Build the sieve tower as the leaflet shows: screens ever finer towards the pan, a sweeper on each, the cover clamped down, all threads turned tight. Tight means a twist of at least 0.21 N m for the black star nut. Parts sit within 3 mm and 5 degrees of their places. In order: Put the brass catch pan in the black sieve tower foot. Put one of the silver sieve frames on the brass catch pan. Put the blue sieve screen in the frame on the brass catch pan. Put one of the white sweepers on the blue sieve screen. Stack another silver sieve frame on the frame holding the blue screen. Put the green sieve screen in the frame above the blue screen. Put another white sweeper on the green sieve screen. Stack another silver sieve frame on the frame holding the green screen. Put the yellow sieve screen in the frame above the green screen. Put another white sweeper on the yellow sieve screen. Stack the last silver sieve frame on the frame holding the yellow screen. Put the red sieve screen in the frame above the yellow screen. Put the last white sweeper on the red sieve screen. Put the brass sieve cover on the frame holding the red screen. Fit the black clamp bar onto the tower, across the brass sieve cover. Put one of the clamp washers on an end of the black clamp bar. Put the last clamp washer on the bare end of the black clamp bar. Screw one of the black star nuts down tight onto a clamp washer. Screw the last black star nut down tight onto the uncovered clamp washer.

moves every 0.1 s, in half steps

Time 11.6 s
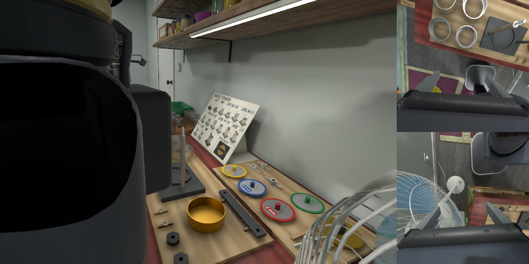C519 R488535263500600499446501584110e409473234 L431539432500600500554500416110e362473387

R496502499 L496502499
B503503500
B510510502
B520520506
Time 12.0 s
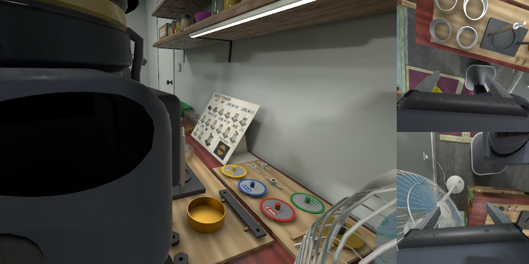C519 R488535266500600500446500584110e410473236 L431538435500600501554501416110e363473389

B529529509
R501500511 B534537514
B538542514
L522500490 B544544513
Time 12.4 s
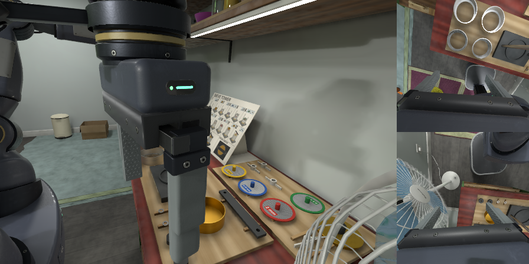C519 R492535293500600499443501582110e420473259 L429539460500600500558500418110e366474410

B546542513
B546542513
B541539512
B533532509
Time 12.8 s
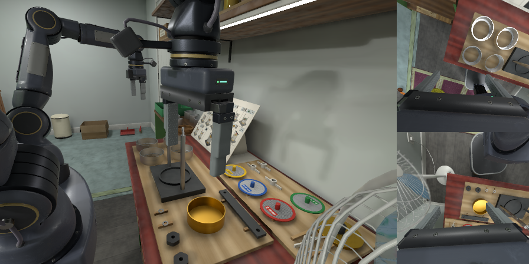C519 R500535322500600499440500580110e428472286 L430539486500600500560500420110e369474434

B526525507
B516515505
B507506502
hold
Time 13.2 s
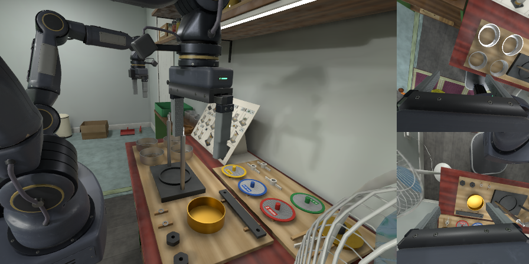C519 R501535331500600499439500579110e430472297 L430539494500600500561500421110e369474444

hold
hold
hold
hold
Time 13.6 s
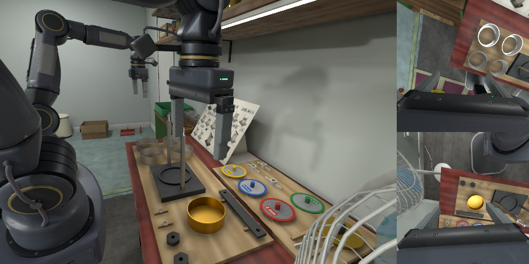C519 R501535331500600499439500579110e431472297 L430539494500600500561500421110e369474444

hold
R497496500500500500460 L499496499500500500460
R498486509500496500460 L507484498500494500460
R496480520500488500460 L518476495500488500460
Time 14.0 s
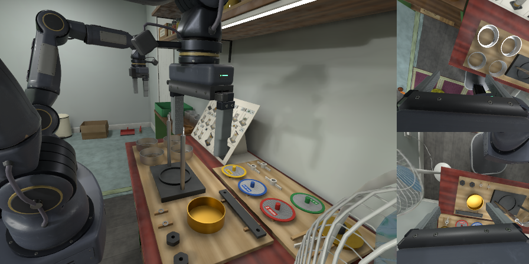C519 R501533332500600499437500578110e431472297 L431537494500600500564500423110e370474445

R492510539500480500500 L538504493500480500500
R491548553500474500460 L552542493500474500460
R490574560500468500460 L558568492500468500460
R491580556501466499460 L549572493501466499460
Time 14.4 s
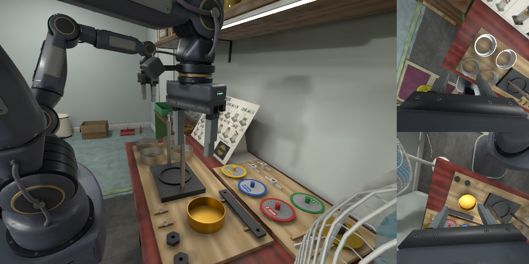C519 R499544343500600499423501563070e436472298 L442546492499600500578501437057e378476447

R490580547501466499460 L543570493501466499460
R491576543501466501460 L539568492500466497500
R493578542501464501469 L538570493499466499500
R494580540501464499500 L535572496500466500500
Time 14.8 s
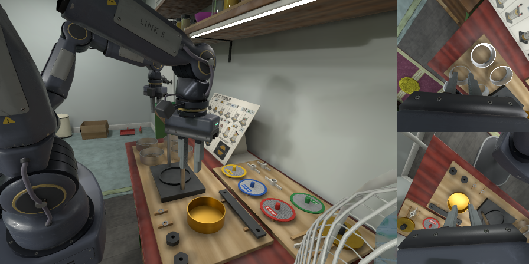C519 R498561352500600499409500542023e444471303 L451562491500600500591500458025e386480451

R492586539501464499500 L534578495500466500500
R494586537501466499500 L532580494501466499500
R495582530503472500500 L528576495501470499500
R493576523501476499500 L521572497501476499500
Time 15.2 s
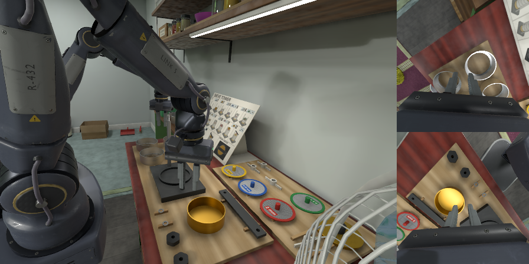C519 R497579360500600500402500520023e456472311 L457578491500600500598500481025e396485453

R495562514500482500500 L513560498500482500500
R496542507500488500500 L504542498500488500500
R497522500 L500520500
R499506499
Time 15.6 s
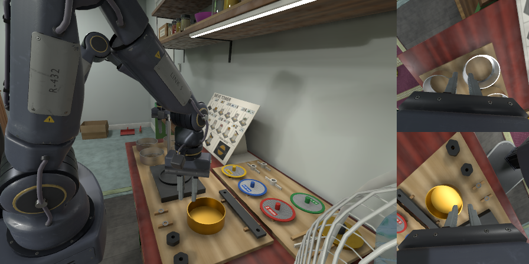C519 R496588361500600500401500512023e463474316 L459586490500600500599500488025e401488455

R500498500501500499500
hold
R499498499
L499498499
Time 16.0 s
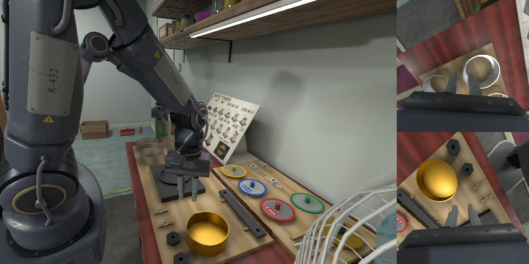C519 R497587361500600500401500512023e463473316 L459586490500600500599500488025e401488455

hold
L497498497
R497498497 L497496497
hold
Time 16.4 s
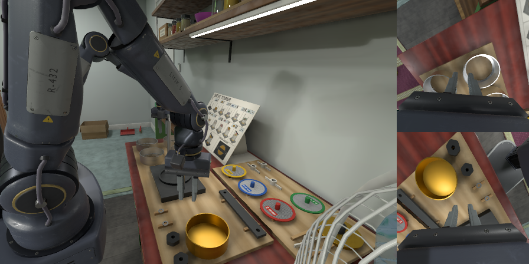C519 R496587361500600500401500512023e463473316 L459586490500600500599500488025e401488455

R499498499
hold
hold
R498476496500506500500
R499456489500516500500
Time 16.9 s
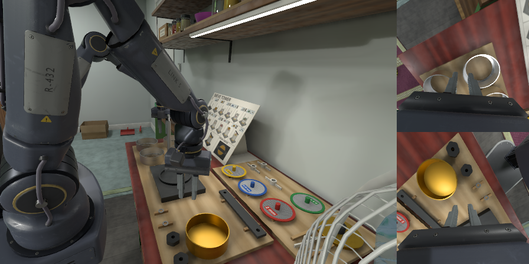C519 R497584361500600500401500515023e461473315 L459586490500600500599500488025e401488455

R502460464500526500500
R505486443500532500500
R505526440500534500500
R504556453499532501500
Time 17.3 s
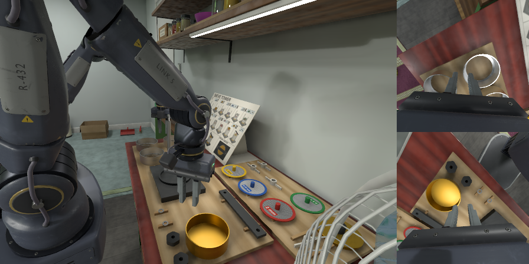C519 R498585350500600500407500537023e455472310 L458586490500600500599500488025e401488455

R501570472499524501500
R501564490500512500500
R497546497
R499528499
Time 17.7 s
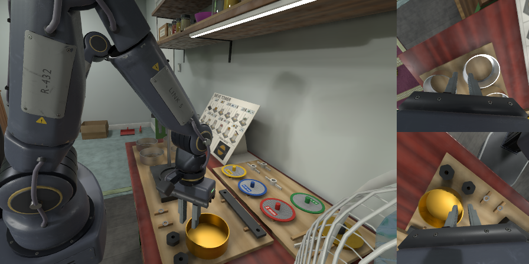C519 R498597348499600500411500545023e464474315 L459586490500600500599500488025e401488455

R499512499
hold
hold
R497498500500502500476
hold
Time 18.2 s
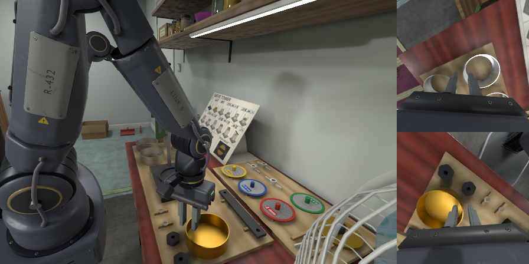C519 R498598348500600500411500546023e466475316 L459586490500600500599500488025e401488455

hold
hold
hold
hold
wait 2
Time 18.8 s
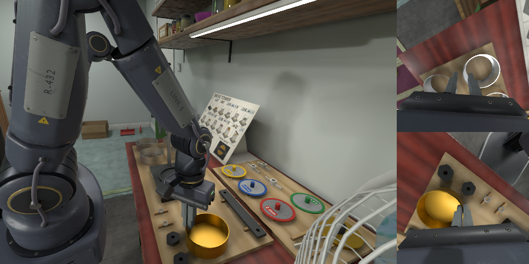C519 R498598348500600500411500546002e466475316 L459586490500600500599500488025e401488455

R501474501501498499500
R507448507501496499500
R518422519500494497500
R527406532497492497500
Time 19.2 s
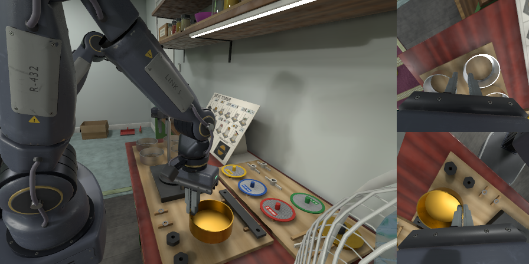C519 R501586351500600500410500543002e460473313 L459586490500600500599500488025e401488455

R530398542497490497500
R526400549500488497500
R522402554500486497500
R518406556498486496500
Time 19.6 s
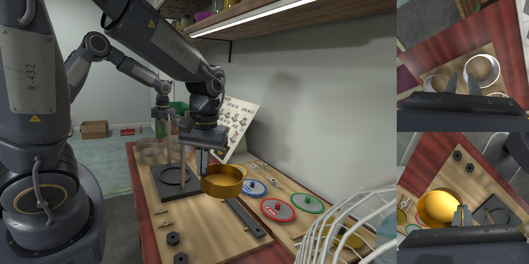C519 R506565362502600499406502534002e456472311 L459586490500600500599500488025e401488455

R512406562498484496500
R506410566498484496500
R499412571501484496500
R490418574501484496500
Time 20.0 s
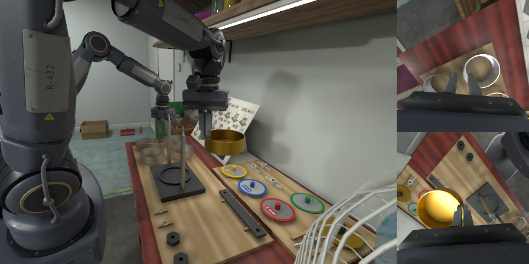C519 R507546376504600499403504523002e458472315 L459586490500600500599500488025e401488455

R476426578498484496500
R464436583498484496500
R449456585501486496500
R434480581501486496500
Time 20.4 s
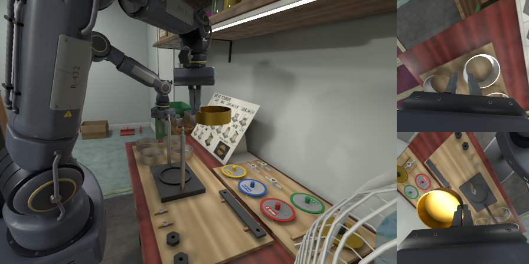C519 R498535394506600499401507512002e461472322 L459586490500600500599500488025e401488455

R422510567501484496500
R418536553500484497500
R419560538500486497500
R425574522501488496500
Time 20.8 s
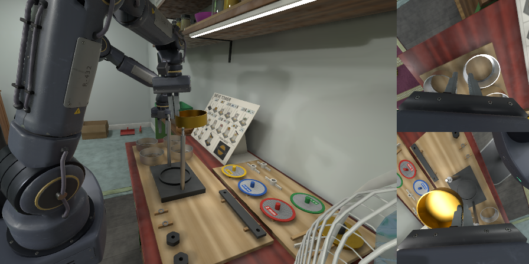C519 R482545404509600499400509501002e461472328 L459586490500600500599500488025e401488455

R431584509501490496500
R441592501500490497500
R462600498
R480604498501496499500
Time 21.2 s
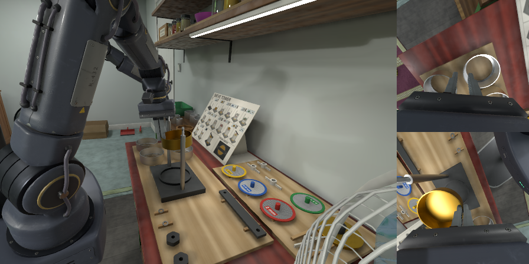C519 R471565405510599500401510496002e462472333 L458586490500600500599500488025e401488455

R491606498
R497598497
R500582497
R500560497
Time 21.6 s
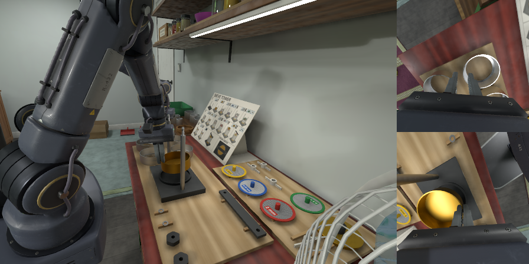C519 R471585405510599500401510495002e467476344 L459586490500600500599500488025e401488455

R500532497
R500512497
hold
hold
hold
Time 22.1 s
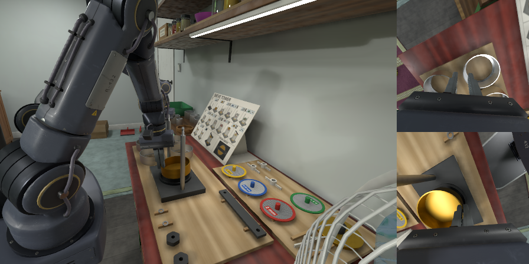C519 R471589405510599500401510495002e468477347 L459586490500600500599500488025e401488455

R499504499500498497500
R496510499
R494512498
R497506497500500497500
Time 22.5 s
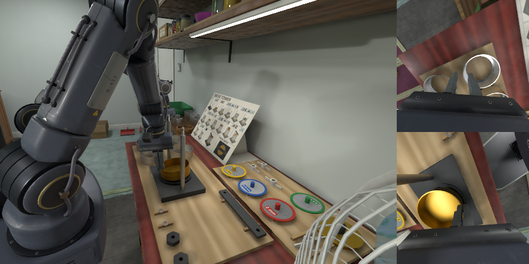C519 R470591405511599500401511494002e468477348 L459586490500600500599500488025e401488455

R494502498
R493500499500500500500
R496500499501500508500
R499502499501500517500
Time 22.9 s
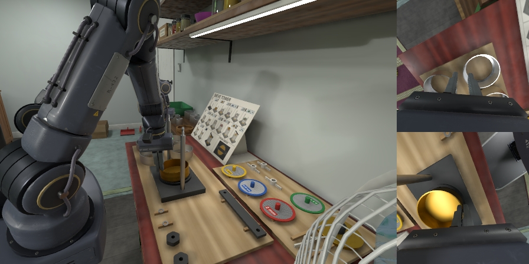C519 R470592405507600500400507495002e468478349 L459586490500600500599500488025e401488455

R501504499500500516500
R501506499
hold
R499498499500500500500
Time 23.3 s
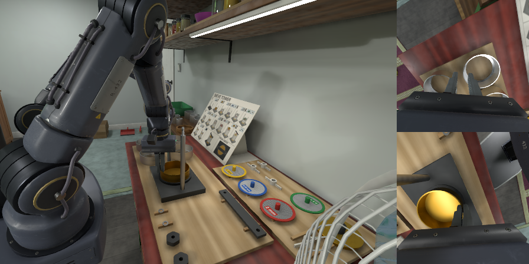C519 R470593405502600500400502494002e472480348 L458586490500600500599500488025e401488455

hold
hold
R499500499500500500517
hold
hold
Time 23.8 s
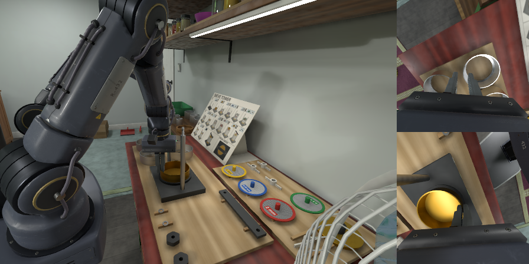C519 R470593405501600499400501495002e472480348 L459586490500600500599500488025e401488455

hold
hold
hold
R501496499 L499502499
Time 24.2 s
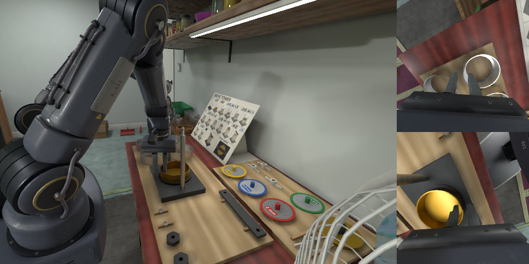C519 R470593405501600499400501495019e472480348 L458586490500600500599500488025e401488455

R500476497 L501516499
R501452499 L501530499
R514426496501502501500 L501538499
R531414495500506500514 L500538497
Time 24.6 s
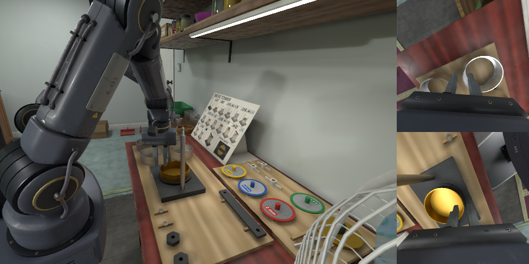C519 R471584405501600500400501495019e470477342 L459591490500600500599500488025e403490456

R552416493500508500500 L500530497
R570426490500510500500 L499520499501500499476
R586440488500512500500 L500508500
R594452487500512500500
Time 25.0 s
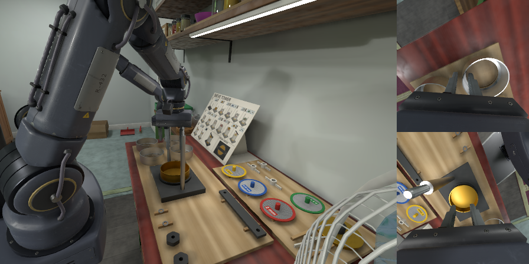C519 R486568403501600500400501502033e469475334 L459596490500600500599500488025e404492457

R596468488500512500500 L499498499
R603478487500512500500
R603490487500512500500
R605498486500512500500
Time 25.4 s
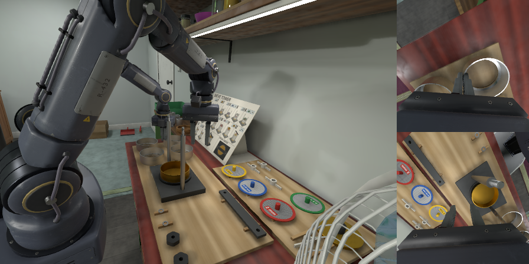C519 R507563401500600500401500511033e474478334 L459596490500600500599500488002e404492457

R603510487500512500500
R600518487501512499500
R597528487500512497500
R597538487500512497500
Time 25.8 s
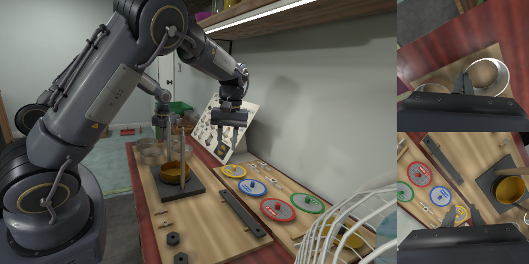C519 R529567398500600500402500519033e482485339 L459596490500600500599500488002e404491457

R590550489500512500500
R582558489500510500500
R566564492501508499500
R551566494501506499500
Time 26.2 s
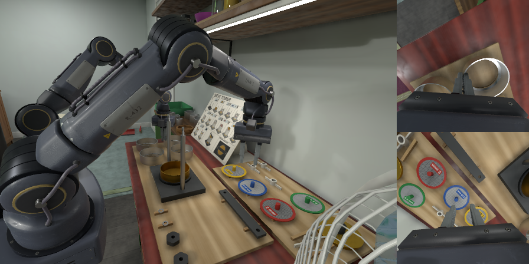C519 R547579396499600500404500527033e493496344 L459596490500600500599500488002e404491457

R530556497501504499500
R513544498501504499500
R501520499
R499506499
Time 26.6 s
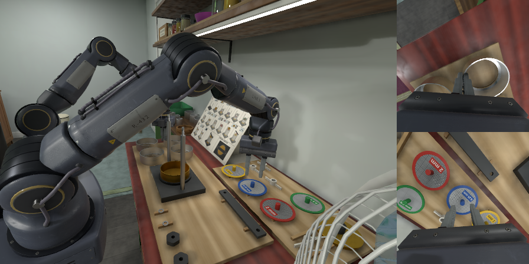C519 R551589396500600500404500529033e497501346 L459596490500600500599500488002e404491457

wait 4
R497498500
hold
hold
hold
L503476497
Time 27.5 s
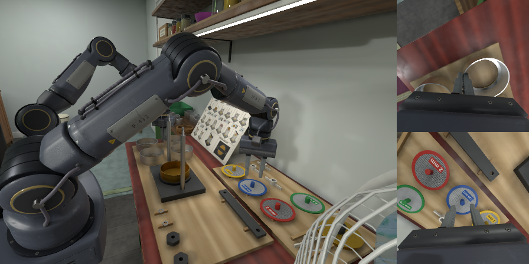C519 R551589396500600501404500529033e497501346 L459596490500600500599500488002e404491457

L508448497
L525422490
L538412481499500499500
L546408472500500497500
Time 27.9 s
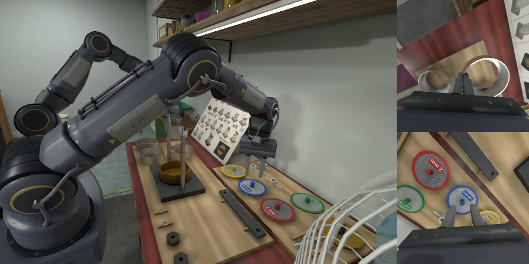C519 R551589396500600501404500529033e497501346 L465580488501600500599499488002e403488453

L546408466500500497500
L547406456500500497500
L544412453
L543414445500500497500
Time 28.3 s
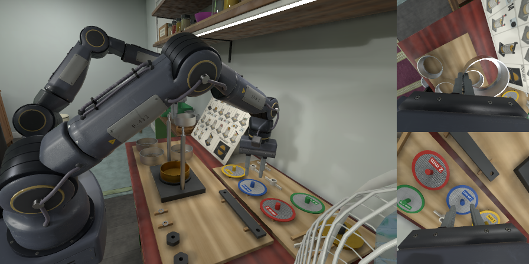C519 R551589396500600501404500529033e497501346 L475561479502600500599498488002e404484447

L540418439
L537420431498500496500
L532426427498500496500
L529430419
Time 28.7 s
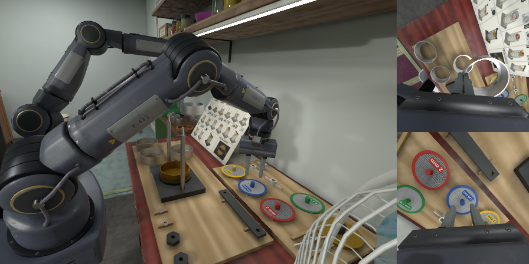C519 R551589396500600501404500529033e497501346 L483545464505600500599495488002e406482441

L523438414500500497500
L518448407
L512454399500500497500
L502470392500500497500
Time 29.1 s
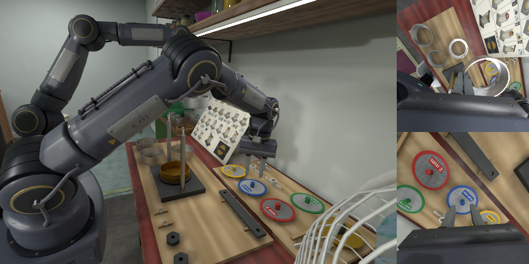C519 R551589396500600501404500529033e497501346 L487534444506600500599494488002e406479433

L491486393498500496500
L479506394498500496500
L471524403500500497500
L463542409500500497500
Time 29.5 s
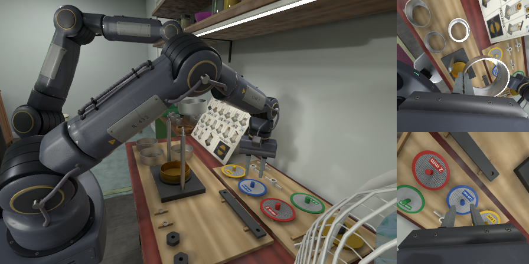C519 R551589396500600501404500529033e497501346 L483537422508600500599492488002e401474426

L458556420e470486492
L453570435500500497500
L454580449
L458590463499500499500
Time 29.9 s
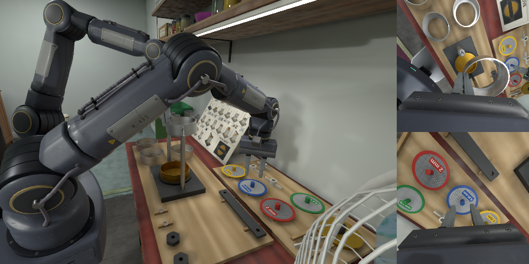C519 R551589396500600501404500529033e497501346 L474553409510600500599490488002e395472424

L466596475
L478596489499500499500
L490596496
L497582500
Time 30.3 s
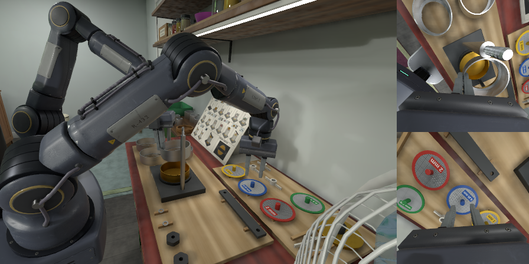C519 R551589396500600501404500529033e497501346 L471574407510600499599490488002e399473423

L497562500
R497496500 L497532500
L497512500
hold
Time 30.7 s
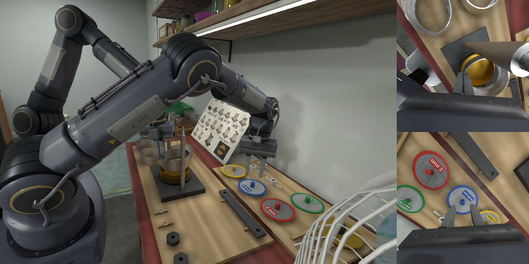C519 R551588396500600501404500529033e497501346 L471581407510599499599490488002e404475422

hold
hold
L496504502500502497500
L495510503
L495510503
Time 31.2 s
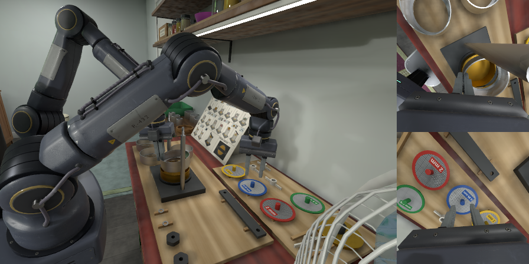C519 R551588396500600501404500529033e497501346 L471582407511599499599489487002e404475422

L497508500
L493504499
L489502501
L493500502501500508500
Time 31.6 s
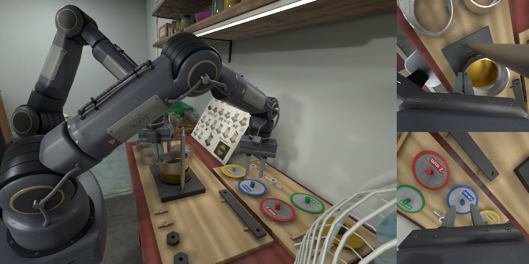C519 R551588396500600501404500529033e497501346 L470583407511599499599489487002e404475422

L499502499503500518500
L501504499502500515500
L501506499502500507500
L500504500500500503500
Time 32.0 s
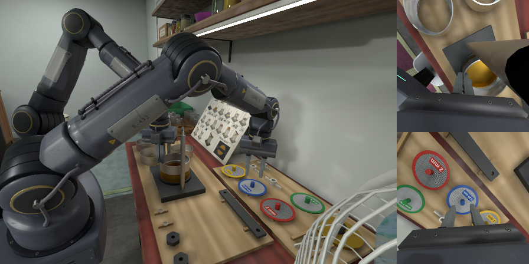C519 R551588396500600501404500529033e497501346 L470585407501600501599499487002e409477421

R497498500
hold
hold
L500500500501500499518
hold
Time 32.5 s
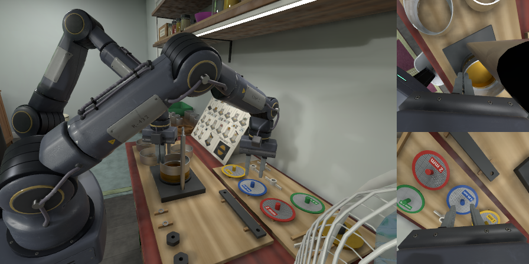C519 R551588396500600501404500529033e497501346 L470585407500600501599500487002e410478421

hold
hold
L497498500
hold
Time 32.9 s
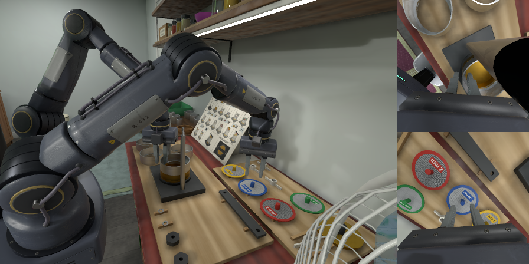C519 R551589396500600501404500529033e497501346 L471585407501600501599500487020e410478421

R497500500 L497494500
R500516500 L497474500
R500532500497500500500 L492450501
R499540499 L462440504
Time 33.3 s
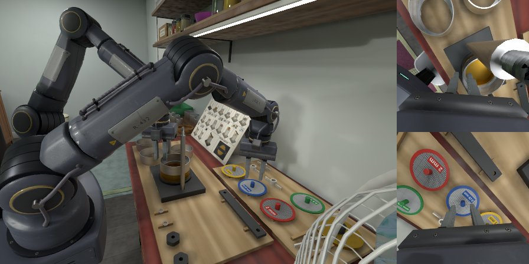C519 R551592396500600500404500529033e498503347 L470580407501600501599499487020e407476421

R497538500 L430446513500500500504
R497530500 L409466534
R497520500500500500466 L406486555499498501500
L415506572
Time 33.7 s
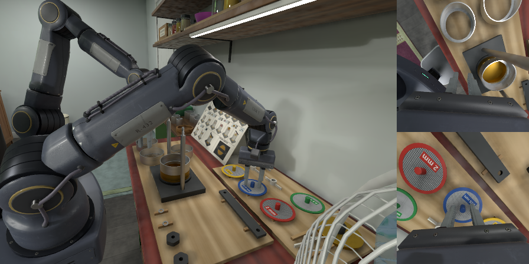C519 R551599396500600499404500529033e499506348 L453572414501600501599499488024e388470426

R499502499 L426516584
L438524595
L454528598
L476534594
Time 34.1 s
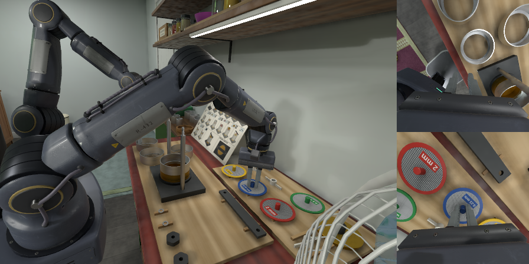C519 R551599396500600499404500529013e499506348 L441577432501600500599499488024e378470432

L490540584
L502540558
L506534532
L504520514
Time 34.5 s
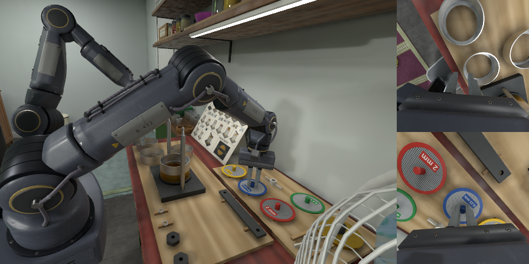C519 R551599396500600499404500529012e499506348 L440585445500600500599500488024e384472437

hold
L499500499500500500500
hold
R497494500
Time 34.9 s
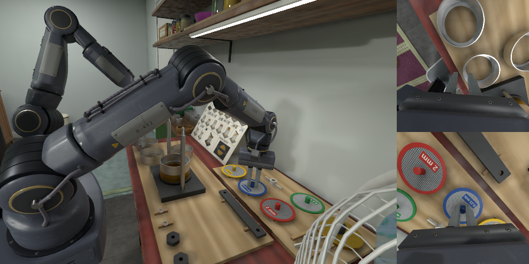C519 R551599396500600499404500529012e499506348 L441586446500600500599500488024e385473437

R497476500
R492454501501500499500
R475432504e479464481
R452420509503500500500
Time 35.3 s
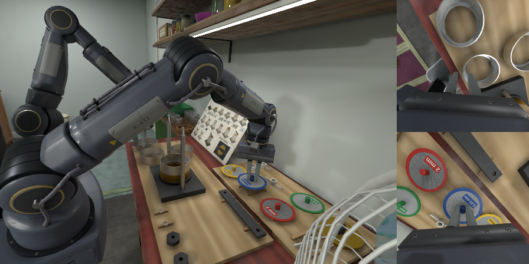C519 R549591396500600500404500529012e497501346 L441586446500600500599500488024e385473437

R434422511503500500500
R420432515503500500500
R413442517503500500500
R408448517504500498500
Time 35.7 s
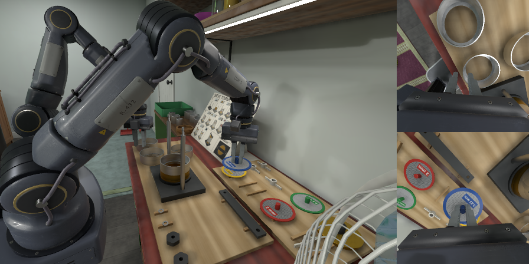C519 R534577399501600502404500529012e487489341 L441586446500600500599500488024e385473437

R403456516504500498500
R402464517503500500500
R401470519504500501500
R399476518504500501500
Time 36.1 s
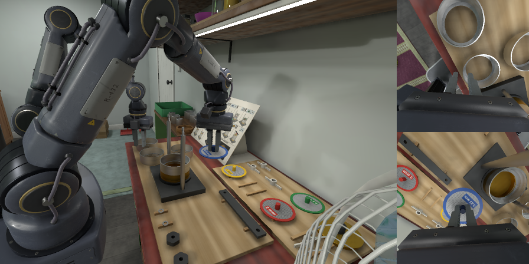C519 R514569403502600505404501530012e477480336 L441586446500600500599500488024e385473437

R396486518506500500500
R398496519
R405512517503500500500
R415526515
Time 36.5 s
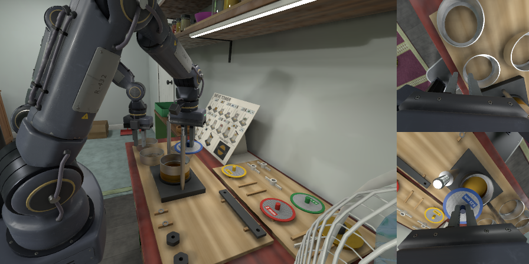C519 R492568407503600508405500530012e469476335 L441586446500600500599500488024e385473437

R441536509503500500500
R466538505
R486528501
R494514500
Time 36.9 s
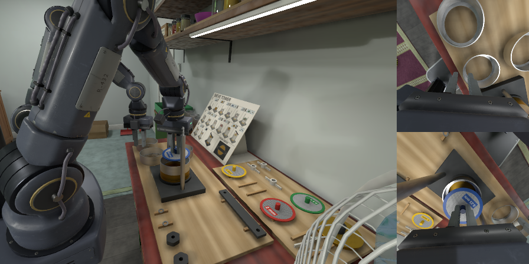C519 R484576408503600509405500530012e469476337 L441586446500600500599500488024e385473437

hold
hold
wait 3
R500498497
hold
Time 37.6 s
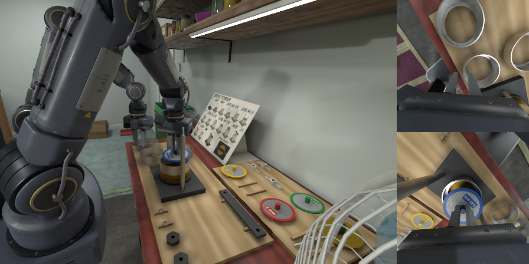C519 R484576408503600509405500530012e469476338 L441586446500600500599500488024e385473437

hold
hold
R496506489
R493512481501498499500
R496512483
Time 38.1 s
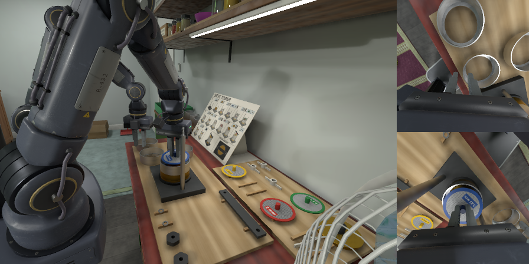C519 R483578406503599510404500529012e469476337 L441586446500600500599500488024e385473437

R498510493
R497506495
R495502493499500501500
R497502495493500502500
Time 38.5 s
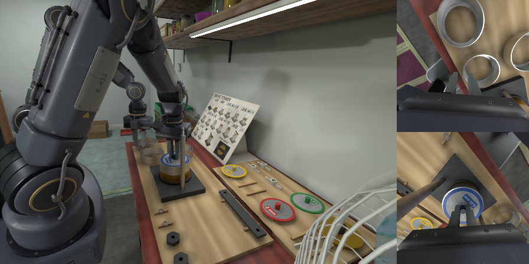C519 R483579405503600509404500529012e469476336 L441586446500600500599500488024e385473437

R499506499487500502500
R500518500486500504500
R500528500489500504500
R500532500493500502500
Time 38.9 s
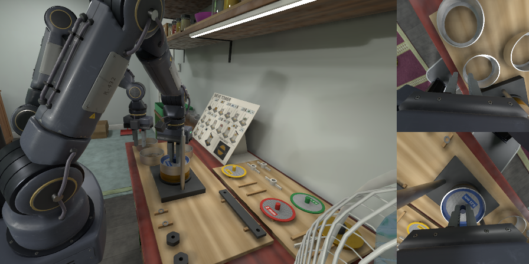C519 R483584405500600500404500529012e471478342 L441586446500600500599500488024e385473437

R499528501
R499516501
hold
R499500499
hold
R499500499500500500517
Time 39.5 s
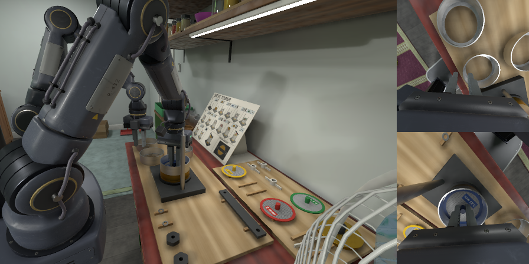C519 R483587405500600499404500529012e473479345 L441586446500600500599500488024e385473437

hold
hold
hold
hold
hold
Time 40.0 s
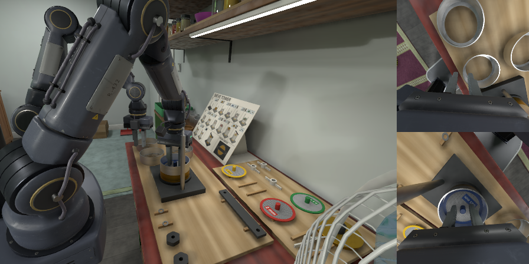C519 R483587405500600499404500529029e473479345 L441586446500600500599500488024e385473437

R499494499
R499474499
R501450499
R508424499
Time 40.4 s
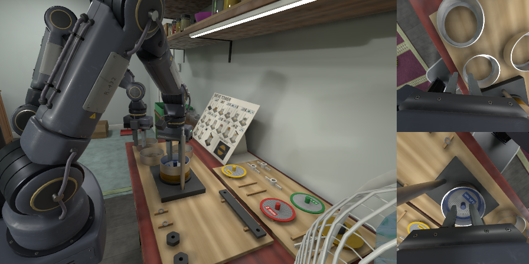C519 R483580405500600499404500529029e471478342 L441586446500600500599500488024e385473437

R520408499500502500510
R537406495500504500500
R553410488500504500500
R570422479500504500500
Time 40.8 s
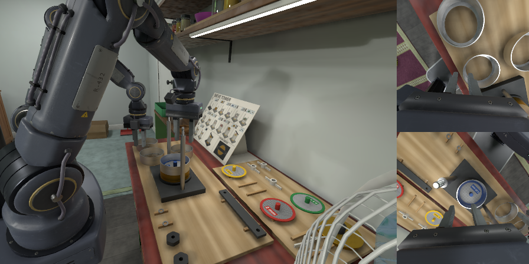C519 R493560404500600500405500531039e468475335 L441586446500600500599500488024e385473437

R577438470500504500500
R587452462500506500500
R591466455500506500500
R593484449500506500500
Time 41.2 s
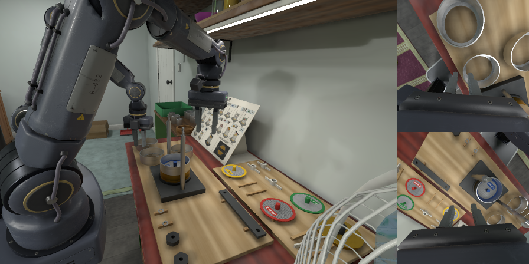C519 R511551396500600500406500534039e470476331 L441586446500600500599500488024e385473437

R592498445
R590510443499504499500
R588520439499506499500
R583528440501506499500
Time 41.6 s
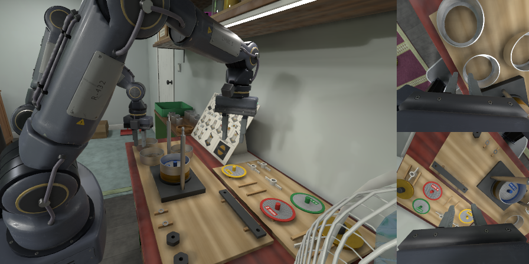C519 R530554384500600500407500538039e475479330 L441586446500600500599500488024e385473437

R583532437501506499500
R580536437499506499500
R574542437499506499500
R571546435501506499500
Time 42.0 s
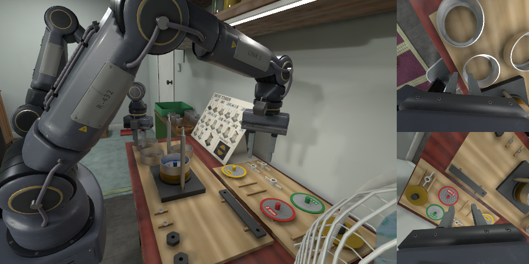C519 R547563371500600500409500542039e483484329 L441586446500600500599500488024e385473437

R570550433
R565552432500504500500
R561554434499506499500
R558556431
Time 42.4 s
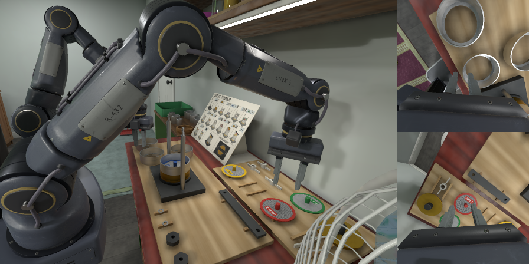C519 R561574357500600500411500545039e491492328 L441586446500600500599500488024e385473437

R552556432501504499500
R542558431
R533556438499504499500
R519546458
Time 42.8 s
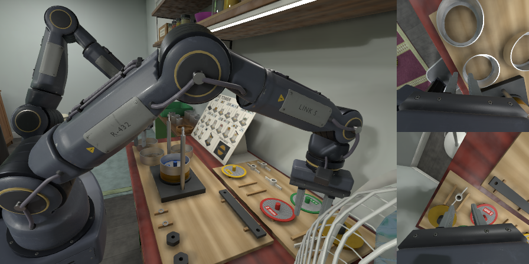C519 R570586344500600500412500547039e498500324 L441586446500600500599500488024e385473437

R507536474
R501520487501500499500
hold
hold
hold
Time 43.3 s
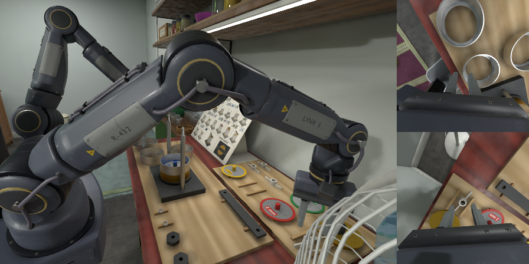C519 R571590341500600500412500547039e500503323 L441586446500600500599500488024e385473437

hold
hold
R496496502
hold
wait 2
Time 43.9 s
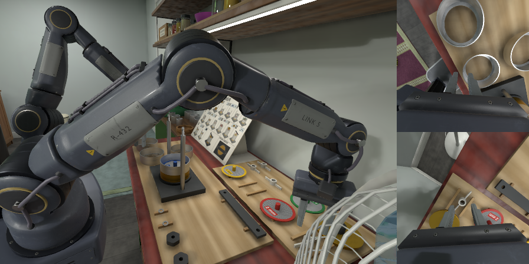C519 R571590342500600500412500547039e500503323 L441586446500600500599500488024e385473437

R500514500
R500530500
R499540499
R499534499
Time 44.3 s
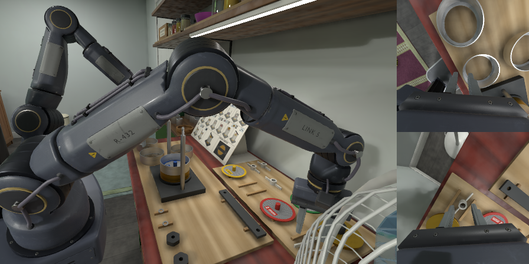C519 R571597341500600500412500547039e501505323 L441586446500600500599500488024e385473437

R497528500
R499518501
hold
hold
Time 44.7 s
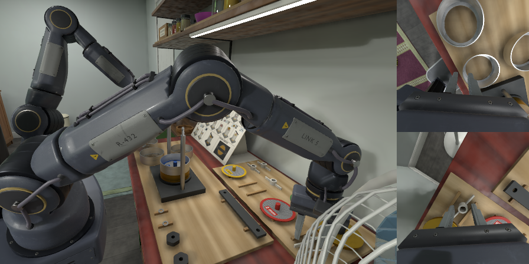C519 R571600341500600500412500547039e503507323 L441586446500600500599500488024e385473437

R497498500500500500460
R497498500
hold
hold
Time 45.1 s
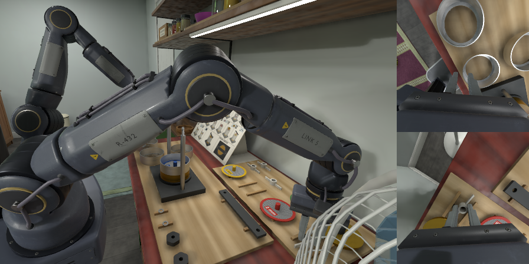C519 R571600341500600500412500547022e503507323 L441586446500600500599500488024e385473437

hold
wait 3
R498474506499498499500
R494448513499494499500
R481428537500484500500
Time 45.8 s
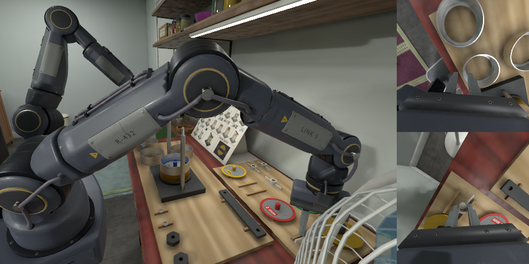C519 R571595343501600500411501546021e501504324 L441586446500600500599500488024e385473437

R468424557500476500500e475464507
R456422568500470500500
R448426568499468501500
R439428569499464501500
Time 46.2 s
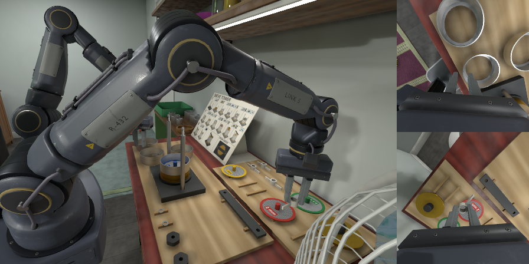C519 R563580356500600500404500526021e494495326 L441586446500600500599500488024e385473437

R437432565500462500500
R436434563501460501500
R434438562501462501500
R433444558500462500500
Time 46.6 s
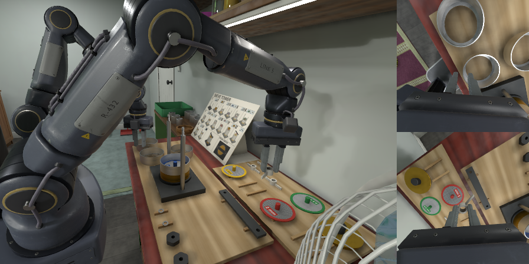C519 R550566369500600500400500499021e486487327 L441586446500600500599500488024e385473437

R431446557500462500500
R430452555500462500500
R428456554500460500500
R428462551500462500500
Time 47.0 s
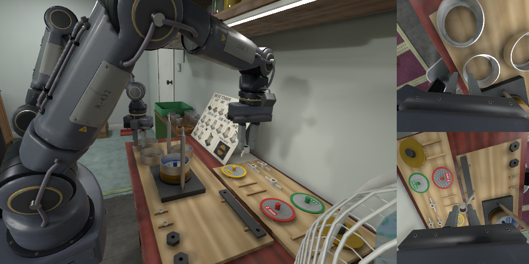C519 R535556381501600500404501470021e480482327 L441586446500600500599500488024e385473437

R424464553501462501500
R421472550499462501500
R418478550500462500500
R414488549500462500500
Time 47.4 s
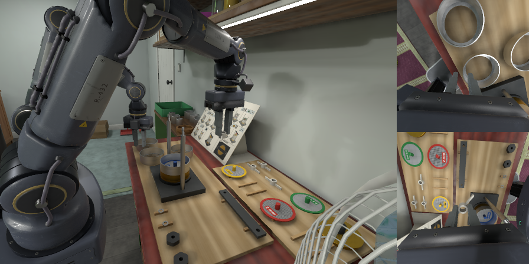C519 R519550392501600500417500445021e475479328 L441586446500600500599500488024e385473437

R409498548501460501500
R406514545501460501500
R406530543500462500500
R411552534500464500500
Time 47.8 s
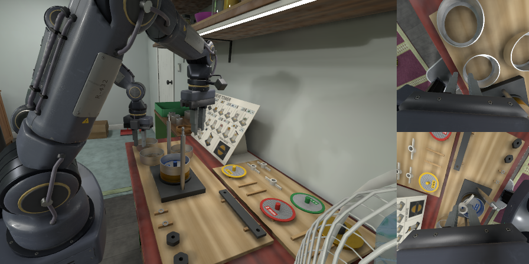C519 R499553402500600500436500423021e472477330 L441586446500600500599500488024e385473437

R421570526500466500500
R433584515501468501500
R447588509501470501500
R467576501500478500500
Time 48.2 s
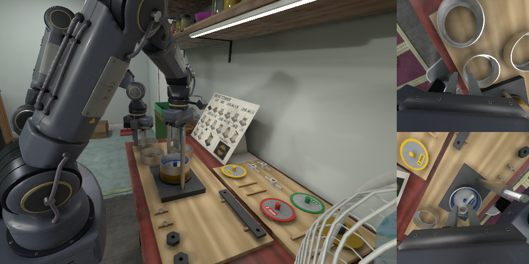C519 R485570406500600500456500410021e474479335 L441586446500600500599500488024e385473437

R480560498500484500500
R490534499
R497512497
hold
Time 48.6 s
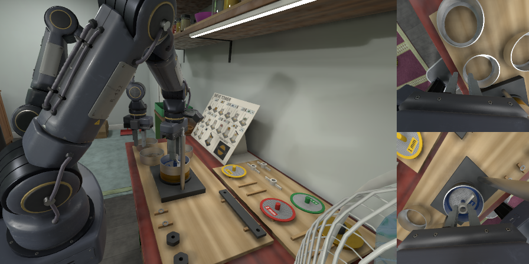C519 R483578406500600500462500407021e477481338 L441586446500600500599500488024e385473437

hold
hold
hold
R499500499
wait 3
R501504499500502500500
R501510499500506500500
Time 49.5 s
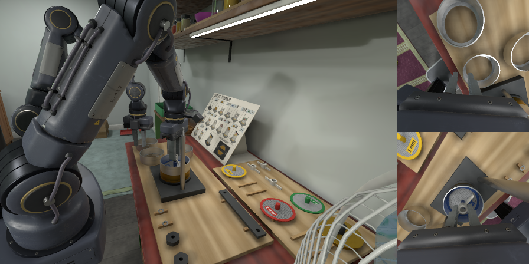C519 R483579405500600500462500408021e477481338 L441586446500600500599500488024e385473437

R501512499
R499512499
R499514499
R499518499
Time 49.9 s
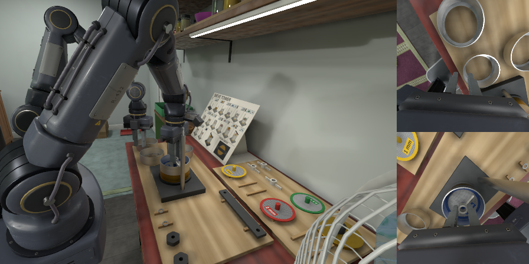C519 R483582405500600500460500409021e478481339 L441586446500600500599500488024e385473437

R499518499
R499516499
R499510499
hold
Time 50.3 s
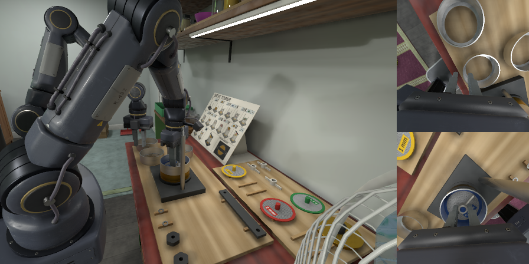C519 R483585405500600500460500409021e479482340 L441586446500600500599500488024e385473437

hold
R499500499500500500517
hold
hold
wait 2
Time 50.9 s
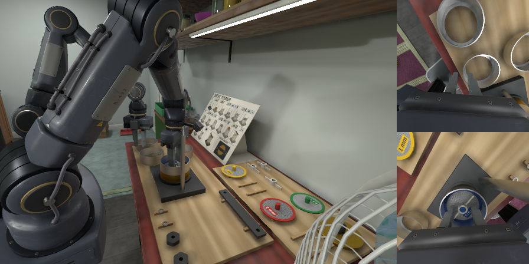C519 R483585405500600500460500409038e479483340 L441586446500600500599500488024e385473437

hold
R499486499 L499508499
R499460499 L500524500
R510434509500496497500 L500536500
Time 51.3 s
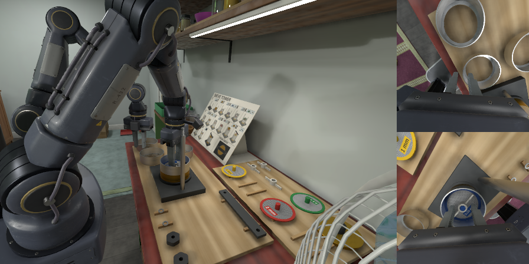C519 R483582405500600500460500409038e478481339 L441588446500600500599500488024e387473437

R528416522498492493500 L500540500
R552414532495486490495 L499534499
R573424535493484486500 L499524499
R591438533495482485500 L499514499500500500476
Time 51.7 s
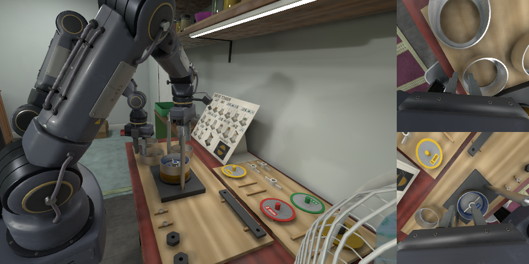C519 R494565412507600498468500405038e477481340 L441596446500600500599500488024e393475439

R602456523496482483500
R613470514495480482500
R614484507496480480500
R619494498497478479500
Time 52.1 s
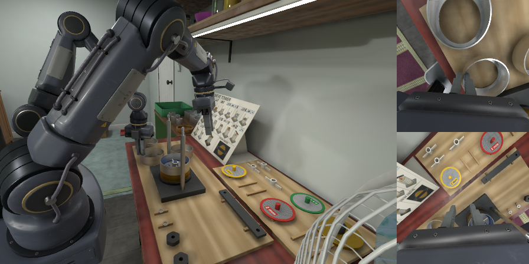C519 R516558416519598496482500402033e481485345 L441596446500600500599500488003e393476439

R620504491497478479500
R617514483499476477500
R615522479500476476500
R612528470500476476500e532526482
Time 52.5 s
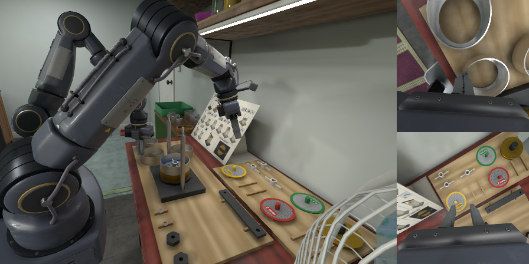C519 R541560413534594499498500400033e486489345 L441596446500600500599500488002e393476439

R610532466501476477500
R604536461503476479500
R601538456503476479500
R593542452504478480500
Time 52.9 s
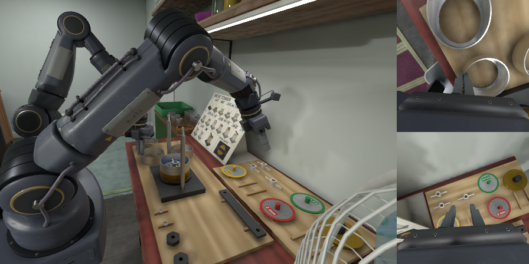C519 R563568406547588507515500401033e492495339 L441596446500600500599500488002e393476439

R590546446504478480500 L499500499
R581548441506480481500
R577548434506480481500
R565546429506482484500
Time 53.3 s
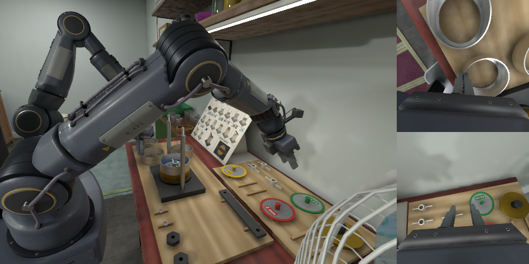C519 R582578393556581517530500405033e498500331 L441596446500600500599500488002e393476439

R552548429505486488500
R536544438504488490500
R517538456504492493500
R506524476502496494500
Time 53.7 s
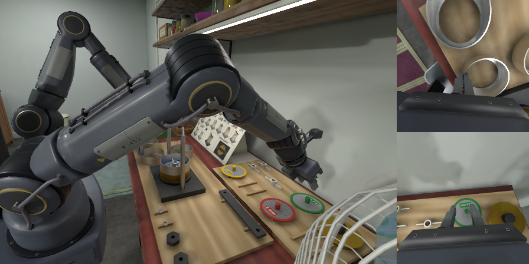C519 R591587381560576525538500408033e501505322 L441596446500600500599500488002e393476439

R501510490
hold
hold
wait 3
R496496502
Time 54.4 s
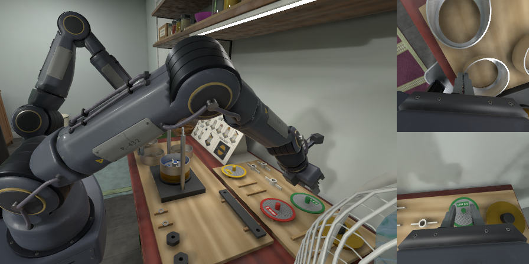C519 R591589380561575525538500408033e502506322 L441596446500600500599500488002e393476439

hold
hold
hold
L494478495
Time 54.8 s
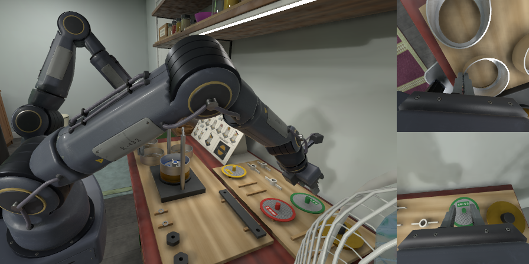C519 R591589380561575525538500408033e501506322 L441596446500600500599500488002e393476439

L486456485
L475442459500500497500
L465444431500500494500
L468446413
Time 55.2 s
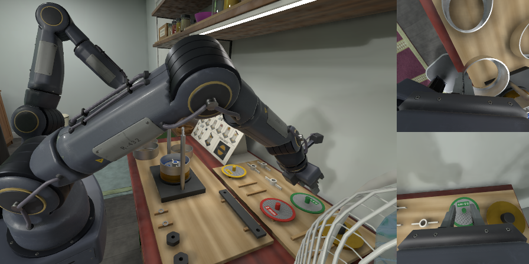C519 R591589380561575525538500408033e501506322 L436585435502600500599498488002e381471434

L480450405498500496500
L501452402498500496500
L519452402498500496500
L543452412498500496500
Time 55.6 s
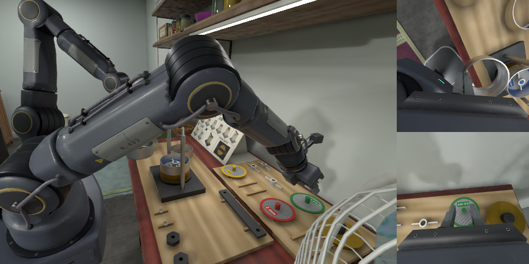C519 R591589380561575525538500408033e501506322 L437575415505600500599495488002e373469429

L563458425497500495500
L583466442498500493500
L595476462
L601488482500500494500
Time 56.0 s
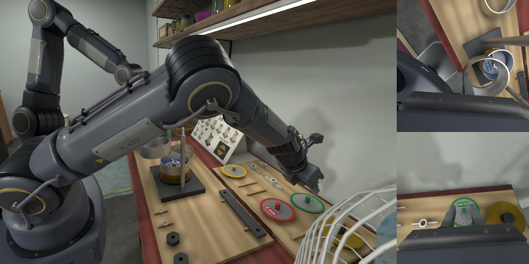C519 R591589380561575525538500408033e501506322 L456568405507600499599492488002e384469424

L595502501
L574514512500500494500
L548522515
L525518511
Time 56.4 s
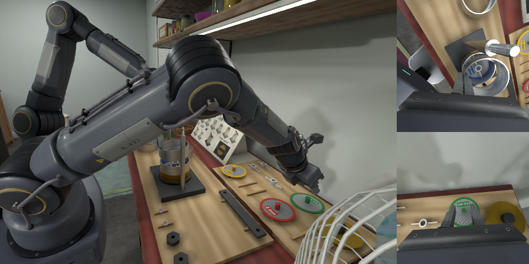C519 R591589380561575525538500408033e501506322 L470572407510600499599490488002e398473422

L507510504
L499502501
L496500502499500499500
hold
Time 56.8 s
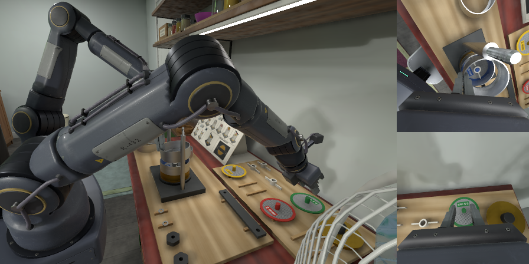C519 R591589380561575525538500408033e501505322 L471573407510599499599490488002e399473422

L497498500
hold
L497504500
L494510500
L494512500
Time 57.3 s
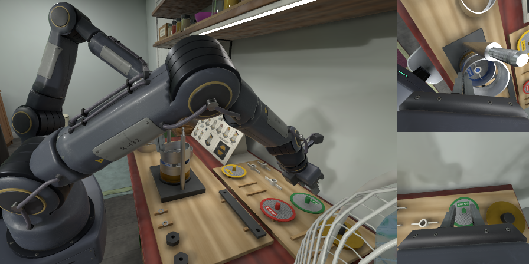C519 R591589380561575525538500408033e501506322 L471574407510599499599490488002e400473423

L496508502
L493504502
L489502501500500500500
L493500499502500510500
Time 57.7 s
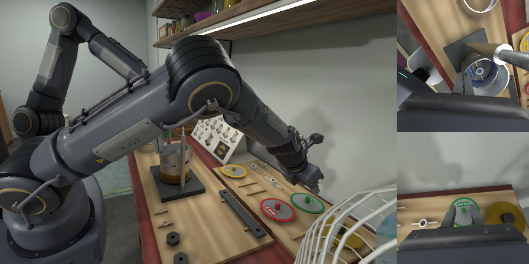C519 R591589380561575525538500408033e501506322 L470575407510599499599490488002e400474423

L499500499504500517500
L503504500502500515500
L503506500
L501504501500500503500
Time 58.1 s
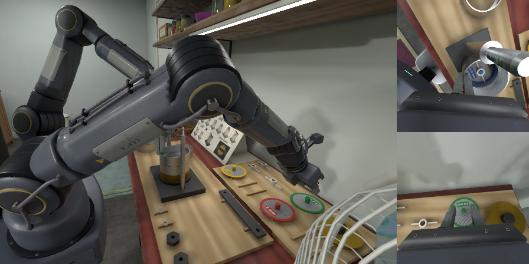C519 R591589380561575525538500408033e501506322 L470576407500600500599500488002e405476421

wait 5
L496500502
hold
hold
L497500503500500500518
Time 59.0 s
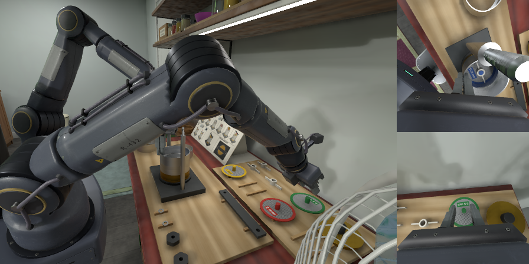C519 R591589380561575525538500408033e501506322 L470576407500600500599500488002e405476421

hold
L497500500
hold
hold
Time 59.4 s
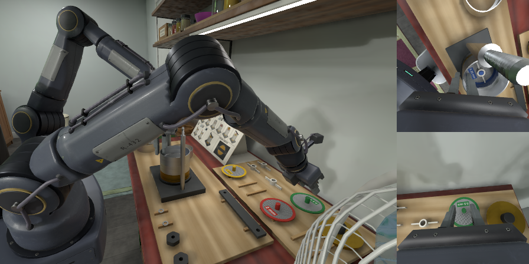C519 R591589380561575525538500408033e501506322 L470577407500600500599500488020e406476421

hold
R500506500500498500500 L497486500
R500524500 L497464500
R500538500 L499436504
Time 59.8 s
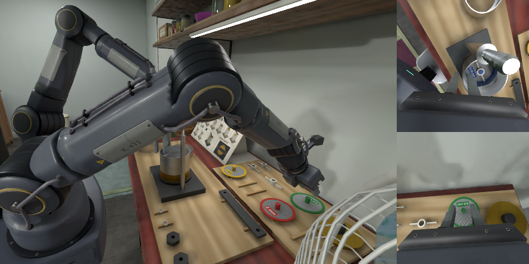C519 R591591380560575526539500408033e502507322 L470574407500600500599500488020e404475422

R499542501 L499412510
R497536500 L501400517
R497524500 L502398525
R496512502500498500466 L505398537
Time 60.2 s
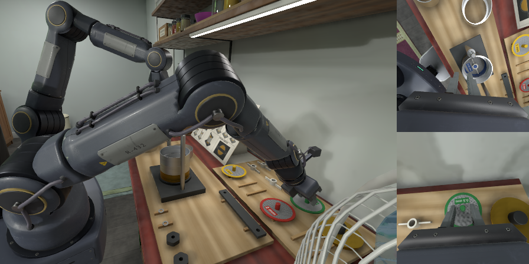C519 R591599380560575526539500408033e504510325 L471554410500600500599500488020e397472423

R497504500 L507402549
L509418562
L512430580
L516456594
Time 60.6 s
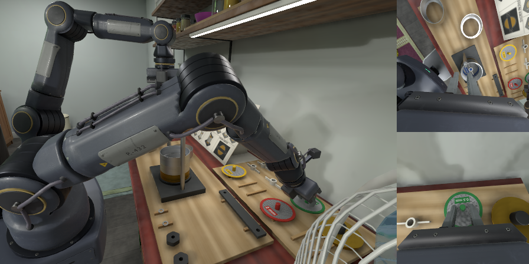C519 R591600380560575526540500408022e505511325 L473536423500600500599500488020e395472426

L517484598
L517510598
L517532598
L516552591
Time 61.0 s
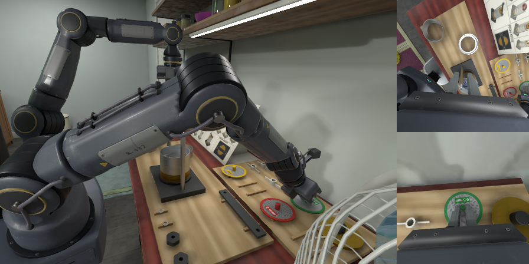C519 R591600380560575526540500408012e505511325 L478537444500600500599500488020e400476432

L514566584e528526541
L512576577
L510582567
L508584555
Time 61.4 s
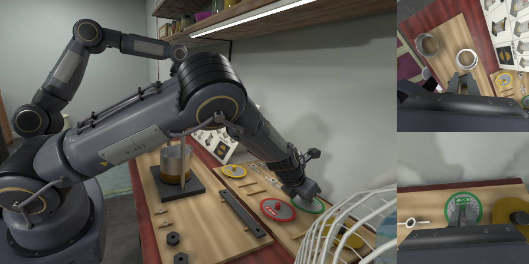C519 R591600380560575526540500408012e505510325 L481552460500600500599500488020e406482440

L505582542
L503570527
L501556517
L499532507
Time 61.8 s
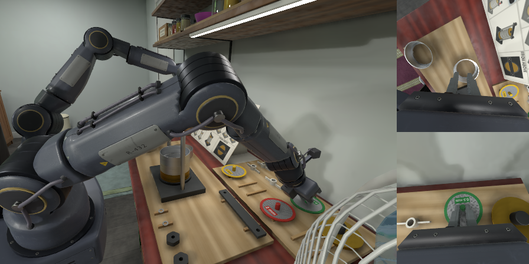C519 R591600380560576526540500408012e505510325 L482568467500600500599500488020e410486444

L497512503
L499502499
hold
hold
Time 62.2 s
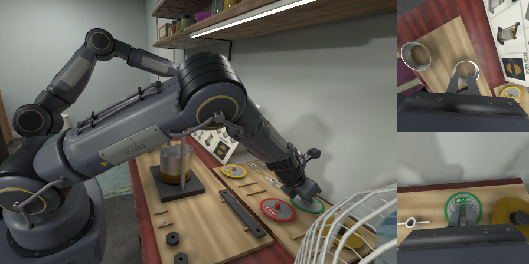C519 R591600380560576526540500408012e505510325 L482570467500600500599500488020e411487444

L497498500
R497494500
R496474504
R489450509
R470430525499502501500
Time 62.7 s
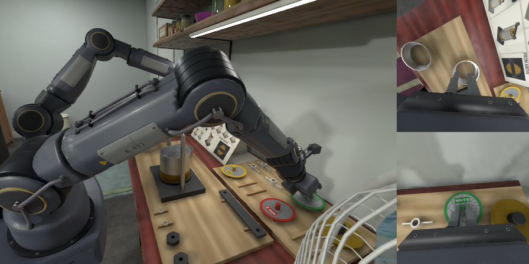C519 R591595381560575526540500408012e503508324 L482570467500600500599500488020e411487444

R450422539
R436422545499500501500e462446507
R425424543 L497498500
R418432542500500503500
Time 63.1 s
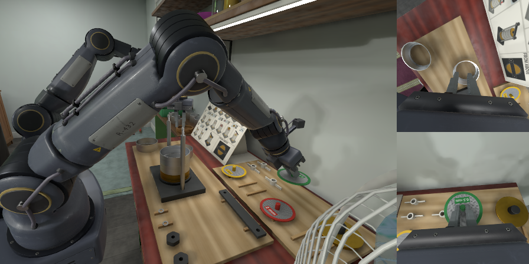C519 R578579389560576525540500408012e495496325 L482569467500600500599500488020e411487444

R413438541
R410440538499500504500
R407444533
R406446531
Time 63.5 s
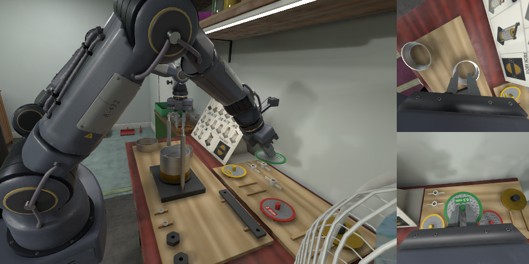C519 R560567397558578525539500408012e484485325 L482569467500600500599500488020e411487444

R401450530499500501500
R398454528497500503500
R397458526499500504500
R392460525499500504500
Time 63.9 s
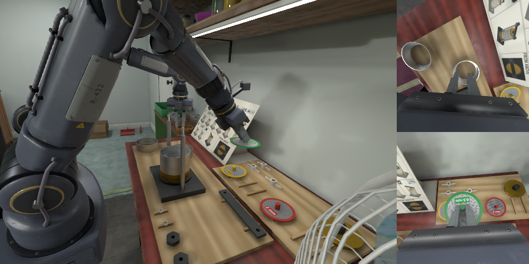C519 R539557402557579524539500408012e474478324 L482569467500600500599500488020e411487444

R392466522
R393474518499500504500
R390480515
R387486513499500504500
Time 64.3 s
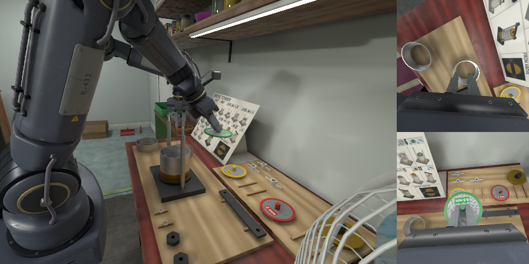C519 R517551406555580524539500408012e466474322 L482569467500600500599500488020e411487444

R386496508
R391510502
R392526498499500501500
R405542493497500503500
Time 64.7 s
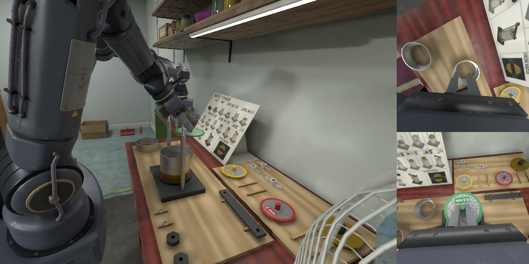C519 R493553407554581523539500408012e461472322 L482569467500600500599500488020e411487444

R420556488
R442560487500500503500
R467550489
R485532492
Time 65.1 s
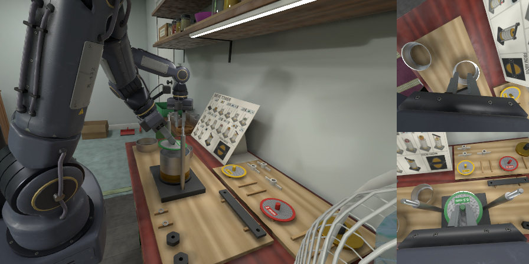C519 R481565405553582523539500408012e462472328 L482569467500600500599500488020e411487444

R494514498
hold
hold
hold
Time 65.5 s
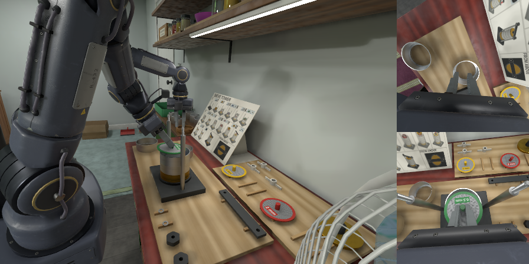C519 R480567404553582523539500408012e463473329 L482569467500600500599500488020e411487444

R509504502
R516510506497500500500
R512512505
R504510501
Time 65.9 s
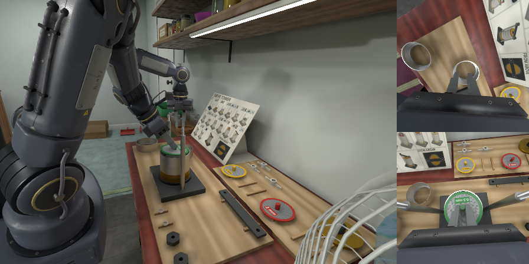C519 R483569406553582522539499408012e465473331 L482569467500600500599500488020e411487444

R503506500
R504502501501500499500
R504502501504500493500
R499506499506500487500e510504516
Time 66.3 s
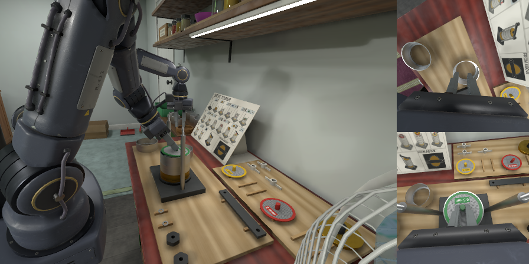C519 R484570406555580523539499408012e465474333 L482569467500600500599500488020e411487444

R496516499506500487500
R496526499505500488500
R497532497
R496530496
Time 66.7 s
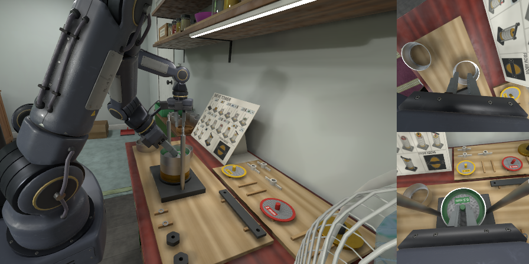C519 R483576406561575525539499408012e468475339 L482569467500600500599500488020e411487444

R497518497
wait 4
R499500499500500500518
hold
hold
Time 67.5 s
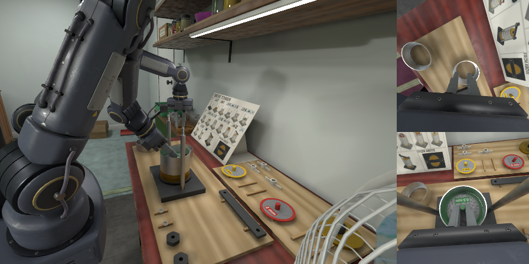C519 R483577406561575526539500408012e469476341 L482569467500600500599500488020e411487444

hold
hold
hold
R499484499
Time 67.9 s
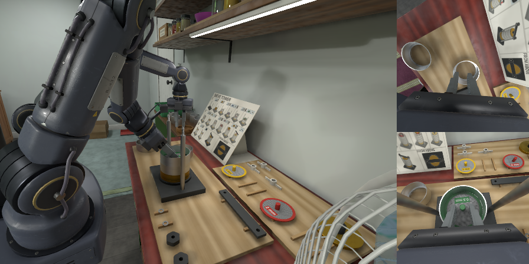C519 R483577405560576525539500408030e469476341 L482569467500600500599500488020e411487444

R499460499
R504432498
R515410498499500501500
R535402499499500501510
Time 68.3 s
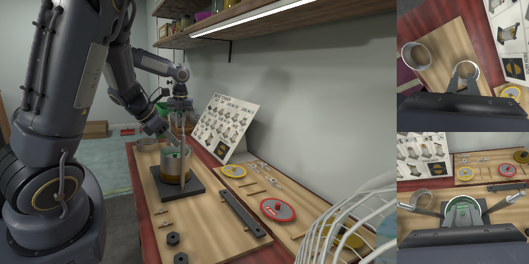C519 R486562405560576525539499408030e464473330 L482569467500600500599500488020e411487444

R557406499500500503500
R576426498499500504500
R593440497
R600464498499500501500
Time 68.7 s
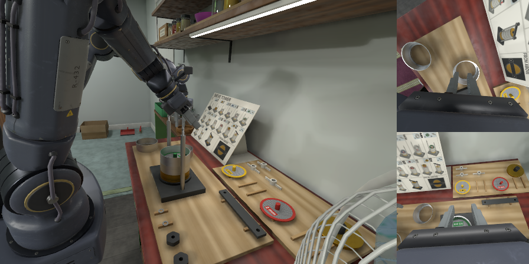C519 R503547405558578525539500408040e460472319 L482569467500600500599500488020e411487444

R605482499499500501500
R608500499497500503500
R610512499499500504500
R606524498
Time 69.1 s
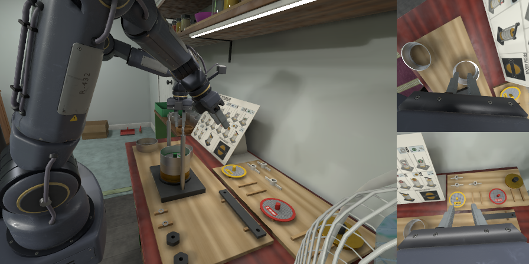C519 R526548406555580523539500408040e466474322 L482569467500600500599500488020e411487444

R605534499499502501500
R602542499497500503500
R596550500499500504500
R592558499
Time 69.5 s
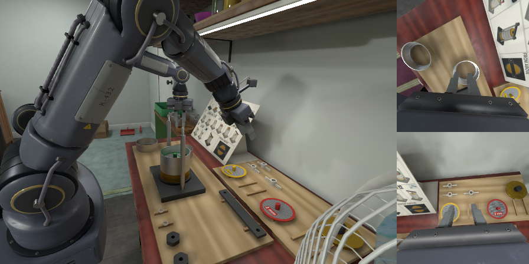C519 R548558406553582522539500408040e478481328 L482569467500600500599500488020e411486444

R588564500500500503500
R585570500
R579576501499500501500
R568578501499500501500
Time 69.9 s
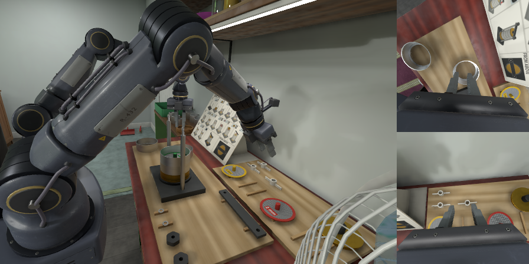C519 R566573406551583521539500408040e491492334 L482569467500600500599500488020e411486444

R558582501
R540572500500500500500
R520558502500500500500
R504536501
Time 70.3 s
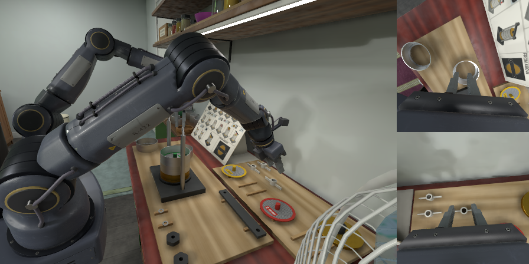C519 R574588406551584521538500408040e499502339 L482569467500600500599500488020e411486444

R500516500500500500500
hold
hold
hold
R497514500
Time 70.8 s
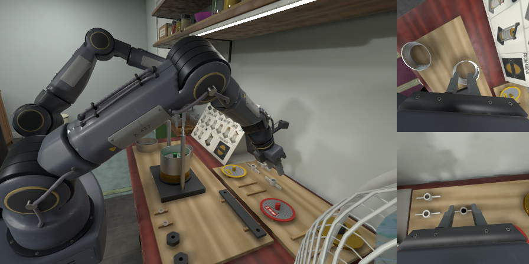C519 R574589406551584521538500408040e500504339 L482569467500600500599500488020e411486444

R497530500
R499538501500498500500
R499536501
R499528499
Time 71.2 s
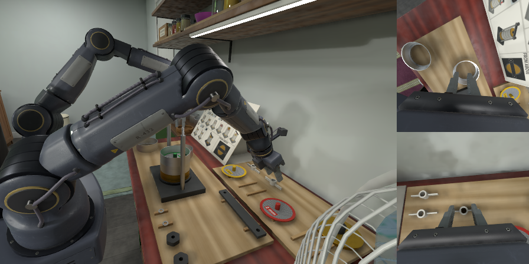C519 R574596406550584521539500408040e502507341 L482569467500600500599500488020e411486444

R497518500
R497506500
hold
hold
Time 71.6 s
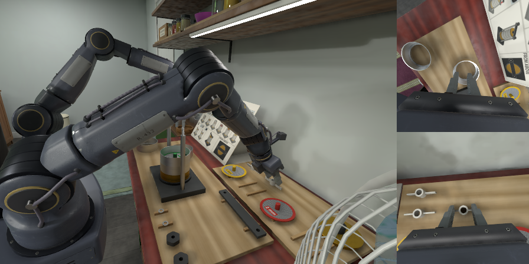C519 R574599406550584521539500408040e502508342 L482569467500600500599500488020e411486444

R497498500500500500460
hold
hold
R499498499
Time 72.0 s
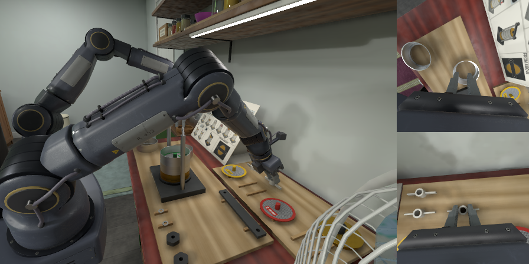C519 R574599406550584521539500408022e502508342 L482569467500600500599500488020e411486444

hold
hold
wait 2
R496476499e499498489
R490452499
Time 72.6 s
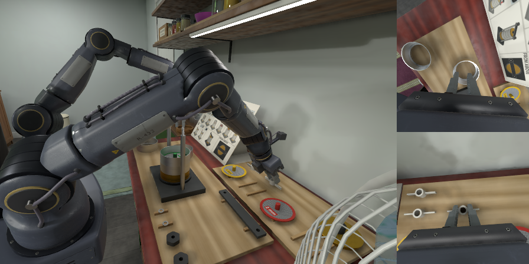C519 R574598406550584521539500408021e502507341 L482570467500600500599500488020e411487444

R469430499
R446424500
R429422502
R422424501
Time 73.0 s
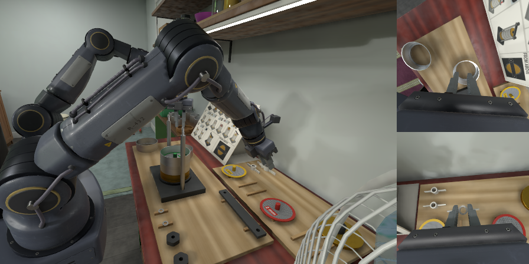C519 R565582406551584522539500408021e495496336 L482569467500600500599500488020e411487444

R419428501
R418432499
R415434500
R411434501
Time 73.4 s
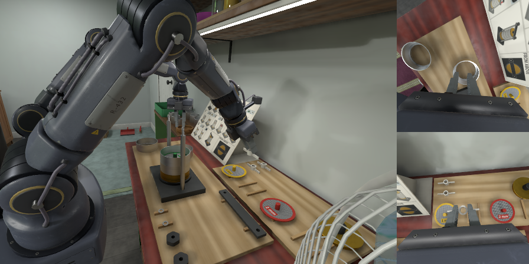C519 R548568406551583522539500408021e483485331 L482569467500600500599500488020e411487444

R409440500
R409444500
R405446502
R402450502
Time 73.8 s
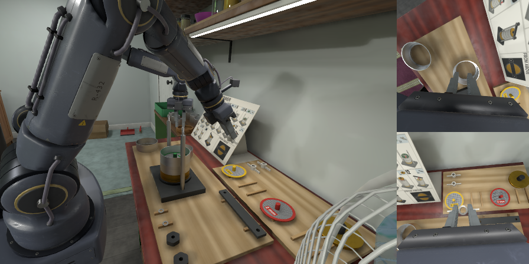C519 R529556406551584522539500408021e472477326 L482569467500600500599500488020e411487444

R401460500
R398468501
R394480499
R395494501
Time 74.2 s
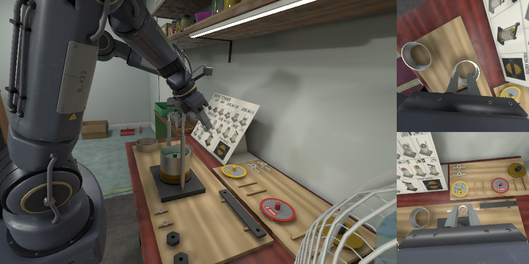C519 R508549406551584521539500408021e463473321 L482569467500600500599500488020e411487444

R398518501
R406542500
R426564502
R445574502
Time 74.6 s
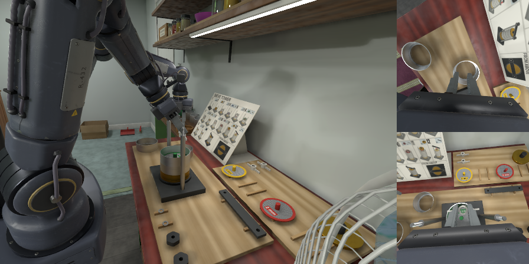C519 R489557406551584521539500408021e461472324 L482569467500600500599500488020e411487444

R467568501
R481554497
R491532498
R497512500
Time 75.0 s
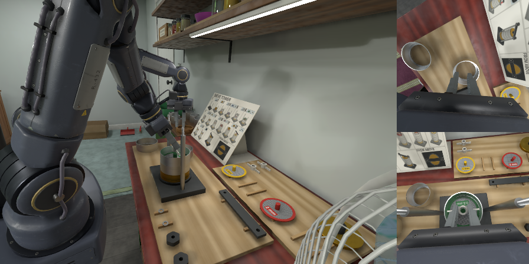C519 R484569406550584521539500408021e464473331 L482569467500600500599500488020e411487444

hold
R499500499
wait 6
R500500497
hold
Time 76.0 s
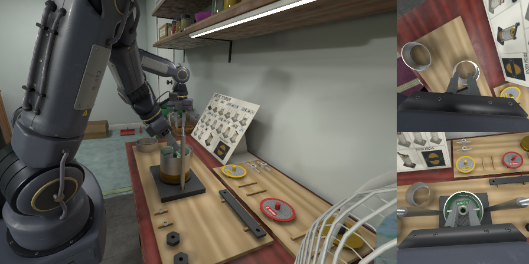C519 R484569406550584521539500408021e465473331 L482569467500600500599500488020e411487444

hold
hold
R497502500
R496506502
R496510502
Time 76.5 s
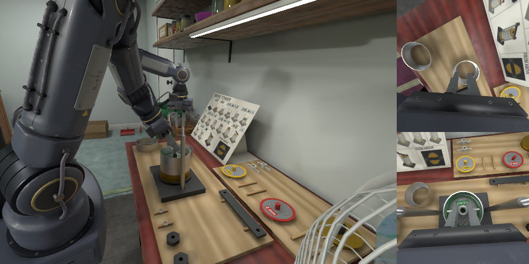C519 R484570406550584521539500408021e465474332 L482569467500600500599500488020e411487444

R497512500
R499514499
R499516499
R499518499
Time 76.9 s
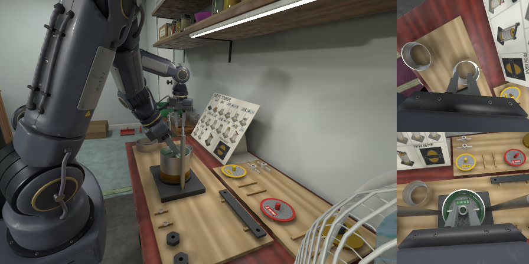C519 R484573406550584521539500408021e466474334 L482569467500600500599500488020e411487444

R499518499
R499510499
hold
R499500499501500501500
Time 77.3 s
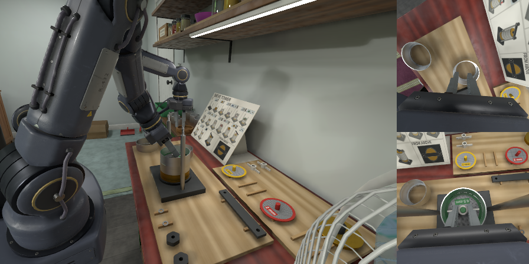C519 R484576406550584521539500408021e467475336 L482569467500600500599500488020e411487444

hold
hold
R499502499500500500517
hold
hold
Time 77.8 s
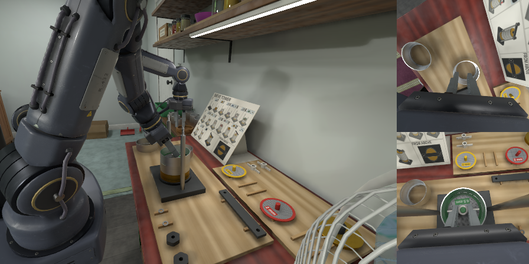C519 R484575406550584521539500408021e467475336 L482569467500600500599500488020e411487444

hold
hold
hold
R499494499 L497494497500500500504
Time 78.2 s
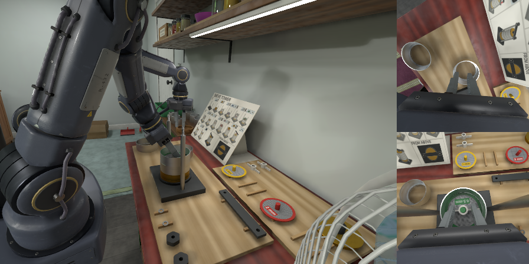C519 R484576406550584521539500408038e467475336 L482569467500600500599500488020e411487444

R499474499 L494476495
R499450499 L485466490
R503426497 L467500477
R508408494499500501500 L454550465
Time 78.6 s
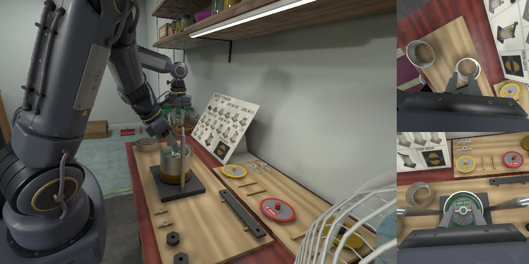C519 R484567406550584522539500408038e464473329 L479567465500600500599500488024e407484443

R516400490 L457578467
R525400484499500504500 L467580477
R538408478499500504500 L481566486
R552418474499500504500 L491548492
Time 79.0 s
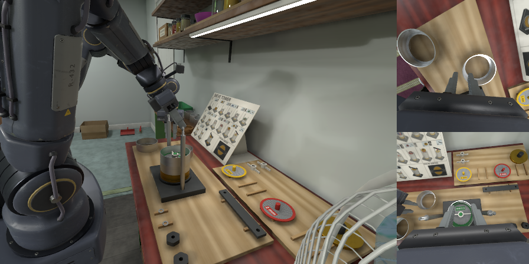C519 R490546403548585521539501408038e457471316 L472582460500600500599500488024e407484443

R570442466497500503500 L496526496
R582470458497500503500
R585502455497500503500
R585526455497500503500
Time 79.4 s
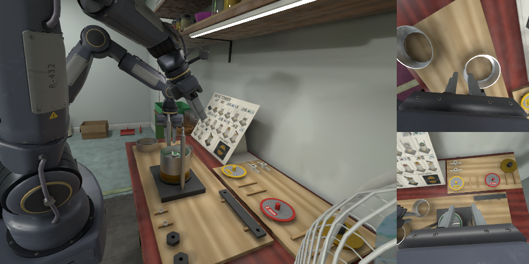C519 R507539395545587520539500408038e454471311 L472586459500600500599500488024e408485443

R580546458499500504500
R574560461499502504500
R569568465497502503500
R563570468497500503500
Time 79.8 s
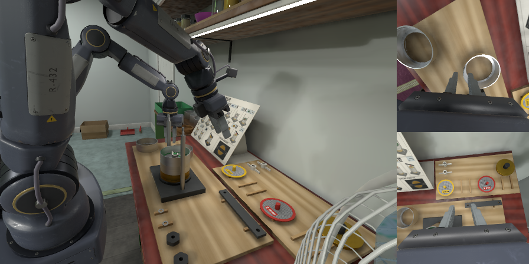C519 R523551387542589518539500408038e459473314 L472586459500600500599500488024e408484443

R552570471
R542568476
R525556484500500500500
R512542492
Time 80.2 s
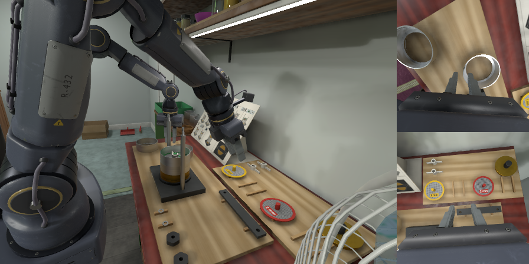C519 R533566382541590517539500408038e467475317 L472586459500600500599500488024e408484443

R503520497
R499506499500500500500
R497498500
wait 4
R499498501
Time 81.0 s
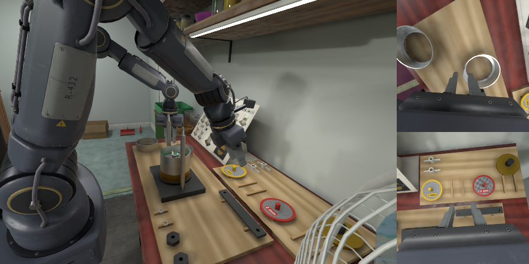C519 R533569382541590518539500408038e468476318 L472586459500600500599500488024e408484443

hold
R497498500
hold
hold
L500516500
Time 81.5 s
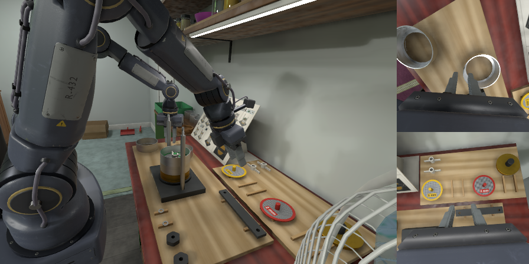C519 R533569382541590518539500408038e468476318 L472586459500600500599500488024e408484443

L501532501
L501542501
L499538499
L499530499
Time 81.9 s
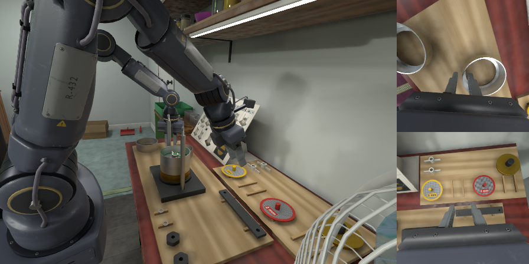C519 R533569382541590518539500408038e468476318 L472594459500600500599500488024e412487444

L499520499
hold
L497502500
hold
L497498500501502499476
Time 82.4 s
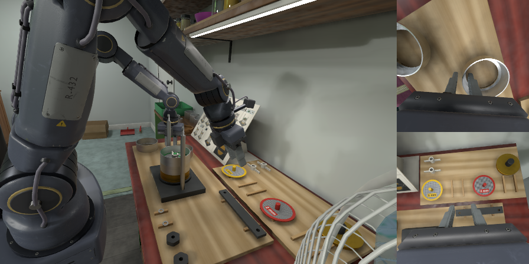C519 R533569382541590518539500408038e468476318 L472596459500600500599500488024e413489445

hold
L499498499
hold
hold
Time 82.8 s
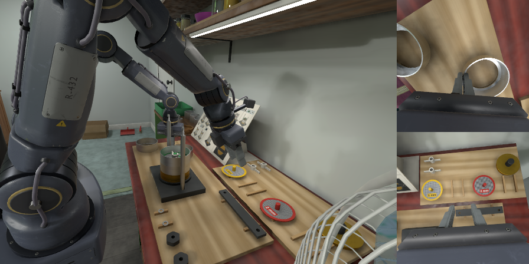C519 R533569382541590518539500408038e468476318 L472596459500600501599500487002e413488444

hold
hold
hold
L501476499
L505450497499500499500
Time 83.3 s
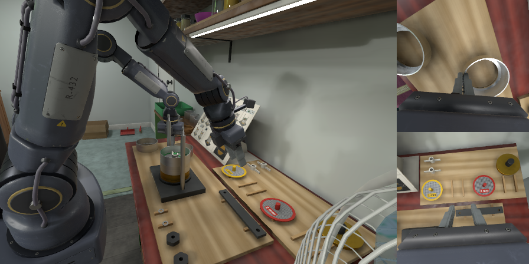C519 R533569382541590518539500408038e468476318 L473593459500600501599500487002e412488444

L517422493
L523410489
L533398484500500497500
L535402478
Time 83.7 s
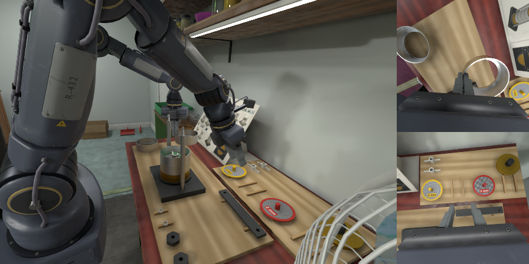C519 R533569382541590518539500408038e468476318 L478574457502600500599498487002e408483441

L538402475500498497500
L538406469500498497500
L539408459500500494500
L538412451
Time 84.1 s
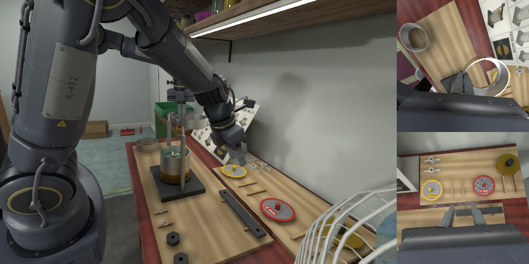C519 R533569382541590517539500408038e468476318 L487555449504600500599496488002e408481436

L536420438500500497500
L532436427500500497500
L520458411500500494500
L502482401
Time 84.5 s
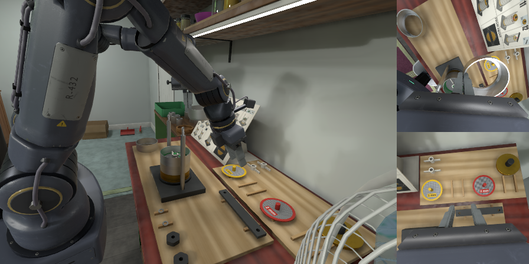C519 R533569382541590518539500408038e468476318 L493543433506600500599494488002e411481429

L481512401501500496500
L465534410498500496500
L450548427498500496500
L438554437
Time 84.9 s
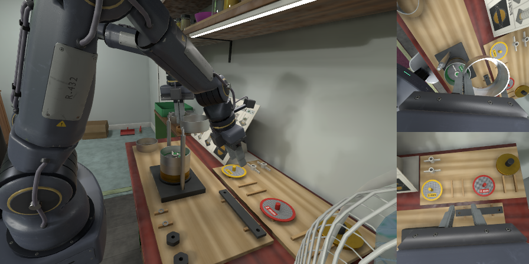C519 R533569382540590518539500408038e468476318 L485551415509600500599491488002e405476423

L430556449500500497500e457480500
L429554459
L442546475499500499500
L457538486499500499500
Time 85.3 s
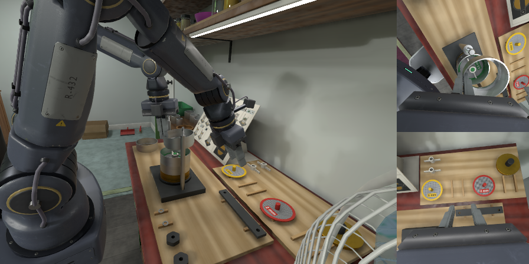C519 R533569382540590518539500408038e468476318 L473562407510599500599490488002e397472423

L476522494
L490508499
hold
L497500500
hold
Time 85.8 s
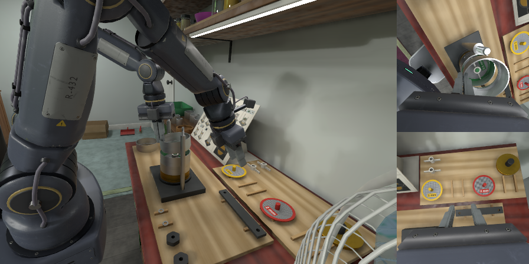C519 R533569382541590518539500408038e469476318 L471565407510599499599490488002e396472423

hold
L499504501
L499510501501500499500
L497512500
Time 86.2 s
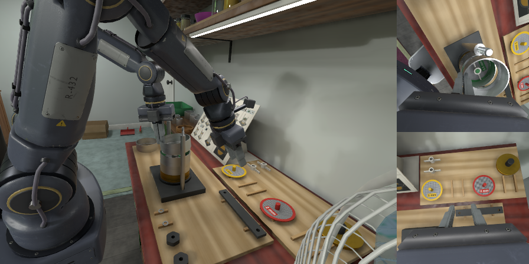C519 R533569382541590518539500408038e468476318 L471566407511599500599490488002e396472423

L496508499
L494504500
L490502502
L493500502501500508500
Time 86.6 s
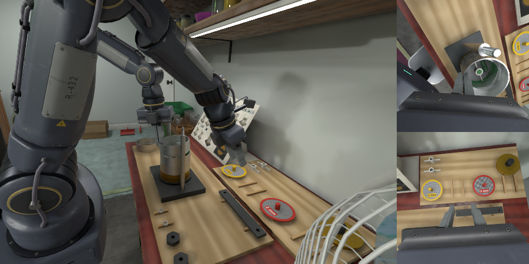C519 R533569382541590518539500408038e468476318 L470568407510599500599490488002e396472423

L497502500501500517500
L503504497502500515500
L501506499501500508500
hold
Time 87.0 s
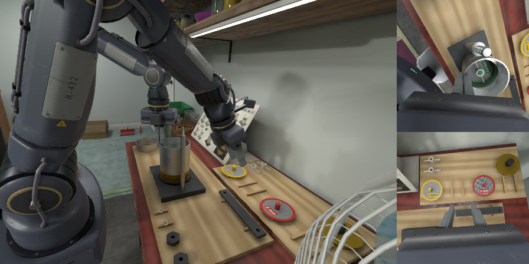C519 R533569382541590518539500408038e469476318 L470569407500600501599500488002e402474422

L497500500500502500500
hold
L499500499
L499500499500500500518
hold
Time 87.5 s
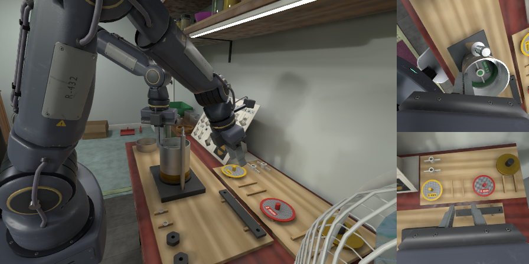C519 R533569382541590518539500408038e468476318 L470569407500600501599500487002e402474422

hold
hold
R499494501500500500495 L497494500
R499478510 L496474502
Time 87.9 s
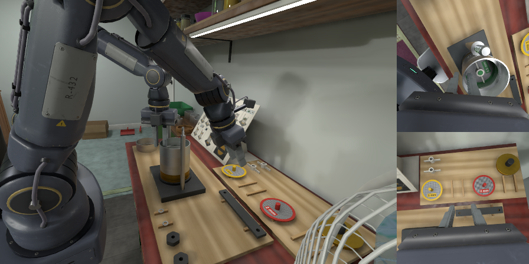C519 R533568382540590518539500408038e468476318 L471569407500600501599500487020e402474422

R502464525 L493452505
R505478555 L469444523
R511502584 L443450546500500500504
R513526600e562534568 L432474574
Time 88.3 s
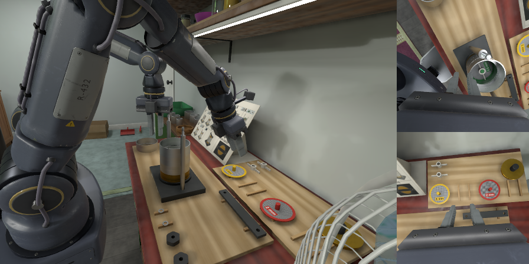C519 R535565393540590518539500408033e473478324 L465558412501600501599499487020e392471424

R515540598 L437498589
R513550594 L445514595
R511552590 L455520596
R512558580 L462528603
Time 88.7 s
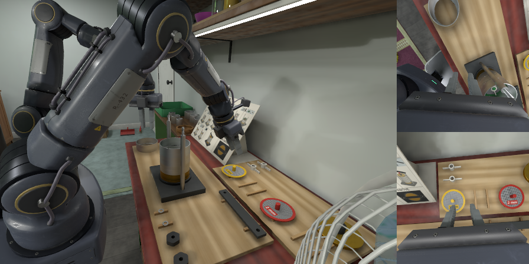C519 R538575413540590517539500408033e484486340 L453560431501600501599499487024e381470431

R508560566 L470532604
R505552539 L478538603500498500500
R503540518 L486540600
R500522506 L495548600
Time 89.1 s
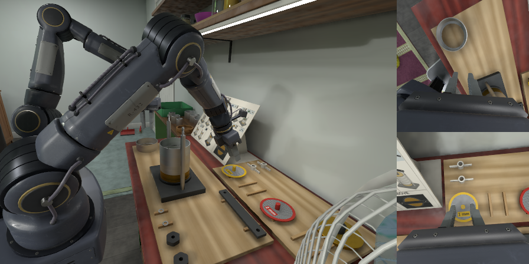C519 R540586423540590517539500408033e489494351 L449568453501600500599499488024e381472436

L504552595
L512558586
L518560570
L517552544500500500500
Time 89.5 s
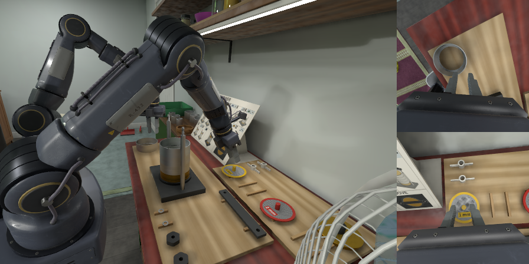C519 R540587423541590517539500408033e489494351 L451580471500600500599500488024e391478444

L511540521
L506522505
hold
hold
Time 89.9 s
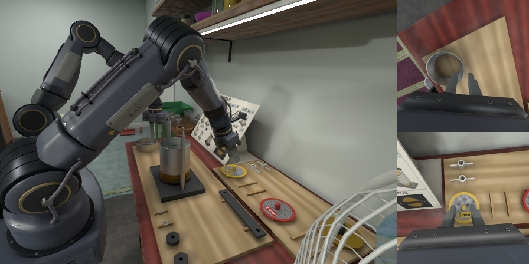C519 R540587423540590517539500408033e489494351 L452586474500600500599500488024e396480447

hold
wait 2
R500500497 L500496497
hold
hold
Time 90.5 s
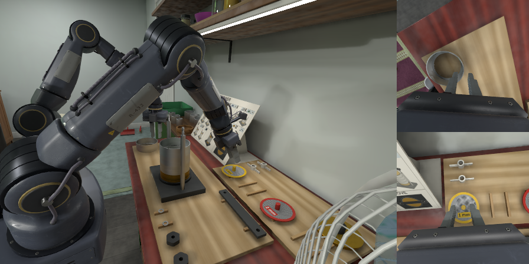C519 R540587423540590517539500408033e489494351 L453586474500600500599500488024e395480446

hold
R499516499
R499532499
R499542499
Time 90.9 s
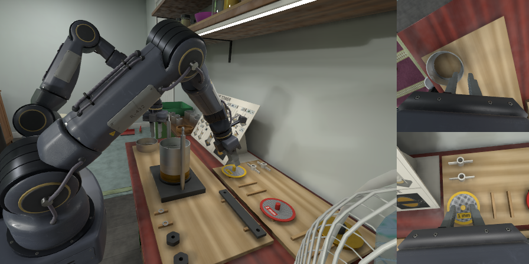C519 R540592423540590517539500408033e490495352 L453586474500600500599500488024e395480446

R499540499
R499530499
R499520499
R499508499500500500500
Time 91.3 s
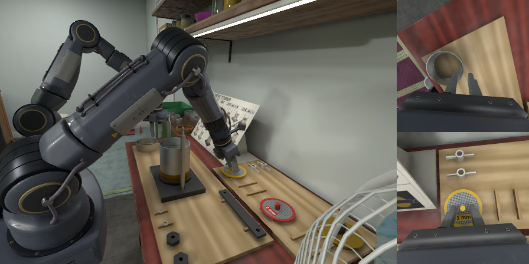C519 R540598423540590517539500408033e491498355 L453586474500600500599500488024e395480446

hold
hold
R499498499500500500466
hold
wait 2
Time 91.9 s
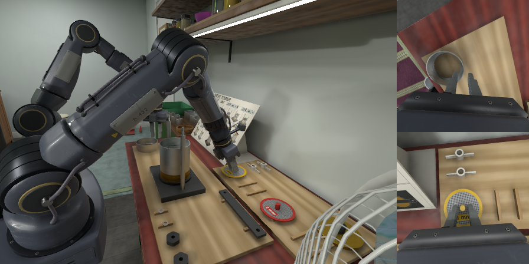C519 R540598423540590517539500408017e491498355 L453586474500600500599500488024e395480446

hold
hold
hold
hold
R497474500
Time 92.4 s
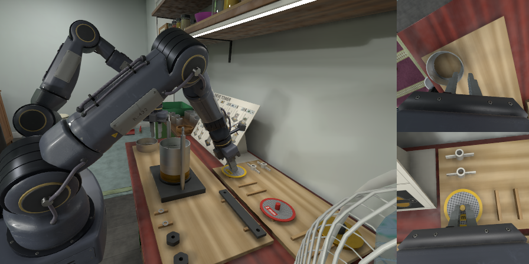C519 R540598423540590517539500408012e491498355 L453586474500600500599500488024e395480446

R494448498
R483422495499500501500
R470410489
R454404486499500504500
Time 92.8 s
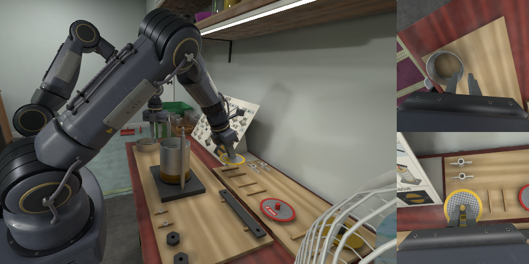C519 R536581422540590517539500408012e487491349 L453586474500600500599500488024e395480446

R442408481
R434416479497500503500
R426420478497500503500
R418428475498500506500
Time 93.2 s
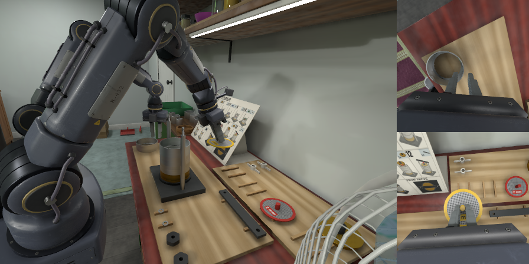C519 R522564417537591516539500408012e478482340 L453586474500600500599500488024e395480446

R413436474
R408444472498500506500
R405452469
R400464468499500504500
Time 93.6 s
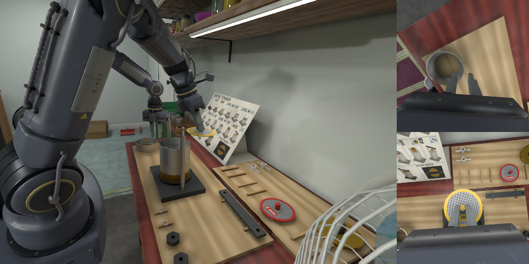C519 R502553411535593515539500408012e468475330 L453586474500600500599500488024e396480447

R397476468499502504500
R402498469498502506500
R412518473
R438536480
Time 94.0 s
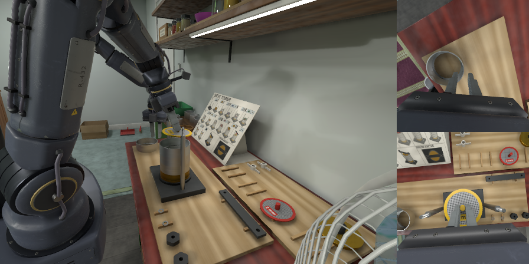C519 R483554405532594514539500408012e460472324 L453586474500600500599500488024e396480447

R462542488499500501500
R484530497
R494514498
hold
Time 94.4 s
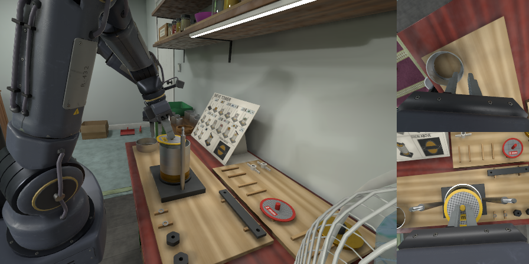C519 R480559404532594513539500408012e461472325 L453586474500600500599500488024e396480447

hold
hold
R509506502
R516512506500498500500
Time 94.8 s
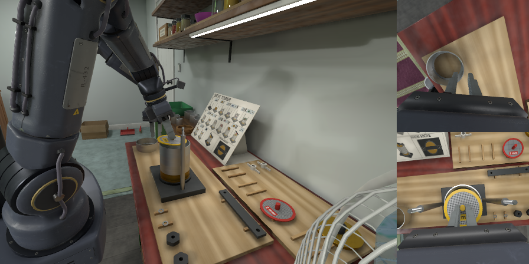C519 R481560405532594513539500408012e461472325 L452586474500600500599500488024e396480447

R514512505
R504508501
R501504501
R504502501
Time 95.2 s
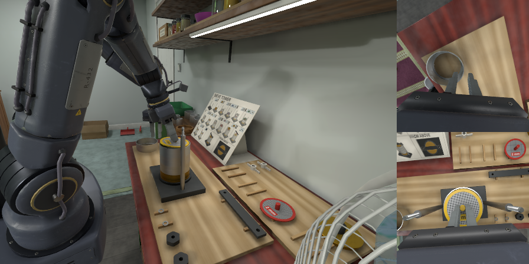C519 R483562406532594514540500408012e462472327 L452586474500600500599500488024e396480447

R503504500502500494500
R500508497505500488500
R496516499505500486500
R496524499505500488500
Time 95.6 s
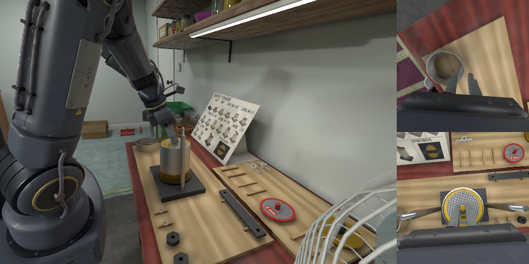C519 R483565406539591516539499408012e462472328 L452586474500600500599500488024e396480447

R496532499504500493500
R498530496
R497518497
hold
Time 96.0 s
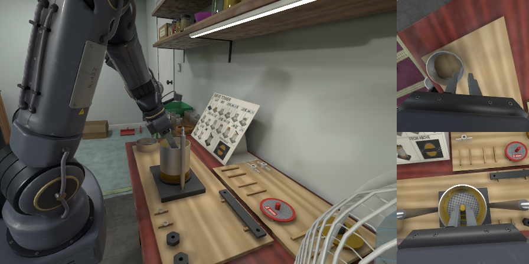C519 R483570405541590517539500408012e463473330 L453586474500600500599500488024e396480447

hold
hold
R499502499500500500518
hold
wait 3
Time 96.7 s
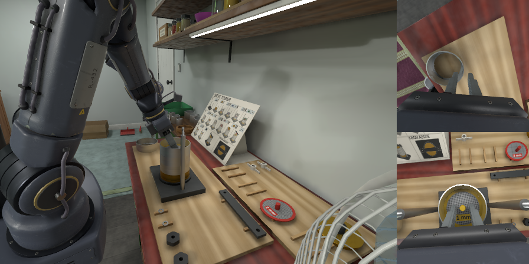C519 R483570405541590517539500408030e463473331 L453586474500600500599500488024e396480447

hold
R499482499
R499458499
R513436503
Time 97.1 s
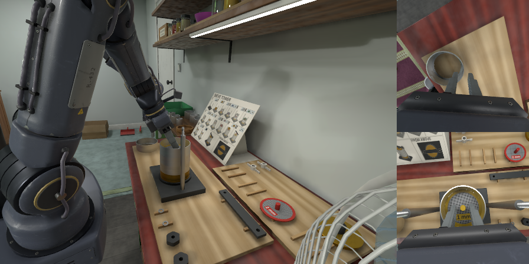C519 R483566405541590517539500408030e462472329 L453586474500600500599500488024e396480447

R536424511501500499500
R565436520502500494510
R590464528502500491500
R607492533502500491500
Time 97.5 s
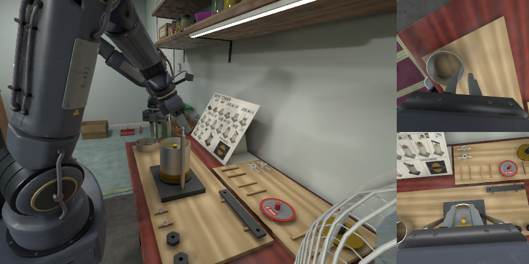C519 R495554410543588518540500408030e462472327 L452586474500600500599500488024e396480447

R611510534505500491500
R608520534505500491500
R606528535505502488500
R604534533505502488500
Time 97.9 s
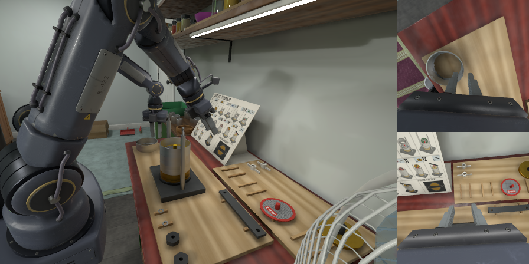C519 R518558417549585520539500408040e471477335 L453586474500600500599500488024e396480447

R604540533505500488500
R600544532506500490500
R600548532506500490500
R594554532505500491500
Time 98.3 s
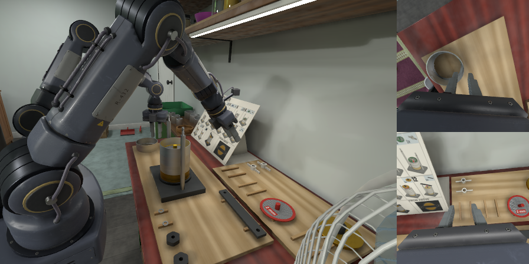C519 R540567424554581523538500408040e481485346 L453586474500600500599500488024e395480446

R593560531504500490500
R584564529504500490500
R572566524505498491500
R554562518
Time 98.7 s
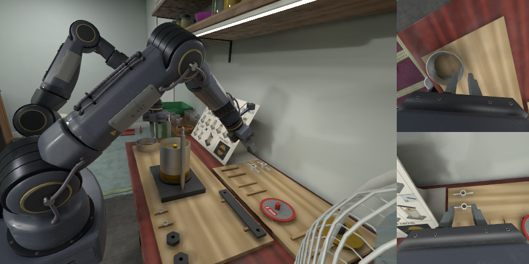C519 R558580431559577524539500408040e490497356 L453586474500600500599500488024e395480446

R530552511504500496500
R510536506
R501516501
hold
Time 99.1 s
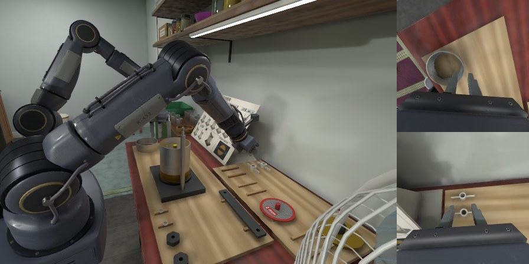C519 R563589432560576526539500408040e493503360 L453586474500600500599500488024e395480446

hold
R499514499
R500530500
R500540500499500499500
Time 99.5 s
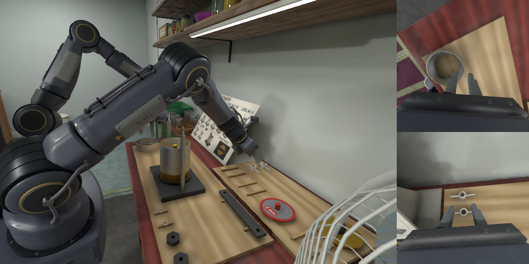C519 R563592432560575526539500408040e493504361 L453586474500600500599500488024e395480446

R499538499
R497526500
R499518499
hold
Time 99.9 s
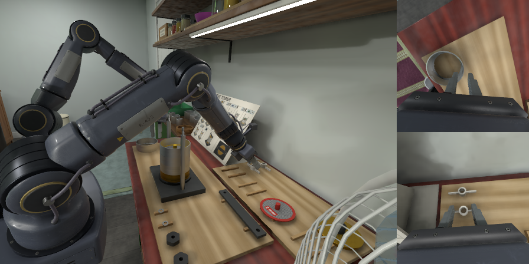C519 R563598432561575525539500408040e493507364 L453586474500600500599500488024e395480446

hold
hold
R497498497500500500460
hold
hold
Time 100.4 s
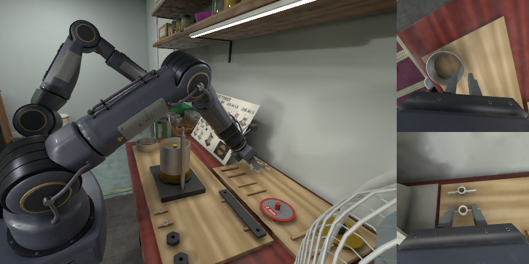C519 R563598432561575525539500408036e493507364 L453586474500600500599500488024e395480446

hold
hold
hold
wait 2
R496474499
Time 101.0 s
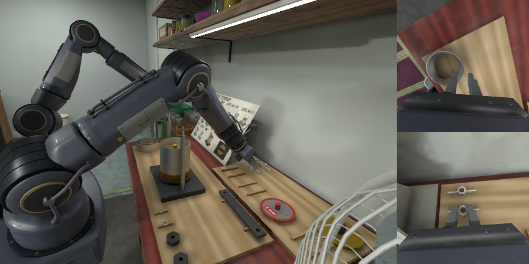C519 R563598432561575525539500408021e493507364 L453586474500600500599500488024e395480446

R490446496e497476476
R470420489
R449414482
R431414479
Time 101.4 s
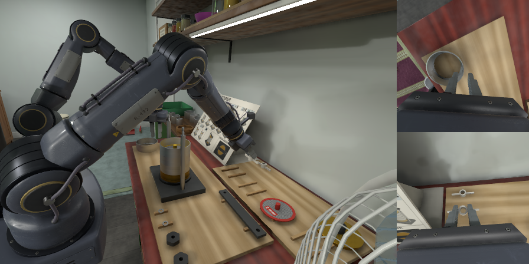C519 R557585430561575525539500408021e490498357 L453586474500600500599500488024e396480447

R422418474
R416424471
R410428472
R406434470
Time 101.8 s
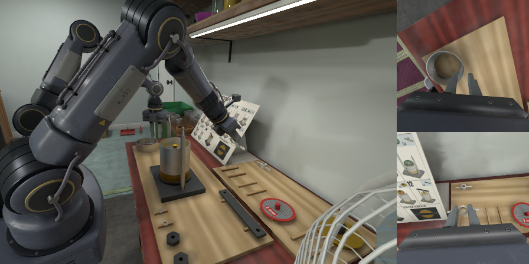C519 R541568425561575526539500408021e479484347 L453586474500600500599500488024e396480447

R403438468
R402444466
R399448467
R397456465
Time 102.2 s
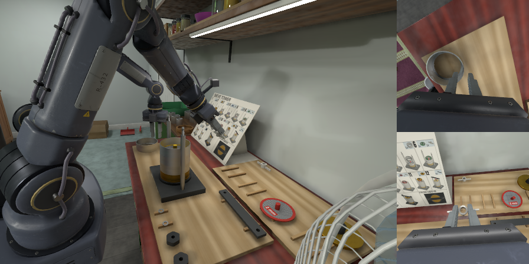C519 R520556418561575526539500408021e467475336 L453586474500600500599500488024e396480447

R397464465
R393474464
R390486464
R394508465
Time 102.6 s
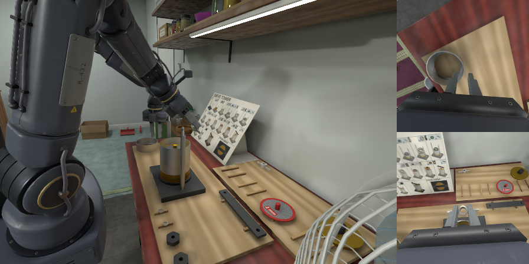C519 R499551411561575525539500408021e458471326 L453586474500600500599500488024e396480447

R406530470
R435546480501500501500
R462550488
R484534494
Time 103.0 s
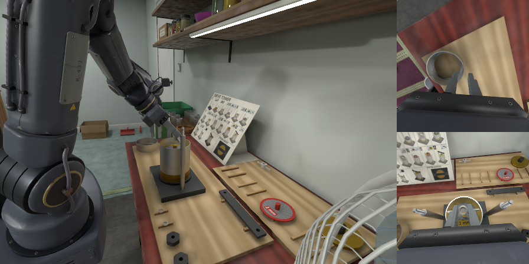C519 R485559406561575526539500408021e456470327 L452586474500600500599500488024e396480447

R494516498
hold
hold
hold
R500502497
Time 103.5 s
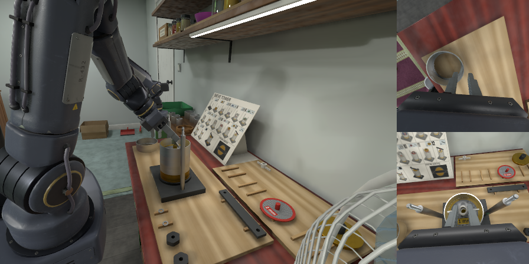C519 R484561406561575526539500408021e457470328 L453586474500600500599500488024e396480447

R500506497
R499510499497500500500
R497514497
R499516499500500500500
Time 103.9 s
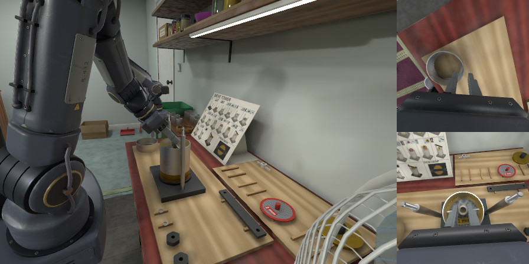C519 R484564406561576525539499408021e457470330 L453586474500600500599500488024e396480447

R499516499
R499516499
R497516497
R499510499
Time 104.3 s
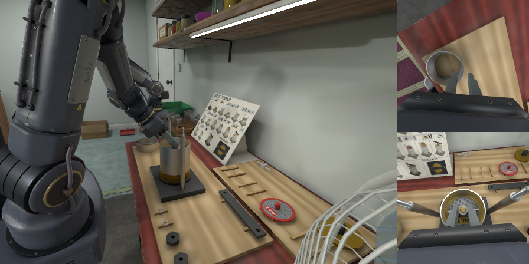C519 R484567406561575525539500408021e458471333 L453586474500600500599500488024e396480447

hold
hold
R499500499501500501517
hold
hold
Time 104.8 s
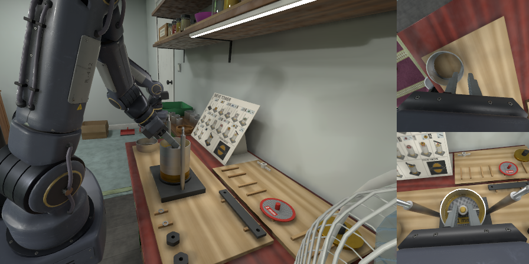C519 R484567406561575525539500408030e458471333 L453586474500600500599500488024e396480447

hold
hold
hold
R499486499 L500508497
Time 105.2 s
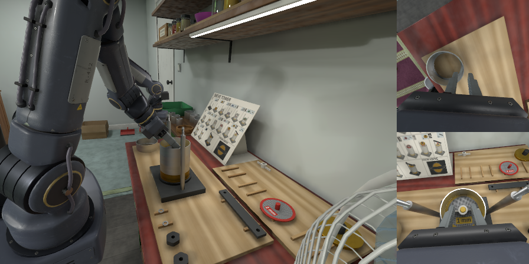C519 R484567406560576525539500408038e458471333 L453586474500600500599500488024e396480447

R499462499 L501524499
R516440500499500501500 L501536499
R541430505497502503500 L501540499501500501500
R571438504496504507495 L500534497
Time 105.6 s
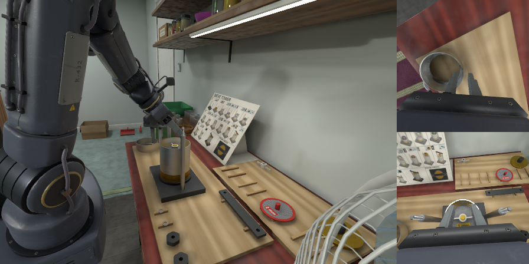C519 R490555407559577524538500407038e457470326 L453594474500600500599500488024e400483448

R592454496496504510500 L499526499
R602476484496504510500 L497514500500500500476
R605492475496506510500
R602504470496506510500
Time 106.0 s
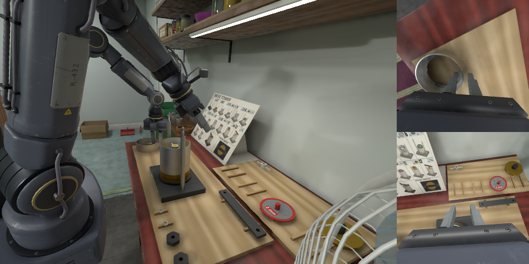C519 R512551403553582519534500406033e459471323 L453596474499600500599501488022e402484449

R600514463496506510500
R599522457495506512500
R598528453497506513500
R592532450497506513500
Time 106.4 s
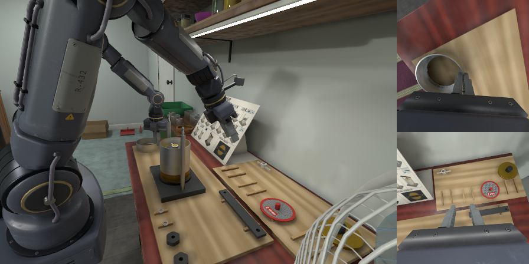C519 R533556395546588515530500405033e466474324 L453596474500600500599500488002e401484449

R587538446497506513500
R582546447498506511500
R577552443496506510500
R570556442496504510500
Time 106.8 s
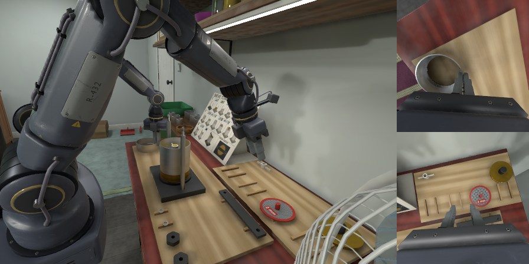C519 R550567383538592510526500404033e476479326 L453596474500600500599500488002e401484449

R566564438498504511500
R553568440499506510500
R541572445498504509500
R526564459498502506500
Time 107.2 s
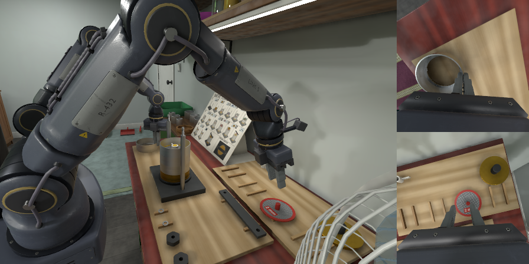C519 R561582371531595508523500403033e487487326 L453596474500600500599500488002e401484449

R510552474497502503500
R502532486
R498512493500502500500
hold
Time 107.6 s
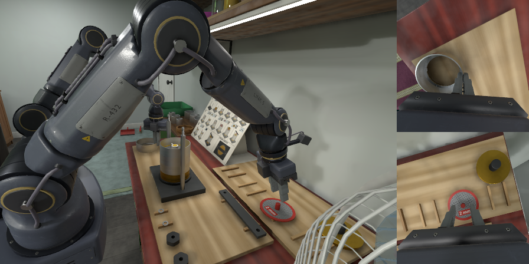C519 R562588369530595507522500402033e490491326 L453596474500600500599500488002e401484449

R497498500
hold
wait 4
L496476499
L493450496
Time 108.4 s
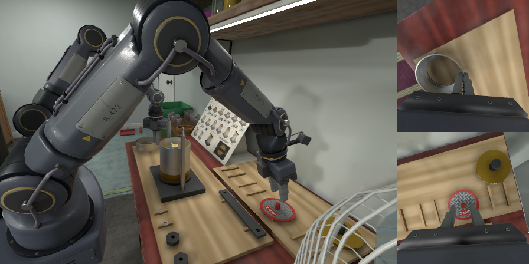C519 R562588369530595507522500402033e490491326 L453593474500600500599500488002e401483448

L488422487
L484408475500498500500
L482400466500498503500
L482402463500496503500
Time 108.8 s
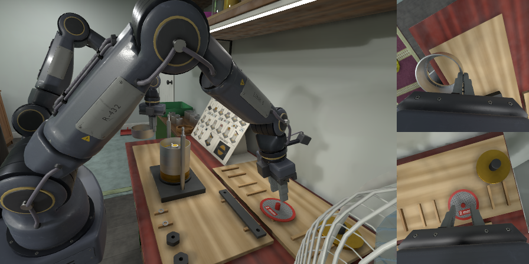C519 R562588369530595507522500402033e490491326 L450574468499600501599501489002e390476442

L485402460500496503500
L487402457
L490404451500498503500
L493404448500496503500
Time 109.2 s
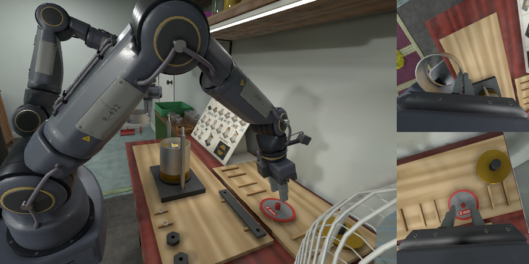C519 R562588369530595507522500402033e490491326 L448554459498600501600502492002e379471436

L497408444500496503500
L499408441500496503500
L505416437500496503500
L511418433499496504500
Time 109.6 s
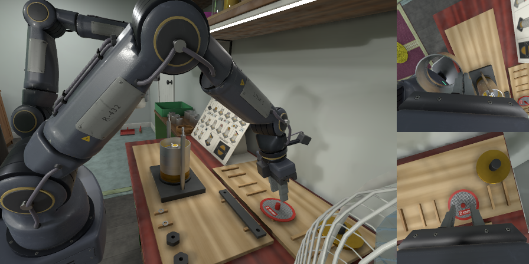C519 R562588369530595507522500402033e490491326 L448535446496600501600504495002e374470432

L518424425499496504500
L526432419500496503500
L536444417499496501500
L544458416499496501500
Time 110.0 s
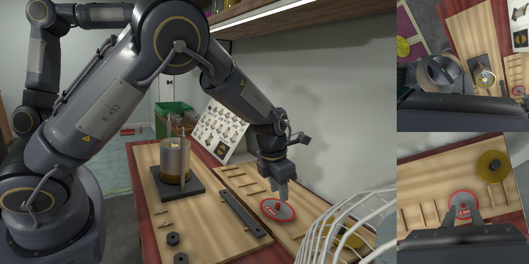C519 R562588369530595507522500402033e490491326 L455522429494600500600506498002e379469429

L554478417500496503500
L565498421500496503500
L572520430499496501500
L573538439499496501500
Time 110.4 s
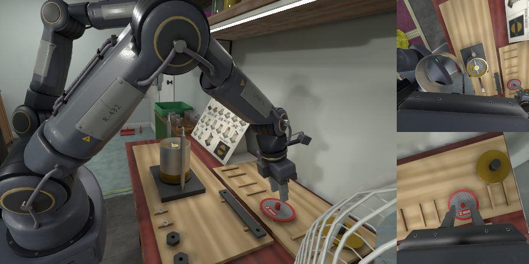C519 R562588369530595507522500402033e490491326 L470523413492600500600508501002e395471422

L572556452
L571568462500496500500
L565574475500496500500
L563580483
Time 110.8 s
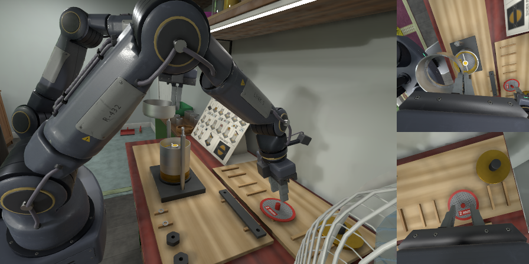C519 R562588369530595507522500402033e490491326 L485538406491600500599509504002e411478417

L556582494500498500500
L547580499
L534568504500498500500
L520552504500498500500
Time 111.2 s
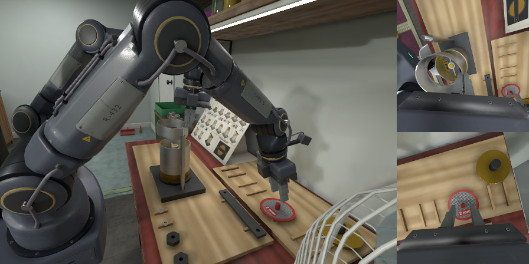C519 R562588369530595507522500402033e490490326 L495554406490599500599510505002e422485415

L507530504
L500514503
hold
hold
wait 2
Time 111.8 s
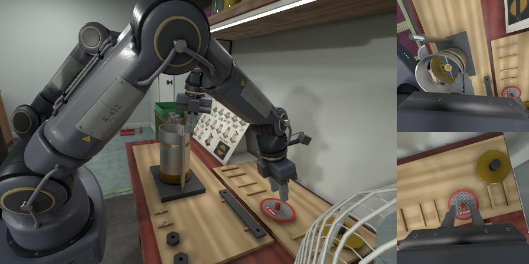C519 R562588369530595507522500402033e490490326 L495557406490599500599510505002e424487415

L499504501499500501500
L502508504
L500510503499500501500
L499508501
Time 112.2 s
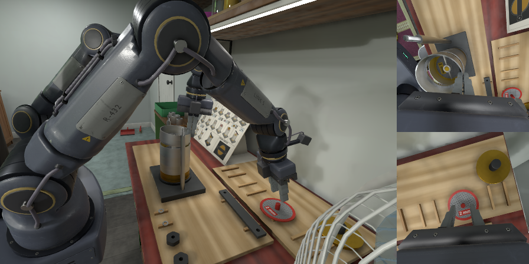C519 R562588369530595507522500402033e490491326 L496559406489599499599511505002e425488415

L500506500
L504502501500500497500
L501500501501500490500
L497500500502500483500
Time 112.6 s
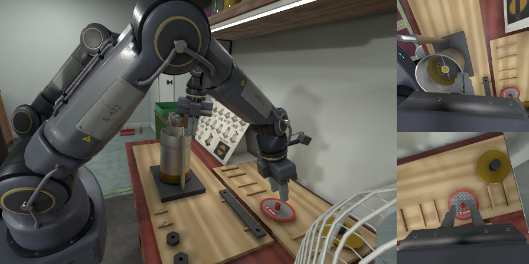C519 R562588369530595507522500402033e490490326 L497560407493600500600507505002e425487416

L493502499500500484500
L493504499499500492500
L494504500
hold
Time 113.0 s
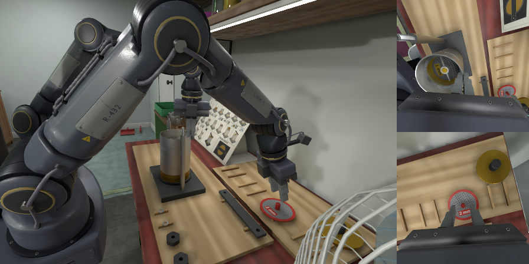C519 R562588369530595507522500402033e490491326 L496561406499600500600501505002e421484416

hold
L496498499499500499518
hold
hold
hold
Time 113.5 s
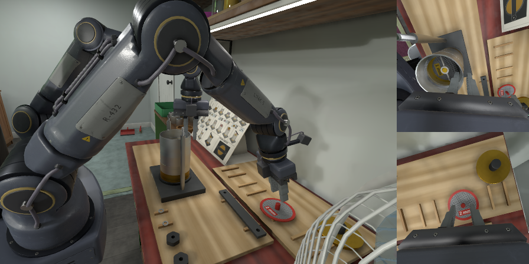C519 R562588369530595507522500402033e490491326 L496561406500600499600500505020e420484416

hold
hold
R499506501 L497486500
R501524501500498500500 L497464500
R500536500 L489438506
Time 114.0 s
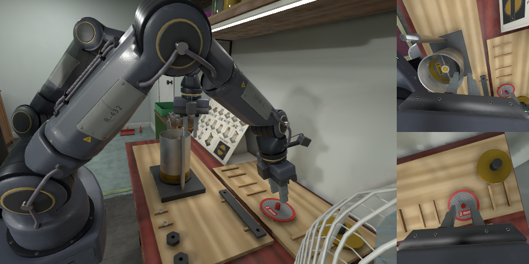C519 R563590369530595507523500403033e491492326 L496557406500600499600500505020e420483416

R497540500 L474420514
R496534502 L453418526
R496524502 L434434538
R497512500500500500466 L418456548
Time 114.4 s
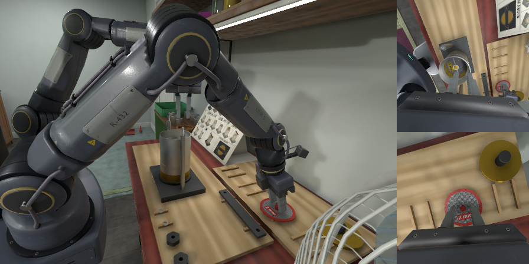C519 R563598369530595507523500403033e494495328 L488542411500600499600500505020e409477419

L410474554e416468538
L407490554e414474536
L406502555501500501500e413480532
L404512554
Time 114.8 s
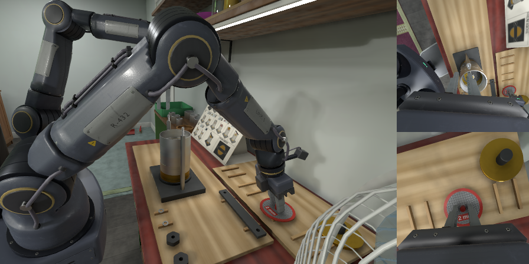C519 R563599369530595507523500403015e494495328 L469539422500600499600500505020e391471426

L407520554
L410526554
L411532552
L414538549
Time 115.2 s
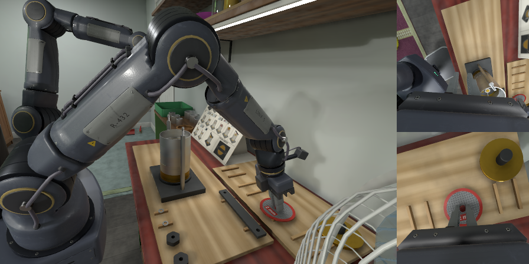C519 R563598369530595507523500403012e494495328 L450545433500600499600500505020e373469431

L414544549
L417550549501500499500
L419556549
L426560541
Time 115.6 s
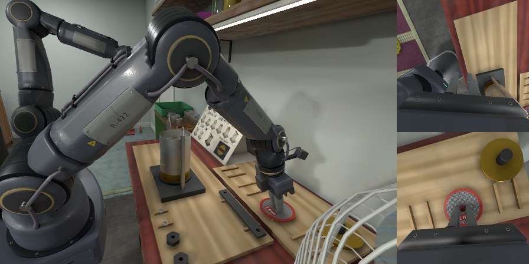C519 R563598369530595507523500403012e494495328 L433556444501600500600499505020e359470432

L438562534
L456556525
L474546514
L486532507
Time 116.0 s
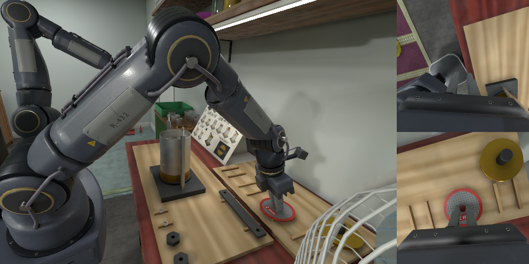C519 R563598369530595507523500403012e494495328 L423568449501600500600499505020e356471432

hold
hold
L499498499
hold
R499486501
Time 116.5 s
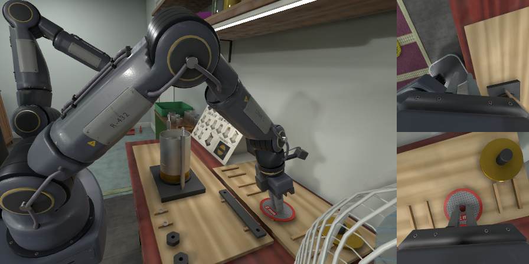C519 R563598369530595507523500403012e494495328 L423569450500600500600500505020e357471432

R496462504
R487438518
R474424538
R459420552499500501500
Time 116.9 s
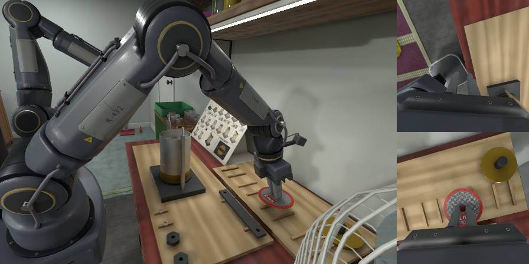C519 R560588373530595507523500403012e490491327 L423569449500600500600500505020e357471432

R445422556499500504500
R437428554
R428430554499500504500
R424434553
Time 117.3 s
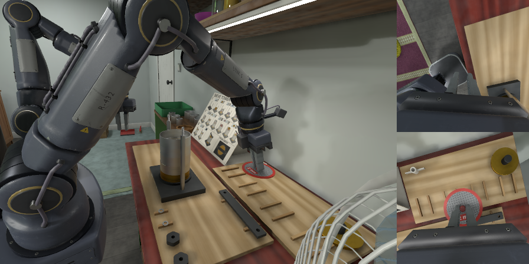C519 R548572385528596507523500403012e481483329 L423569449500600500600500505020e357471432

R419438549499500504500
R416442546
R415444542499500504500
R410446541499500504500
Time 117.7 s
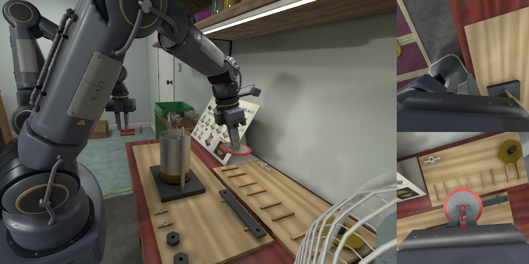C519 R530560395526596506523500403012e473478329 L423569450500600500600500505020e357471432

R409450537
R406456534499500504500
R401458533500500506500
R398462528
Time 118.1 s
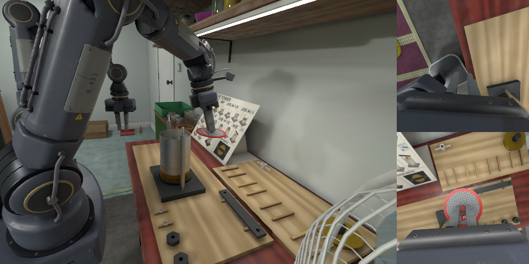C519 R511550402523597506523500403012e467475329 L423569450500600500600500505020e357471432

R395470522499500504500
R395480516
R394496508
R413512498500500503500
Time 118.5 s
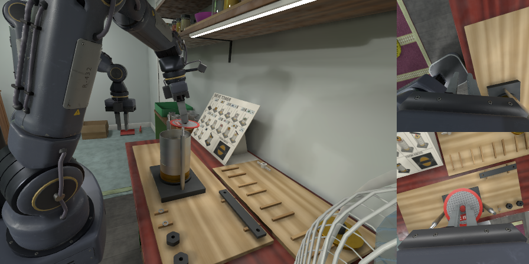C519 R489546406522598505523500403012e462472328 L422569450500600500600500505020e357471432

R439528491
R467530492
R487520494
hold
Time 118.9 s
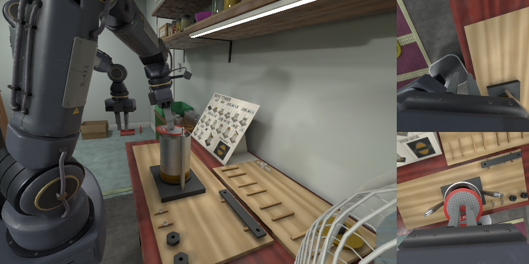C519 R480551405521598505523500403012e460472327 L423569450500600500600500505020e357471432

hold
R499498499
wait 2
R510506501
R519514503500500503500
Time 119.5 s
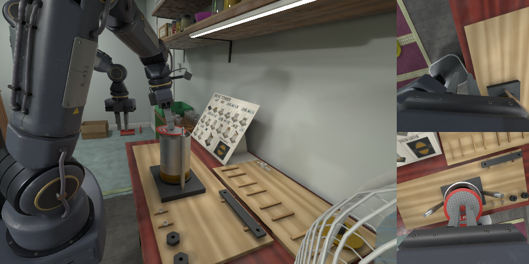C519 R481552405520598505523500403012e461472327 L422569450500600500600500505020e357471432

R516514503
R507510501
R503504500
R504502498500500497500
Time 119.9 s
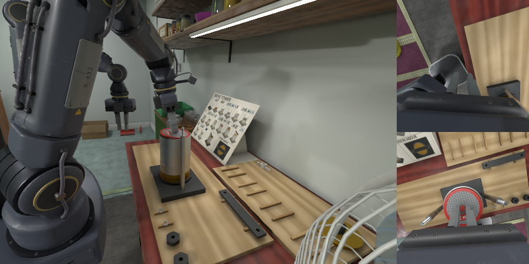C519 R483554406519598505523500403012e462472329 L422569450500600500600500505020e357471432

R504502498502502491500
R500508497503500487500
R496516499503500487500
R496526499502500489500
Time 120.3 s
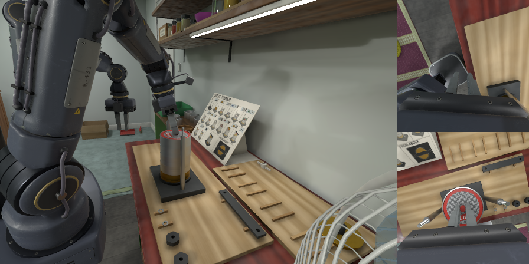C519 R484556406526596506522500403012e461472329 L422569450500600500600500505020e357471432

R496530499
R496528499
R497518497501500499500
hold
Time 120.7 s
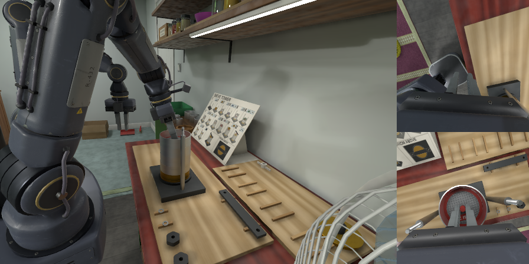C519 R483562406530595507522500403012e462472331 L423569450500600500600500505020e357471432

hold
hold
R499502499500500500517
hold
hold
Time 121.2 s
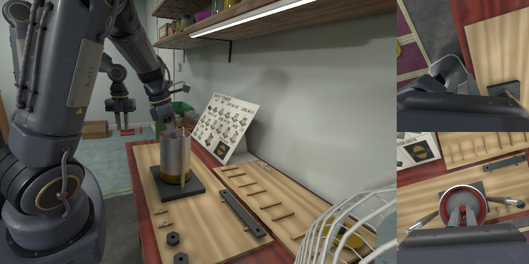C519 R483562406529595507522500403019e462472331 L422569450500600500600500505020e357471432

hold
hold
hold
R500484497
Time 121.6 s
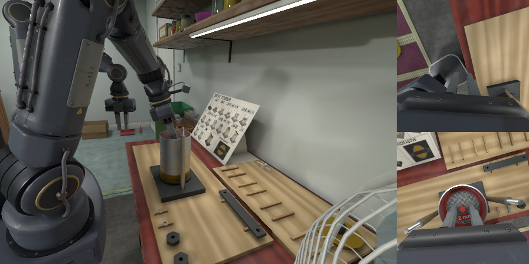C519 R483562405530595507522500403029e462472331 L422569450500600500600500505020e357471432

R500462497
R511446502
R536440511501498496500
R566452521501496493510
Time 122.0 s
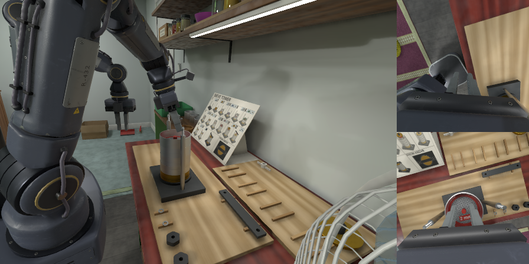C519 R488551407531595508523501403029e461472328 L422569450500600500600500505020e357471432

R590476528502496491500
R600500532502496489500
R601510533503496487500
R600516532503496487500
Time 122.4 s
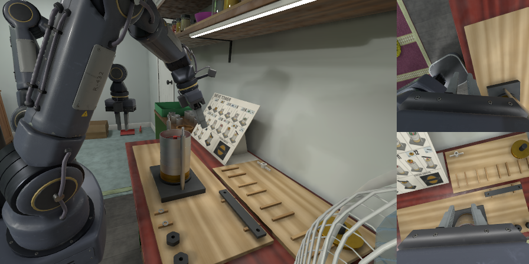C519 R509551414538592510526500403039e466474334 L423569450500600500600500505020e357471432

R601518533503494487500
R603522532505494486500
R600524532505494486500
R598526534505494486500
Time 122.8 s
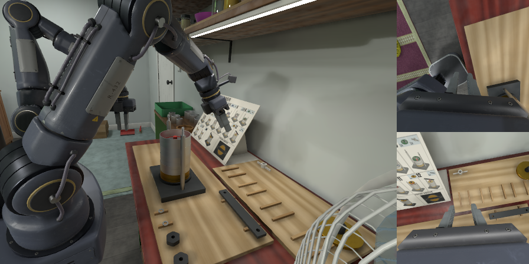C519 R531556422545588514530500405039e474480343 L422569450500600500600500505020e357471432

R598530534506494484500
R597532532506494484500
R597534532505494486500
R594538532506494487500
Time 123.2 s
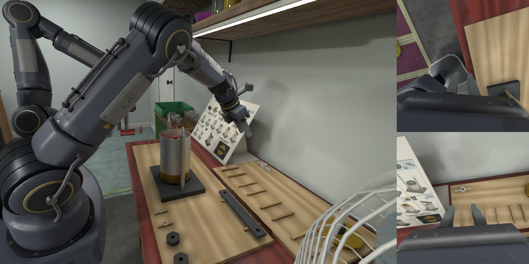C519 R552563429553583519534500406039e483489351 L422569450500600500600500505020e357471432

R594542532506494487500
R590546531505494488500
R585552530505494488500
R571562525504496490500
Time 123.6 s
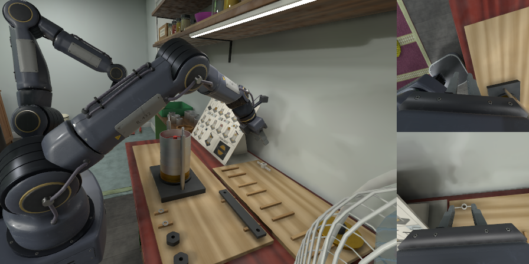C519 R571574436558578524538500407039e492502360 L423569450500600500600500505020e357471432

R548572515504498493500
R525570511502498494500
R510556504
R499536501
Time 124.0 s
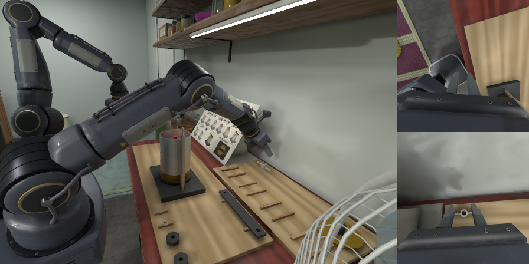C519 R576587438560576525539500408039e496512365 L423569450500600500600500505020e357471432

hold
hold
hold
hold
R499516499
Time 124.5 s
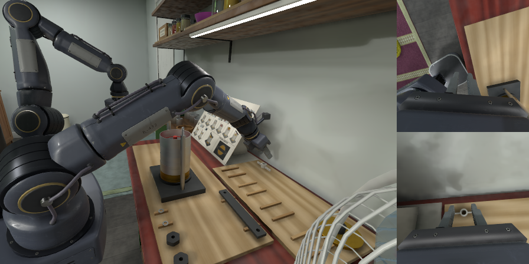C519 R575588438561576525539500408039e496513365 L422569450500600500600500505020e357471432

R500532500503500500500
R499540499
R500534497
R499528499
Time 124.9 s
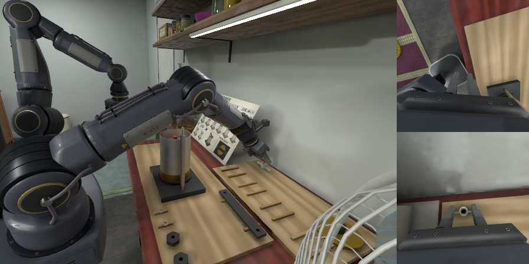C519 R576596438561575526539501408039e497516367 L423569450500600500600500505020e357471432

R499518499
R499506499
R499502499
hold
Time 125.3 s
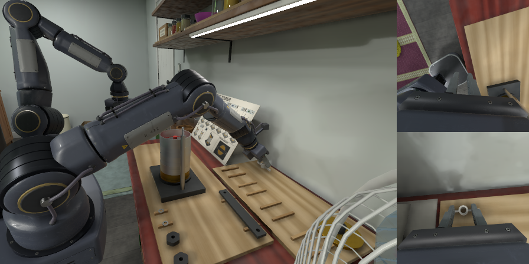C519 R576599438561575526539501408039e497517368 L422569450500600500600500505020e357471432

R499498499500500500460
hold
hold
hold
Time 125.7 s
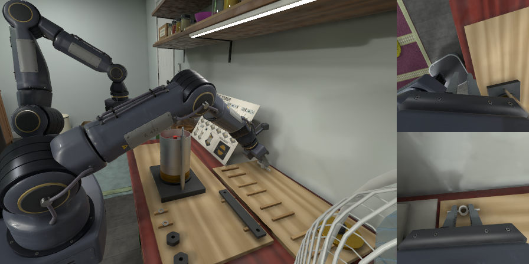C519 R576599438560575526539501408022e497517368 L422569450500600500600500505020e357471432

hold
hold
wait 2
R499474499
R499446499
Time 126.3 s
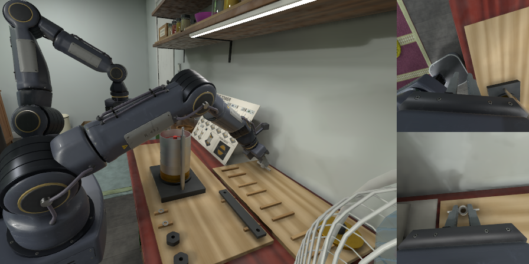C519 R576597438561575526539501408021e497516367 L423569450500600500600500505020e357471432

R499416499
R494402498
R477400490
R454408483
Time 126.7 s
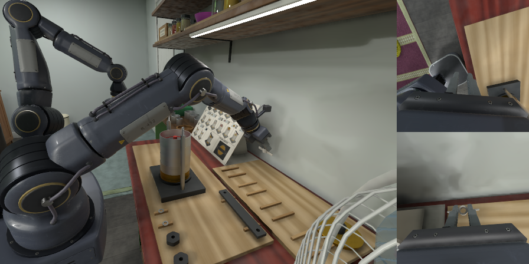C519 R574578437561575526539501408021e494507362 L423569450500600500600500505020e357471432

R432426474
R416440471
R409450467
R404456466
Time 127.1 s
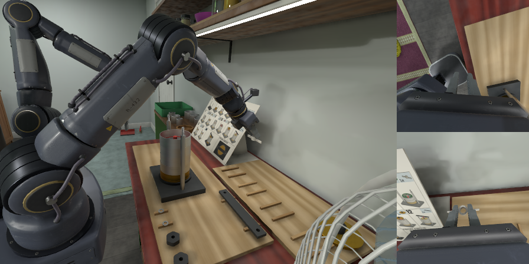C519 R557564431561575526539501408021e484490354 L422569450500600500600500505020e357471432

R403460465
R399460467
R400462465
R401464464
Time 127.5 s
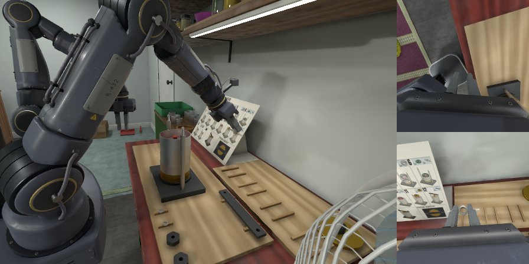C519 R537556424561575526539501408021e472479344 L422569450500600500600500505020e357471432

R399466464
R400470465
R396472464
R396476464
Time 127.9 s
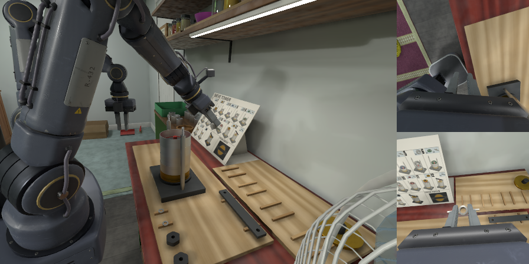C519 R516549417561575526539501408021e461472333 L422569450500600500600500505020e357471432

R396482464
R396488464
R399498467
R406510468
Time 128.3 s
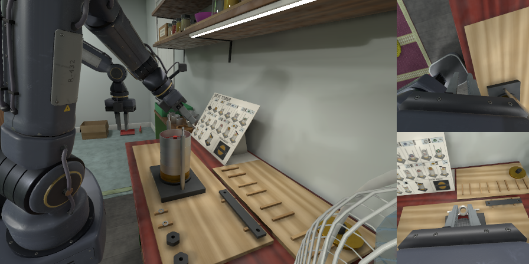C519 R495546409561575526539501408021e454470323 L422569450500600500600500505020e357471432

R429528475
R457536486
R478528494
R491514498
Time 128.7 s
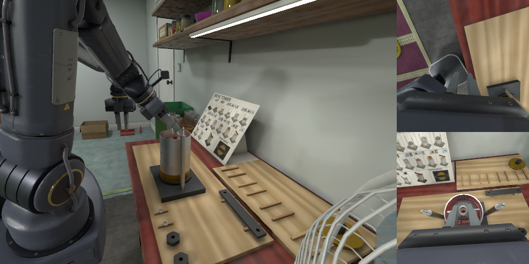C519 R484552406561575526539500408021e453470323 L422569450500600500600500505020e357471432

hold
hold
hold
R500502500499500499500
R500508500
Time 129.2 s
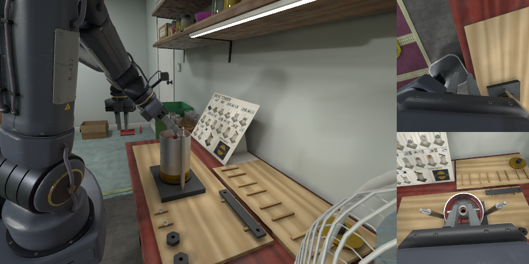C519 R484553406561575525539500408021e453470323 L422569450500600500600500505020e357471432

R499510499
R497512497
R499514499
R500518497
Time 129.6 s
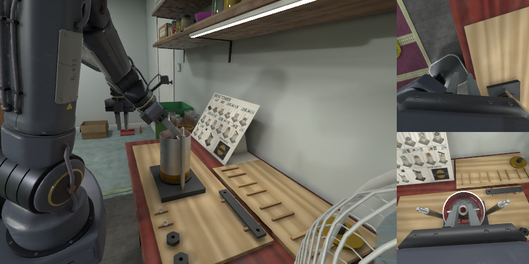C519 R484556406561575525539500408021e454470325 L422569450500600500600500505020e357471432

R500518497
R499516499
R499510499
hold
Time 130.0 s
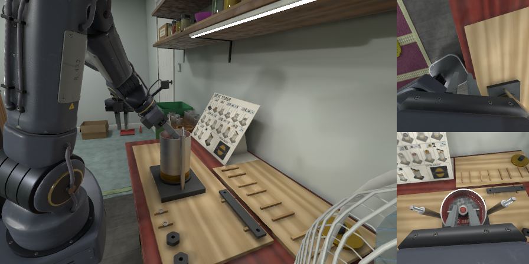C519 R484559406561575525539500408021e454470328 L422569450500600500600500505020e357471432

hold
R497500497497498500517
hold
R500502497500500500500
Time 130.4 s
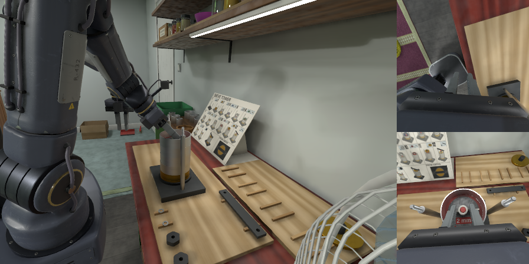C519 R484559406561575526539499408038e454470327 L422569450500600500600500505020e357471432

R500500497
R499494499
R499474499
R504454498
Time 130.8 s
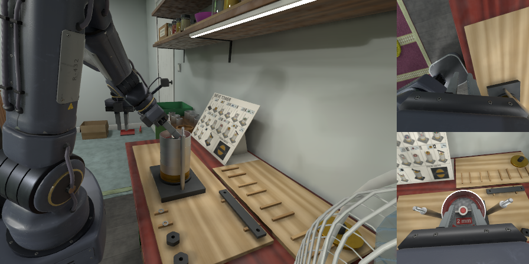C519 R484556406561575526539500408038e454470326 L423569450500600500600500505020e357471432

R528442498499506501500
R558442498497510503509
R586460490499514504500
R598482480499516504500
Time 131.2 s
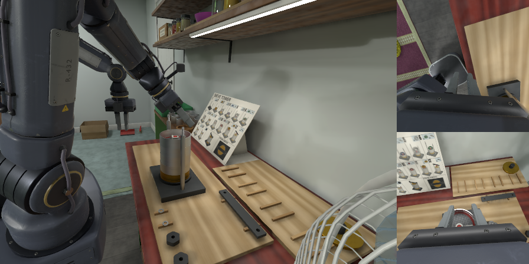C519 R498547405561577520531500405047e454470322 L422569450500600500600500505020e357471432

R602500472499518504500
R600510468499518504500
R601516464499520504500
R598520461500522506500
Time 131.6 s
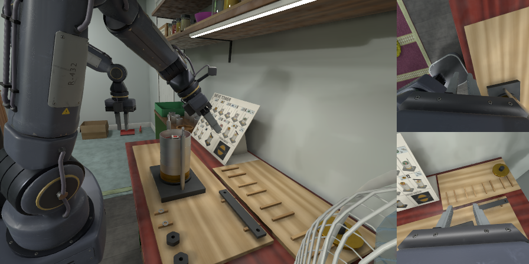C519 R520549399559580510518499402047e458471325 L423569450500600500600500505020e357471432

R597524457500522506500
R594526457500522506500
R591528455500522506500
R592530453500524506500
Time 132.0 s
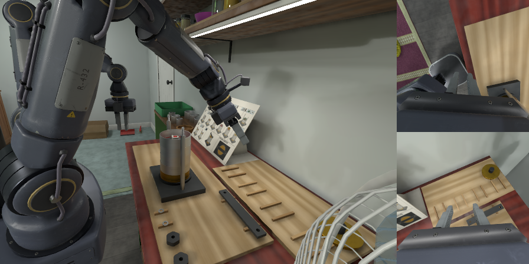C519 R540555390556583501501500400047e466474329 L423569450500600500600500505020e357471432

R591532452500524506500
R588532449500522506500
R586534448500522506500
R583536448500522506500
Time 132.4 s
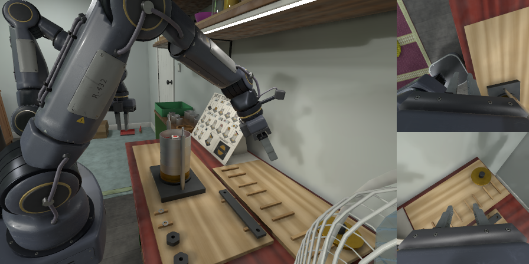C519 R560563379551585492484500401047e476480335 L423569450500600500600500505020e357471432

R582538447503522505500
R580536445503522505500
R577536443502520504500
R580540440502520504500
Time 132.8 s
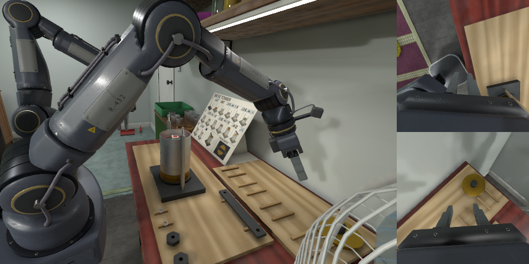C519 R577571368546588485469500405047e487489337 L423569450500600500600500505020e357471432

R576542439502518504500
R570544436502518504500
R560544438503514503500
R549542442501512501500
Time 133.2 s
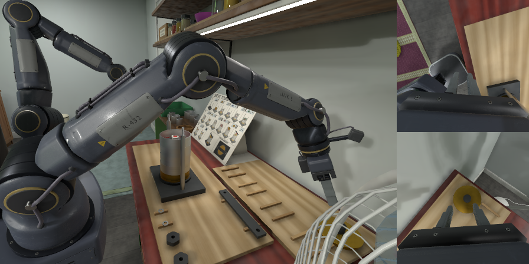C519 R592581355540590481458500409047e498501337 L423569449500600500600500505020e357471432

R533538457501510501500
R514530475
R503518487500502500500
hold
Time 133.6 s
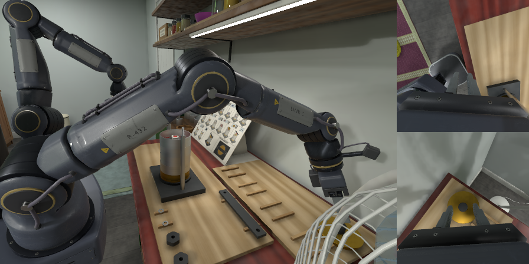C519 R595587350539590480455500411047e502507336 L423569449500600500600500505020e357471432

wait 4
R497496500
hold
hold
hold
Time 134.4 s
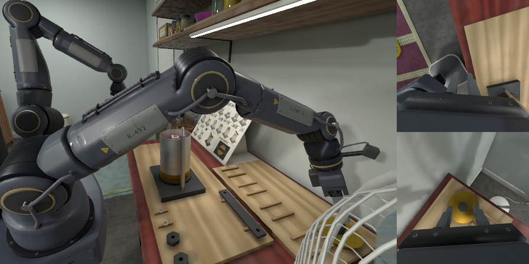C519 R595587350539590480455500411047e502507336 L423569449500600500600500505020e357471432

R500516500
R501534501
R503546500
R500542500
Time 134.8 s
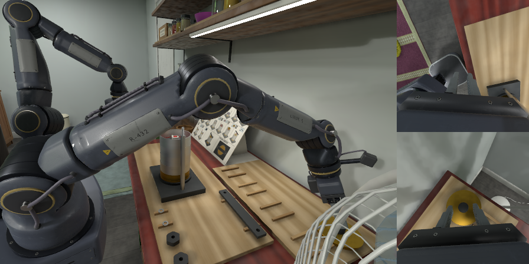C519 R595593350539590480455500411047e504510337 L423569449500600500600500505020e357471432

R499532499
R497520500
R497508500
hold
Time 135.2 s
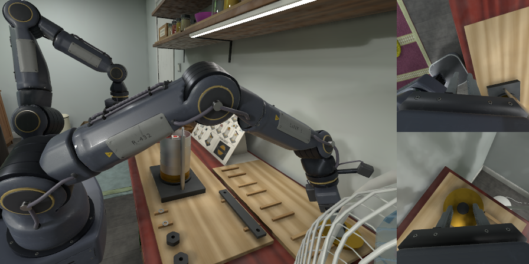C519 R595598350539590480455500411047e505512337 L423569449500600500600500505020e357471432

R497498500
R497498500500500500460
R499498499500500500460
R500498500500500500460
R497498500500500500460
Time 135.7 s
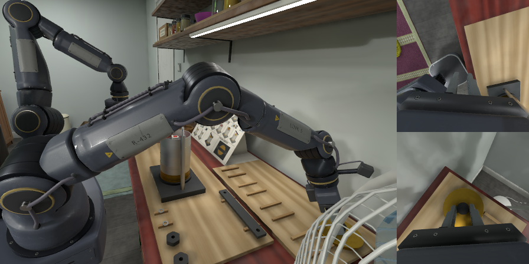C519 R595598350539590480455500411027e505513337 L423569449500600500600500505020e357471432

R497498500500500500469
hold
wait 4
R496476504
R492452512500502500500
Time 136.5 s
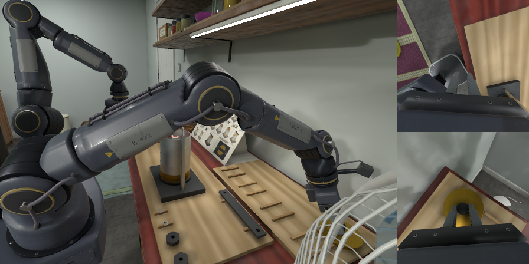C519 R595597350539590480455500411026e505512337 L423569449500600500600500505020e357471432

R474436533501506499500
R454436552500510500500
R440436565500512500500
R432442562501514501500
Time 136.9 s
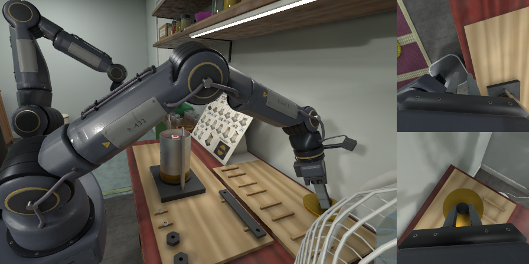C519 R587584360537590478449500414026e499503341 L423569449500600500600500505020e357471432

R426446560501514501500
R423448557500514503500
R420450555500516503500
R417450555502516504500
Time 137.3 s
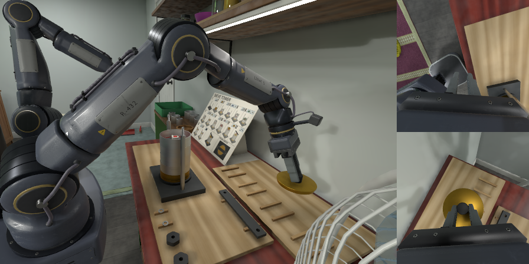C519 R571574372534591475440500420026e490493346 L423569449500600500600500505020e357471432

R417452552503516503500
R415454551503518503500
R412454551501518501500
R410454551500518503500
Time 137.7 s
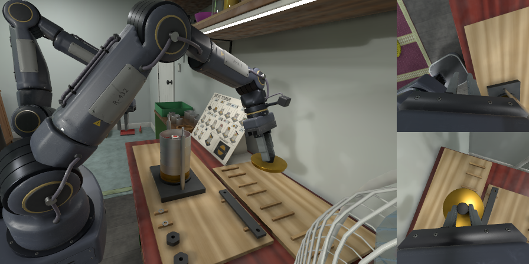C519 R554565383529592473431501428026e481486348 L423569450500600500600500505020e357471432

R408454547503518503500
R408458544503518503500
R408458544503518503500
R406460545502518504500
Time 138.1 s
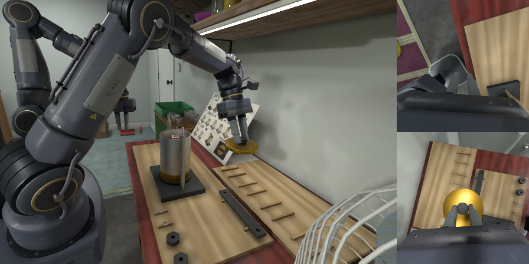C519 R534556393524593471422501437026e473481350 L423569450500600500600500505020e357471432

R405462541501518501500
R405464538501518501500
R402466536501516501500
R400470535503516503500
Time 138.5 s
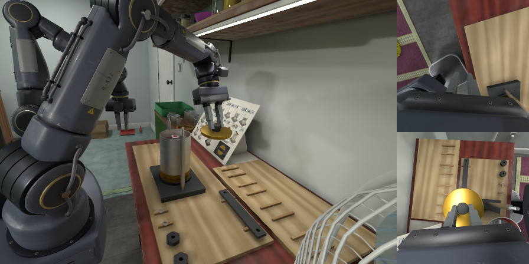C519 R515548401519593469415500448026e466478352 L422569450500600500600500505020e357471432

R397474532503514503500
R396478531501514501500
R398490522501512501500
R405500514501510501500
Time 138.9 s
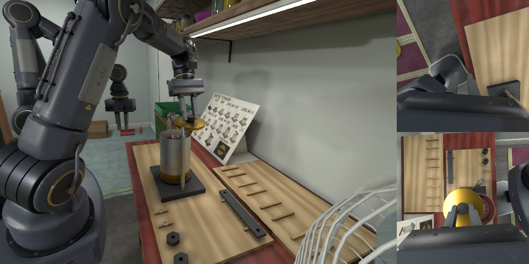C519 R493544408516594469410501457026e459475352 L422569450500600500600500505020e357471432

R427516505501508501500
R453526499501508501500
R477522499
R493508499
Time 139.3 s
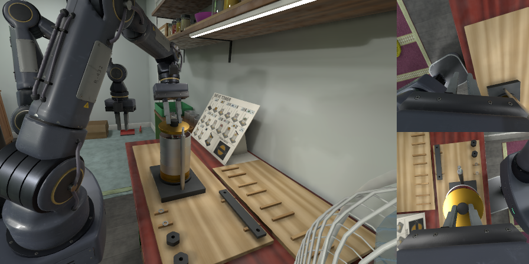C519 R482549408513594469408500461026e457474352 L422569450500600500600500505020e357471432

hold
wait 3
R500498497
R501498496
hold
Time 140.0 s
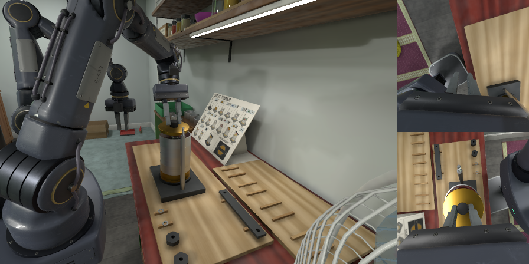C519 R482549408513594469408500461026e457474352 L422569450500600500600500505020e357471432

R500498497
hold
hold
R502504489
R507508480497498500500
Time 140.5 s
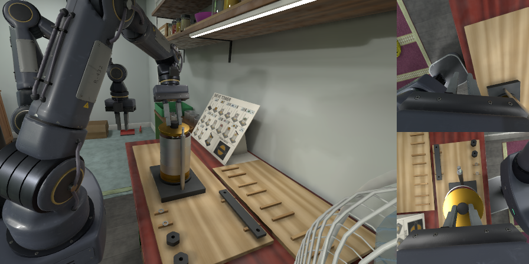C519 R483550407513594469408500461026e457474352 L422569450500600500600500505020e357471432

R507508483
R504506493500500500500
R500504494
R499502492499500499500
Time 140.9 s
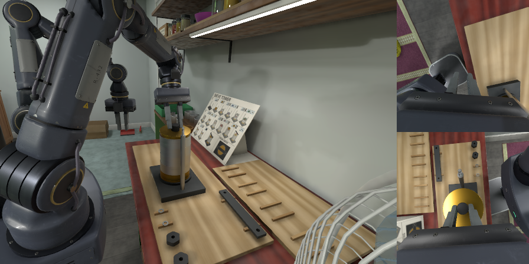C519 R483552405513594468408500461026e457474351 L422569450500600500600500505020e357471432

R501504493491500495500
R499508499484500494500
R496510502486500495500
R495510503493500496500
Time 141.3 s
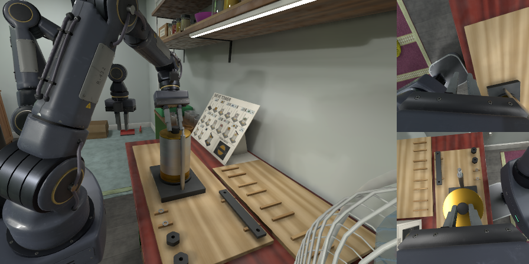C519 R483554405517590460408500461026e457475355 L422569450500600500600500505020e357471432

R496504502497500497500
hold
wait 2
R500500497500500500517
hold
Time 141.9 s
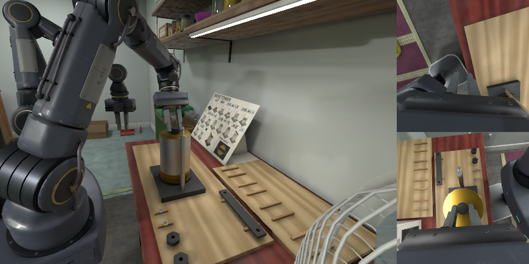C519 R483554405517590459408500461026e457476357 L422569450500600500600500505020e357471432

hold
hold
hold
hold
R499486499
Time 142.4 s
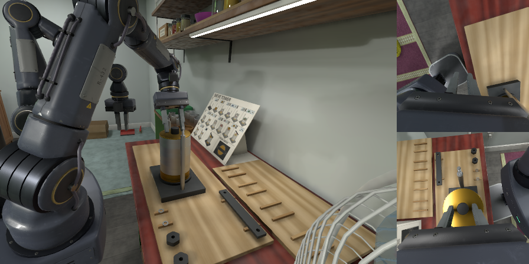C519 R483554405517590459408500461043e457476357 L422569450500600500600500505020e357471432

R499462499
R514444499504500501500
R544440499507500504500
R572462491510500504503
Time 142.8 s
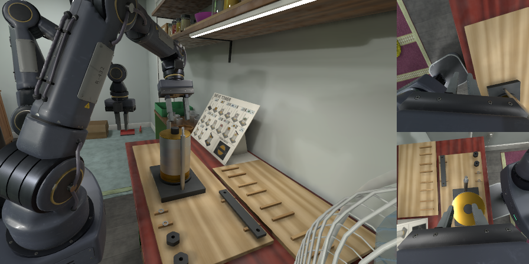C519 R489544406516591462408500461043e457475354 L422569450500600500600500505020e357471432

R588496479512500505500
R590528468513500506500
R584546459514500505500
R578554454516500503500
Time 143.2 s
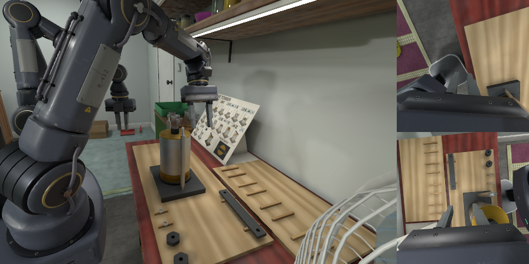C519 R508550399512595472408500461046e464476349 L423569450500600500600500505020e357471432

R571560450517500505500
R563562449517500507500
R562566445517500507500
R557568444516500506500
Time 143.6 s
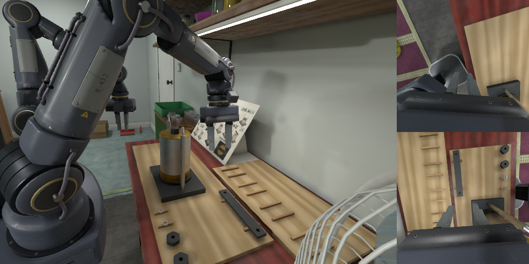C519 R522564388507598483408499461046e471478342 L422569450500600500600500505020e357471432

R552570442517500505500
R544570438517500505500
R539570435514500505500
R532568437512500505500
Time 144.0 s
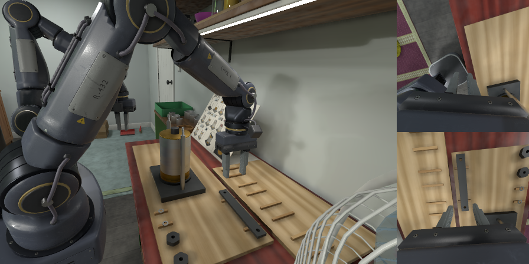C519 R531579375502600494408500461046e477481335 L422569450500600500600500505020e357471432

R523566438510500504500
R512556450509500502500
R504544466507500501500
R497530482504500501500
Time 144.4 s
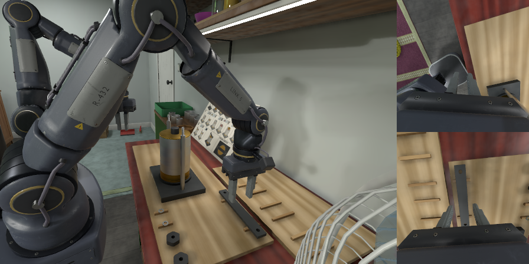C519 R534591366500600500408500461046e482484331 L423569449500600500600500505020e357471432

hold
hold
hold
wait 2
R499498501
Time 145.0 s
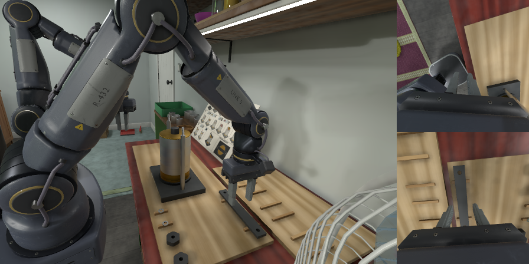C519 R534592366500600500408500461046e483484331 L423569449500600500600500505020e357471432

hold
hold
hold
R499512499
R499528499
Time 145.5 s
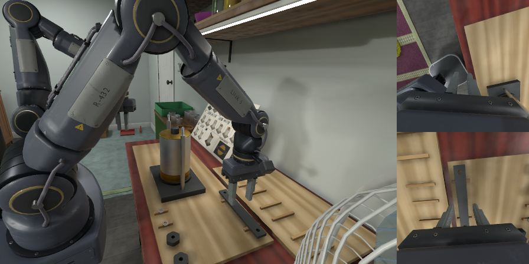C519 R534593366500600500408500461046e483485331 L423569449500600500600500505020e357471432

R499534499
R499532499
R499522499
R499516499
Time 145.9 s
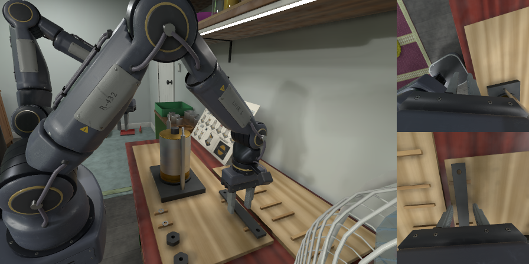C519 R534599366500600500408500461046e486487333 L423569450500600500600500505020e357471432

hold
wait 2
R499498499500500500460
R499498499500500500460
R499500499500500500460
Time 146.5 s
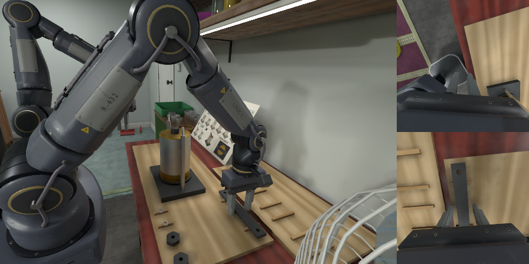C519 R534600366500600500408500461046e487488333 L423569449500600500600500505020e357471432

hold
hold
R499498501500500500464
hold
hold
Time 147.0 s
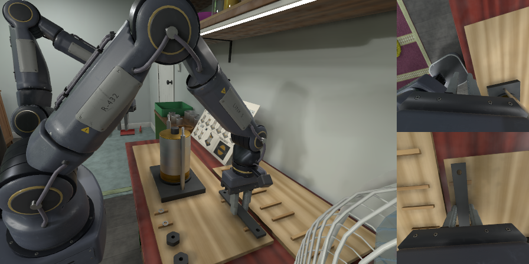C519 R534601366500600500408500461027e487488333 L423569449500600500600500505020e357471432

hold
R499498499
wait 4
R497474500
R495448503
R488422511
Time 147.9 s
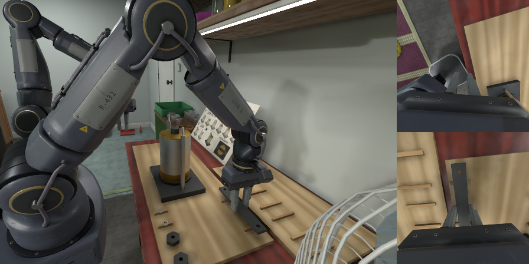C519 R533596366500600500408500461027e484486332 L423569449500600500600500505020e357471432

R480406517
R472398526
R465400530
R458408535
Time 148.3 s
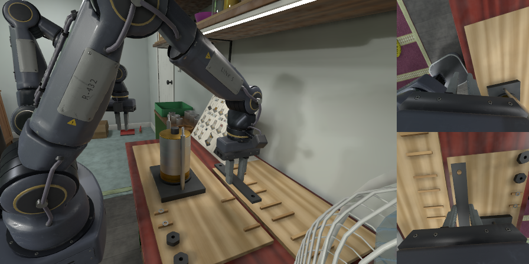C519 R528576371500600500408500461027e475479328 L423569449500600500600500505020e357471432

R454410540
R450412544
R449416546
R446420549
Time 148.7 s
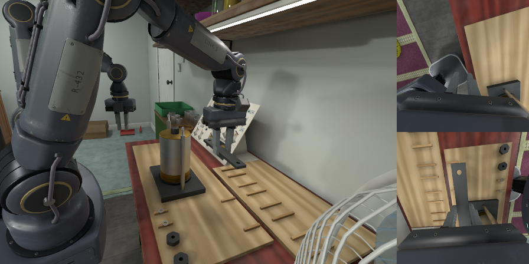C519 R518558380500600500408500461027e467475326 L423569450500600500600500505020e357471432

R444422552
R440428553
R436430558
R434438559
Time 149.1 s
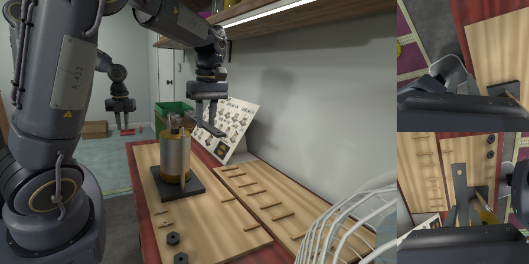C519 R506543391500600500408500461027e463473327 L423569450500600500600500505020e357471432

R433450561e487494526
R430466564e488494532
R433486561
R452512543
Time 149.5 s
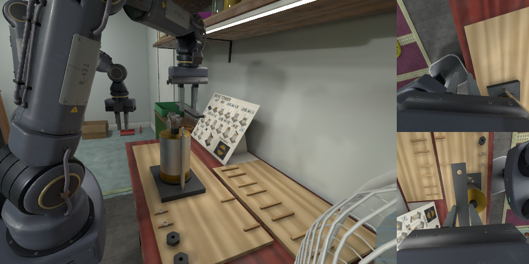C519 R492536404500600500408500461027e460472333 L422569450500600500600500505020e357470432

R472530523
R488526508
R494510500
hold
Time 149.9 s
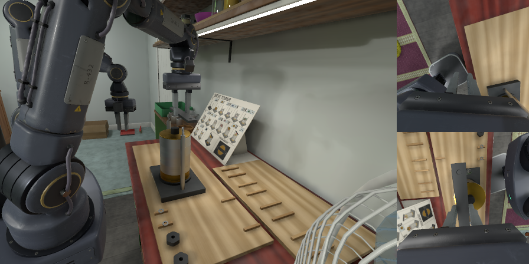C519 R488541408500600500408500461027e461472335 L423569450500600500600500505020e357470432

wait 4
R500498497
hold
hold
hold
R487502494
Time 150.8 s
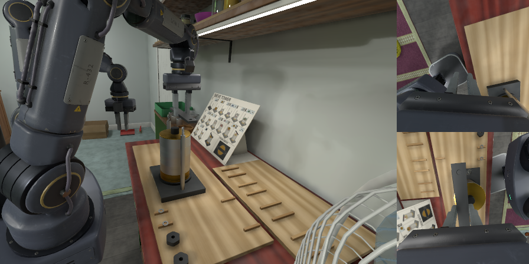C519 R488541408500600500408500461027e461472335 L422569450500600500600500505020e357470432

R477508490
R474510487
R475510489
R485512492
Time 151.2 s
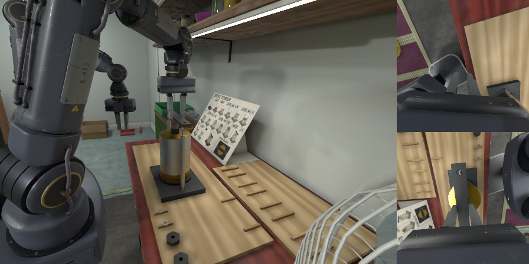C519 R484543406500600500408500461027e459471332 L422569450500600500600500505020e357470432

R493512496
R499516499
R500520497
R500524497
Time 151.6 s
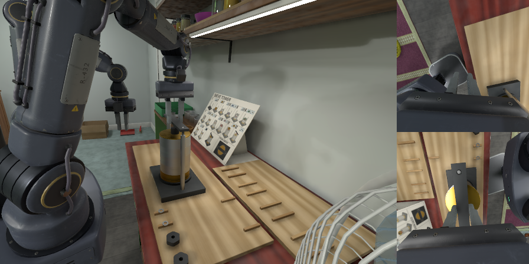C519 R483547405500600500408500461027e459471332 L423569450500600500600500505020e357470432

R499524499
R499514499
hold
hold
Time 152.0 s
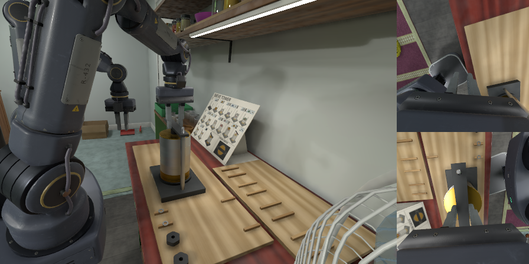C519 R483551405500600500408500461027e460471333 L422569450500600500600500505020e357470432

R499500499501500499516
hold
hold
hold
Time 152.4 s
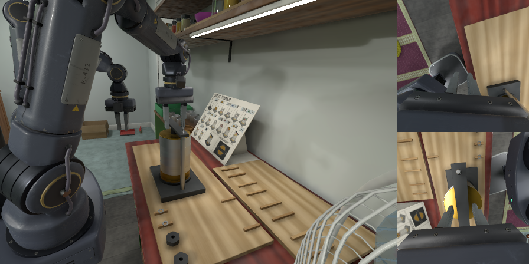C519 R483551405501600500408501461043e460471333 L422569450500600500600500505020e357470432

hold
hold
R500486497
R500464497
R490444491500494500500
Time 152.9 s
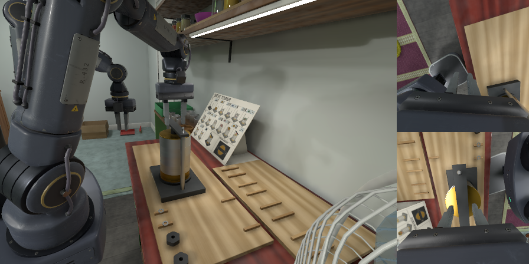C519 R483546405501600501408501461043e459471332 L423569450500600500600500505020e357470432

R472432478500482500500
R459452456500468500484
R453490429500456500500
R459528416499450501500
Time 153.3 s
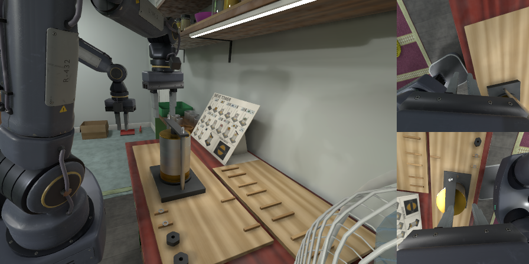C519 R475540394501600501421501439043e455470321 L422569450500600500600500505020e357470432

R471550415499446501500
R482564418500442500500
R491570423500438500500
R497572428499438499500
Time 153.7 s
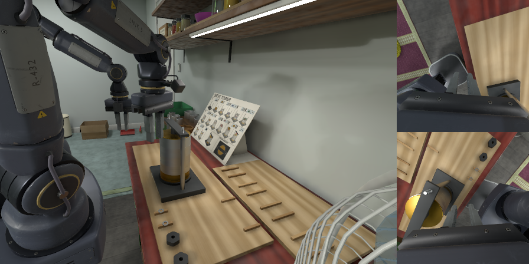C519 R472554378500600501454501411027e449471307 L422569450500600500600500505020e357470432

R503576428499436499500
R508580430499436499500
R512580436500440500500
R517582438500440500500
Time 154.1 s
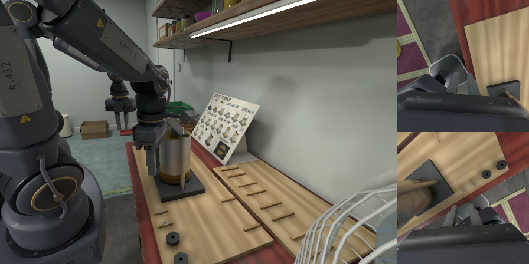C519 R474571364500600501497501400027e446472303 L422569450500600500600500505020e357470432

R525582442500444500500
R528580447499450499500
R529574459500458497500
R525564472500466497500
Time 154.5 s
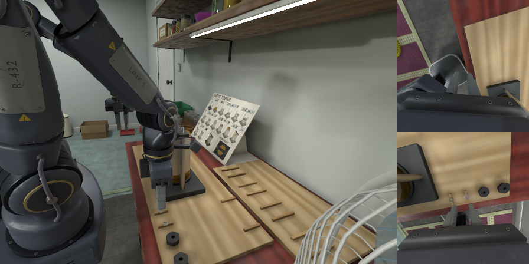C519 R480588354500600500531500405027e451471308 L423569450500600500600500505020e357470432

R519550485500478500500
R509530492500488500500
R504512496
hold
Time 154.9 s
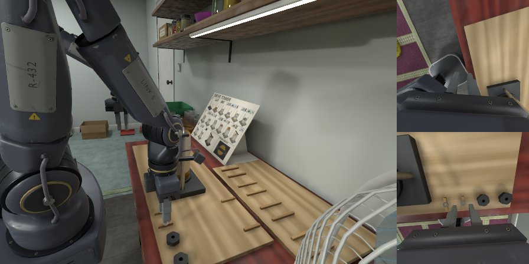C519 R482594352500600500539500408027e457471314 L423569450500600500600500505020e357470432

hold
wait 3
R499498501
hold
hold
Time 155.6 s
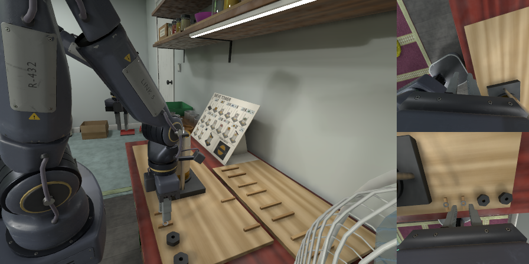C519 R482593353500600500539500408027e457471314 L423569450500600500600500505020e357470432

hold
R499520499500498500500
R498538496
R500538497
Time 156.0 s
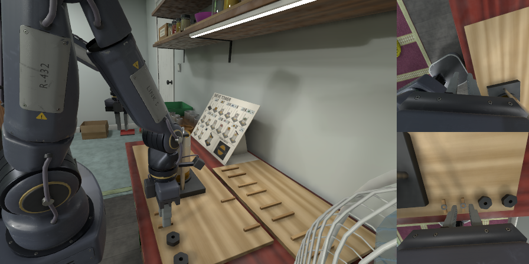C519 R482599352500600500539500408027e460472317 L423569450500600500600500505020e357470432

R499526499
R499512499
hold
hold
R499500499499500499497
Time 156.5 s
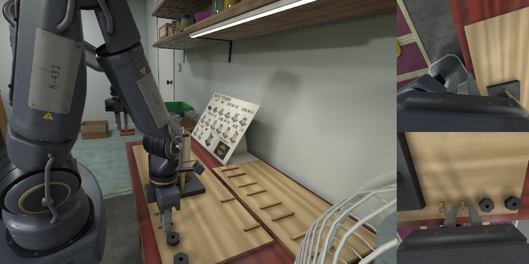C519 R482601352500600500539500408027e464473321 L423569450500600500600500505020e357470432

hold
hold
R497498500
hold
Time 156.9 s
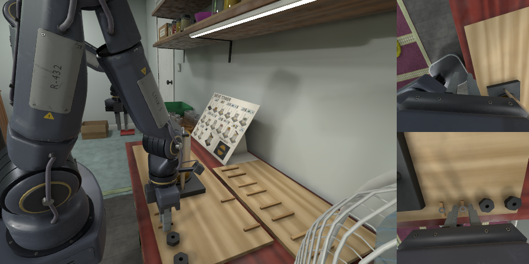C519 R482601352500600499539499408024e464473321 L423569450500600500600500505020e357470432

R499498499500500500497
hold
R499498499501500499497
hold
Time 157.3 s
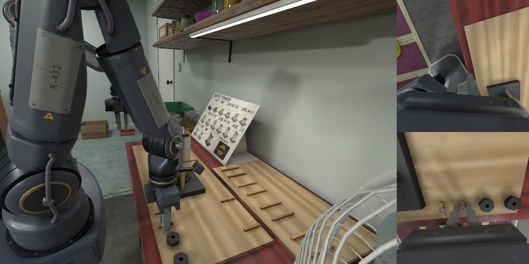C519 R482601352500600500539500408018e463473321 L423569450500600500600500505020e357470432

R499500499500500500497
hold
R500500500500500500497
hold
hold
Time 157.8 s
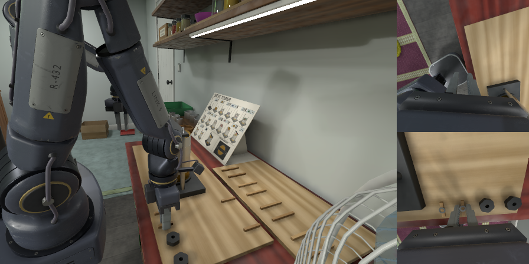C519 R483601352500600500539500408015e464473321 L423569450500600500600500505020e357470432

hold
hold
R497474500
R497444503
R497418513
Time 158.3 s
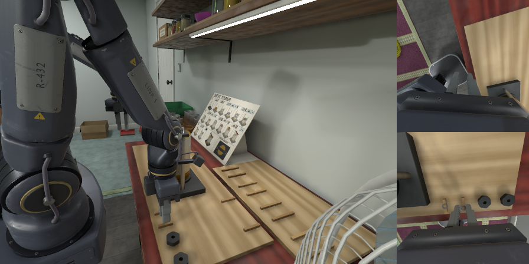C519 R482594353501600500539500408015e459472316 L423569450500600500600500505020e357470432

R496402526
R494396537
R492396549
R491402559
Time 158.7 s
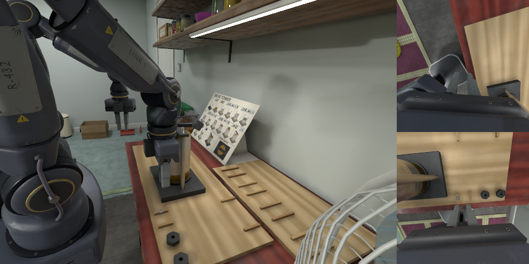C519 R481573361501600500539500408015e448471305 L422569449500600500600500505020e357470432

R491406564
R490412574
R489422579
R487426587
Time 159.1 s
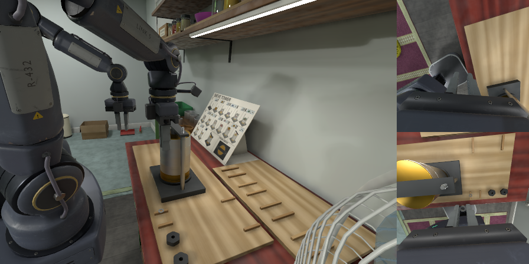C519 R479554377501600500539499408015e449471308 L423569450500600500600500505020e357470432

R487430590
R486438594501500501500
R486444600
R487454606
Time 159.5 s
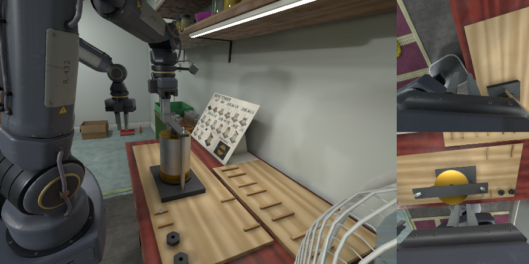C519 R477542397500600500539500408015e456470320 L423569450500600500600500505020e357470432

R487464606e520504592
R487476606
R485490599
R489512576
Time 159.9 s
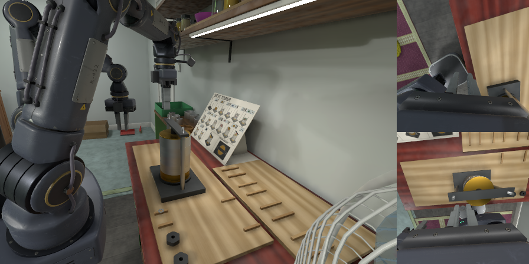C519 R474538419500600500539500408015e459472340 L422569450500600500600500505020e357470432

R493528550
R498524520
R499512504
hold
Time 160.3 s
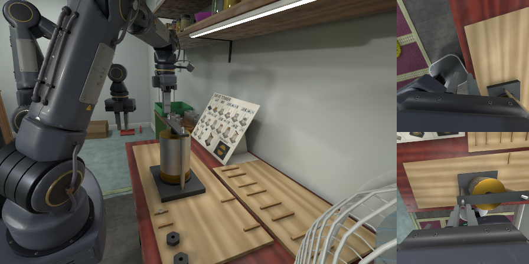C519 R473542424500600500539500408015e461474347 L422569450500600500600500505020e357470432

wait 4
R498498496
hold
hold
R500500497
R500500497500502500500
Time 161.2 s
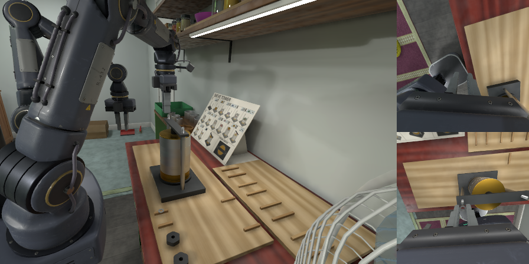C519 R473542423500600500539500408015e461474346 L422569450500600500600500505020e357470432

hold
R504504501
R510510504
R509510502
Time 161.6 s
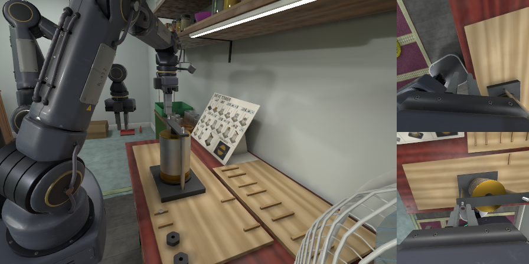C519 R475544424500600500539500408015e461474347 L422569450500600500600500505020e357470432

R503506500
hold
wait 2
R499500499
R499502499
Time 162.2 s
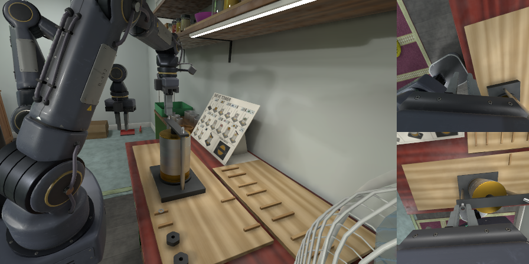C519 R475545424500600500539500408015e461474347 L422569450500600500600500505020e357470432

R499504499
R499504499
R499504499
R499504499
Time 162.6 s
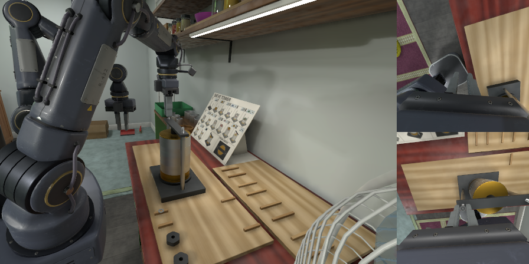C519 R475546424500600500539500408015e461474348 L422569450500600500600500505020e357470432

R500506497
R500508497
R499510499
R499510499
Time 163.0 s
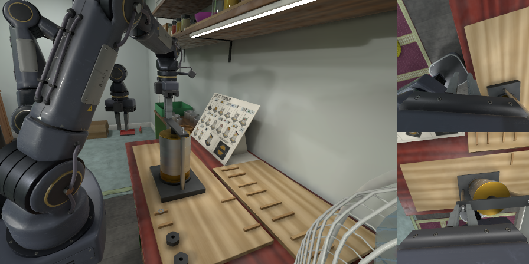C519 R475548424500600500539500408015e462475348 L422569450500600500600500505020e357470432

R500506497
R500504497500500500517
hold
hold
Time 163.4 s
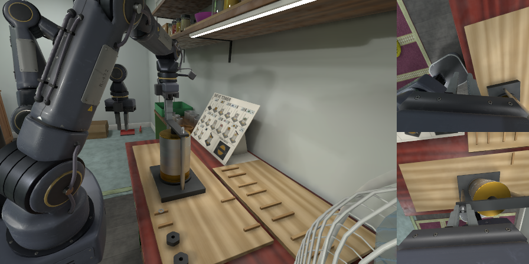C519 R475549424500600500539500408015e462475348 L422569450500600500600500505020e357470432

hold
hold
hold
R499494499
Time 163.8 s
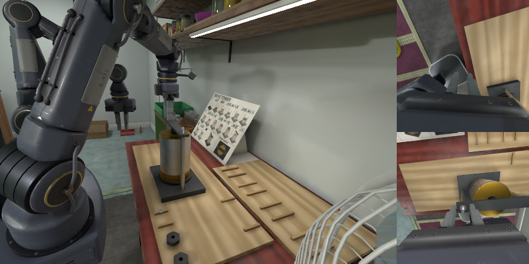C519 R475549424500600500539500408032e462475348 L422569450500600500600500505020e357470432

R499474499
R498450496
R498424490
R499408480500500500497
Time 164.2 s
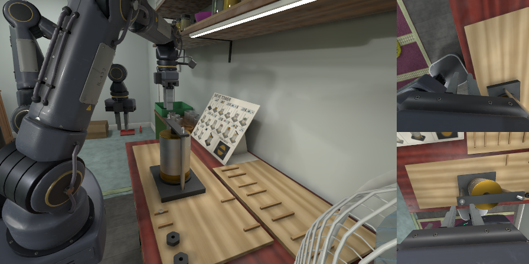C519 R475537423500600500539500408032e461474346 L422569450500600500600500505020e357470432

R501402466
R501404450
R501424429
R500446412
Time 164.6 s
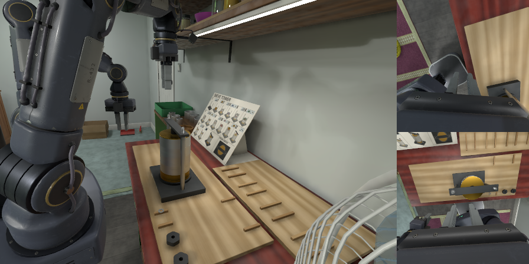C519 R475519411500600500539500408029e458471337 L422569450500600500600500505020e357470432

R501482402
R501516399
R504546405
R503562415
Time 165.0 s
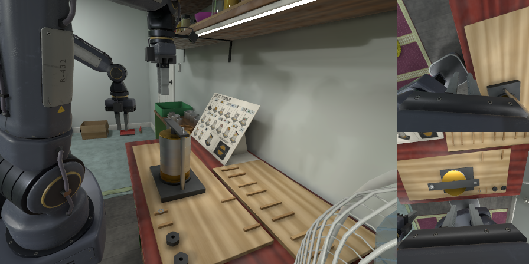C519 R476524391500600500539500408029e454470318 L422569450500600500600500505020e357470432

R501576423
R501584432
R501588442
R501592448
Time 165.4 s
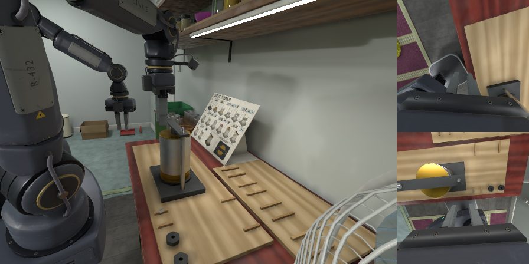C519 R477542378500600500539500408029e449471307 L423569450500600500600500505020e357470432

R500596452
R500598457
R499600462
R501602466
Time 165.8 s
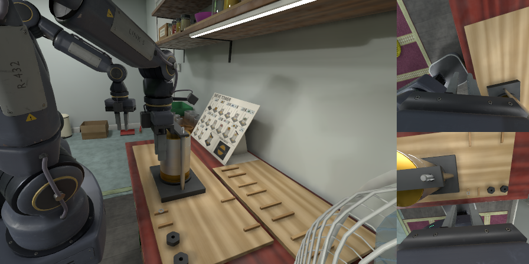C519 R477563369500600500539500408029e447471305 L422569450500600500600500505020e357470432

R501602472
R500602476
R499596480
R499588483
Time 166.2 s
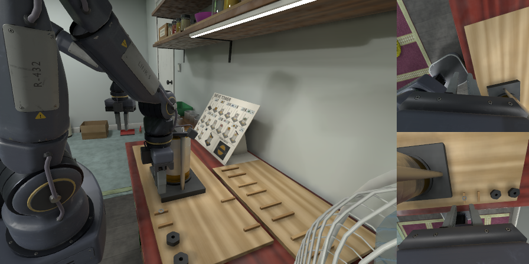C519 R477585365500600500539500408029e454471313 L423569450500600500600500505020e357470432

R498566490
R500546494
R500524497
R499508499
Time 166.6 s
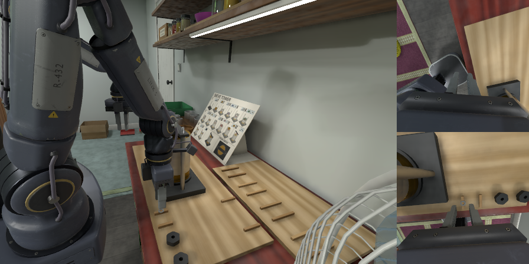C519 R478594364500600500539500408029e460472320 L423569450500600500600500505020e357470432

hold
hold
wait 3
R500498500
hold
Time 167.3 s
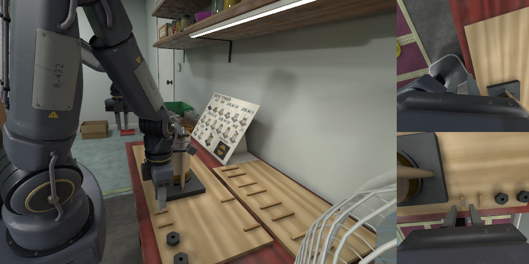C519 R478594364500600500539500408029e460472320 L423569450500600500600500505020e357470432

hold
hold
R499518499500498500500e507502522
R497536497e521506540
R497538497500498500500
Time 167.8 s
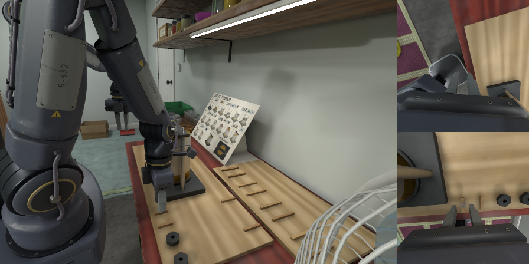C519 R478597364500600500539500408029e462473325 L422569450500600500600500505020e357471432

R499528499
R499514499
hold
hold
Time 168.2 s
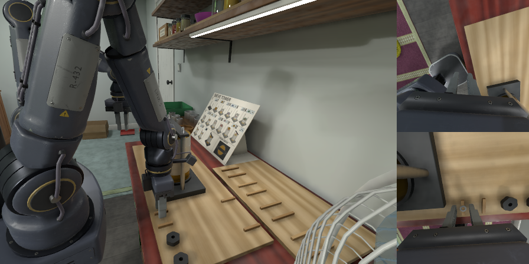C519 R477601364500600500540500408029e465474329 L423569450500600500600500505020e357470432

R499498499501500499497
hold
R499498499500500500500
hold
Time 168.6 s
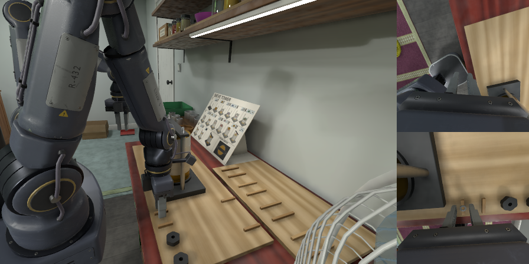C519 R477601364500600500540500408026e465473328 L423569450500600500600500505020e357470432

R499498499500500500497
R499500499
R499500499500500500497
hold
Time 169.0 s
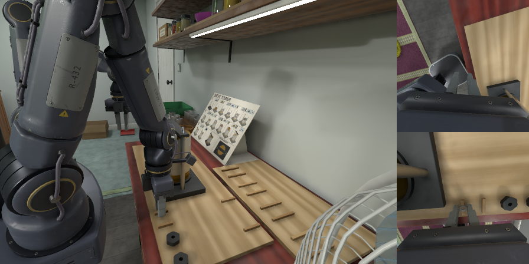C519 R477601364500600500540500408020e465474328 L423569450500600500600500505020e357470432

R499498499500500500497
hold
R499498499500500500497
hold
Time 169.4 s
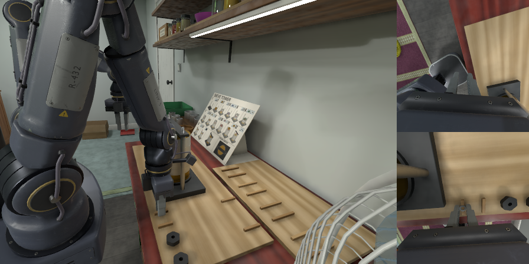C519 R477601364500600500540500408015e465473328 L423569450500600500600500505020e357470432

R500500500500500500497
hold
hold
hold
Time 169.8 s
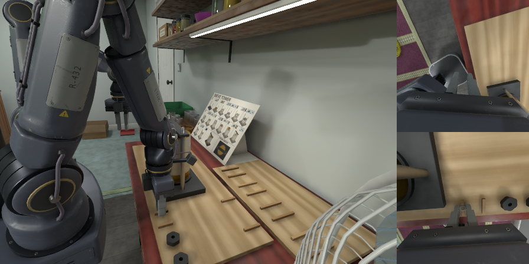C519 R478601364500600500540500408015e465474328 L423569450500600500600500505020e357470432

R499476499
R499452499
R499426501
R502410504
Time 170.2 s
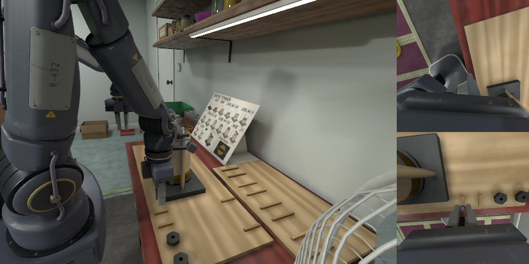C519 R478590364500600500540500408015e459471319 L422569449500600500600500505020e357470432

R505400507
R505396510
R505394512
R507396517
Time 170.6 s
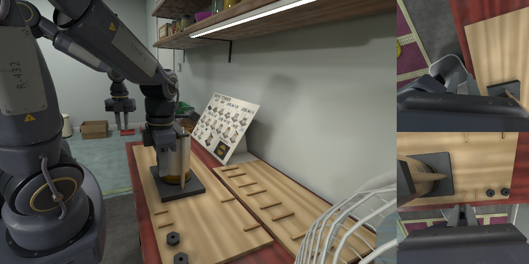C519 R479568366500600500540500408015e448471306 L422569450500600500600500505020e357470432

R508396521
R513400525
R516404533500502500500
R522408541
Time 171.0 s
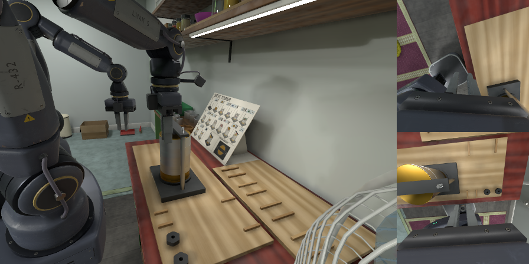C519 R482547372500600501539501408015e447472303 L422569449500600500600500505020e357470432

R529428555
R534454562
R529488555
R521514540
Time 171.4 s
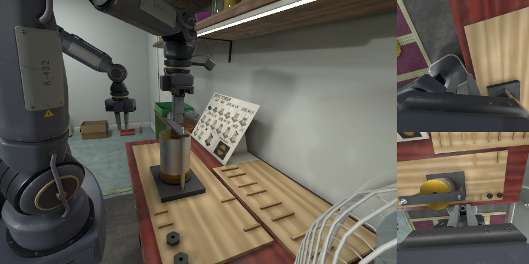C519 R488540384500600500539500408015e453471313 L423569450500600500600500505020e357470432

R510518519
R503510505
hold
hold
hold
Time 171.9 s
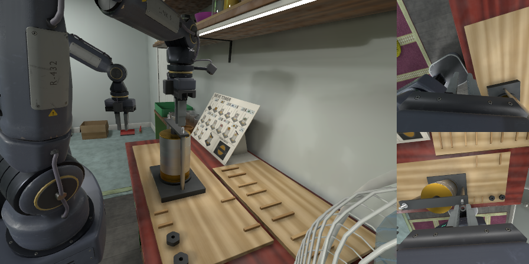C519 R489542386500600500539500408015e455471316 L422569450500600500600500505020e357470432

R506506502
R512510505
R507510504
R501504501
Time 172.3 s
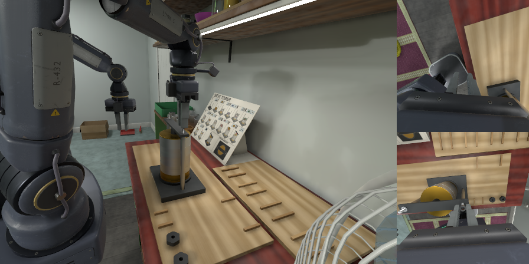C519 R491544387500600500539500408015e456471318 L423569450500600500600500505020e357470432

R499502499
hold
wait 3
R497500497
R497502497
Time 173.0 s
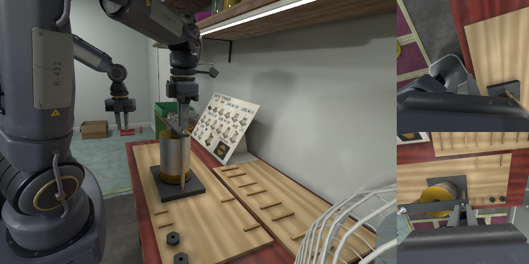C519 R491545386500600500539500408015e456471318 L423569450500600500600500505020e357470432

R499504499
R499504499
R499504499
R499506499
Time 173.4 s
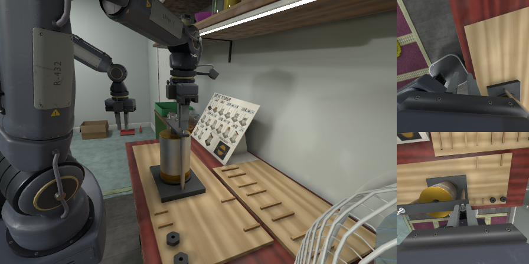C519 R491546386500600500539500408015e456471318 L423569450500600500600500505020e357470432

R499510499
R499512499
R499510499
R499506499
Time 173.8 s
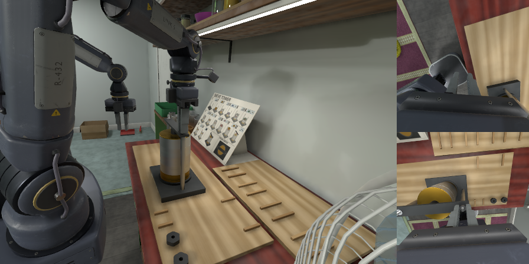C519 R491548386500600500539500408015e456471318 L423569450500600500600500505020e357470432

R497504497500500500517
hold
R499500499
hold
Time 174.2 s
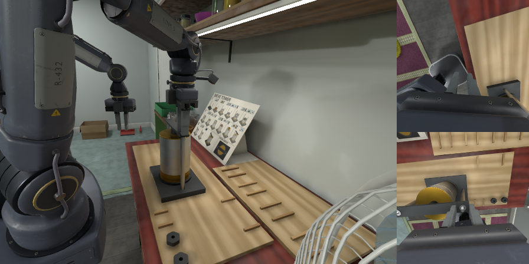C519 R491549386500600500539500408032e456471318 L422569450500600500600500505020e357470432

R499494499
R499476499
R498454496
R497440476500508500500
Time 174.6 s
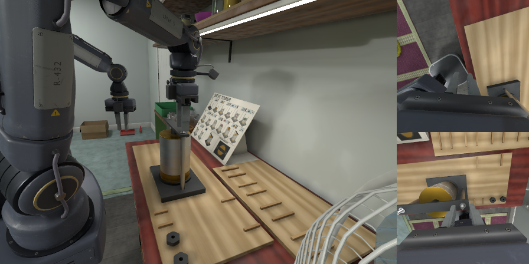C519 R491544386500600500539500408032e455471317 L423569450500600500600500505020e357470432

R494444452500516500514
R494484431500524500500
R495532418500528500500
R496562417500532500500
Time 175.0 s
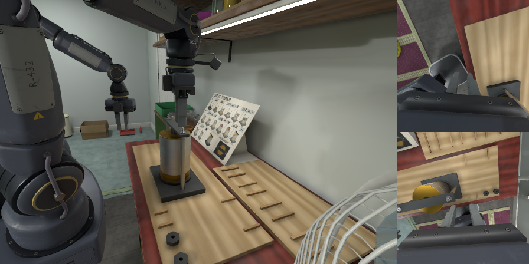C519 R490540373500600501524501403033e449471307 L422569450500600500600500505020e357470432

R495574421500534500500
R494578428500534500500
R494580431499534499500
R494584434499536499500
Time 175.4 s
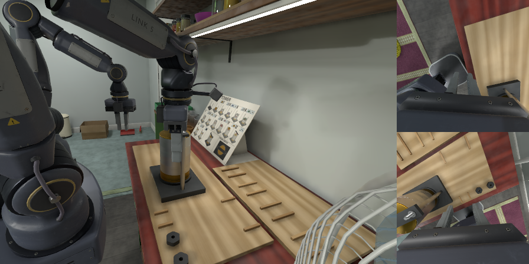C519 R490557358500600500499500400046e443472300 L423569450500600500600500505020e357470432

R495584439500536500500
R496586441500534500500
R497588446500530500500
R497584455500526500500
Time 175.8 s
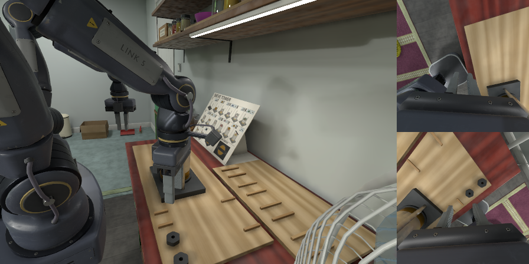C519 R489576346500600500475500403046e443472301 L422569449500600500600500505020e357470432

R496576465500522500500
R499562477499516499500
R499544489499510499500
R498524496
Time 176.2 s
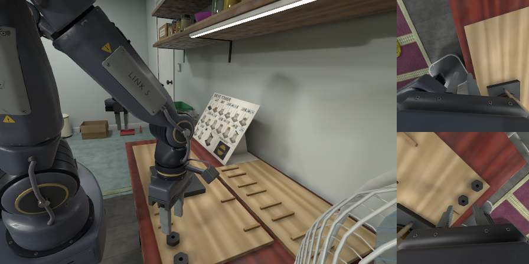C519 R489590340500600500463500407046e450471307 L423569449500600500600500505020e357470432

hold
hold
hold
R499514499
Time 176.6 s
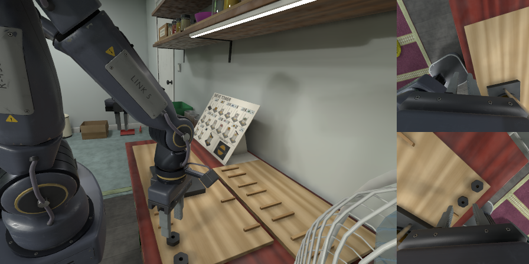C519 R489591340500600500462500407046e451471308 L423569449500600500600500505020e357470432

R500530497
R500538497
R499534499
R499528499
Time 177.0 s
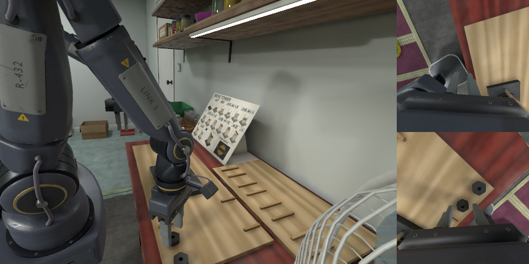C519 R489598340500600500462500407046e458472313 L423569450500600500600500505020e357470432

R499518499501500499500
R499508499
hold
hold
R500498500500500500460
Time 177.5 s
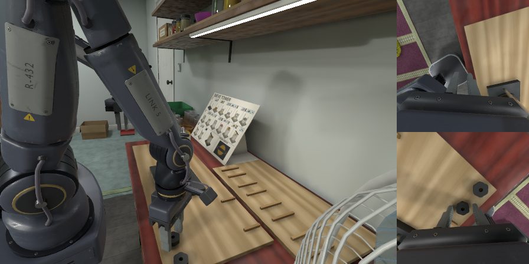C519 R489600340500600500462500407046e460473315 L423569450500600500600500505020e357470432

R500498500500500500460
R499498499500500500460
R499500499500500500461
hold
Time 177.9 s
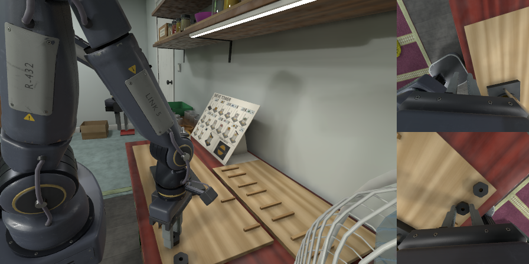C519 R489600340500600500462500407030e460473315 L423569450500600500600500505020e357470432

hold
hold
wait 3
R497476500500498500500
R497450503500494500500
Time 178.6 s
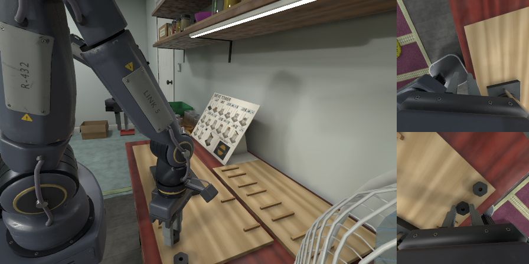C519 R489597340500600500463500407030e459472314 L423569450500600500600500505020e357470432

R495426512500488500500
R493410523500482500500
R491404535500478500500
R490406542501474501500
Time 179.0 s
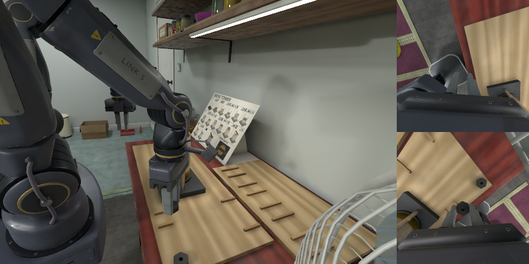C519 R488579346501600500476500403030e445471303 L422569449500600500600500505020e357470432

R489410552501472501500
R487412558500470500500
R486416565499468501500
R484420569499466501500
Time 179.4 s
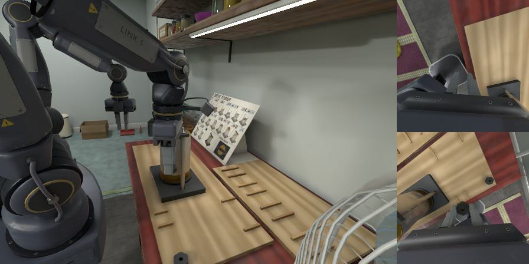C519 R485560358500600500499500400030e442472299 L422569449500600500600500505020e357470432

R483424573500466500500
R483430576500466500500
R482434580501466501500
R482438583501466501500
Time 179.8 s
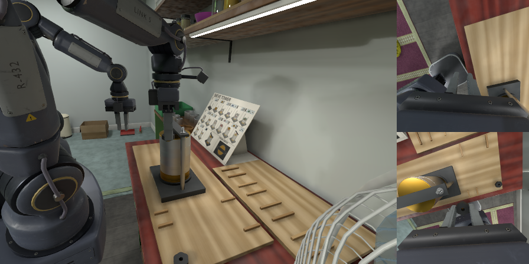C519 R482545375500600500524500403030e447471304 L423569450500600500600500505020e357470432

R480442589500466500500
R480450589500468500500
R480456595500468500500
R480462595500468500500e525496578
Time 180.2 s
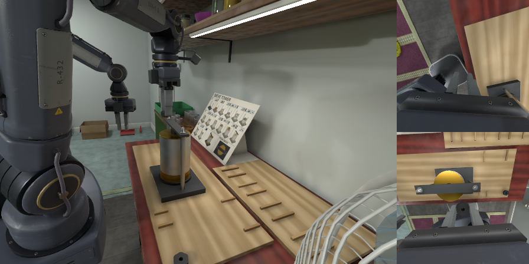C519 R478535394500600500546500411030e454470317 L423569450500600500600500505020e357470432

R479470599500470500500
R478480598501472499500
R479498596503474500500
R480514586501478501500
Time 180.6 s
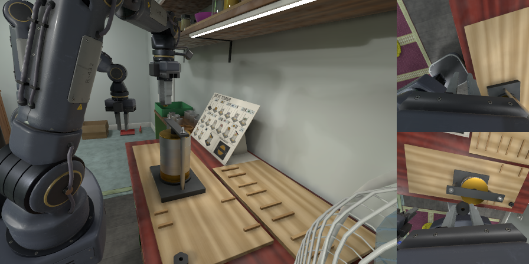C519 R474533415500600500563500422030e459471335 L422569450500600500600500505020e357470432

R487530560500484500500
R492536533501490499500
R497526513503494500500
R499510501
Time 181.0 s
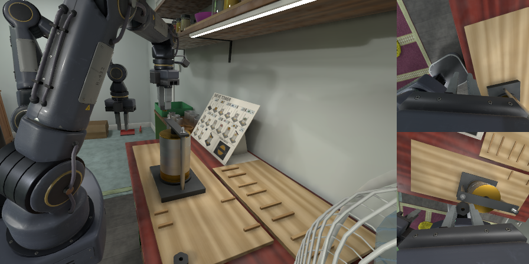C519 R472539422500600500568500427030e461473344 L422569450500600500600500505020e357470432

R500502497
hold
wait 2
R506504502
R510510506
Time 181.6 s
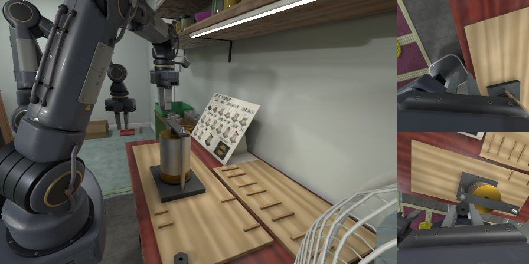C519 R473539422500600500568500427030e461473344 L422569450500600500600500505020e357470432

R513512509499500499500
R512510511
R507508507
R501508501
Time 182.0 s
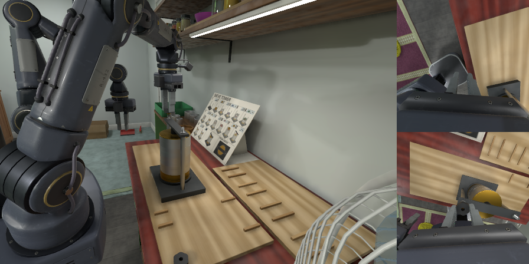C519 R475542424500600500568499427030e462475347 L422569450500600500600500505020e357470432

hold
R499502499
R500500497
R501500496
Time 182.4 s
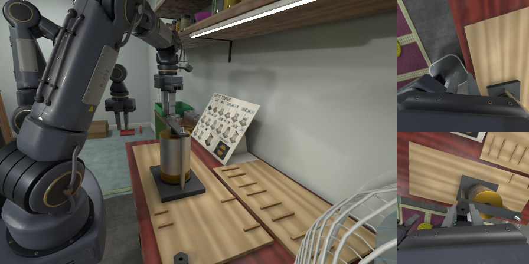C519 R475543424500600500568499427030e462475348 L422569450500600500600500505020e357470432

R498500496
hold
R499502499
R499506499
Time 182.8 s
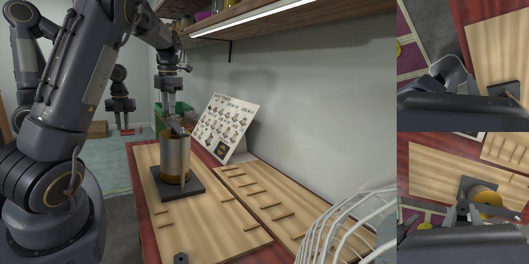C519 R475543424501600500568499427030e462475347 L422569450500600500600500505020e357470432

R499510499
R500512497
R500508497
hold
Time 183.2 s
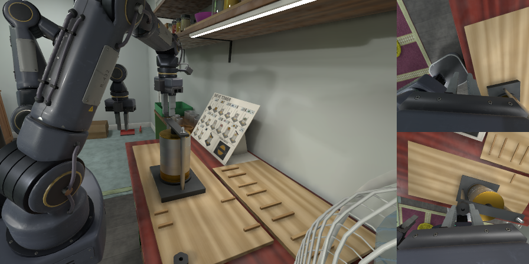C519 R475545424500600500568500427030e463475348 L422569450500600500600500505020e357470432

hold
R499502499500544500500
R499502499500586500500
R499502499500606500500
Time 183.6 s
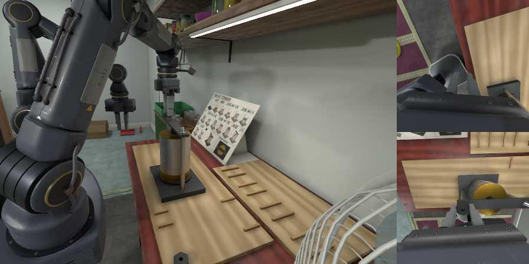C519 R475545424500600500536500407030e461474348 L422569450500600500600500505020e357470432

R499502499501608501500
R499502499501610501500
R499502499500610500500e475494507
R499502499501610501500
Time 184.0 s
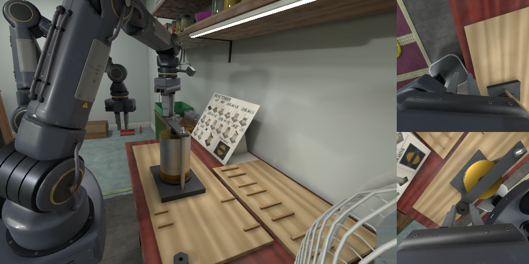C519 R475545424500600500459500409030e457473349 L422569450500600500600500505020e357470432

R499502499501608501500
R499502499500610500500
R499502499500608500500
R499502499500608500500
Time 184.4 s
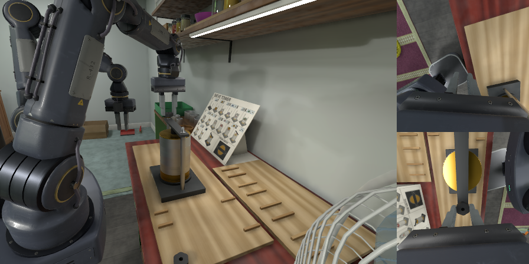C519 R475545424500600500407500464030e453472350 L422569450500600500600500505020e357470432

R499502499500610500500e474496509
R499502499500608500500
R499502499500608500500
R499502499500610500500
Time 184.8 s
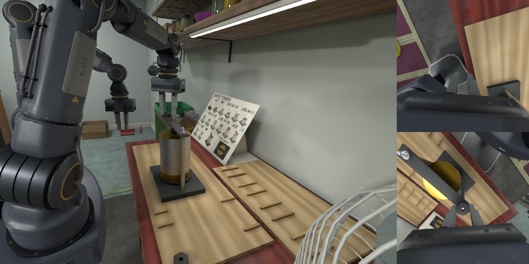C519 R475545424500600500408500540030e448471352 L422569450500600500600500505020e357470432

R499502499501610499500
R499502499501608499500
R499502499501608501500e470498513
R499502499501606501500
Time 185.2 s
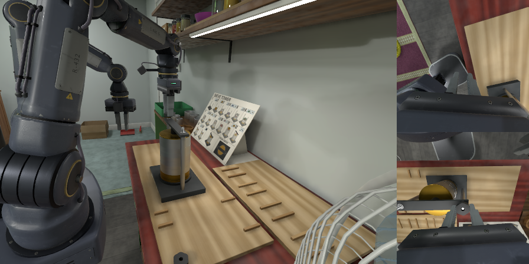C519 R475545424500600500463500593030e443471354 L422569450500600500600500505020e357470432

R499502499500608500500
R499502499500608500500
R499502499500610500500
R499502499500608500500
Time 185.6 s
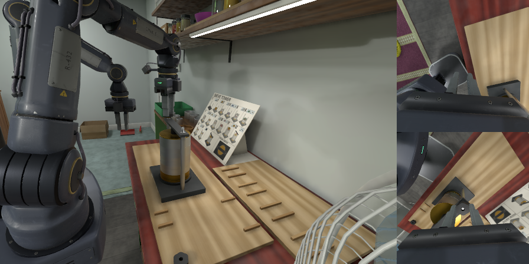C519 R475545424500600500539500592030e437471357 L422569450500600500600500505020e357470432

R500502497501608499500
R500502497501608499500e462508522
R500502497500606500500
R499502499500606500500
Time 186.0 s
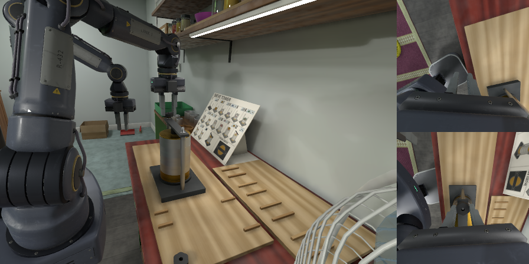C519 R475545424500600500592500538030e430473361 L422569450500600500600500505020e357470432

R499502499500602500511
R499502499501566499500
R499502499501526499500
hold
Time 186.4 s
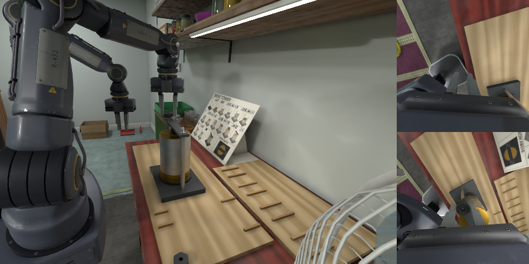C519 R475545424501600500600499500041e426474364 L422569450500600500600500505020e357470432

hold
hold
R498498496500492500500
R500498497500454500500
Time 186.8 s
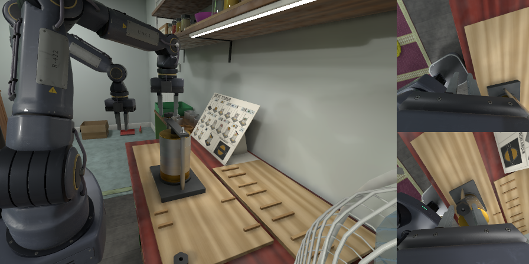C519 R475546424501600500600499505041e426474364 L422569450500600500600500505020e357470432

R500500497500416500500
R500498497500394500500
R500498497500390500500
R500500497500392500500
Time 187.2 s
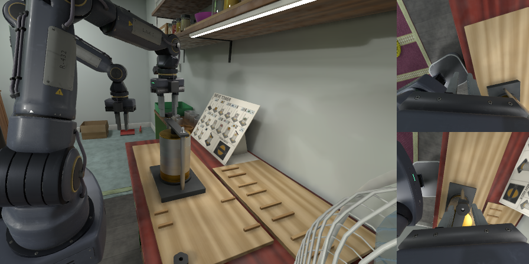C519 R475546424501600500568499573041e433472360 L422569450500600500600500505020e357470432

R500500497500392500500e527496484
R499500499500392500500
R499498499500390500500
R500498497500390500500
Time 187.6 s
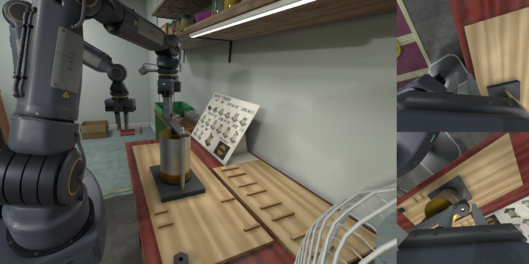C519 R475546424500600500495500600041e439471356 L422569450500600500600500505020e357471432

R500500497500392500500
R500500497500390500500
R500500497500390500500
R499500499500392500500
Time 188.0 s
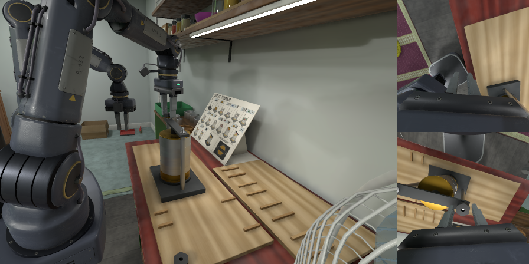C519 R475546424500600500425500566041e445471353 L422569450500600500600500505020e357471432

R499500499500392500500
R500498497500388500500e519502493
R500498497500390500500
R499500499501392499500
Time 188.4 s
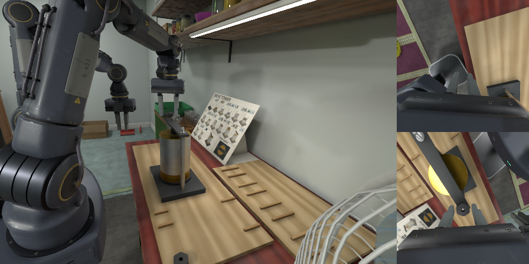C519 R475546424500600500400500491041e450472351 L422569450500600500600500505020e357470432

R499500499501388499500
R500500497500388500500
R500500497499388499500
R499500499500390500500
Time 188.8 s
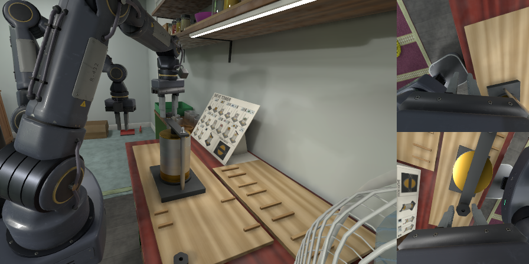C519 R475546424500600500438500422041e455473350 L422569450500600500600500505020e357470432

R497500497500390500500
R500500497500390500500
R500500497501388499500e514504496
R499500499501390499500
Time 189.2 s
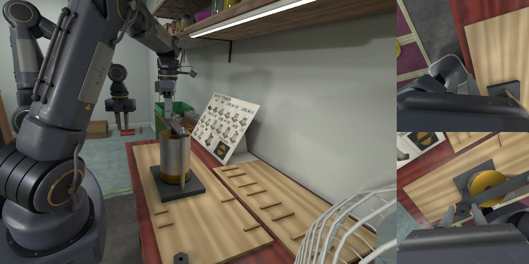C519 R475547424500600500514500401041e459474349 L422569450500600500600500505020e357470432

R499498499500400500500
R500498497500436500500
R500500497500474500500
hold
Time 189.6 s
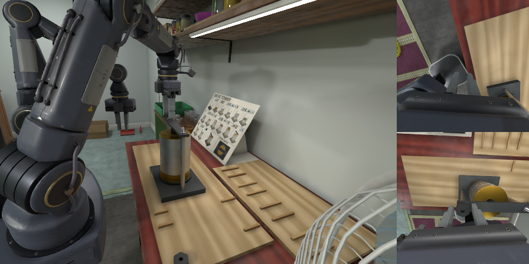C519 R475547424500600500550500414041e462475348 L422569450500600500600500505020e357470432

R499498499500500500460
R499498499500500500460
R499498499500500500460
hold
R500498497500500500467
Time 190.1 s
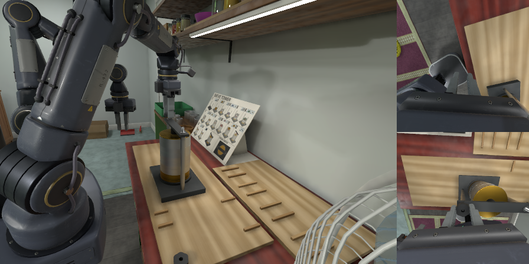C519 R475547424500600499550500414030e462475348 L422569450500600500600500505020e357470432

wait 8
R498498496
hold
hold
R498498496500546500500
R498500496500590500500
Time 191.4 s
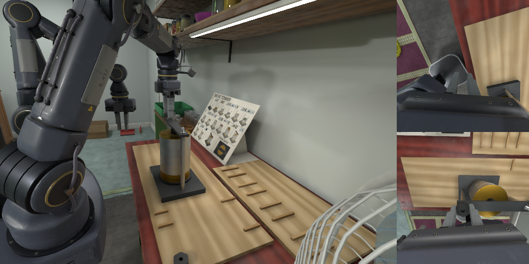C519 R475547424500600500540500409029e461474348 L422569450500600500600500505020e357470432

R498500496500610500500
R498500496501610501500
R498500496500612500500
R500498497500612500500
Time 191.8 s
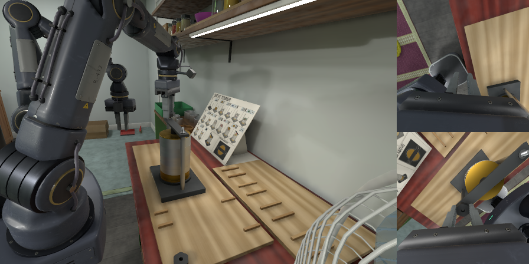C519 R475547424500600500462500407029e457473349 L422569450500600500600500505020e357470432

R500498494500612500500e474494509
R500498494500612500500
R500498494500612500500
R500498494500612500500
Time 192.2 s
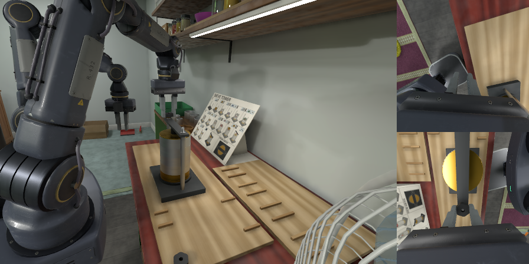C519 R475547424500600500407500463028e452472350 L422569450500600500600500505020e357471432

R498500496500612500500
R498500496501610501500
R498500496501612501500
R498500496500610500500e470496513
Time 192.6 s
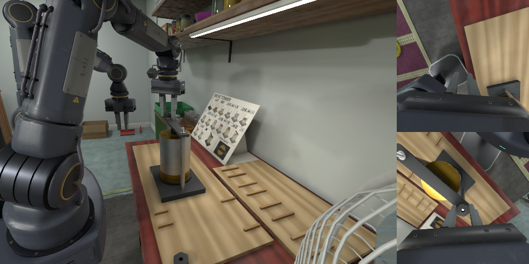C519 R475547424500600501409500542028e448471352 L422569450500600500600500505020e357471432

R498500496499612501500
R498500496501610501500
R498500496501612501500
R498500496500610503500
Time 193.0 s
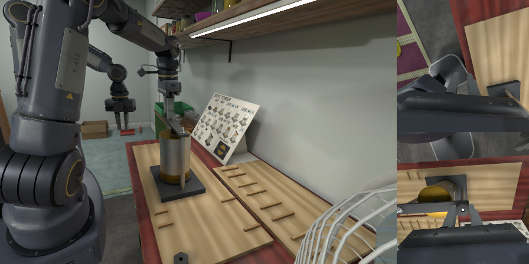C519 R475547424501600501468500595028e442471354 L422569450500600500600500505020e357470432

R498500496501612501500
R498500496501612501500e466504518
R498500496501610501500
R498500496501612501500
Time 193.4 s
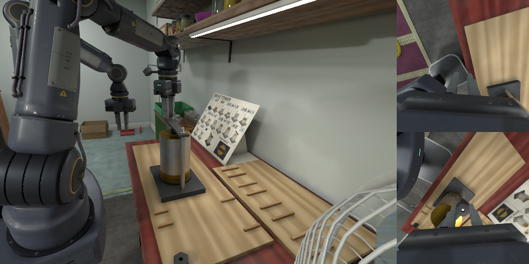C519 R475547424501600500546500589028e435472358 L422570450500600500600500505020e357471432

R497500497501610501500
R497500497501612501500
R497500497501612501500
R498500496500602500513
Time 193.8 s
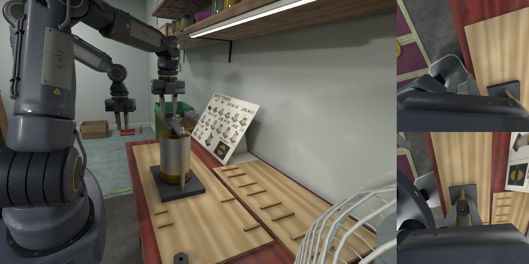C519 R475547424500600500596500528028e429473362 L422569450500600500600500505020e357471432

R500500497501566499500
R500500497501526499500
hold
R499498499
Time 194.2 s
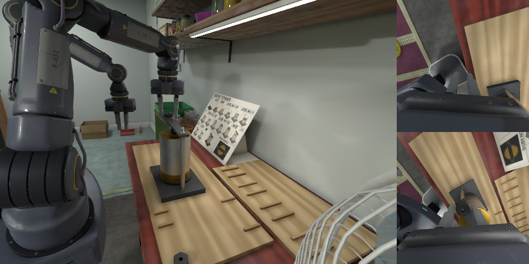C519 R475547424501600500600499499041e426474364 L422569450500600500600500505020e357471432

hold
R499498499500492500500
R500500497500454500500e510496495
R500498497500414500500
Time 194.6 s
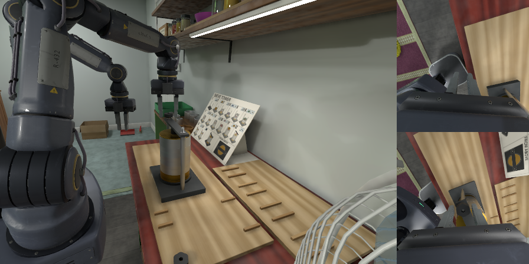C519 R475547424501600500598499520041e427474364 L422569450500600500600500505020e357470432

R500498497500394500500
R500498497500390500500
R500500497500388500500
R498498496500388500500
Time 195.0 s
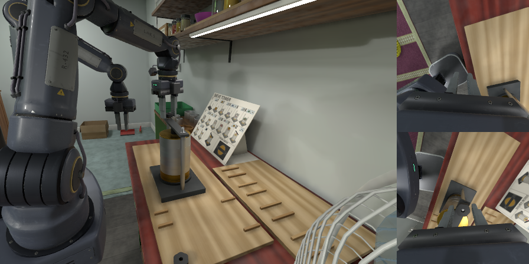C519 R475547424501600500553500585041e434472359 L422569450500600500600500505020e357470432

R498498496500390500500
R500498497500392500500
R499500499500390500500
R499498499500392500500
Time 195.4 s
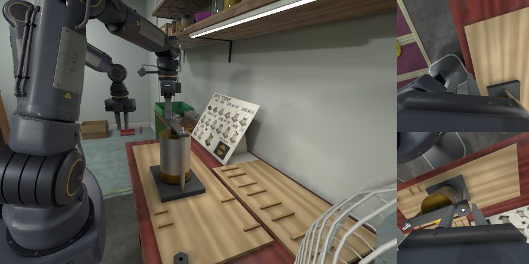C519 R475547424500600500476500597041e441471355 L422569450500600500600500505020e357470432

R500498497500388500500e522500490
R500498497500390500500
R497500497500390500500
R500500497500392500500
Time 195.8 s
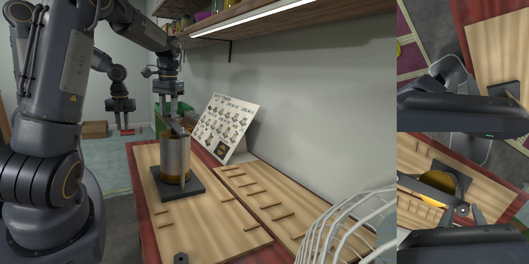C519 R475547424500600500413500549041e446471353 L422569450500600500600500505020e357470432

R500498497500390500500
R500498497500392500500
R499498499501390499500
R499498499501390499500
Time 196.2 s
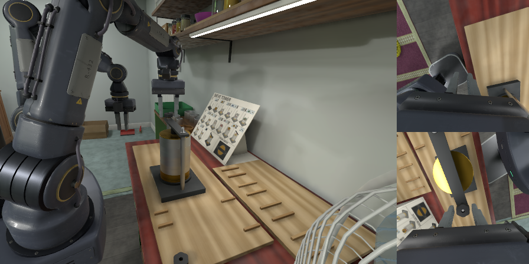C519 R475547424500600501404500472041e452472351 L422569450500600500600500505020e357470432

R499498499500388500500
R500500497500392500500
R500500497500390500500e515504498
R500498497501392499500
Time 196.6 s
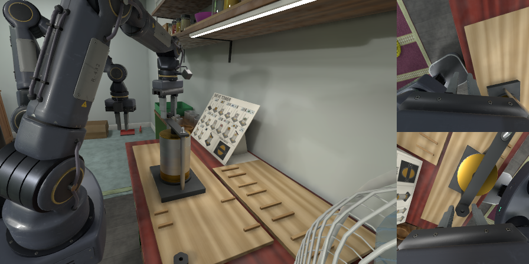C519 R475547424499600500454500411041e456473349 L422569450500600500600500505020e357470432

R499498499501388499500
R499498499499390499500
R499500499499390499500
R499500499500398500500
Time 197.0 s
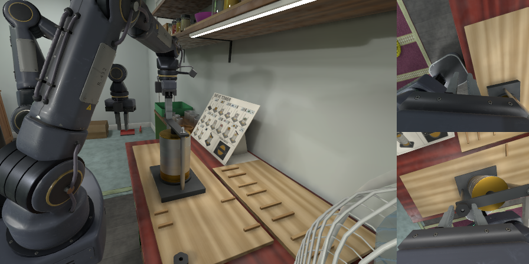C519 R475547424500600499531499405041e461474348 L422569450500600500600500505020e357470432

R500498497500436500500
R500498497500476500500
hold
R499500499500500500460
R499498499500500500460
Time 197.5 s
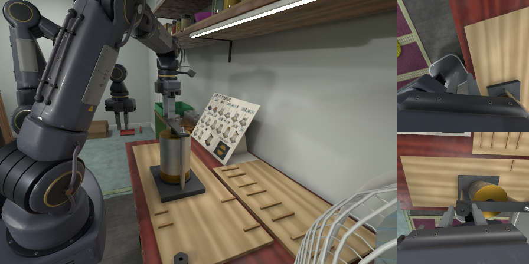C519 R475547424500600499549499413041e462475348 L422569450500600500600500505020e357470432

R499498499500500500460
R499498499501500499464
hold
hold
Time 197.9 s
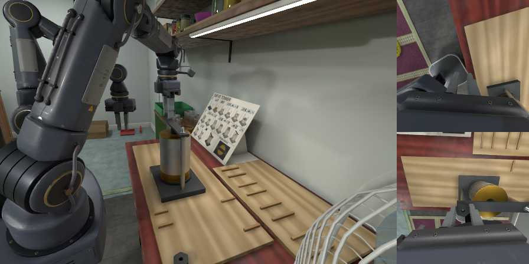C519 R475547424501600500550499413030e462475348 L422569450500600500600500505020e357470432

hold
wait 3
R500498497501546501500
R500500497501590501500
R500500497501610501500
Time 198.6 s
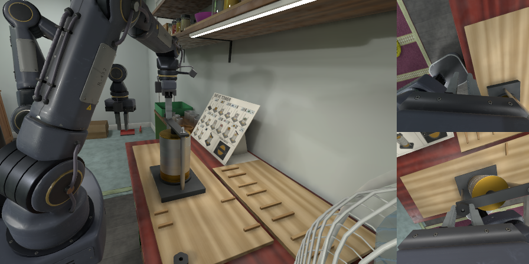C519 R475547424500600500510500401030e461474348 L422569450500600500600500505020e357470432

R500500497500612500500e475494507
R500500497500610500500
R500500497500612500500
R500500497500610500500
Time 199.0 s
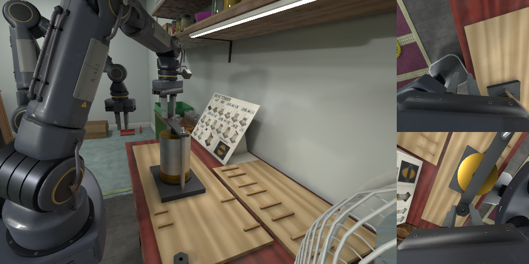C519 R475547424500600500436500423030e456473350 L422569450500600500600500505020e357470432

R500500497500610500500
R500500497500610500500
R500500497500612500500
R500500497500610500500e472494507
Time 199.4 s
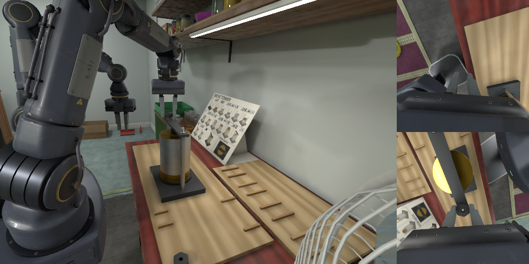C519 R475547424500600500400500494030e452472351 L422569450500600500600500505020e357470432

R500500497501610499500
R500500497501608499500
R500500497500610500500
R500500497500610500500
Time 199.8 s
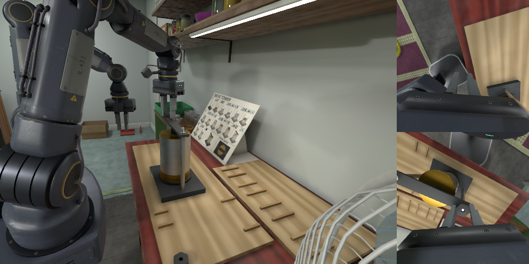C519 R475547424500600500426500567030e447471353 L422569450500600500600500505020e357470432

R500500497500612500500
R500500497500608500500e470500513
R500500497500612500500
R500500497500610500500
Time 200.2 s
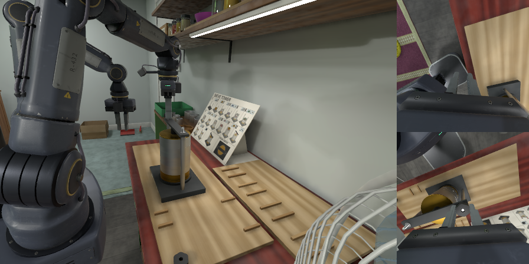C519 R475547424500600500498500600030e441471356 L422569450500600500600500505020e357470432

R500500497500612500500
R500500497500608500500
R500500497500608500500e464504519
R500500497500608500500
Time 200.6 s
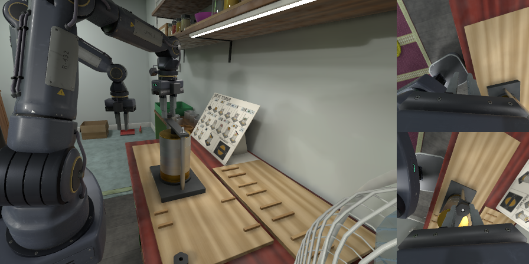C519 R475547424500600500570500572030e434472359 L422569450500600500600500505020e357470432

R500500497500610500500
R500500497500610500500
R500500497500602500512
R500500497500566500500
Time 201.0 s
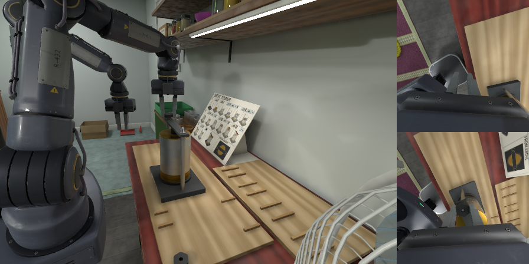C519 R475547424500600500600500505030e427474364 L422569450500600500600500505020e357470432

R500500497500526500500
hold
hold
hold
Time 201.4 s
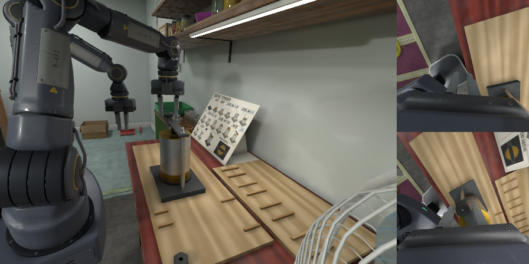C519 R475547424500600500600500500042e426474364 L422569450500600500600500505020e357470432

R498498496500492500500
R498498496500454500500
R500498497501414499500
R501498499501394499500
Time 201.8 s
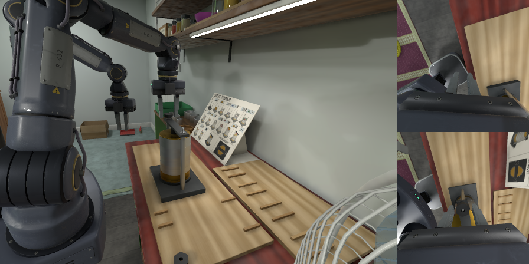C519 R475547424501600500591499541042e429473362 L422569450500600500600500505020e357470432

R500498497500390500500e530494481
R499498499500390500500
R499498499500390500500
R500498497500390500500
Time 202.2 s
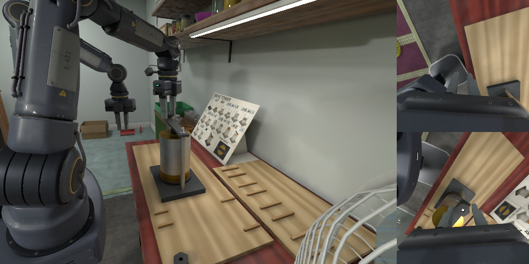C519 R475547424500600500534499594042e436471358 L422569450500600500600500505020e357470432

R500500497500390500500
R499500499500390500500
R499498499500388500500
R499498499500390500500
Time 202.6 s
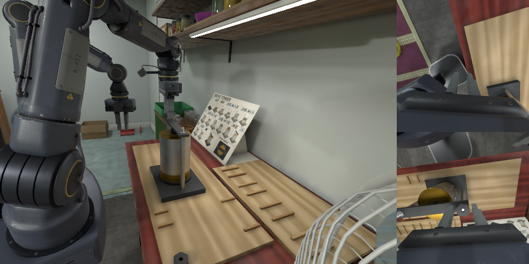C519 R475547424500600500455500590042e443471354 L422569450500600500600500505020e357470432

R500498497501392499500
R498498496501392499500e519500490
R498498496500390500500
R499500499499388499500
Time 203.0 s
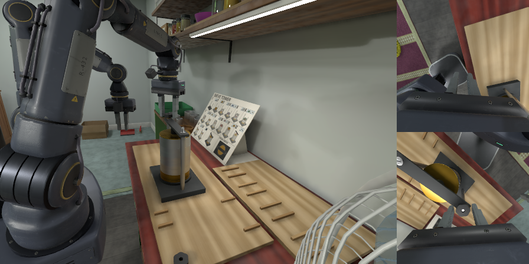C519 R475547424500600501405500530042e448471352 L422569450500600500600500505020e357470432

R499500499500392500500
R499498499500390500500
R500498497500392500500
R500498497500390500500
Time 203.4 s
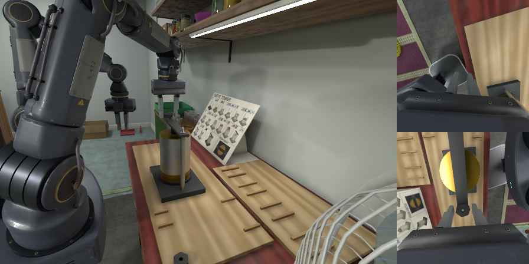C519 R475547424499600500412499452042e453472350 L422569450500600500600500505020e357470432

R500500497501390499500
R499500499501390499500
R499498499500388500500e515504498
R499498499500392500500
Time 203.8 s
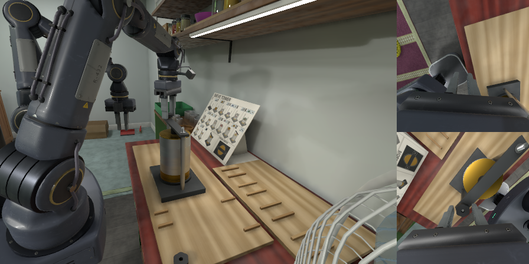C519 R475547424499600500473500404042e458473349 L422569450500600500600500505020e357470432

R499498499500388500500
R500500497500388497500
R500498497501396499500
R498498496500436500500
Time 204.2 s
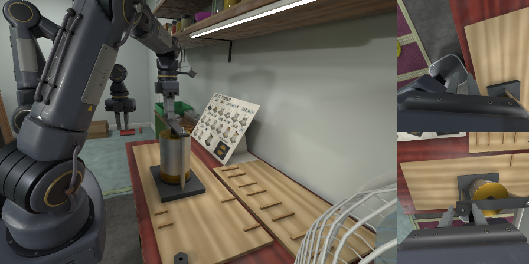C519 R475547424500600500547500412042e462474348 L422569450500600500600500505020e357470432

R500498497500476500500
R499500499
R499500499500500500460
R499498499500500500460
R499498499500502500460
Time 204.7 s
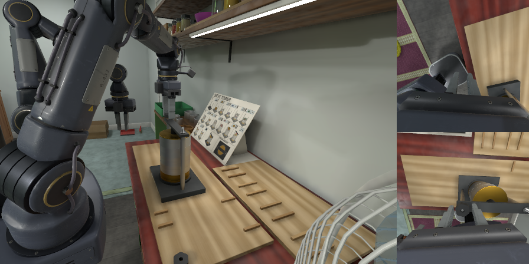C519 R475547424500600500551500414038e462475348 L422569450500600500600500505020e357470432

hold
R500500497500500500468
hold
hold
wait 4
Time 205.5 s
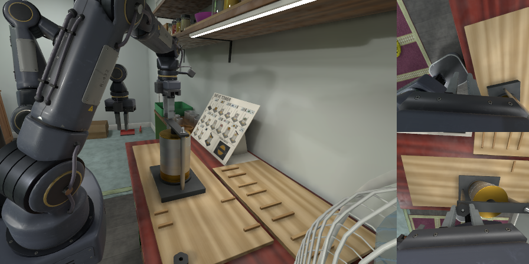C519 R475547424500600500550500414030e462475348 L422569450500600500600500505020e357470432

R498500496500544500500
R498500496500590500500
R500500497500610500500
R500500497500612500500
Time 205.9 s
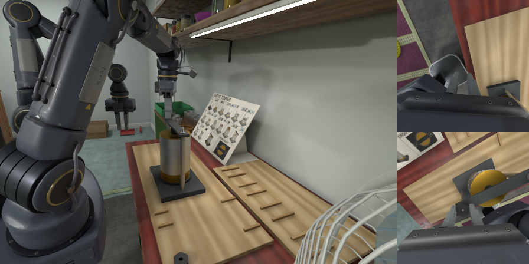C519 R475547424500600500491500400030e460474349 L422569450500600500600500505020e357470432

R500500497500610500500e475494507
R500500497501608501500
R500500497501610501500
R500500497500612500500
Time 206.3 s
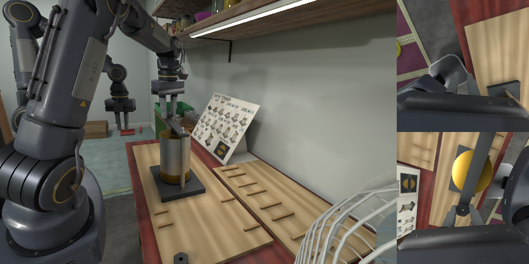C519 R475547424499600500422500437030e455473350 L422569450500600500600500505020e357470432

R500500497500612500500
R500500497500612500500
R500500497500612500500
R500500497500610500500e471496512
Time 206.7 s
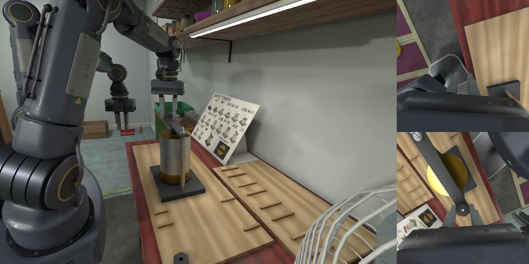C519 R475547424500600500401500513030e451472351 L422569450500600500600500505020e357470432

R500500497500610500500
R500500497500610500500
R500500497501610501500
R500500497501612501500
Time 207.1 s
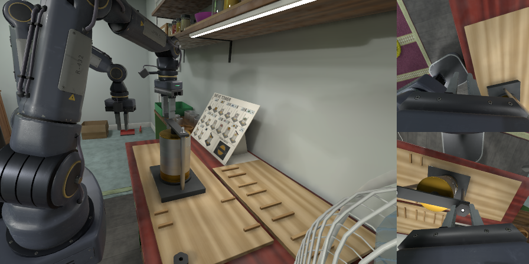C519 R475547424500600500441500581030e445471353 L422569450500600500600500505020e357470432

R500500497501608501500
R500500497501610501500
R500500497501610501500e467502516
R500500497501610501500
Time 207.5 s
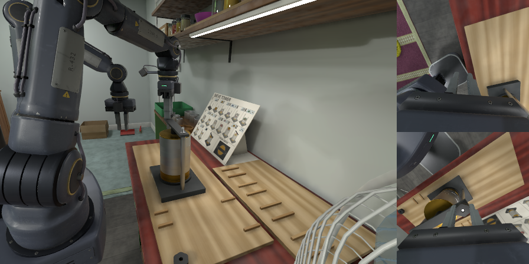C519 R475547424500600500516500599030e439471356 L422569450500600500600500505020e357470432

R500500497500612500500
R500500497501610499500
R500500497501610499500
R500500497500612500500
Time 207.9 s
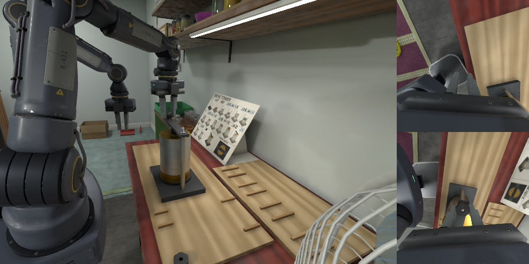C519 R475547424500600500583500556030e433472360 L422569450500600500600500505020e357470432

R500500497500612500500
R500500497500602500512
R500500497500564500500
R500500497500524500500
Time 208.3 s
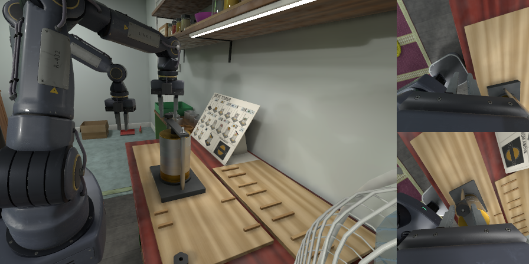C519 R475547424500600500600500500042e427474364 L422569450500600500600500505020e357470432

hold
R498498496500492500500
R498498496501454499500e507496493
R500500497501414499500
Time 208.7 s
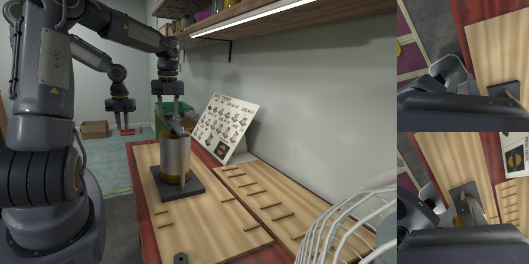C519 R475547424501600500598499522042e427474363 L422569450500600500600500505020e357470432

R500500497500394500500
R500498497500390500500
R500498497500390500500
R500498497500390500500
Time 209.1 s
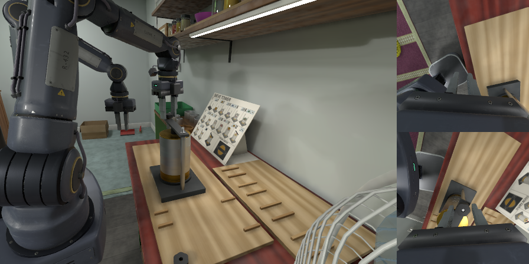C519 R475547424500600500552500585042e435472359 L422569450500600500600500505020e357470432

R499498499500392500500
R499498499501390499500
R499498499501390499500
R500500497500390500500
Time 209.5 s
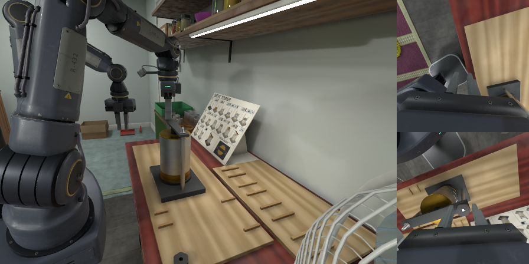C519 R475547424500600501475499597042e441471355 L422569450500600500600500505020e357470432

R500500497500390500500
R499498499500392500500e521502492
R499498499499388499500
R499498499499388499500
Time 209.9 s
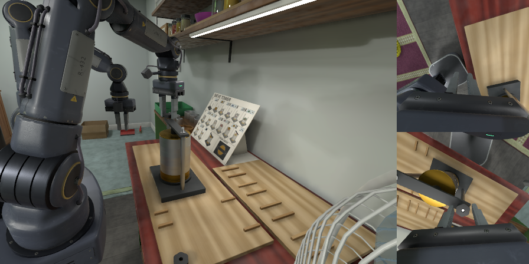C519 R475547424500600500413500549042e447471353 L422569450500600500600500505020e357471432

R500498497500390500500
R500498497500390500500
R500500497500390500500
R499500499500390500500
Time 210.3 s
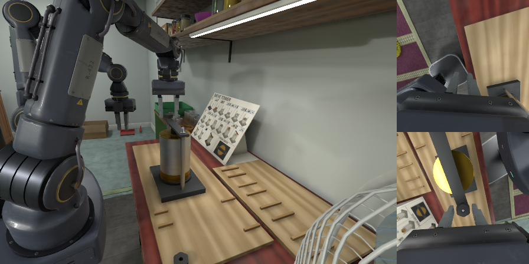C519 R475547424500600500404499471042e452472351 L422569450500600500600500505020e357471432

R499498499500390500500
R499498499501390499500
R500498497501388499500e515502495
R498500496500390500500
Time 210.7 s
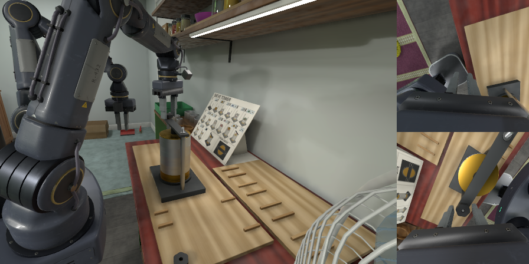C519 R475547424500600500454500411042e457473349 L422569450500600500600500505020e357470432

R497498497500390500500
R500500497500390500500
R500498497500390500500
R500498497500398500500
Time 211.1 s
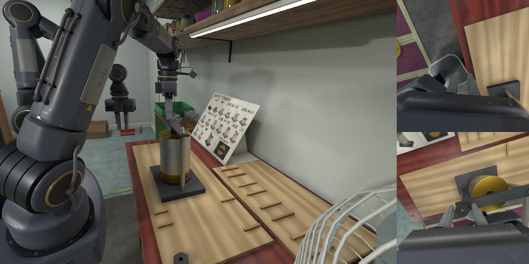C519 R475547424500600500532500405042e461474348 L422569450500600500600500505020e357470432

R499498499501436499500
R499500499501476499500
hold
R499498499500500500460
R500498497500502500460
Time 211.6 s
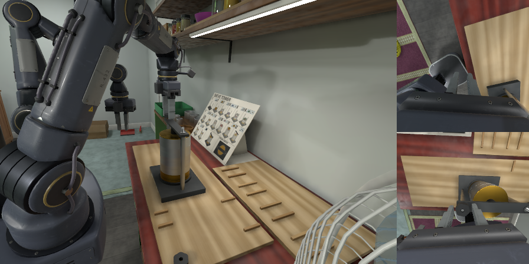C519 R475547424500600500550500413042e463475348 L422569450500600500600500505020e357470432

R500498497500502500460
hold
R499500499500500500461
hold
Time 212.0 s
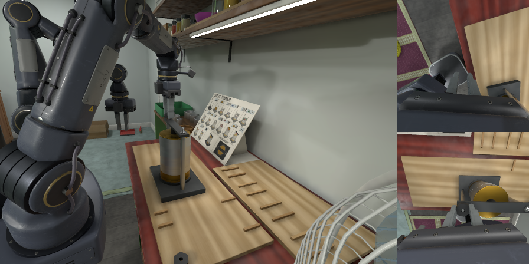C519 R475547424500600500549500413028e463475348 L422569450500600500600500505020e357470432

hold
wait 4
R500500497500542500500
R500500497500586500500
R500500497500604500500
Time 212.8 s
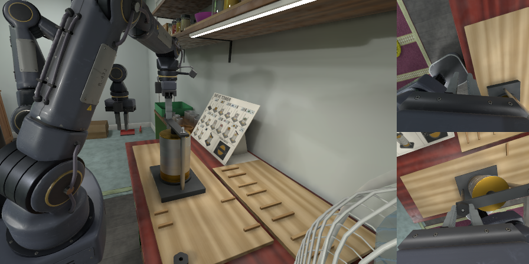C519 R475547424500600500512500401028e461474348 L422569450500600500600500505020e357470432

R500500497500604500500e476494509
R500500497500604500500
R500500497501606501500
R500500497501606501500
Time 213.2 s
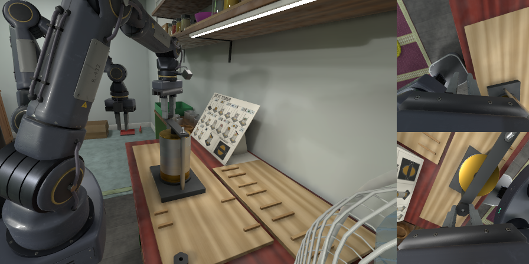C519 R475547424500600500440500420028e456473349 L422569450500600500600500505020e357470432

R500500497501604501500
R500500497501608501500
R500500497501608501500
R500500497501606501500e475496510
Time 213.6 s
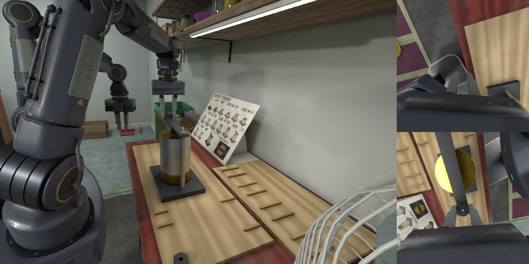C519 R475547424500600500401500485028e453472351 L422569450500600500600500505020e357470432

R500500497501606501500
R500500497501606501500
R500500497501604501500
R500500497501604501500
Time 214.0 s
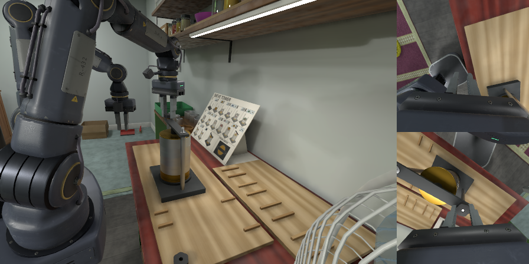C519 R475547424500600500419500558028e447471353 L422569450500600500600500505020e357471432

R500500497501606501500
R500500497501604501500
R500500497503604500500e470498513
R500500497503606500500
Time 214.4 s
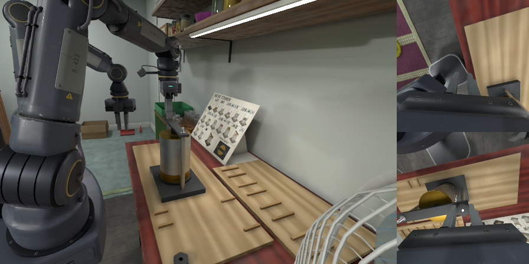C519 R475547424500600500482500598028e442471355 L422569450500600500600500505020e357470432

R500500497503606500500
R500500497503606500500
R501500496503606500500
R501500496501604499500
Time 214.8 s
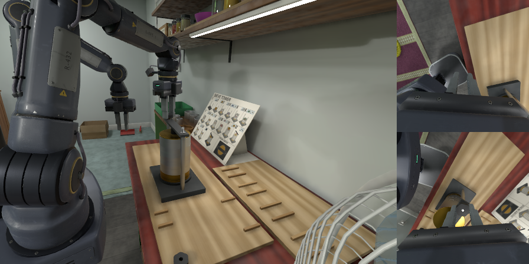C519 R475547424500600500555500583028e436472358 L422569450500600500600500505020e357470432

R501500496501598499500
R501500496501564499500
hold
hold
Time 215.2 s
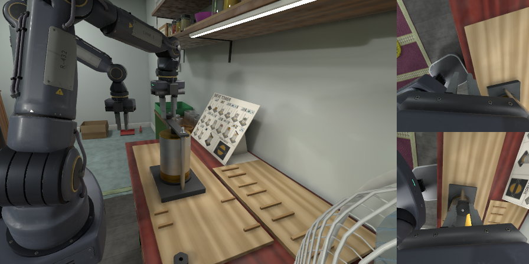C519 R475547424500600500581500558028e433472360 L422569450500600500600500505020e357470432

R501500496501504499500
hold
hold
R501500496501520499500
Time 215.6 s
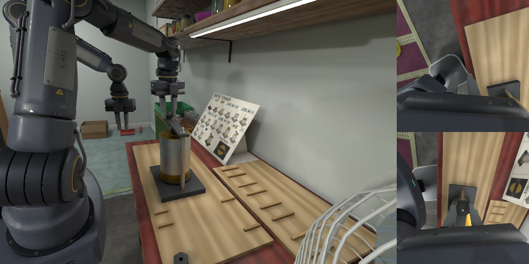C519 R475547424500600500582500557028e433472360 L422569450500600500600500505020e357470432

R501500496500534500500
R501500496500528500500
hold
hold
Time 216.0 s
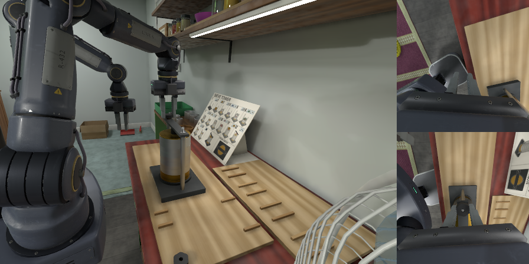C519 R475547424500600500589500545028e431472361 L422569450500600500600500505020e357470432

R501500496500504500518
hold
hold
hold
hold
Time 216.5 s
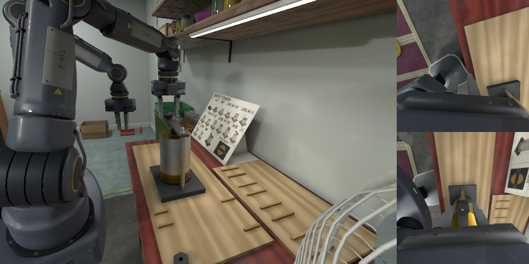C519 R476548424500600500590500543046e431473361 L422569450500600500600500505020e357470432

hold
R499494499
R497474497501498499500
R499454492501494499500e495496488
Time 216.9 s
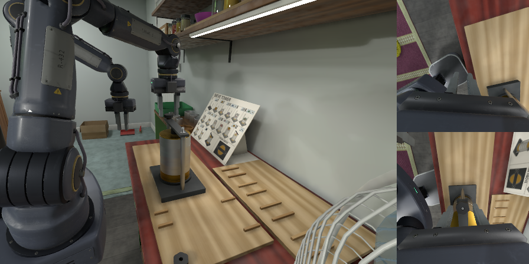C519 R475544424501600500590499544046e431472360 L422569450500600500600500505020e357470432

R506444463500478500500
R513450431500462500500
R517464405500448500500
R518482395500440500500
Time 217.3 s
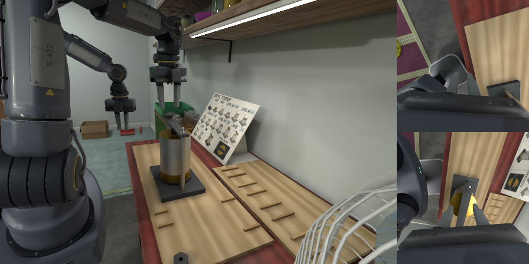C519 R478535409501600501573499569046e434468347 L422569450500600500600500505020e357471432

R519496394499436499500
R519504397499434499500
R516510400497432500500
R517516403497432500500
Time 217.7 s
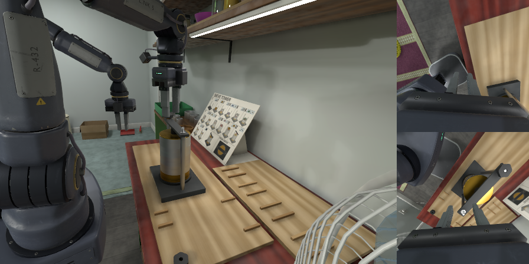C519 R482537388500600501532499595046e441467324 L423569450500600500600500505020e357471432

R516520410499434499500
R516522413500434500500
R515526414500434500500
R513530416499432499500
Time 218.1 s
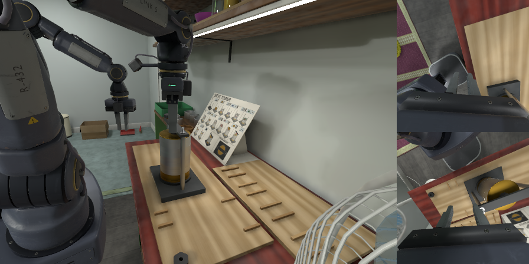C519 R486542370500600501484499599046e449472303 L423569450500600500600500505020e357471432

R512534420499432499500e529542416
R512536423497434500500e530548420
R512542423497434500500
R512546426499434499500
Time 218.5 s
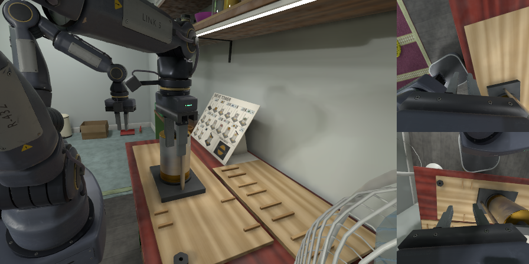C519 R489551354500600501439500579046e455483285 L423569449500600500600500505020e357471432

R512552426499432499500e521566422
R513558428500434500500e520572427
R513566431500432500500e516576431
R511574433499432499500e512580436
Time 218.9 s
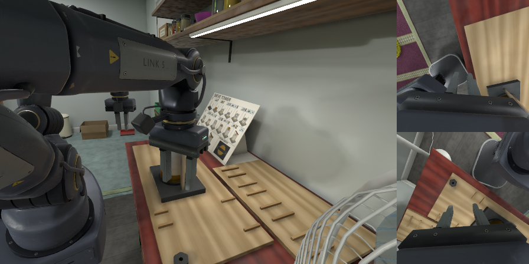C519 R492564339500600501409499541046e459498269 L423569449500600500600500505020e357470432

R509580439499434499500e508580443
R508586446499438499500e504578450
R506586457499446499500e505570461
R505582467499454499500e505562470
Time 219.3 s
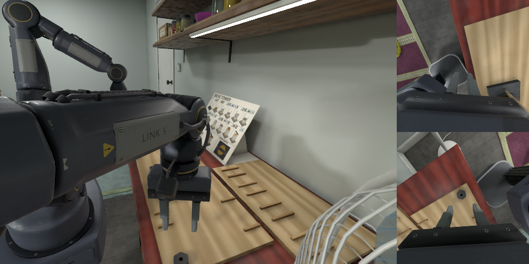C519 R494582328500600500400500499046e461515258 L423569449500600500600500505020e357471432

R503564481499468499500e507544480
R499544492499480499500
R497524497500490500500
R499506499500496500500
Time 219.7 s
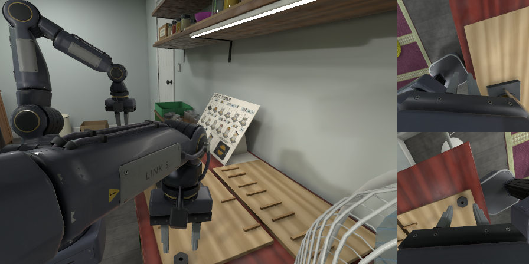C519 R495591326500600500401500486046e462522256 L423569449500600500600500505020e357470432

hold
hold
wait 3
R497500503
hold
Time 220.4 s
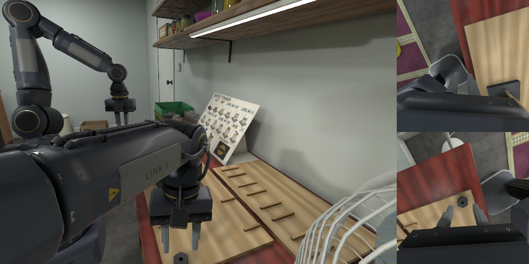C519 R495590326500600500401500486046e462521256 L423569449500600500600500505020e357470432

hold
hold
R499514499
R500530500
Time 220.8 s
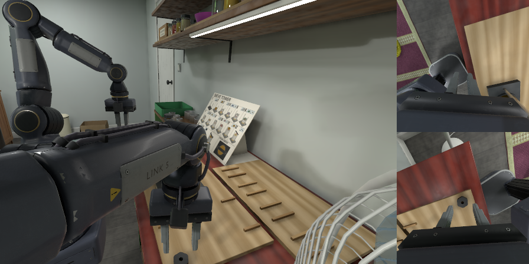C519 R495592326500600500401500486046e463522256 L423569449500600500600500505020e357470432

R500538500
R500536500
R500526500
R499518501
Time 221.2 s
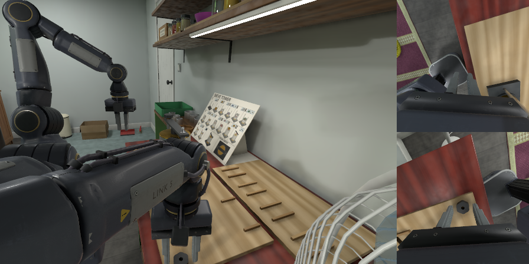C519 R495599326500600500401500486046e465525256 L423569449500600500600500505020e357470432

hold
hold
R499498499
R499498499501500499460
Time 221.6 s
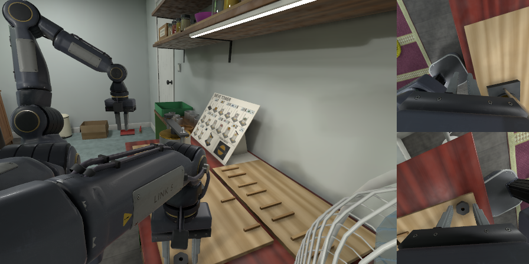C519 R495600326500600500401500486046e465525256 L423569449500600500600500505020e357470432

R499498499501500499460e497508497
R497500500500500500460
R499500501
R499498501500500500467
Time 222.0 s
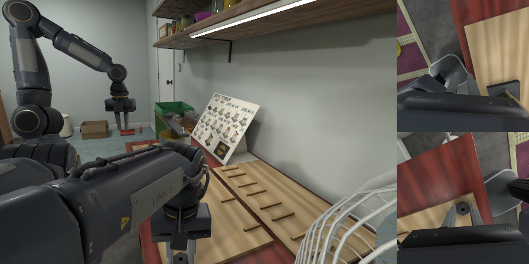C519 R495600326500600500401500486030e465526255 L423569449500600500600500505020e357470432

hold
hold
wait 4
Re498480506
Re494446519
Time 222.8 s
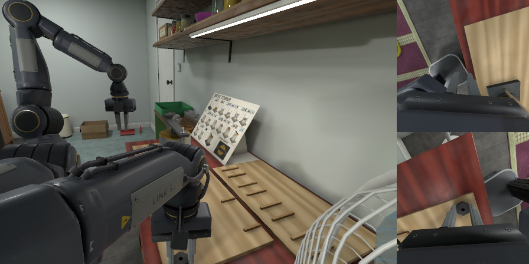C519 R495600326500600501401500486029e465525256 L423569449500600500600500505020e357470432

Re490422529
Re489418536
Re488418543
Re490422547
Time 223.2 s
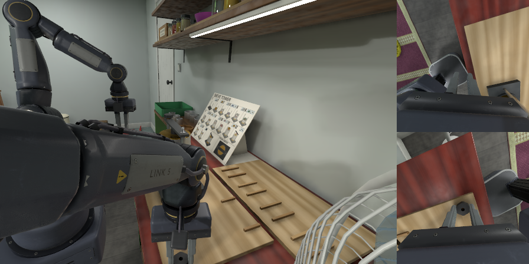C519 R495600326500600500401500486029e463508263 L423569449500600500600500505020e357470432

Re492430549
Re492436552
Re492440554
Re495446554
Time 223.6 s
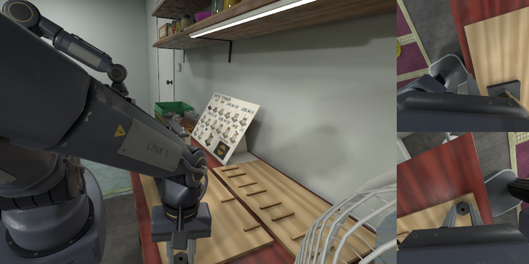C519 R495600326500600500401500486029e461494274 L423569449500600500600500505020e357470432

Re496454553
R499494499e492458549
R499472501500494500500e472458544
R498446509500486500500e453454541
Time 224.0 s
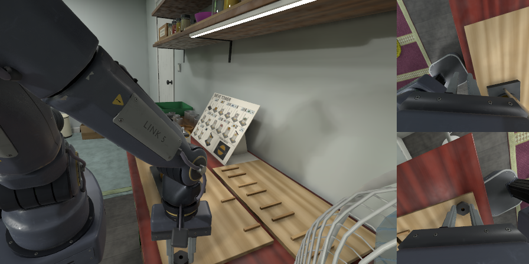C519 R495598327500600500401500484029e458484285 L423569449500600500600500505020e357470432

R494432524500474500500e450460539
R493428542500464500500e461480514
R491424553500452500500e481508476
R490418563500440500500e500522460
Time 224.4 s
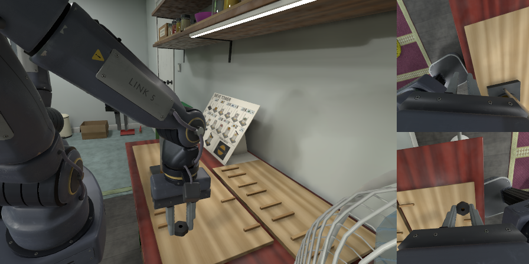C519 R494583335500600500408500460029e450480287 L423569450500600500600500505020e357470432

R489416567500432500500
R490418569500430500500
R490422569501430501500
R490424569500428500500
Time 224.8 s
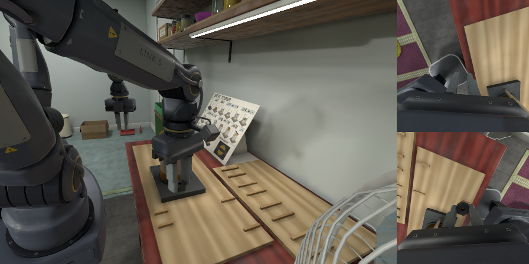C519 R492566349500600500439500421029e454482285 L423569449500600500600500505020e357470432

R490424569500428500500e521486534
R490426571500428500500e511478545
R489426573500430500500e491466564
R488424577500430500500
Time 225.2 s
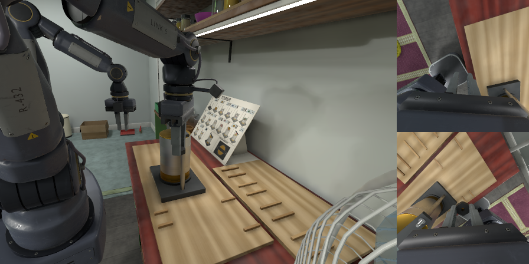C519 R490551364500600500486500401029e455477295 L423569449500600500600500505020e357470432

R488424580500432500500e411438624
R488432583501440499500e416452626
R490460574501452499500e448476601
R494492556501462501500e473490572
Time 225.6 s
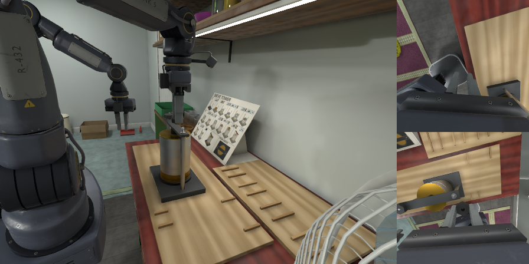C519 R488537381501600500530499404029e439467320 L422569450500600500600500505020e357470432

R496510529501478501500
R496508510
R497504500
hold
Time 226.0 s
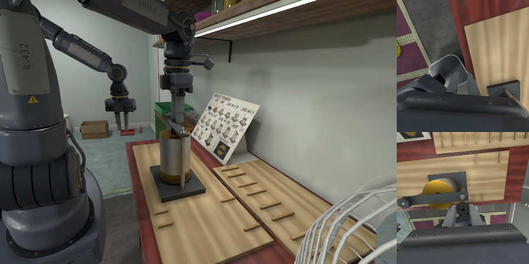C519 R487539385500600500539500408029e438467325 L423569450500600500600500505020e357471432

hold
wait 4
R498498496
hold
hold
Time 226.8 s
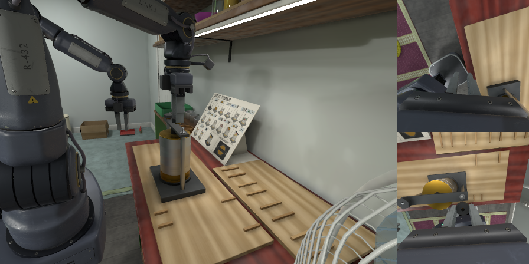C519 R487539385500600500539500408029e438467325 L423569450500600500600500505020e357471432

hold
R506504502
R514510505
R517512507500498500500
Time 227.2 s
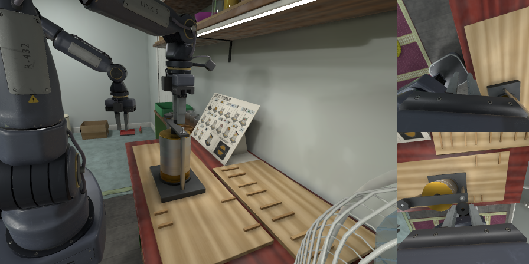C519 R489540385500600500539500408029e438467327 L422569450500600500600500505020e357471432

R514512505
R509510502
R501506499
R499504499
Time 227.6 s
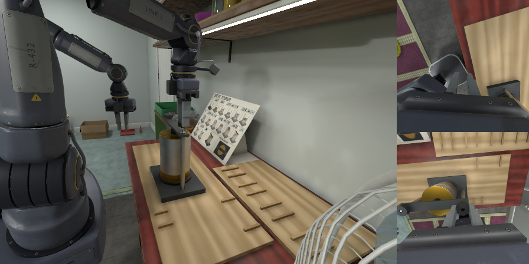C519 R491543386500600500540500408029e439467331 L423569450500600500600500505020e357471432

hold
hold
R500500497
R498500496
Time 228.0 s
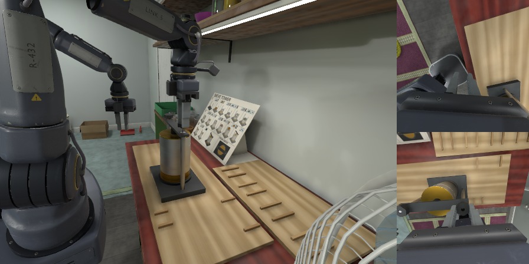C519 R491543386500600500540500408029e439467331 L423569450500600500600500505020e357471432

R497500497
R496502499
R499506499
R499510499
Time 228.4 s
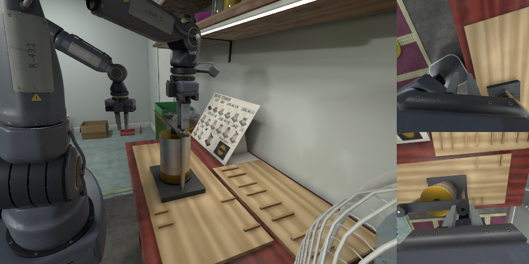C519 R491544386500600500540500408029e439467331 L423569450500600500600500505020e357471432

R499512499
R499508499
hold
hold
R499504499500546500500e484498518
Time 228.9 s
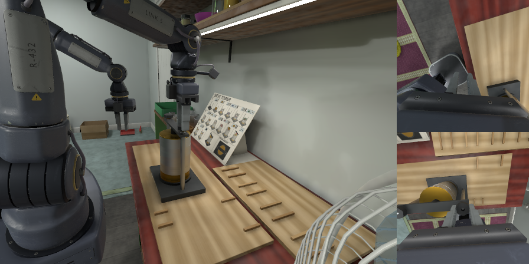C519 R491545386500600500539500408029e439467332 L422569450500600500600500505020e357471432

R499504499500592500500
R499504499500612500500e463500542
R499504499500612500500
R499504499500616500500e457508555
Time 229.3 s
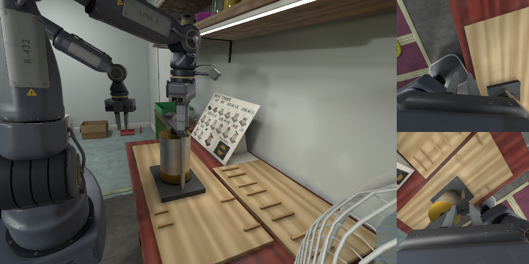C519 R491545387500600500469500405029e432467339 L422569450500600500600500505020e357470432

R499502499500614500500
R499502499500612500500e457516564
R499502499501612501500
R499502499501614501500e459524573
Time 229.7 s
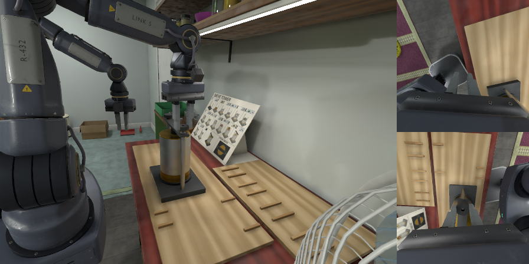C519 R491545387500600500409500458028e423470351 L422569450500600500600500505020e357471432

R499502499500614500500
R499502499500612500500e468534576
R499502499500614500500
R499502499500616500500e478544574
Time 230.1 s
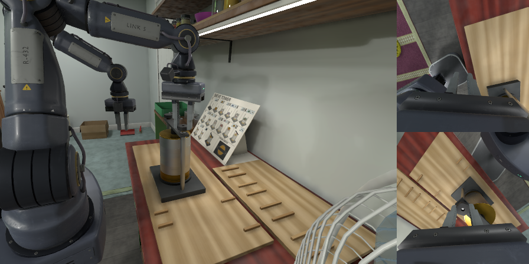C519 R491545387500600500408500538028e416476366 L422569450500600500600500505020e357470432

R499502499501612501500
R499502499501614501500e487550569
R499502499501614501500
R499502499501614501500e497552564
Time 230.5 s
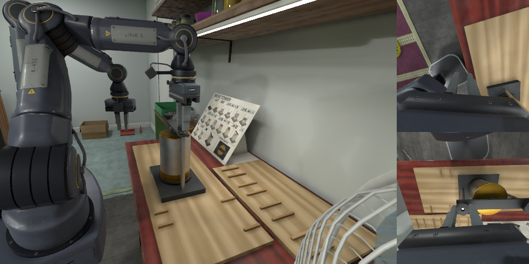C519 R491545387501600500465500594028e413486380 L422569450500600500600500505020e357471432

R499502499501614501500
R499502499501612501500e506554556
R499502499501614501500
R499502499501616501500e506526524
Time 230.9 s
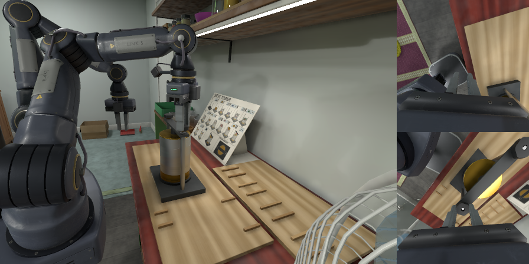C519 R491545387500600500544500590028e414497392 L422569450500600500600500505020e357470432

R499502499501614501500e500504503
R499502499501612501500e499498499
R499502499501612501500e499500501
R497502497500614500500e497498497
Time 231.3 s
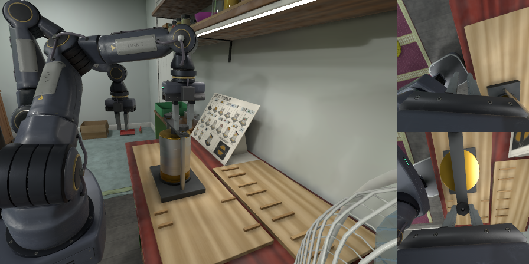C519 R491545387500600500596500529028e414497392 L422569450500600500600500505020e357470432

R497502497500614500500e497502500
R497502497503612500500e500504503
R499502499500606500513e500500500
R499502499500570500500
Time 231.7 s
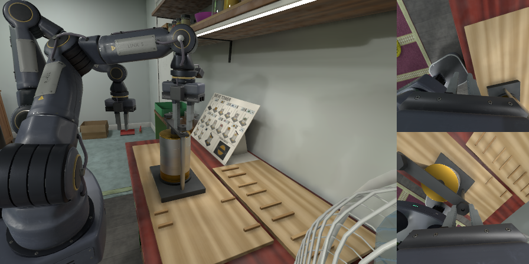C519 R491545387500600500588500452028e414497392 L422569450500600500600500505020e357470432

hold
hold
hold
hold
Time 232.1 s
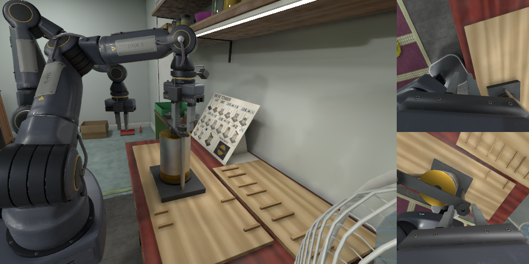C519 R491546387500600500581500442041e414498392 L422569450500600500600500505020e357471432

R498498496500494500500
R500498497500456500500
R500498497501414499500
R500498497501392499500
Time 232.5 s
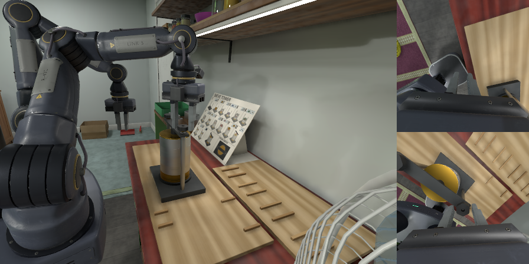C519 R491546387500600500595500469041e413493388 L422569450500600500600500505020e357471432

R498500496500390500500
R499500499500392500500
R500500500500390500500
R500500497500392500500e512456441
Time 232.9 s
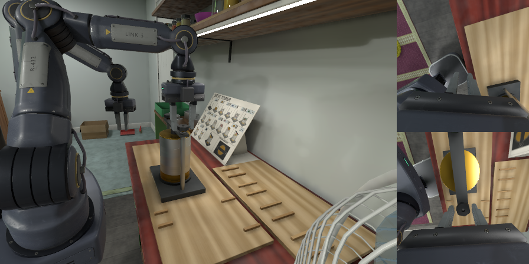C519 R491546387500600500588500547041e414482375 L422569450500600500600500505020e357471432

R500498497500390500500
R500498497501392499500
R499500499501392499500e523466435
R499500499500388500500
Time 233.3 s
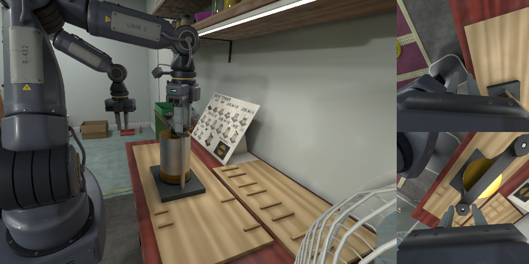C519 R491546386500600501527499596041e418473361 L422569450500600500600500505020e357470432

R499500499500388500500
R500498497500392500500
R500500497501392499500e537482440
R500500497501390499500
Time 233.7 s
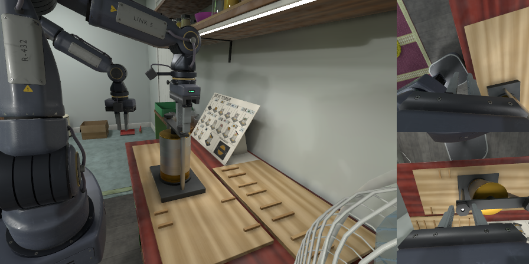C519 R491546387500600501449499586041e426468347 L422569450500600500600500505020e357470432

R497500497499390499500
R499498499500392500500e538492451
R499498499500392500500
R499500499500388500500
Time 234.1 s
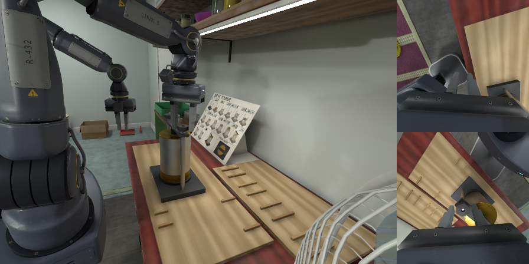C519 R491546387500600500403500522041e435467336 L423569450500600500600500505020e357470432

R499500499501392499500e529500467
R499498499501388499500
R497498497500390500500
R498500496500390500500
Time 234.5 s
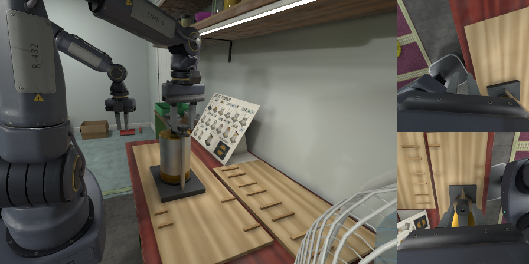C519 R491546387500600500416500446041e441467330 L422569450500600500600500505020e357470432

R500500497501390499500e516502485
R499500499501390499500
R497498500499398499500
R499498499500434500500
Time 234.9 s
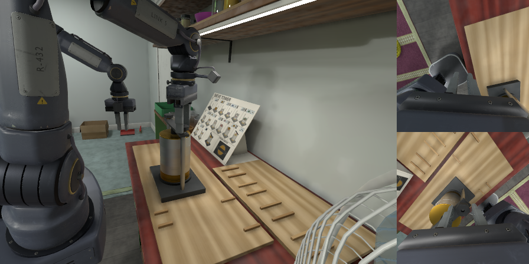C519 R491547387500600500479500402041e445467327 L422569450500600500600500505020e357470432

R499498499500474500500
hold
R497500497500500500460
R499500499500502500460
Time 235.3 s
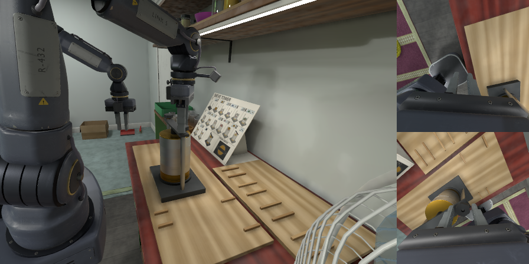C519 R491547386500600500491500400041e445467327 L422569450500600500600500505020e357470432

R499500499501502499460
R499498499501500499462
hold
hold
hold
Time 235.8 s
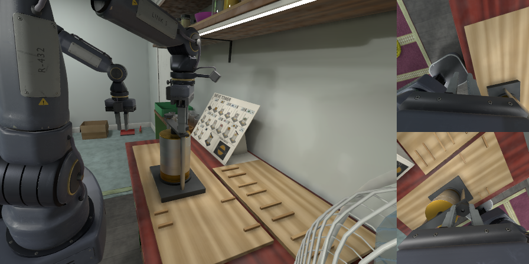C519 R491547387500600500490500400030e445467326 L423569450500600500600500505020e357470432

hold
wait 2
R499498499500544500500
R499498499500588500500e487498512
R499498499501604501500
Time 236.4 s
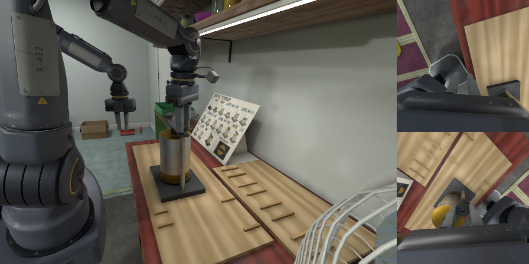C519 R491547387500600500452500412030e444467327 L422569450500600500600500505020e357470432

R499498499501606501500e481498518
R499498499500608500500
R497498497500610500500
R497500497500606500500e476498524
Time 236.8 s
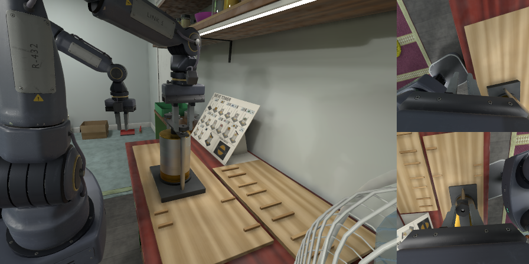C519 R491547387500600500404500471030e440467331 L423569450500600500600500505020e357470432

R497500497500608500500
R497500497500608500500e467500537
R497500497499608501500
R497500497499606501500
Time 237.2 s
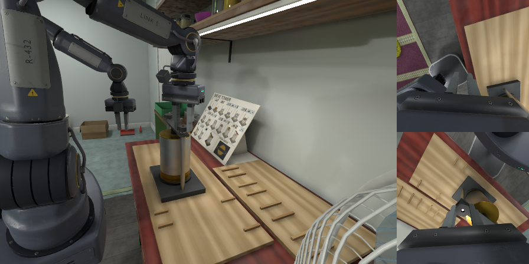C519 R491547387500600500412500548030e433467338 L422569450500600500600500505020e357470432

R497500497501606501500e461508551
R497500497501608501500
R497500497501606501500
R497500497501606501500
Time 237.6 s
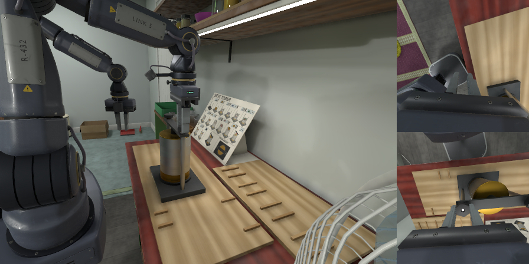C519 R491547387501600500472500596030e425469349 L423569450500600500600500505020e357470432

R497500497501608501500e463524569
R497500497501606501500
R497500497501606501500
R497500497501606501500
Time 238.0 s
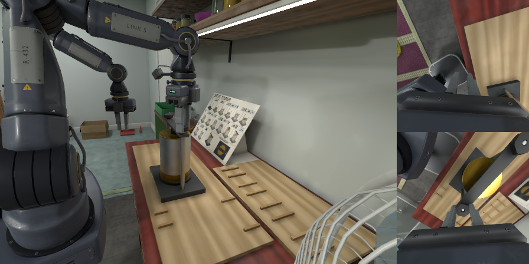C519 R491547386501600500547499588030e417474363 L423569450500600500600500505020e357470432

R497500497500606500500
R497500497500608500500e482546572
R497500497500608500500
R499500499500606500500
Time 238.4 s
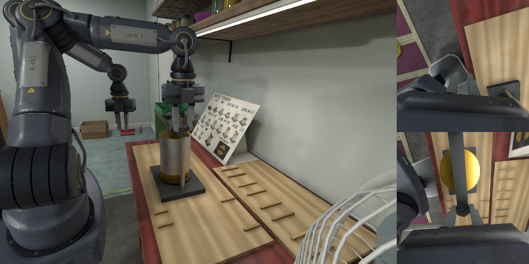C519 R491547386501600500596499529030e413483376 L423569450500600500600500505020e357470432

R499500499501608501500
R499500499501606501500
R499500499500600500512e503550554
R499500499500564500500
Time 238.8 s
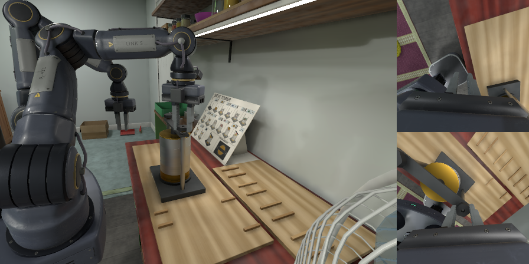C519 R491547387501600500591499458030e413493388 L422569450500600500600500505020e357470432

R499500499500524500500
hold
R500500497500492500500
R500498497500454500500
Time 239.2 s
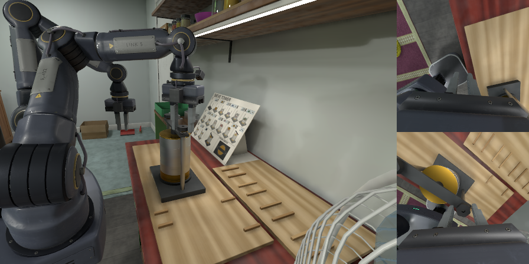C519 R491547387501600500591499459042e413494389 L422569450500600500600500505020e357470432

R498498496500414500500
R498498496500392500500e501452448
R500500497500388500500
R499500499500392500500
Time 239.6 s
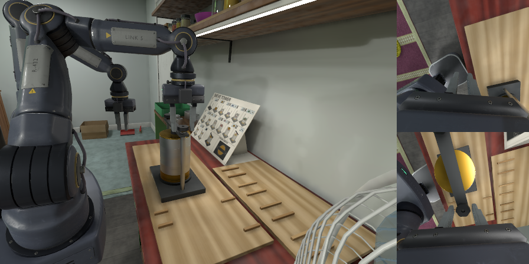C519 R491547387500600500594500534042e413485379 L422569450500600500600500505020e357470432

R499498499500390500500
R498498496500390500500
R500498497500388500500e520462435
R499498499500392500500
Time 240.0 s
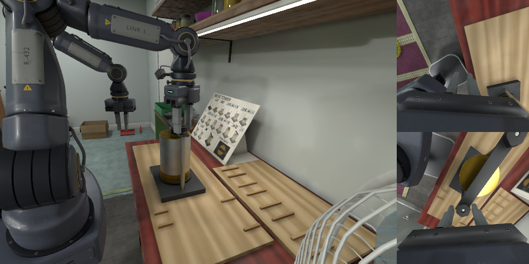C519 R491547386500600500541500591042e417476365 L422569450500600500600500505020e357470432

R499498499500390500500
R500498497501392499500
R500500497501390499500e534476437
R497500497500390500500
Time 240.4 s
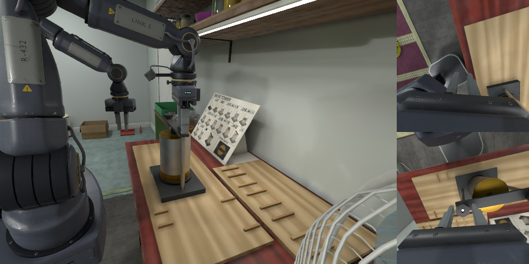C519 R491547387500600501463499593042e424469351 L423569450500600500600500505020e357470432

R497498497500390500500
R500498497500392500500
R500498497501392499500e537492452
R499498499501392499500
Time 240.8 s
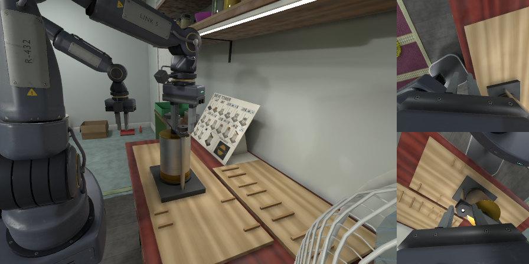C519 R491547386500600501407499537042e433467339 L423569450500600500600500505020e357470432

R499498499500390500500
R500498497499390499500
R499498499500392497500e525502474
R499500499501392499500
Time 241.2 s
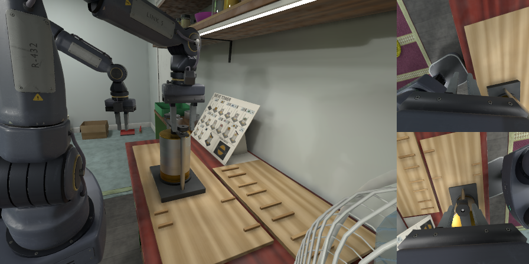C519 R491547387500600500409500459042e440467331 L423569450500600500600500505020e357470432

R499500499500390500500
R500498497500390500500
R499498499500392500500e513502488
R499498499500392500500
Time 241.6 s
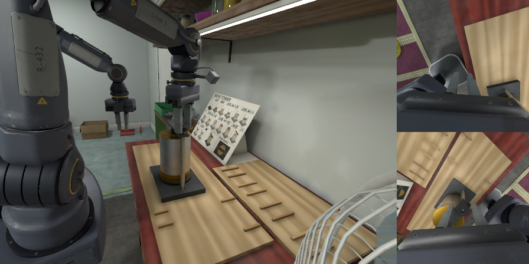C519 R491547386500600500465500406042e444467328 L423569450500600500600500505020e357470432

R497500500501398499500
R499498499501432499500
hold
R499498499500496500500
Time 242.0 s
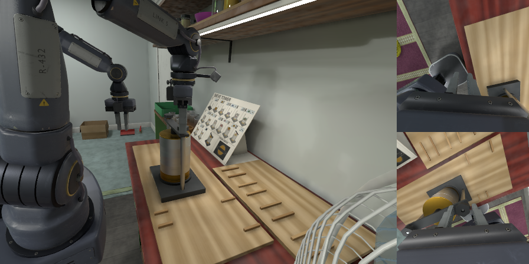C519 R491547387500600500505500400042e446468326 L423569450500600500600500505020e357470432

R499500499500500500460
R499500499500500500460
R497498497500502500460
hold
R499498499500500500500
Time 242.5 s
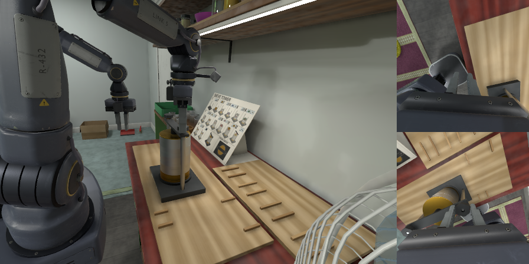C519 R491547386500600500504500400031e446468326 L423569450500600500600500505020e357470432

R499500499500500500469
hold
hold
R499500499500544500500
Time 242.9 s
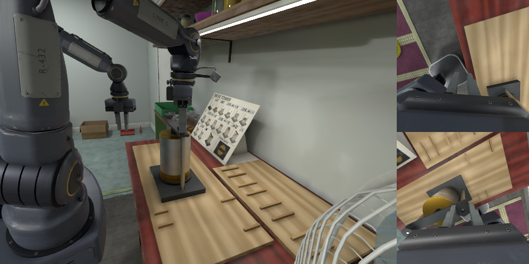C519 R491547387500600500502500400030e446468326 L423569450500600500600500505020e357470432

R499500499500588500500e485498514
R499500499500610500500
R499500499500612500500
R499500499500612500500e483496519
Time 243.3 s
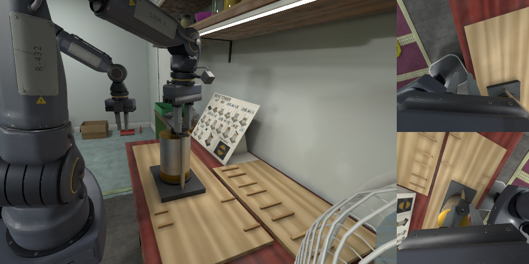C519 R491547387500600500431500428030e443467328 L423569450500600500600500505020e357470432

R499500499500610500500
R499500499500610500500e475498526
R499500499501612501500
R499500499501610501500e470500534
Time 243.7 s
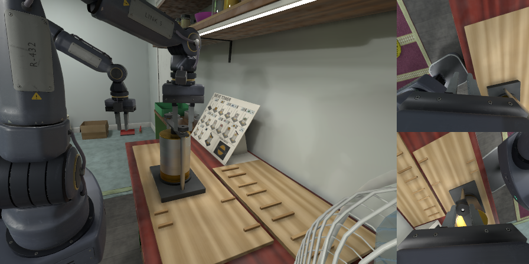C519 R491547387500600500400500500030e438467333 L422569450500600500600500505020e357470432

R499500499501610501500
R500500497500610500500
R500500497499612501500e462506552
R500500497500610503500
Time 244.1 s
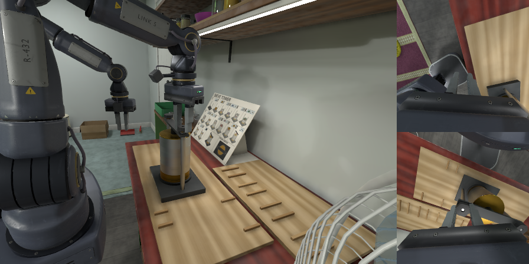C519 R491547387500600500431500572030e430467342 L422569450500600500600500505020e357470432

R500500497501610501500
R500500497500612500500e457518566
R500500497500610500500
R500500497500610500500
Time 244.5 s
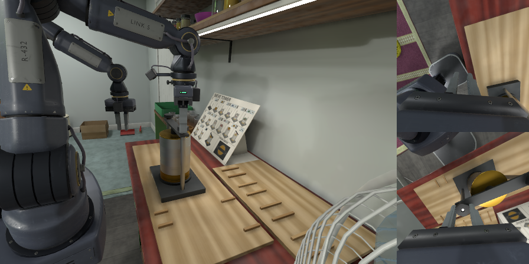C519 R491547387500600500504500600030e422471355 L422569450500600500600500505020e357470432

R500500497500610500500e467532570
R500500497500610500500
R500500497500608500500
R500500497500612500500
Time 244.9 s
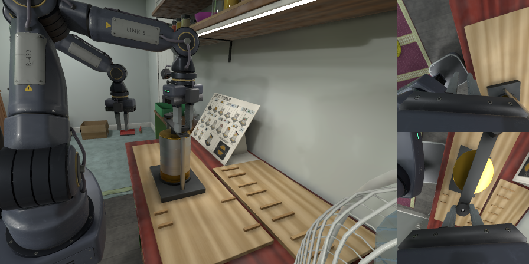C519 R491547386500600500575500566030e416478369 L422569450500600500600500505020e357470432

R500500497500610500500e483548570
R500500497500610500500
R499500499500610500500
R499500499500608500500
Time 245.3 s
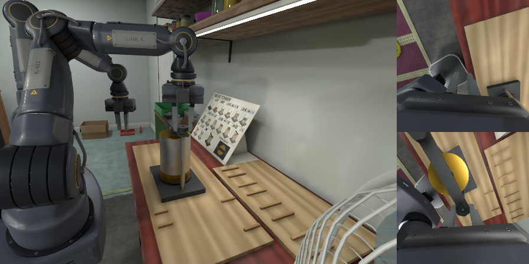C519 R491547386500600500600500493030e413487382 L422569450500600500600500505020e357470432

R499500499500604500512
R499500499500568500500
hold
hold
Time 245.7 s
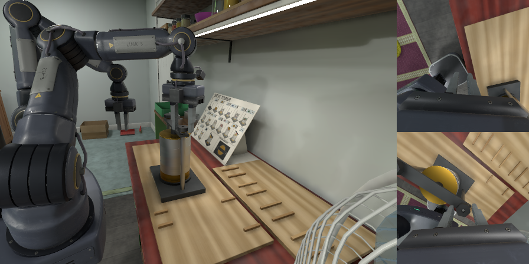C519 R491547387500600500589500454042e413494389 L422569450500600500600500505020e357470432

R500500494500492500500e501502501
R501500496500456500500
R500500497500416500500
R499498499500394500500
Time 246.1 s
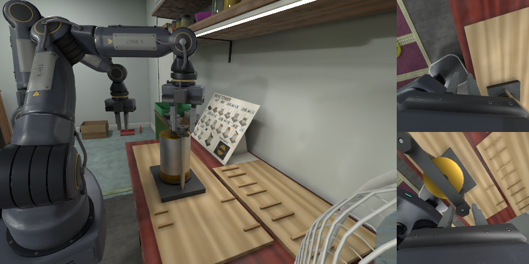C519 R491547387500600500600500493042e413490385 L422569450500600500600500505020e357470432

R497498497500388500500
R500498497500388500500e508454443
R500500497499388499500
R501500499501390499500
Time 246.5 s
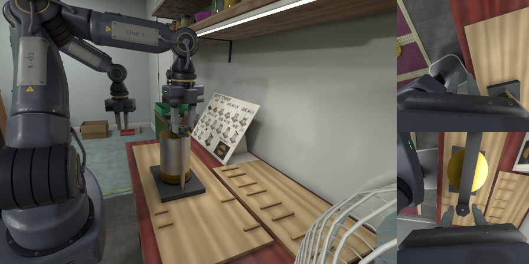C519 R491547387500600500573500568042e415480373 L422569450500600500600500505020e357470432

R499498499501390499500
R500498497500390500500
R499498499500392500500e529470437
R499498499500390500500
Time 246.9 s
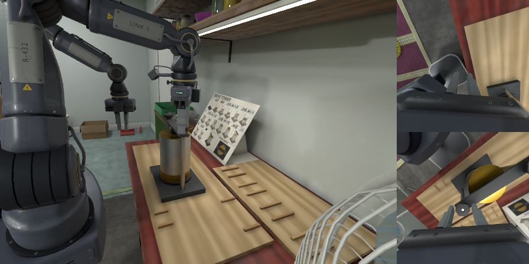C519 R491547387500600501503499600042e420472358 L422569450500600500600500505020e357470432

R499498499500390500500
R499498499500388500500
R500500497501390499500e538486442
R499500499501390499500
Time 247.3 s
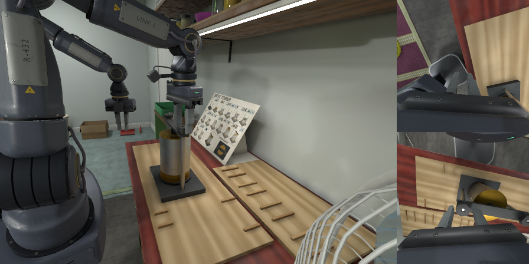C519 R491547387500600501429499571042e429468344 L423569450500600500600500505020e357470432

R499498499500390500500
R499498499500390500500
R497498497501392499500e530498463
R497498497501390499500
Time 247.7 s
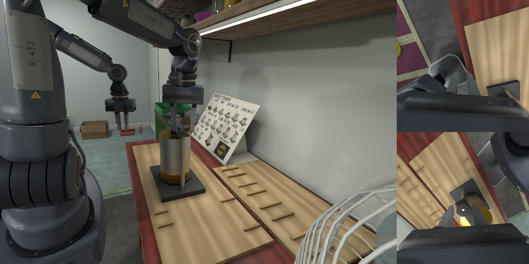C519 R491547387500600501400500497042e437467335 L423569450500600500600500505020e357470432

R497498497499390499500
R499500499499392499500
R499500499500388500500e520502480
R499498499501392499500
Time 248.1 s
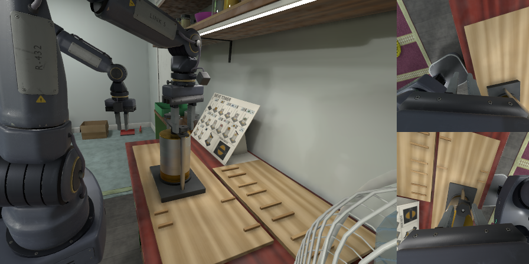C519 R491547387500600500432500426042e442467329 L423569450500600500600500505020e357470432

R497498497501388499500
R498498496500390500500
R500498497500400500500e508502494
R499498499500436500500
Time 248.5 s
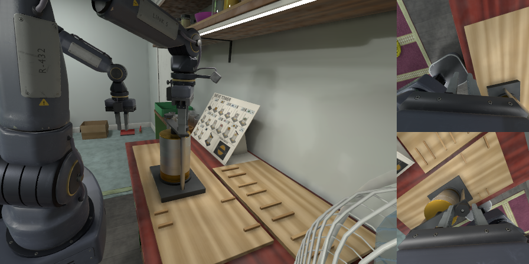C519 R491547386500600500500500400042e445467326 L423569450500600500600500505020e357470432

R497498500500474500500
R499500499
R499500499500500500460
R499500499501500499460
R499498499501500499460
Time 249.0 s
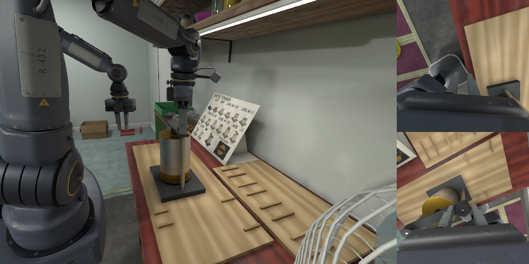C519 R491547387500600500505500400042e445468326 L423569450500600500600500505020e357470432

hold
R499498499500500500461
hold
hold
hold
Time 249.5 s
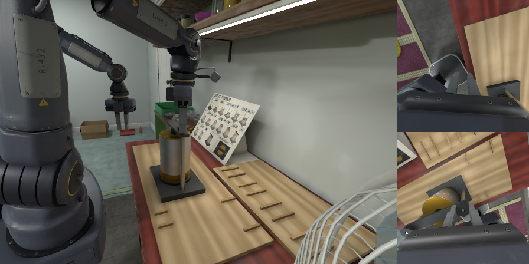C519 R491547387500600500505500400028e445468326 L423569450500600500600500505020e357470432

R499500499500546500500
R499500499500590500500
R499500499500608500500
R499500499501608501500e483496517
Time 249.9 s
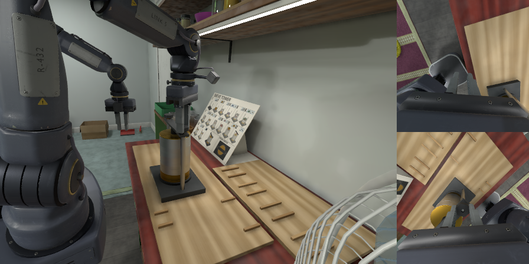C519 R491547387500600500455500411028e444467327 L423569450500600500600500505020e357470432

R499500499501610501500
R499500499501610501500
R499500499501610501500e477498523
R499500499501612501500
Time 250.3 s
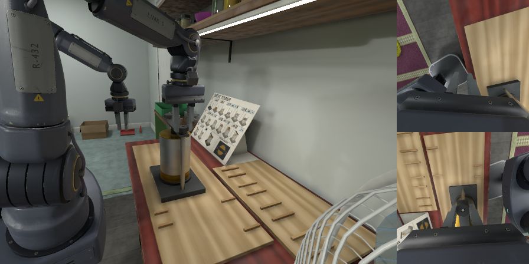C519 R491547387500600500405500470028e440467331 L423569450500600500600500505020e357470432

R499500499501612501500
R499500499501610501500e468502536
R499500499501610501500
R499500499501610501500
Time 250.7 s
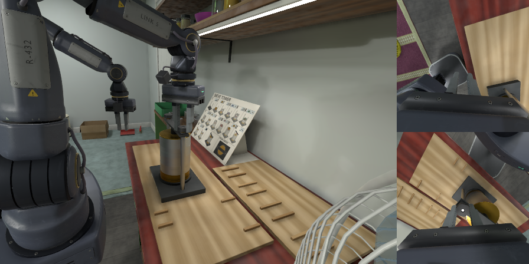C519 R491547387501600500413501549028e433467339 L422569450500600500600500505020e357470432

R499500499501610501500e461508553
R499500499501610501500
R499500499501612501500
R499500499501610501500e461522565
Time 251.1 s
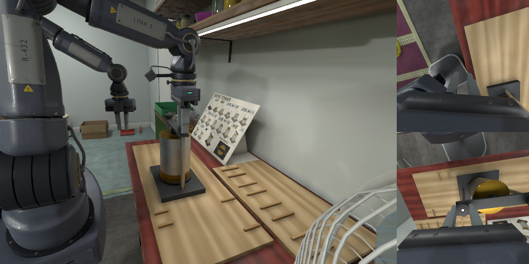C519 R491547387500600500475500597028e424469351 L422569450500600500600500505020e357470432

R499500499501608501500
R499500499501608499500
R499500499501610499500
R499500499500610500500e473538570
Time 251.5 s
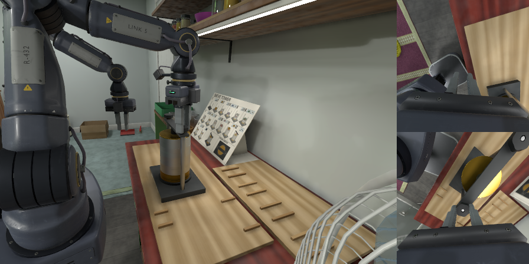C519 R491547386500600500552500585028e417475364 L423569450500600500600500505020e357470432

R499500499500610500500
R499500499500612500500
R499500499500612500500
R499500499500608500500e491552564
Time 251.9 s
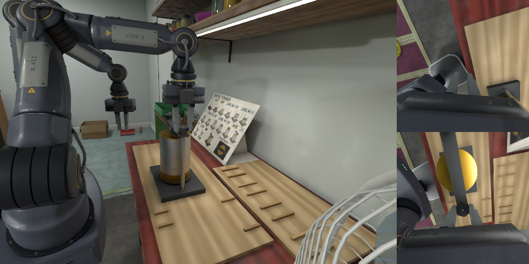C519 R491547386500600500598500520028e413484378 L422569450500600500600500505020e357470432

R499500499500608500500
R499500499500602500513
R499500499500566500500
R499500499500524500500
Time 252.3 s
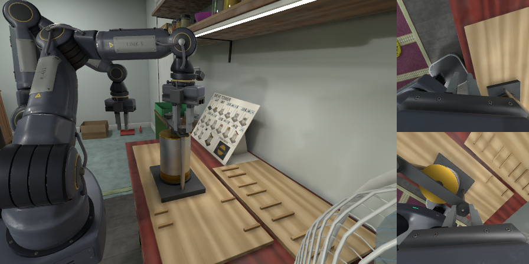C519 R491547387500600500589500455032e413494389 L422569450500600500600500505020e357470432

hold
R500500494500492500500
R498498496500456500500
R500498497500416500500e499464462
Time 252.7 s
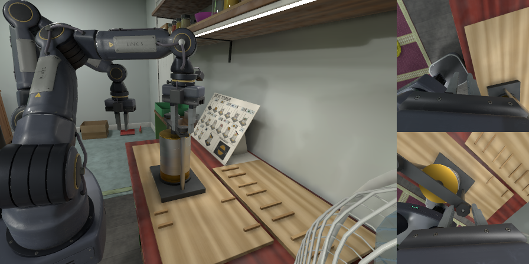C519 R491547387500600500594500465041e413492387 L422569450500600500600500505020e357470432

R500498497501396499500
R500500497500392500500
R499500499500392500500
R500498497500392500500
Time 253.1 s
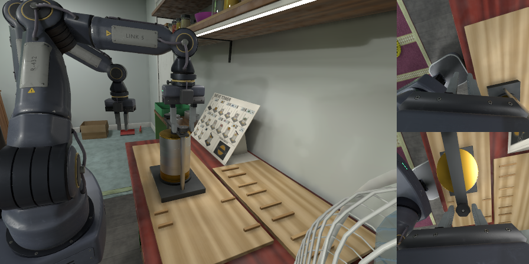C519 R491548387500600500591500541041e414482375 L422569450500600500600500505020e357471432

R500498497501394499500e515460441
R500498497501392499500
R499500499500394500500
R499498499500392500500
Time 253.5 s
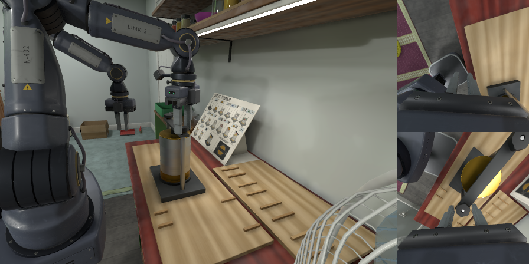C519 R491548387500600500535500594041e419473361 L422569450500600500600500505020e357470432

R499498499500394500500
R499498499501394499500e533478438
R500498497501392499500
R498498496499392499500
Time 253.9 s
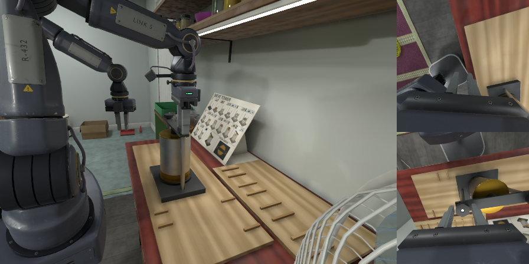C519 R491547387500600501459499591041e426468348 L422569450500600500600500505020e357470432

R498500496499394499500
R499500499500394500500e537492452
R499498499500392500500
R499498499500390500500
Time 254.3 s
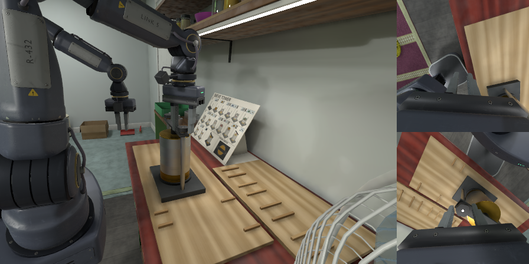C519 R491547387500600500407500536041e435466337 L423569450500600500600500505020e357470432

R499498499500392500500e530500466
R499498499500394500500
R499498499501394499500
R500498497501392499500e519502479
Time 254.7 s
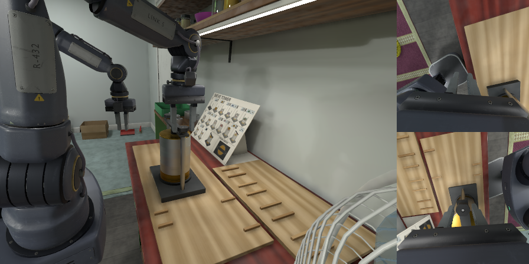C519 R491547387500600500409500458041e441467330 L422569450500600500600500505020e357470432

R497500497500392500500
R496500499500398500500
R499498499500438500500
R500498497500476500500
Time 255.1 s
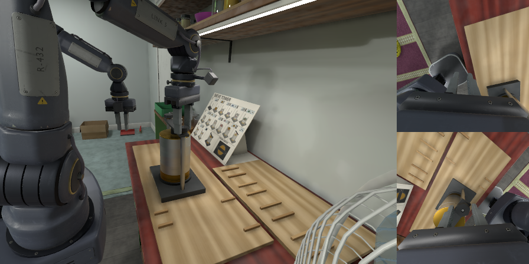C519 R491547386500600500454500411041e444467327 L423569450500600500600500505020e357470432

hold
R499498499501500499460
R499498499501502499460
R499500499500502500460
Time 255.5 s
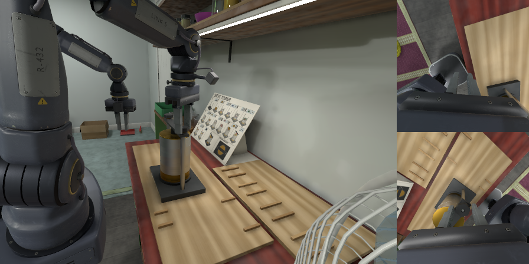C519 R491547386500600500456500410037e444467327 L423569450500600500600500505020e357470432

R499500499500500500462
hold
hold
hold
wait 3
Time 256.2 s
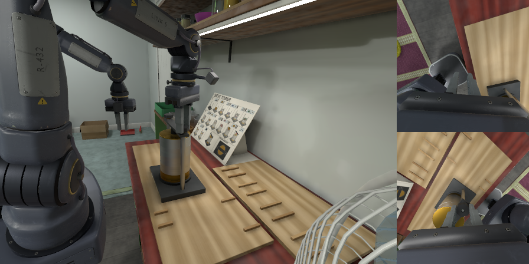C519 R491547386500600500456500410028e444467327 L423569450500600500600500505020e357470432

R499500499500546500500
R499500499500590500500e483498517
R499500499500610500500
R499500499500612500500
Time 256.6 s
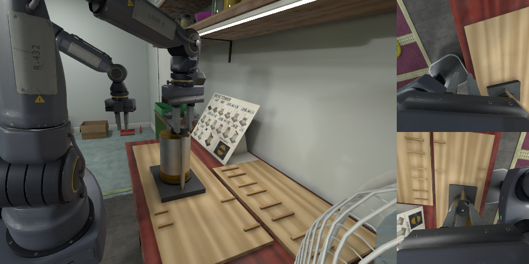C519 R491547386500600500412500453028e442467329 L422569450500600500600500505020e357471432

R499500499501612501500e475496526
R499500499501612501500
R499500499501612501500
R499500499501610501500e467502537
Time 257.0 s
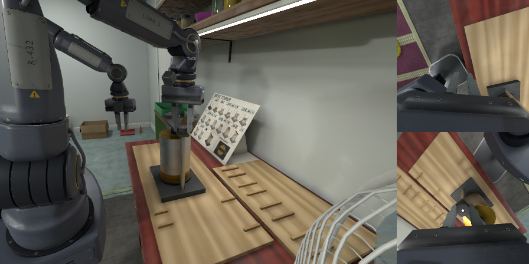C519 R491547386500600500405500532028e436466335 L422569450500600500600500505020e357470432

R499500499501610501500
R499500499501612501500
R499500499501612501500e458512556
R499500499501614501500
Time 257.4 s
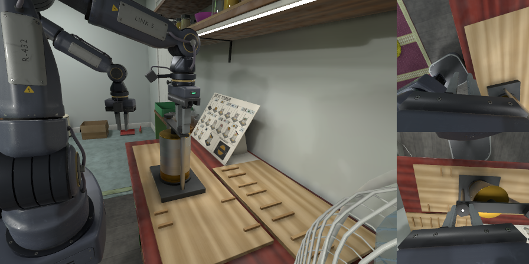C519 R491547386501600500459500591028e427468345 L422569450500600500600500505020e357470432

R499500499501612501500
R499500499501612501500
R499500499501612501500e463528572
R499500499501610501500
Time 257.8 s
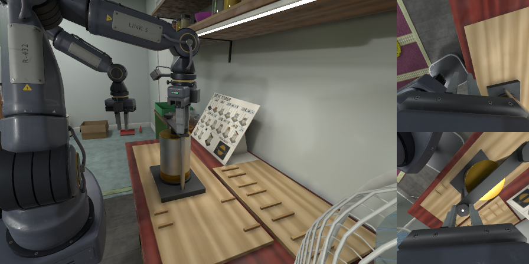C519 R491547387500600500538500593028e419473359 L423569450500600500600500505020e357470432

R499500499500612500500
R499500499500612500500
R499500499500610500500
R497500497500612500500e484550569
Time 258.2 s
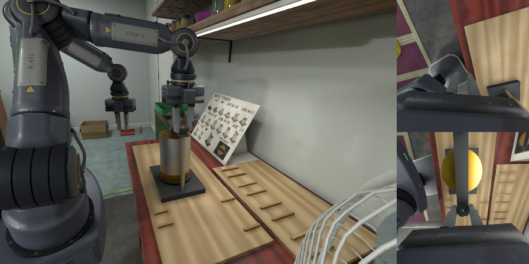C519 R491547387500600500594500535028e414481374 L423569450500600500600500505020e357470432

R497500497500612500500
R497500497500604500500
R497500497500568500500
hold
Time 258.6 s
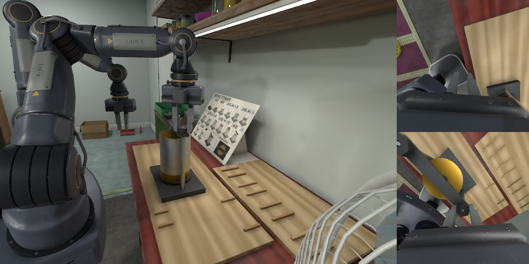C519 R491547387500600500598500478028e413490384 L423569450500600500600500505020e357470432

R497500497500506500500
hold
R497500497500504500518
hold
hold
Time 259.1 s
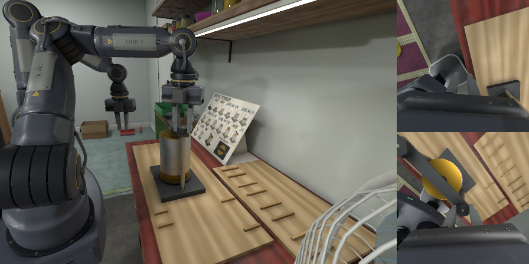C519 R491547387500600500597499477028e413490385 L422569450500600500600500505020e357470432

hold
hold
R500500497500500500500
R500496497
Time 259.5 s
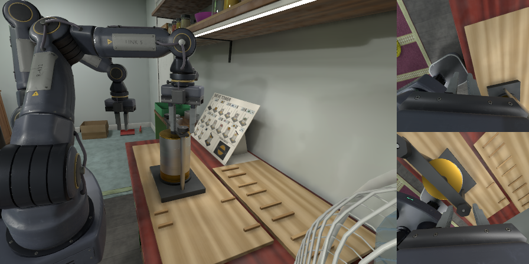C519 R491548387500600500597500476046e413490385 L422569450500600500600500505020e357470432

R500474497
R501448493
R503428473
R504420447e512472468
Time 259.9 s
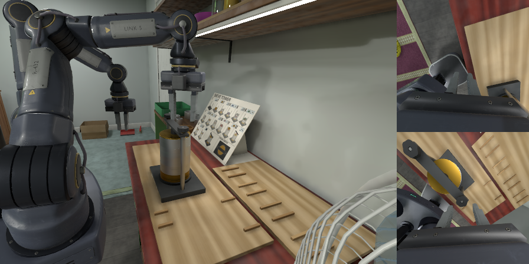C519 R491536383501600500597499476046e413487382 L422569450500600500600500505020e357470432

R506428420e515468462
R510448404e517466459
R511474400e517468462
R510498407e517478469
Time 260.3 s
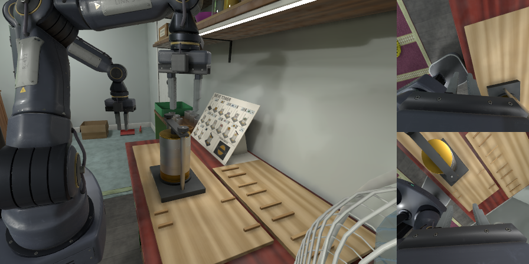C519 R494527364500600500597500476046e416480373 L422569450500600500600500505020e357470432

R506520439
R501532469500500500500
R498522490
hold
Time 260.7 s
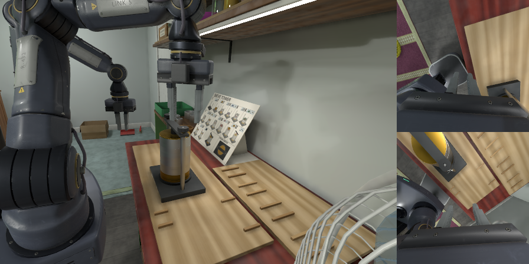C519 R494532359500600501597500476046e418479371 L422569450500600500600500505020e357471432

R499500499
hold
hold
hold
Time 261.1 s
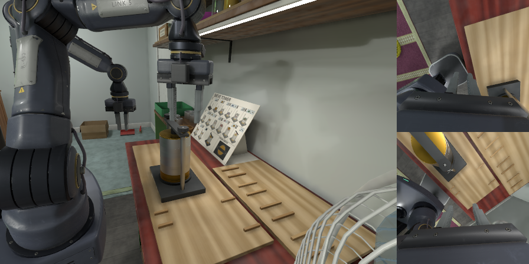C519 R494532359500600500597500476046e417479372 L422569450500600500600500505020e357471432

hold
hold
hold
hold
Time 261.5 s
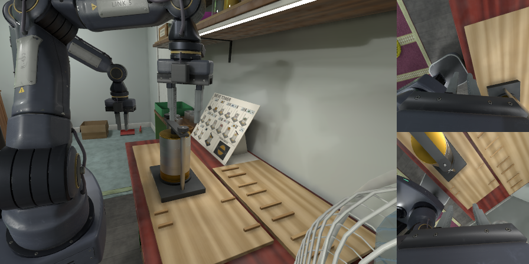C519 R494532359500600500597500476046e417479372 L422569450500600500600500505020e357471432

done
